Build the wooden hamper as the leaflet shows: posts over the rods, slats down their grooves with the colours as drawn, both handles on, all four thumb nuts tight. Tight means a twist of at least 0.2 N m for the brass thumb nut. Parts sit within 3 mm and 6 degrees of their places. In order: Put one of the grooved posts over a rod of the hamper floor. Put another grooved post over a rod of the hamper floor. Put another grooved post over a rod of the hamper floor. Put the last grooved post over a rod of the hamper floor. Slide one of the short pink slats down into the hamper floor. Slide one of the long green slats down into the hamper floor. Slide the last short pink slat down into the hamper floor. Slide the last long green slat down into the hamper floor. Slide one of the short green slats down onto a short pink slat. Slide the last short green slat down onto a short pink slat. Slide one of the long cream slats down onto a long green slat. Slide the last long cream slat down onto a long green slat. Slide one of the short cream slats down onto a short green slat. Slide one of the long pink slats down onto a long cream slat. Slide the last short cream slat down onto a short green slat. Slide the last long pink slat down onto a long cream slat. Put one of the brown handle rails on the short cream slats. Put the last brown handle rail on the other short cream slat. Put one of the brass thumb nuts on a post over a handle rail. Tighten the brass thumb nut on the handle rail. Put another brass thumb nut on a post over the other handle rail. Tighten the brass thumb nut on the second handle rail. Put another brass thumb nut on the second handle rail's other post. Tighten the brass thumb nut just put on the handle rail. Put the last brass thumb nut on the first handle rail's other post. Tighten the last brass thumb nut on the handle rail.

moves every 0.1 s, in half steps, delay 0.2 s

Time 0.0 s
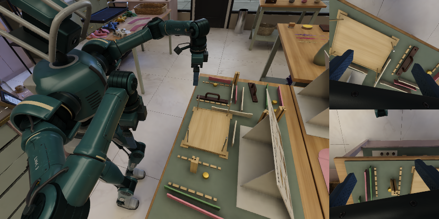C545 R468616339501600500513500599110e446580269 L528612413500600500513500599110e484574472

hold
B500501498
B500503494
B500507489
B500510483
B499513477
B499516471
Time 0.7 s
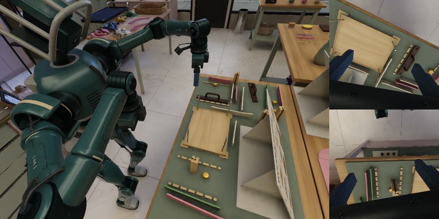C545 R467616339501600500516500599110e444580269 L529612412500600500515500599110e486574472

B500520466
B500523461
B500525456
B500527451
B500529448
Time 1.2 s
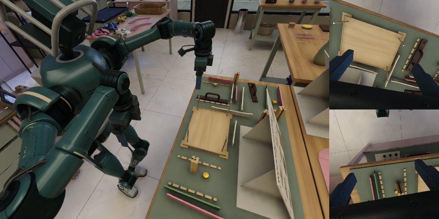C545 R462616341501600500528500596110e431580274 L532612405499600500528500596110e496574470

B500531444
B501534441
B501536438
B501536436
B500537434
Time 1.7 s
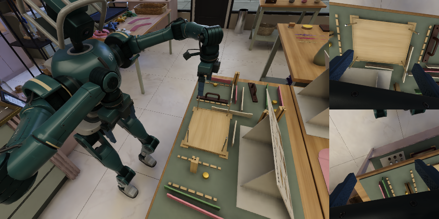C545 R453616345501600500549500587110e406580288 L536612391500600500549500587110e518574462

B500538433
B501539431
B501539430
B501539431
B501539432
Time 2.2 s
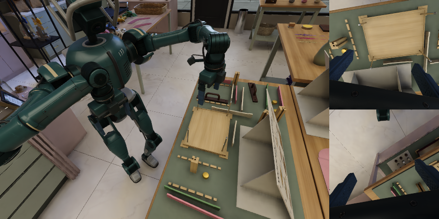C545 R445616351501600500568500573110e388580304 L537612377500600500568500573110e533574452

B501538433
B500537434
B500536437
B501534439
B501533442
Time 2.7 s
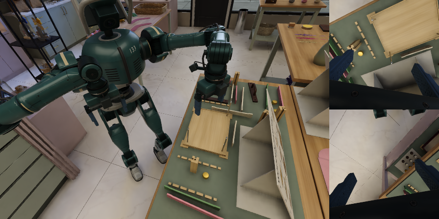C545 R438616361501600500586500551110e369580334 L533612360500600500586500552110e552574431

B500531445
B500529449
B500526454
B500524458
B500521462
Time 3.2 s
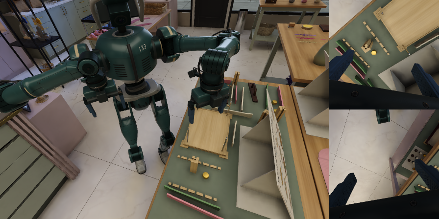C545 R435616368501600499594500534110e363580352 L528612349500600500594500535110e559574417

B500518467
B499515473
B499512479
B500509485
B500506490
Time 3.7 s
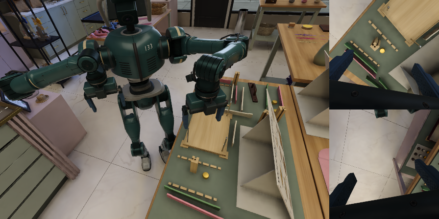C545 R433616373500600499598500522110e360580370 L524612342500600500598500522110e564574404

hold
hold
hold
hold
hold
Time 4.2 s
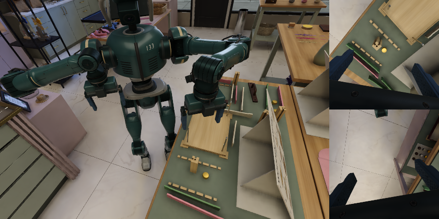C545 R433616374500600499598500520110e360580372 L523612341500600500598500520110e564574402

L511496506502488501500
L521494511502474501500
L535490517502458504500
L544486521504446505500
L549484525504440505500
L549484525505438506500
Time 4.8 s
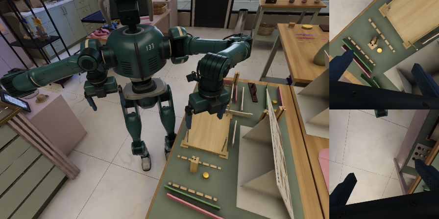C545 R433616374500600499598500520110e360580372 L527611344498600501593501538110e567574405

L549486525505440506500
L547486524504440505500
L549486522504440505500
L549486522504440505500
L550488521504440505500e524496541
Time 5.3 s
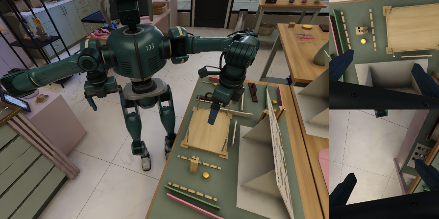C545 R433616374500600499598500520110e360580372 L541607350491600502557503582110e575574415

L551490519504440505500
L552494515501440506500
L553498510498440506500
L554500509496440505500
L555500507496440505500
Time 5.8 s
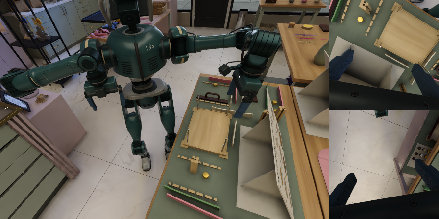C545 R433616374500600499598500520110e360580372 L554604356486599498503502600110e582574425

L556504505495440504500
L559506502493440502500
L557508501493440502500
L560508501492440504500
L560508501492440504500e510506533
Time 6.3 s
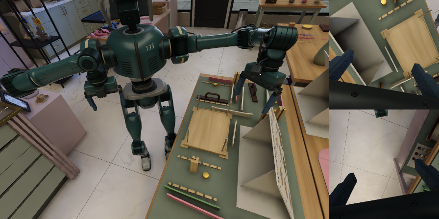C545 R433616374500600499598500520110e360580372 L570605357487598485448506585110e587577435

L559508502492440504500e508502529
L559506502493440502500
L560508503493440502500
L562508502492440504500
L562508502492438504500
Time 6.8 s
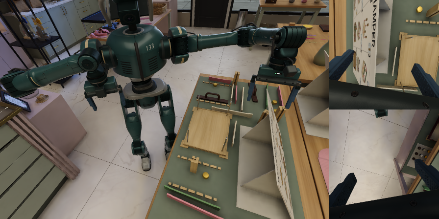C545 R433616374500600499598500520110e360580372 L586607358495596473410508542110e589579443

L560508503493440502500
L561508506493440502500
L562506505493440502500
L560506503493440502500
L558508504493442502500
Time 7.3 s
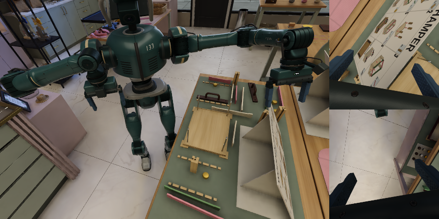C545 R433616374500600499598500520110e360580372 L603609359510594468401505486110e590582447

L554508506493448502500
L539504505495462504500
L523502503496476502500
L510502500498488499500
hold
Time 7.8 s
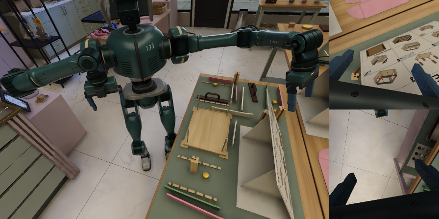C545 R433616374500600499598500520110e360580372 L617611360522593471420500440110e590582446

L500500500
L500498500500500500500
L502498504502502501460
L511500519503508502460
L523502535505516504460
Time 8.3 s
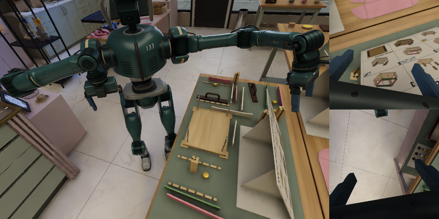C545 R433616374500600499598500520110e360580372 L619611360524593471423500436109e590582446

L538504559511526506460
L548512575514534508465
L547528574515538509500
L542548567518538506500
L535570557518538503500
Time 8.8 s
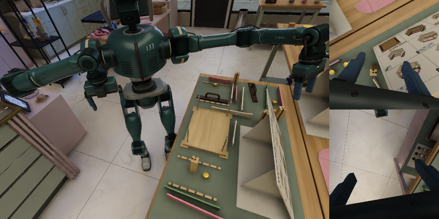C545 R433616374500600499598500520110e360580372 L628613374513596475411501455064e591584452

L531586549518538503500
L527592546519538502500
L526592545519538502500
L527588544516536502500e499508494
L525580539516534502500e498506486
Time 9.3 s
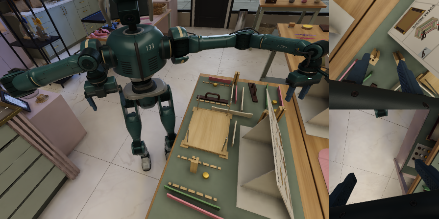C545 R433616374500600499598500520110e360580372 L636634389503599489401502490052e591588455

L518560529512526501500
L512536517507516500500
L505516509
hold
hold
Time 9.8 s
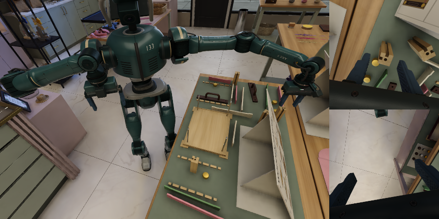C545 R433616374500600499598500520110e360580372 L642650397500600500401500513052e591590453

hold
L497518508500510500500
L493538515500518500500
L495548514500512500500
L496546505
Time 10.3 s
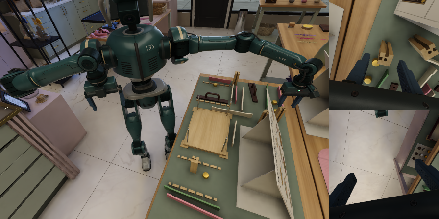C545 R433616374500600499598500520110e360580372 L641653398500600500402500518052e591591454

L499542502
L500536500
L500526500
L501514498
L500506500
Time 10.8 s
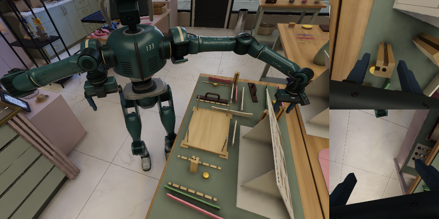C545 R433616374500600499598500520110e360580372 L640664400500600500402500521052e591593454

hold
hold
L500500500
L500500500500502500460
L500500500500502500460
L500500500500500500460
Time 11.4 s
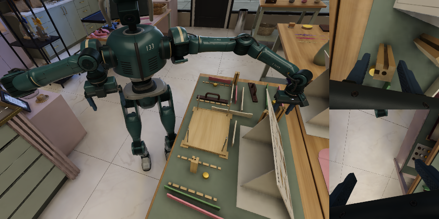C545 R433616374500600499598500520110e360580372 L640666400500600500402500521052e591594454

L500500500500498500460
hold
hold
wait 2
L500478500
L497456500500502500500
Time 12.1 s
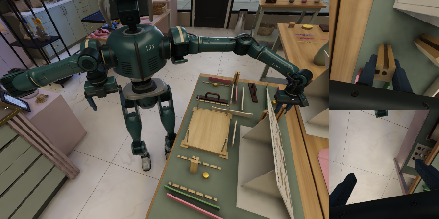C545 R433616374500600499598500520110e360580372 L640666400500600500402500521028e591594454

L486434502500512500500
L472420504500526500500
L455418509500540500500
L441424511502552501500
L434428510502558501500
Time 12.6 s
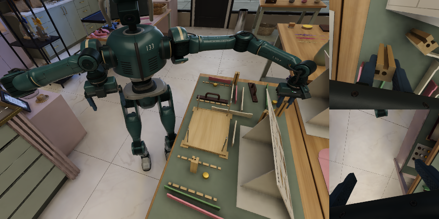C545 R433616374500600499598500520110e360580372 L637652400501600500405501531028e592591460

L433428509502558501500
L433430509500558503500
L431434510500560503500
L429448511502560501500
L423462512502560501500
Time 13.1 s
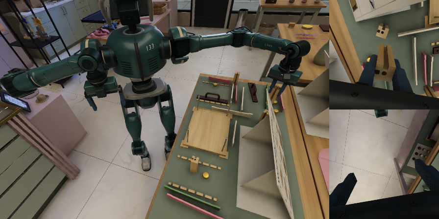C545 R433616374500600499598500520110e360580372 L620632402501600500433500574028e591591470

L420480512500560503500
L417496512500560503500
Re500498500 L413514511502558501500e494514521
L410526512502558501500
L413532511500556503500
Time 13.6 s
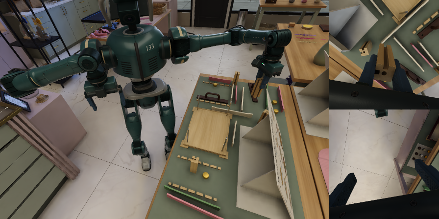C545 R433616374500600499598500520110e360580372 L598624406500600500488500599028e589593478

L419532511500552503500
L440524509500538503500
L462516506502524501500
L482508501
hold
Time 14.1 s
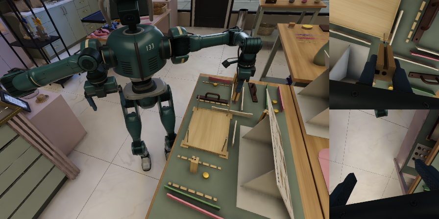C545 R433616374500600499598500520110e360580372 L579630409500600500530500595028e588595481

hold
hold
L500502500
L500506500
L500508500
L500510500498500499500
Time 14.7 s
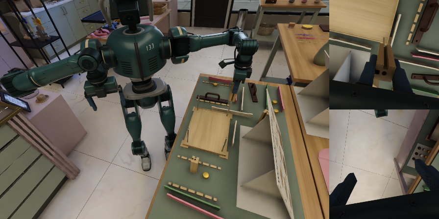C545 R433616374500600499598500520110e360580372 L576631409500600500534500594028e588594481

L500510500
L500510500
hold
hold
hold
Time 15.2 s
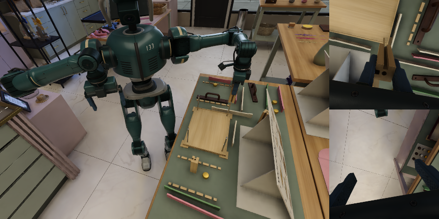C545 R433616374500600499598500520110e360580372 L576634409500600500534500594028e588595482

L500504500
L500510500
L500510500
L500508500
L500506500
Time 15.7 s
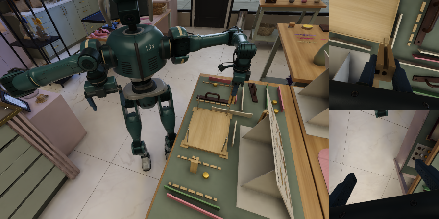C545 R433616374500600499598500520110e360580372 L576636409500600500534500594028e588595482

hold
hold
hold
L500512500
L500530500
L500548500
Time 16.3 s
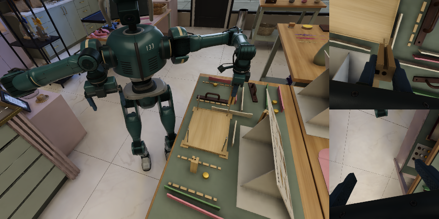C545 R433616374500600499598500520110e360580372 L576637409500600500534500594028e588595482

L498562499
L498568499
L499568502
L499564502e498506499
L497556500
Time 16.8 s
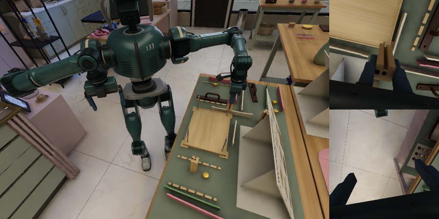C545 R433616374500600499598500520110e360580372 L576650409501600500534500594028e588594483

L498536499
L500518500
hold
hold
hold
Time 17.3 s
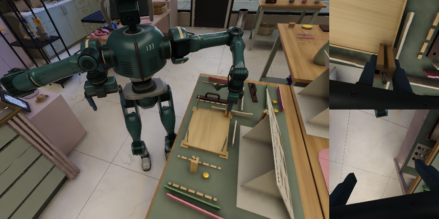C545 R433616374500600499598500520110e360580372 L576663409500600500534500594028e588595482

L500502500500500500516
hold
hold
hold
hold
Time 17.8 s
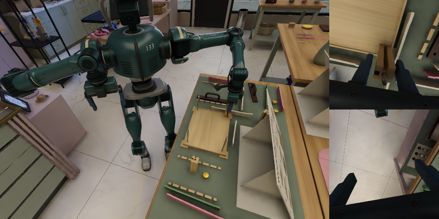C545 R433616374500600499598500520110e360580372 L576663409500600500534500594044e588595482

hold
L500476500
L498452499500500500508
L495430494
L487422485
L469438461
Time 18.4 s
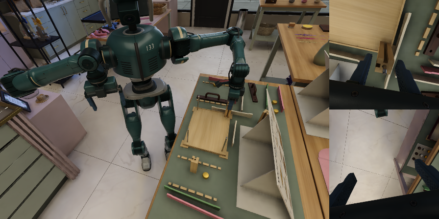C545 R433616374500600499598500520110e360580372 L576654408500600500534500594052e588595483

L452460438
L441478422502502501500
L438486417
L436488416e500470389
L435488414
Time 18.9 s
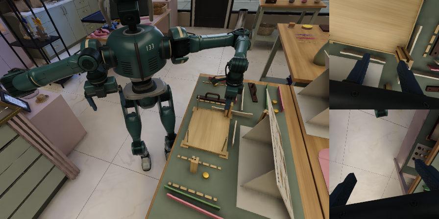C545 R433616374500600499598500520110e360580372 L563643392500600501535499594052e592590461

L435492414498502499500
L433498416
L435504414499502502500
L436510416
L436514416e453492406
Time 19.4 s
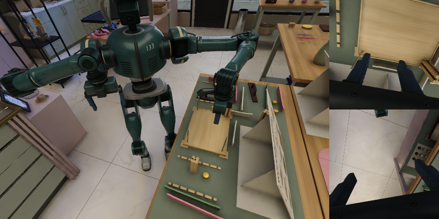C545 R433616374500600499598500520110e360580372 L547641371500600501536499593052e588584436

L436520416497502500500e449494413
L436522416
L438524417
L440522421500502500500
L443520426
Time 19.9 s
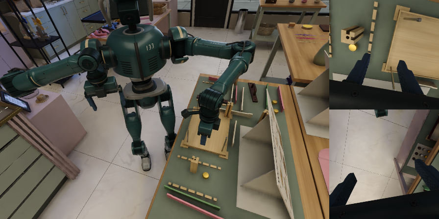C545 R433616374500600499598500520110e360580372 L529646348500600500537500593052e574583411

L460516444
L477510465
L491504483
hold
hold
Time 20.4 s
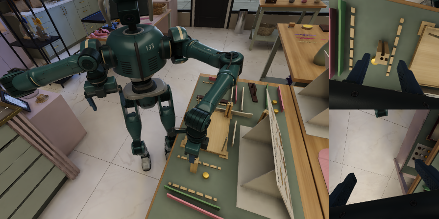C545 R433616374500600499598500520110e360580372 L518650333500600501538499593052e559586395

hold
hold
L508520496
L514540495500502500500
L512548497
L506546499
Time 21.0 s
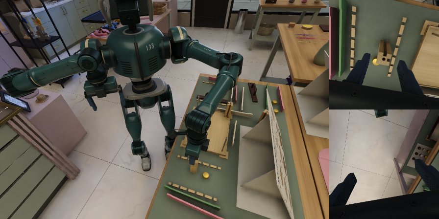C545 R433616374500600499598500520110e360580372 L519653332500600500538500593052e558587395

L500542500
L498536499
L500526500
L500516500
hold
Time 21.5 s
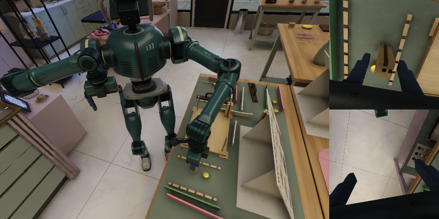C545 R433616374500600499598500520110e360580372 L519665332500600501538499592052e558593394

L500502500
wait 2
L500500500500500500460
L500500500500500500460
L500500500500500500460
L500500500500500500460
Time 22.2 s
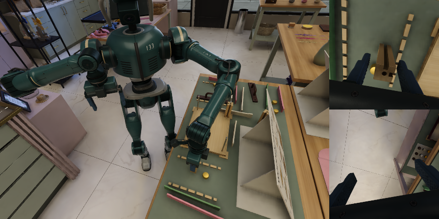C545 R433616374500600499598500520110e360580372 L520666332500600500538500592042e557594394

L500500500500500500467
hold
hold
hold
L508482506
L519458512
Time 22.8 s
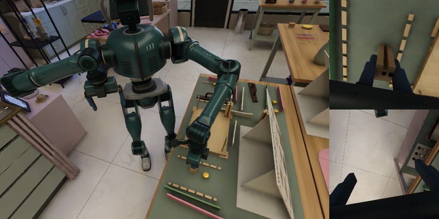C545 R433616374500600499598500520110e360580372 L520666332500600500538500592027e557594394

L532432517500498500500
L540414523
L542406524500498500500e536448535
L542406524500498500500
L543410526
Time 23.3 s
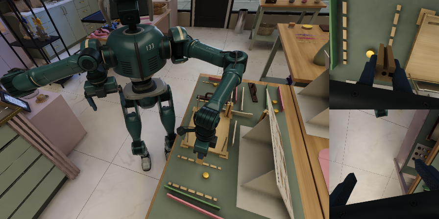C545 R433616374500600499598500520110e360580372 L527650336500600500538500593027e564588399

L548418529502498501500
L557442534
L566468538501498498500
L572494540501498498500
L572512540500498500500
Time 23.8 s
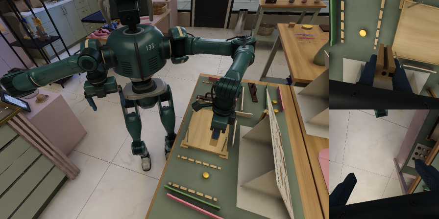C545 R433616374500600499598500520110e360580372 L543629345500600500536500593027e575578413

L557516534500498500500
L537512521
L517506508
hold
hold
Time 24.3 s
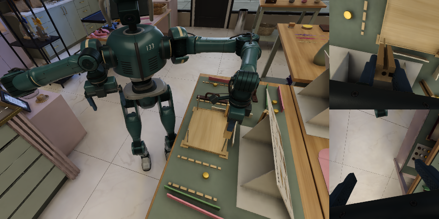C545 R433616374500600499598500520110e360580372 L556632353500600500534500594027e582580423

hold
L500500500
L500504500
L500508500
L500510500
L500510500
L500510500
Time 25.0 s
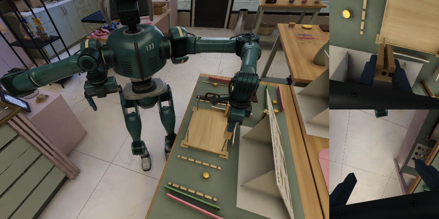C545 R433616374500600499598500520110e360580372 L556633352500600500534500594027e582581423

hold
hold
hold
L497504500
L497510500
L500512500
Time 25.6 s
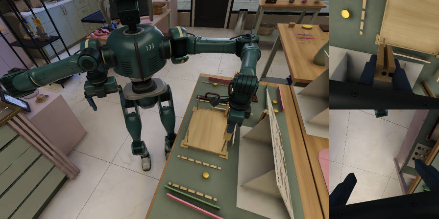C545 R433616374500600499598500520110e360580372 L556635352500600500534500594027e582582423

L500510500
hold
hold
hold
L500504503
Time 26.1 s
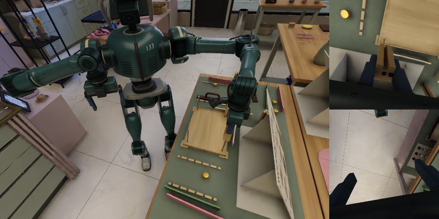C545 R433616374500600499598500520110e360580372 L556636353500600500534500594027e582582423

L502502504
L500502500
L496502495
L495502496
L496502502
L500502503
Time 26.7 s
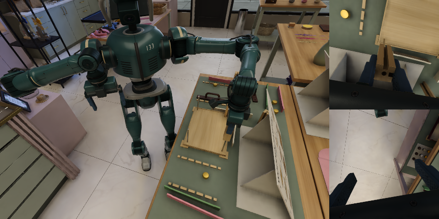C545 R433616374500600499598500520110e360580372 L555636352501600500534500594027e582582422

L506502499
L503504500
L499504502
L497502500
hold
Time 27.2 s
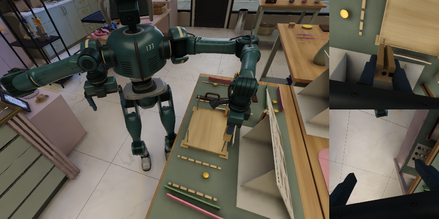C545 R433616374500600499598500520110e360580372 L556637352500600500534500594027e582582423

hold
L500514500
L499530502e502506501
L499548502e502510501
L498562499e501520498
L498570499e499524494
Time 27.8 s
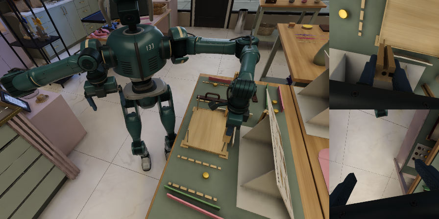C545 R433616374500600499598500520110e360580372 L556640353500600500535500594027e582583423

L498568499
L499564502
L499556502
L497536500
L497518500
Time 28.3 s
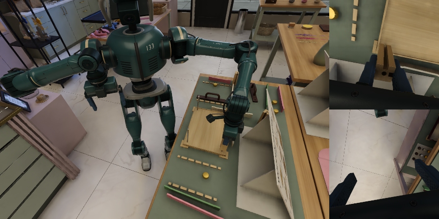C545 R433616374500600499598500520110e360580372 L556658353500600500534500594027e582589422

hold
hold
L500500500
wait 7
L500500500500500500517
hold
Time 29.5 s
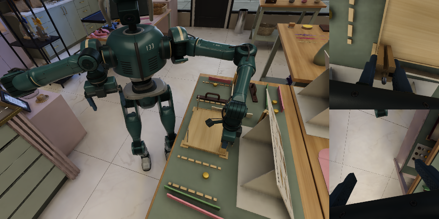C545 R433616374500600499598500520110e360580372 L556663353500600500535500594027e582591421

hold
hold
hold
hold
L500478500
L499454502
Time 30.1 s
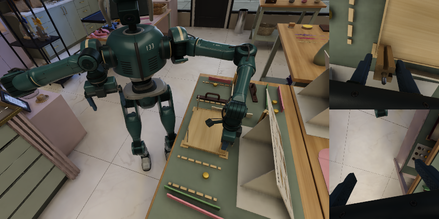C545 R433616374500600499598500520110e360580372 L555663353500600500535500594044e582591421

L499426502500498500500
L501410506500494500508
L506418515501486498500
L511440529503474500500
L516466545504460498500
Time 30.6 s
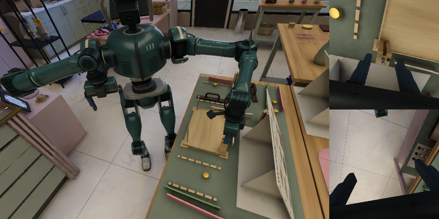C545 R433616374500600499598500520110e360580372 L556646353500600500531500595052e583585424

L521486559505448496500
L523496565505440496500
L522500567505438496500e517498551
L522500567506438495500
L522500567505438496500
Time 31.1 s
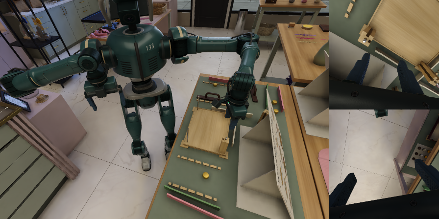C545 R433616374500600499598500520110e360580372 L560639366502600503493497600052e587584434

L523500568505438496500
L523500568507438498500
L522500567508440496500
L522500567506440495500
L522500567505438496500
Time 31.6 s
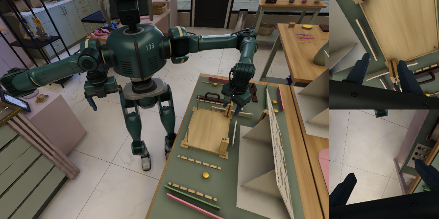C545 R433616374500600499598500520110e360580372 L566639385502600510438493578052e591586450

L522500567505438496500
L522502567505438496500
L522502567506438495500
L522500567508438496500
L522500567507440498500e483524565
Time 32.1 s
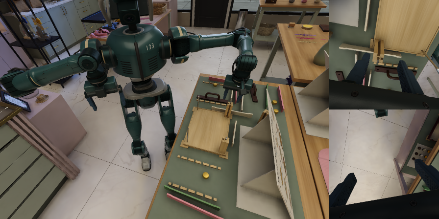C545 R433616374500600499598500520110e360580372 L572639403498599515405494531052e591591468

L522500563505440496500e482526562
L524502554505438496500e481522554
L527504544507438498500
L531504532506440499500
L537506518504440501500
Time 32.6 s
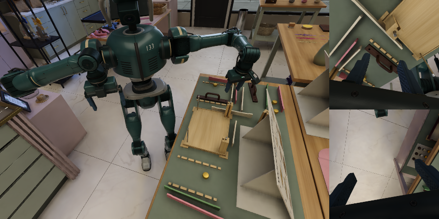C545 R433616374500600499598500520110e360580372 L578639420492598517404497473052e587597485

L538508506503438502500
L542510492503438502500
L547510481502440504500
L552512469502440504500
L553514460501438506500
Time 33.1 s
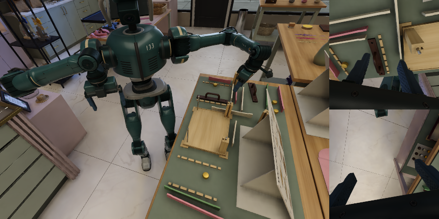C545 R433616374500600499598500520110e360580372 L588641424481597513435498424052e585597490

L554514459501438506500
L554512459501440506500
L556512457501440506500
L556514457502438504500
L556514457500438503500
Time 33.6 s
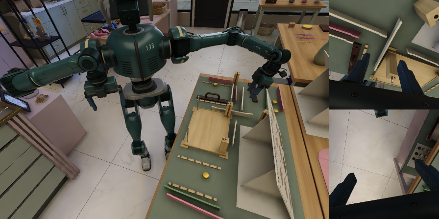C545 R433616374500600499598500520110e360580372 L603645414471596501488497401052e588594482

L554514459499440504500
L556512460501442506500
L552512462499446504500
L538508471500460503500
L525504484500474500500
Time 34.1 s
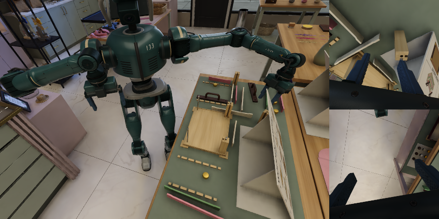C545 R433616374500600499598500520110e360580372 L618648403471594485545500410052e590592472

L510502493500488500500
hold
hold
L486512489
L473524476
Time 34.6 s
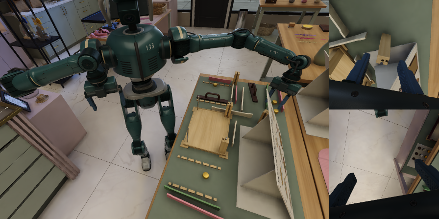C545 R433616374500600499598500520110e360580372 L624650398473594479563501422052e591592468

L471538475
L478546483
L487548490
L497546498
L500534500
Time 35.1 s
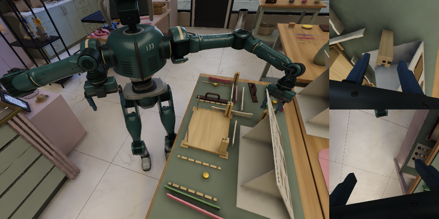C545 R433616374500600499598500520110e360580372 L619657394473594479563501422052e591592466

L500520500
L500510500
hold
hold
hold
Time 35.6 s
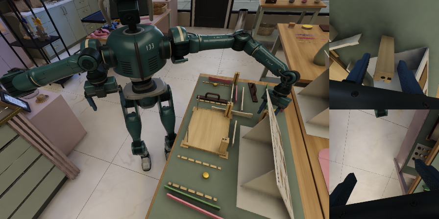C545 R433616374500600499598500520110e360580372 L618665394473594479563500422052e591593464

L500500500500500500460
L500500500500500500460
L500500500500500500460
L500500500500500500462
hold
hold
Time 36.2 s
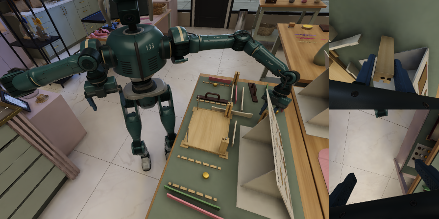C545 R433616374500600499598500520110e360580372 L618665394473594479563500422029e591593464

hold
hold
L500478500
L500452500
L499424502
L494406505
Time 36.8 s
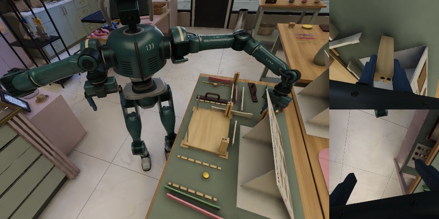C545 R433616374500600499598500520110e360580372 L618662394473594479563500422028e591593465

L480406510501504498500
L464418518502508497500
L442432529502514497500
Re500498500 L426444537504518495500e490516545
L416452537505520494500
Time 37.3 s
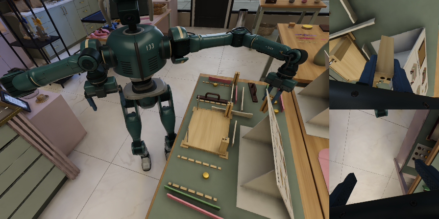C545 R433616374500600499598500520110e360580372 L612639396474595481560500420028e590592472

L411458530504520495500
L409468521504520495500
L407474509504520495500
L405482495505520494500
L401490482502520494500
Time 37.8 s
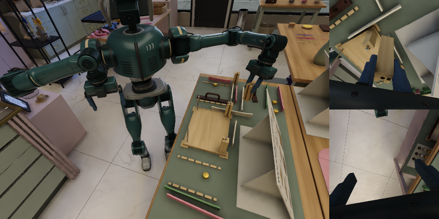C545 R433616374500600499598500520110e360579372 L589627404478597488544499410028e588595482

L400496473502520494500
L399500468502520494500
L400500463502520494500
L400500463500520493500
L400500466500520493500
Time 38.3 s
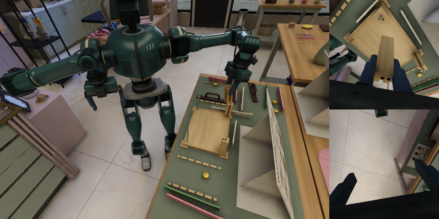C545 R433616374500600499598500520110e360579372 L562626398483598494527499404028e590592474

L400500466500520493500e499466409
L401500464499520494500e490460401
L401500464500520493500e482460395
L400500466502518494500
L401500464502518494500
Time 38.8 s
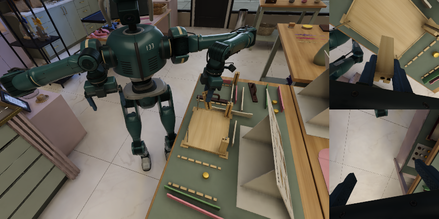C545 R433616374500600499598500520110e360579372 L535626389490599497508498400028e591583449

L401500464500520493500
L401500464500520493500
L404500467499518494500
L413500469499516494500
L435500476501512496500e443478443
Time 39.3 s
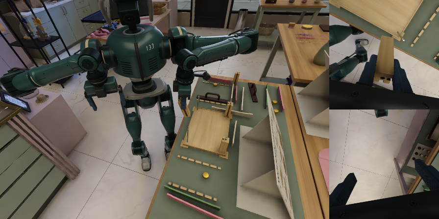C545 R433616374500600499598500520110e360579372 L508626379497600500490500401028e578574418

L458498486500508497500e463486466
L482498494e485496486
Le497500498
hold
L500500500
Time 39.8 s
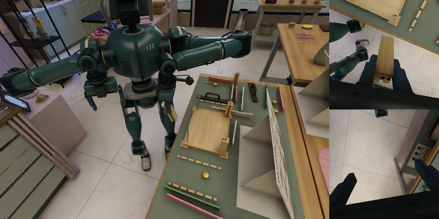C545 R433616374500600499598500520110e360579372 L495626375500600500482500402028e565570404

L500500500500502500500 B500500501
B498501508
B495504521
B492507536
B489510550
B487511560
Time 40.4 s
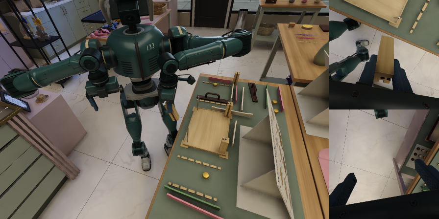C545 R436616374501600500597499523110e363579370 L498626377500600500484500401028e567570408

B485512567
B484513571
B484513572
B485512568
B487511561
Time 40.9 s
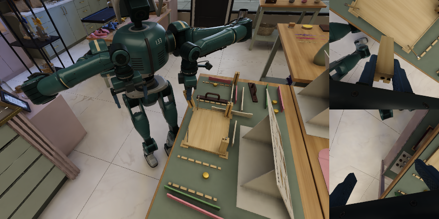C545 R460616381501600500590500544110e389579360 L520626397500600500507500400028e580571443

B489509551
B492507539
B495504525
B498502511
hold
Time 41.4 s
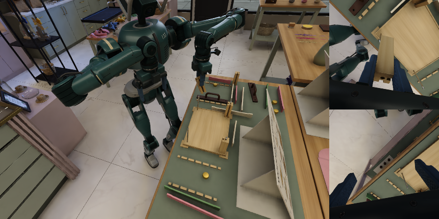C545 R482616392500600500577500563110e418579356 L536626422500600500529500404028e584571481

hold
hold
hold
R486506489 L500500500502512501500
R468512476 L499500502502528501500
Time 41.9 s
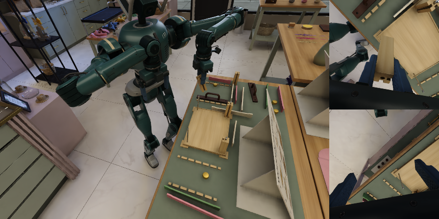C545 R482616393501600500577500564110e418579356 L537626423500600500530500404028e584570481

R448520460 L499502502504544501500
R432524448 L500502503504556501500
R425528443 L499502502505560504500
R425528443 L500502503505560504500
R427528441 L500502503506562502500
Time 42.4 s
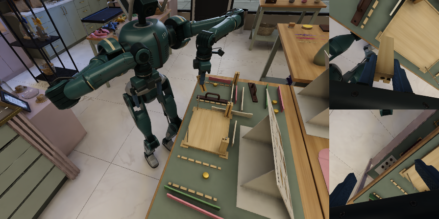C545 R472620384501600500577500564110e403584358 L537626423499600503499503400028e584572480

R427528441502500501500 L500502503504562501500
R430526444 L500502503504562501500
R436524448 L500502503506562502500
R452518463 L502502501506562502500
R471510478 L502502501505562504500
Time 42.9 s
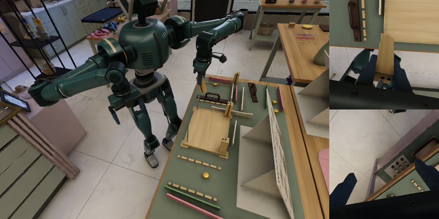C545 R452627368501600501577499564110e378590371 L537627424500600507444506417028e584576478

R487504490 L502502504505562504500
L500502503505562504500e496500492
L502502501506562502500
L502502501506560502500
L502502501505560504500
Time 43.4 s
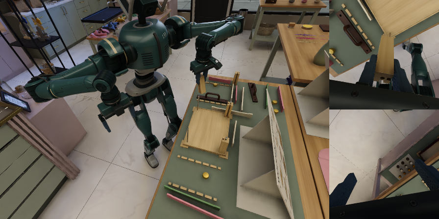C545 R444630362500600500577500564110e371591377 L537627425502599512407507463028e584577476

L502502501503562502500e497492498
L502502501504562501500e496480499
L502502501506562502500
L502502501505562504500
L502504501504562501500
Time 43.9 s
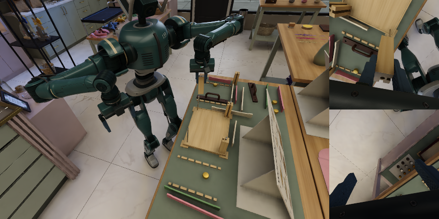C545 R444630362500600500577500564110e371591376 L538628425508599513402505520028e583576474

L502502501503562500500e498494499
L500502500503562500500e496478502
L501500498501562498500e498478506
L502502497501562498500
L504502498500560497500
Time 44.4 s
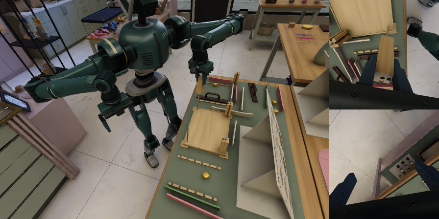C545 R444630362500600500577500564110e371591376 L538629425514598510430503572028e582575474

L503502500498560496500
L501502498498562496500
L500502497498562496500
L501502496496562495500e506502515
L501502496496562495500
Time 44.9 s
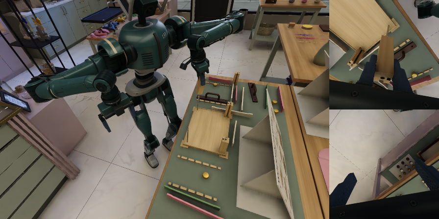C545 R444630362500600500577500564110e371591376 L538629425520598499482505598028e583575476

L500502497496562495500
L498502499498562496500
L498502499498560496500
L500502497496562495500
L498502496496562495500
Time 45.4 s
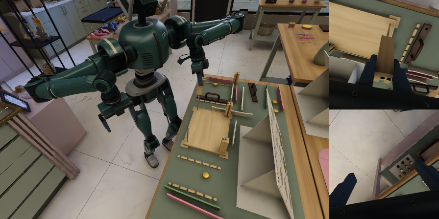C545 R444630362500600500577500564110e371591376 L538630424519597484540507592028e585577481

L497502498498562496500
L497502500498562496500
L497502500496562495500
L496502499496562495500
L496502499496562495500
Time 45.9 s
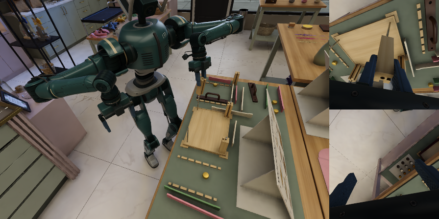C545 R444630362500600500577500564110e371591376 L538630423509595471587507549028e589582490

L497502500496562495500
L497502500499562494500
L497502500499558494500
L496500502498554496500
L496500502497542498500
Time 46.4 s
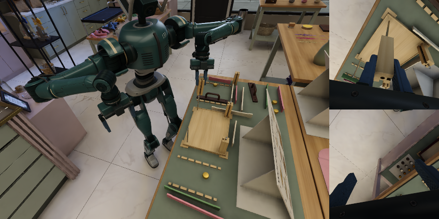C545 R444630362500600500577500564110e371591376 L537631423496594467600503498028e590585496

L497500500497526498500
L500500500498512499500
L500500500
hold
hold
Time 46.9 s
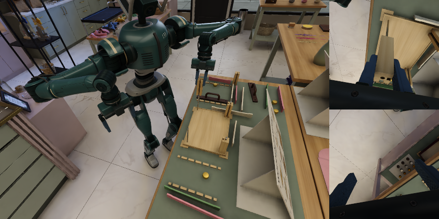C545 R444630362500600500577500564110e371591376 L536631423488594468594501466028e591587499

L500504500
L498506499
L498508499500502500500
L498510499
L500510500
L500510500
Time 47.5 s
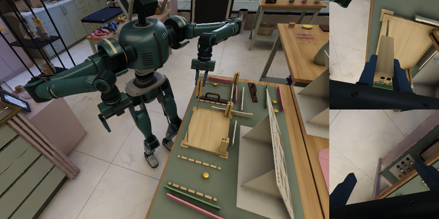C545 R444630362500600500577500564110e371591376 L536633423488594468594501465028e591588499

hold
hold
hold
L500504500
L502508501
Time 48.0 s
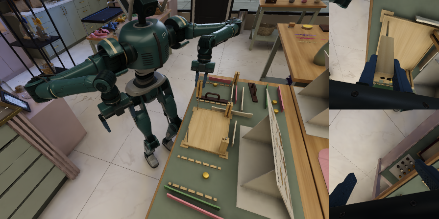C545 R444630362500600500577500564110e371591376 L536634423487594468594501465028e591589499

L502510501
L500508500
L500506500
hold
hold
L500504497
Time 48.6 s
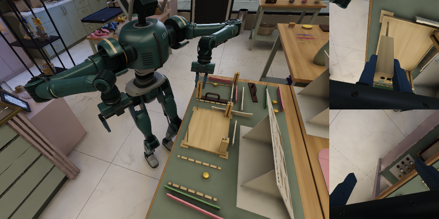C545 R444630362500600500577500564110e371591376 L536636423488594467594500465028e591589499

L498502496
L500502500
L504500505
L505498504
L504498498
L498500499
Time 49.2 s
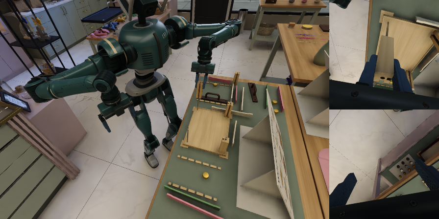C545 R444630362500600500577500564110e371591376 L536636423487594467594501465028e591590500

L494500501
L496502502
L500502500
hold
hold
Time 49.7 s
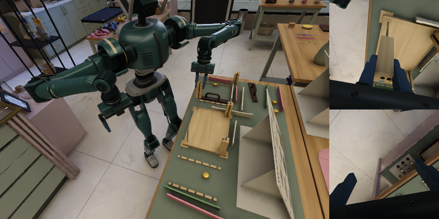C545 R444630362500600500577500564110e371591376 L536636423488594468594500465028e591590499

hold
L500514500e498498499
L500530500
L500548500
L500562500
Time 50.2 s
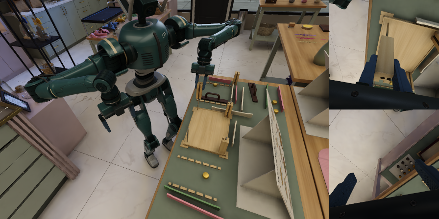C545 R444630362500600500577500564110e371591376 L536638423488594468594500465028e591590499

L500570500
L500570500
L500564500
L500554500
L500536500
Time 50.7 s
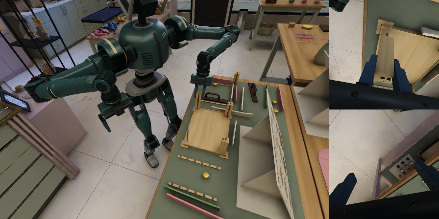C545 R444630362500600500577500564110e371591376 L536656423487594468594501465028e590598499

L500518500
hold
hold
L500502500500500500516
hold
hold
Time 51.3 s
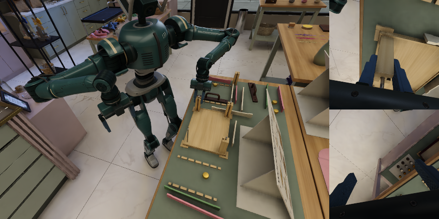C545 R444630362500600500577500564110e371591376 L536662423488594468594500465028e590602499

hold
hold
hold
L500484500
L500468500
L500446500
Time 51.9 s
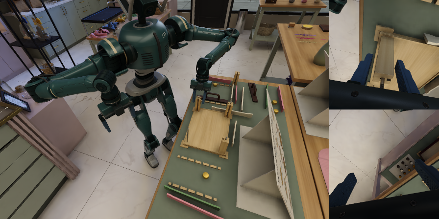C545 R444630362500600500577500564110e371591376 L536662423488594468594501465044e590602499

L500428500
L500424500
L500434500e503460500
L500452500
L500470500
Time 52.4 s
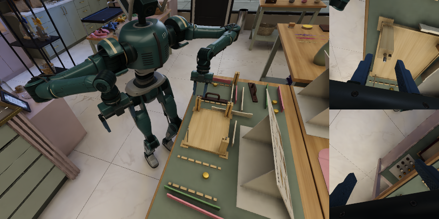C545 R444630362500600500577500564110e371591376 L536647423488594468594500465044e591595499

hold
L500498500
hold
hold
B500500495
B500500482
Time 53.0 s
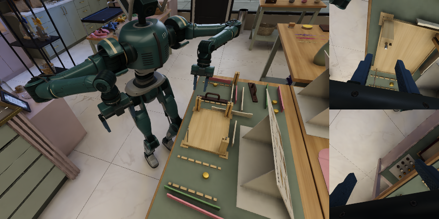C545 R444630362500600500577500564110e371591376 L536640423488594468594501465044e591591499

B500500464
B499500449
B499500441
B499499441
B500499448
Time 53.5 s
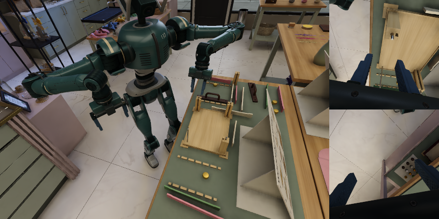C545 R433630364500600500583500556110e362591386 L530640416484594469590501456044e592591487

B500500462
B500501480
hold
hold
hold
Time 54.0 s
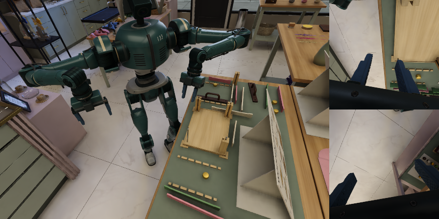C545 R414630371500600500591500542110e348591404 L519640406480594472581501442044e591591465

hold
hold
L503500502500498500509
L517502513504490501500
L535504530508480503500
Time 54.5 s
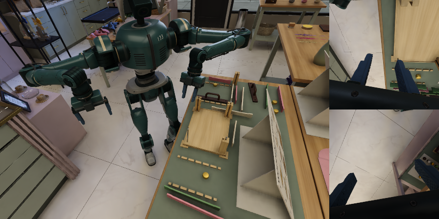C545 R415630371500600500591500542110e348591403 L519640406480594472582501442044e591591465

L557506547512468507500
L575508560517458508500
L583510566520452507500
L583510569520452507500
L583508569520452507500
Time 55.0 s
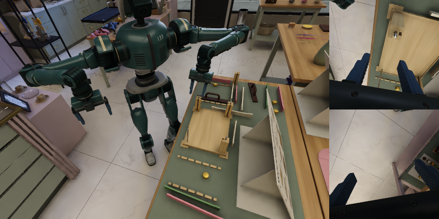C545 R415630371500600500591500542110e348591403 L533642417482596477594510468053e595591481

L582508568520452507500
L582510568521452509500
L582510568521452509500
L582508568520452507500
L580508567520452507500
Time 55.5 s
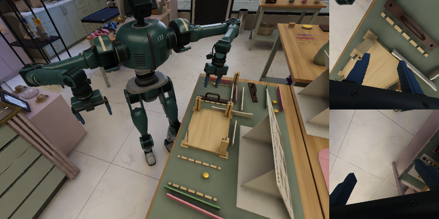C545 R415630371500600500591500542110e348591403 L556644436483598487597519516053e594592511

L582508568520452507500
L582508568520454507500e472500556
L582508568520454507500e475502546
L580508567520452507500e480502535
L578508565520452507500e482500527
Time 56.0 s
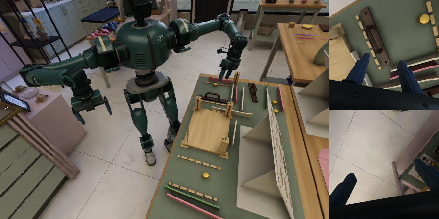C545 R415630371500600500591500542110e348591403 L578646455479598496578519559053e585591531

L580508567520452507500
L580508567520452507500
L580508564520454507500
L576508561518456506500
L570506556516460505500
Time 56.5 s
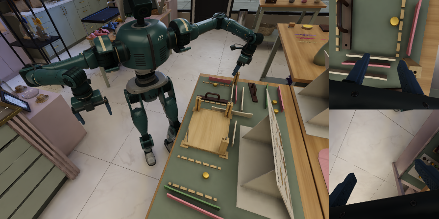C545 R415630371500600500591500542110e348591403 L602648475470595503537509592053e580590538

L553504543513470503500
L533504526509480502500
L515502509
L504500501503498500500
L500500500
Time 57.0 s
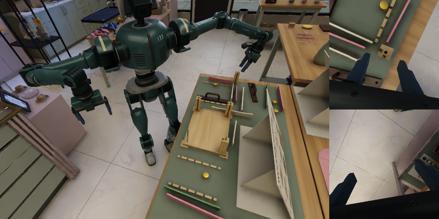C545 R415630371500600500591500542110e348591403 L614650485466594504513501599053e581590537

hold
L500502500500502497500
L494504501497506488500e489506517
L489506501494512478500
L482512504491520463500
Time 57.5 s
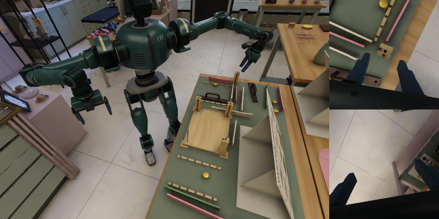C545 R415630371500600500591500542110e348591403 L614650485470595505515500599053e580590538

L478518506490524454500
L482530504491518465500
L493542500495510484500
L500552500
L500552500e505506496
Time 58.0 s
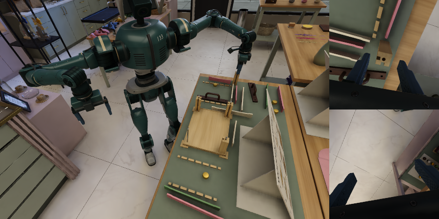C545 R414630371500600500591500542110e348591403 L610655486499600500530500595053e571589548

L500538500500500500500
L500522500
L500510500
L500504500
hold
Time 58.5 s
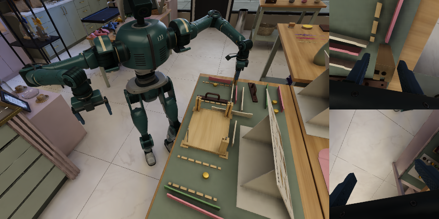C545 R415630371500600500591500542110e348591403 L610666486500600500531500595053e572590547

hold
L500500500500500500460
L500500500500500500460
L500500500500500500460
L500500500500500500460
L500500500500500500465
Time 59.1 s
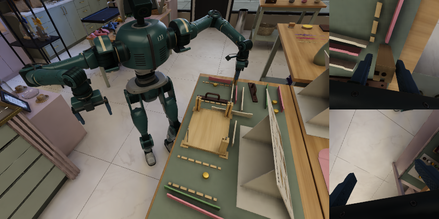C545 R415630371500600500591500542110e348591403 L610666486500600500531500595035e572589547

hold
hold
hold
L500476500
L497454498
L485444481500494500500
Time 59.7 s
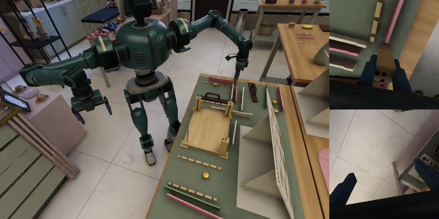C545 R415630371500600500591500542110e348591403 L610664486500600500531500595027e572589548

L471444462500486500500
L454456442500480500500e518508483
L442472428500474500500e529512472
L438480420500472500500
L437480418500472500500
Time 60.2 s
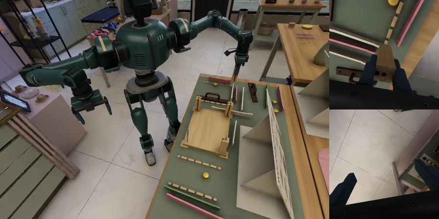C545 R415630371500600500591500542110e348591403 L600651474500600500517500599027e575590545

L435480420499472502500
L437480421499470502500
L437480421500470500500
L437480418500472500500
L437480418499472502500
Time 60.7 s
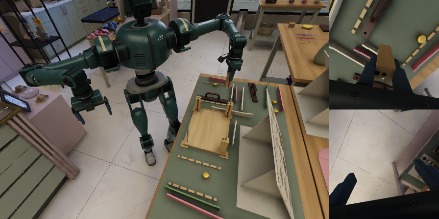C545 R415630371500600500591500542110e348590403 L585647454500600500493500600027e585591532

L437480418499470502500
L437478418500470500500
Re501500498 L435480420500472500500e518492391
L437480421497472500500
L437478421498470499500
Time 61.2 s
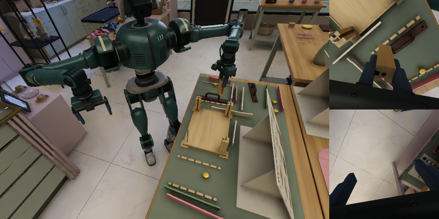C545 R415630371500600500591500542110e348590403 L567641432500600501467499594027e595592504

L435480420500470500500
L437480418499472502500
L437480418499472502500
L437478421500472500500
L437480421498472499500e461480407
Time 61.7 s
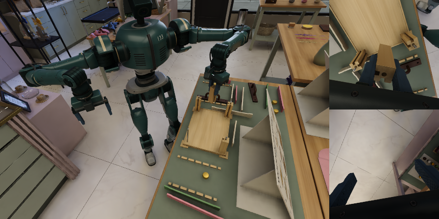C545 R415630371500600500591500542110e348591403 L550635410500600501443499582027e594589474

L437480418497472500500
L435480420499472502500
L437480421500472500500
L438478420498472499500
L438480420497472500500
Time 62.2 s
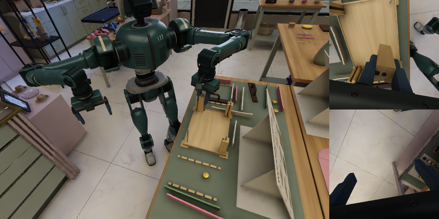C545 R415630371500600500591500542110e348590403 L532630388499600501423499563027e582585447

L438484422497472500500
L444492429498472499500
L465518453498476499500
L486542479499480502500
L499534494499488502500
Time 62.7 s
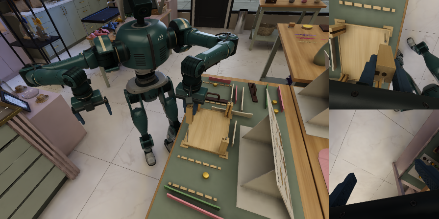C545 R415630371500600500591500542110e348590403 L516626368500600501409500541027e562581428

L503512500
hold
hold
hold
hold
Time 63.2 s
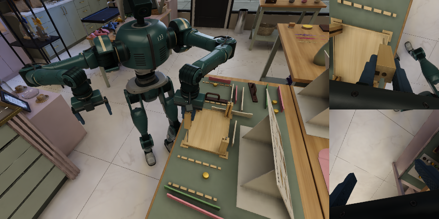C545 R415630371500600500591500542110e348590403 L515632367500600500406500534027e560584426

hold
L503500500
hold
hold
hold
L499502502
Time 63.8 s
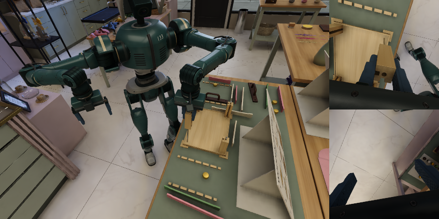C545 R415630371500600500591500542110e348590403 L516632367500600500406500534027e560584427

L499504502
L502508501
L502510501
L500510500
L500508500
L500506500
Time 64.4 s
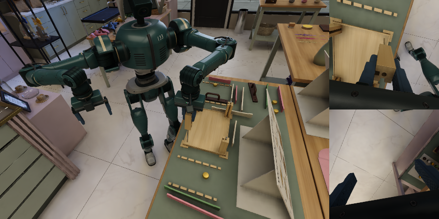C545 R415630371500600500591500542110e348590403 L516634367500600500406499534027e561585427

hold
hold
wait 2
L499504502
L497508500
L498510499
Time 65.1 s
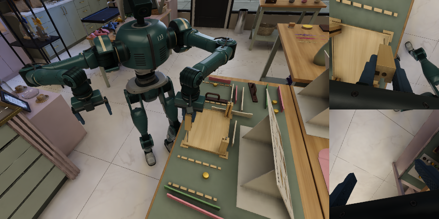C545 R415630371500600500591500542110e348590403 L516635367500600500406500534027e561586427

L500510500
hold
hold
hold
hold
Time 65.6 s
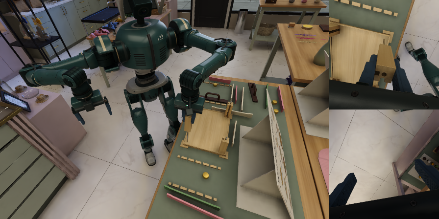C545 R415630371500600500591500542110e348590403 L516637367500600500406500534027e561587427

hold
L498498499
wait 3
L499514502
L499530502
L499550502
L498564499
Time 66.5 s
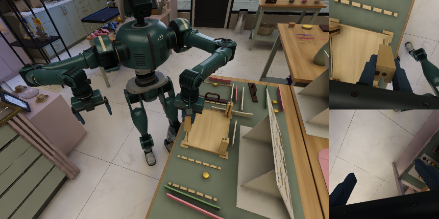C545 R415630371500600500591500542110e348590403 L515638367500600500406500534027e561587427

L498570499
L499570502
L499566502
L497556500
L497536500
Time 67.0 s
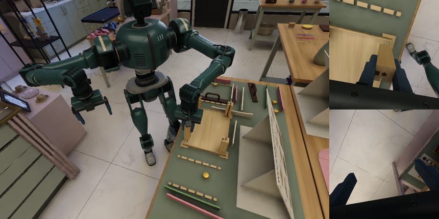C545 R415630371500600500591500542110e348590403 L515655367500600500406500534027e561595427

L497518500
hold
hold
L500500500
hold
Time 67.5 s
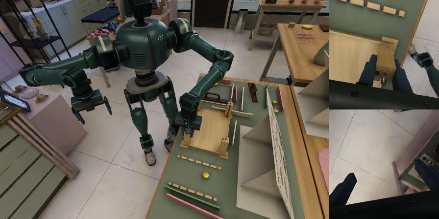C545 R415630371500600500591500542110e348590403 L515663367500600500406500534027e560600427

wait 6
L500500500500500500517
hold
hold
hold
hold
hold
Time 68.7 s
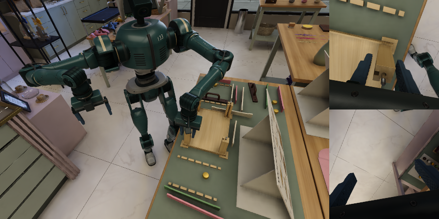C545 R415630371500600500591500542110e348590403 L515663367500600500406499535044e561600427

L500478500
L499452502
L500422503
L505410506500500500471
L519418517
L536440535
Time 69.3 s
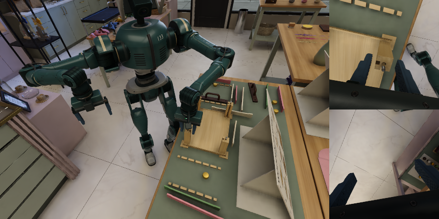C545 R415630371500600500591500542110e348590403 L515654367500600500406500535044e561595427

L557466551
L571488565
L578498573502498501500
L578500575
L580502577
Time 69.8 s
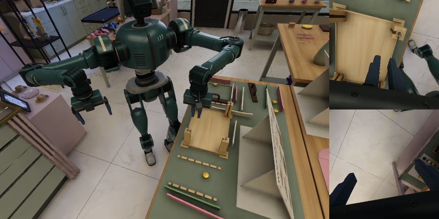C545 R415630371500600500591500542110e348591403 L527640378500600500406500534015e574589437

L581502575
L581504575
L580506574501498498500
L578512573
L578516573
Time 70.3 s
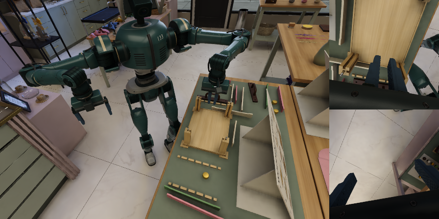C545 R415630371500600500591500542110e348590404 L549640399499600500406499534015e590590462

L578520573
L578524573
L578526573
L576528571500498500500
L576528571
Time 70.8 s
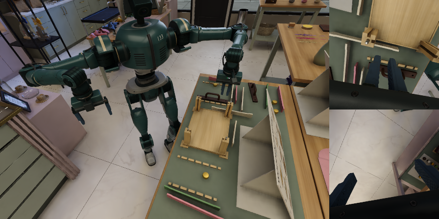C545 R415630371500600500591500542110e348590404 L571644419500600500405500533015e596592490

L578528570
L576528568
L568524565
L551518549
L532512530501498498500
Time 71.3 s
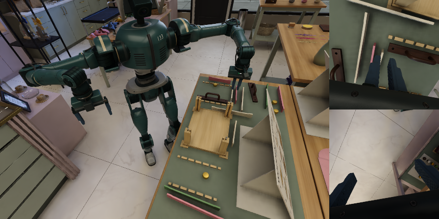C545 R415630371500600500591500542110e348590403 L592652438500600500405500532015e593593514

L516506512
hold
L500500500
hold
L500502500
L502518504
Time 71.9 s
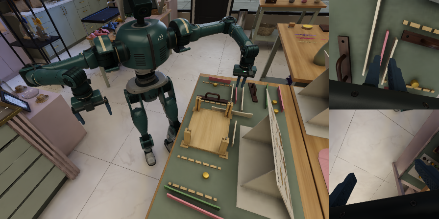C545 R415630371500600500591500542110e348590403 L600655446500600500405500531015e591592520

L501540508
L505564514
L506578515
L504576511
L502564504
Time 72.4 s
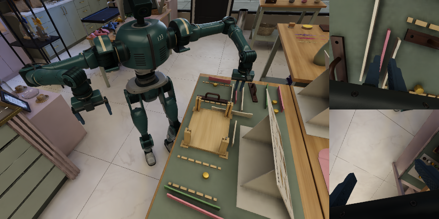C545 R415630371500600500591500542110e348590403 L601665448500600500405500531015e590592520

L502544501
L500528500
L500512500
hold
hold
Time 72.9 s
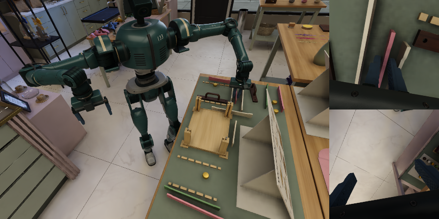C545 R415630371500600500591500542110e348590403 L601679449500600500405500531015e591594518

hold
L500500500499500502485
hold
L500500500
hold
hold
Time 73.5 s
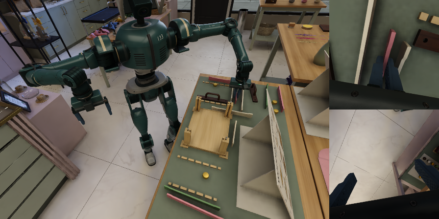C545 R415630371500600500591500542110e348590403 L601679449500600500405500531006e591594518

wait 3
L500476500
L498452496501498498500
L489434484501490498500
L478428466502478501500
L468430443500466503500
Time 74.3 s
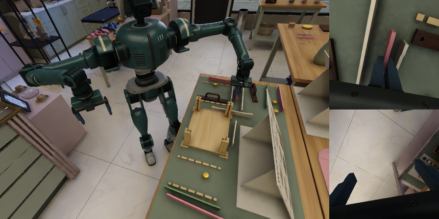C545 R415630371500600500591500542110e348590403 L600672448500600500404500530005e591593519

Re500502500 L459438428500458500500e518500441
L454444422500454500500e519496429
L455442420500454500500
L456446423500454500500
L456446423500454500500
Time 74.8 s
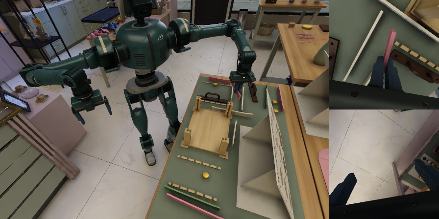C545 R415630371500600500591500542110e348591403 L590654431500600500400500494005e595593504

L454452422500454500500
L454460419500454500500
L452472418498454499500
L452482415498454499500e485488411
L450494411499454502500e478490407
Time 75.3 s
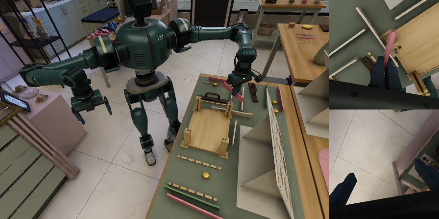C545 R415630371500600500591500542110e348591403 L579642412500600500410500457005e596591485

L448504410499454502500e471492407
L448510410498454499500e463498406
L448510410498454499500e457502409
L449512413500456500500
L454512422500460500500
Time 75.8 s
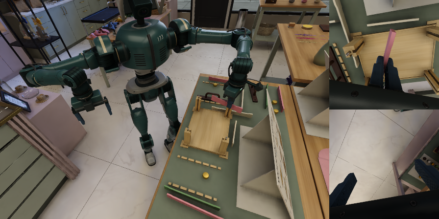C545 R415630371500600500591500542110e348591403 L566641387500600500437500423005e589589459

L467508442498470499500
L481506463497480500500
L491502483
hold
hold
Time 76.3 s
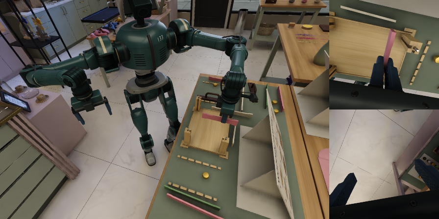C545 R415630371500600500591500542110e348591403 L555643369500600500465500406005e577590441

hold
L487502490
L471504478
L454506467
L448506463
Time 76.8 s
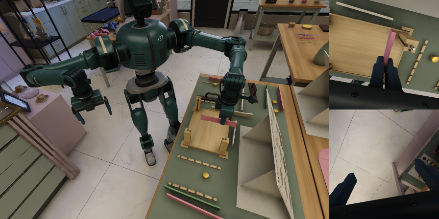C545 R415630371500600500591500542110e348591403 L553644367500600500465500406005e576590440

L450512464
L458520470
L476528482
L492534494
L500528500
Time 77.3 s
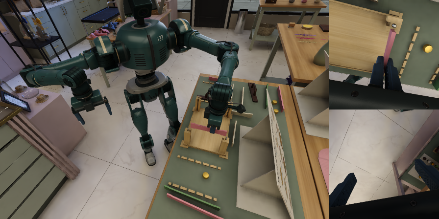C545 R415630371500600500591500542110e348591403 L540647358500600500465500406005e566592430

L502516501
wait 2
L500500500
hold
L500502500
L500512500
L500526500
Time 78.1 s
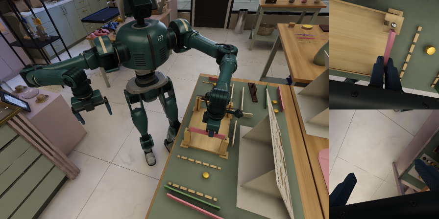C545 R415630371500600500591500542110e348591403 L540652358500600500465500406005e565594429

L500544500
L500556500500498500500
L500564500
L501564498
L500558500
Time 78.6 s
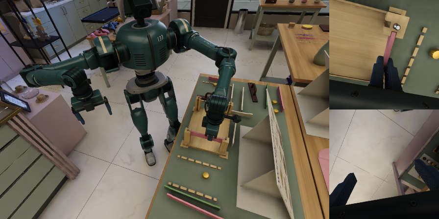C545 R415630371500600500591500542110e348591403 L540661358500600500466500406005e564599429

L500548500
L498532499
L500516500
L500506500
hold
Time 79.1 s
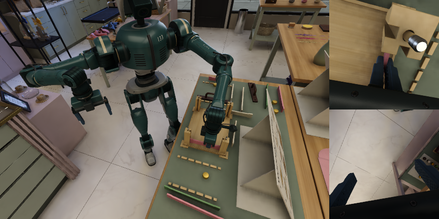C545 R415630371500600500591500542110e348591403 L540675358500600500466500406005e562606429

hold
L500500500
hold
L500500500500500500515
hold
hold
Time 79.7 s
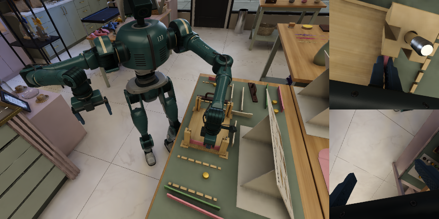C545 R415630371500600500591500542110e348591403 L540676358500600500466500406006e562606429

hold
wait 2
L500478500
L500454500
L500424500
L499406502
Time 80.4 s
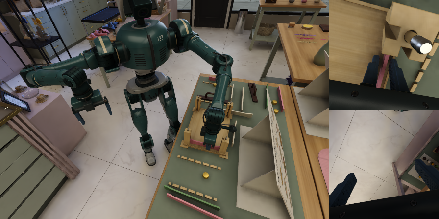C545 R415630371500600500591500542110e348591403 L540674358500600500466500406020e562605429

L500396500
L503398502500502500506
L510408513500506500500
L522424527503512500500
L539446545503522500500
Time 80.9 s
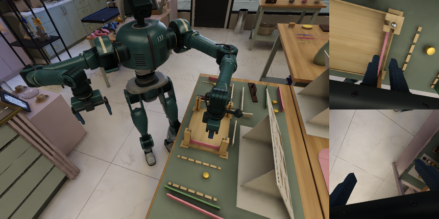C545 R415630371500600500591500542110e348591403 L540650358500600499466499406024e565593430

L552464560500530500500
L564476572500534500500
L567482577502536501500
L569484578502538501500
L569484578500538500500
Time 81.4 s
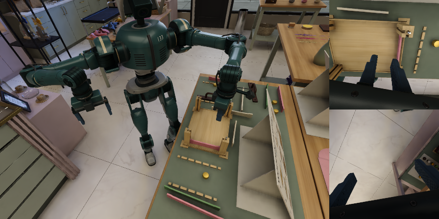C545 R415630371500600500591500542110e348591403 L552636372501600500446500416026e578587442

L570488576500538500500
L571492575503538500500
L575498570503538500500
L575504563500536500500e522500573
L580514557500536500500e518504569
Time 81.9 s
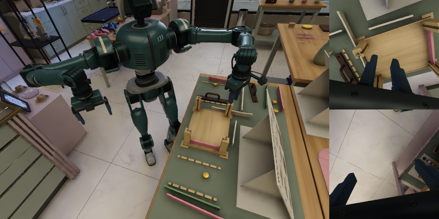C545 R415630371500600500591500542110e348591403 L571632393500600500420500441026e591587465

L584522552500538500500e512508563
L587530547502538501500
L589534545503538500500
L588536543501538498500
L590536544500538500500
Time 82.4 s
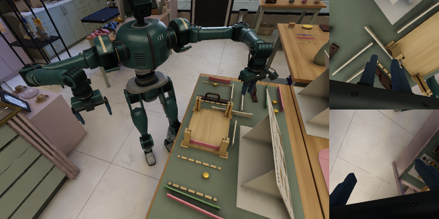C545 R415630371500600500591500542110e348591403 L593636408499600500404499472026e595589483

L590534544500538500500
L588534543498538499500
L588534543498538499500
L588534543501538498500
L585534540501538498500
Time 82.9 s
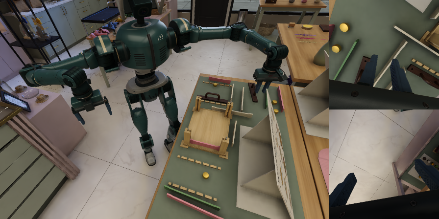C545 R415630371500600500591500542110e348591403 L618646420499600500400499507026e596592492

L578530537500534500500
L558522527500526500500
L538514516498516499500
L517506508500508497500
hold
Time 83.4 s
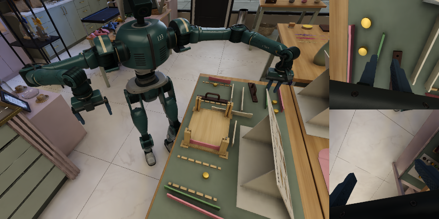C545 R415630371500600500591500542110e348591403 L640655431499600500408499539026e596595491

hold
hold
L502520504
L504542508
L507566513
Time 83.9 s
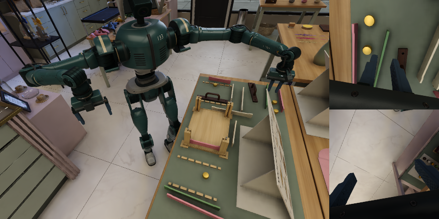C545 R415630371500600500591500542110e348591403 L641655431500600500409500541026e596595491

L506580515
L504576511e499516492
L502562504
L502544501
L500528503
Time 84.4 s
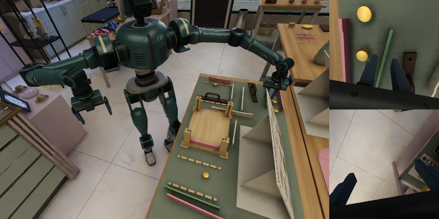C545 R415630371500600500591500542110e348591403 L642672435500600500409500541026e596600491

L500512500
hold
hold
hold
L500500500500500500474
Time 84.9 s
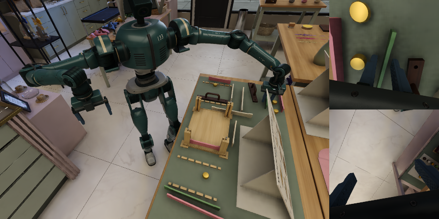C545 R415630371500600500591500542110e348591403 L643679435500600500409500541026e595602489

hold
hold
hold
hold
hold
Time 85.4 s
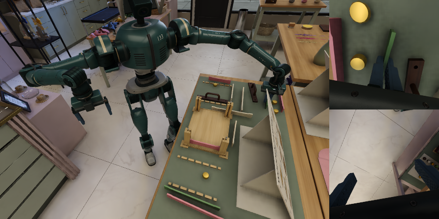C545 R415630371500600500591500542110e348591403 L643679435500600500409500541005e595602489

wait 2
L500478500
L497452500
L480434500
L457430497
L434436494
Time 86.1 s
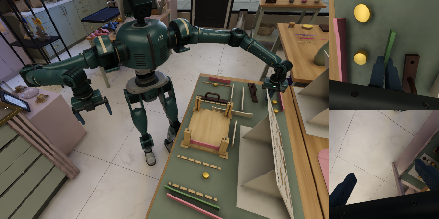C545 R415630371500600500591500542110e348591403 L641670435500600500409500541005e596598493

L416446494502498501500
L408450492
L408452492500498503500
L408452492500498503500
L408450492
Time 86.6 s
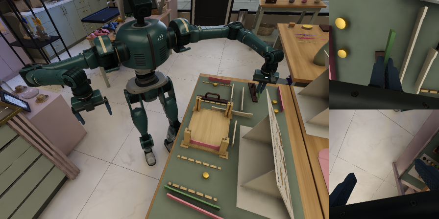C545 R415630371500600500591500542110e348591403 L621656433501600500409501540005e595594502

L406450491502498501500
L407452489
L411456485499498502500
L415460475499498502500
Re501500498 L425472463e507488452
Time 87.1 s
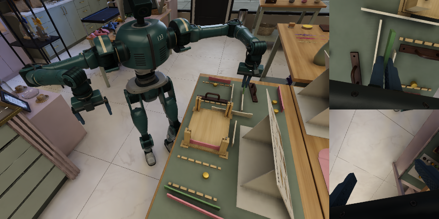C545 R415630371500600500591500542110e348591403 L597643431501600500408500539005e595592506

L435480450502498501500
L444490435
L453500421
L461508410500498500500
L466512403
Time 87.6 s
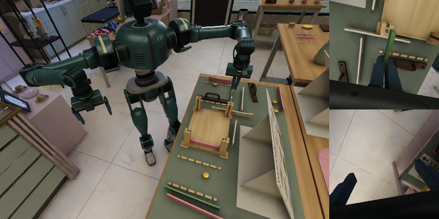C545 R415630371500600500591500542110e348591403 L578637417500600501407500537005e596590492

L467514402
L467514402497498500500
L467514402
L467514402500498500500
L469514406e453498411
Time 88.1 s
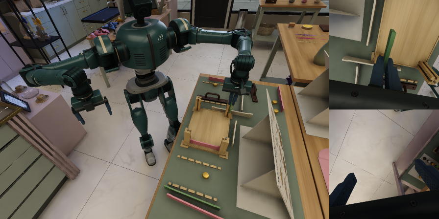C545 R415630371500600500591500542110e348591403 L569640391499600501407499535005e591591465

L473514414e451498422
L480508434e461500445
L488506460e474502468
L496502482498498499500e488500486
Le495498496
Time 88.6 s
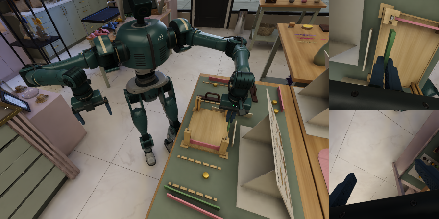C545 R415630371500600500591500542110e348591403 L561643369500600501406499535005e578591441

hold
L500500500
L500502500
L500514500
L501528498
L501536498
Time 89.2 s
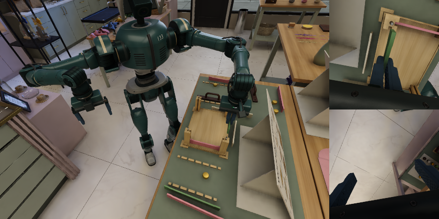C545 R415630371500600500591500542110e348591403 L561644368500600501406500534005e577591441

L500534500
L500526500
L500514500
L500506500
hold
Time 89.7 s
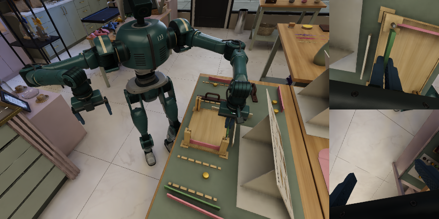C545 R415630371500600500591500542110e348591403 L561652368500600501406500534005e577595441

hold
hold
L500502500
L500502500
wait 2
L500512500
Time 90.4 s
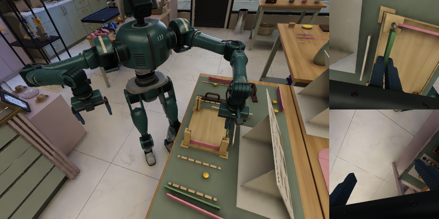C545 R415630371500600500591500542110e348591403 L561653368500600501406500534005e577595441

L500526500
L500544500
L500556500
L500564500
L500564500
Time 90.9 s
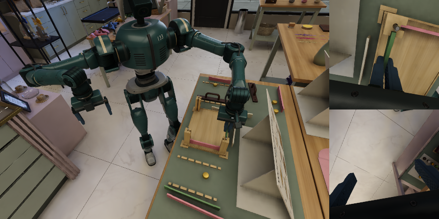C545 R415630371500600500591500542110e348591403 L561660368500600501406500534005e577598441

L498558499
L500548500
L500530500
L500516500
hold
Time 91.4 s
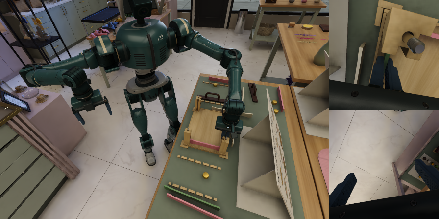C545 R415630371500600500591500542110e348591403 L561675368500600501406500534005e575606440

hold
L500500500500500500515
hold
hold
hold
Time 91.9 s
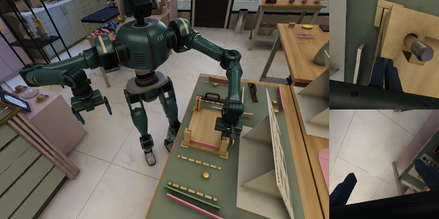C545 R415630371500600500591500542110e348591403 L561676368500600500406500534009e575606440

hold
hold
L500480500
L500456500
L502430507
L502418517
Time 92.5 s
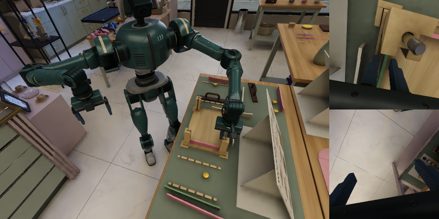C545 R415630371500600500591500542110e348591403 L561673368500600500406500534020e575606440

L506424542
L512442567
L515456585
L515462595
L516464598
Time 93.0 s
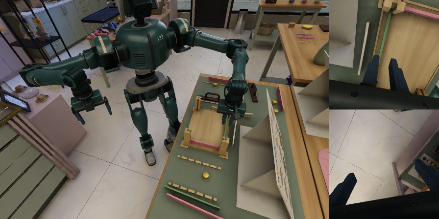C545 R415630371500600500591500542110e348591403 L563655379500600500406500534020e583597449

L516464598
L516466598
L516466601
L517466599
L517466599
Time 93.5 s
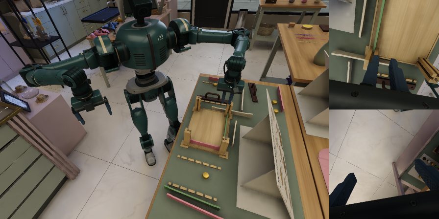C545 R415630371500600500591500542110e348591403 L567645405500600500406500534020e594593473

L514466599
L516464598
L517466593500500500500
L514470587
L510478563
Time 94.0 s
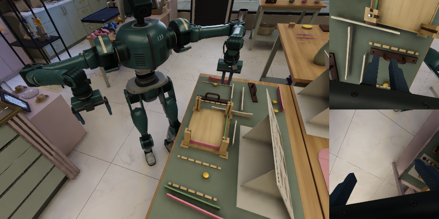C545 R415630371500600500591500542110e348591403 L572635432500600500406500534020e596591500

L505486539
L504494518
hold
hold
hold
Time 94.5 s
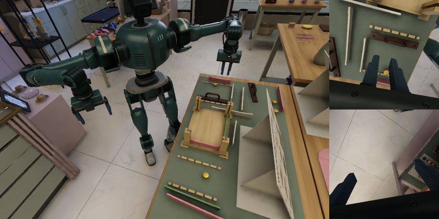C545 R415630371500600500591500542110e348591403 L574630444500600499406500534020e592590515

B500499502
B501497508
B502493518
B503490527
B504486536
B505483544
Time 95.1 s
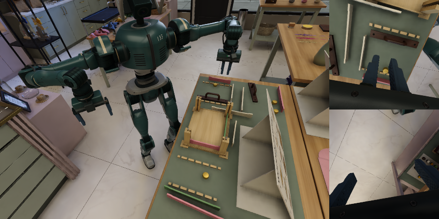C545 R416630369500600500590500544110e349591399 L573630446500600500405500532020e590590518

B506480552
B507478559
B508476565
B509474570
B510473575
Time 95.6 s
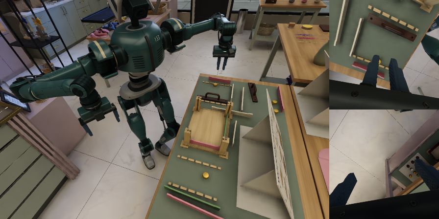C545 R429630356500600500581500559110e357591374 L570630459500600500401500514020e574590533

B510471578
L500500500 B510470579
B510470580
B511471581
B510471580
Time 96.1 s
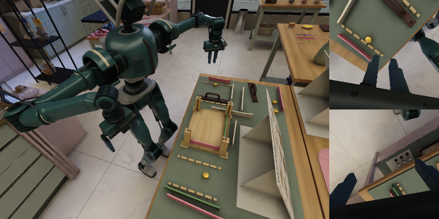C545 R455630340500600500560500580110e380591337 L560630479500600500401500486020e543590551

B510471577
B509472573
B509474569
B508477564
B507479558
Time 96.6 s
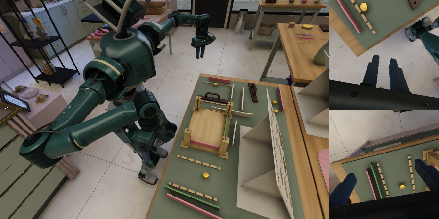C545 R484630331500600500534500594110e415591307 L545630496500600500410500457020e507590559

B506481550
B505484543
B504487534
B503491525
B501494516
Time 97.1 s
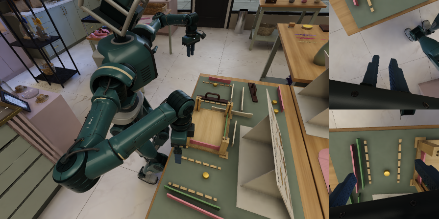C545 R507630331500600500514500599110e443591293 L531630504500600500420500439020e481590559

hold
hold
hold
hold
hold
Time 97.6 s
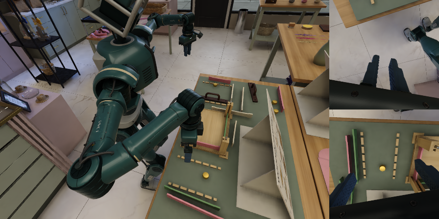C545 R512630332500600500509500600110e451591290 L527630506500600500424500435020e475590558

L518506496500496500506
L539514492500492500500
R501500498 L563524488500488500500
L582530482500484500500
L591534479500482500500
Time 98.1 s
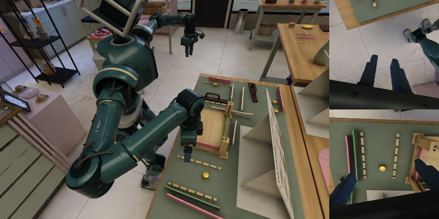C545 R512630332500600500509500600110e451591290 L532632505500600500426500433026e479590557

L591534479500482500500
L591534479500482497500
L591534479500482497500
L593532481501482498500e568504454
L593534481500482500500
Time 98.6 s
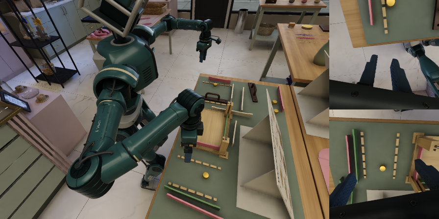C545 R512630332500600500509500600110e450591290 L558642500500600500439500421026e502594546

L593532481500482497500
L592534482500482497500
L589530483501484498500
L579528483500486500500
L558522487500488497500
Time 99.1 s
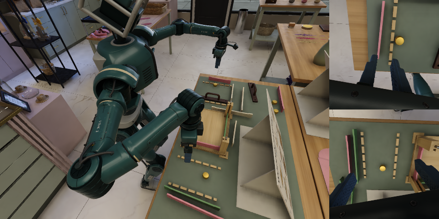C545 R512630332500600500509500600110e451591290 L580650495499600500452499413026e516596534

L535512494500492497500
L517504498
hold
hold
hold
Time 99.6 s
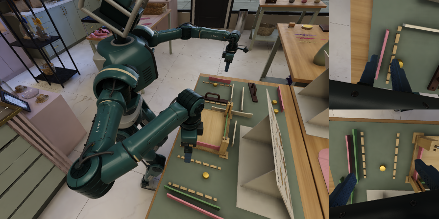C545 R512630332500600500509500600110e451591290 L593655492499600499459499409026e525598522

L498518503
L494540505
L487566507
L484580508
L488576506
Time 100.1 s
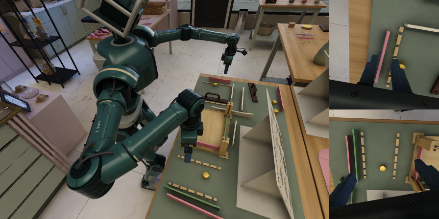C545 R512630332500600500509500600110e451591290 L593661493500600500459500409026e524600523

L496562502
L498544499
L498528499
L500514500
hold
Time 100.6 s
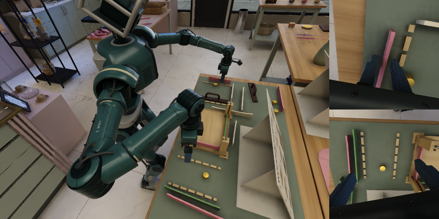C545 R512630332500600500509500600110e451591290 L590678493500600500459499409026e523607523

hold
hold
L499498502500500500474
hold
L500500500
hold
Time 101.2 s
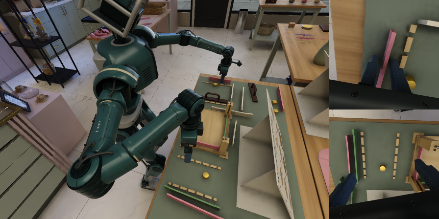C545 R512630332500600500509500600110e451591290 L590679494500600500459500409019e523608523

hold
hold
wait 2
L496474489
L491448473
L481444445500498500500
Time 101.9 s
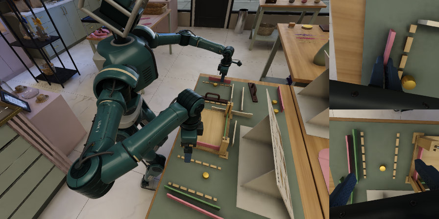C545 R512630332500600500509500600110e451591290 L590678493500600500459500409005e523608523

L470454421
L467458409500498500500
L465458408500496500500
L465456408
L467458409499498502500
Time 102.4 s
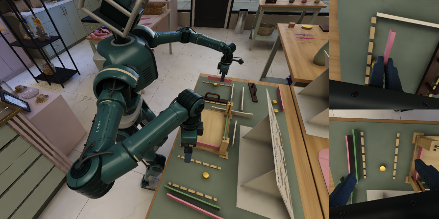C545 R512630332500600500509500600110e451591290 L583665475500600500461500408005e524603522

L467458409499498502500e523480460
L467458409
L467458409500498500500
L467460409500496500500
L467460412
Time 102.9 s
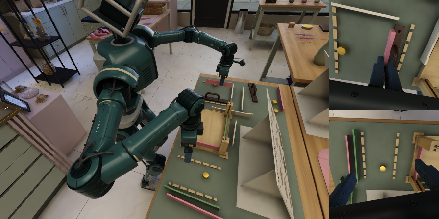C545 R512630332500600500509500600110e451591290 L574653450500600500463500407005e530599513

L468464420500498500500
L478472440
L488482463
L493492482
hold
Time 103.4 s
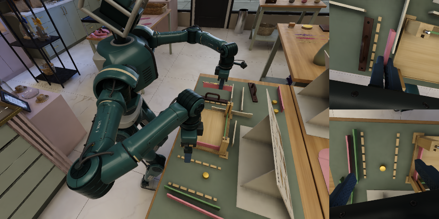C545 R512630332500600500509500600110e451591290 L567644429500600500465500406005e535595498

hold
hold
L495502486
L490504470
L483506454
L479508446
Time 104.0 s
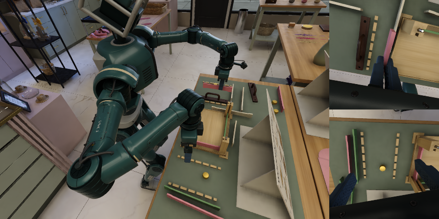C545 R512630332500600500509500600110e451591290 L566643427500600499465500406005e535594496

L482516451
L487524465
L493530482499498502500
L499532494
L500524500
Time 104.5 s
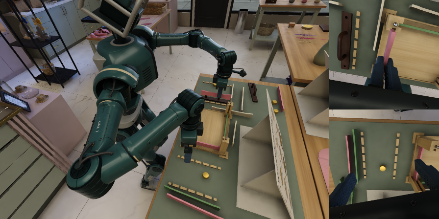C545 R512630332500600500509500600110e451591290 L561648414500600500465500406005e536597485

L500512500
L500504500
hold
hold
hold
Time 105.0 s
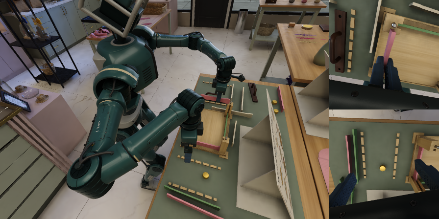C545 R512630332500600500509500600110e451591290 L561652414499600499466499406005e536599485

L500512500
L500526500
L500544500
L500558500
L500566500
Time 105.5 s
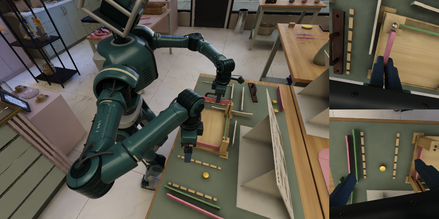C545 R512630332500600500509500600110e450591290 L561656414499600499466499406005e536600485

L500564500
L500558500
L500548500
L500532500
L500516500
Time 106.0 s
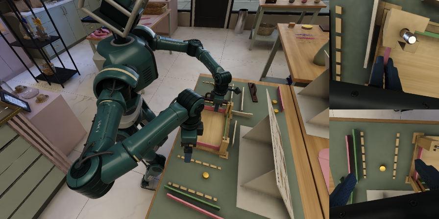C545 R512630332500600500509500600110e450591290 L561673414499600499466499406005e535608485

hold
hold
hold
L500502500500500500515
hold
L500500500
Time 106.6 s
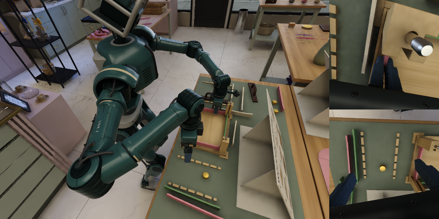C545 R512630332500600500509500600110e450591290 L561676414500600499466499406005e534610484

hold
hold
hold
R494510488500504500460 L500476500
R485524476498508499460 L499452504
R473542459498514499460 L492438524
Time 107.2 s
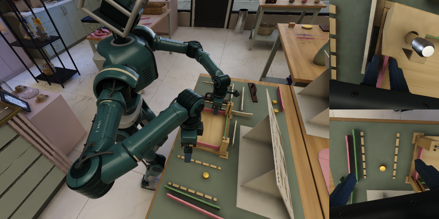C545 R512630332500600500509500600110e450591290 L561676414500600499466499406020e534610484

R467554447500520500460 L482438547
R465560440500522500460 L474446570
R464560439500522500460 L469458587
R464556442498522499460 L466464597
R469550448500518497460 L466466597
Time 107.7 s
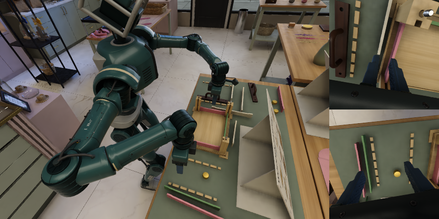C545 R505642320500600500523500597069e435589291 L557661423500600499466499406020e534603496

R478536463500514497464 L464466596
R487522477500508500500 L464464596
R495510491 L466464597
L466466597
L464466596502500501500e436476577
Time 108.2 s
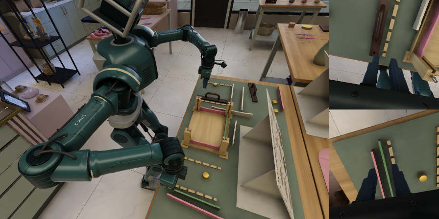C545 R498654308501600500537500593024e424585294 L548651449500600499466499406020e525599522

L464464596e428476574
L464466596e418480573
R500500500500502500500 L467466596
L467464596
L465464594
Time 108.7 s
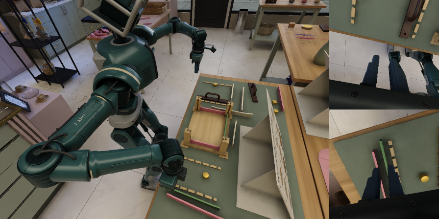C545 R498654308501600500537500593015e424584294 L538641476500600499466499406020e506593544

L465466592
L468470584
L478478564
L487486540
L494494518
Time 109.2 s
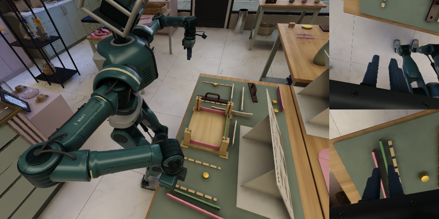C545 R498654308501600500538500593015e424585294 L529632501500600499466499406020e480591556

hold
hold
R504520498
R510542497
R515564494
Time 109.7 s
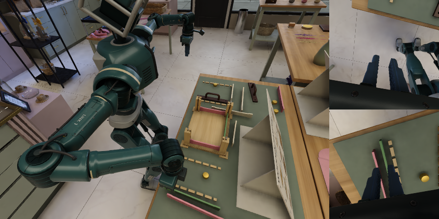C545 R498654308501600500538500593015e424585294 L527630506500600500466500406020e475590558

R518578493
R512576494
R505564496
R501544498
R502526501
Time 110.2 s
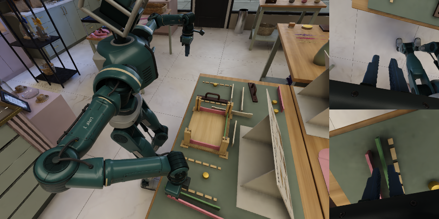C545 R501672306500600500538500593015e432587292 L528630506500600500466500406020e475590558

R500512500
hold
hold
R500500500500498500485
hold
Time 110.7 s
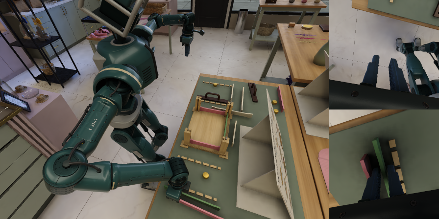C545 R501679306501600500538500593015e435588291 L527630506500600500466500406020e475590558

hold
hold
hold
hold
R503472510500506500500
R507444523500512500500
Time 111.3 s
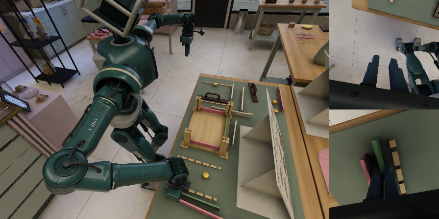C545 R501679306501600500537500593005e435588291 L528630506500600500466500406020e475590558

R517436546499522502500
R526442568499532502500
R532446577500538500500
R530444579502538501500
R530444579502538501500
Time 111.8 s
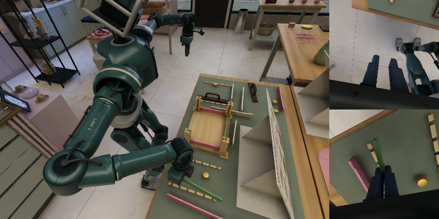C545 R506664318501600499555501584005e437589291 L528630506500600500466500406020e475590558

R530444579500538500500
R532444577500540500500e580514498
R532444577500540500500e588506507
R530450579500540500500
R531458582500538500500
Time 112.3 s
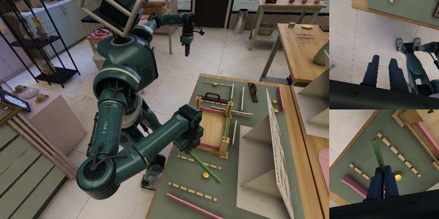C545 R514649340500600499581500558005e454594290 L528630506500600500466500406020e475590558

R534466584502538501500
R535476585502540501500
R534488587500540500500
R536498591500540500500e597500557
R538504592500538500500e591498562
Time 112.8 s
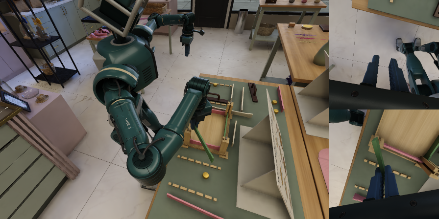C545 R524639365499600500598501521005e487595300 L528630506500600500466500406020e475590558

R538508595501538498500
R537510594500540497500
R537512594501540498500
R536510591501536498500
R532510583501534498500
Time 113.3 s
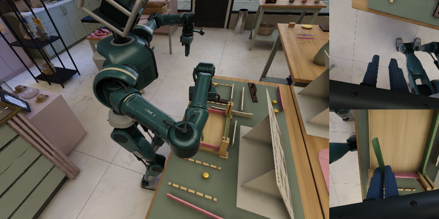C545 R533641389500600500599500488005e506596316 L528630506500600500466500406020e475590558

R525506559501526498500
R515504537500516500500
R505502516
R502502504
hold
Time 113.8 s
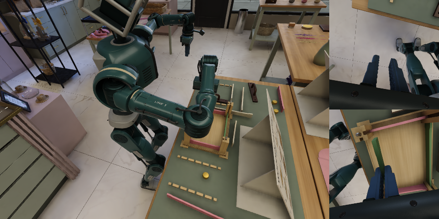C545 R539642405499600500594500465005e518597333 L528630506500600500466500406020e475590558

hold
R484502505
R469506511
R463516515500500497500
R465526513
R478532509
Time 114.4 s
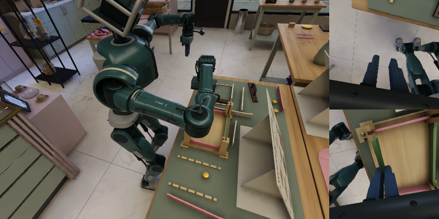C545 R536643407500600500594500465005e518598334 L528630506500600500466500406020e475590558

R493532502
R500524500
R501512498
R500506500
hold
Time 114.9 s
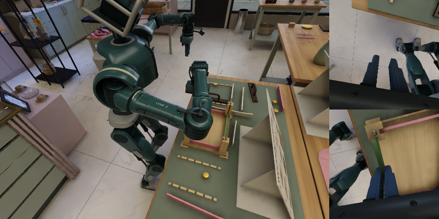C545 R531651409501600500594499465005e518602334 L528630506500600500466500406020e475590558

hold
hold
R500512500
R500526500
R500544500
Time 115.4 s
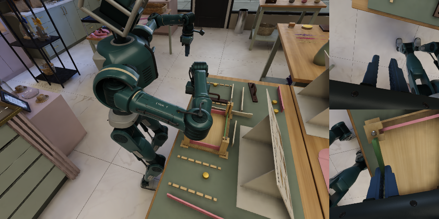C545 R531652409501600500594499465005e518602334 L527630506500600500466500406020e475590558

R501556498
R501564498
R500564500
R499558502
R500548500
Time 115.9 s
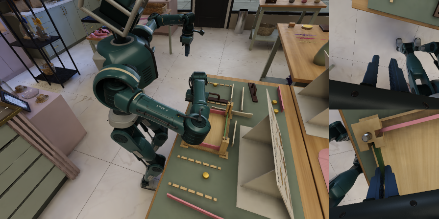C545 R532666409501600500594499465005e517608334 L527630506500600500466500406020e475590558

R500530500
R500514500
R500504500
R500502500
hold
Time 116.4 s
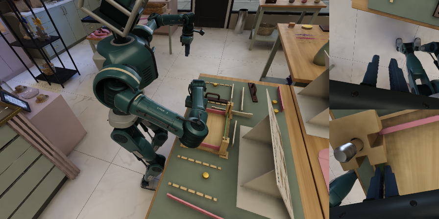C545 R532675409501600500594499465005e515614335 L528630506500600500466500406020e475590558

hold
R500500500500500500515
hold
hold
hold
hold
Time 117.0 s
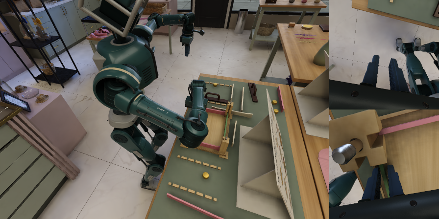C545 R532675409501600500594499465019e515614335 L527630506500600500466500406020e475590558

hold
R500478500
R500452500
R500426497
R500412493500502500514
R500418477500506500500
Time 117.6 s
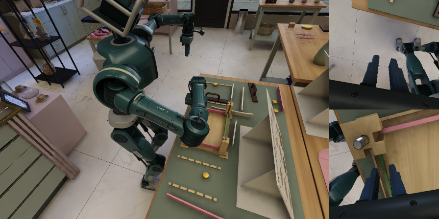C545 R532668409501600500594499465020e516611334 L528630506500600500466500406020e475590558

R499436456499512502500
R496460429499518502500e469468441
R494478410500524500500e450478421
R493490401500526500500
R494494397499528502500
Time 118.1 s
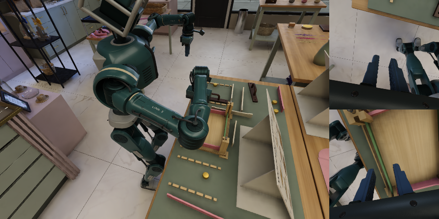C545 R531651396501600500589499455034e513601325 L528630506500600500466499406020e475590558

R495494395499528502500
R495494395500528500500
R495494395500528500500
R494492397499528502500
R495492398499528502500
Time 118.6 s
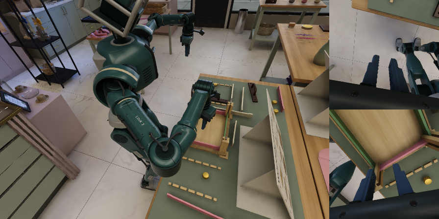C545 R530649368501600500574499433034e493599304 L528630506500600500466499406020e475590558

R496494396500528500500
R496494394500528500500
R495494395500528500500
R495494395500528500500
R495494395497528500500
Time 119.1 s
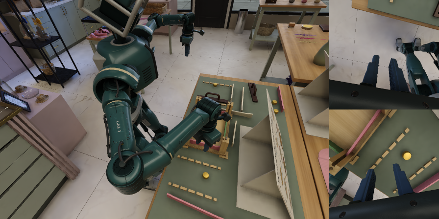C545 R528647339500600500554500416034e470596293 L527630506500600500466500406020e475590558

R496492394497528500500
R498492395500528500500
R496494396500528500500
R495494395500528500500
R495494395498528499500
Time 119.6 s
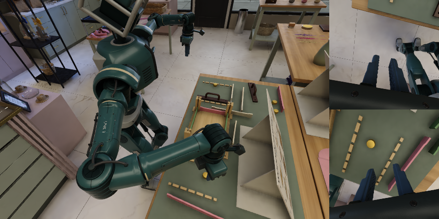C545 R527645310500600500530500405034e455593290 L527630506500600500466500406020e475590558

R498494395498528499500
R506496401499528502500
R515500411499528502500
R532510426498526499500
R548516438498526499500e559506505
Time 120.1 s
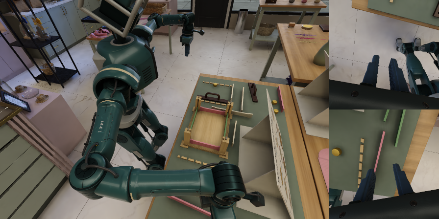C545 R527644282500600501503501400034e451592290 L527630506500600500466500406020e475590558

R568524454497528500500e580504511
R584530466497528500500e600510521
R591532477498526499500
R589532483498524499500
R570524488498518499500
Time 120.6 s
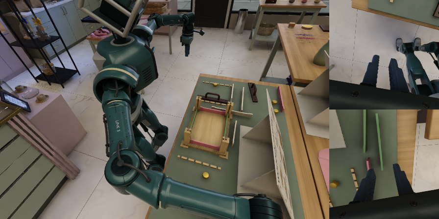C545 R543650268499600501478501403034e469595293 L527630506500600500466500406020e475590558

R545514494498512499500
R521506499
hold
R503500500
hold
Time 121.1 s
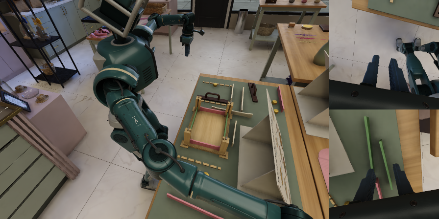C545 R556655266500600501466501406034e490597302 L528630506500600500466500406020e475591558

hold
R498518503
R491540505
R485566506
R482580507
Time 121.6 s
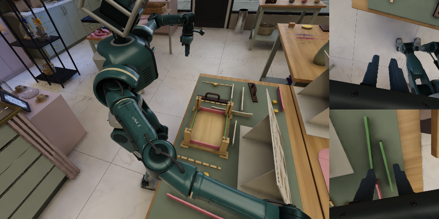C545 R555657266500600500466500406034e489598302 L527630506500600500466500406020e475591558

R488576506
R493562502
R499544502
R500528500
R500512500
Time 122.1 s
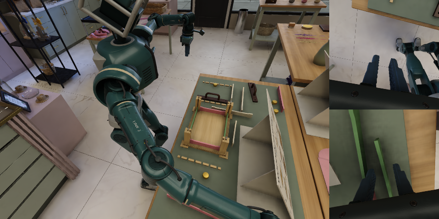C545 R552676267500600500466500406034e486605301 L528630506500600500466500406020e475591558

R500504500
hold
hold
R500500500500500500466
hold
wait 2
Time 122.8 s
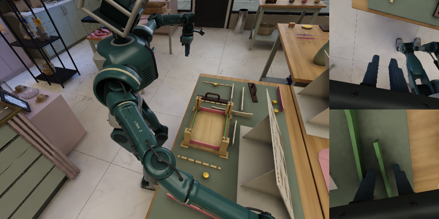C545 R552679267500600500466500406033e487607302 L528630506500600500466500406020e475591558

hold
hold
hold
hold
R495480506
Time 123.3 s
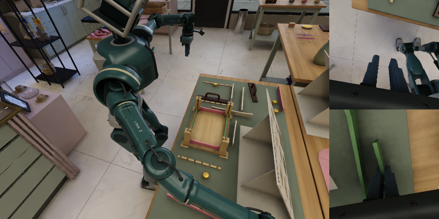C545 R552679267500600500466500406005e487607302 L528630506500600500466500406020e475591558

R493458512
R490434523
R490414530
R487404530
R486406532502502501500
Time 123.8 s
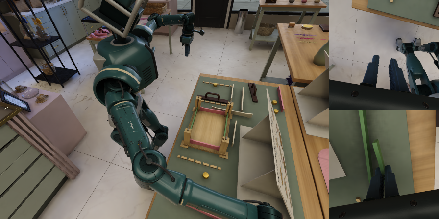C545 R551668271501600500466500406005e482603298 L528630506500600500466500406020e475591558

R486410535
R486416537
R489428547
R492444557
R493464568
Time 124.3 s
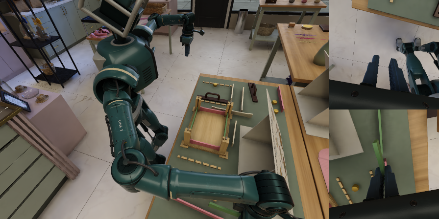C545 R547643280501600500465500406005e473595294 L527630506500600500466500406020e475591558

R493480578
R495496589
R496508598
R498514602e509498502
R499516600
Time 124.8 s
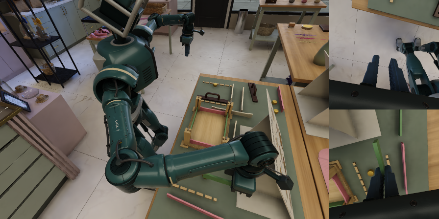C545 R545636301501600500465500406005e470593293 L527630506500600500466500406020e475591558

R499514600
R497516599
R497514596
R497512586
R497510563
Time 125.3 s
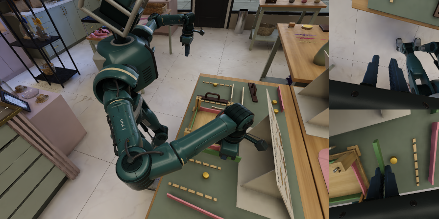C545 R545640328501600500465500406005e476594295 L528630506500600500466500406020e475590558

R498506539
R499502517
R501500506
hold
hold
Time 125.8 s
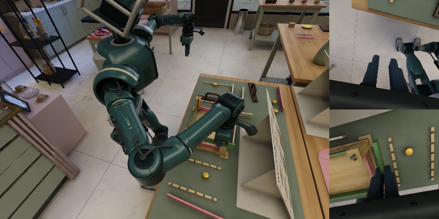C545 R544642341501600500465500406005e482596298 L528630506500600500466500406020e475590558

R498502516
R495504536
R491506554
R490508563
R492514560
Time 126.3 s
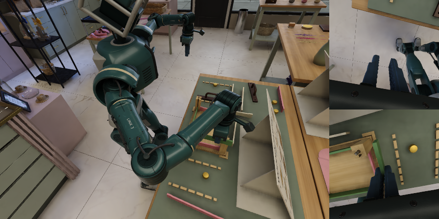C545 R543643348501600500465501406005e485597299 L528630506500600500466500406020e475590558

R492520550
R495530529
R498534509e503504502
R500526500
R501514498
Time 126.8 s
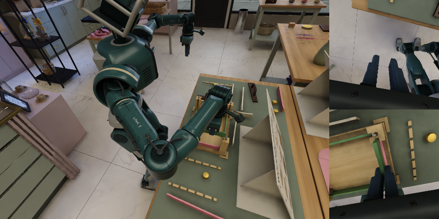C545 R542649358501600500465500406005e490599302 L527630506500600500466500406020e475590558

hold
R500502500
hold
hold
R500512500
R500526500
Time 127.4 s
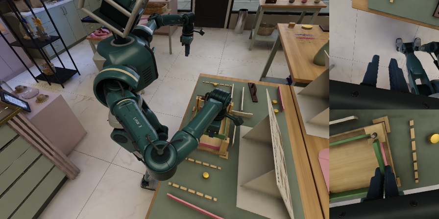C545 R542651358501600500465501406005e490599302 L528630506500600500466500406020e475591558

R500542500
R500554500
R500554500
R500546500498500499500
R500530500
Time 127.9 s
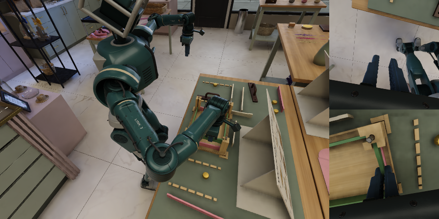C545 R542662358501600500465500406005e490603303 L528630506500600500466500406020e475591558

R500514500
R500506500
hold
hold
R500500500500500500515
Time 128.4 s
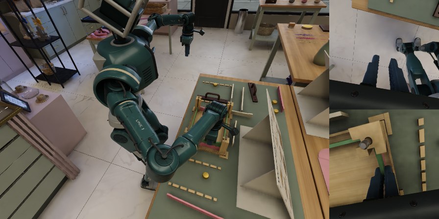C545 R542667358501600500465500406005e490606303 L527630506500600500466500406020e475591558

hold
hold
hold
hold
hold
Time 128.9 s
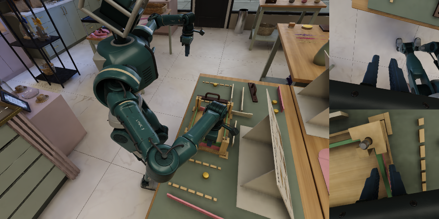C545 R542667358501600500465500406020e490606303 L527630506500600500466500406020e475591558

R500480500
R500456497
R499432492
R498420483500500497514
R497432458498502493500
R495452431495504491500
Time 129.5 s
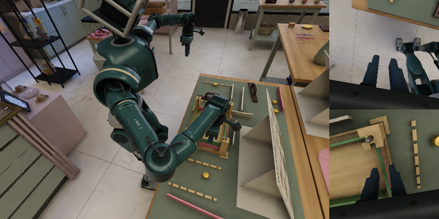C545 R542654356502600500465500406022e488601302 L528630506500600500466500406020e475591558

R493466411494504488500
R492474403494504485500
R494478400494506485500
R501486400494506485500
R511494400492506484500
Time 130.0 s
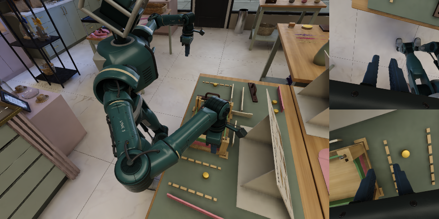C545 R540645336513599495462500408034e474596295 L527630506500600500466500406020e475591558

R519500403492506484500
R529508404492506484500
R537514405491506485500
R543520404491506485500e494496498
R547522405492506484500
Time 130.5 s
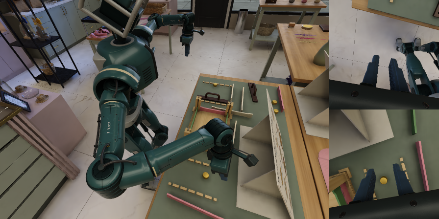C545 R545644309526596487456500410034e459595291 L527630506500600500466500406020e475591558

R549522407492506484500
R547524410491506485500
R547522413491504485500
R545522419493504487500
R533516440496504489500
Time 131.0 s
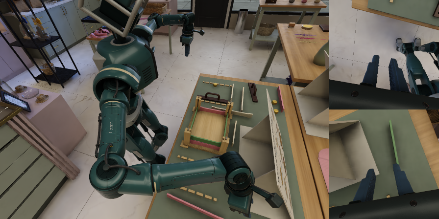C545 R557650283538590478452499413034e461595291 L528630506500600500466500406020e475590558

R521510463496502492500
R511502486
R504500498
R502500501
hold
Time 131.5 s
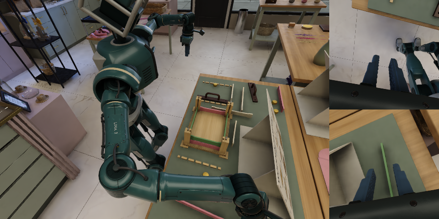C545 R564653271543587475450500413034e465597292 L527630506500600500466500406020e475590558

R500504500
R507518498
R513538493
R521564489
R524580485500502500500
R517578491
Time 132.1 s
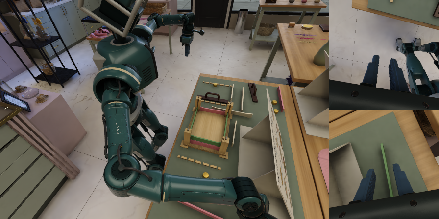C545 R566659270543587475450500413034e467599293 L527630506500600500466500406020e475590558

R509564495
R504544498e515510507
R500528500
R500512500
hold
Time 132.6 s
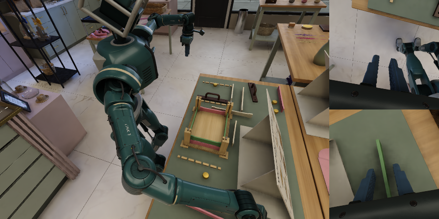C545 R569676268543587474449500414034e474605296 L527630506500600500466500406020e475590558

R500502500
hold
R500500500500500500466
hold
hold
hold
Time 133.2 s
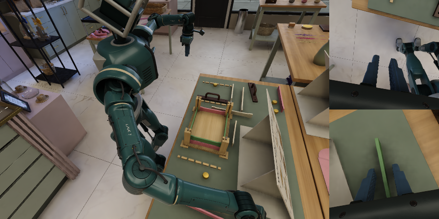C545 R569678268543587474449500414027e475606296 L528630506500600500466500406020e475591558

hold
hold
hold
hold
R492468504
R483436509500498500500
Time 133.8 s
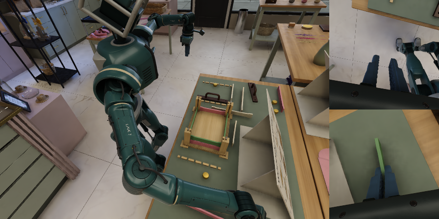C545 R569677268543587474449500414005e475605296 L528630506500600500466500406020e475591558

R465418519
R452414529503498500500
R446416534502496501500
R448420538502496501500
R456430547500496500500
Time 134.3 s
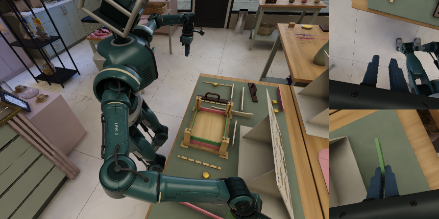C545 R559657274544586475451500413005e460597291 L527630506500600500466500406020e475591558

R466442557500496500500
R476458570502496501500
R485470582502496501500
R495484595
R502494602500496500500
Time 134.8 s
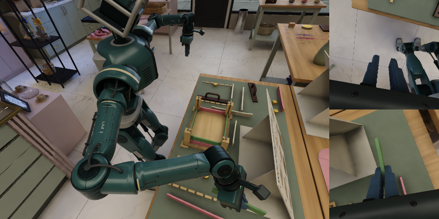C545 R551643288545586477454500411005e451593290 L527630506500600500466500406020e475591558

R506500608
R507502606502496501500e549506505
R507500606e557506508
R508500607500496500500e564506512
R507502609500496500500e572510518
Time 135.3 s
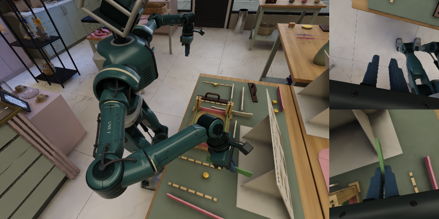C545 R552641317545586478457500410005e459595291 L528630506500600500466500406020e475590558

R507500606500496500500e576514523
R507500606500496500500
R508500604500496500500
R507500606500496500500
R507500606500496500500
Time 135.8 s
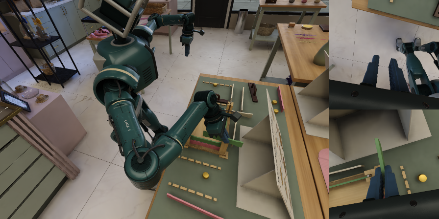C545 R554641346547586480460500409005e479598296 L527630506500600500466500406020e475591558

R508500607500496500500
R508500604
R507500606500496500500e576504576
R508500607501496498500e569502581
R508500602501496498500e561500585
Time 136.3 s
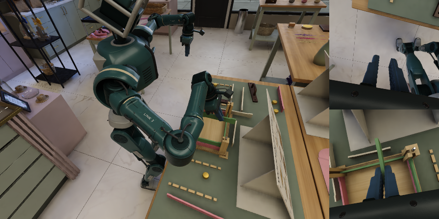C545 R555641376547586481462500407005e503602313 L528630506500600500466500406020e475591558

R507500593500496500500
R505500572e537490564
R501500544e522476537
R501500518
R501500506
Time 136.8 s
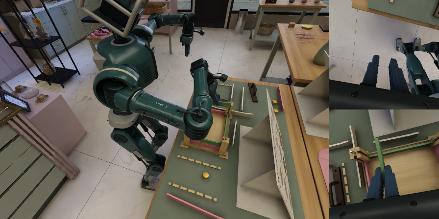C545 R557641400548586482465500406005e518601334 L528630506500600500466500406020e475590558

L500500500
hold
R500500503
R505502514
R511504529
R517506543
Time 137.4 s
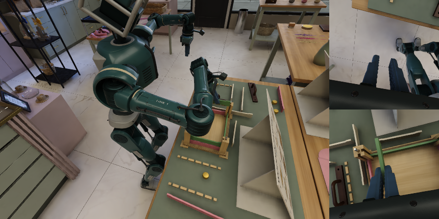C545 R557641402548586483465501406005e520599337 L527630506500600500466500406020e475590558

R520508556
R518516549
R513524535
R507530518
R501530506
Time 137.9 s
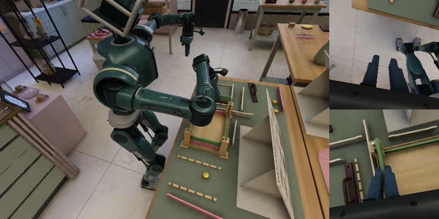C545 R561644413548586482465500406005e523600347 L528630506500600500466500406020e475590558

R500522500
R500514500
hold
hold
hold
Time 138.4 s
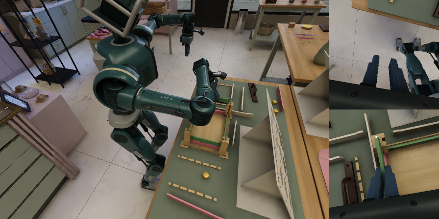C545 R562650415548586483465501406005e523603350 L528630506500600500466500406020e475590558

R500510500
R500524500
R500544500
R500556500
R500554500
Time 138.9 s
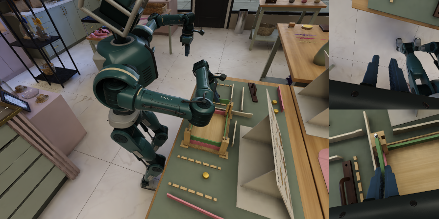C545 R562653415548586483465501406005e523605350 L528630506500600500466500406020e475590558

R501544498
R500530500
R500516500
hold
hold
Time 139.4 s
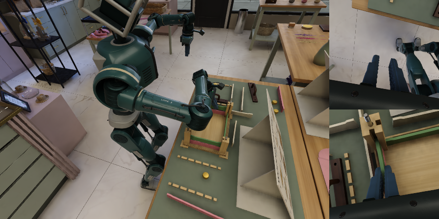C545 R562665415548586483465500406005e522611350 L528630506500600500466500406020e475590558

R500500500500500500515
hold
hold
hold
R500500500
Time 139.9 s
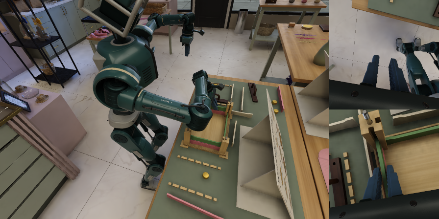C545 R562666415548586483465501406016e522611350 L528630506500600500466500406020e475590558

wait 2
R500486500
R500468500
R500444500
R500428500
R501426498e508454499
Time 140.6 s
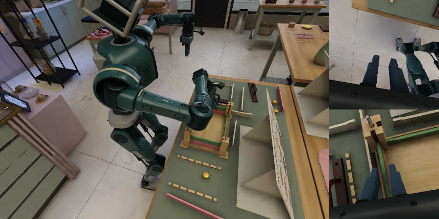C545 R562663415548586483465501406020e522610350 L528630506500600500466500406020e475590558

R500434500e506462499
R500450500e503476500
R500470500e502486501
R502488501e502492501
hold
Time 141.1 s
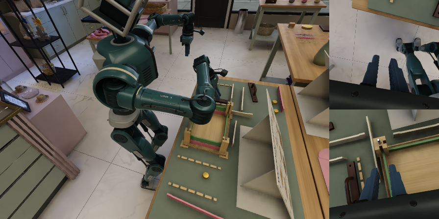C545 R562645415548586483465501406020e524601350 L528630506500600500466500406020e475590558

R500500500
hold
hold
B499502496
B498504490
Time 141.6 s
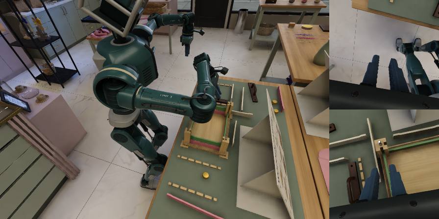C545 R562643415548586483465501406020e524600350 L527630506500600500466500406020e475590558

B496507484
B495509477
R500500500 B494512470
B493515464
B491518458
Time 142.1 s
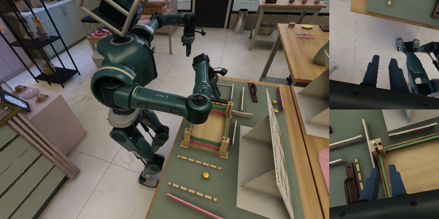C545 R560643412547586480460501409020e516600348 L531630504500600500460500408020e483590559

B490520452
B489522447
B488525442
B487527437
B487529432
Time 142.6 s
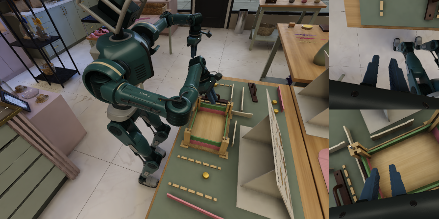C545 R552644402542586472444501417020e497600348 L539630498500600500445500417020e503590561

B486530428
B485531425
B485533423
B485534421
B485535418
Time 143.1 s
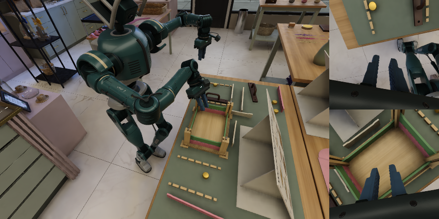C545 R538644392534586463426501433020e474600351 L549630488500600500426500432020e526590559

B484535416
B484535416
B484535417
B484536417
B484536417
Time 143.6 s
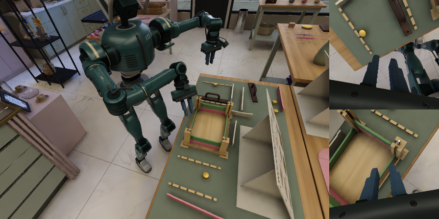C545 R518643384521586454409501459020e444600365 L558630472500600500409500458020e558590546

B484535418
B485533421
B485532424
B486531427
B486529430
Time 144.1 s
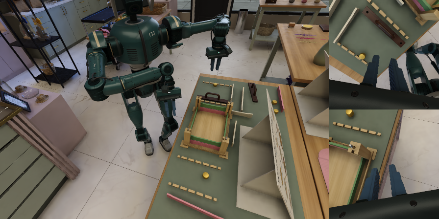C545 R494643383505586450400501492020e417600392 L561630453500600500400500491020e588590520

B487527434
B488526439
B489524444
B490521449
B490519454
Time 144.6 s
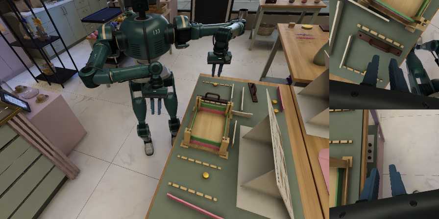C545 R477643387492586450401501517020e405600415 L560630438500600500401500516020e602590497

B491517460
B493514467
B495511473
B496508479
B497505486
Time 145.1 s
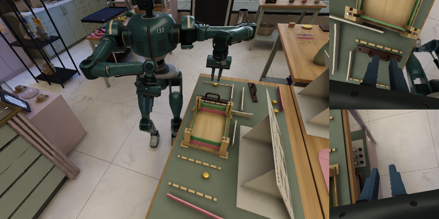C545 R468643392485586452405501531020e401600427 L557630430500600500405500530020e607590484

B498503493
hold
hold
hold
L503502500500500500514
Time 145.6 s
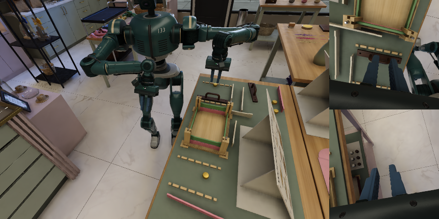C545 R465643393482586452407501536020e400600432 L556630427500600500406500535020e608590479

L518510499
L537520498
L562532498
L582544495
L590548494
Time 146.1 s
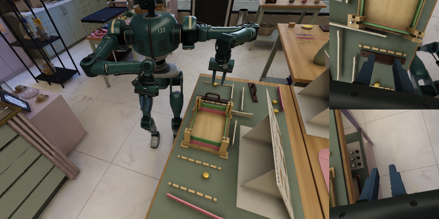C545 R465644393482586453407501536020e400600432 L561633427500600500406499535034e609590483

L590548494
L590548494
L590548494
L586544496
L579540495
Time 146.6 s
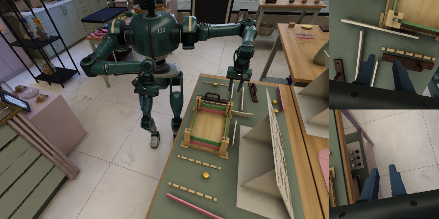C545 R465643393482586452407501536020e400600432 L586646425499600500406499535034e610590496

L558530497
L535520497
L516508499
hold
hold
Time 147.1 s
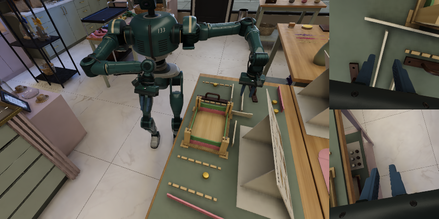C545 R465644393482586452407501536020e400600432 L602655424500600500406499535034e610589498

L498500499
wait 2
L502518504e502506501
L504540508e500508503
L506564512
L507580518
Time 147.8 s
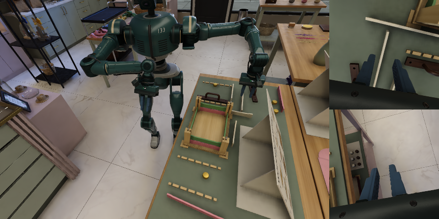C545 R465643393482586452407501536020e400600432 L602656425500600500406500535034e610589499

L505576514
L502564507
L502544501
L500526500
L500512500
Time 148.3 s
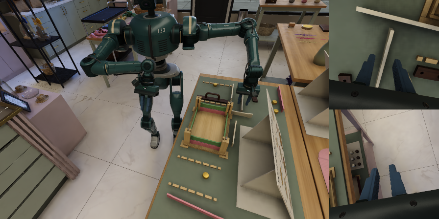C545 R465643393482586452407501536020e400600432 L603675428500600500406500535034e610590496

L500504500
hold
hold
L500500500500500500466
hold
hold
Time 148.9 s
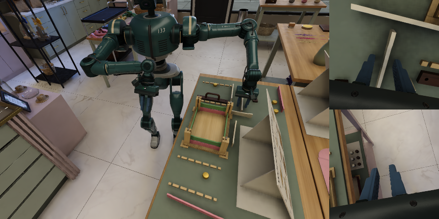C545 R465644393482586452407501536020e400600432 L604679428500600500406500535034e610590495

hold
hold
hold
hold
hold
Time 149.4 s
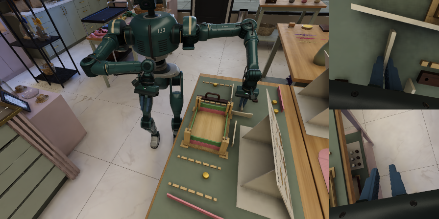C545 R465644393482586453407501536020e400600432 L604679428500600500406500535005e610590495

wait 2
L500480500
L500456500
L500428500
L496410499
L485410491
L470422480
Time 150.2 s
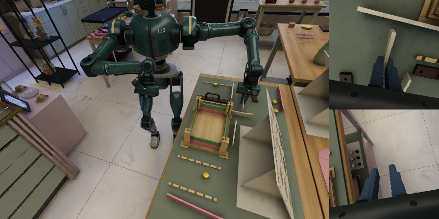C545 R465644393482586453407501536020e400600432 L604670428500600500406500535005e610589498

L453436466
L439446455
L428452450
L425456447
L427460447
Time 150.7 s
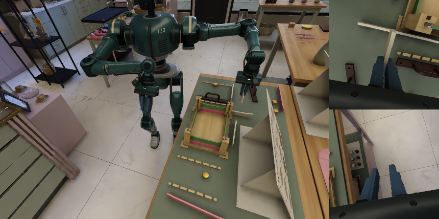C545 R465643393482586452407501536020e400600432 L592648420500600500406500535005e610590491

L430462444
Re500502500 L435470437e479500416
L442480431
L453490423
L462502418
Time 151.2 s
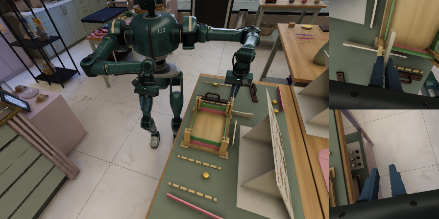C545 R465643393482586452407501536020e400600432 L573638404500600500406500535005e605592468

L471510410
L476518406
L481522407
L483522417
L488516437e459496456
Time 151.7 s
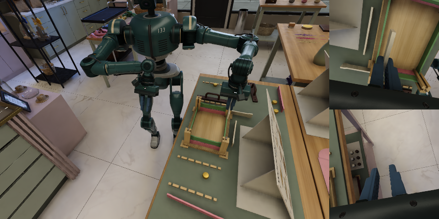C545 R465643393482586452407501536020e400600432 L564640380499600501406499535005e592594446

L495510461
L499504482
hold
hold
hold
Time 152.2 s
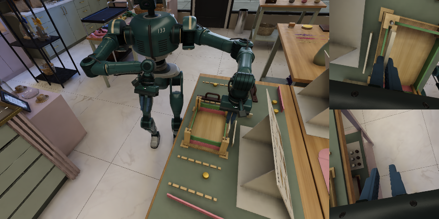C545 R465644393482586453407501536020e400600432 L561643368500600500406500535005e585593439

L500514500
L501530498
L501538498
L500534500
L500524500
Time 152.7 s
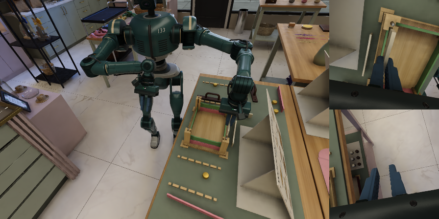C545 R465643393482586452407501536020e400600432 L561648368500600500406500535005e585595439

L500514500
L500506500
hold
hold
L500512500
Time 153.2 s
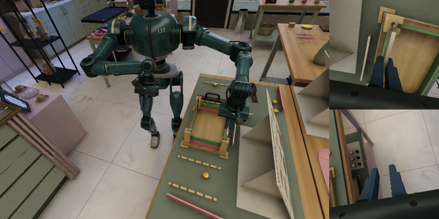C545 R465644393482586453407501536020e400600432 L561652368500600500406500535005e585597439

L500526500
L500544500
L500554500
L502554501
L500544500
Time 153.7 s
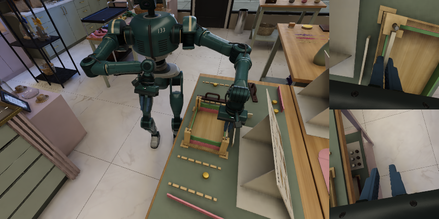C545 R465643393482586453407501536020e400600432 L561661368500600500406500535005e584600439

L500528500
L500514500
L500506500
hold
hold
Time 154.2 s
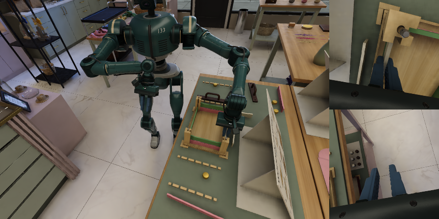C545 R465643393482586453407501536020e400600432 L561668368500600500406500535005e584603439

L500500500500500500515
hold
hold
hold
hold
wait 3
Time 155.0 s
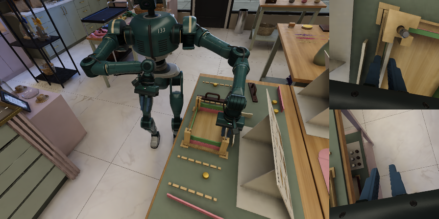C545 R465644393482586453407501536020e400600432 L561668368500600500406500535020e584603439

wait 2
L500478500
L500454500500498500500
L502430507500496500500
L507422520500490500514
L516436545500478500500
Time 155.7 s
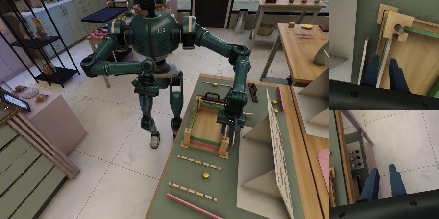C545 R465644393482586453407501536020e400600432 L561661368500600500406500534020e584601439

L524458571500466500500
L529474588502456501500
L533484598502450501500
L533488601502448501500
L533488601502448501500
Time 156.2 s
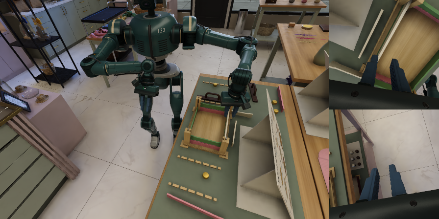C545 R465644393482586453407501536020e400600432 L567648385500600500400500506029e596596452

L533488601502450501500
L533488601503450500500
L535490595503450500500
L537494584502450501500
L541502559500448500500
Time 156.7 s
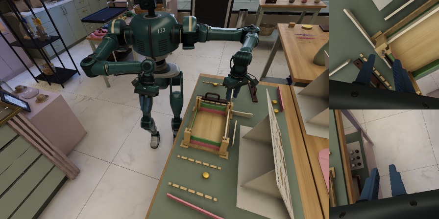C545 R465644393482586453407501536020e400600432 L576644412500600500409500459034e608592478

L545512530500448500500
L552524495502450501500
L558534467502450501500
L559540447500452500500
L555538441501458498500
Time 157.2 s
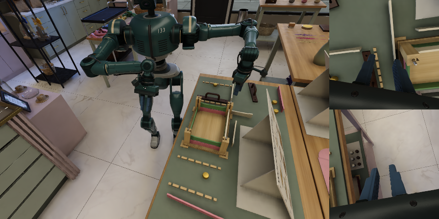C545 R465643393482586452407501536020e400600432 L589647421499600500439500421034e610589494

L543528454501468498500
L526518469500480500500
L512508484498490499500
L504504495
hold
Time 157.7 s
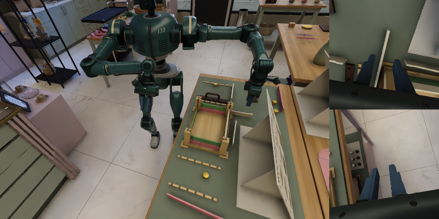C545 R465643393482586452407501536020e400600432 L600655409500600501466500406034e609592483

hold
L496518502
L490540503
L486564505
L484578505
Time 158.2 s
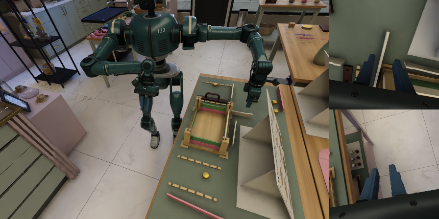C545 R465643393482586452407501536020e400600432 L600658409500600500466500406034e609592483

L486576505
L493564502
L499544502
L499526502
L500512500
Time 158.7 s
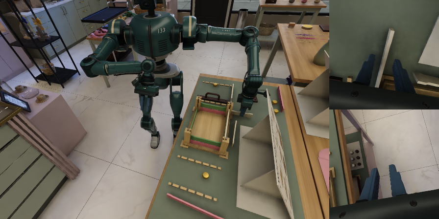C545 R465644393482586453407501536020e400600432 L597676410500600500466500406034e608595480

hold
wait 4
L500498500
hold
hold
hold
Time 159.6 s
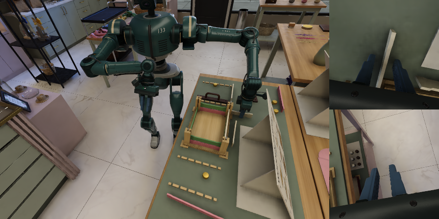C545 R465644393482586453407501536020e400600432 L597679410500600500466500406034e608596479

L500500500500500500466
hold
hold
hold
hold
hold
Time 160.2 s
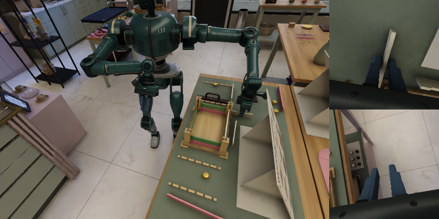C545 R465644393482586453407501536020e400600432 L597679410500600500466500406011e608596479

hold
hold
L500476500
L500450500
L500422500
L500404500
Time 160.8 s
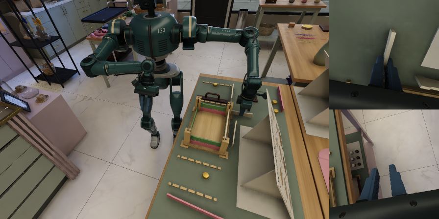C545 R465644393482586453407501536020e400600432 L597677410500600500466500406005e608595480

L499394502
L496396499502502501500
L483410489502512501500
L467426477500524500500
L444450462500538500500
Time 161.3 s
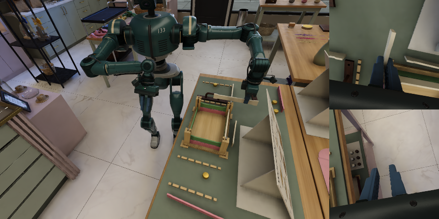C545 R465643393482586452407501536020e400600432 L596651410500600500465500406005e609592484

L425470450500552500500
L415482443500558500500
L411486442500562500500e471506420
L411490442500562500500
L411496442500562500500
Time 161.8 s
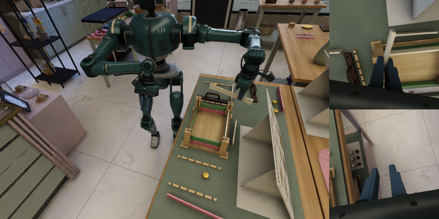C545 R465643393482586453407501536020e400600432 L578638398500600500428500431005e603594465

L409504441500562500500
L409508441497562500500
L411514442497562500500
L413518443500562500500
L414518444500560500500
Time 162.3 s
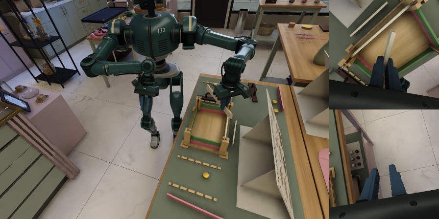C545 R465644393482586452407501536020e400600432 L555638383500600500403500478005e593596447

L420516446497556500500
L441514462497542500500
L463508476499526502500
L484504488499512502500
hold
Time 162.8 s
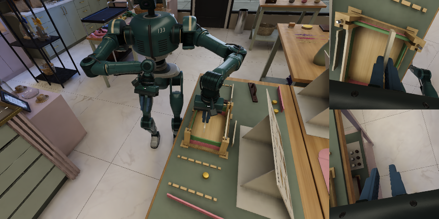C545 R465644393482586453407501536020e400600432 L533643369500600500405500532005e574598431

hold
hold
L489502514
L476504532
L467504546
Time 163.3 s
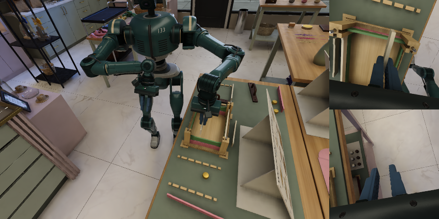C545 R465644393482586453407501536020e400600432 L531643369499600500406499534005e574598431

L463506552
L464514550
L470520542
L483528525
L494534508
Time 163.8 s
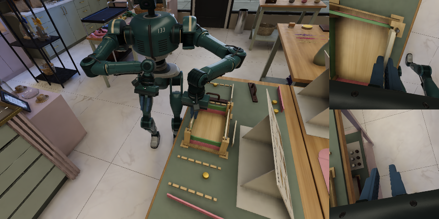C545 R465643393482586453407501536020e400600432 L523646381499600499406500534005e576600433

L500528500
L501516498
hold
L500502500
hold
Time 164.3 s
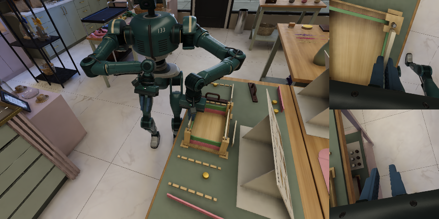C545 R465644393482586453407501536020e400600432 L521652383499600500406499534005e577603434

hold
L500512500
L500524500
L500542500
L500554500
L500554500
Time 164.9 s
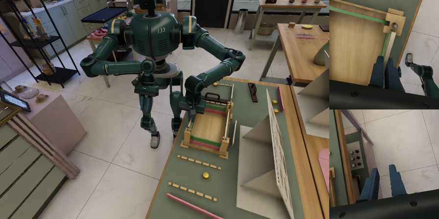C545 R465643393482586453407501536020e400600432 L521656383499600500406499534005e577604434

L500544500
L500530500
L500516500
hold
hold
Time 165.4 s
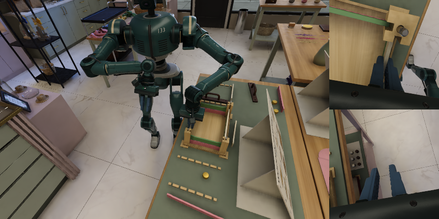C545 R465643393482586453407501536020e400600432 L521667383499600500406499534005e576609435

L500500500
hold
L500500500500500500515
hold
hold
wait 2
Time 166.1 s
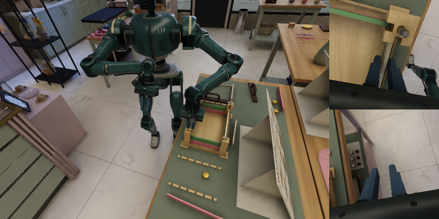C545 R465644393482586453407501536020e400600432 L521668383499600500406499534019e576609434

hold
L500478500
L503456502500500500514
L518446516
L536452535e540470523
L557470551
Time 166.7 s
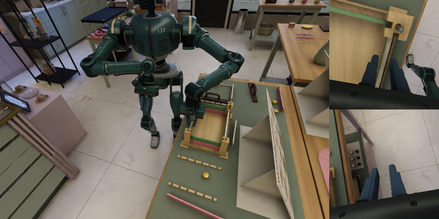C545 R465644393482586453407501536020e400600432 L522662383499600500406499535027e577608434

L570490566
L576500571
L578500573
L578500573
L576500571
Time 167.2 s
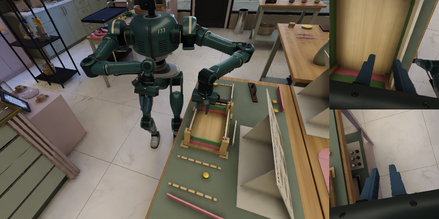C545 R465643393482586453407501536020e400600432 L541656401499600499406500534034e596601453

L576500571
L576500571
L576498571
L576498571
L576498571
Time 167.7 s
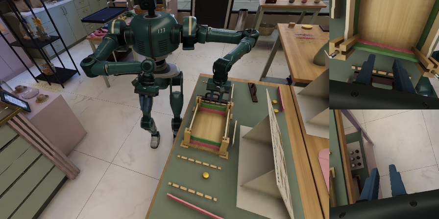C545 R465644393482586453407501536020e400600432 L560656419499600500406500534034e607596475

L576500571
L576500571
L576498571e486464600
L573498569e479470593
L566500561e477474579
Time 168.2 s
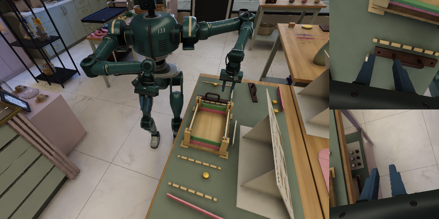C545 R465643393482586453407501536020e400600432 L581655438499600500406499534034e609584504

L550500546
L532498527
L515500514
hold
hold
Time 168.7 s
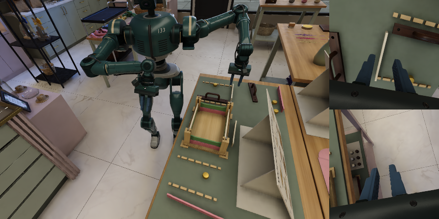C545 R465644393482586453407501536020e400600432 L595655451499600500406500534034e604578523

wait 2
L502518504
L504540508
L506564512
L506578515
L504576511e509512475
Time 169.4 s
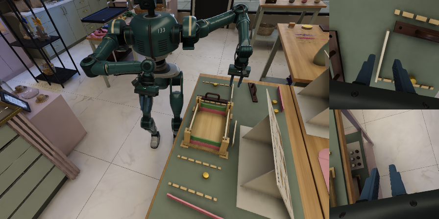C545 R465643393482586452407501536020e400600432 L595659452499600500406500534034e604578522

L502564507e510514477
L500544503e506514482
L499526502e504508485
L500512500
hold
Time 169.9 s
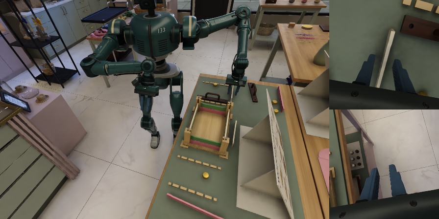C545 R465644393482586453407501536020e400600432 L596677455499600500406499534034e606580516

hold
hold
L500498500500500500466
hold
L500500500
hold
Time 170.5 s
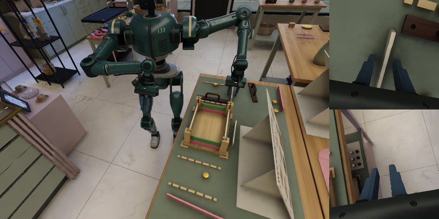C545 R465644393482586453407501536020e400600432 L596679455500600500406500534031e606580515

hold
hold
hold
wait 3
L494482488500486500500
L487460475500472500500
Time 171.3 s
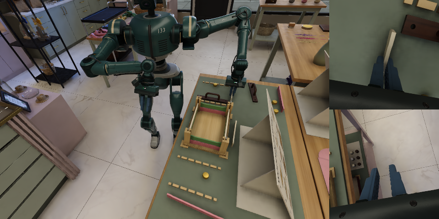C545 R465644393482586453407501536020e400600432 L596679455500600500406500534005e606580515

L478436460500456500500
L471420450500444500500
L467412444500440500500
L468412443500440500500e510520467
L468416443500440500500e510524455
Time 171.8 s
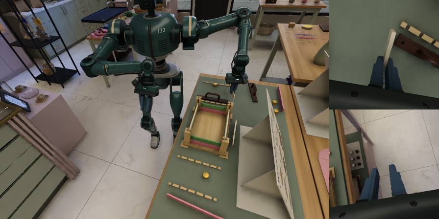C545 R465643393482586452407501536020e400600432 L592666447500600500400500504005e607581514

L468420440502438501500e511524440
L463434436502438501500
L461450430500438500500
L457476421500438500500
L453494416500440500500
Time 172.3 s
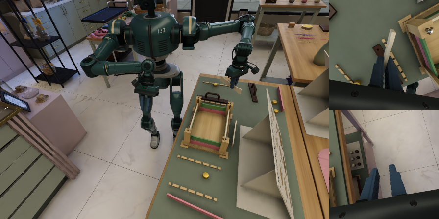C545 R465643393482586452407501536020e400600432 L583644430500600500414500449005e609587501

L453508413500442500500
L453514416500446500500
L465514438498458499500
L478508460498474499500
L491504483500488500500
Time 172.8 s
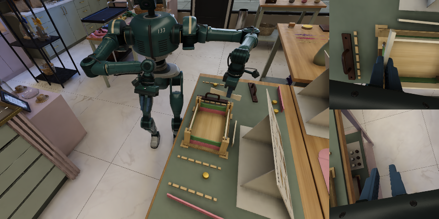C545 R465643393482586452407501536020e400600432 L570642408500600501454501411005e606594473

L496500495500496500500
L500500500
hold
hold
hold
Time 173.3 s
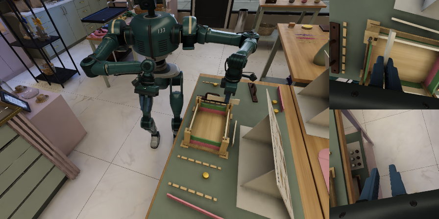C545 R465644393482586453407501536020e400600432 L567643403500600500466501406005e604596467

hold
L502502501
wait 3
L493500512
L485502526
L477506540
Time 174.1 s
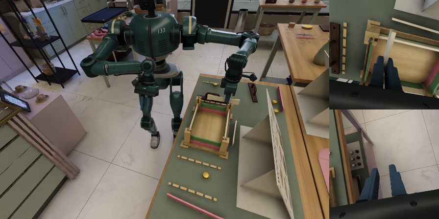C545 R465644393482586453407501536020e400600432 L567644404500600501466501406005e605596468

L473508548499500502500
L477518543
L485526529
L493530512
L498528503
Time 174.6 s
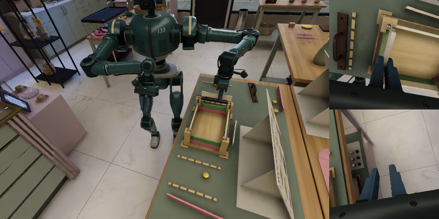C545 R465643393482586452407501536020e400600432 L562647414500600500466500406005e606595474

L500520500
L500512500
L500506500
hold
hold
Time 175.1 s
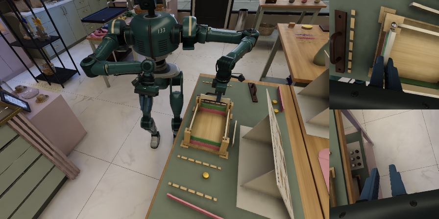C545 R465643393482586453407501536020e400600432 L561652415500600500466500406005e607596475

hold
L500512500
L500526500
L500532500
L500530500
L500520500
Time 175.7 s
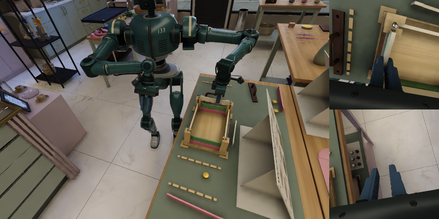C545 R465644393482586453407501536020e400600432 L561656415500600500466500406005e607596474

L500512500
hold
hold
L500500500500500500515
hold
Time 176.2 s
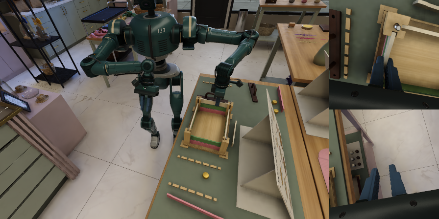C545 R465643393482586452407501536020e400600432 L561660415500600500466500406005e606597474

hold
hold
hold
hold
L502476501
L504452501500502500514
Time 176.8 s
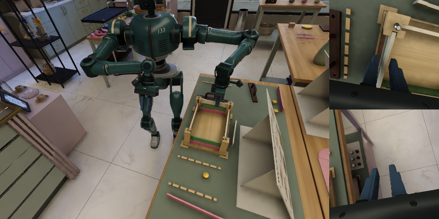C545 R465644393482586453407501536020e400600432 L561660415500600500466500406020e606597474

L524442505500512500500
L547444514500522500500
L575456520500534500500
L593468523500542500500
L600478524500546500500
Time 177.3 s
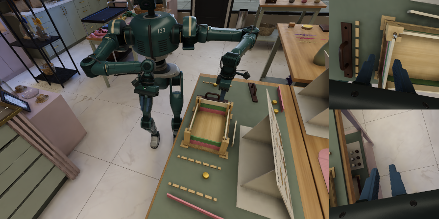C545 R465644393482586453407501536020e400600432 L568647417500600499455500411034e608594479

L600482524501548498500e506484555
L601488520501548498500
L601496512500548500500
L601506510500548500500
L604512506501548498500
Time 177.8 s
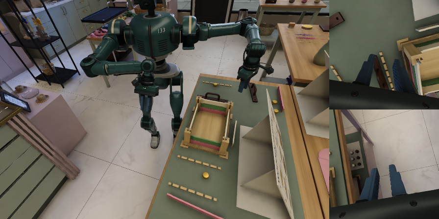C545 R465643393482586452407501536020e400600432 L596642422500600500421500438034e610588496

L604518502501548498500
L602522498500548500500
L601526497498548499500
L604526496498548499500
L604524496500548497500
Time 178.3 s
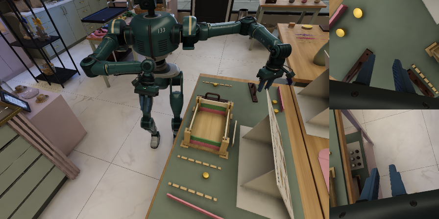C545 R465644393482586452407501536020e400600432 L624646424499600500402499479034e610587497

L604526496500548497500
L599526496498546499500
L590522494500542500500
L566516496501532498500
L541512496500520497500
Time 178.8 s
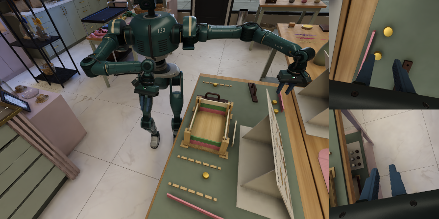C545 R465643393482586452407501536020e400600432 L654653423499600500403499525034e608593482

L520504497500510497500
L507500498
L501500498
hold
hold
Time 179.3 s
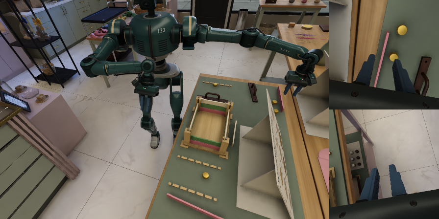C545 R465643393482586452407501536020e400600432 L660655423500600500406500535034e607595476

hold
L500520500
L500542500
L500566500
L497580500
L499576502
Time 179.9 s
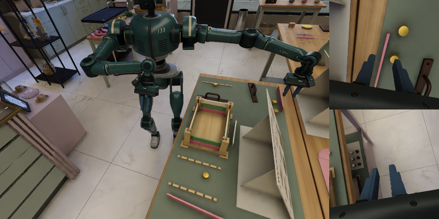C545 R465643393482586452407501536020e400600432 L660661423500600500406500534034e606597474

L500562500
L500542500
L500526500
L500512500
hold
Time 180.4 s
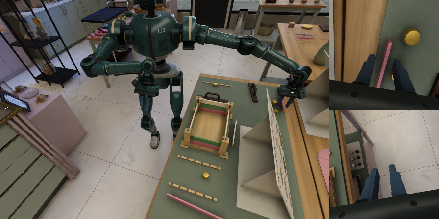C545 R465644393482586453407501536020e400600432 L660677423500600500406500534034e604603470

hold
L500500500
hold
L500500500500500500466
hold
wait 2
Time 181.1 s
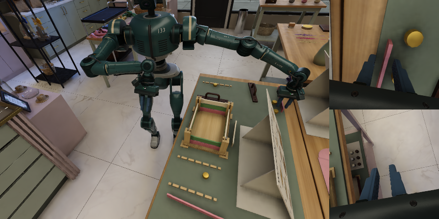C545 R465644393482586453407501536020e400600432 L660679423500600500406500534023e604604469

hold
hold
hold
hold
L487472500
L472446501
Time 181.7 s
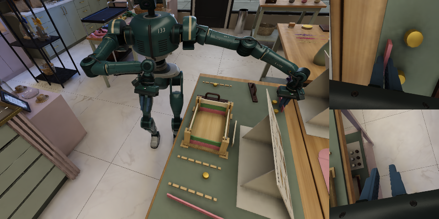C545 R465643393482586453407501536020e400600432 L660679423500600500406500534005e604604469

L450442507
L428454508
L415458508
L405456508
L401452510
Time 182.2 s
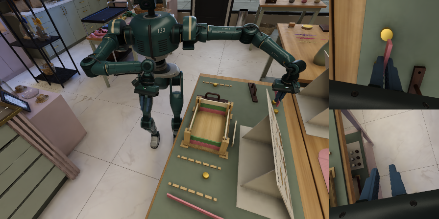C545 R465644393482586453407501536020e400600432 L645666424501600500406501534005e609590488

L401452510
L403452508
L402452506
L401452507e498492526
L403454508
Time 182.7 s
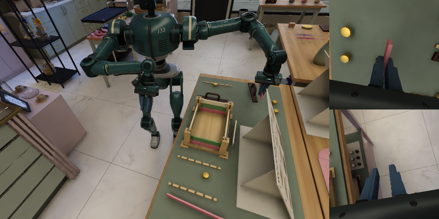C545 R465644393482586453407501536020e400600432 L621654426501600500406501534005e609583498

L404454507
L402454506
L404458497
L408466485
L414476471
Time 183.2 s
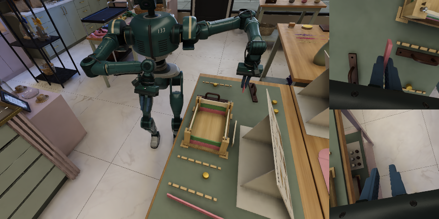C545 R465643393482586453407501536020e400600432 L594641428500600500406500534005e609581502

L417486457
L421496442
L426504428
L428510420e471556387
L429512418e460546391
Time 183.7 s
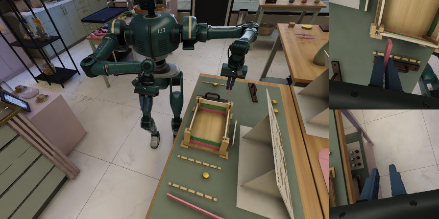C545 R465643393482586452407501536020e400600432 L571637417500600500406500534005e609590485

L429512418
L431514419
L431514419
L429512418
L431512419e434498424
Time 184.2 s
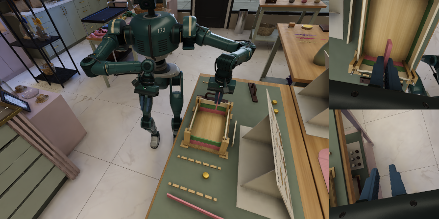C545 R465644393482586452407501536020e400600432 L552640395500600501406499534005e597603455

L436512423e434488432
L450508437e443494449
L464506458e458496466
L483504477e478498483
L495502491
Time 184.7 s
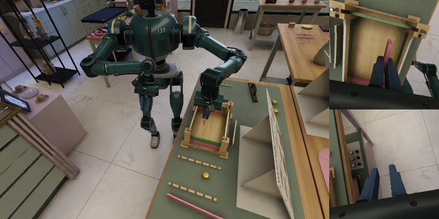C545 R465644393482586453407501536020e400600432 L535643375500600501406500534005e579604436

hold
hold
L499500502
L485500506
L470502510
L452504516
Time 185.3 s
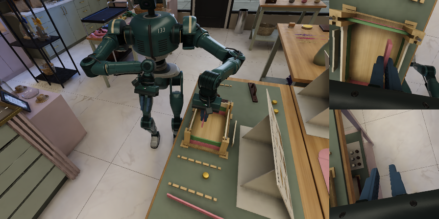C545 R465644393482586452407501536020e400600432 L534644374500600500406500534005e576604433

L444508520
L451516518
L465526513
L482532507
L496530502
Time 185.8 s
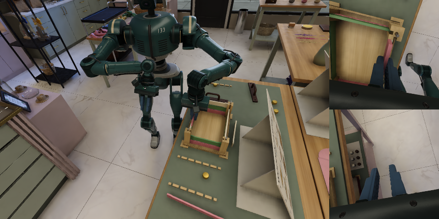C545 R465644393482586453407501536020e400600432 L522646378500600500406500534005e572606431

L500520500
L500512500
L500506500
hold
hold
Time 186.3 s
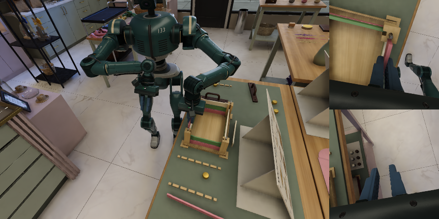C545 R465643393482586453407501536020e400600432 L520652379500600500406500534005e572609432

hold
L500512500
L500526500
L500532500
L500530500
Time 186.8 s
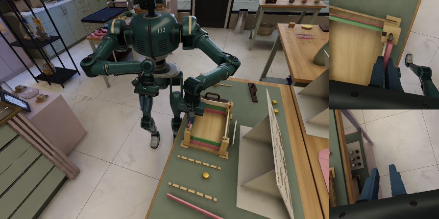C545 R465643393482586452407501536020e400600432 L520655379500600500406500534005e572610432

L500522500
L500512500
hold
hold
L500500500500500500515
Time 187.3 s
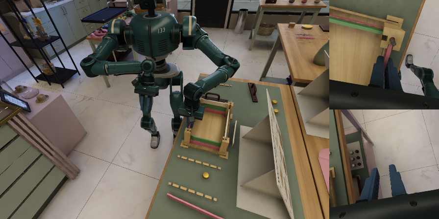C545 R465643393482586452407501536020e400600432 L520660379500600500406500534005e572612433

hold
hold
hold
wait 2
L500486500
L500468500
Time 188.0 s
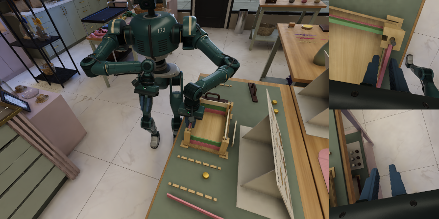C545 R465644393482586453407501536020e400600432 L520660379500600500406500534020e572612432

L500444500
L500428500
L500424500
L499432502e502454491
L500452500e504458495
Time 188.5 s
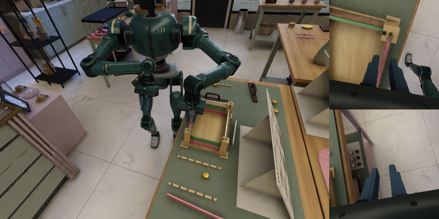C545 R465644393482586453407501536020e400600432 L520649379500600500406500534020e572608431

L503472500e502472497
L500488500e501486498
hold
hold
hold
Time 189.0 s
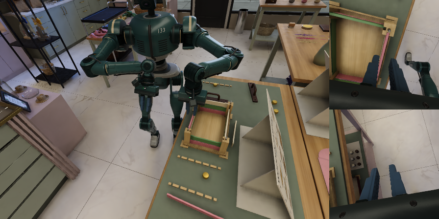C545 R465644393482586453407501536020e400600432 L520637379500600500406500534020e572599430

hold
B505498502
B514495506
B524491511
B533487515
B541484519
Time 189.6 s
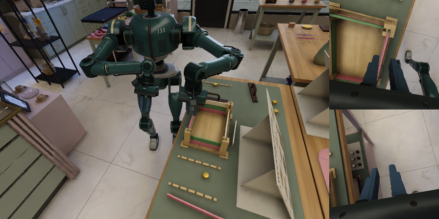C545 R465643391483586452406501535020e399600429 L520637377500600500406500534020e572599428

B548481522
B554479525
B559478527
B562477528
B563477528
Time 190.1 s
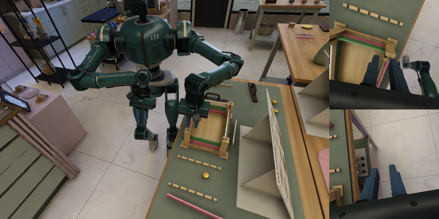C545 R463643368486586451404501528020e395600401 L519637358500600500404500527020e567599413

B562477528
B560477527
B556478526
B552480524
B546483521
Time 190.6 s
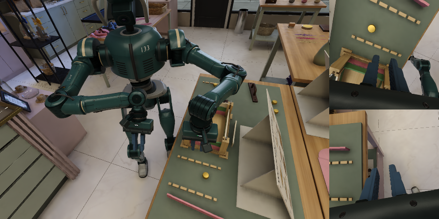C545 R464644331492586450401501516020e392600352 L521638327500600500401499515020e561599386

B539486517
B529489514
B520492510
B510495505
hold
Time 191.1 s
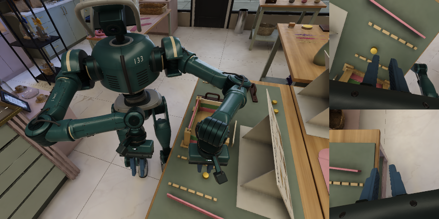C545 R466644311495586450401501510020e393600331 L523638311500600501400499509020e560599374

hold
hold
hold
hold
hold
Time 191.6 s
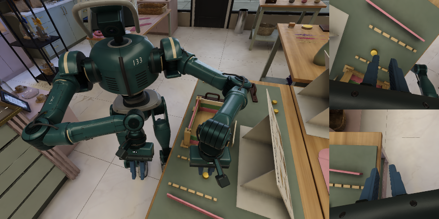C545 R467643309496586449400501509020e394600328 L524637309500600500400500508020e560599373

hold
L509500515500486500506
L520500530500472500500
L532500547500456500500
L539500560500442500500
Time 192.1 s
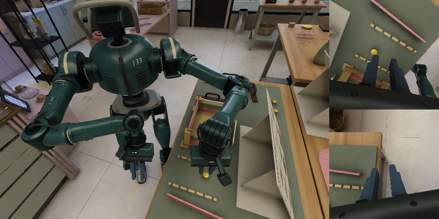C545 R467644308496586450400501509020e393600328 L525638311500600500400500501026e561600374

L543500566500438500500
L544500567500436500500
L544500567500436500500
L542502567502438501500
L543502566502438501500
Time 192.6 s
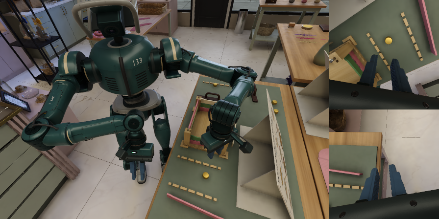C545 R467644308496586450400501509020e393600328 L536638328500600499414500448026e572600389

L543502566502436501500
L543504566500436500500
L543508566501436498500
L541512564503438500500
L541514564502438501500
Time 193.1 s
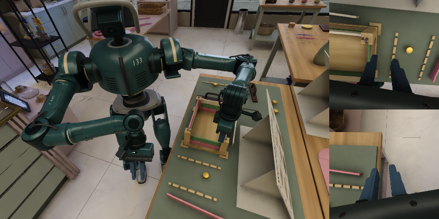C545 R467643308496586450400501509020e393600328 L549639348500600500465500407026e581597415

L541518564500436500500
L540520563500436500500
L541524562500438500500
L541526562502438501500
L540526563502438501500
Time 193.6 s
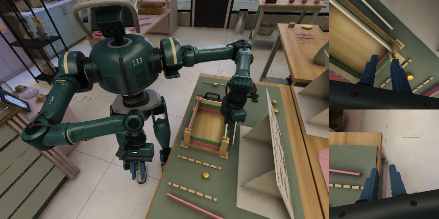C545 R467643308496586450400501509020e393600328 L559643364500600500518500402026e581592433

L541526562500438500500e479470567
L542528563500436500500e476476565
L541526562500438500500
L538524559500440500500
L535522557502444501500
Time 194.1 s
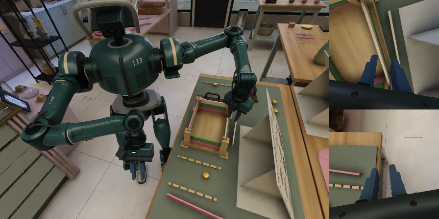C545 R467644308496586450400501509020e393600328 L570650381500600500570500429026e576583453

L527518544502458501500
L518512526501474498500
L509506512501488498500
hold
hold
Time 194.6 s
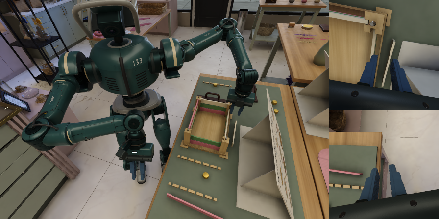C545 R467643308496586450400501509020e393600328 L577655392500600501592501462026e570577463

hold
L505518496
L512540494
L519562492
L523576490
L516576492498498499500
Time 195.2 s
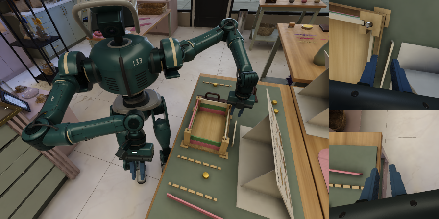C545 R467643308496586450400501509020e393600328 L579659392500600501592501462026e571578461

L510562497
L503542500
L500526500
L500512500
L500504500
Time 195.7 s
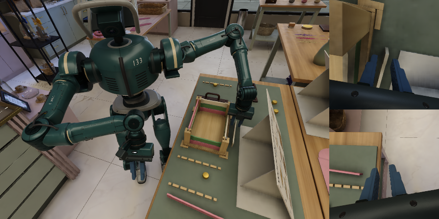C545 R467643308496586450400501509020e393600328 L582677390500600500593500463026e576582453

hold
hold
L500500500499500502474
hold
L500500500500500500500
hold
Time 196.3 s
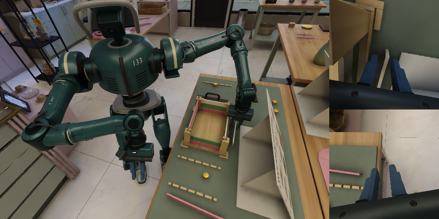C545 R467644308496586450400501509020e393600328 L582679390500600500593500463026e576582453

hold
hold
hold
hold
L500470500e493500515
L500440500e487492530
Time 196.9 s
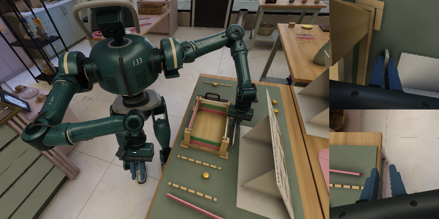C545 R467643308496586450400501509020e393600328 L582679390500600500593500463005e576582453

L496418502e483488535
L489406504502502501500
L478406509500506500500
L465414513500512500500
L451426511502520501500
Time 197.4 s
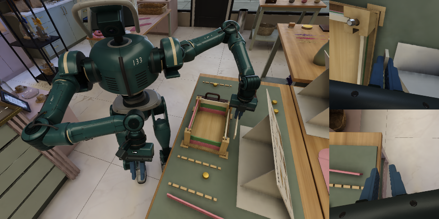C545 R467643308496586449400501509020e393600328 L581659391500600500592500461005e572580460

L447440500502528501500
L451464475500540500500
L457482454500550500500
L461494440502556501500
L464500432502558501500
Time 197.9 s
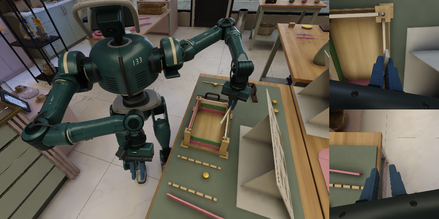C545 R467643309496586449400501509020e393600328 L568643389500600500578500438005e569577465

L464502429500558500500
L464500429497558500500
L464500429497558500500
L465500430500560500500
L465500430500560500500
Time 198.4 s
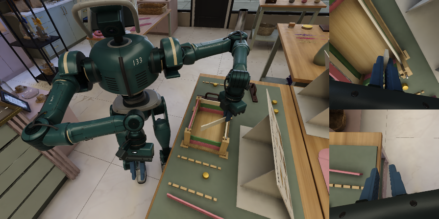C545 R467643308496586449400501509020e394600328 L558643370500600500534500406005e579586445

L464500432500558500500
L464500435498554499500
L468500440498550499500e495522428
L477500455500538500500
L486498472500524500500
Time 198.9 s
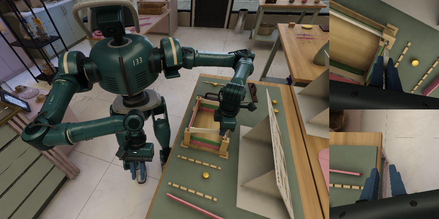C545 R467644308496586449400501509020e393600328 L548643351500600501476501403005e581598417

L494500488
hold
L500500500499500502500
hold
hold
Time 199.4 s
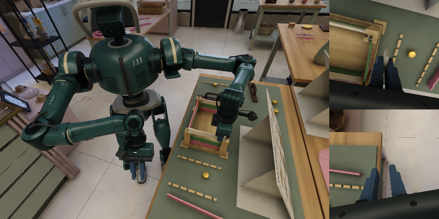C545 R467643308496586450400501509020e393600328 L546643347500600500466500406005e580599412

L505504516
L511510531
L515516539
L514524538
L507532523
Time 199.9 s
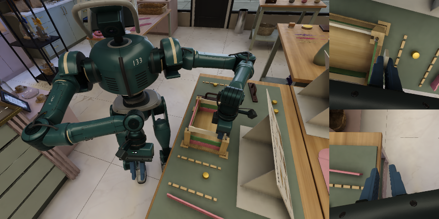C545 R467643308496586450400501509020e393600328 L547645351500600500465500406005e581598417

L502534507
L500524500
L500514497
L500506500
hold
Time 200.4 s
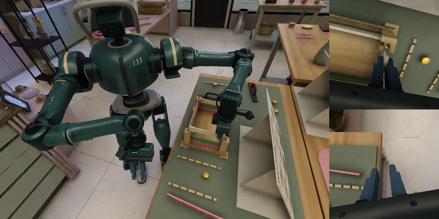C545 R467644308496586450400501509020e393600328 L549652355499600500465500406005e581597423

hold
hold
L500512500
L500526500
L500532500
L498530499
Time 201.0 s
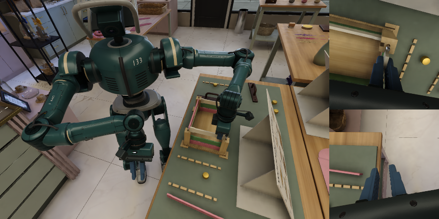C545 R467643308496586450400501509020e393600328 L549654355500600500466500406005e581598423

L500522500
L500512500
hold
hold
L500502500501500498515
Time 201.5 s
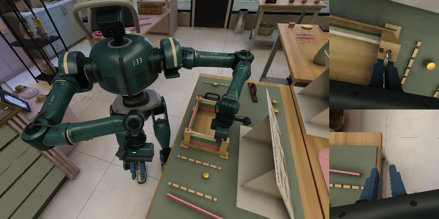C545 R467643308496586450400501509020e393600328 L549660355499600500465500406005e581599423

hold
hold
hold
hold
hold
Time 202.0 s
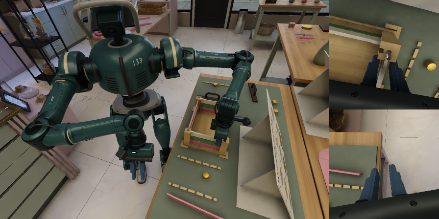C545 R467643308496586450400501509020e393600328 L549660355500600501466501406020e581599422

L500476500
L498454496500500500514
L486448482
L469454461
L452472438500502500500
L441490422500504500500
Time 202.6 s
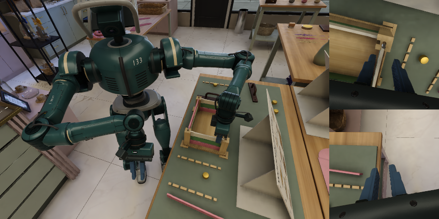C545 R467643309496586449400501509020e393600328 L547651352500600500465500406034e581599420

L439500418e470520398
L443502416500502500500e463516404
L454504412
L467508409497502500500
L479510406497504500500
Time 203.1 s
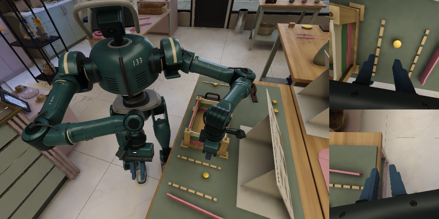C545 R467644308496586449400501509020e394600328 L532649331500600501463501407034e574605395

L492510403
L502514398500502500500
L511516397498502499500
L514516400498504499500
L515514408
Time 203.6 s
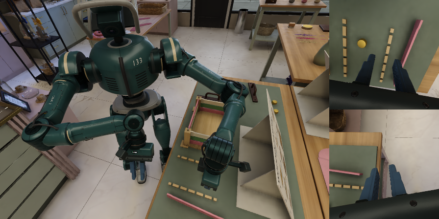C545 R467643308496586449400501509020e393600328 L528653302500600501461501408034e556606370

L511512433
L509508459
L506502479
L503500492
hold
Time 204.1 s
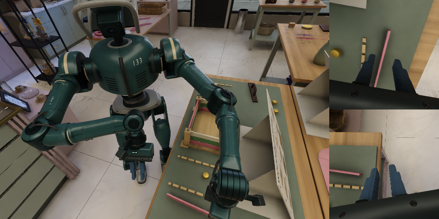C545 R467644308496586449400501509020e393600328 L531655286500600501460501408034e544604360

hold
L496520502
L492542504
L487566507
L485580509
L488576506
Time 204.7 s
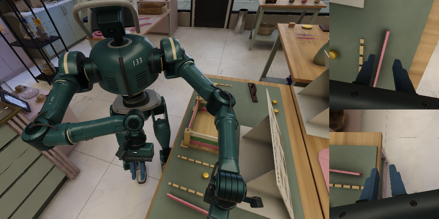C545 R467643308496586450400501509020e393600328 L530659286500600501460501408034e543606360

L493564502
L497544500
L499528502
L500512500
hold
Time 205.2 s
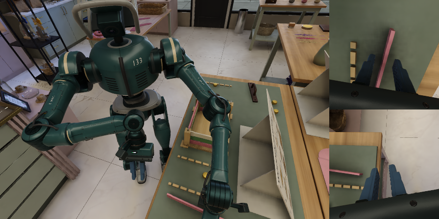C545 R467644308496586450400501509020e393600328 L527677288500600501460501408034e541614361

hold
L500500500500500500466
hold
hold
hold
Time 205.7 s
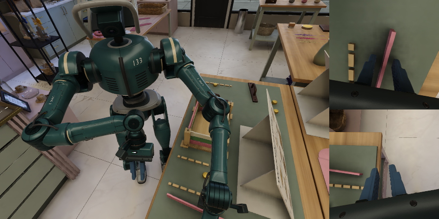C545 R467644308496586450400501509020e393600328 L527679288500600501460501408026e540615361

hold
hold
hold
hold
L504470511500508500500
L509440525500516500500
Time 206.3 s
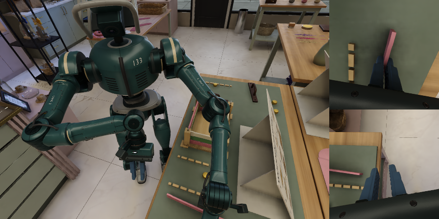C545 R467644308496586450400501509020e393600328 L527679288500600501460501408005e540615361

L516430548499530502500
L520434569500546500500
L525434579502552501500
L525434582502552501500
L525436582502552501500
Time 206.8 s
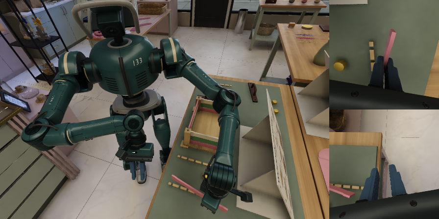C545 R467644308496586450400501509020e393600328 L530665297501600499440500420005e554610369

L525438582503554500500
L525446585503554500500
L527456589503554500500
L531466592502554501500
L531476594502552501500
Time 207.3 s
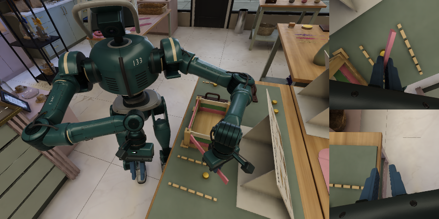C545 R467644308496586450400501509020e393600328 L538648322501600500407500463005e573603391

L530488599502552501500
L529496600500554500500
L530500599500552500500
L527502589502546501500
L520500566502534501500
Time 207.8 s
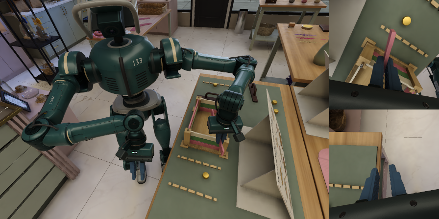C545 R467644308496586450400501509020e393600328 L545643346500600499400500507005e580598412

L513500543503522500500
L507500520
L504500505500504500500
hold
hold
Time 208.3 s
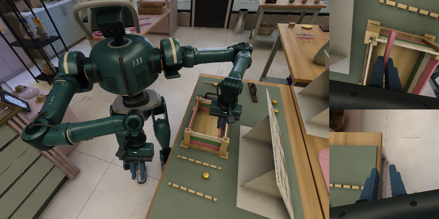C545 R467644308496586450400501509020e393600328 L550643362500600500406500534005e581593430

L512502507
L526506515
L540508523
L548510527
L539518522
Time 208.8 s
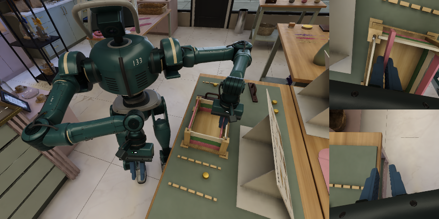C545 R467644308496586450400501509020e393600328 L553644363500600499406500535005e581592433

L525528514
L514532505
L504526501
L500518500
L498512499
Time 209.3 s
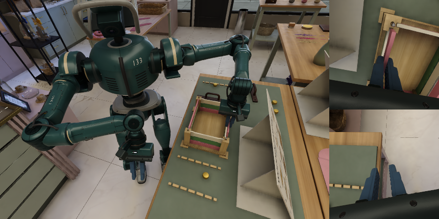C545 R467644308496586450400501509020e393600328 L561649368500600499406500535005e580589441

hold
L500502500
hold
hold
L500512500
L500524500
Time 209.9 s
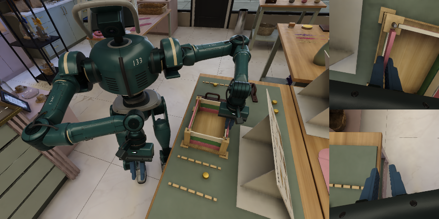C545 R467644308496586450400501509020e393600328 L561652368500600499406500535005e580589441

L500532500
L500530500
L500520500
L500510500
hold
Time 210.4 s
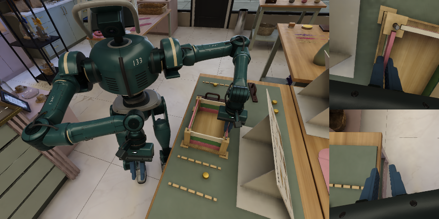C545 R467644308496586450400501509020e393600328 L561658368500600499406500535005e580590440

L500502500
hold
hold
L500502500499500502515
hold
hold
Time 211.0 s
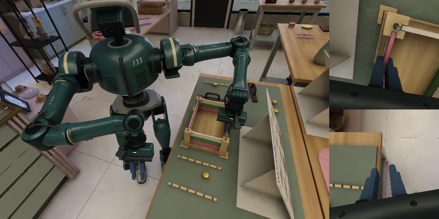C545 R467644308496586450400501509020e393600328 L561660368500600500406500535005e580590439

hold
hold
hold
L500484500
L500468500
L500444500
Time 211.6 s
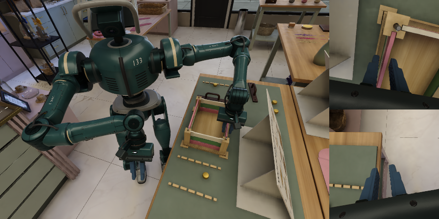C545 R467644308496586450400501509020e393600328 L561660368499600499406500535020e580590440

L500428500
L499426502
L499434502
L500452500
L500472500
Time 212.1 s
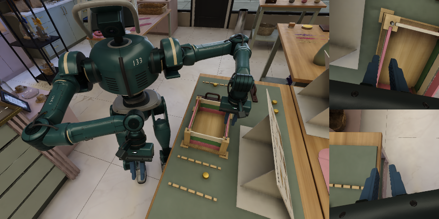C545 R467643308496586450400501509020e393600328 L561643368500600499406500535020e580588441

L500488500
hold
hold
B499500501
B497503508
L500500500 B492507520
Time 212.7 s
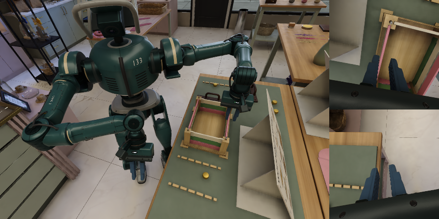C545 R467644309496586450400501509020e394600328 L561637368499600499406500535020e580588441

B487511535
B481514548
B477517559
B474519567
B473521571
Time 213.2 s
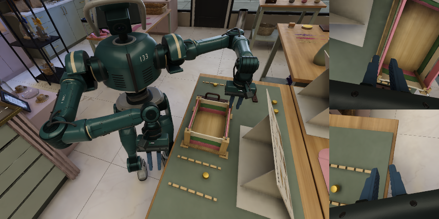C545 R485644319502586450400501497020e407600330 L571637390500600499403500523020e581588460

B472521571
B473520569
B475518564
B479516556
B483513545
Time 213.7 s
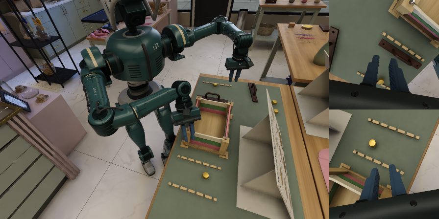C545 R522643354516586452405500469020e447600343 L585637446500600499400500494020e572588521

B488509531
B494505517
hold
hold
hold
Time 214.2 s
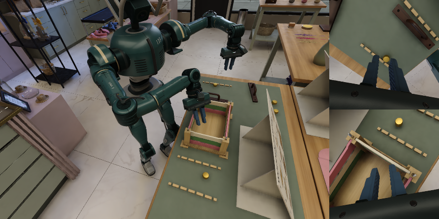C545 R532643369521586454409500459020e458600350 L585637467500600499401500484020e565588540

hold
hold
hold
hold
R481498495503500502500 L496506492500488500518
R457494490506500502500 L492514481500474500500
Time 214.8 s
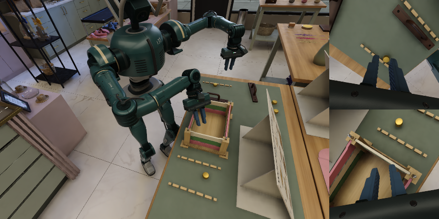C545 R532644368521586454409501459020e458600349 L585637466500600499401500484020e566588539

R429490484510500503500 L487522467500458500500
R410488479514500505500 L484528458500446500500
R401488477514500508500e407474464 L484530455502442501500
R399488478515500509500e400466469 L484532455502440501500
R399486478517500508500 L484532455500440500500
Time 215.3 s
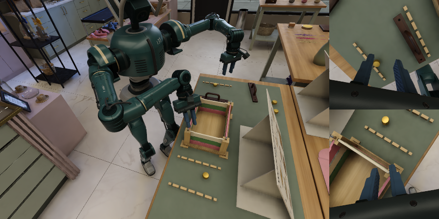C545 R518641365519590460409501459020e446600343 L583642460500600499410500456038e570591534

R400486476517500508500 L483530454500440500500
R400486476514500508500 L483528457500442500500
R401486477514500508500 L485528461500448500500
R400486479517500508500 L489522471500460500500
R399486478517500508500 L493512482500476500500
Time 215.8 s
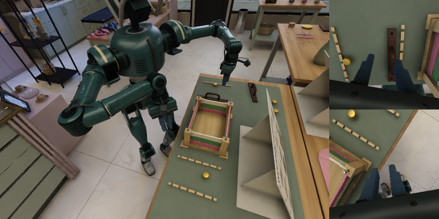C545 R491638358513595473409501459020e417595338 L578650448499600500447500415038e576598523

R399486478514500508500 L496504492500488500500
R401486477514500508500
R401484477517500508500
R401486477517502508500
R406486478514502508500
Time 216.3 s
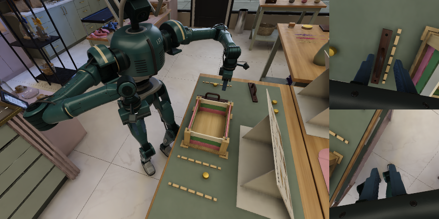C545 R463634352507599486409500459020e386594345 L576654443499600500466500406038e578601518

R415486480512500507500
R438490485509500505500
R462496491505500504500
R482498494
hold
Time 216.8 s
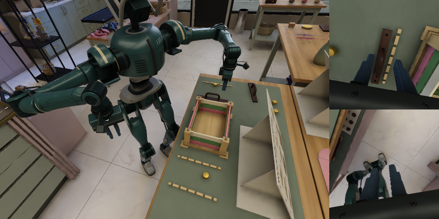C545 R440630346501600499409501459020e366591358 L576654443499600500466500406038e578601518

hold
hold
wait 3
L500500497
hold
L500500500
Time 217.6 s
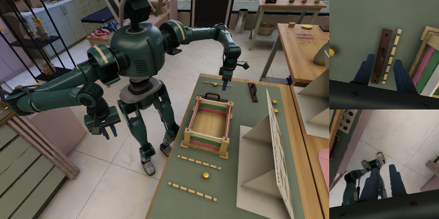C545 R437630345500600500409500459020e365591360 L576654443499600500466500406038e578601518

hold
L499502502
L489510504
L477520510
L459532517
L446544521
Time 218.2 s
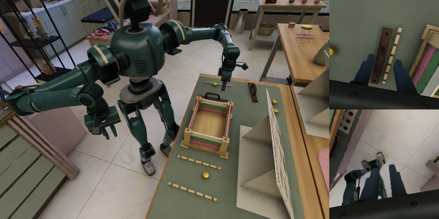C545 R437630345500600500409500459020e365591360 L575655444499600500466500406038e578601518

L451550521
L465550513
L482546507
L493542502
L500530500
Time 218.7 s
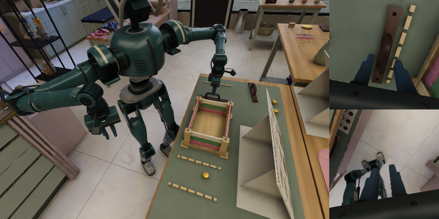C545 R437630345500600500409500459020e365591360 L563668448499600500466500406038e576604522

L500518500
L500508500
hold
hold
L500500500500500500462
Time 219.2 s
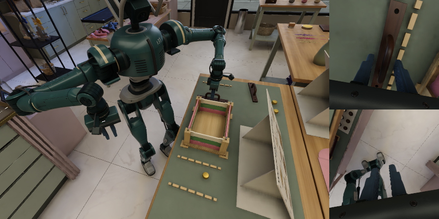C545 R437630345500600500409500459020e365591360 L563673448499600500466500406038e576605521

hold
hold
hold
hold
hold
hold
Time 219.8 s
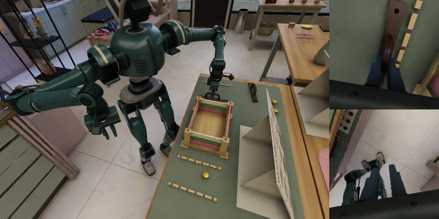C545 R437630345500600500409500459020e365591360 L563673448499600500466500406012e576605521

hold
L503482490
L508462476
L515438461e514496468
L517420452e519492456
L517412448
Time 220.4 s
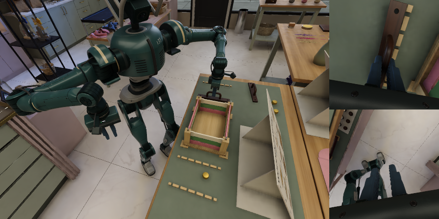C545 R437630345500600499409500459020e365591360 L564668445499600500466500406011e577605519

L519414446
L517418448
L515424454
L511442466
L509464479
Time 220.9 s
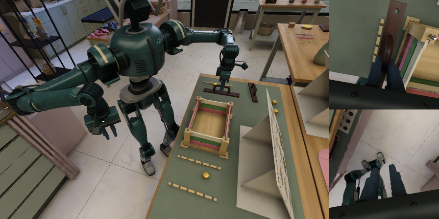C545 R437630345500600500409500459020e365591360 L570642430499600500466500406011e583603502

L505484491
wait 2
L500500500
L498500499
L487502490
L475504481
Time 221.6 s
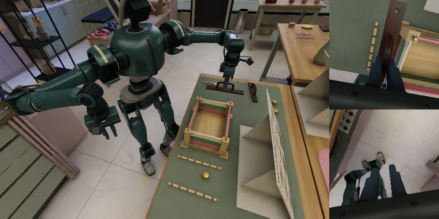C545 R437630345500600500409500459020e365591360 L571638427499600500466500406011e583602498

L462504471503502500500e505490461
L453506466e503486450
L450506464501500498500e502490448
L453508466e501486456
L470508480e499490469
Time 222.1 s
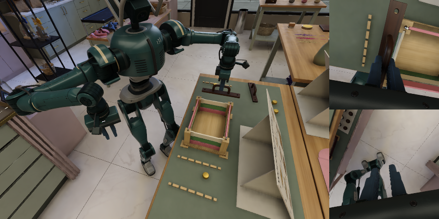C545 R437630345500600500409500459020e365591360 L563639421500600502465502406011e584601490

L489510491e500498493
L498512499
L502508501
L500506500
L500502500
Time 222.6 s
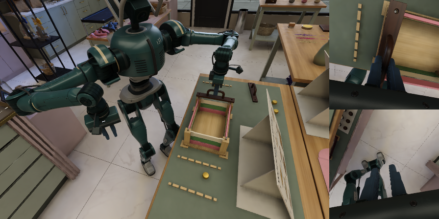C545 R437630345500600500409500459020e365591360 L556641416500600502466502406011e584600484

hold
hold
L500504500
L500510500
L500512500
L500508500
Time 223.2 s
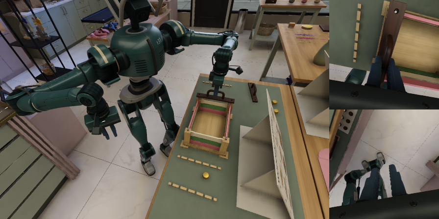C545 R437630345500600500409500459020e365591360 L556642416500600502465502406011e584600484

L500504500
hold
hold
L500504500
L500506500
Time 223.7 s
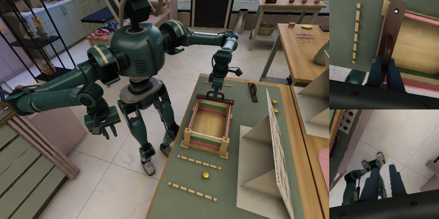C545 R437630345500600500409500459020e365591360 L556644416500600502465502406011e584601484

L500508500
L500508500
hold
hold
L500502500502500501517
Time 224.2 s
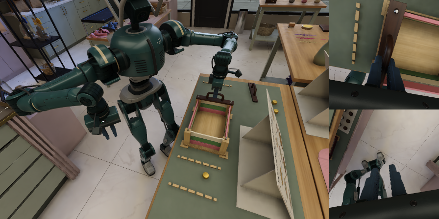C545 R437630345500600500409500459020e365591360 L556646416500600502465502406011e584601484

hold
hold
hold
hold
hold
hold
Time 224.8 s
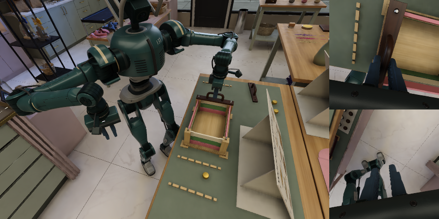C545 R437630345500600500409500459020e365591360 L556646416500600503465502406020e584602484

hold
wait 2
L500476500
L503454502498502499510
L520440510498510499500
L539440522500520500500e504462531
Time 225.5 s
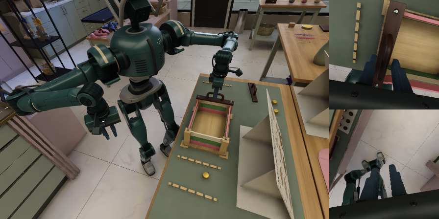C545 R437630345500600500409500459020e365591360 L556643416499600502465502406028e584601484

L563450533500534500500e502458547
L581466542500544500500e499472560
L590480544500548500500
L588490543500548500500
L588504540500548500500
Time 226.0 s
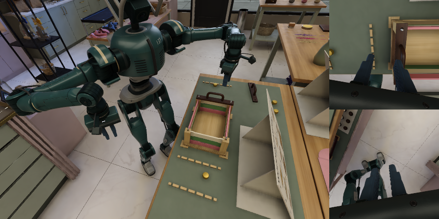C545 R437630345500600500409500459020e365591360 L572630424500600501440501420038e584592494

L588518537500550500500
L587532534500550500500
L586542533500548500500
L586548533500548500500
L586548533498548499500
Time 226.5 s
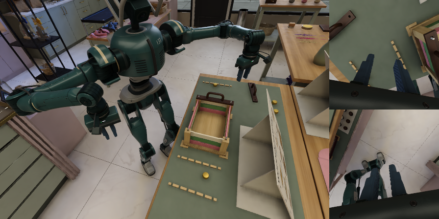C545 R437630345500600500409500459020e365591360 L596634435500600501411500454038e583594506

L586550533498550499500
L587548531498550499500
L581546529500546500500
L573544526500542500500
L554532519498532499500
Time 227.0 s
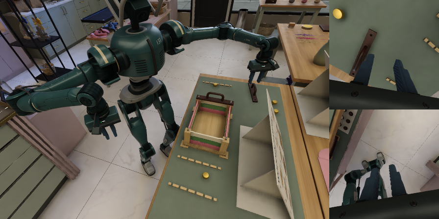C545 R437630345500600499409500459020e365591360 L622649445499600500400499502038e582597508

L534520511500520497500
L516508505501510498500
hold
hold
hold
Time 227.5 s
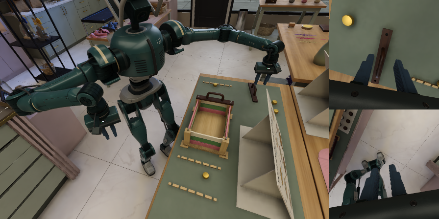C545 R437630345500600500409500459020e365591360 L630654448500600500402499519038e582599506

L501508511
L505520524
L507534543
L510544556
L509550550
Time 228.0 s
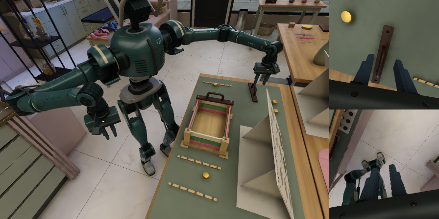C545 R437630345500600500409500459020e365591360 L631657451500600500402500519038e582599507

L508550536
R500500500 L504546521
L501542508
L500530500
L500520497
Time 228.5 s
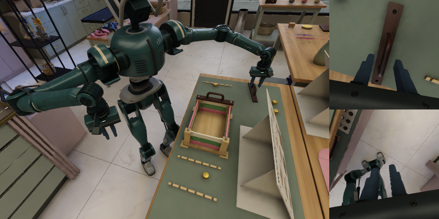C545 R437630345500600500409500459020e365591360 L633670462500600500402500519038e580601513

hold
hold
hold
L500500500500500500462
hold
hold
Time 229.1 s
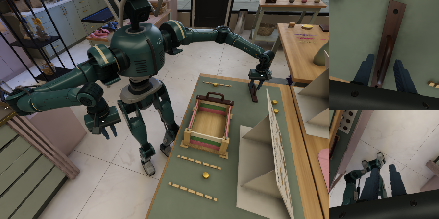C545 R437630345500600500409500459020e365591360 L633673461500600500402500519038e580603512

hold
hold
hold
hold
hold
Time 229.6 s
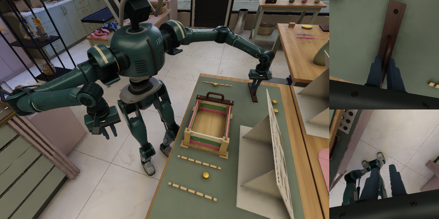C545 R437630345500600500409500459020e365591360 L633673461500600500402500519011e580603512

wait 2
L500478500
L499450502e501476508
L499420502
L500400500
L502392501
L500392500
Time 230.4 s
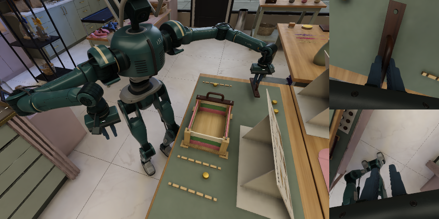C545 R437630345500600500409500459020e365591360 L632657461500600500402500519011e580597515

L497396498
L490402493500496500500
L473418482500490500500
L456438469500484500500
L437462454500476500500
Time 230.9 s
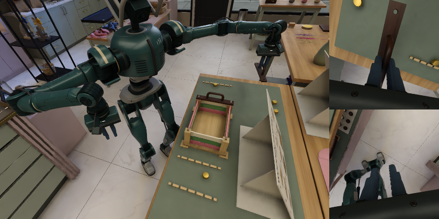C545 R437630345500600500409500459020e365591360 L631632460500600500401500517011e580593514

L423478443500468500500
L415484437500466503500
L413486436500466503500
L412488435500466500500
L412488435500466500500
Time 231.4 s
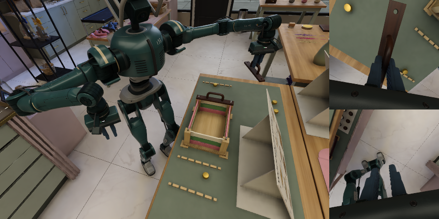C545 R437630345500600500409500459020e365591360 L609623444500600500401500488011e581591510

L413488436499466502500e509490459
L415488437499466502500e509486449
L417492434499464502500e507480448
L421498429500464500500e506482439
L430506424500466500500e503486427
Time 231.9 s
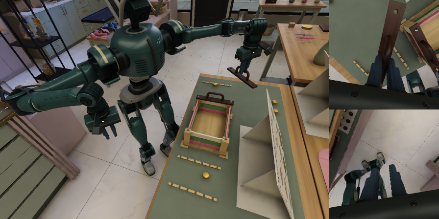C545 R437630345500600499409500459020e365591360 L588620428500600500408500460011e583590501

L435514420499466502500e500484422
L443522416499466502500e495486421
L447528411500466500500e490492414
L450534411500466500500
L451534409500466500500
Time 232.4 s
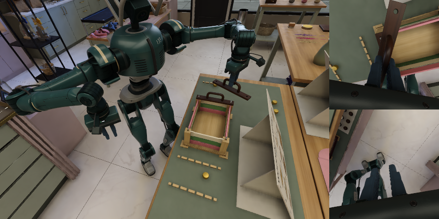C545 R437630345500600499409500459020e365591360 L570624407500600501426500433011e584585481

L453536411499466502500
L454534409497466500500
L454532412498466499500
L457530419498468499500
L468524440498478499500
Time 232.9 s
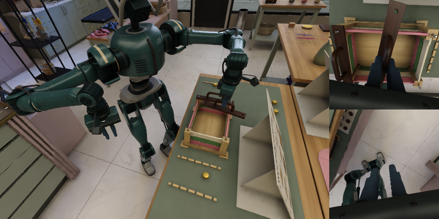C545 R437630345500600499409500459020e365591360 L556633382499600501452500413011e577587456

L481516463499486502500
L493506482
hold
L500500500498500499500
hold
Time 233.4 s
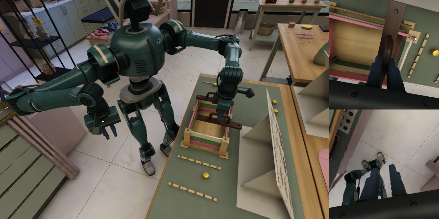C545 R437630345500600499409500459020e365591360 L550638370499600501466500406011e570589443

hold
L489500491
L475502481
L459504471
L451506465501500498500
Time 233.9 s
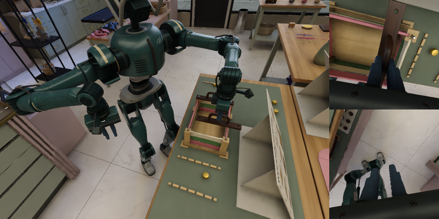C545 R437630345500600499409500459020e365591360 L548638368499600500466500406011e568589441

L450506464
L453506466
L471508478
L489512491
L500512500
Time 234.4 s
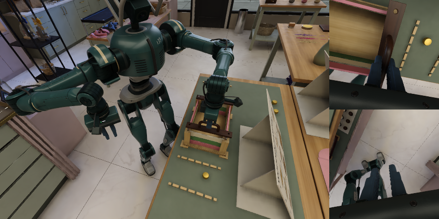C545 R437630345500600500409500459020e365591360 L536640360500600501465501406011e559589431

L502508501
L500504500
L500502500
hold
hold
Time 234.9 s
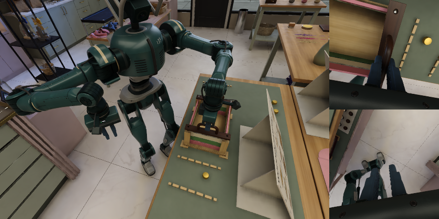C545 R437630345500600500409500459020e365591360 L536642360500600501466501406011e559590431

L500502500
L500504500
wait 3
L500504500
L500506500
L500508500
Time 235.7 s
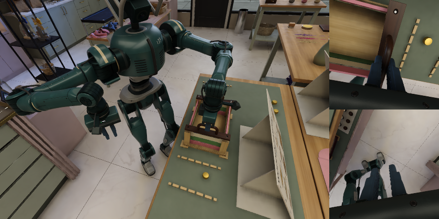C545 R437630345500600500409500459020e365591360 L536643360500600501466501406011e559591431

L500506500
hold
hold
hold
L501504498
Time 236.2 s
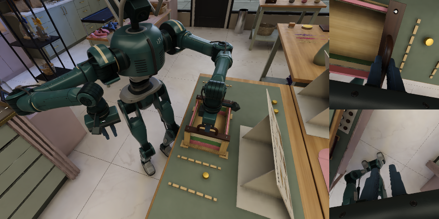C545 R437630345500600500409500459020e365591360 L536644360500600501466501406011e559592431

L501508498
L500510500
L500508500
hold
hold
hold
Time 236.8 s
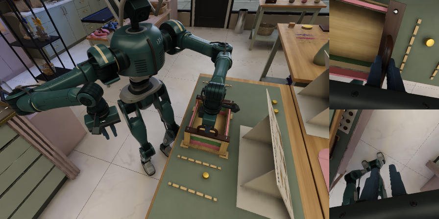C545 R437630345500600500409500459020e365591360 L536646360500600501466501406011e559592431

L500500500500500500517
hold
hold
hold
hold
hold
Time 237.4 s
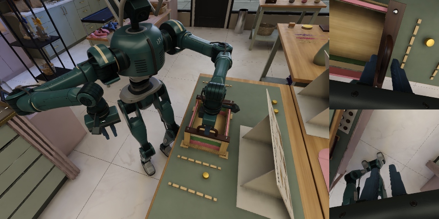C545 R437630345500600500409500459020e365591360 L536646360500600501466500406028e559592431

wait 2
L500476500
L501452506500498500520
L508440526500490500500
L517446553500482500500
L526458578500474500500
L531472594500468500500
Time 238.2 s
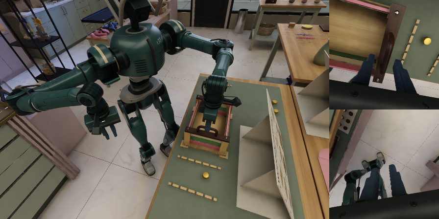C545 R437630345500600500409500459020e365591360 L536638362500600501469501405040e561588433

L532480603502464501500
L534482604502464501500
L534482604502464501500
L534482604503464500500
L532482603503464500500
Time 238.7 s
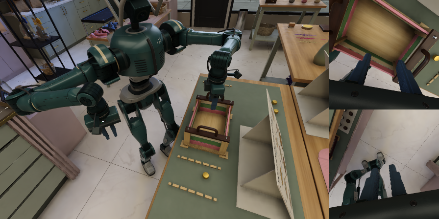C545 R437630345500600500409500459020e365591360 L544629387500600500498500400048e576586454

L532482603500464500500
L532490603502464501500e517498609
L533500601502464501500e507500606
L532512600502464501500e500510611
L530524599502464501500e490512611
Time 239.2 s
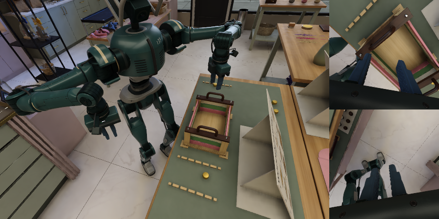C545 R437630345500600500409500459020e365591360 L554625417500600500534500406048e584585488

L531536597503464500500
L531542594503464500500
L529546593500464500500
L529550593500464500500
L529550593502464501500
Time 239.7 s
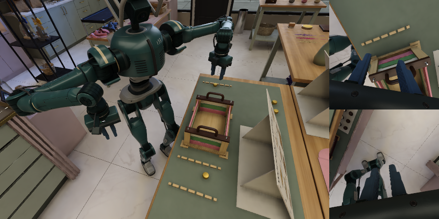C545 R437630345500600500409500459020e365591360 L563633444500600500564500423048e578590519

L531548592503464500500
L531548592501464498500
L529548593500466500500
L529546590500466500500
L528542582501468498500
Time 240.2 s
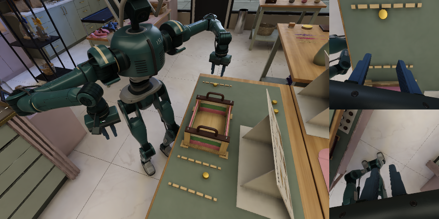C545 R437630345500600500409500459020e365591360 L570645467500600500585500447048e564592541

L521532561501476498500
L512520540500486500500
L505510516500494500500
L502502504
L500500500
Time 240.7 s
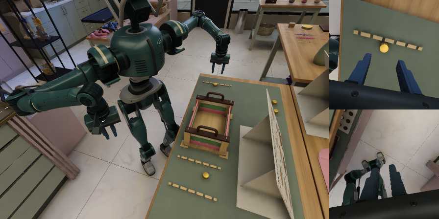C545 R437630345500600500409500459020e365591360 L576655486500600500595500469048e548589554

hold
L500504500
L500518497
L500540493
L499564489
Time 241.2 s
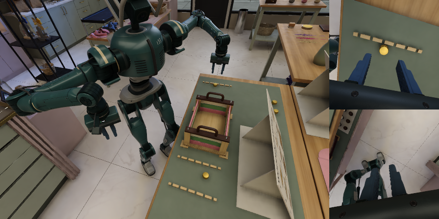C545 R437630345500600500409500459020e365591360 L576656486500600501595500469048e548589555

Re500498500 L497582488e530508480
L497580490499498502500
L499566494
L498546499
L500528500
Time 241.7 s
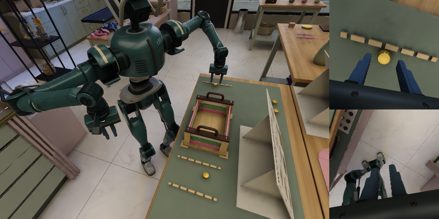C545 R437630345500600499409500459020e365591360 L576675484499600500595501470048e554590550

L500514500
hold
hold
hold
L500498500498500499460
L500500500500500500460
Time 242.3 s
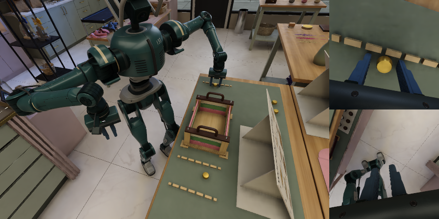C545 R437630345500600500409500459020e365591360 L576681484499600500595501470048e557591547

L500500500500500500460
L500500500500500500461
hold
hold
hold
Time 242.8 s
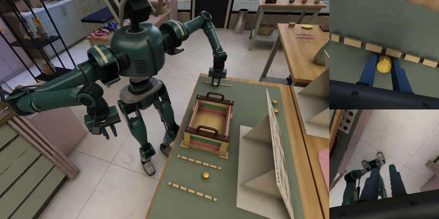C545 R437630345500600500409500459020e365591360 L576680484499600500596501470027e557591548

hold
L503488482500502500500
L505474464500504500500
L506458439500506500500
L507446422500506500500
L509442416500508500500
L510442415500508500500
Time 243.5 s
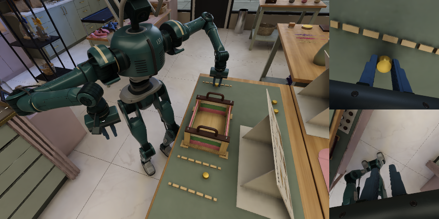C545 R437630345500600499409500459020e365591360 L577674474499600500594501467027e564592541

L509440413500508500500
L509440413500508500500
Re500498500 L509442413500508500500e543490424
L510442415500506500500
L509444413498506499500
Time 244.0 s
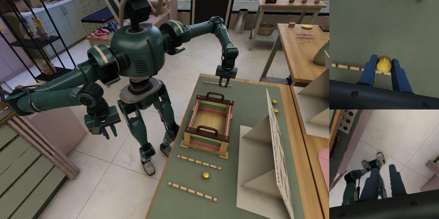C545 R437630345500600499409500459020e365591360 L579659453499600500592501461027e574594527

L504448412498508499500
L498458410500508500500
L491472407500508500500
L485486408500508500500
L480494414498506499500e505490415
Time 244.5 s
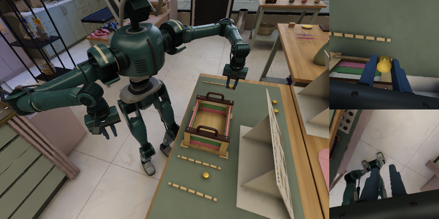C545 R437630345500600499409500459020e365591360 L580645429499600500589501455027e583590504

L483498437498504499500e500490437
L490498460
L496500482
hold
L500500500500502500500
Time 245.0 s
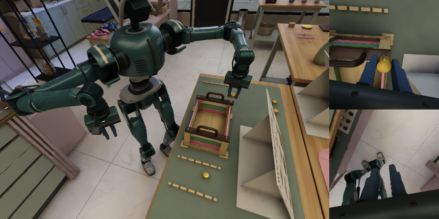C545 R437630345500600499409500459020e365591360 L576643409500600500587501450027e584588484

hold
hold
L499508502
L499518502
L499522502
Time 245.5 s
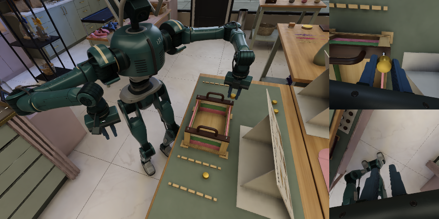C545 R437630345500600500409500459020e365591360 L576643409500600500586501450027e584588483

L500522500
L500518500
L500512500
L500506500
hold
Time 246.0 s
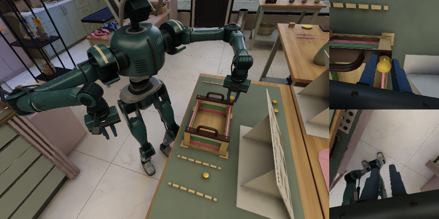C545 R437630345500600500409500459020e365591360 L576648409499600500586501450027e584590483

hold
hold
L500502500
L500504500
L500504500
L500504500
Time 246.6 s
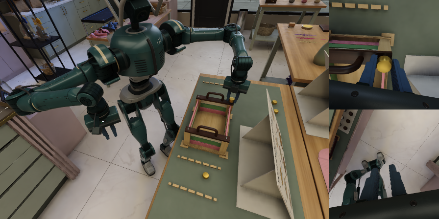C545 R437630345500600500409500459020e365591360 L576650409500600500586501450027e584591483

hold
hold
L500500500499544502500
L500500500500590500500
L500500500500606500500
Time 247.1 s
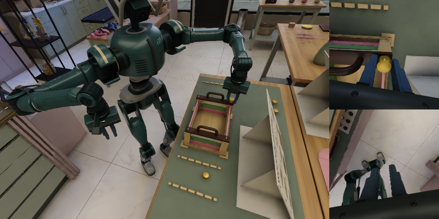C545 R437630345500600500409500459020e365591360 L576650409499600500579501439027e584591484

L500500500500608500500
L500500500500608500500e497494500
L500500500500608500500
L500500500500608500500
L500500500500608500500
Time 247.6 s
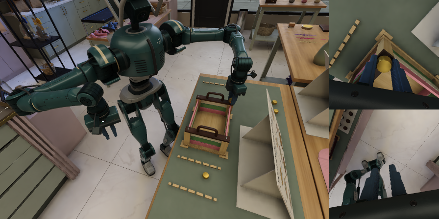C545 R437630345500600500409500459020e365591360 L576650409499600500500500400027e584591483

L500500500501608498500
L500500500501608498500
L502500501501608498500e500496500
L502500501501608498500
L502500501501608498500
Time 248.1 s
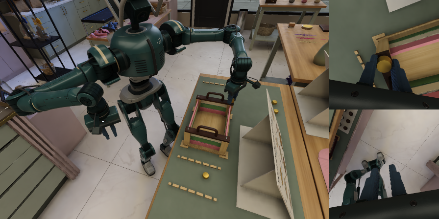C545 R437630345500600500409500459020e365591360 L576650409500600501415500447027e584592483

L502500501501608498500
L500500500501608498500
Re500502500 L500500500501608498500e500494500
L500500500500608500500
L500500500500608500500
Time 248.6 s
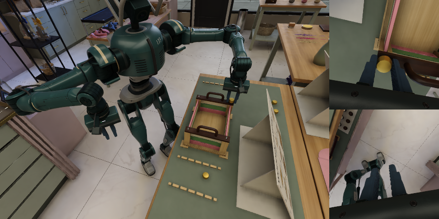C545 R437630345500600500409500459020e365591360 L576650409501600500410501544027e584592483

L500500500500608500500
L500500500500608500500
L500500500500608500500
L500500500501608498500e498494499
L500500500501608498500
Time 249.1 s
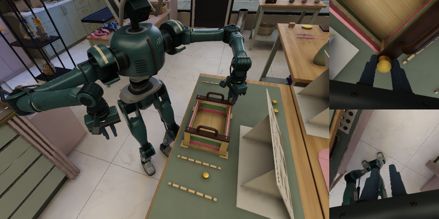C545 R437630345500600500409500459020e365591360 L576650409500600499490501600027e584592484

L500500500500608500500
L500500500502608501500
L500498500503608500500
L500498500501608498500
L500498500500602500500e498494499
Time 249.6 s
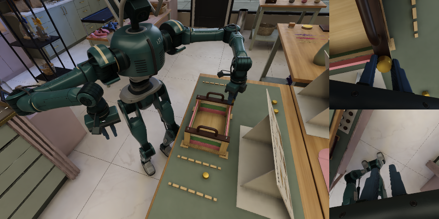C545 R437630345500600500409500459020e365591360 L576650409500600499580501561027e584591484

L500498500500564500500
hold
hold
hold
L500500500500502500511
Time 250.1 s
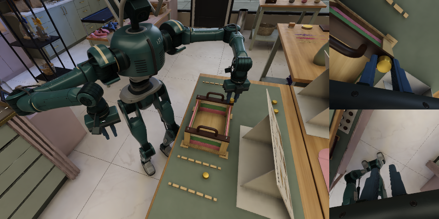C545 R437630345500600500409500459020e365591360 L576650409499600500600501506027e584591484

hold
hold
hold
L500500500500474500500
L500500500500430500500
L500500500500400500500
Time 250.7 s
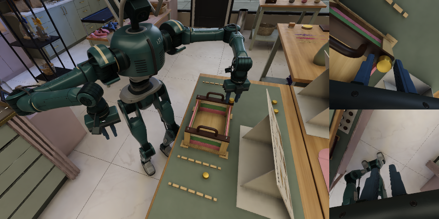C545 R437630345500600500409500459020e365591360 L576650409499600500600501508038e584591484

L500500500500390500500
L500500500500390500500
L500500500500390500500e499492502
L500500500498390499500
L500500500498390499500
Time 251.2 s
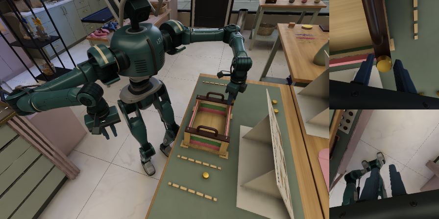C545 R437630345500600500409500459020e365591360 L576650409500600500561500579038e584592484

L500500500499390502500
L502500501499390502500
L502500501500390500500
L500500500500390500500
L498500499500388500500e500496497
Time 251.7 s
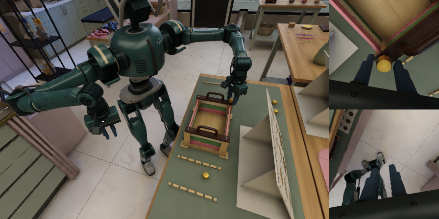C545 R437630345500600500409500459020e365591360 L576650409500600500463501593038e584591484

L500500500500390500500
L500500500498390499500
L500500500498390499500
L500500500500390500500e498496499
L500500500499390502500
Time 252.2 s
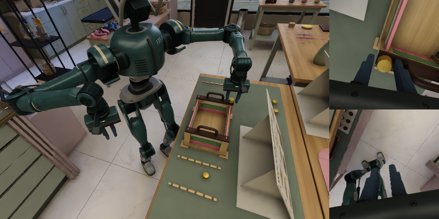C545 R437630345500600500409500459020e365591360 L576650409501600500401501515038e584591483

L500500500500390500500
L499500502500390500500
L500500500500390500500
Re500502500 L500500500500390500500e500496500
L500500500500390500500
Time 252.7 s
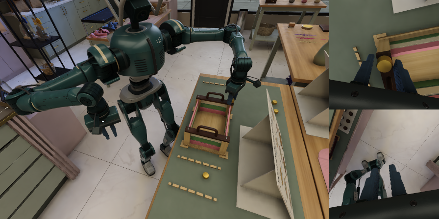C545 R437630345500600500409500459020e365591360 L576650409500600501437501422038e584591483

L498500499500390500500
L500500500500390500500
L500500500500390500500
L500500500500388500500e500496503
L500500500500390500500
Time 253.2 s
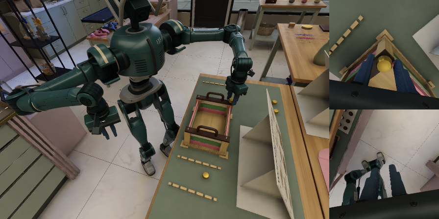C545 R437630345500600500409500459020e365591360 L576650409499600501535501406038e584591483

L500500500498416499500
L500502500500458500500
hold
hold
L500500500500500500463
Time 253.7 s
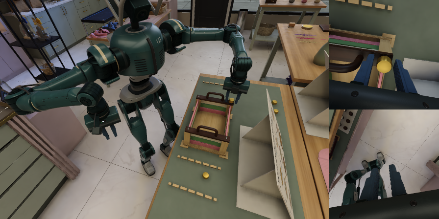C545 R437630345500600500409500459020e364590360 L576650409499600500592501461038e584591484

hold
hold
hold
L500500500
hold
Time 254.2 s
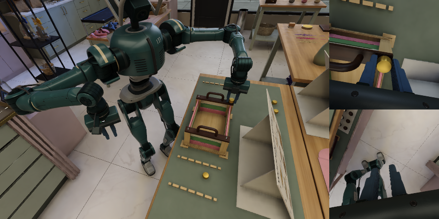C545 R437630345500600500409500459020e364590360 L576650409499600500592501461027e584591484

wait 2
L500500500500546500500
L500500500500594500500
L500500500500610500500
Re500502500 L500500500500610500500e500494500
L500500500500610500500
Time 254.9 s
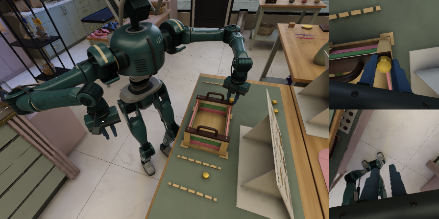C545 R437630345500600500409500459020e364590360 L576651409499600501558501419026e584592483

L500500500500610500500
L499500502500610500500
L499500502500610500500
L499500502500610500500
L499500502500610500500
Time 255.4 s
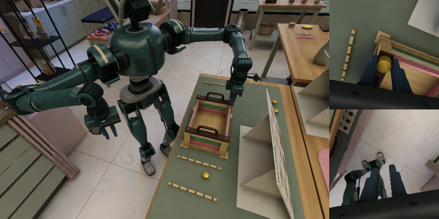C545 R437630345500600500409500459020e364590360 L576651409500600501469501405026e584591483

Re500502500 L499500502500612500500e500494500
L499500502501612498500
L499500502501610498500
L502500501501610498500
L502500501501610498500
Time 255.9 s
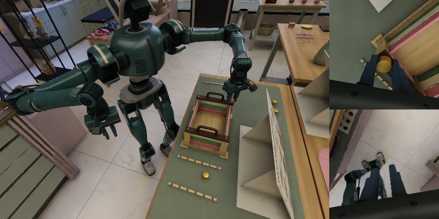C545 R437630345500600500409500459020e365591360 L576651409500600500402500478026e584591483

L502500501501610498500
Re500502500 L502500501501610498500e500494500
L502500501501610498500
L502500501501610498500
L502500501500612500500
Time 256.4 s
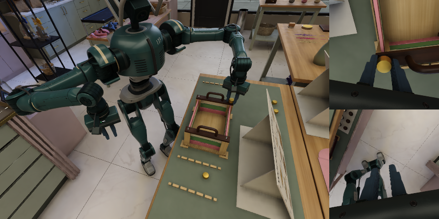C545 R437630345500600500409500459020e365591360 L576651409500600500432500573026e584591484

L502500501500612500500
L500500500500610500500
L500500500501608498500e500496500
L500500500501610498500
L500500500500612500500
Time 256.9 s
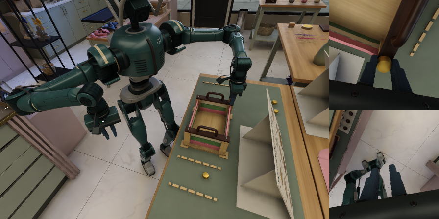C545 R437630345500600500409500459020e365591360 L576651409500600499538501593026e584591484

L500500500500610500500
L500500500500610500500
L500498500500604500500e501496498
L500498500501564498500
L500498500501522498500
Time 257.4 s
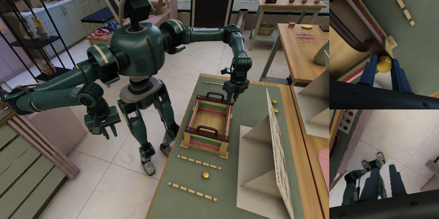C545 R437630345500600500409500459020e365590360 L576651409499600499597501525026e584592484

L500498500500504500500
hold
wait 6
L500496500500500500511
hold
hold
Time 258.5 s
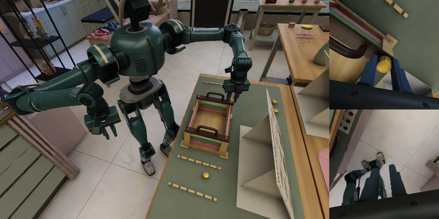C545 R437630345500600500409500459020e364590360 L576651409499600499600501506026e584591484

hold
L500502500500474500500
L500502500500430500500
L500500500500400500500
Re500502500 L500500500500392500500e500496500
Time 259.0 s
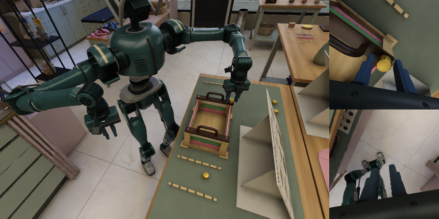C545 R437630345500600500409500459020e364590360 L576650409499600499599501513037e584591484

L500500500500390500500
L500500500500390500500
L500500500500390500500
L500500500498390499500
Re500502500 L500500500498390499500e500496500
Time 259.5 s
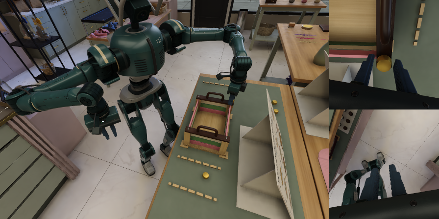C545 R437630345500600500409500459020e365591360 L576650409500600500543500590037e584591484

L500500500499388502500
L500500500499390502500
L500500500500390500500
L500500500500390500500e498496499
L500500500500390500500
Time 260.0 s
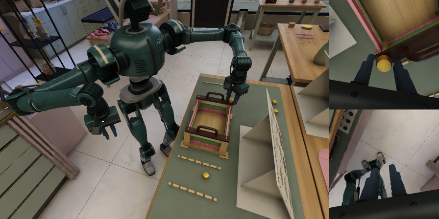C545 R437630345500600500409500459020e365591360 L576650409501600500444500583037e584591484

L500500500500390500500
L500500500498390499500
L500500500498390499500
L500500500500388500500e500496500
L500500500500388500500
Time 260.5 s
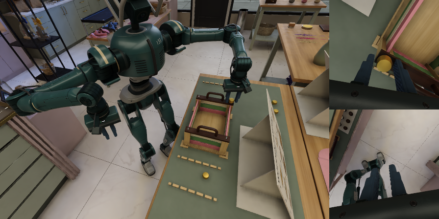C545 R437630345500600500409500459020e365591360 L576650409501600501400501494037e584591483

L500500500500390500500
L500502500499390502500
L500500500499390502500
L500500500500390500500e499496502
L500500500500390500500
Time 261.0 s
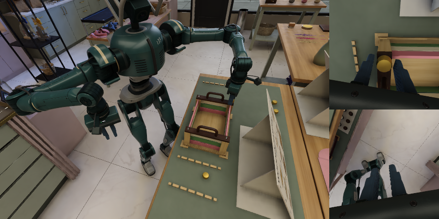C545 R437630345500600500409500459020e365591360 L576650409500600501455501411037e584591483

L498500499500390500500
L499500502500390500500
Re500502500 L500500500500390500500e500496500
L500500500500388500500
L498500499500414500500
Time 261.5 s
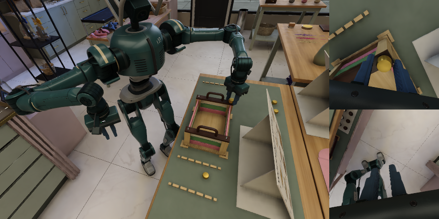C545 R437630345500600500409500459020e364590360 L576650409499600500554501416037e584591484

L500500500500460500500
L500500500500490500500
hold
L500500500500500500463
hold
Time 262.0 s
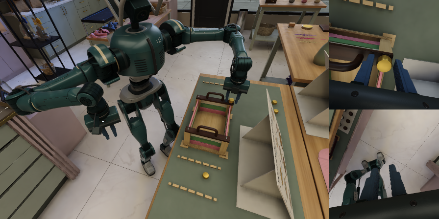C545 R437630345500600500409500459020e365591360 L576650409499600500592500462037e584591484

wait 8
L500502500
hold
hold
L500502500500546500500
L500502500500594500500
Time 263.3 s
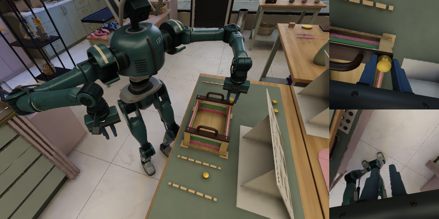C545 R437630345500600500409500459020e365591360 L576650409499600500592500462027e584591484

L500502500500610500500
Re500502500 L500502500500610500500e500496497
L500502500500610500500
L500502500501612498500
L500502500501612498500
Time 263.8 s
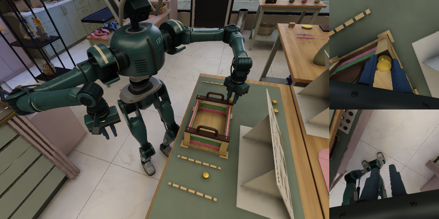C545 R437630345500600500409500459020e365591360 L576650409499600500541500409027e584591484

L500502500500612500500
L500502500502610501500
L502502501503610500500e497494498
L500502500501610498500
L500502500501610498500
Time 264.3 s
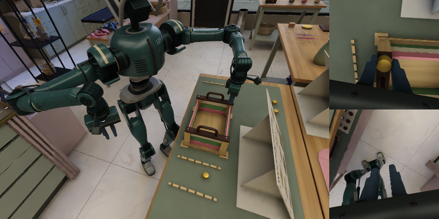C545 R437630345500600500409500459020e365591360 L576650409500600501434500425027e584591483

L500502500500612500500
L500502500500612500500
L500502500501610498500
L500500500501610498500e500496500
L500500500500612500500
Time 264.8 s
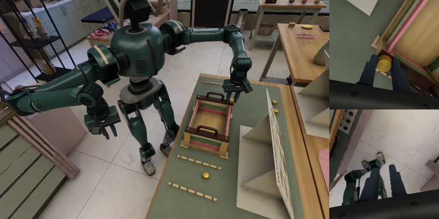C545 R437630345500600500409500459020e365591360 L576650409500600500400500510027e584591483

L500500500500610500500
L500500500500610500500
L500500500500610500500e499498502
L500500500500610500500
L500500500500610500500
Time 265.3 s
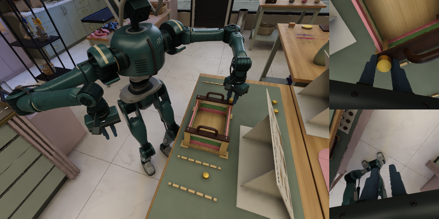C545 R437630345500600500409500459020e365591360 L576651409501600500457501591027e584592484

L500500500500612500500
L500500500501612498500
L500500500501612498500e501496498
L500500500500610500500
L500500500500610500500
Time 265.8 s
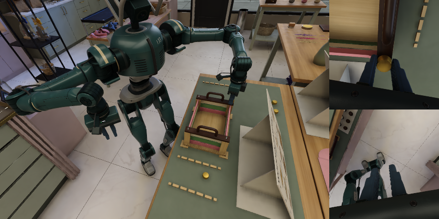C545 R437630345500600500409500459020e365591360 L576651409500600499557501582027e584592484

L500500500501602498500
L500500500501564498500
L500500500500524500500
hold
hold
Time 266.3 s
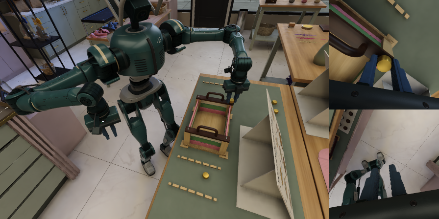C545 R437630345500600500409500459020e364590360 L576651409499600499600501506027e584592484

L500500500500500500510
hold
hold
hold
L500500500500492500500
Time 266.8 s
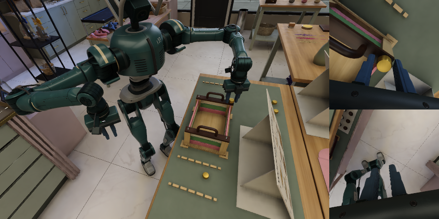C545 R437630345500600500409500459020e364590360 L576651409499600499600501505037e584592484

Re500502500 L500500500500454500500e500494500
L500500500500412500500
L500500500500394500500
L500500500500390500500
L500500500500390500500
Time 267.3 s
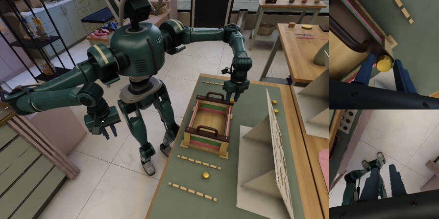C545 R437630345500600500409500459020e365591360 L576651409500600499592501538037e584591484

Re500502500 L500500500500390500500e500494500
L500500500500390500500
L500500500498390499500
L500500500498388499500
L502500501499390502500
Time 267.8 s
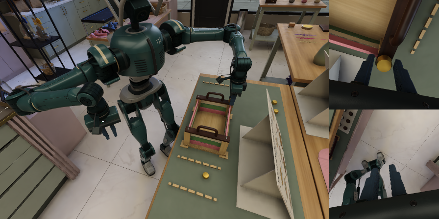C545 R437630345500600500409500459020e365591360 L576651409500600500515500599037e584591484

L500500500499390502500e498496499
L500500500500390500500
L500500500500390500500
L500500500500390500500
L500500500500390500500
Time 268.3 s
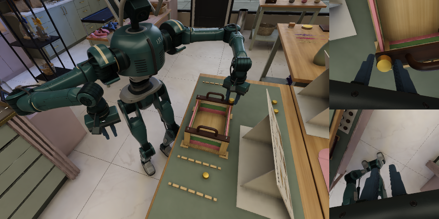C545 R437630345500600500409500459020e365591360 L576651409501600500422500563037e584591483

L500500500498390499500
Re500502500 L500500500498390499500e500494500
L500500500500390500500
L500500500500390500500
L500500500500398500500
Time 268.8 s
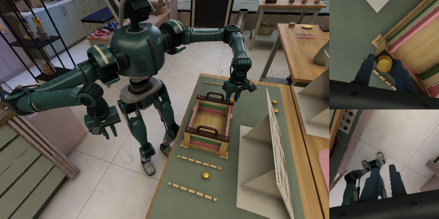C545 R437630345500600500409500459020e365591360 L576651409501600501411501455037e584591483

L500500500500436500500
hold
hold
L500500500500500500463
hold
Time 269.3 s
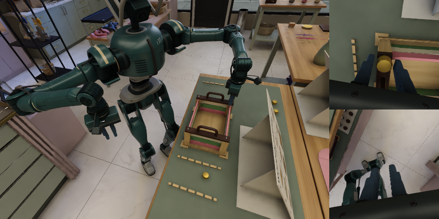C545 R437630345500600500409500459020e365591360 L576651409500600501451501413037e584591483

hold
hold
hold
hold
hold
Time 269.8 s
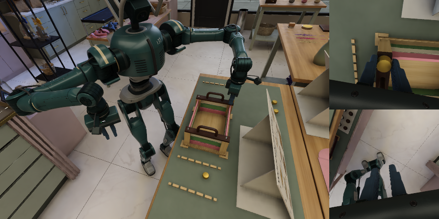C545 R437630345500600500409500459020e365591360 L576651409500600501452501413026e584591483

hold
L499500502500546500500
L500500500500592500500
L500500500500608500500e499492502
L500500500500608500500
L500500500500608500500
L502500501500608500500
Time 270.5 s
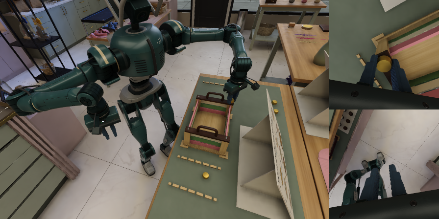C545 R437630345500600500409500459020e365591360 L576651409500600501409501459026e584591483

L502500501500610500500
L502500501501610498500
L502500501501608498500
L502500501501606498500e500496500
L502500501501594498500
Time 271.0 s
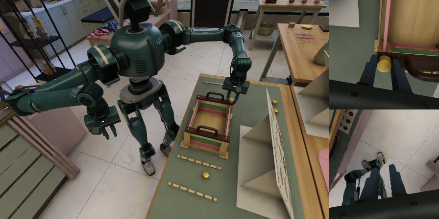C545 R437630345500600500409500459020e365591360 L576651409501600500423501564026e584592484

L500500500500580500500
L498500499500574500500
L500500500500566500500
L500500500498542499500
hold
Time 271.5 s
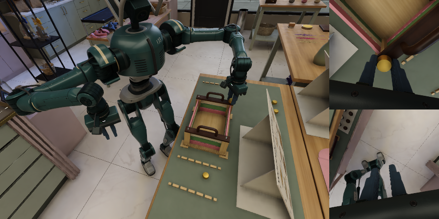C545 R437630345500600500409500459020e365591360 L576651409500600500482500598027e584591484

hold
hold
L500500500500502500515
hold
hold
hold
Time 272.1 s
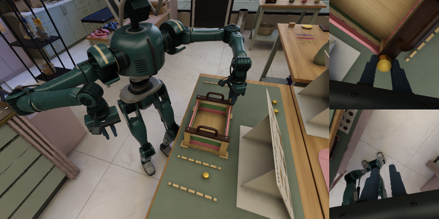C545 R437630345500600500409500459020e365591360 L576651409501600499493501600028e584591484

hold
hold
L500486500
L500468500
L500444500
L499428502
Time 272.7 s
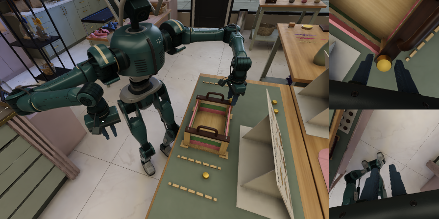C545 R437630345500600500409500459020e365591360 L576650409501600499494501600041e584591484

L500424500e497462498
L500432500e496464495
L500452500e498482496
L500472500
L500490500
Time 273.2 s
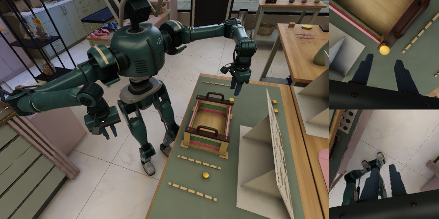C545 R437630345500600500409500459020e365591360 L576632409501600499494501600041e584584484

hold
hold
L500500500
B500500499
B500501494
B498502485
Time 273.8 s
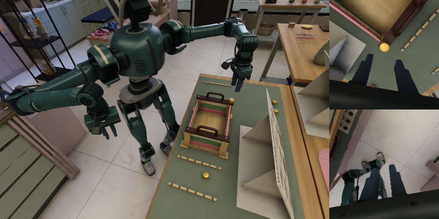C545 R437630345500600500409500459020e365591360 L576628409501600499494501600041e584582484

B497503473
B496505462
B495506452
B493508443
B492509436
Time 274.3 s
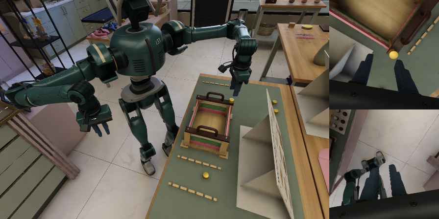C545 R427630350500600500405500468020e358591369 L571628400501600499503501600041e585582475

B492509431
B492510426
B492510423
B492511422
B492510423
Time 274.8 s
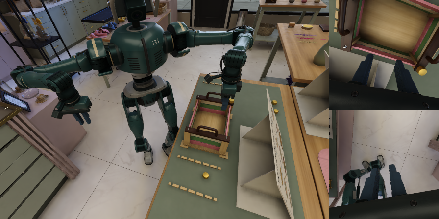C545 R401630367500600500400500493020e339591401 L553628378500600499529501596041e586582449

B492510425
B492509429
B493509435
B494508442
B494507449
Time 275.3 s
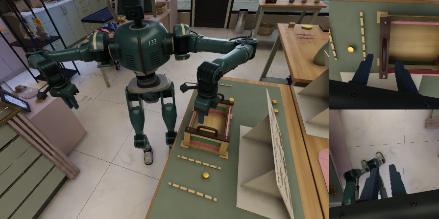C545 R378630393500600499402500522020e329591444 L527628361500600499554501584041e579582419

B495505459
B497504469
B498503481
B499501492
hold
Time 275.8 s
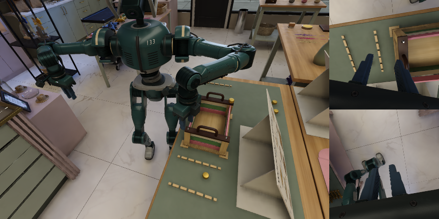C545 R369630410500600499407500537020e329591471 L511628354500600499567501574041e571582401

hold
hold
hold
L509510489500490500507
L514522475500478500500
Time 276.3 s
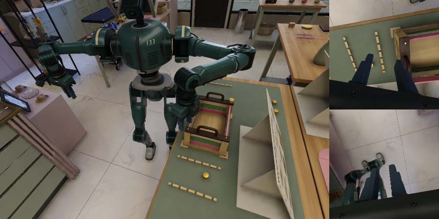C545 R369630410500600500407500538020e329591473 L511628354500600499568501574041e570582400

L524538458500462500500
L533550444502452501500
L538554438502446501500
L538554438500444500500
L538556438500444500500
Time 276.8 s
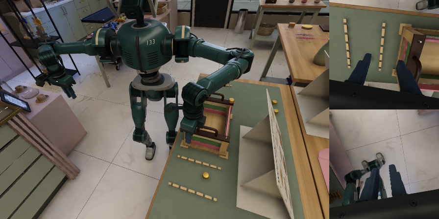C545 R369630410500600500407500538020e329591473 L517637344500600500542500591048e569586399

L538554438500446500500
L534550443500448500500
L530546448498454499500
L522534461498466499500
L513520477497480500500
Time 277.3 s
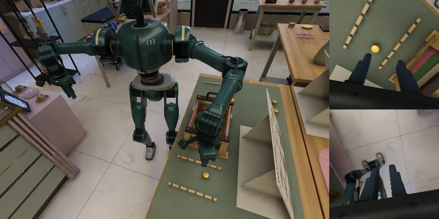C545 R369630410500600500407500538020e329591473 L527652328500600501492499600048e563592394

L506508489499490502500
hold
hold
hold
L501518498
L503542500
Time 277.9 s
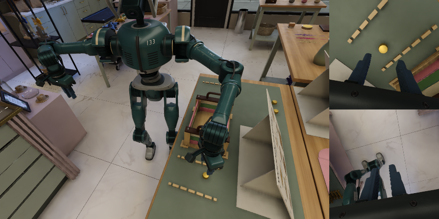C545 R369630410500600500407500538020e329591473 L529656323499600501478499598048e559594392

L506568502
L509584502
L506582502
L502568501
L501546498
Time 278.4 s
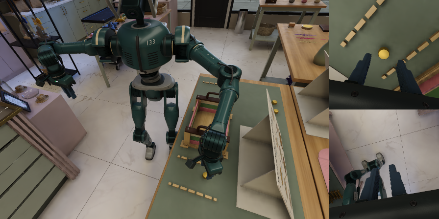C545 R369630410500600500407500538020e329591473 L531669323499600501478499598048e558600392

L501528498
L500514500
hold
hold
hold
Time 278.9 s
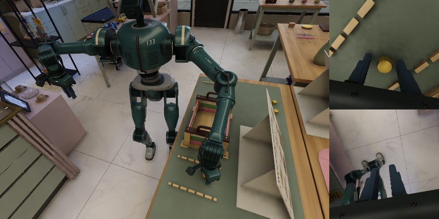C545 R369630410500600500407500538020e329591473 L531681323499600500478499598048e556606392

L500498500500500500460
L500498500500500500460
L500500500500500500460
L500500500500500500465
hold
hold
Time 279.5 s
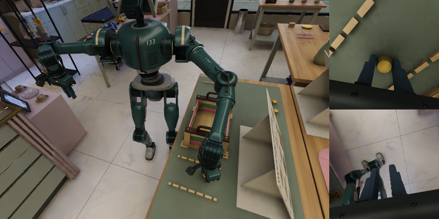C545 R369630410500600500407500538020e329591473 L531681324499600500478499598027e556606392

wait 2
L490484513500492500500
L479464527500482500500
L467440540500474500500e533464513
L458426551500466500500e537458518
L453418557500462500500e534460518
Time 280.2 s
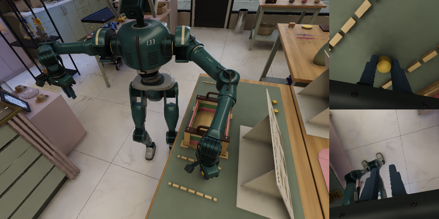C545 R369630410500600500407500538020e329591473 L528675327500600500470500595026e561601394

L454418560502462501500e526464515
L452418559503462500500e517464511
L455420559503462500500
L464430563502462501500
L478442571502462501500
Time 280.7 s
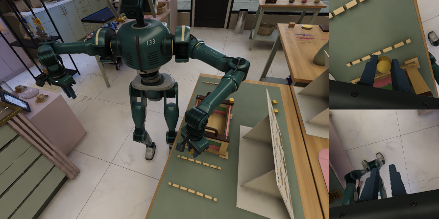C545 R369630410500600500407500538020e329591473 L517656341500600500442500581026e567593397

L501464581500464500500
L517484583500466500500
L522494567502474501500
L517498543502484501500
L507500520503492500500
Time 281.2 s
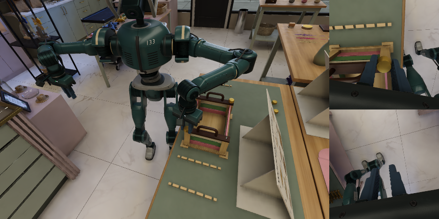C545 R369630410500600500407500538020e329591473 L513643361500600499418501557026e575588405

hold
hold
L500500500
hold
hold
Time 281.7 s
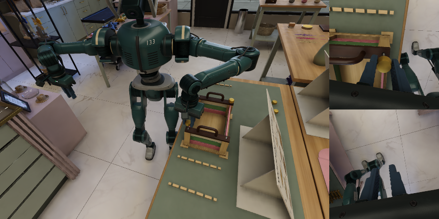C545 R369630410500600500407500538020e329591473 L516643367500600500414500550026e579589408

L500510500
L501518498
L501522498
L500522500
L500518500
L500512500
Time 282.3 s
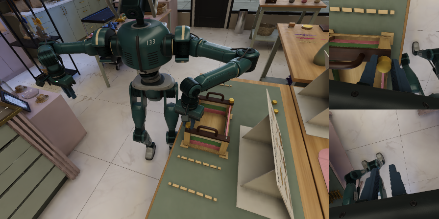C545 R369630410500600500407500538020e329591473 L516647367500600500414500550026e579590408

L500506500
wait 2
L500500500
L500504500
L500506500
L500504500
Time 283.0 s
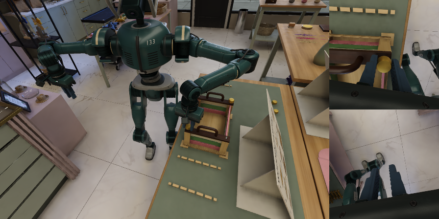C545 R369630410500600500407500538020e329591473 L516649367500600500414500550026e579591408

hold
L500502500
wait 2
L500502500500542500500e500496500
L500502500500584500500
L500502500500600500500
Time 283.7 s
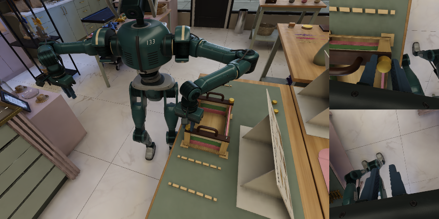C545 R369630410500600500407500538020e329591473 L516650367500600500415500553026e579591408

L502502501501602498500
Re500502500 L503502500501602498500e498496499
L501502498500602500500
L501502498500600500500
L501502498501600498500
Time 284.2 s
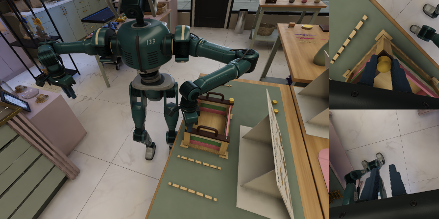C545 R369630410500600500407500538020e329591473 L515650367500600500503500600026e579591408

L502502497500602500500
L502502497500602500500e499496502
L502502497498600499500
L501502496498602499500
L501500496498602499500
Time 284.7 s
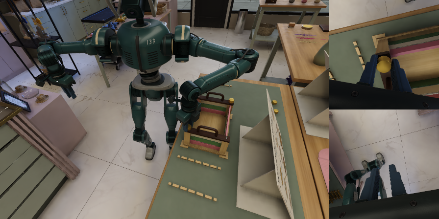C545 R369630410500600499407500538020e329591473 L516650368500600500578500563026e579591408

L501500496498602499500
Re500502500 L500500497498602499500e498494499
L500500497498602499500
L498500496498602499500
L498500496498594499500
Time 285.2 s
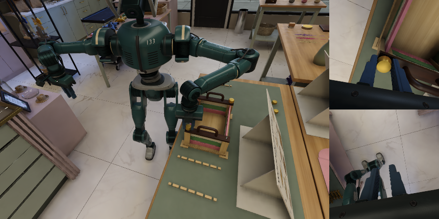C545 R369630410500600500407500538020e329591473 L516650368500600500596500473026e579591408

L498500496498560499500
hold
hold
hold
L500500500500500500500
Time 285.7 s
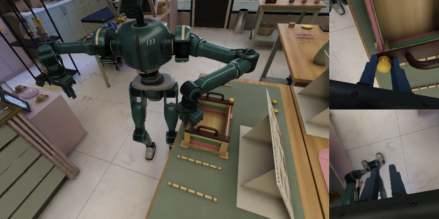C545 R369630410500600500407500538020e329591473 L516650367500600500568500426026e579591408

hold
hold
hold
L498500499500500500511
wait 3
L500500500
hold
L500500500500482500500
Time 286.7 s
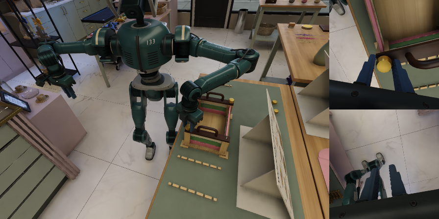C545 R369630410500600500407500538020e329591473 L516650367500600500567500426037e579591408

L498500499498440499500
L498502499498404499500
L498502499500392500500
L500500500500390503500
L500500500499390502500e501498498
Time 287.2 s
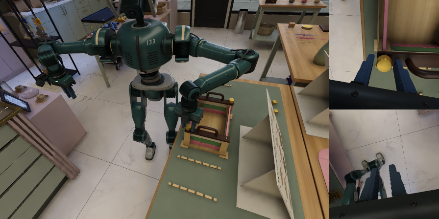C545 R369630410500600500407500538020e329591473 L516650367501600499595499468037e578592408

L500500500500388500500
L500500500500390500500
L500500500500390500500e501498498
L500500500500390500500
L500500500499390502500
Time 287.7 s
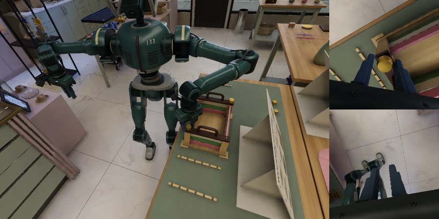C545 R369630410500600500407500538020e329591473 L516650367501600500582499557037e578592408

L502500501499390502500
Re500502500 L500500500500388500500e502496501
L500500500500390500500
L500498500500390500500
L500500500500390500500
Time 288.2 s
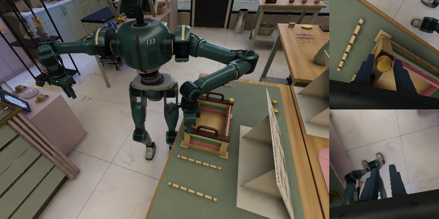C545 R369630410500600500407500538020e329591473 L516650367500600501492500600037e578592408

L500500500499390502500
L500500500499388502500e502498501
L500500500500390500500
L500500500500390500500
L500500500500390500500
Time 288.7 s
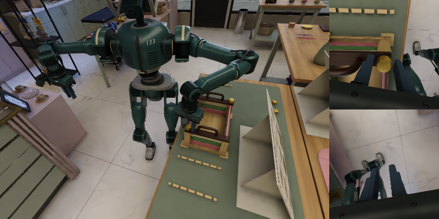C545 R369630410500600500407500538020e329591473 L516650367499600500410499543037e579592408

L500500500500390500500e501496498
L500500500500390500500
L498500499500390500500
L500500500500388500500
L500500500500390500500e503496500
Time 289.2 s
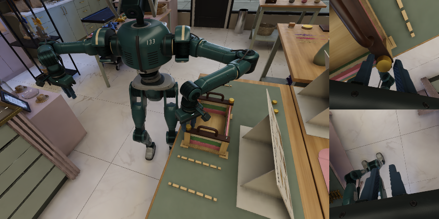C545 R369630410500600500407500538020e329591473 L516650367500600500417500444037e579592408

L500500500499390502500
L500500500499390502500
L500500500500406500500
L500500500500450500500
hold
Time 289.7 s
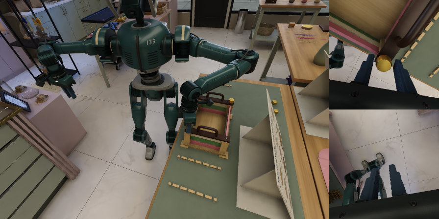C545 R369630410500600500407500538020e329591473 L516650367500600499515499401037e579592408

hold
L500500500500500500463
hold
L502500501
hold
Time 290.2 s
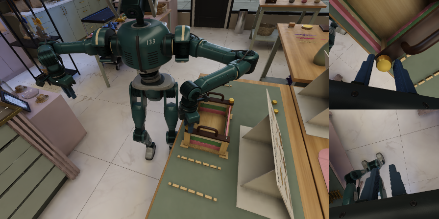C545 R369630410500600500407500538020e329591473 L516650367500600499528499404032e579592408

hold
hold
L502500501501546498500
L502500501501592498500
L500500500500610500500e501494498
L500500500500610500500
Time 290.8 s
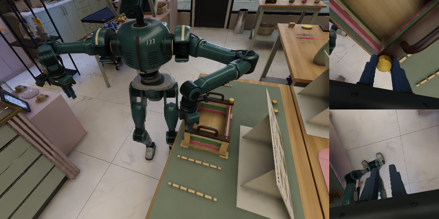C545 R369630410500600500407500538020e329591473 L516650367500600500515500401027e579592409

L500500500500610500500
L500500500500612500500
L500500500500610500500
L500500500500610500500e500496497
L500500500500610500500
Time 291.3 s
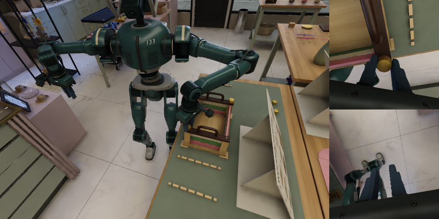C545 R369630410500600500407500538020e329591473 L516650367499600500423499437026e579592409

L500500500498612499500
L500500500498612499500
L500500500501610498500e500498497
L500500500501610498500
L500500500500610500500
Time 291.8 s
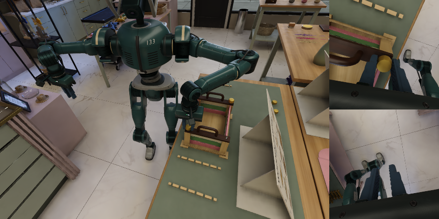C545 R369630410500600500407500538020e329591473 L516650367499600500406499535026e579592409

L500500500500610500500e501498498
L500500500500610500500
L500500500500612500500
L500500500498612499500
L500500500498610499500e501496498
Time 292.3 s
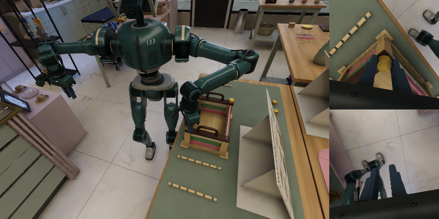C545 R369630410500600500407500538020e329591473 L516650367500600501482499598026e579592408

L500500500500610500500
L500500500500610500500
L500498500500610500500
L500498500500612500500e501496498
L500498500501612498500
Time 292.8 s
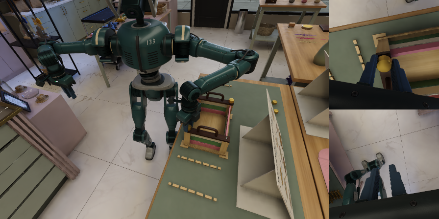C545 R369630410500600500407500538020e329591473 L516650367500600500576500565026e579592408

L500498500501610498500
L500498500500610500500
L500498500498610499500e500496500
L500498500498604499500
L500498500500564500500
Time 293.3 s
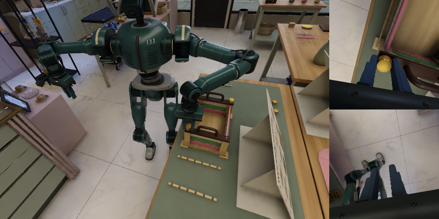C545 R369630410500600500407500538020e329591473 L516650367500600500594500467026e579592408

L500498500500524500500
hold
hold
hold
hold
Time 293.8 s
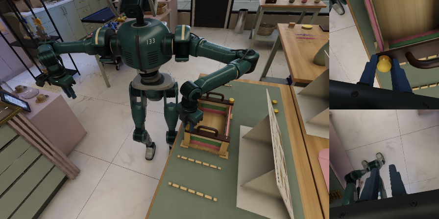C545 R369630410500600500407500538020e329590473 L516650367500600500567500426026e579591409

hold
L500496500
hold
hold
L500496500500500500511
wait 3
L502502501501474498500
L502502501500430500500
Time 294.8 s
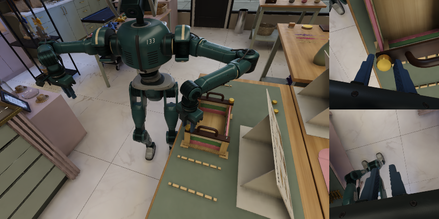C545 R369630410500600500407500538020e329590473 L516650367500600499567500426037e579591409

L500500500500400500500e501498498
L500500500500390500500
L500500500500390500500
L499500502500390500500
L500500500500390500500e501496498
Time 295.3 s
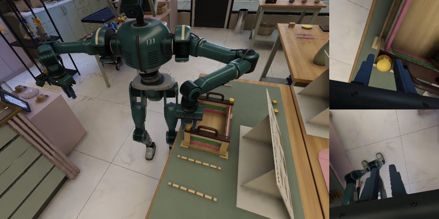C545 R369630410500600500407500538020e329590473 L516650367500600500600500492037e579591408

L500500500499390502500
L500500500499388502500
L500500500500388500500
L500500500500390500500e501498498
L500500500500390500500
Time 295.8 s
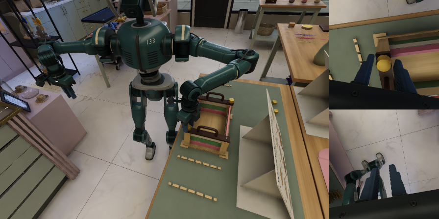C545 R369630410500600500407500538020e329590473 L516650367500600500557500582037e579591408

L500500500500390500500
L500500500499390502500
L500500500499390502500e502498501
L500500500500390500500
L500500500500388500500
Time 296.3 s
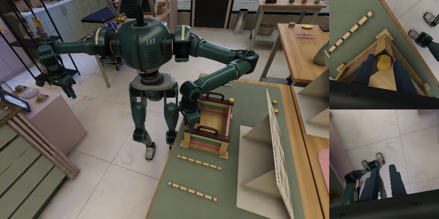C545 R369630410500600500407500538020e329590473 L516650367500600500458500591037e579592408

L500500500500388500500
Re500502500 L500500500500390500500e502496501
L500500500499390502500
L500500500499390502500
L500500500500390500500
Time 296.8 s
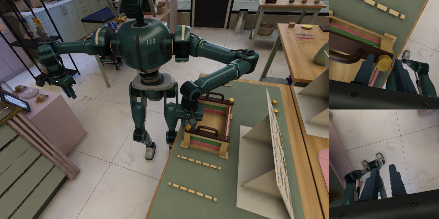C545 R369630410500600500407500538020e329591473 L516650367500600500400500509037e579592408

L500500500500390500500e500498497
L500500500500390500500
L500500500500390500500
L500500500500390500500
L500500500500390500500e501496498
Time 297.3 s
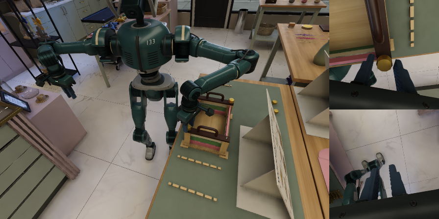C545 R369630410500600500407500538020e329591473 L516650367500600500450500413037e579592409

L500500500499388502500
L500500500499414502463
L500502500502458501500
hold
hold
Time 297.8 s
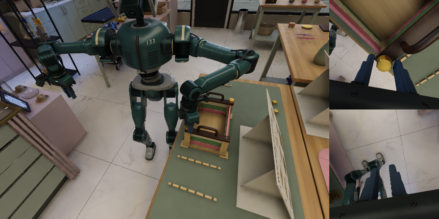C545 R369630410500600500407500538020e329591473 L516650367500600499528500404028e579592409

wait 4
L499502502
hold
hold
L499504502500546500500
L499504502500592500500
L499504502500610500500e500496497
L499504502500612500500
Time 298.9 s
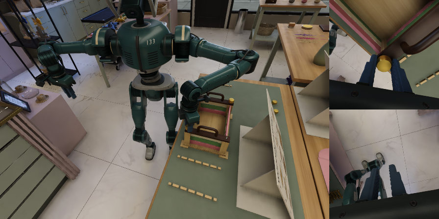C545 R369630410500600500407500538020e329591473 L516650367500600500516500401027e579592409

L499504502500612500500
L499504502500612500500
L499502502500612500500
L499502502498612499500e500496497
L499502502498614499500
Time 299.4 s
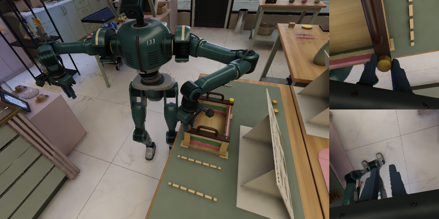C545 R369630410500600500407500538020e329591473 L516650367499600500423499436027e579592409

L499502502501612498500
L500502503501612498500
L500502503501612498500
L500502503501612498500e500498497
L500502503501612498500
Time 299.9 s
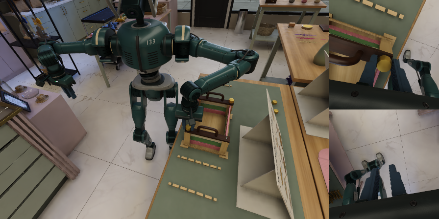C545 R369630410500600500407500538020e329591473 L516650367500600500406499534027e579592408

L502502501501612498500
L502502501500612500500e501498498
L502502501500612500500
L502502501500610500500
L502502501501610498500
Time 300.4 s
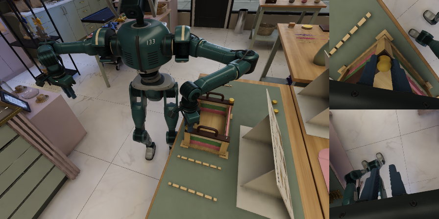C545 R369630410500600500407500538020e329591473 L516650367500600500482500598027e579592408

L502502501500612497500e501498498
L502502501500610500500
L500502500500610500500
L500502500501610498500e501498498
L500502500501610498500
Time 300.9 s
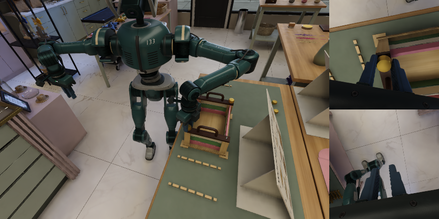C545 R369630410500600500407500538020e329591473 L516650367500600500576500565027e579591408

L500502500501610498500
L500502500500612500500
L500502500500612500500e501496498
L500502500498604499500
L500502500498564499500
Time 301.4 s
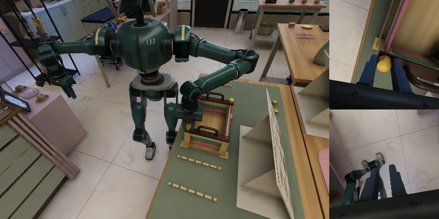C545 R369630410500600500407500538020e329591473 L516650367500600500595500467027e579592409

L500502500501522498500
hold
L500502500500500500500
hold
L500502500500500500510
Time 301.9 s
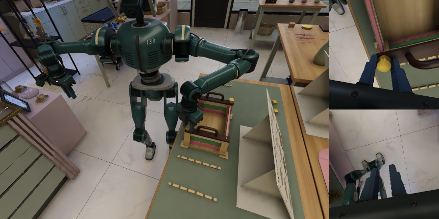C545 R369630410500600500407500538020e329590473 L516650367500600500567500426027e579591408

hold
hold
L498498499
L498498499500492500500
L500500500500454500500
L500500500500412500500
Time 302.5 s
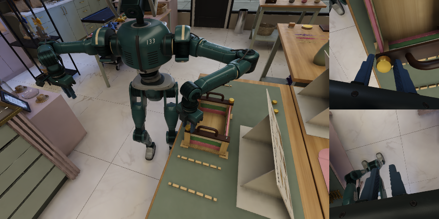C545 R369630410500600500407500538020e329590473 L516650367500600500568500426037e579591408

L500500500500392500500e501498498
L500500500500390500500
L500500500500390500500
L500500500500390500500
L500500500499390502500e500496500
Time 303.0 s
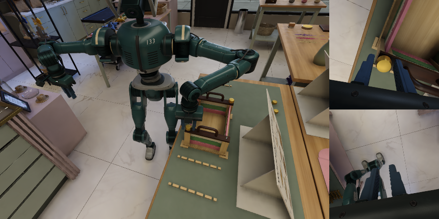C545 R369630410500600500407500538020e329590473 L516650367500600500600500492037e579591408

L500500500500388500500
L500500500500390500500
L500500500500390500500
L500500500500390500500
Re500502500 L500500500500390500500e502496501
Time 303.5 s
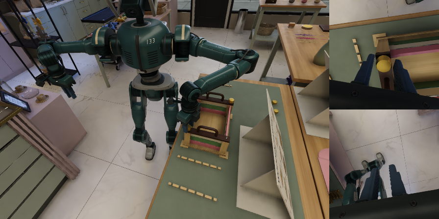C545 R369630410500600500407500538020e329590473 L516650367500600501557499582037e578591408

L500500500500390500500
L500500500500388500500
L500500500500388500500
L500500500498390499500
Re500502500 L500500500498390499500e502496501
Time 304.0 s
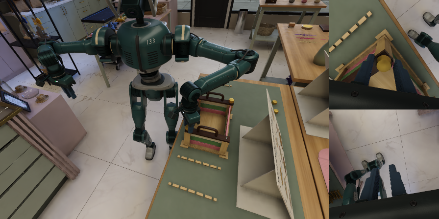C545 R369630410500600500407500538020e329590473 L516650367500600501458499591037e579592408

L500500500499390502500
L500500500499390502500
L500500500500390500500
L500500500500390500500e500498497
L500500500500390500500
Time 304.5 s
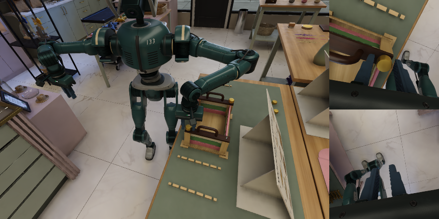C545 R369630410500600500407500538020e329591473 L516650367499600500400499510037e579592409

L500500500500390500500
L500500500499390502500
L500500500499390502500e501496498
L500500500502390501500
L500500500502390501500
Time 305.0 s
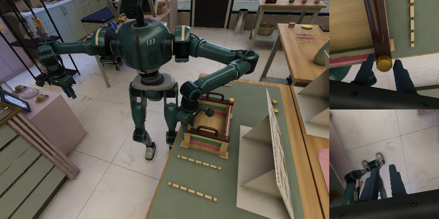C545 R369630410500600500407500538020e329591473 L516650367500600499441499419037e579592409

L500500500500396500500
L500500500500434500500
hold
hold
L500500500500500500463
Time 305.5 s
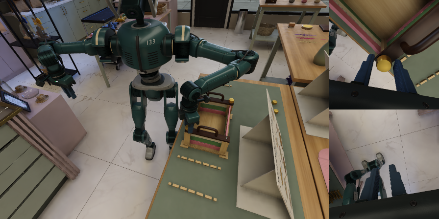C545 R369630410500600500407500538020e329591473 L516650367500600500527500404037e579592409

hold
hold
hold
hold
hold
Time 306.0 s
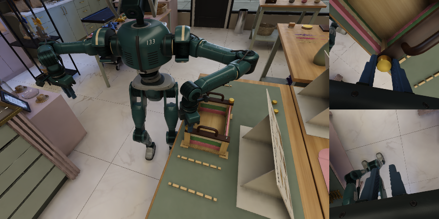C545 R369630410500600500407500538020e329591473 L516650367500600500528500404027e579592409

L500500500500544500500
L500500500500588500500e501494498
L500500500500602500500
L500500500500602500500
L500500500498604499500
L500500500498604499500
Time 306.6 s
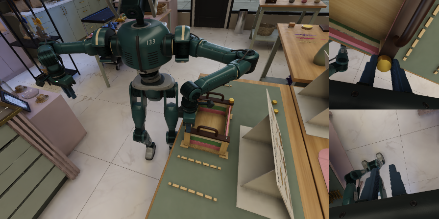C545 R369630410500600500407500538020e329591473 L516650367499600500478500403026e579592409

L499500502500604500500e500496497
L499500502500604500500
L499500502500604500500
L500500500500604500500
L500500500501604498500
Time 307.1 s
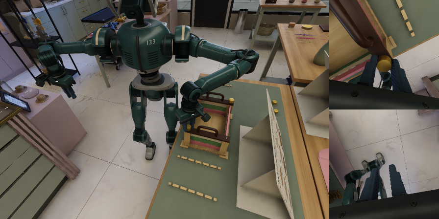C545 R369630410500600500407500538020e329591473 L516650367499600500404499473026e579592409

L500500500500602497500e500496497
L500500500498602499500
L500500500500604500500
L502500501501604498500
L500500500498602499500e500496497
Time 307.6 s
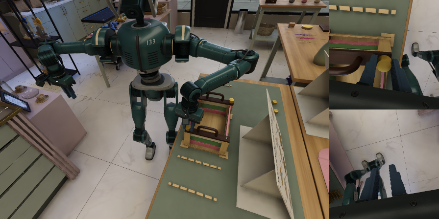C545 R369630410500600500407500538020e329591473 L516650367499600501424499565026e579592408

L500500500498602499500
L500500500498604499500
L500500500498604499500
L500498500498604499500e501496498
L500498500500604500500
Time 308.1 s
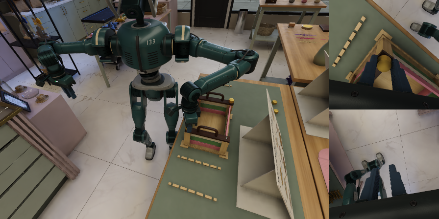C545 R369630410500600500407500538020e329591473 L516650367500600501501499600026e579592408

L500498500500602500500
L500498500500590500500
L500500500500578500500
L500500500500574500500e500494500
L500500500500568500500
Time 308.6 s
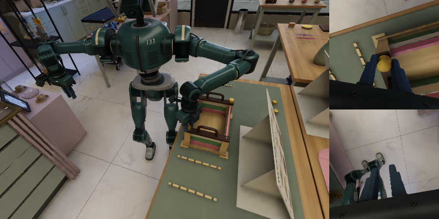C545 R369630410500600500407500538020e329591473 L516650367500600500580500560026e579592408

L500500500500542500500
hold
hold
L500500500500540500500
L500500500501574498500
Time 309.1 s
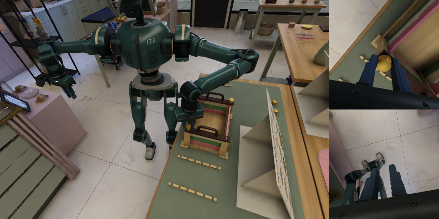C545 R369630410500600500407500538020e329590473 L516650367500600500598500518027e579591408

L500500500498556499500
hold
L502500501500506500500
hold
L502500501501502498515
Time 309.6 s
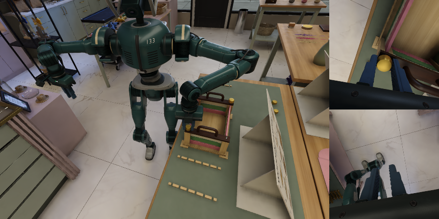C545 R369630410500600500407500538020e329590473 L516650367500600499599500483026e579591408

hold
L500500500500502500500
hold
hold
hold
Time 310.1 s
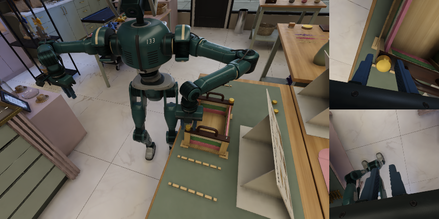C545 R369630410500600500407500538020e329590473 L516650367501600500598499482041e579591408

L500476500
L502450501500498500507
L507430508500496500500
L517424518500490500500
L538444536500474500500
L559470555500460500500
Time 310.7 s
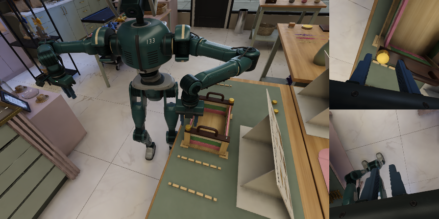C545 R369630410500600500407500538020e329590473 L516641368500600499599499483048e579589409

L574490567502454501500
L580498574502450501500
L580502577500446500500
L578500575501446498500
L580500577503448500500e526520621
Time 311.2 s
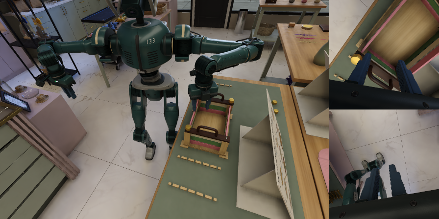C545 R369630410500600500407500538020e329590473 L533633383500600499598500519048e592588429

Re500506497 L580502577502448501500e517530626
L580502577500448500500
L580500574500448500500
L580500574503448500500e481508627
L581502575503448500500e468486627
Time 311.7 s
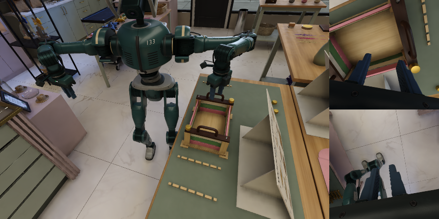C545 R369630410500600500407500538020e329591473 L554633404500600499577501564048e598594463

Re499500502 L582504568501448498500e459464620
L583504559501448498500e458470597
L587510541500448500500
L592518525500446500500
L595524508500446500500
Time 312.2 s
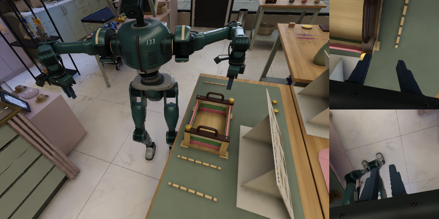C545 R369630410500600500407500538020e329591473 L577633423500600500537500593048e589591496

L596528493501448498500e508500486
L599532480501448498500e519506469
L600534471500448500500e524502455
L600536468498448499500e525502451
L600536468500448497500e525502444
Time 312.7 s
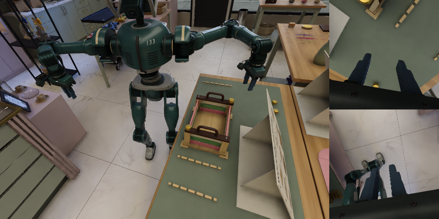C545 R369630410500600500407500538020e329591473 L603640424500600501487499599048e588590497

L600536468500448497500e525506441
L599536470500448500500e523508437
L597534469498450499500e522506429
L590532471500454497500e519502426
L565522477500466497500e513502440
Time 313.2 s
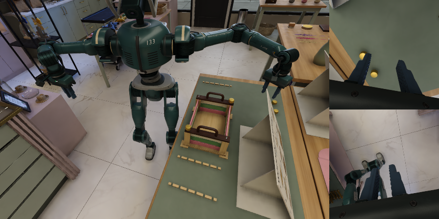C545 R369630410500600500407500538020e329591473 L630650417499600500441499580048e594591482

L541514483498478499500e507502458
L520506490e504502478
Le500500493
L500500497501500498500
hold
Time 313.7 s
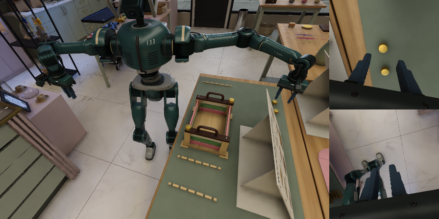C545 R369630410500600500407500538020e329591473 L646655412499600500421500561048e597592469

L498500499500500500500
L500504500
L502520501
L503540502
L504566505
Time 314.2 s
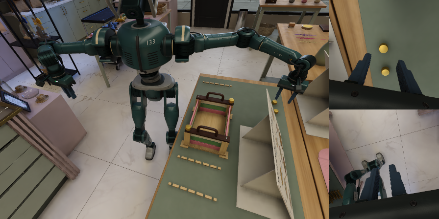C545 R369630410500600500407500538020e329591473 L646656412500600500421500561048e597592468

L504582505
L504580505e500512477
L502568504e500514477
L500546500
L500528500
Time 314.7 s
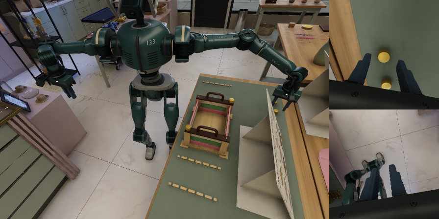C545 R369630410500600500407500538020e329591473 L647675414500600501421499561048e598594463

L500514500
hold
L500500500
hold
L500500500500500500460
L500500500500500500460
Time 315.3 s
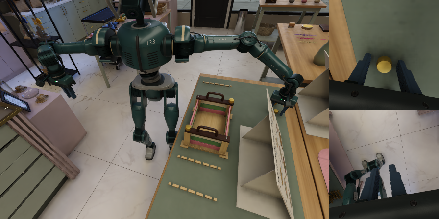C545 R369630410500600500407500538020e329591473 L647680414500600500421500561048e598594461

L500500500500500500460
L500500500500500500463
hold
hold
hold
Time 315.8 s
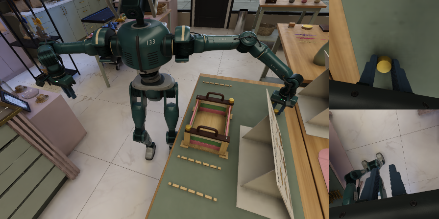C545 R369630410500600500407500538020e329591473 L647680414500600500421500561026e598594461

hold
L500478500
L500452500
L500422500
L499402502
L500394503e496494528
L497396500500498500500e499498522
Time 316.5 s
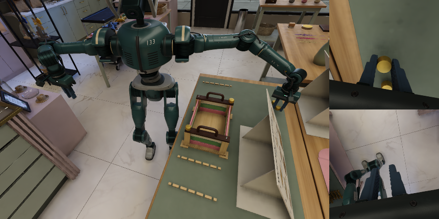C545 R369630410500600500407500538020e329591473 L647671413500600500421500561026e597593465

L481410495500490500500
L462428491502480501500
L438450485502466501500
L416470478500456500500
L403482476500450500500
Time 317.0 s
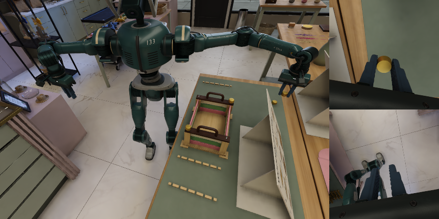C545 R369630410500600500407500538020e329591473 L643645413500600500416500554026e597591472

L397486474499446502500e498508519
L397488474500444503500
L395490472500444503500
L394490474500444503500
L394488474499444502500
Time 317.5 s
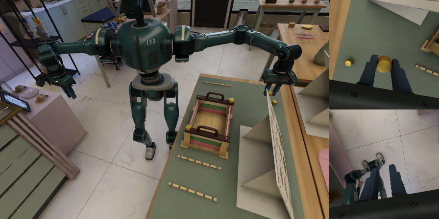C545 R369630410500600500407500538020e329591473 L617639406501600500401501510026e595591478

L395488472500444500500e507504475
L396490471502444501500e507506465
L402492467500444503500e508502453
L408494459499444502500e507500442
L418498449499444502500
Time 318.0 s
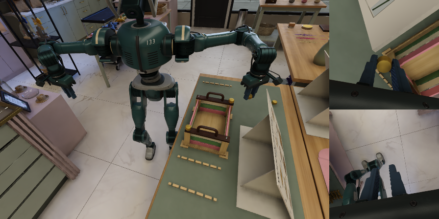C545 R369630410500600500407500538020e329591473 L589636399501600501409501459026e597591473

L429504438500444500500
L442510425500444500500
L451516412499444502500
L459520406499444502500
L463520404500444500500
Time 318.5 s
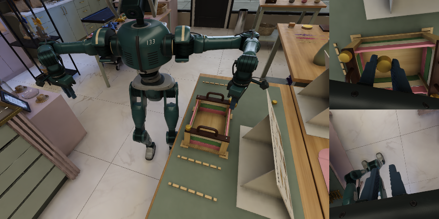C545 R369630410500600500407500538020e329591473 L568637384500600501442501419026e597591452

L465520405500446500500
L469518413498450499500e468502417
L477512435498462499500e474498442
L487506457497476500500
L496504482
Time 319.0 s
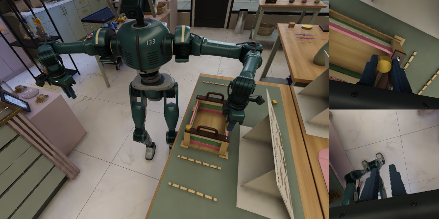C545 R369630410500600500407500538020e329591473 L558642359500600501489501401026e590592426

hold
L500500500500498500500
hold
hold
L500506500
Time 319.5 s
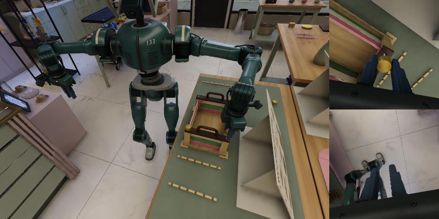C545 R369630410500600500407500538020e329591473 L556643353499600500500500400026e588593421

L501514498
L501522498
L501522498
L500518500
L500512500
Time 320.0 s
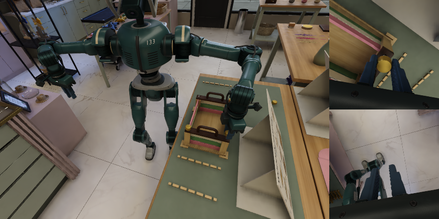C545 R369630410500600500407500538020e329591473 L556647353499600501500501400026e588594421

hold
hold
L500502500
L500506500
L500506500
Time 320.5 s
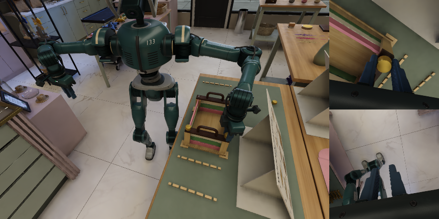C545 R369630410500600500407500538020e329591473 L556649353499600500500500400026e588594421

L500504500
L500502500
hold
hold
L500500500500546500500
L500500500500592500500
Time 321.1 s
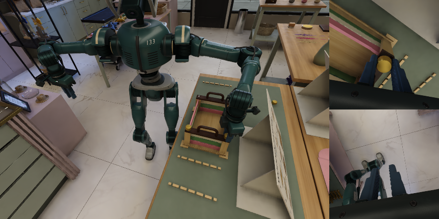C545 R369630410500600500407500538020e329591473 L556650353499600500500500400026e588594421

L500500500500610500500
L500500500500610500500
L500500500500610500500e500492497
L500500500500610500500
L500500500500610500500
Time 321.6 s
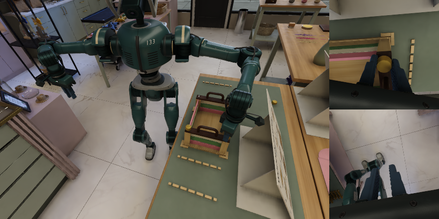C545 R369630410500600500407500538020e329591473 L556650353500600501432500427026e587595421

L500500500500610500500
L500500500500610500500
L500500500500610500500
L500500500500610500500
L500500500500610500500
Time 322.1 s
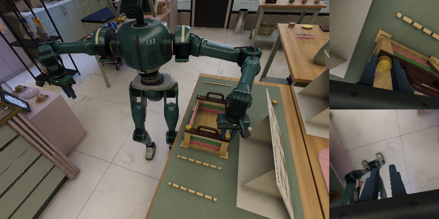C545 R369630410500600500407500538020e329591473 L556650353500600501402500522026e587594421

L500500500498610499500
L500500500498610499500e502494501
L500500500500610500500
L500500500500610500500
L500500500498610499500
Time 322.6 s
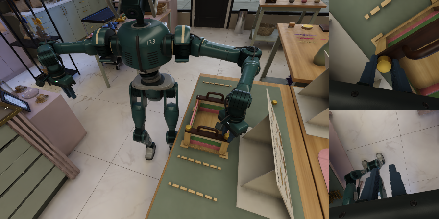C545 R369630410500600500407500538020e329591473 L556650353500600500469500595026e588594421

L500500500498610499500
L500500500500610500500
L500500500500610500500
L500500500500610500500e502494501
L500500500500612500500
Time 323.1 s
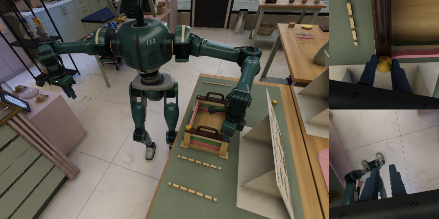C545 R369630410500600500407500538020e329591473 L556650353500600499566500575026e588594421

L500498500500612500500
L500498500500602500500
L500498500500562500500
L500498500500522500500
hold
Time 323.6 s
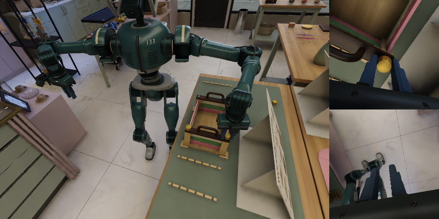C545 R369630410500600500407500538020e329591473 L556650353499600499599501483026e588594421

hold
L500500500500502500511
hold
hold
hold
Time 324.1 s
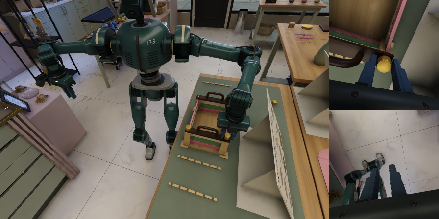C545 R369630410500600500407500538020e329590473 L556650353499600499596501473037e588594421

L500500500500492500500
L500500500500452500500
L500500500500412500500
L500500500500394500500
L500500500500390500500e500494497
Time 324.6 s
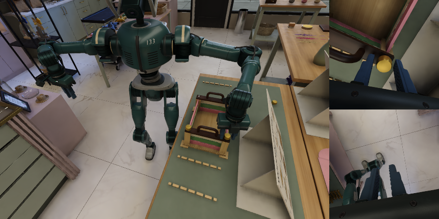C545 R369630410500600500407500538020e329590473 L556650353499600499600501497037e588594421

L500500500500390500500
L500500500500390500500
L500502500500390500500
L500500500500390500500
L500498500499390502500
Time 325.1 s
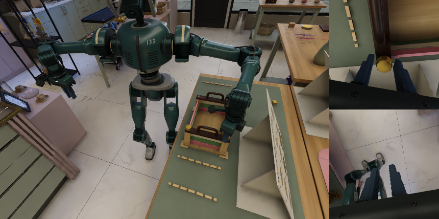C545 R369630410500600500407500538020e329590473 L556650353501600500554500584037e588594421

L500500500499390502500
L500500500500390500500
L500500500500390500500e500494497
L500500500500390500500
L500500500500388500500
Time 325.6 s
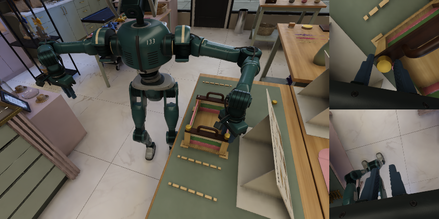C545 R369630410500600500407500538020e329590473 L556650353501600500455500589037e587595421

L500500500500390500500
L500500500500390500500
L500500500500390500500
L500500500500390500500
L500500500500390500500
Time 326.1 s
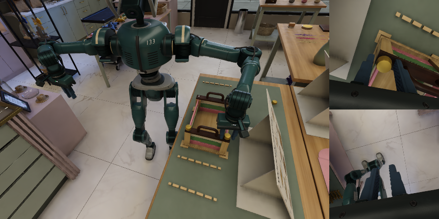C545 R369630410500600500407500538020e329591473 L556650353501600501400500505037e587594420

L499500502500390500500e502494501
L500500500500390500500
L500500500499390502500
L500500500500390500500
L500500500500390500500
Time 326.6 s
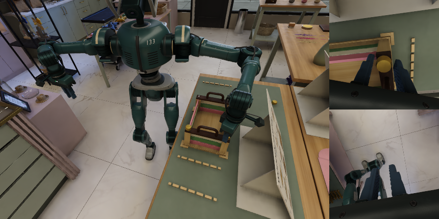C545 R369630410500600500407500538020e329591473 L556650352500600501445501417037e587594420

L500500500500390500500
L500500500500390500500
L500500500500390500500e502494501
L500500500500398500463
L500500500500436500500
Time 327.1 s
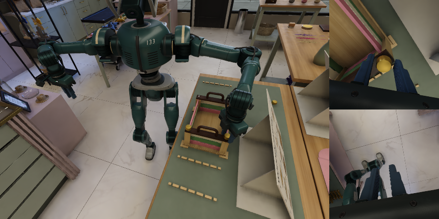C545 R369630410500600500407500538020e329591473 L556650353499600500552500415037e588594421

L500502500500476500500
hold
hold
hold
hold
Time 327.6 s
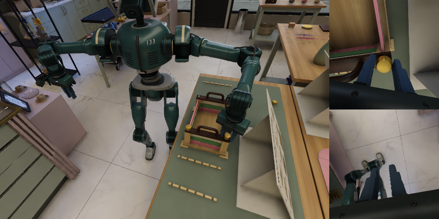C545 R369630410500600500407500538020e329591473 L556651353500600500575500434027e588594421

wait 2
L500500500500548500500
L500500500500594500500
L500500500500608500500
L500500500500608500500
L500500500500610500500
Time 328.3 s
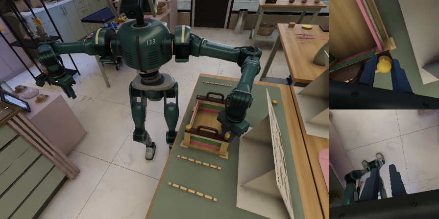C545 R369630410500600500407500538020e329591473 L556651353499600500548500412027e588594421

L500500500500612500500
L500500500500612500500e500494497
L500500500500610500500
L500500500500610500500
L500500500501610498500
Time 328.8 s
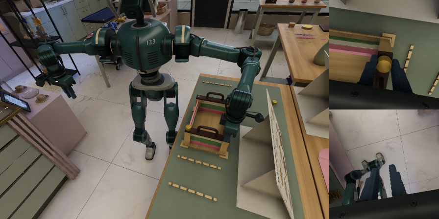C545 R369630410500600500407500538020e329591473 L556651353499600501440500420027e587594421

L500500500501610498500
L500500500500612500500
L500500500500612500500
L500500500500610500500e502492501
L500500500498610499500
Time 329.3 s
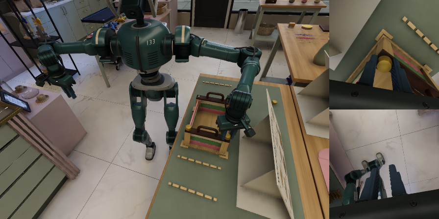C545 R369630410500600500407500538020e329591473 L556651353500600501401500511027e587595420

L500500500498612499500
L500500500500612500500
L500500500500610500500
L500500500500610500500
L500500500498610499500
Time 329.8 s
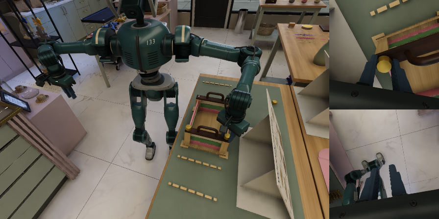C545 R369630410500600500407500538020e329591473 L556651353500600500459500591027e588594421

L500500500498610499500
L500500500500612500500
L500500500500610500500e502494501
L500498500500610500500
L500498500500612500500
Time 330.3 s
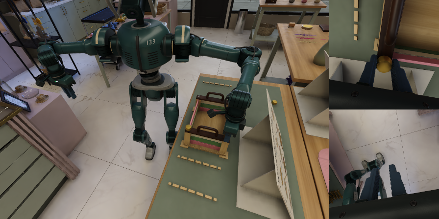C545 R369630410500600500407500538020e329591473 L556651353500600499558501581027e588594421

L500498500498610499500
L500498500498610499500
L500498500500602500500
L500498500501564498500
L500498500501524498500
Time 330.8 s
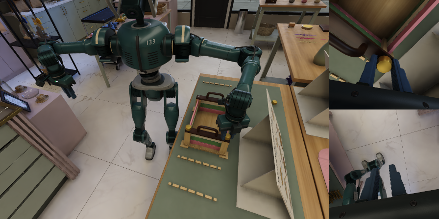C545 R369630410500600500407500538020e329591473 L556651353499600499600501502027e588594421

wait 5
L500496500
hold
hold
L500496500498500499510
hold
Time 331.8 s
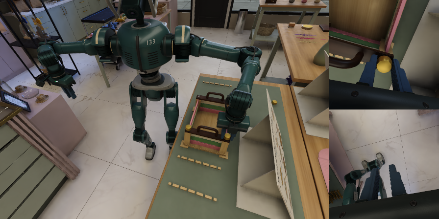C545 R369630410500600500407500538020e329591473 L556651353499600500596501473027e588594421

L500498500500500500500
hold
L500502500500474500500
L500502500500430500500e502494501
L502500501500400500500
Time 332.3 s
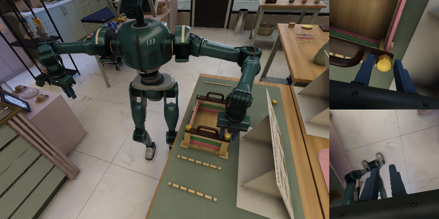C545 R369630410500600500407500538020e329591473 L556650352499600499597500475037e588594421

L502498501500392500500
L500500500500390500500
L500502500499390502500
L500500500499388502500
L500500500500390500500
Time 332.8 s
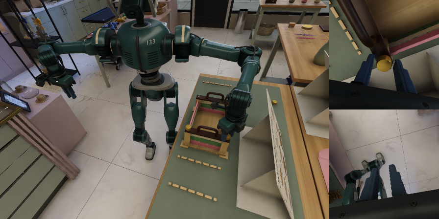C545 R369630410500600500407500538020e329591473 L556650352501600499577500563037e588594421

L500500500500390500500e500494497
L500500500500390500500
L500498500499390502500
L500500500499388502500
L500502500500390500500
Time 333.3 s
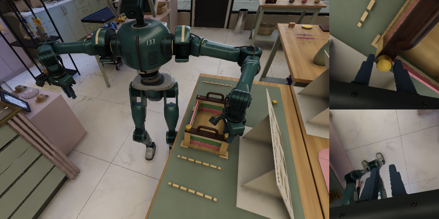C545 R369630410500600500407500538020e329591473 L556650353501600500484500599037e588594421

L500500500500390500500
L500500500500390500500
L500500500500390500500
L499500502500390500500e502492501
L499500502499388502500
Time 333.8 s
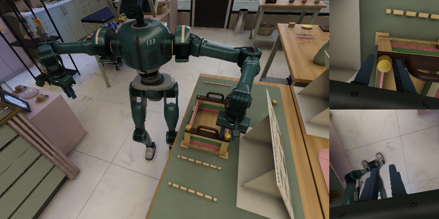C545 R369630410500600500407500538020e329591473 L556650353501600501407501536037e587594420

L500500500499388502500
L500500500500390500500
L500500500500390500500
L498500499500390500500
L500500500500390500500
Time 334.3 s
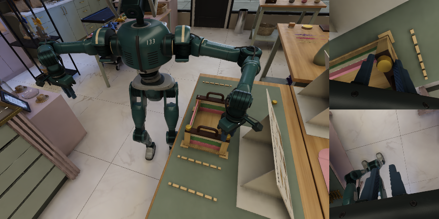C545 R369630410500600500407500538020e329591473 L556650353500600501422500438037e587594421

L500500500500390500500
L500500500500390500500
L500500500500388500500e502494501
L500500500499388502500
L500498500499390502500
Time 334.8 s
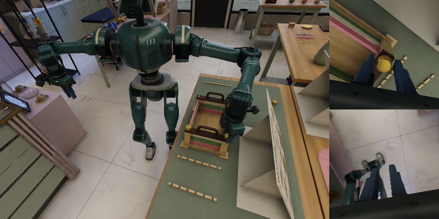C545 R369630410500600500407500538020e329591473 L556650353500600500514500401037e587595421

L500500500502416501500
L500500500502458501500
hold
L500500500
L500502500500502500463
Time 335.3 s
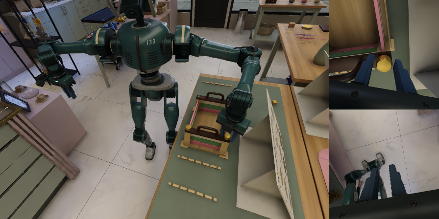C545 R369630410500600500407500538020e329591473 L556650353499600500575501434037e588594421

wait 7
L500502500
hold
hold
L500504500500546500500
L500504500498592499500
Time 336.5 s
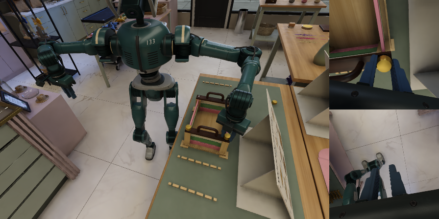C545 R369630410500600500407500538020e329591473 L556650353499600500575501434026e588594421

L500504500498610499500
L500502500500612500500
L500502500500612500500e500492497
L500502500500612500500
L500502500500610500500
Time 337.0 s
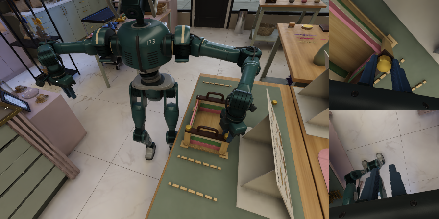C545 R369630410500600500407500538020e329591473 L556650353499600500510500400026e588595421

L500502500500610500500
L500502500498610499500
L500502500498610499500
L500502500500612500500
L500502500501610498500
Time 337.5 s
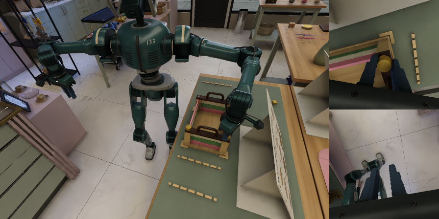C545 R369630410500600500407500538020e329591473 L556651353500600501419500441026e587594421

L500502500501610498500
L500502500500612500500
L500502500500610500500e502494501
L500502500500610500500
L500502500498610499500
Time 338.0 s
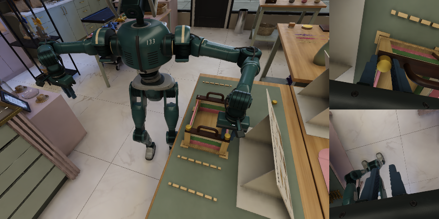C545 R369630410500600500407500538020e329591473 L556651353500600501408500540026e587595421

L500502500498612499500
L500502500500612500500
L500502500500610500500
L500502500500610500500
L500502500500610500500e502494501
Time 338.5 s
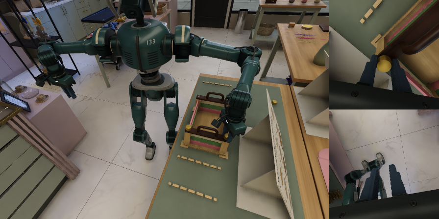C545 R369630410500600500407500538020e329591473 L556651353501600500489500599026e588594421

L500502500498610499500
L500502500498610499500
L500502500500610500500
L500502500501610498500
L500502500501610498500
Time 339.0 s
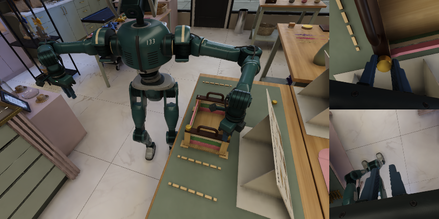C545 R369630410500600500407500538020e329591473 L556651353500600499580501560026e588594421

L500502500501604498500
L500500500500564500500
L500500500500524500500
hold
hold
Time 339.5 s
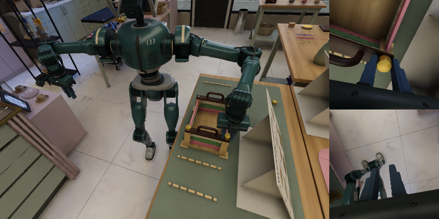C545 R369630410500600500407500538020e329591473 L556651353499600499597501476026e588594421

L500500500500498500511
hold
hold
hold
L500500500500494500500
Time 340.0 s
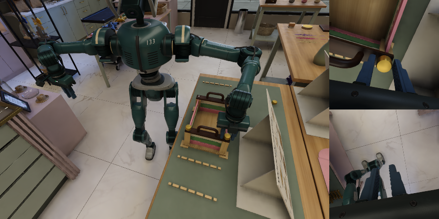C545 R369630410500600500407500538020e329591473 L556651353499600499597501474037e588594421

L500500500500456500500
L500500500500414500500e502494501
L500500500500396500500
L500500500500392500500
L500502500500392500500
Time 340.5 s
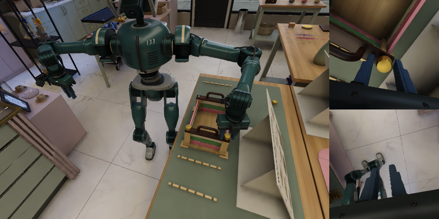C545 R369630410500600500407500538020e329591473 L556651353500600499600501506037e588594421

L501500498500392500500
L500500500500394500500
L500500500500394500500
L500500500499392502500e502494501
L500500500499392502500
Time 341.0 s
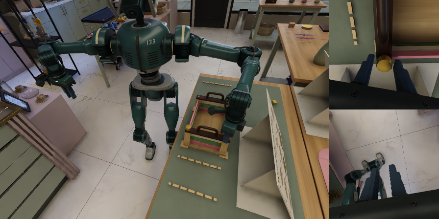C545 R369630410500600500407500538020e329591473 L556651353501600500547500588037e588594421

L500500500500392500500
L500500500500392500500
L500500500500394500500
L500500500500394500500
L500500500500392500500
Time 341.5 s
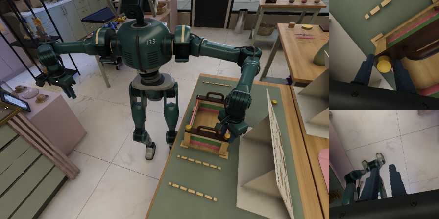C545 R369630410500600500407500538020e329591473 L556651352501600500442500581037e587594421

L500500500500392500500e502494501
L499500502500392500500
L500500500500392500500
L500500500500394500500
L500500500500394500500
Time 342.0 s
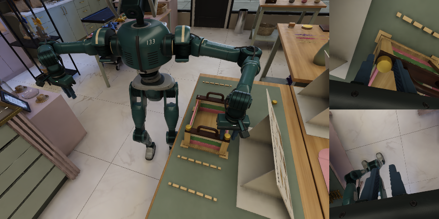C545 R369630410500600500407500538020e329591473 L556651353500600501400501493037e587594420

L499500502500394500500
L500500500500392500500
L500500500500392500500
L500500500500400500500e502494501
L500500500500438500500
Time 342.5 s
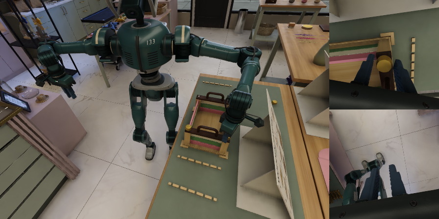C545 R369630410500600500407500538020e329591473 L556651353500600501444501417037e587595421

L500500500500478500500
hold
L500500500500500500463
hold
hold
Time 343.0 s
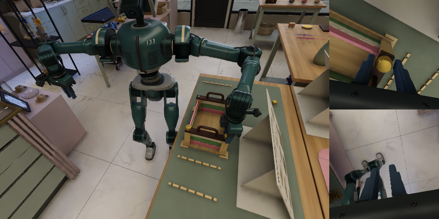C545 R369630410500600500407500538020e329591473 L556651353499600501489501401037e587594421

hold
hold
hold
L500500500500544500500
L500500500500588500500
L500500500500604500500
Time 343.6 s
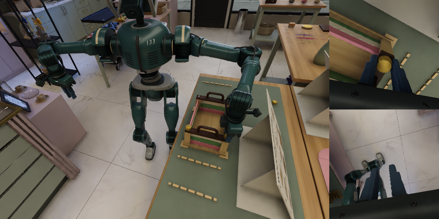C545 R369630410500600500407500538020e329591473 L556651353499600501485501401026e587594421

L500500500500604500500
L500500500500604500500
L500500500500606500500
L500500500500606500500
L500500500500606500500e502492501
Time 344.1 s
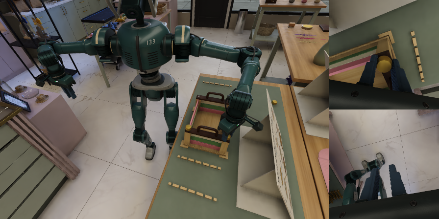C545 R369630410500600500407500538020e329591473 L556651353500600501415500448026e587595420

L500500500500604500500
L500500500500604500500
L500500500500606500500
L500500500500606500500
L500500500500604500500
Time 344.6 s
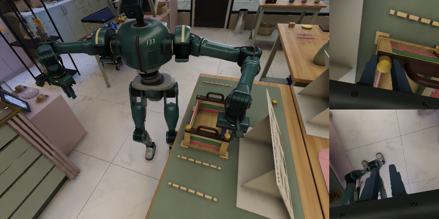C545 R369630410500600500407500538020e329591473 L556651353500600501410500543026e587594421

L500498500500602500500
L500498500498592499500
L500500500498578499500
L500500500500574500500
L500500500500568500500
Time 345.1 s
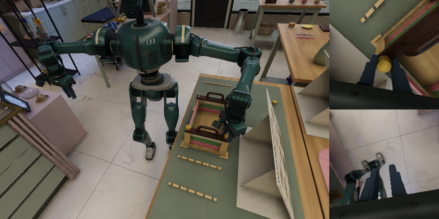C545 R369630410500600500407500538020e329591473 L556651353501600500481500598027e588594421

L500500500500542500500
hold
hold
hold
L500500500500524500500e502492501
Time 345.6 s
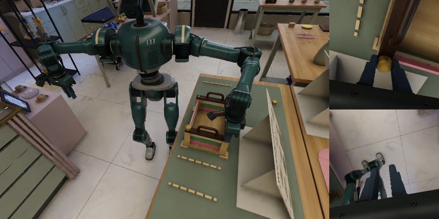C545 R369630410500600500407500538020e329591473 L556651353500600500526500597026e588595421

L500500500500546500500
L500500500500556500500
L500500500500554500500
L500500500500536500500
hold
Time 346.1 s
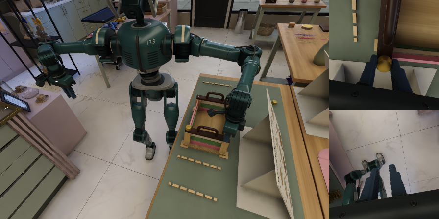C545 R369630410500600500407500538020e329591473 L556651353500600499550500587027e588594421

hold
L500500500498520499500
L500500500498538499500
L500500500500528500500
hold
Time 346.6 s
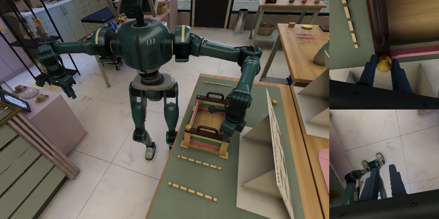C545 R369630410500600500407500538020e329591473 L556651353500600499567500574027e588594421

hold
L500500500500522500500
L500500500500540500500
L500500500500530500500
hold
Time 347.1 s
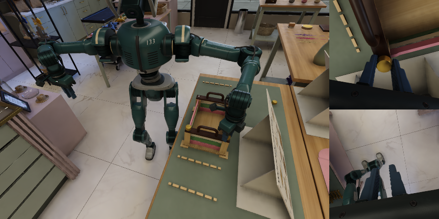C545 R369630410500600500407500538020e329591473 L556651353500600499582500558027e588594421

hold
L500500500500528500500
L500500500500552500500
L500500500500540500500
hold
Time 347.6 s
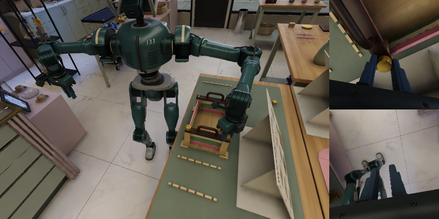C545 R369630410500600500407500538020e329591473 L556651353500600499590500544027e588594421

hold
L500500500500520500500
L500500500500536500500
L500500500500528500500
hold
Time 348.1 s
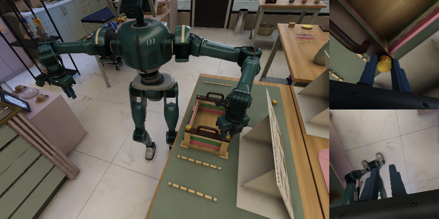C545 R369630410500600500407500538020e329591473 L556651353500600499597501522026e588594421

hold
L500500500500502500515
hold
hold
L500500500500502500500
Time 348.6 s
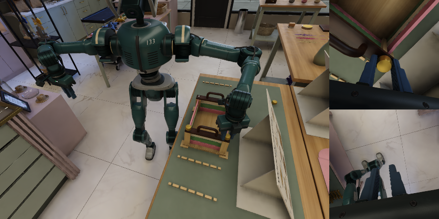C545 R369630410500600500407500538020e329591473 L556651353500600499599501511032e588594421

hold
hold
L500486500
L500468500
L500444500
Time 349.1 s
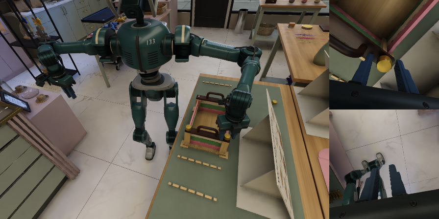C545 R369630410500600500407500538020e329591473 L556651353500600499599501510041e588594421

L500426500
Re500502500 L499424502e498476496
L500434500
L500452500
L500472500
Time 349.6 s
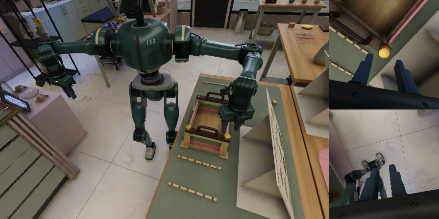C545 R369630410500600500407500538020e329591473 L556636353499600499599501510041e588590421

L500488500
hold
hold
B499500500
B492502500
B478505499
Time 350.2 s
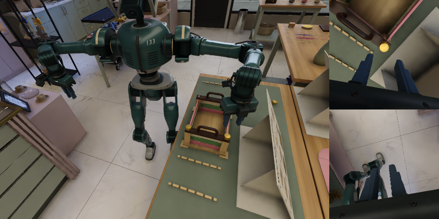C545 R369630410500600500407500538020e329591473 L556628353500600499599501510041e587588420

B463508499
L502496507 B452511499
B447512499
B448512499
B453511499
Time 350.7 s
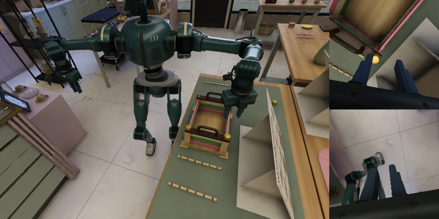C545 R373630424500600500407500538020e334591487 L560628366500600499600500510041e592588433

B463509499
B478505499
hold
hold
hold
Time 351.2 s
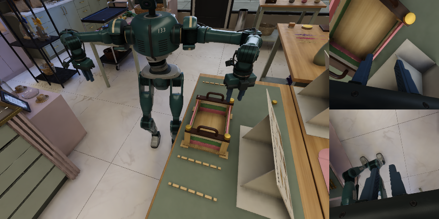C545 R381630447500600499408500538020e341591509 L568628388499600499600501509041e599588455

hold
hold
hold
hold
L516500515500488500507
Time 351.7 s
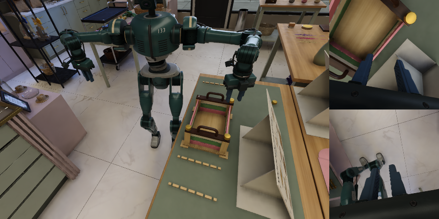C545 R381630446500600500408500538020e341591509 L568628387499600499600501509041e599588454

L536500532500472500500
L557500551500456500500
L572502563500444500500
L582504568500440500500
L584508565502438501500
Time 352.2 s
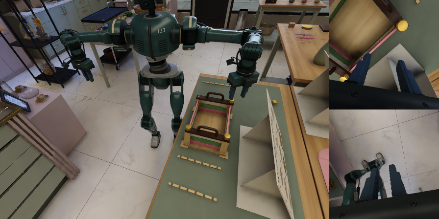C545 R381630446500600500408500538020e341591509 L575628394500600499596500528048e603589462

L585516557502438501500
L585524550500440500500
L590530544500440500500
L592536541502438501500
L593540536502438501500
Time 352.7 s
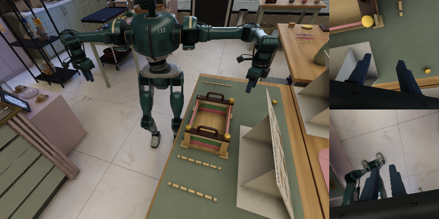C545 R381630446500600500408500538020e341591509 L598632410500600499565501576048e610591484

L593542533501438498500
L593542533501438498500e502504527
L590540534500440500500e501506521
L590540534500440500500e502502514
L593540533500440500500e501500506
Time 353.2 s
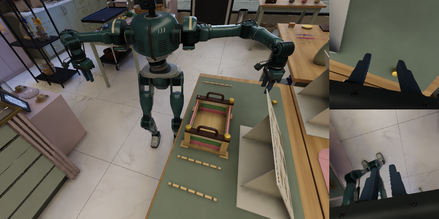C545 R381630446500600500408500538020e341591509 L626644421500600500505500600048e610591495

L588540533501442498500e501502496
L581536529501446498500
L560526521498460499500
L537516514498476499500
L518508506501488498500
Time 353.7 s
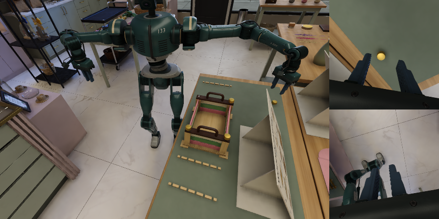C545 R381630446500600500408500538020e341591509 L647653429499600501456499590048e610591494

hold
hold
hold
L502518501
L503542502
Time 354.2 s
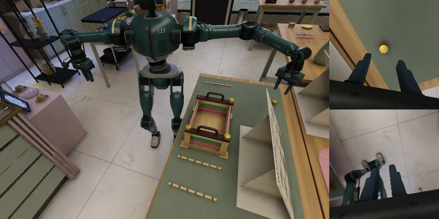C545 R381630446500600500408500538020e341591509 L652655431500600501446500584048e610592493

L505568504
L505582504
L505580504
L503566502
L502548501
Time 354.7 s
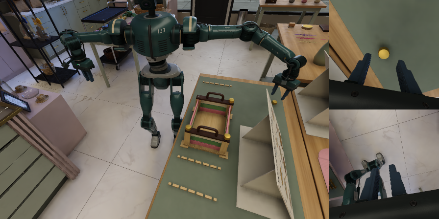C545 R381630446500600500408500538020e341591509 L653669432500600501446499584048e610592489

L502528501
L500512500
hold
hold
L500500500
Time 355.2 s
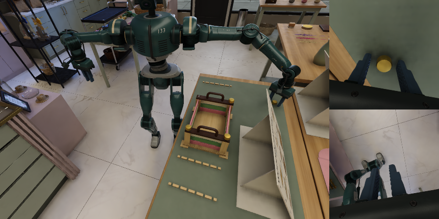C545 R381630446500600500408500538020e341591509 L654680432500600501446500584048e610594484

L500500500500500500460
L500500500500500500460
L500500500500500500460
L500500500500500500466
hold
hold
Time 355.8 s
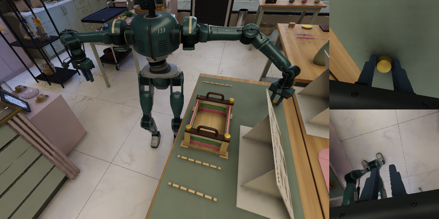C545 R381630446500600500408500538020e341591509 L654680432500600500446500584027e610594484

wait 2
L500476500
L494452501499498502500
L474438501499488502500
L450436497500476500500e505492556
L425444493501464498500e502496557
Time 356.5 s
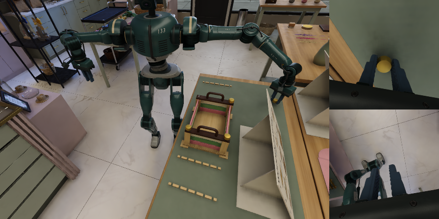C545 R381630446500600500408500538020e341591509 L653674433500600500445500583027e610592490

L408456492500454500500e499498547
L400462492502450501500
L396464494500450503500
L396464494500452503500
L398464492502452501500
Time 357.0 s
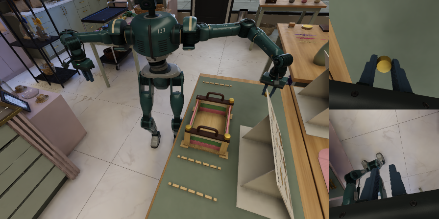C545 R381630446500600500408500538020e341591509 L633661431501600500420501560027e610591501

L398464492502450501500e502506504
L396466494500450503500
L398464492500450503500
L396464491502450501500
L396464491502450501500
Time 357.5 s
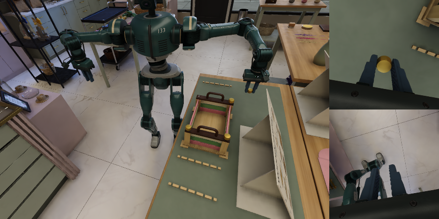C545 R381630446500600500408500538020e341591509 L605651429500600500402500518027e610591504

L398466492502450501500
L399464493502450501500
L399464493499450502500
L398464492499450502500
L398464492502450501500
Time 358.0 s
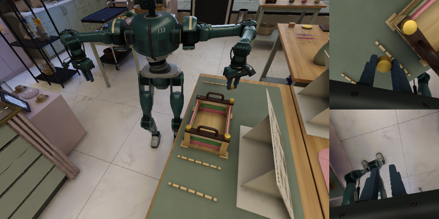C545 R381630446500600500408500538020e341591509 L577641427500600501404500472027e610590494

L398462492502450501500
L399464490500450500500
L408476492500450500500e470490411
L419494493500450503500e469490426
L447530497500452503500e482502458
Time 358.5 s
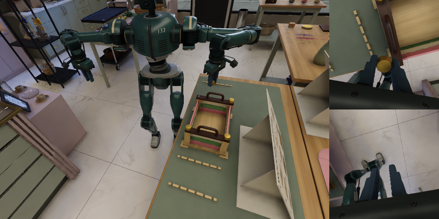C545 R381630446500600500408500538020e341591509 L549631424500600500427500432027e607590471

L476562499500454500500e492512484
L493562500500464500500
L497544500499476502500
L500522500
hold
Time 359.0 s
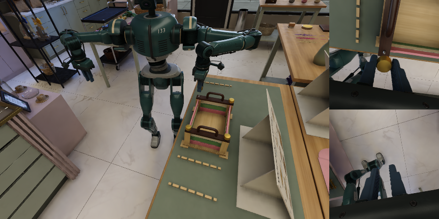C545 R381630446500600500408500538020e341591509 L537640423500600501461501408027e602591460

hold
L500500500
L500502500
L500508500
L500516500
L500522500
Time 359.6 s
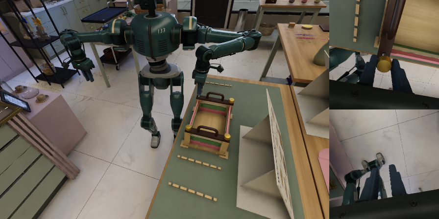C545 R381630446500600500408500538020e341591509 L537643423499600500466500406027e603592460

L500522500500498500500
L500518500
L500512500500500500500
hold
L500502500
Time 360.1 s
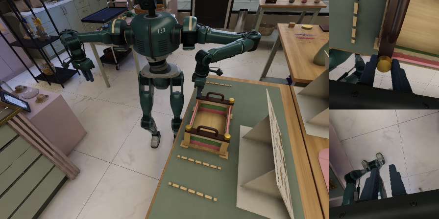C545 R381630446500600500408500538020e341591509 L537648423499600500466500406027e603593460

hold
hold
L500502500
L500504500
L500504500
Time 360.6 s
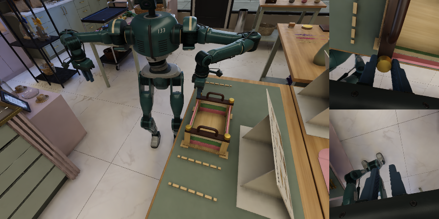C545 R381630446500600500408500538020e341591509 L537649423499600500466500406027e602593460

L500504500
hold
hold
hold
hold
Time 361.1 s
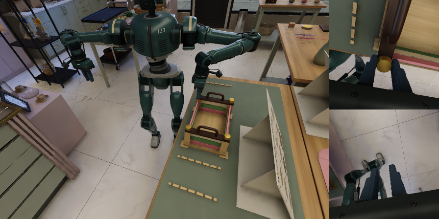C545 R381630446500600500408500538020e341591509 L537650424499600501466500406027e602594460

hold
L500500497
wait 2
L501500498500544500500
L501500498500590500500
L501500498500606500500
L501500498500608500500
L501500498500608500500e498492496
L501500498500606500500
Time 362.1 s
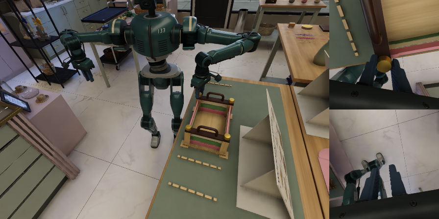C545 R381630446500600500408500538020e341591509 L537650424499600501423500436027e602594460

L501500498498606499500
L501500498500608497500
L501500498501608498500
L502500497500608500500
L502500497498608499500
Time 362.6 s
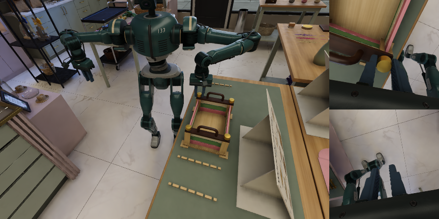C545 R381630446500600500408500538020e341591509 L537650424500600501409500541027e602594459

L502500497498608499500
L502500497498608499500e500494500
L502500497498608499500
L502500497498606499500
L502498497498606499500
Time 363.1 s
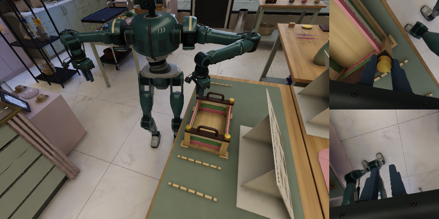C545 R381630446500600500408500538020e341591509 L537650424501600500486500599027e602593460

L502498497498608499500
L501498496498608499500
L501498496498606499500
L501498496498606499500e502494501
L501498496498608499500
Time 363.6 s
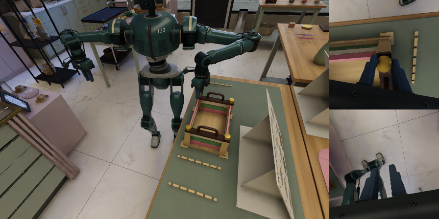C545 R381630446500600500408500538020e341591509 L537650424500600500570500571027e602594460

L500498497498608499500
L500498497500606500500
L500498497500606500500
L500498497498608499500
L500498497498600499500e501494498
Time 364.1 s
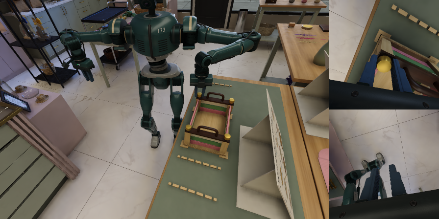C545 R381630446500600500408500538020e341590509 L537650424499600500595501470027e603594461

L500498497500562500500
L500498497500522500500
hold
hold
L500500500500500500500
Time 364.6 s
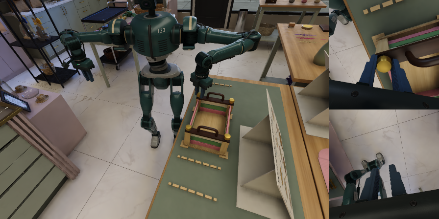C545 R381630446500600500408500538020e341591509 L537650423499600500563501422027e603593461

hold
hold
hold
L500500500500500500510
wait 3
L500500500500496500500
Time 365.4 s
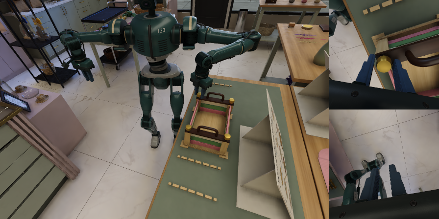C545 R381630446500600500408500538020e341591509 L537650423499600500562501422037e603593461

L500500497500462500500
L500498497499418502500
L500498497499396502500
L500500500500390500500
L500500500500390500500
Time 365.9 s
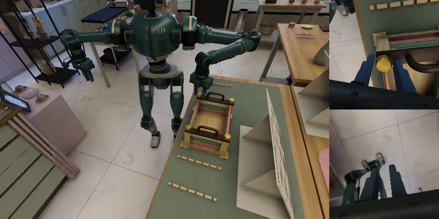C545 R381630446500600500408500538020e341591509 L537650423499600499583501444037e603593461

L500500500500390500500
L500500500500390500500e501492496
L500500500500388500500
L500500500499388502500
L500502500499390502500
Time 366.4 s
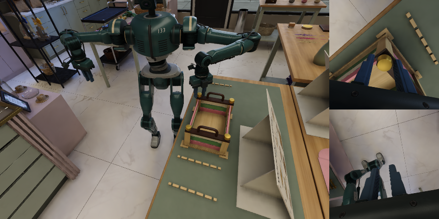C545 R381630446500600500408500538020e341591509 L537650423501600499586500552037e602593460

L500500500500390500500
L500500500500390500500
L500500500500390500500
L500500500499390502500
L499500502499390502500e502496501
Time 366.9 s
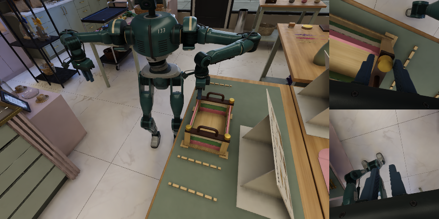C545 R381630446500600500408500538020e341591509 L537650423501600500509500600037e602594459

L499500502500388500500
L500500500500390500500
L500500500500390500500
L502500501500390500500
L500500500499390502500
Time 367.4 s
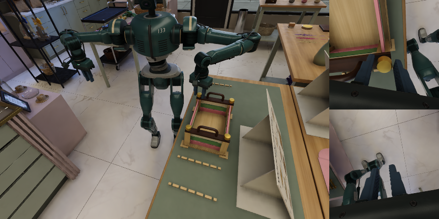C545 R381630446500600500408500538020e341591509 L537650423501600501419500558037e602594459

L500500500499388502500e500496503
L500500500500390500500
L500500500500390500500
L500500500500388500500
L500500500500388500500
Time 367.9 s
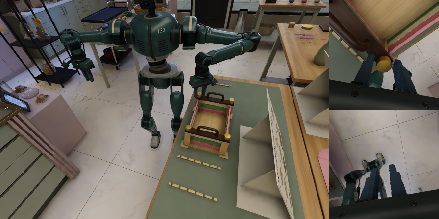C545 R381630446500600500408500538020e341591509 L537650423500600501413500450037e602594460

L500500500500390500500
L500500500500390500500e502496501
L500500500500394500463
L500500500499428502500
L499502502499470502500
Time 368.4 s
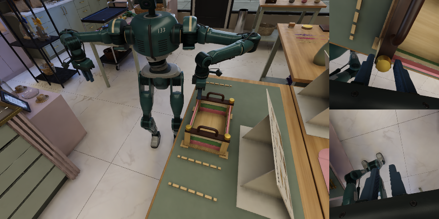C545 R381630446500600500408500538020e341590509 L537650423499600500500500400037e602594460

L498502499500494500500
hold
hold
L498502499500548500500
L500502500500594500500
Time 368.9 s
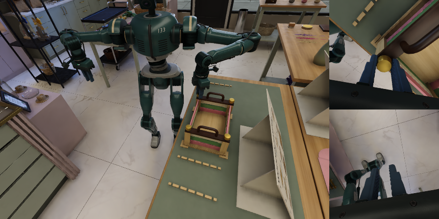C545 R381630446500600500408500538020e341590509 L537650423499600500523500403026e602594460

L500502500500610500500
L500502500500612500500e500492497
L500502500500612500500
L500502500501612498500
L501502498501612498500
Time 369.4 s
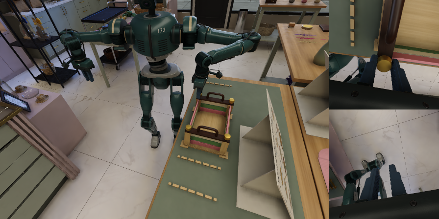C545 R381630446500600500408500538020e341591509 L537650423499600501450500414026e602594460

L501502498500610500500
L501500498500610500500
L501500498500610500500
L501500498498610499500
L501500498498612499500e500492497
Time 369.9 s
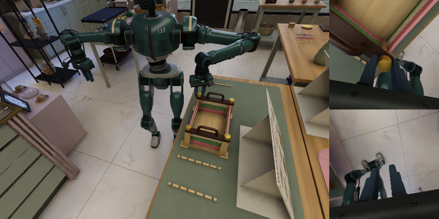C545 R381630446500600500408500538020e341591509 L537650423500600501400500500026e602594460

L501500498498612499500
L501500498498610499500
L501500498498610499500
L501500498498610499500
L501500498498610499500
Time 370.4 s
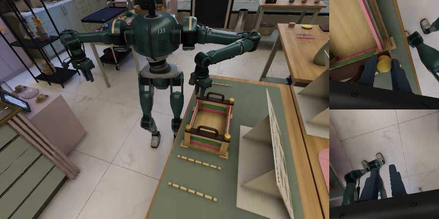C545 R381630446500600500408500538020e341591509 L537650423501600501450500586026e602593460

L500500497498612499500
L500500497498612499500
L500500497500610500500e500494500
L500500497500610500500
L500500497500610500500
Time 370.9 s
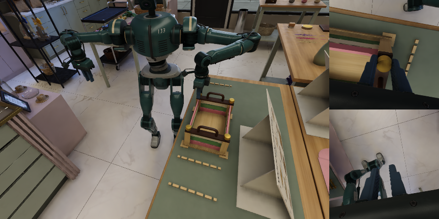C545 R381630446500600500408500538020e341591509 L537650423501600499550500587026e602594460

L500500497500610500500
L500500497498610499500
L500500497498610499500
L500500497500612500500
Re500502500 L498500499501612498500e500494497
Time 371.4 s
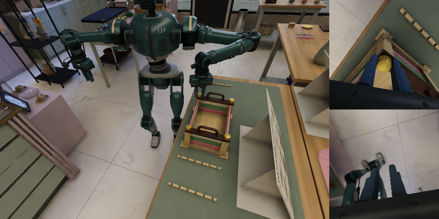C545 R381630446500600500408500538020e341591509 L537650423499600499600501501026e603594461

L498500499498602499500
L498500499498564499500
hold
L500500497500504500500
hold
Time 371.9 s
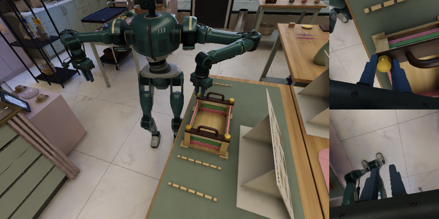C545 R381630446500600500408500538020e341591509 L537650423499600500563500423026e603593461

hold
L498500499500498500511
hold
hold
hold
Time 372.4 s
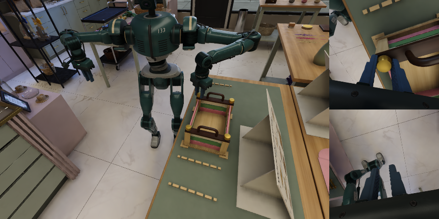C545 R381630446500600500408500538020e341591509 L537650423499600500562500421027e603593460

L502500501500492500500
L502500501500456500500
L500500500500418500500
L500500500500400500500
L500500500499398502500
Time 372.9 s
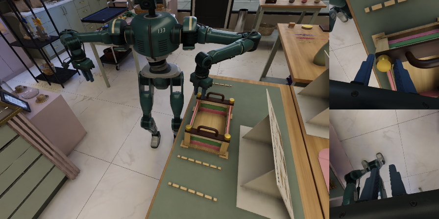C545 R381630446500600500408500538020e341591509 L537650423499600500572500431037e603593460

L500500500499398502500
L500500500500396500500e500496497
L500500500500396500500
L500500500500398500500
L500500500499398502500
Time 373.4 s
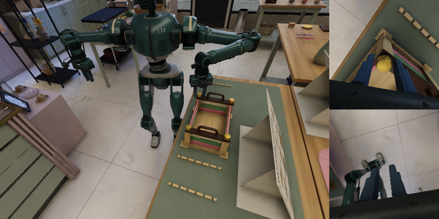C545 R381630446500600500408500538020e341591509 L537650423500600499598500519037e602594460

L500500500499396502500
L500500500500396500500
Re500502500 L500500500500398500500e500494497
L500500500500398500500
L500500500499396502500
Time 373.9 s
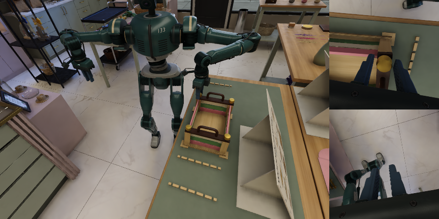C545 R381630446500600500408500538020e341591509 L537650423501600499530500595037e602594459

L500500500499396502500
L500500500500398500500
L500500500502396501500
L500500500500396500500
L500500500500398500500e503492500
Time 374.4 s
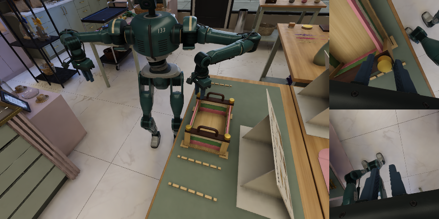C545 R381630446500600500408500538020e341591509 L537650423501600500446501584037e602594459

L499500502499398502500
L500500500499396502500
L500500500500396500500
L500500500500398500500
L500500500500398500500
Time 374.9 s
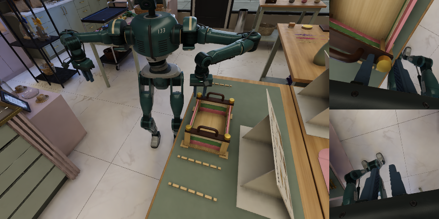C545 R381630446500600500408500538020e341591509 L537650423500600501400500493037e602594460

L500500500500396500500
L500500500500396500500
L500500500500396500500
L500500500500396500500e502496501
L500500500500398500500
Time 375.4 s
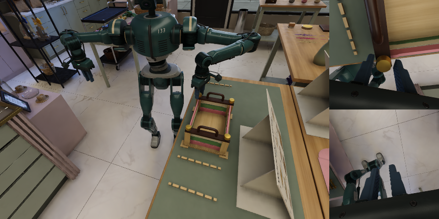C545 R381630446500600500408500538020e341591509 L537650423499600501441500419037e602594460

L500500500500404500500
L500500500500440500500
L500500500500478500500
hold
L500500500500500500463
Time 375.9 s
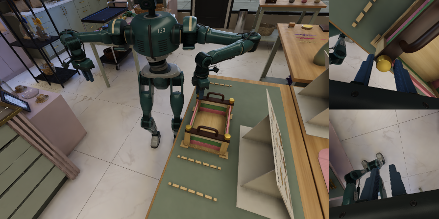C545 R381630446500600500408500538020e341591509 L537650423499600500521500402037e602594460

hold
hold
L500500500
hold
hold
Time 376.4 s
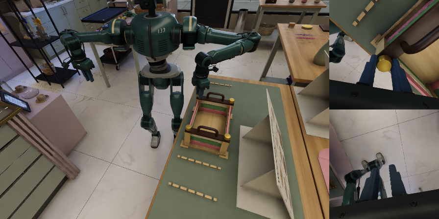C545 R381630446500600500408500538020e341591509 L537650423499600500523500403027e602594460

hold
hold
L502500501
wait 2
L500500503500544500500
L500500503500588500500
L500500503500602500500
L500500503500604500500e498496499
L500500503501604498500
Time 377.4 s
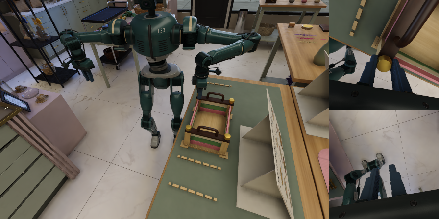C545 R381630446500600500408500538020e341591509 L537650423499600500482500402026e603594461

L500500503501604498500
L500500503500604500500
L500500503500604500500
L500500503501604498500e501492496
L500500503501604498500
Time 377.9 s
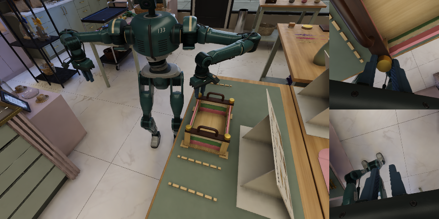C545 R381630446500600500408500538020e341591509 L537650423500600501409500459026e602594460

L500500503501604498500
L500500503501604498500
L502500501501604498500
L502500501501604498500
L502500501501604498500
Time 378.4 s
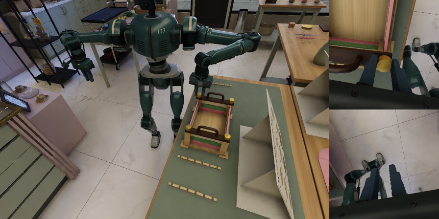C545 R381630446500600500408500538020e341591509 L537650423500600501415500553026e602594460

L502500501498604499500
L502500501498604499500
L502500501501604498500e501492498
L502500501501602498500
L502500501500604500500
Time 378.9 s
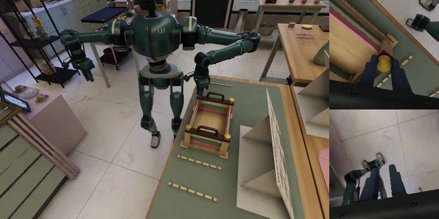C545 R381630446500600500408500538020e341591509 L537650423501600500496500600026e602594460

L502500501500604500500
L502500501498602499500
L502500501498602499500
L500500503501604498500
L500500503501604498500
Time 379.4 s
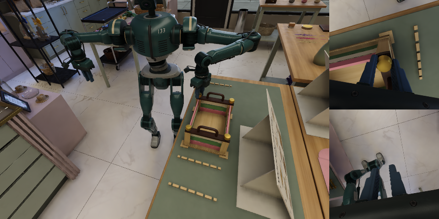C545 R381630446500600500408500538020e341591509 L537650423500600499586501551026e603594461

L500498503501602498500e500496500
L500498503501604498500
L500498503501604498500
L500498503501602498500
L500498503500596497500
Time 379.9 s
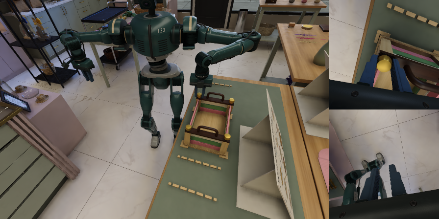C545 R381630446500600500408500538020e341591509 L537650423499600499594501467026e603593461

L500498503500560497500
L500498503500522500500
L500498503500504500500
hold
L500500500500500500500
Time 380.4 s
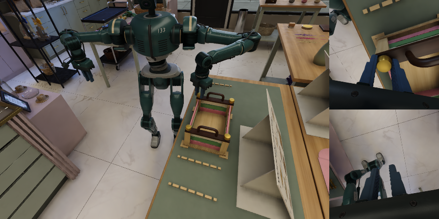C545 R381630446500600500408500538020e341591509 L537650423499600499562500421026e603594461

hold
hold
hold
L500500500500500500511
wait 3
L500500500500496500500
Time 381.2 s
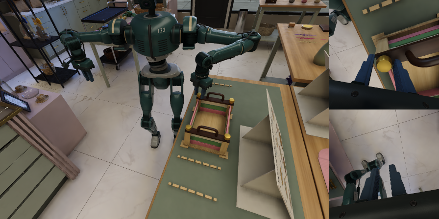C545 R381630446500600500408500538020e341591509 L537651424499600499561500421037e603594461

L500498500500460500500
L500498500500418500500
L500500500500396500500
L500500500500392500500
L500500500500390500500
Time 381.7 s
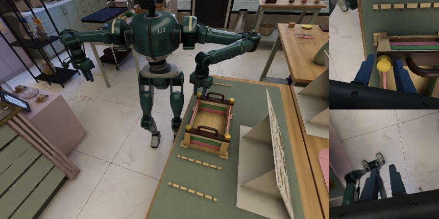C545 R381630446500600500408500538020e341591509 L537650423499600499588500452037e603594461

L500500500500390500500
L502500501499390502500e500494500
L502500501499390502500
L500500500500390500500
L500500500502390501500
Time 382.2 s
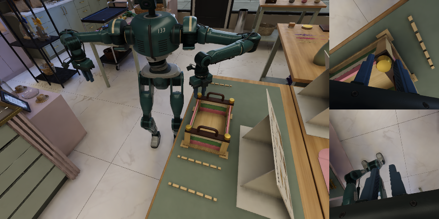C545 R381630446500600500408500538020e341591509 L537650424501600499580500560037e603594461

L500500500499390502500
L500500500499390502500
L500500500500390500500
L500500500500392500500
L500500500500392500500e501492498
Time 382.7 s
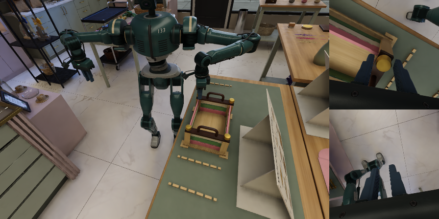C545 R381630446500600500408500538020e341591509 L537650424501600500500500600037e602595460

L500500500500390500500
L500500500499390502500
L499500502499390502500
L499500502500390500500
L500500500500390500500
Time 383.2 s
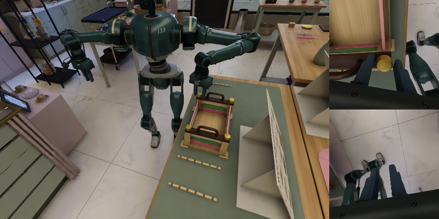C545 R381630446500600500408500538020e341591509 L537650424501600501414500551037e602594460

L500500500500390500500
L500500500500394500500
L500500500500428500500
L500500500500472500500
L500500500500494500500
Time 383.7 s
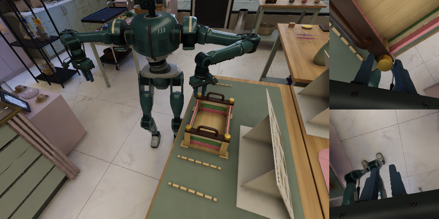C545 R381630446500600500408500538020e341591509 L537650424500600501410500456037e602595460

L500500500500500500463
hold
L498500499
hold
hold
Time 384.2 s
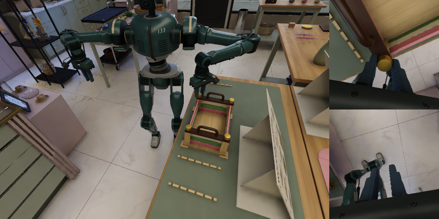C545 R381630446500600500408500538020e341591509 L537650424500600501413500451027e602595460

hold
L501500498500546500500
L501500498500590500500e500494500
L501500498500606500500
L501500498500608500500
L501500498500608500500
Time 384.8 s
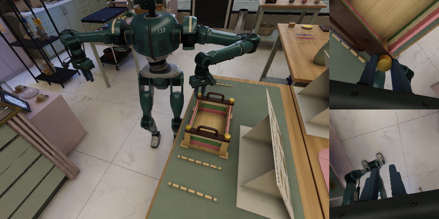C545 R381630446500600500408500538020e341590509 L537650424500600501402500482026e602595460

L501500498500608500500
L500500500500608500500
L498500499498608499500e500494497
L498500499498608499500
L498500499500608500500
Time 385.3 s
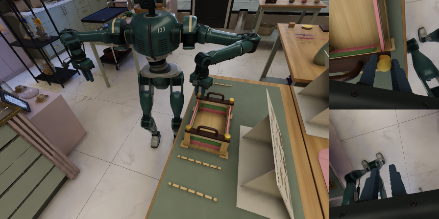C545 R381630446500600500408500538020e341590509 L537650424500600501433500574026e602595460

L498500499500610500500
L498500499498608499500
L498500499498594499500
L500500500500580500500
L500500500500572500500
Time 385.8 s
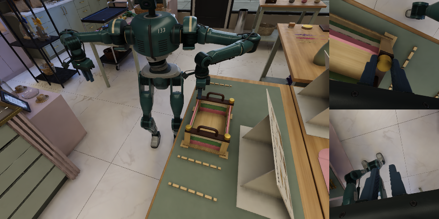C545 R381630446500600500408500538020e341591509 L537650423501600500527500596026e602595460

L500500500500566500500
L500500500500542500500
L500500500500516500500
hold
hold
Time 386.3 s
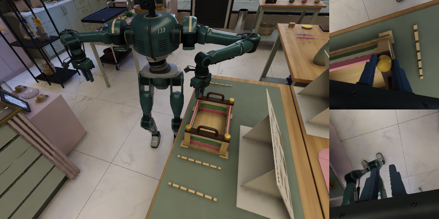C545 R381630446500600500408500538020e341591509 L537650423500600499577500563027e602595460

L500500500500526500500e498494499
L500500500500548500500
L500500500500536500500
L500500500500514500500
hold
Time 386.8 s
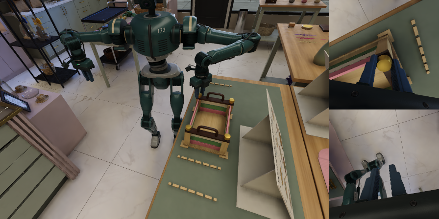C545 R381630446500600500408500538020e341590509 L537650423500600499587501549027e603594461

hold
L500500500500546500500
L500500500500584500500
L500500500500564500500
L500500500500524500500
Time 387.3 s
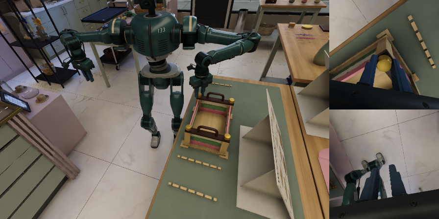C545 R381630446500600500408500538020e341590509 L537650423500600499595500532027e603595461

L500500500500506500500
hold
hold
L500500500500526500500
L500500500500548500500
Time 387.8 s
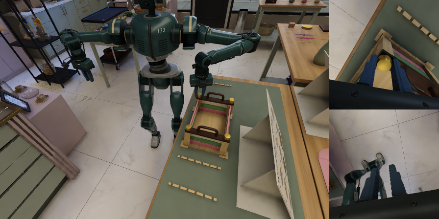C545 R381630446500600500408500538020e341590509 L537650423500600499600500503027e603595461

L500500500500538500500
hold
hold
hold
L500500500500534500500
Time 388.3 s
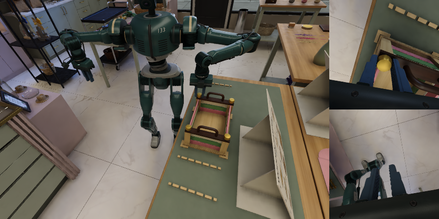C545 R381630446500600500408500538020e341590509 L537650423499600499598501480026e603595461

L500500500500564500500
L500500500498550499500e501490498
hold
L500500500500506500500
hold
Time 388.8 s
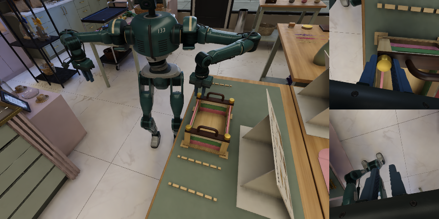C545 R381630446500600500408500538020e341591509 L537650423499600499588500452027e603594461

hold
L500500500500500500515
hold
hold
hold
hold
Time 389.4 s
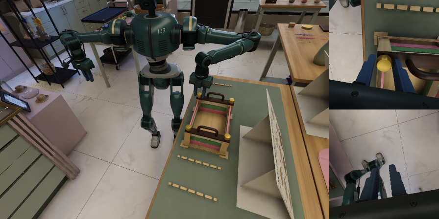C545 R381630446500600500408500538020e341591509 L537650423499600499587500451042e603594461

hold
L500482500
L499462502
L488444506
L473436515
L452442526
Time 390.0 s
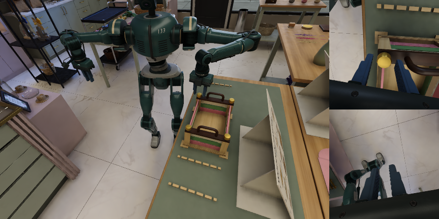C545 R381630446500600500408500538020e341591509 L537646423499600499587500451042e603593461

L434456537
L426464541501500498500
L426466541
L430468539
L438470535
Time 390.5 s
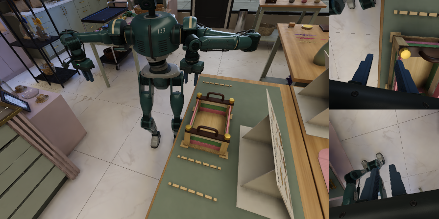C545 R381630446500600500408500538020e341591509 L521631432500600499587500451042e592587444

L455478526
L473488515
L488496506
hold
L500500500
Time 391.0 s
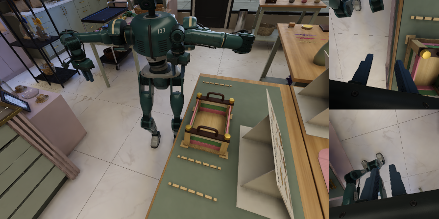C545 R381630446500600500408500538020e341591509 L508625439500600499587499451042e582583435

hold
hold
L500500500
hold
hold
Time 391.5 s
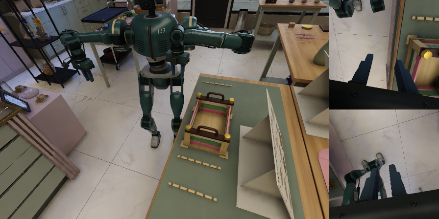C545 R381630446500600500408500538020e341591509 L508625439500600499587500451042e582583435

hold
hold
hold
hold
hold
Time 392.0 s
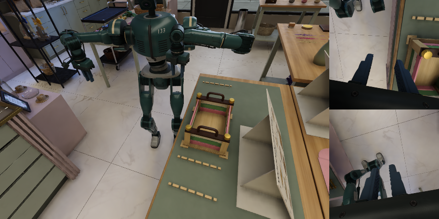C545 R381630446500600500408500538020e341591509 L508625439500600500587500451042e582583435

done
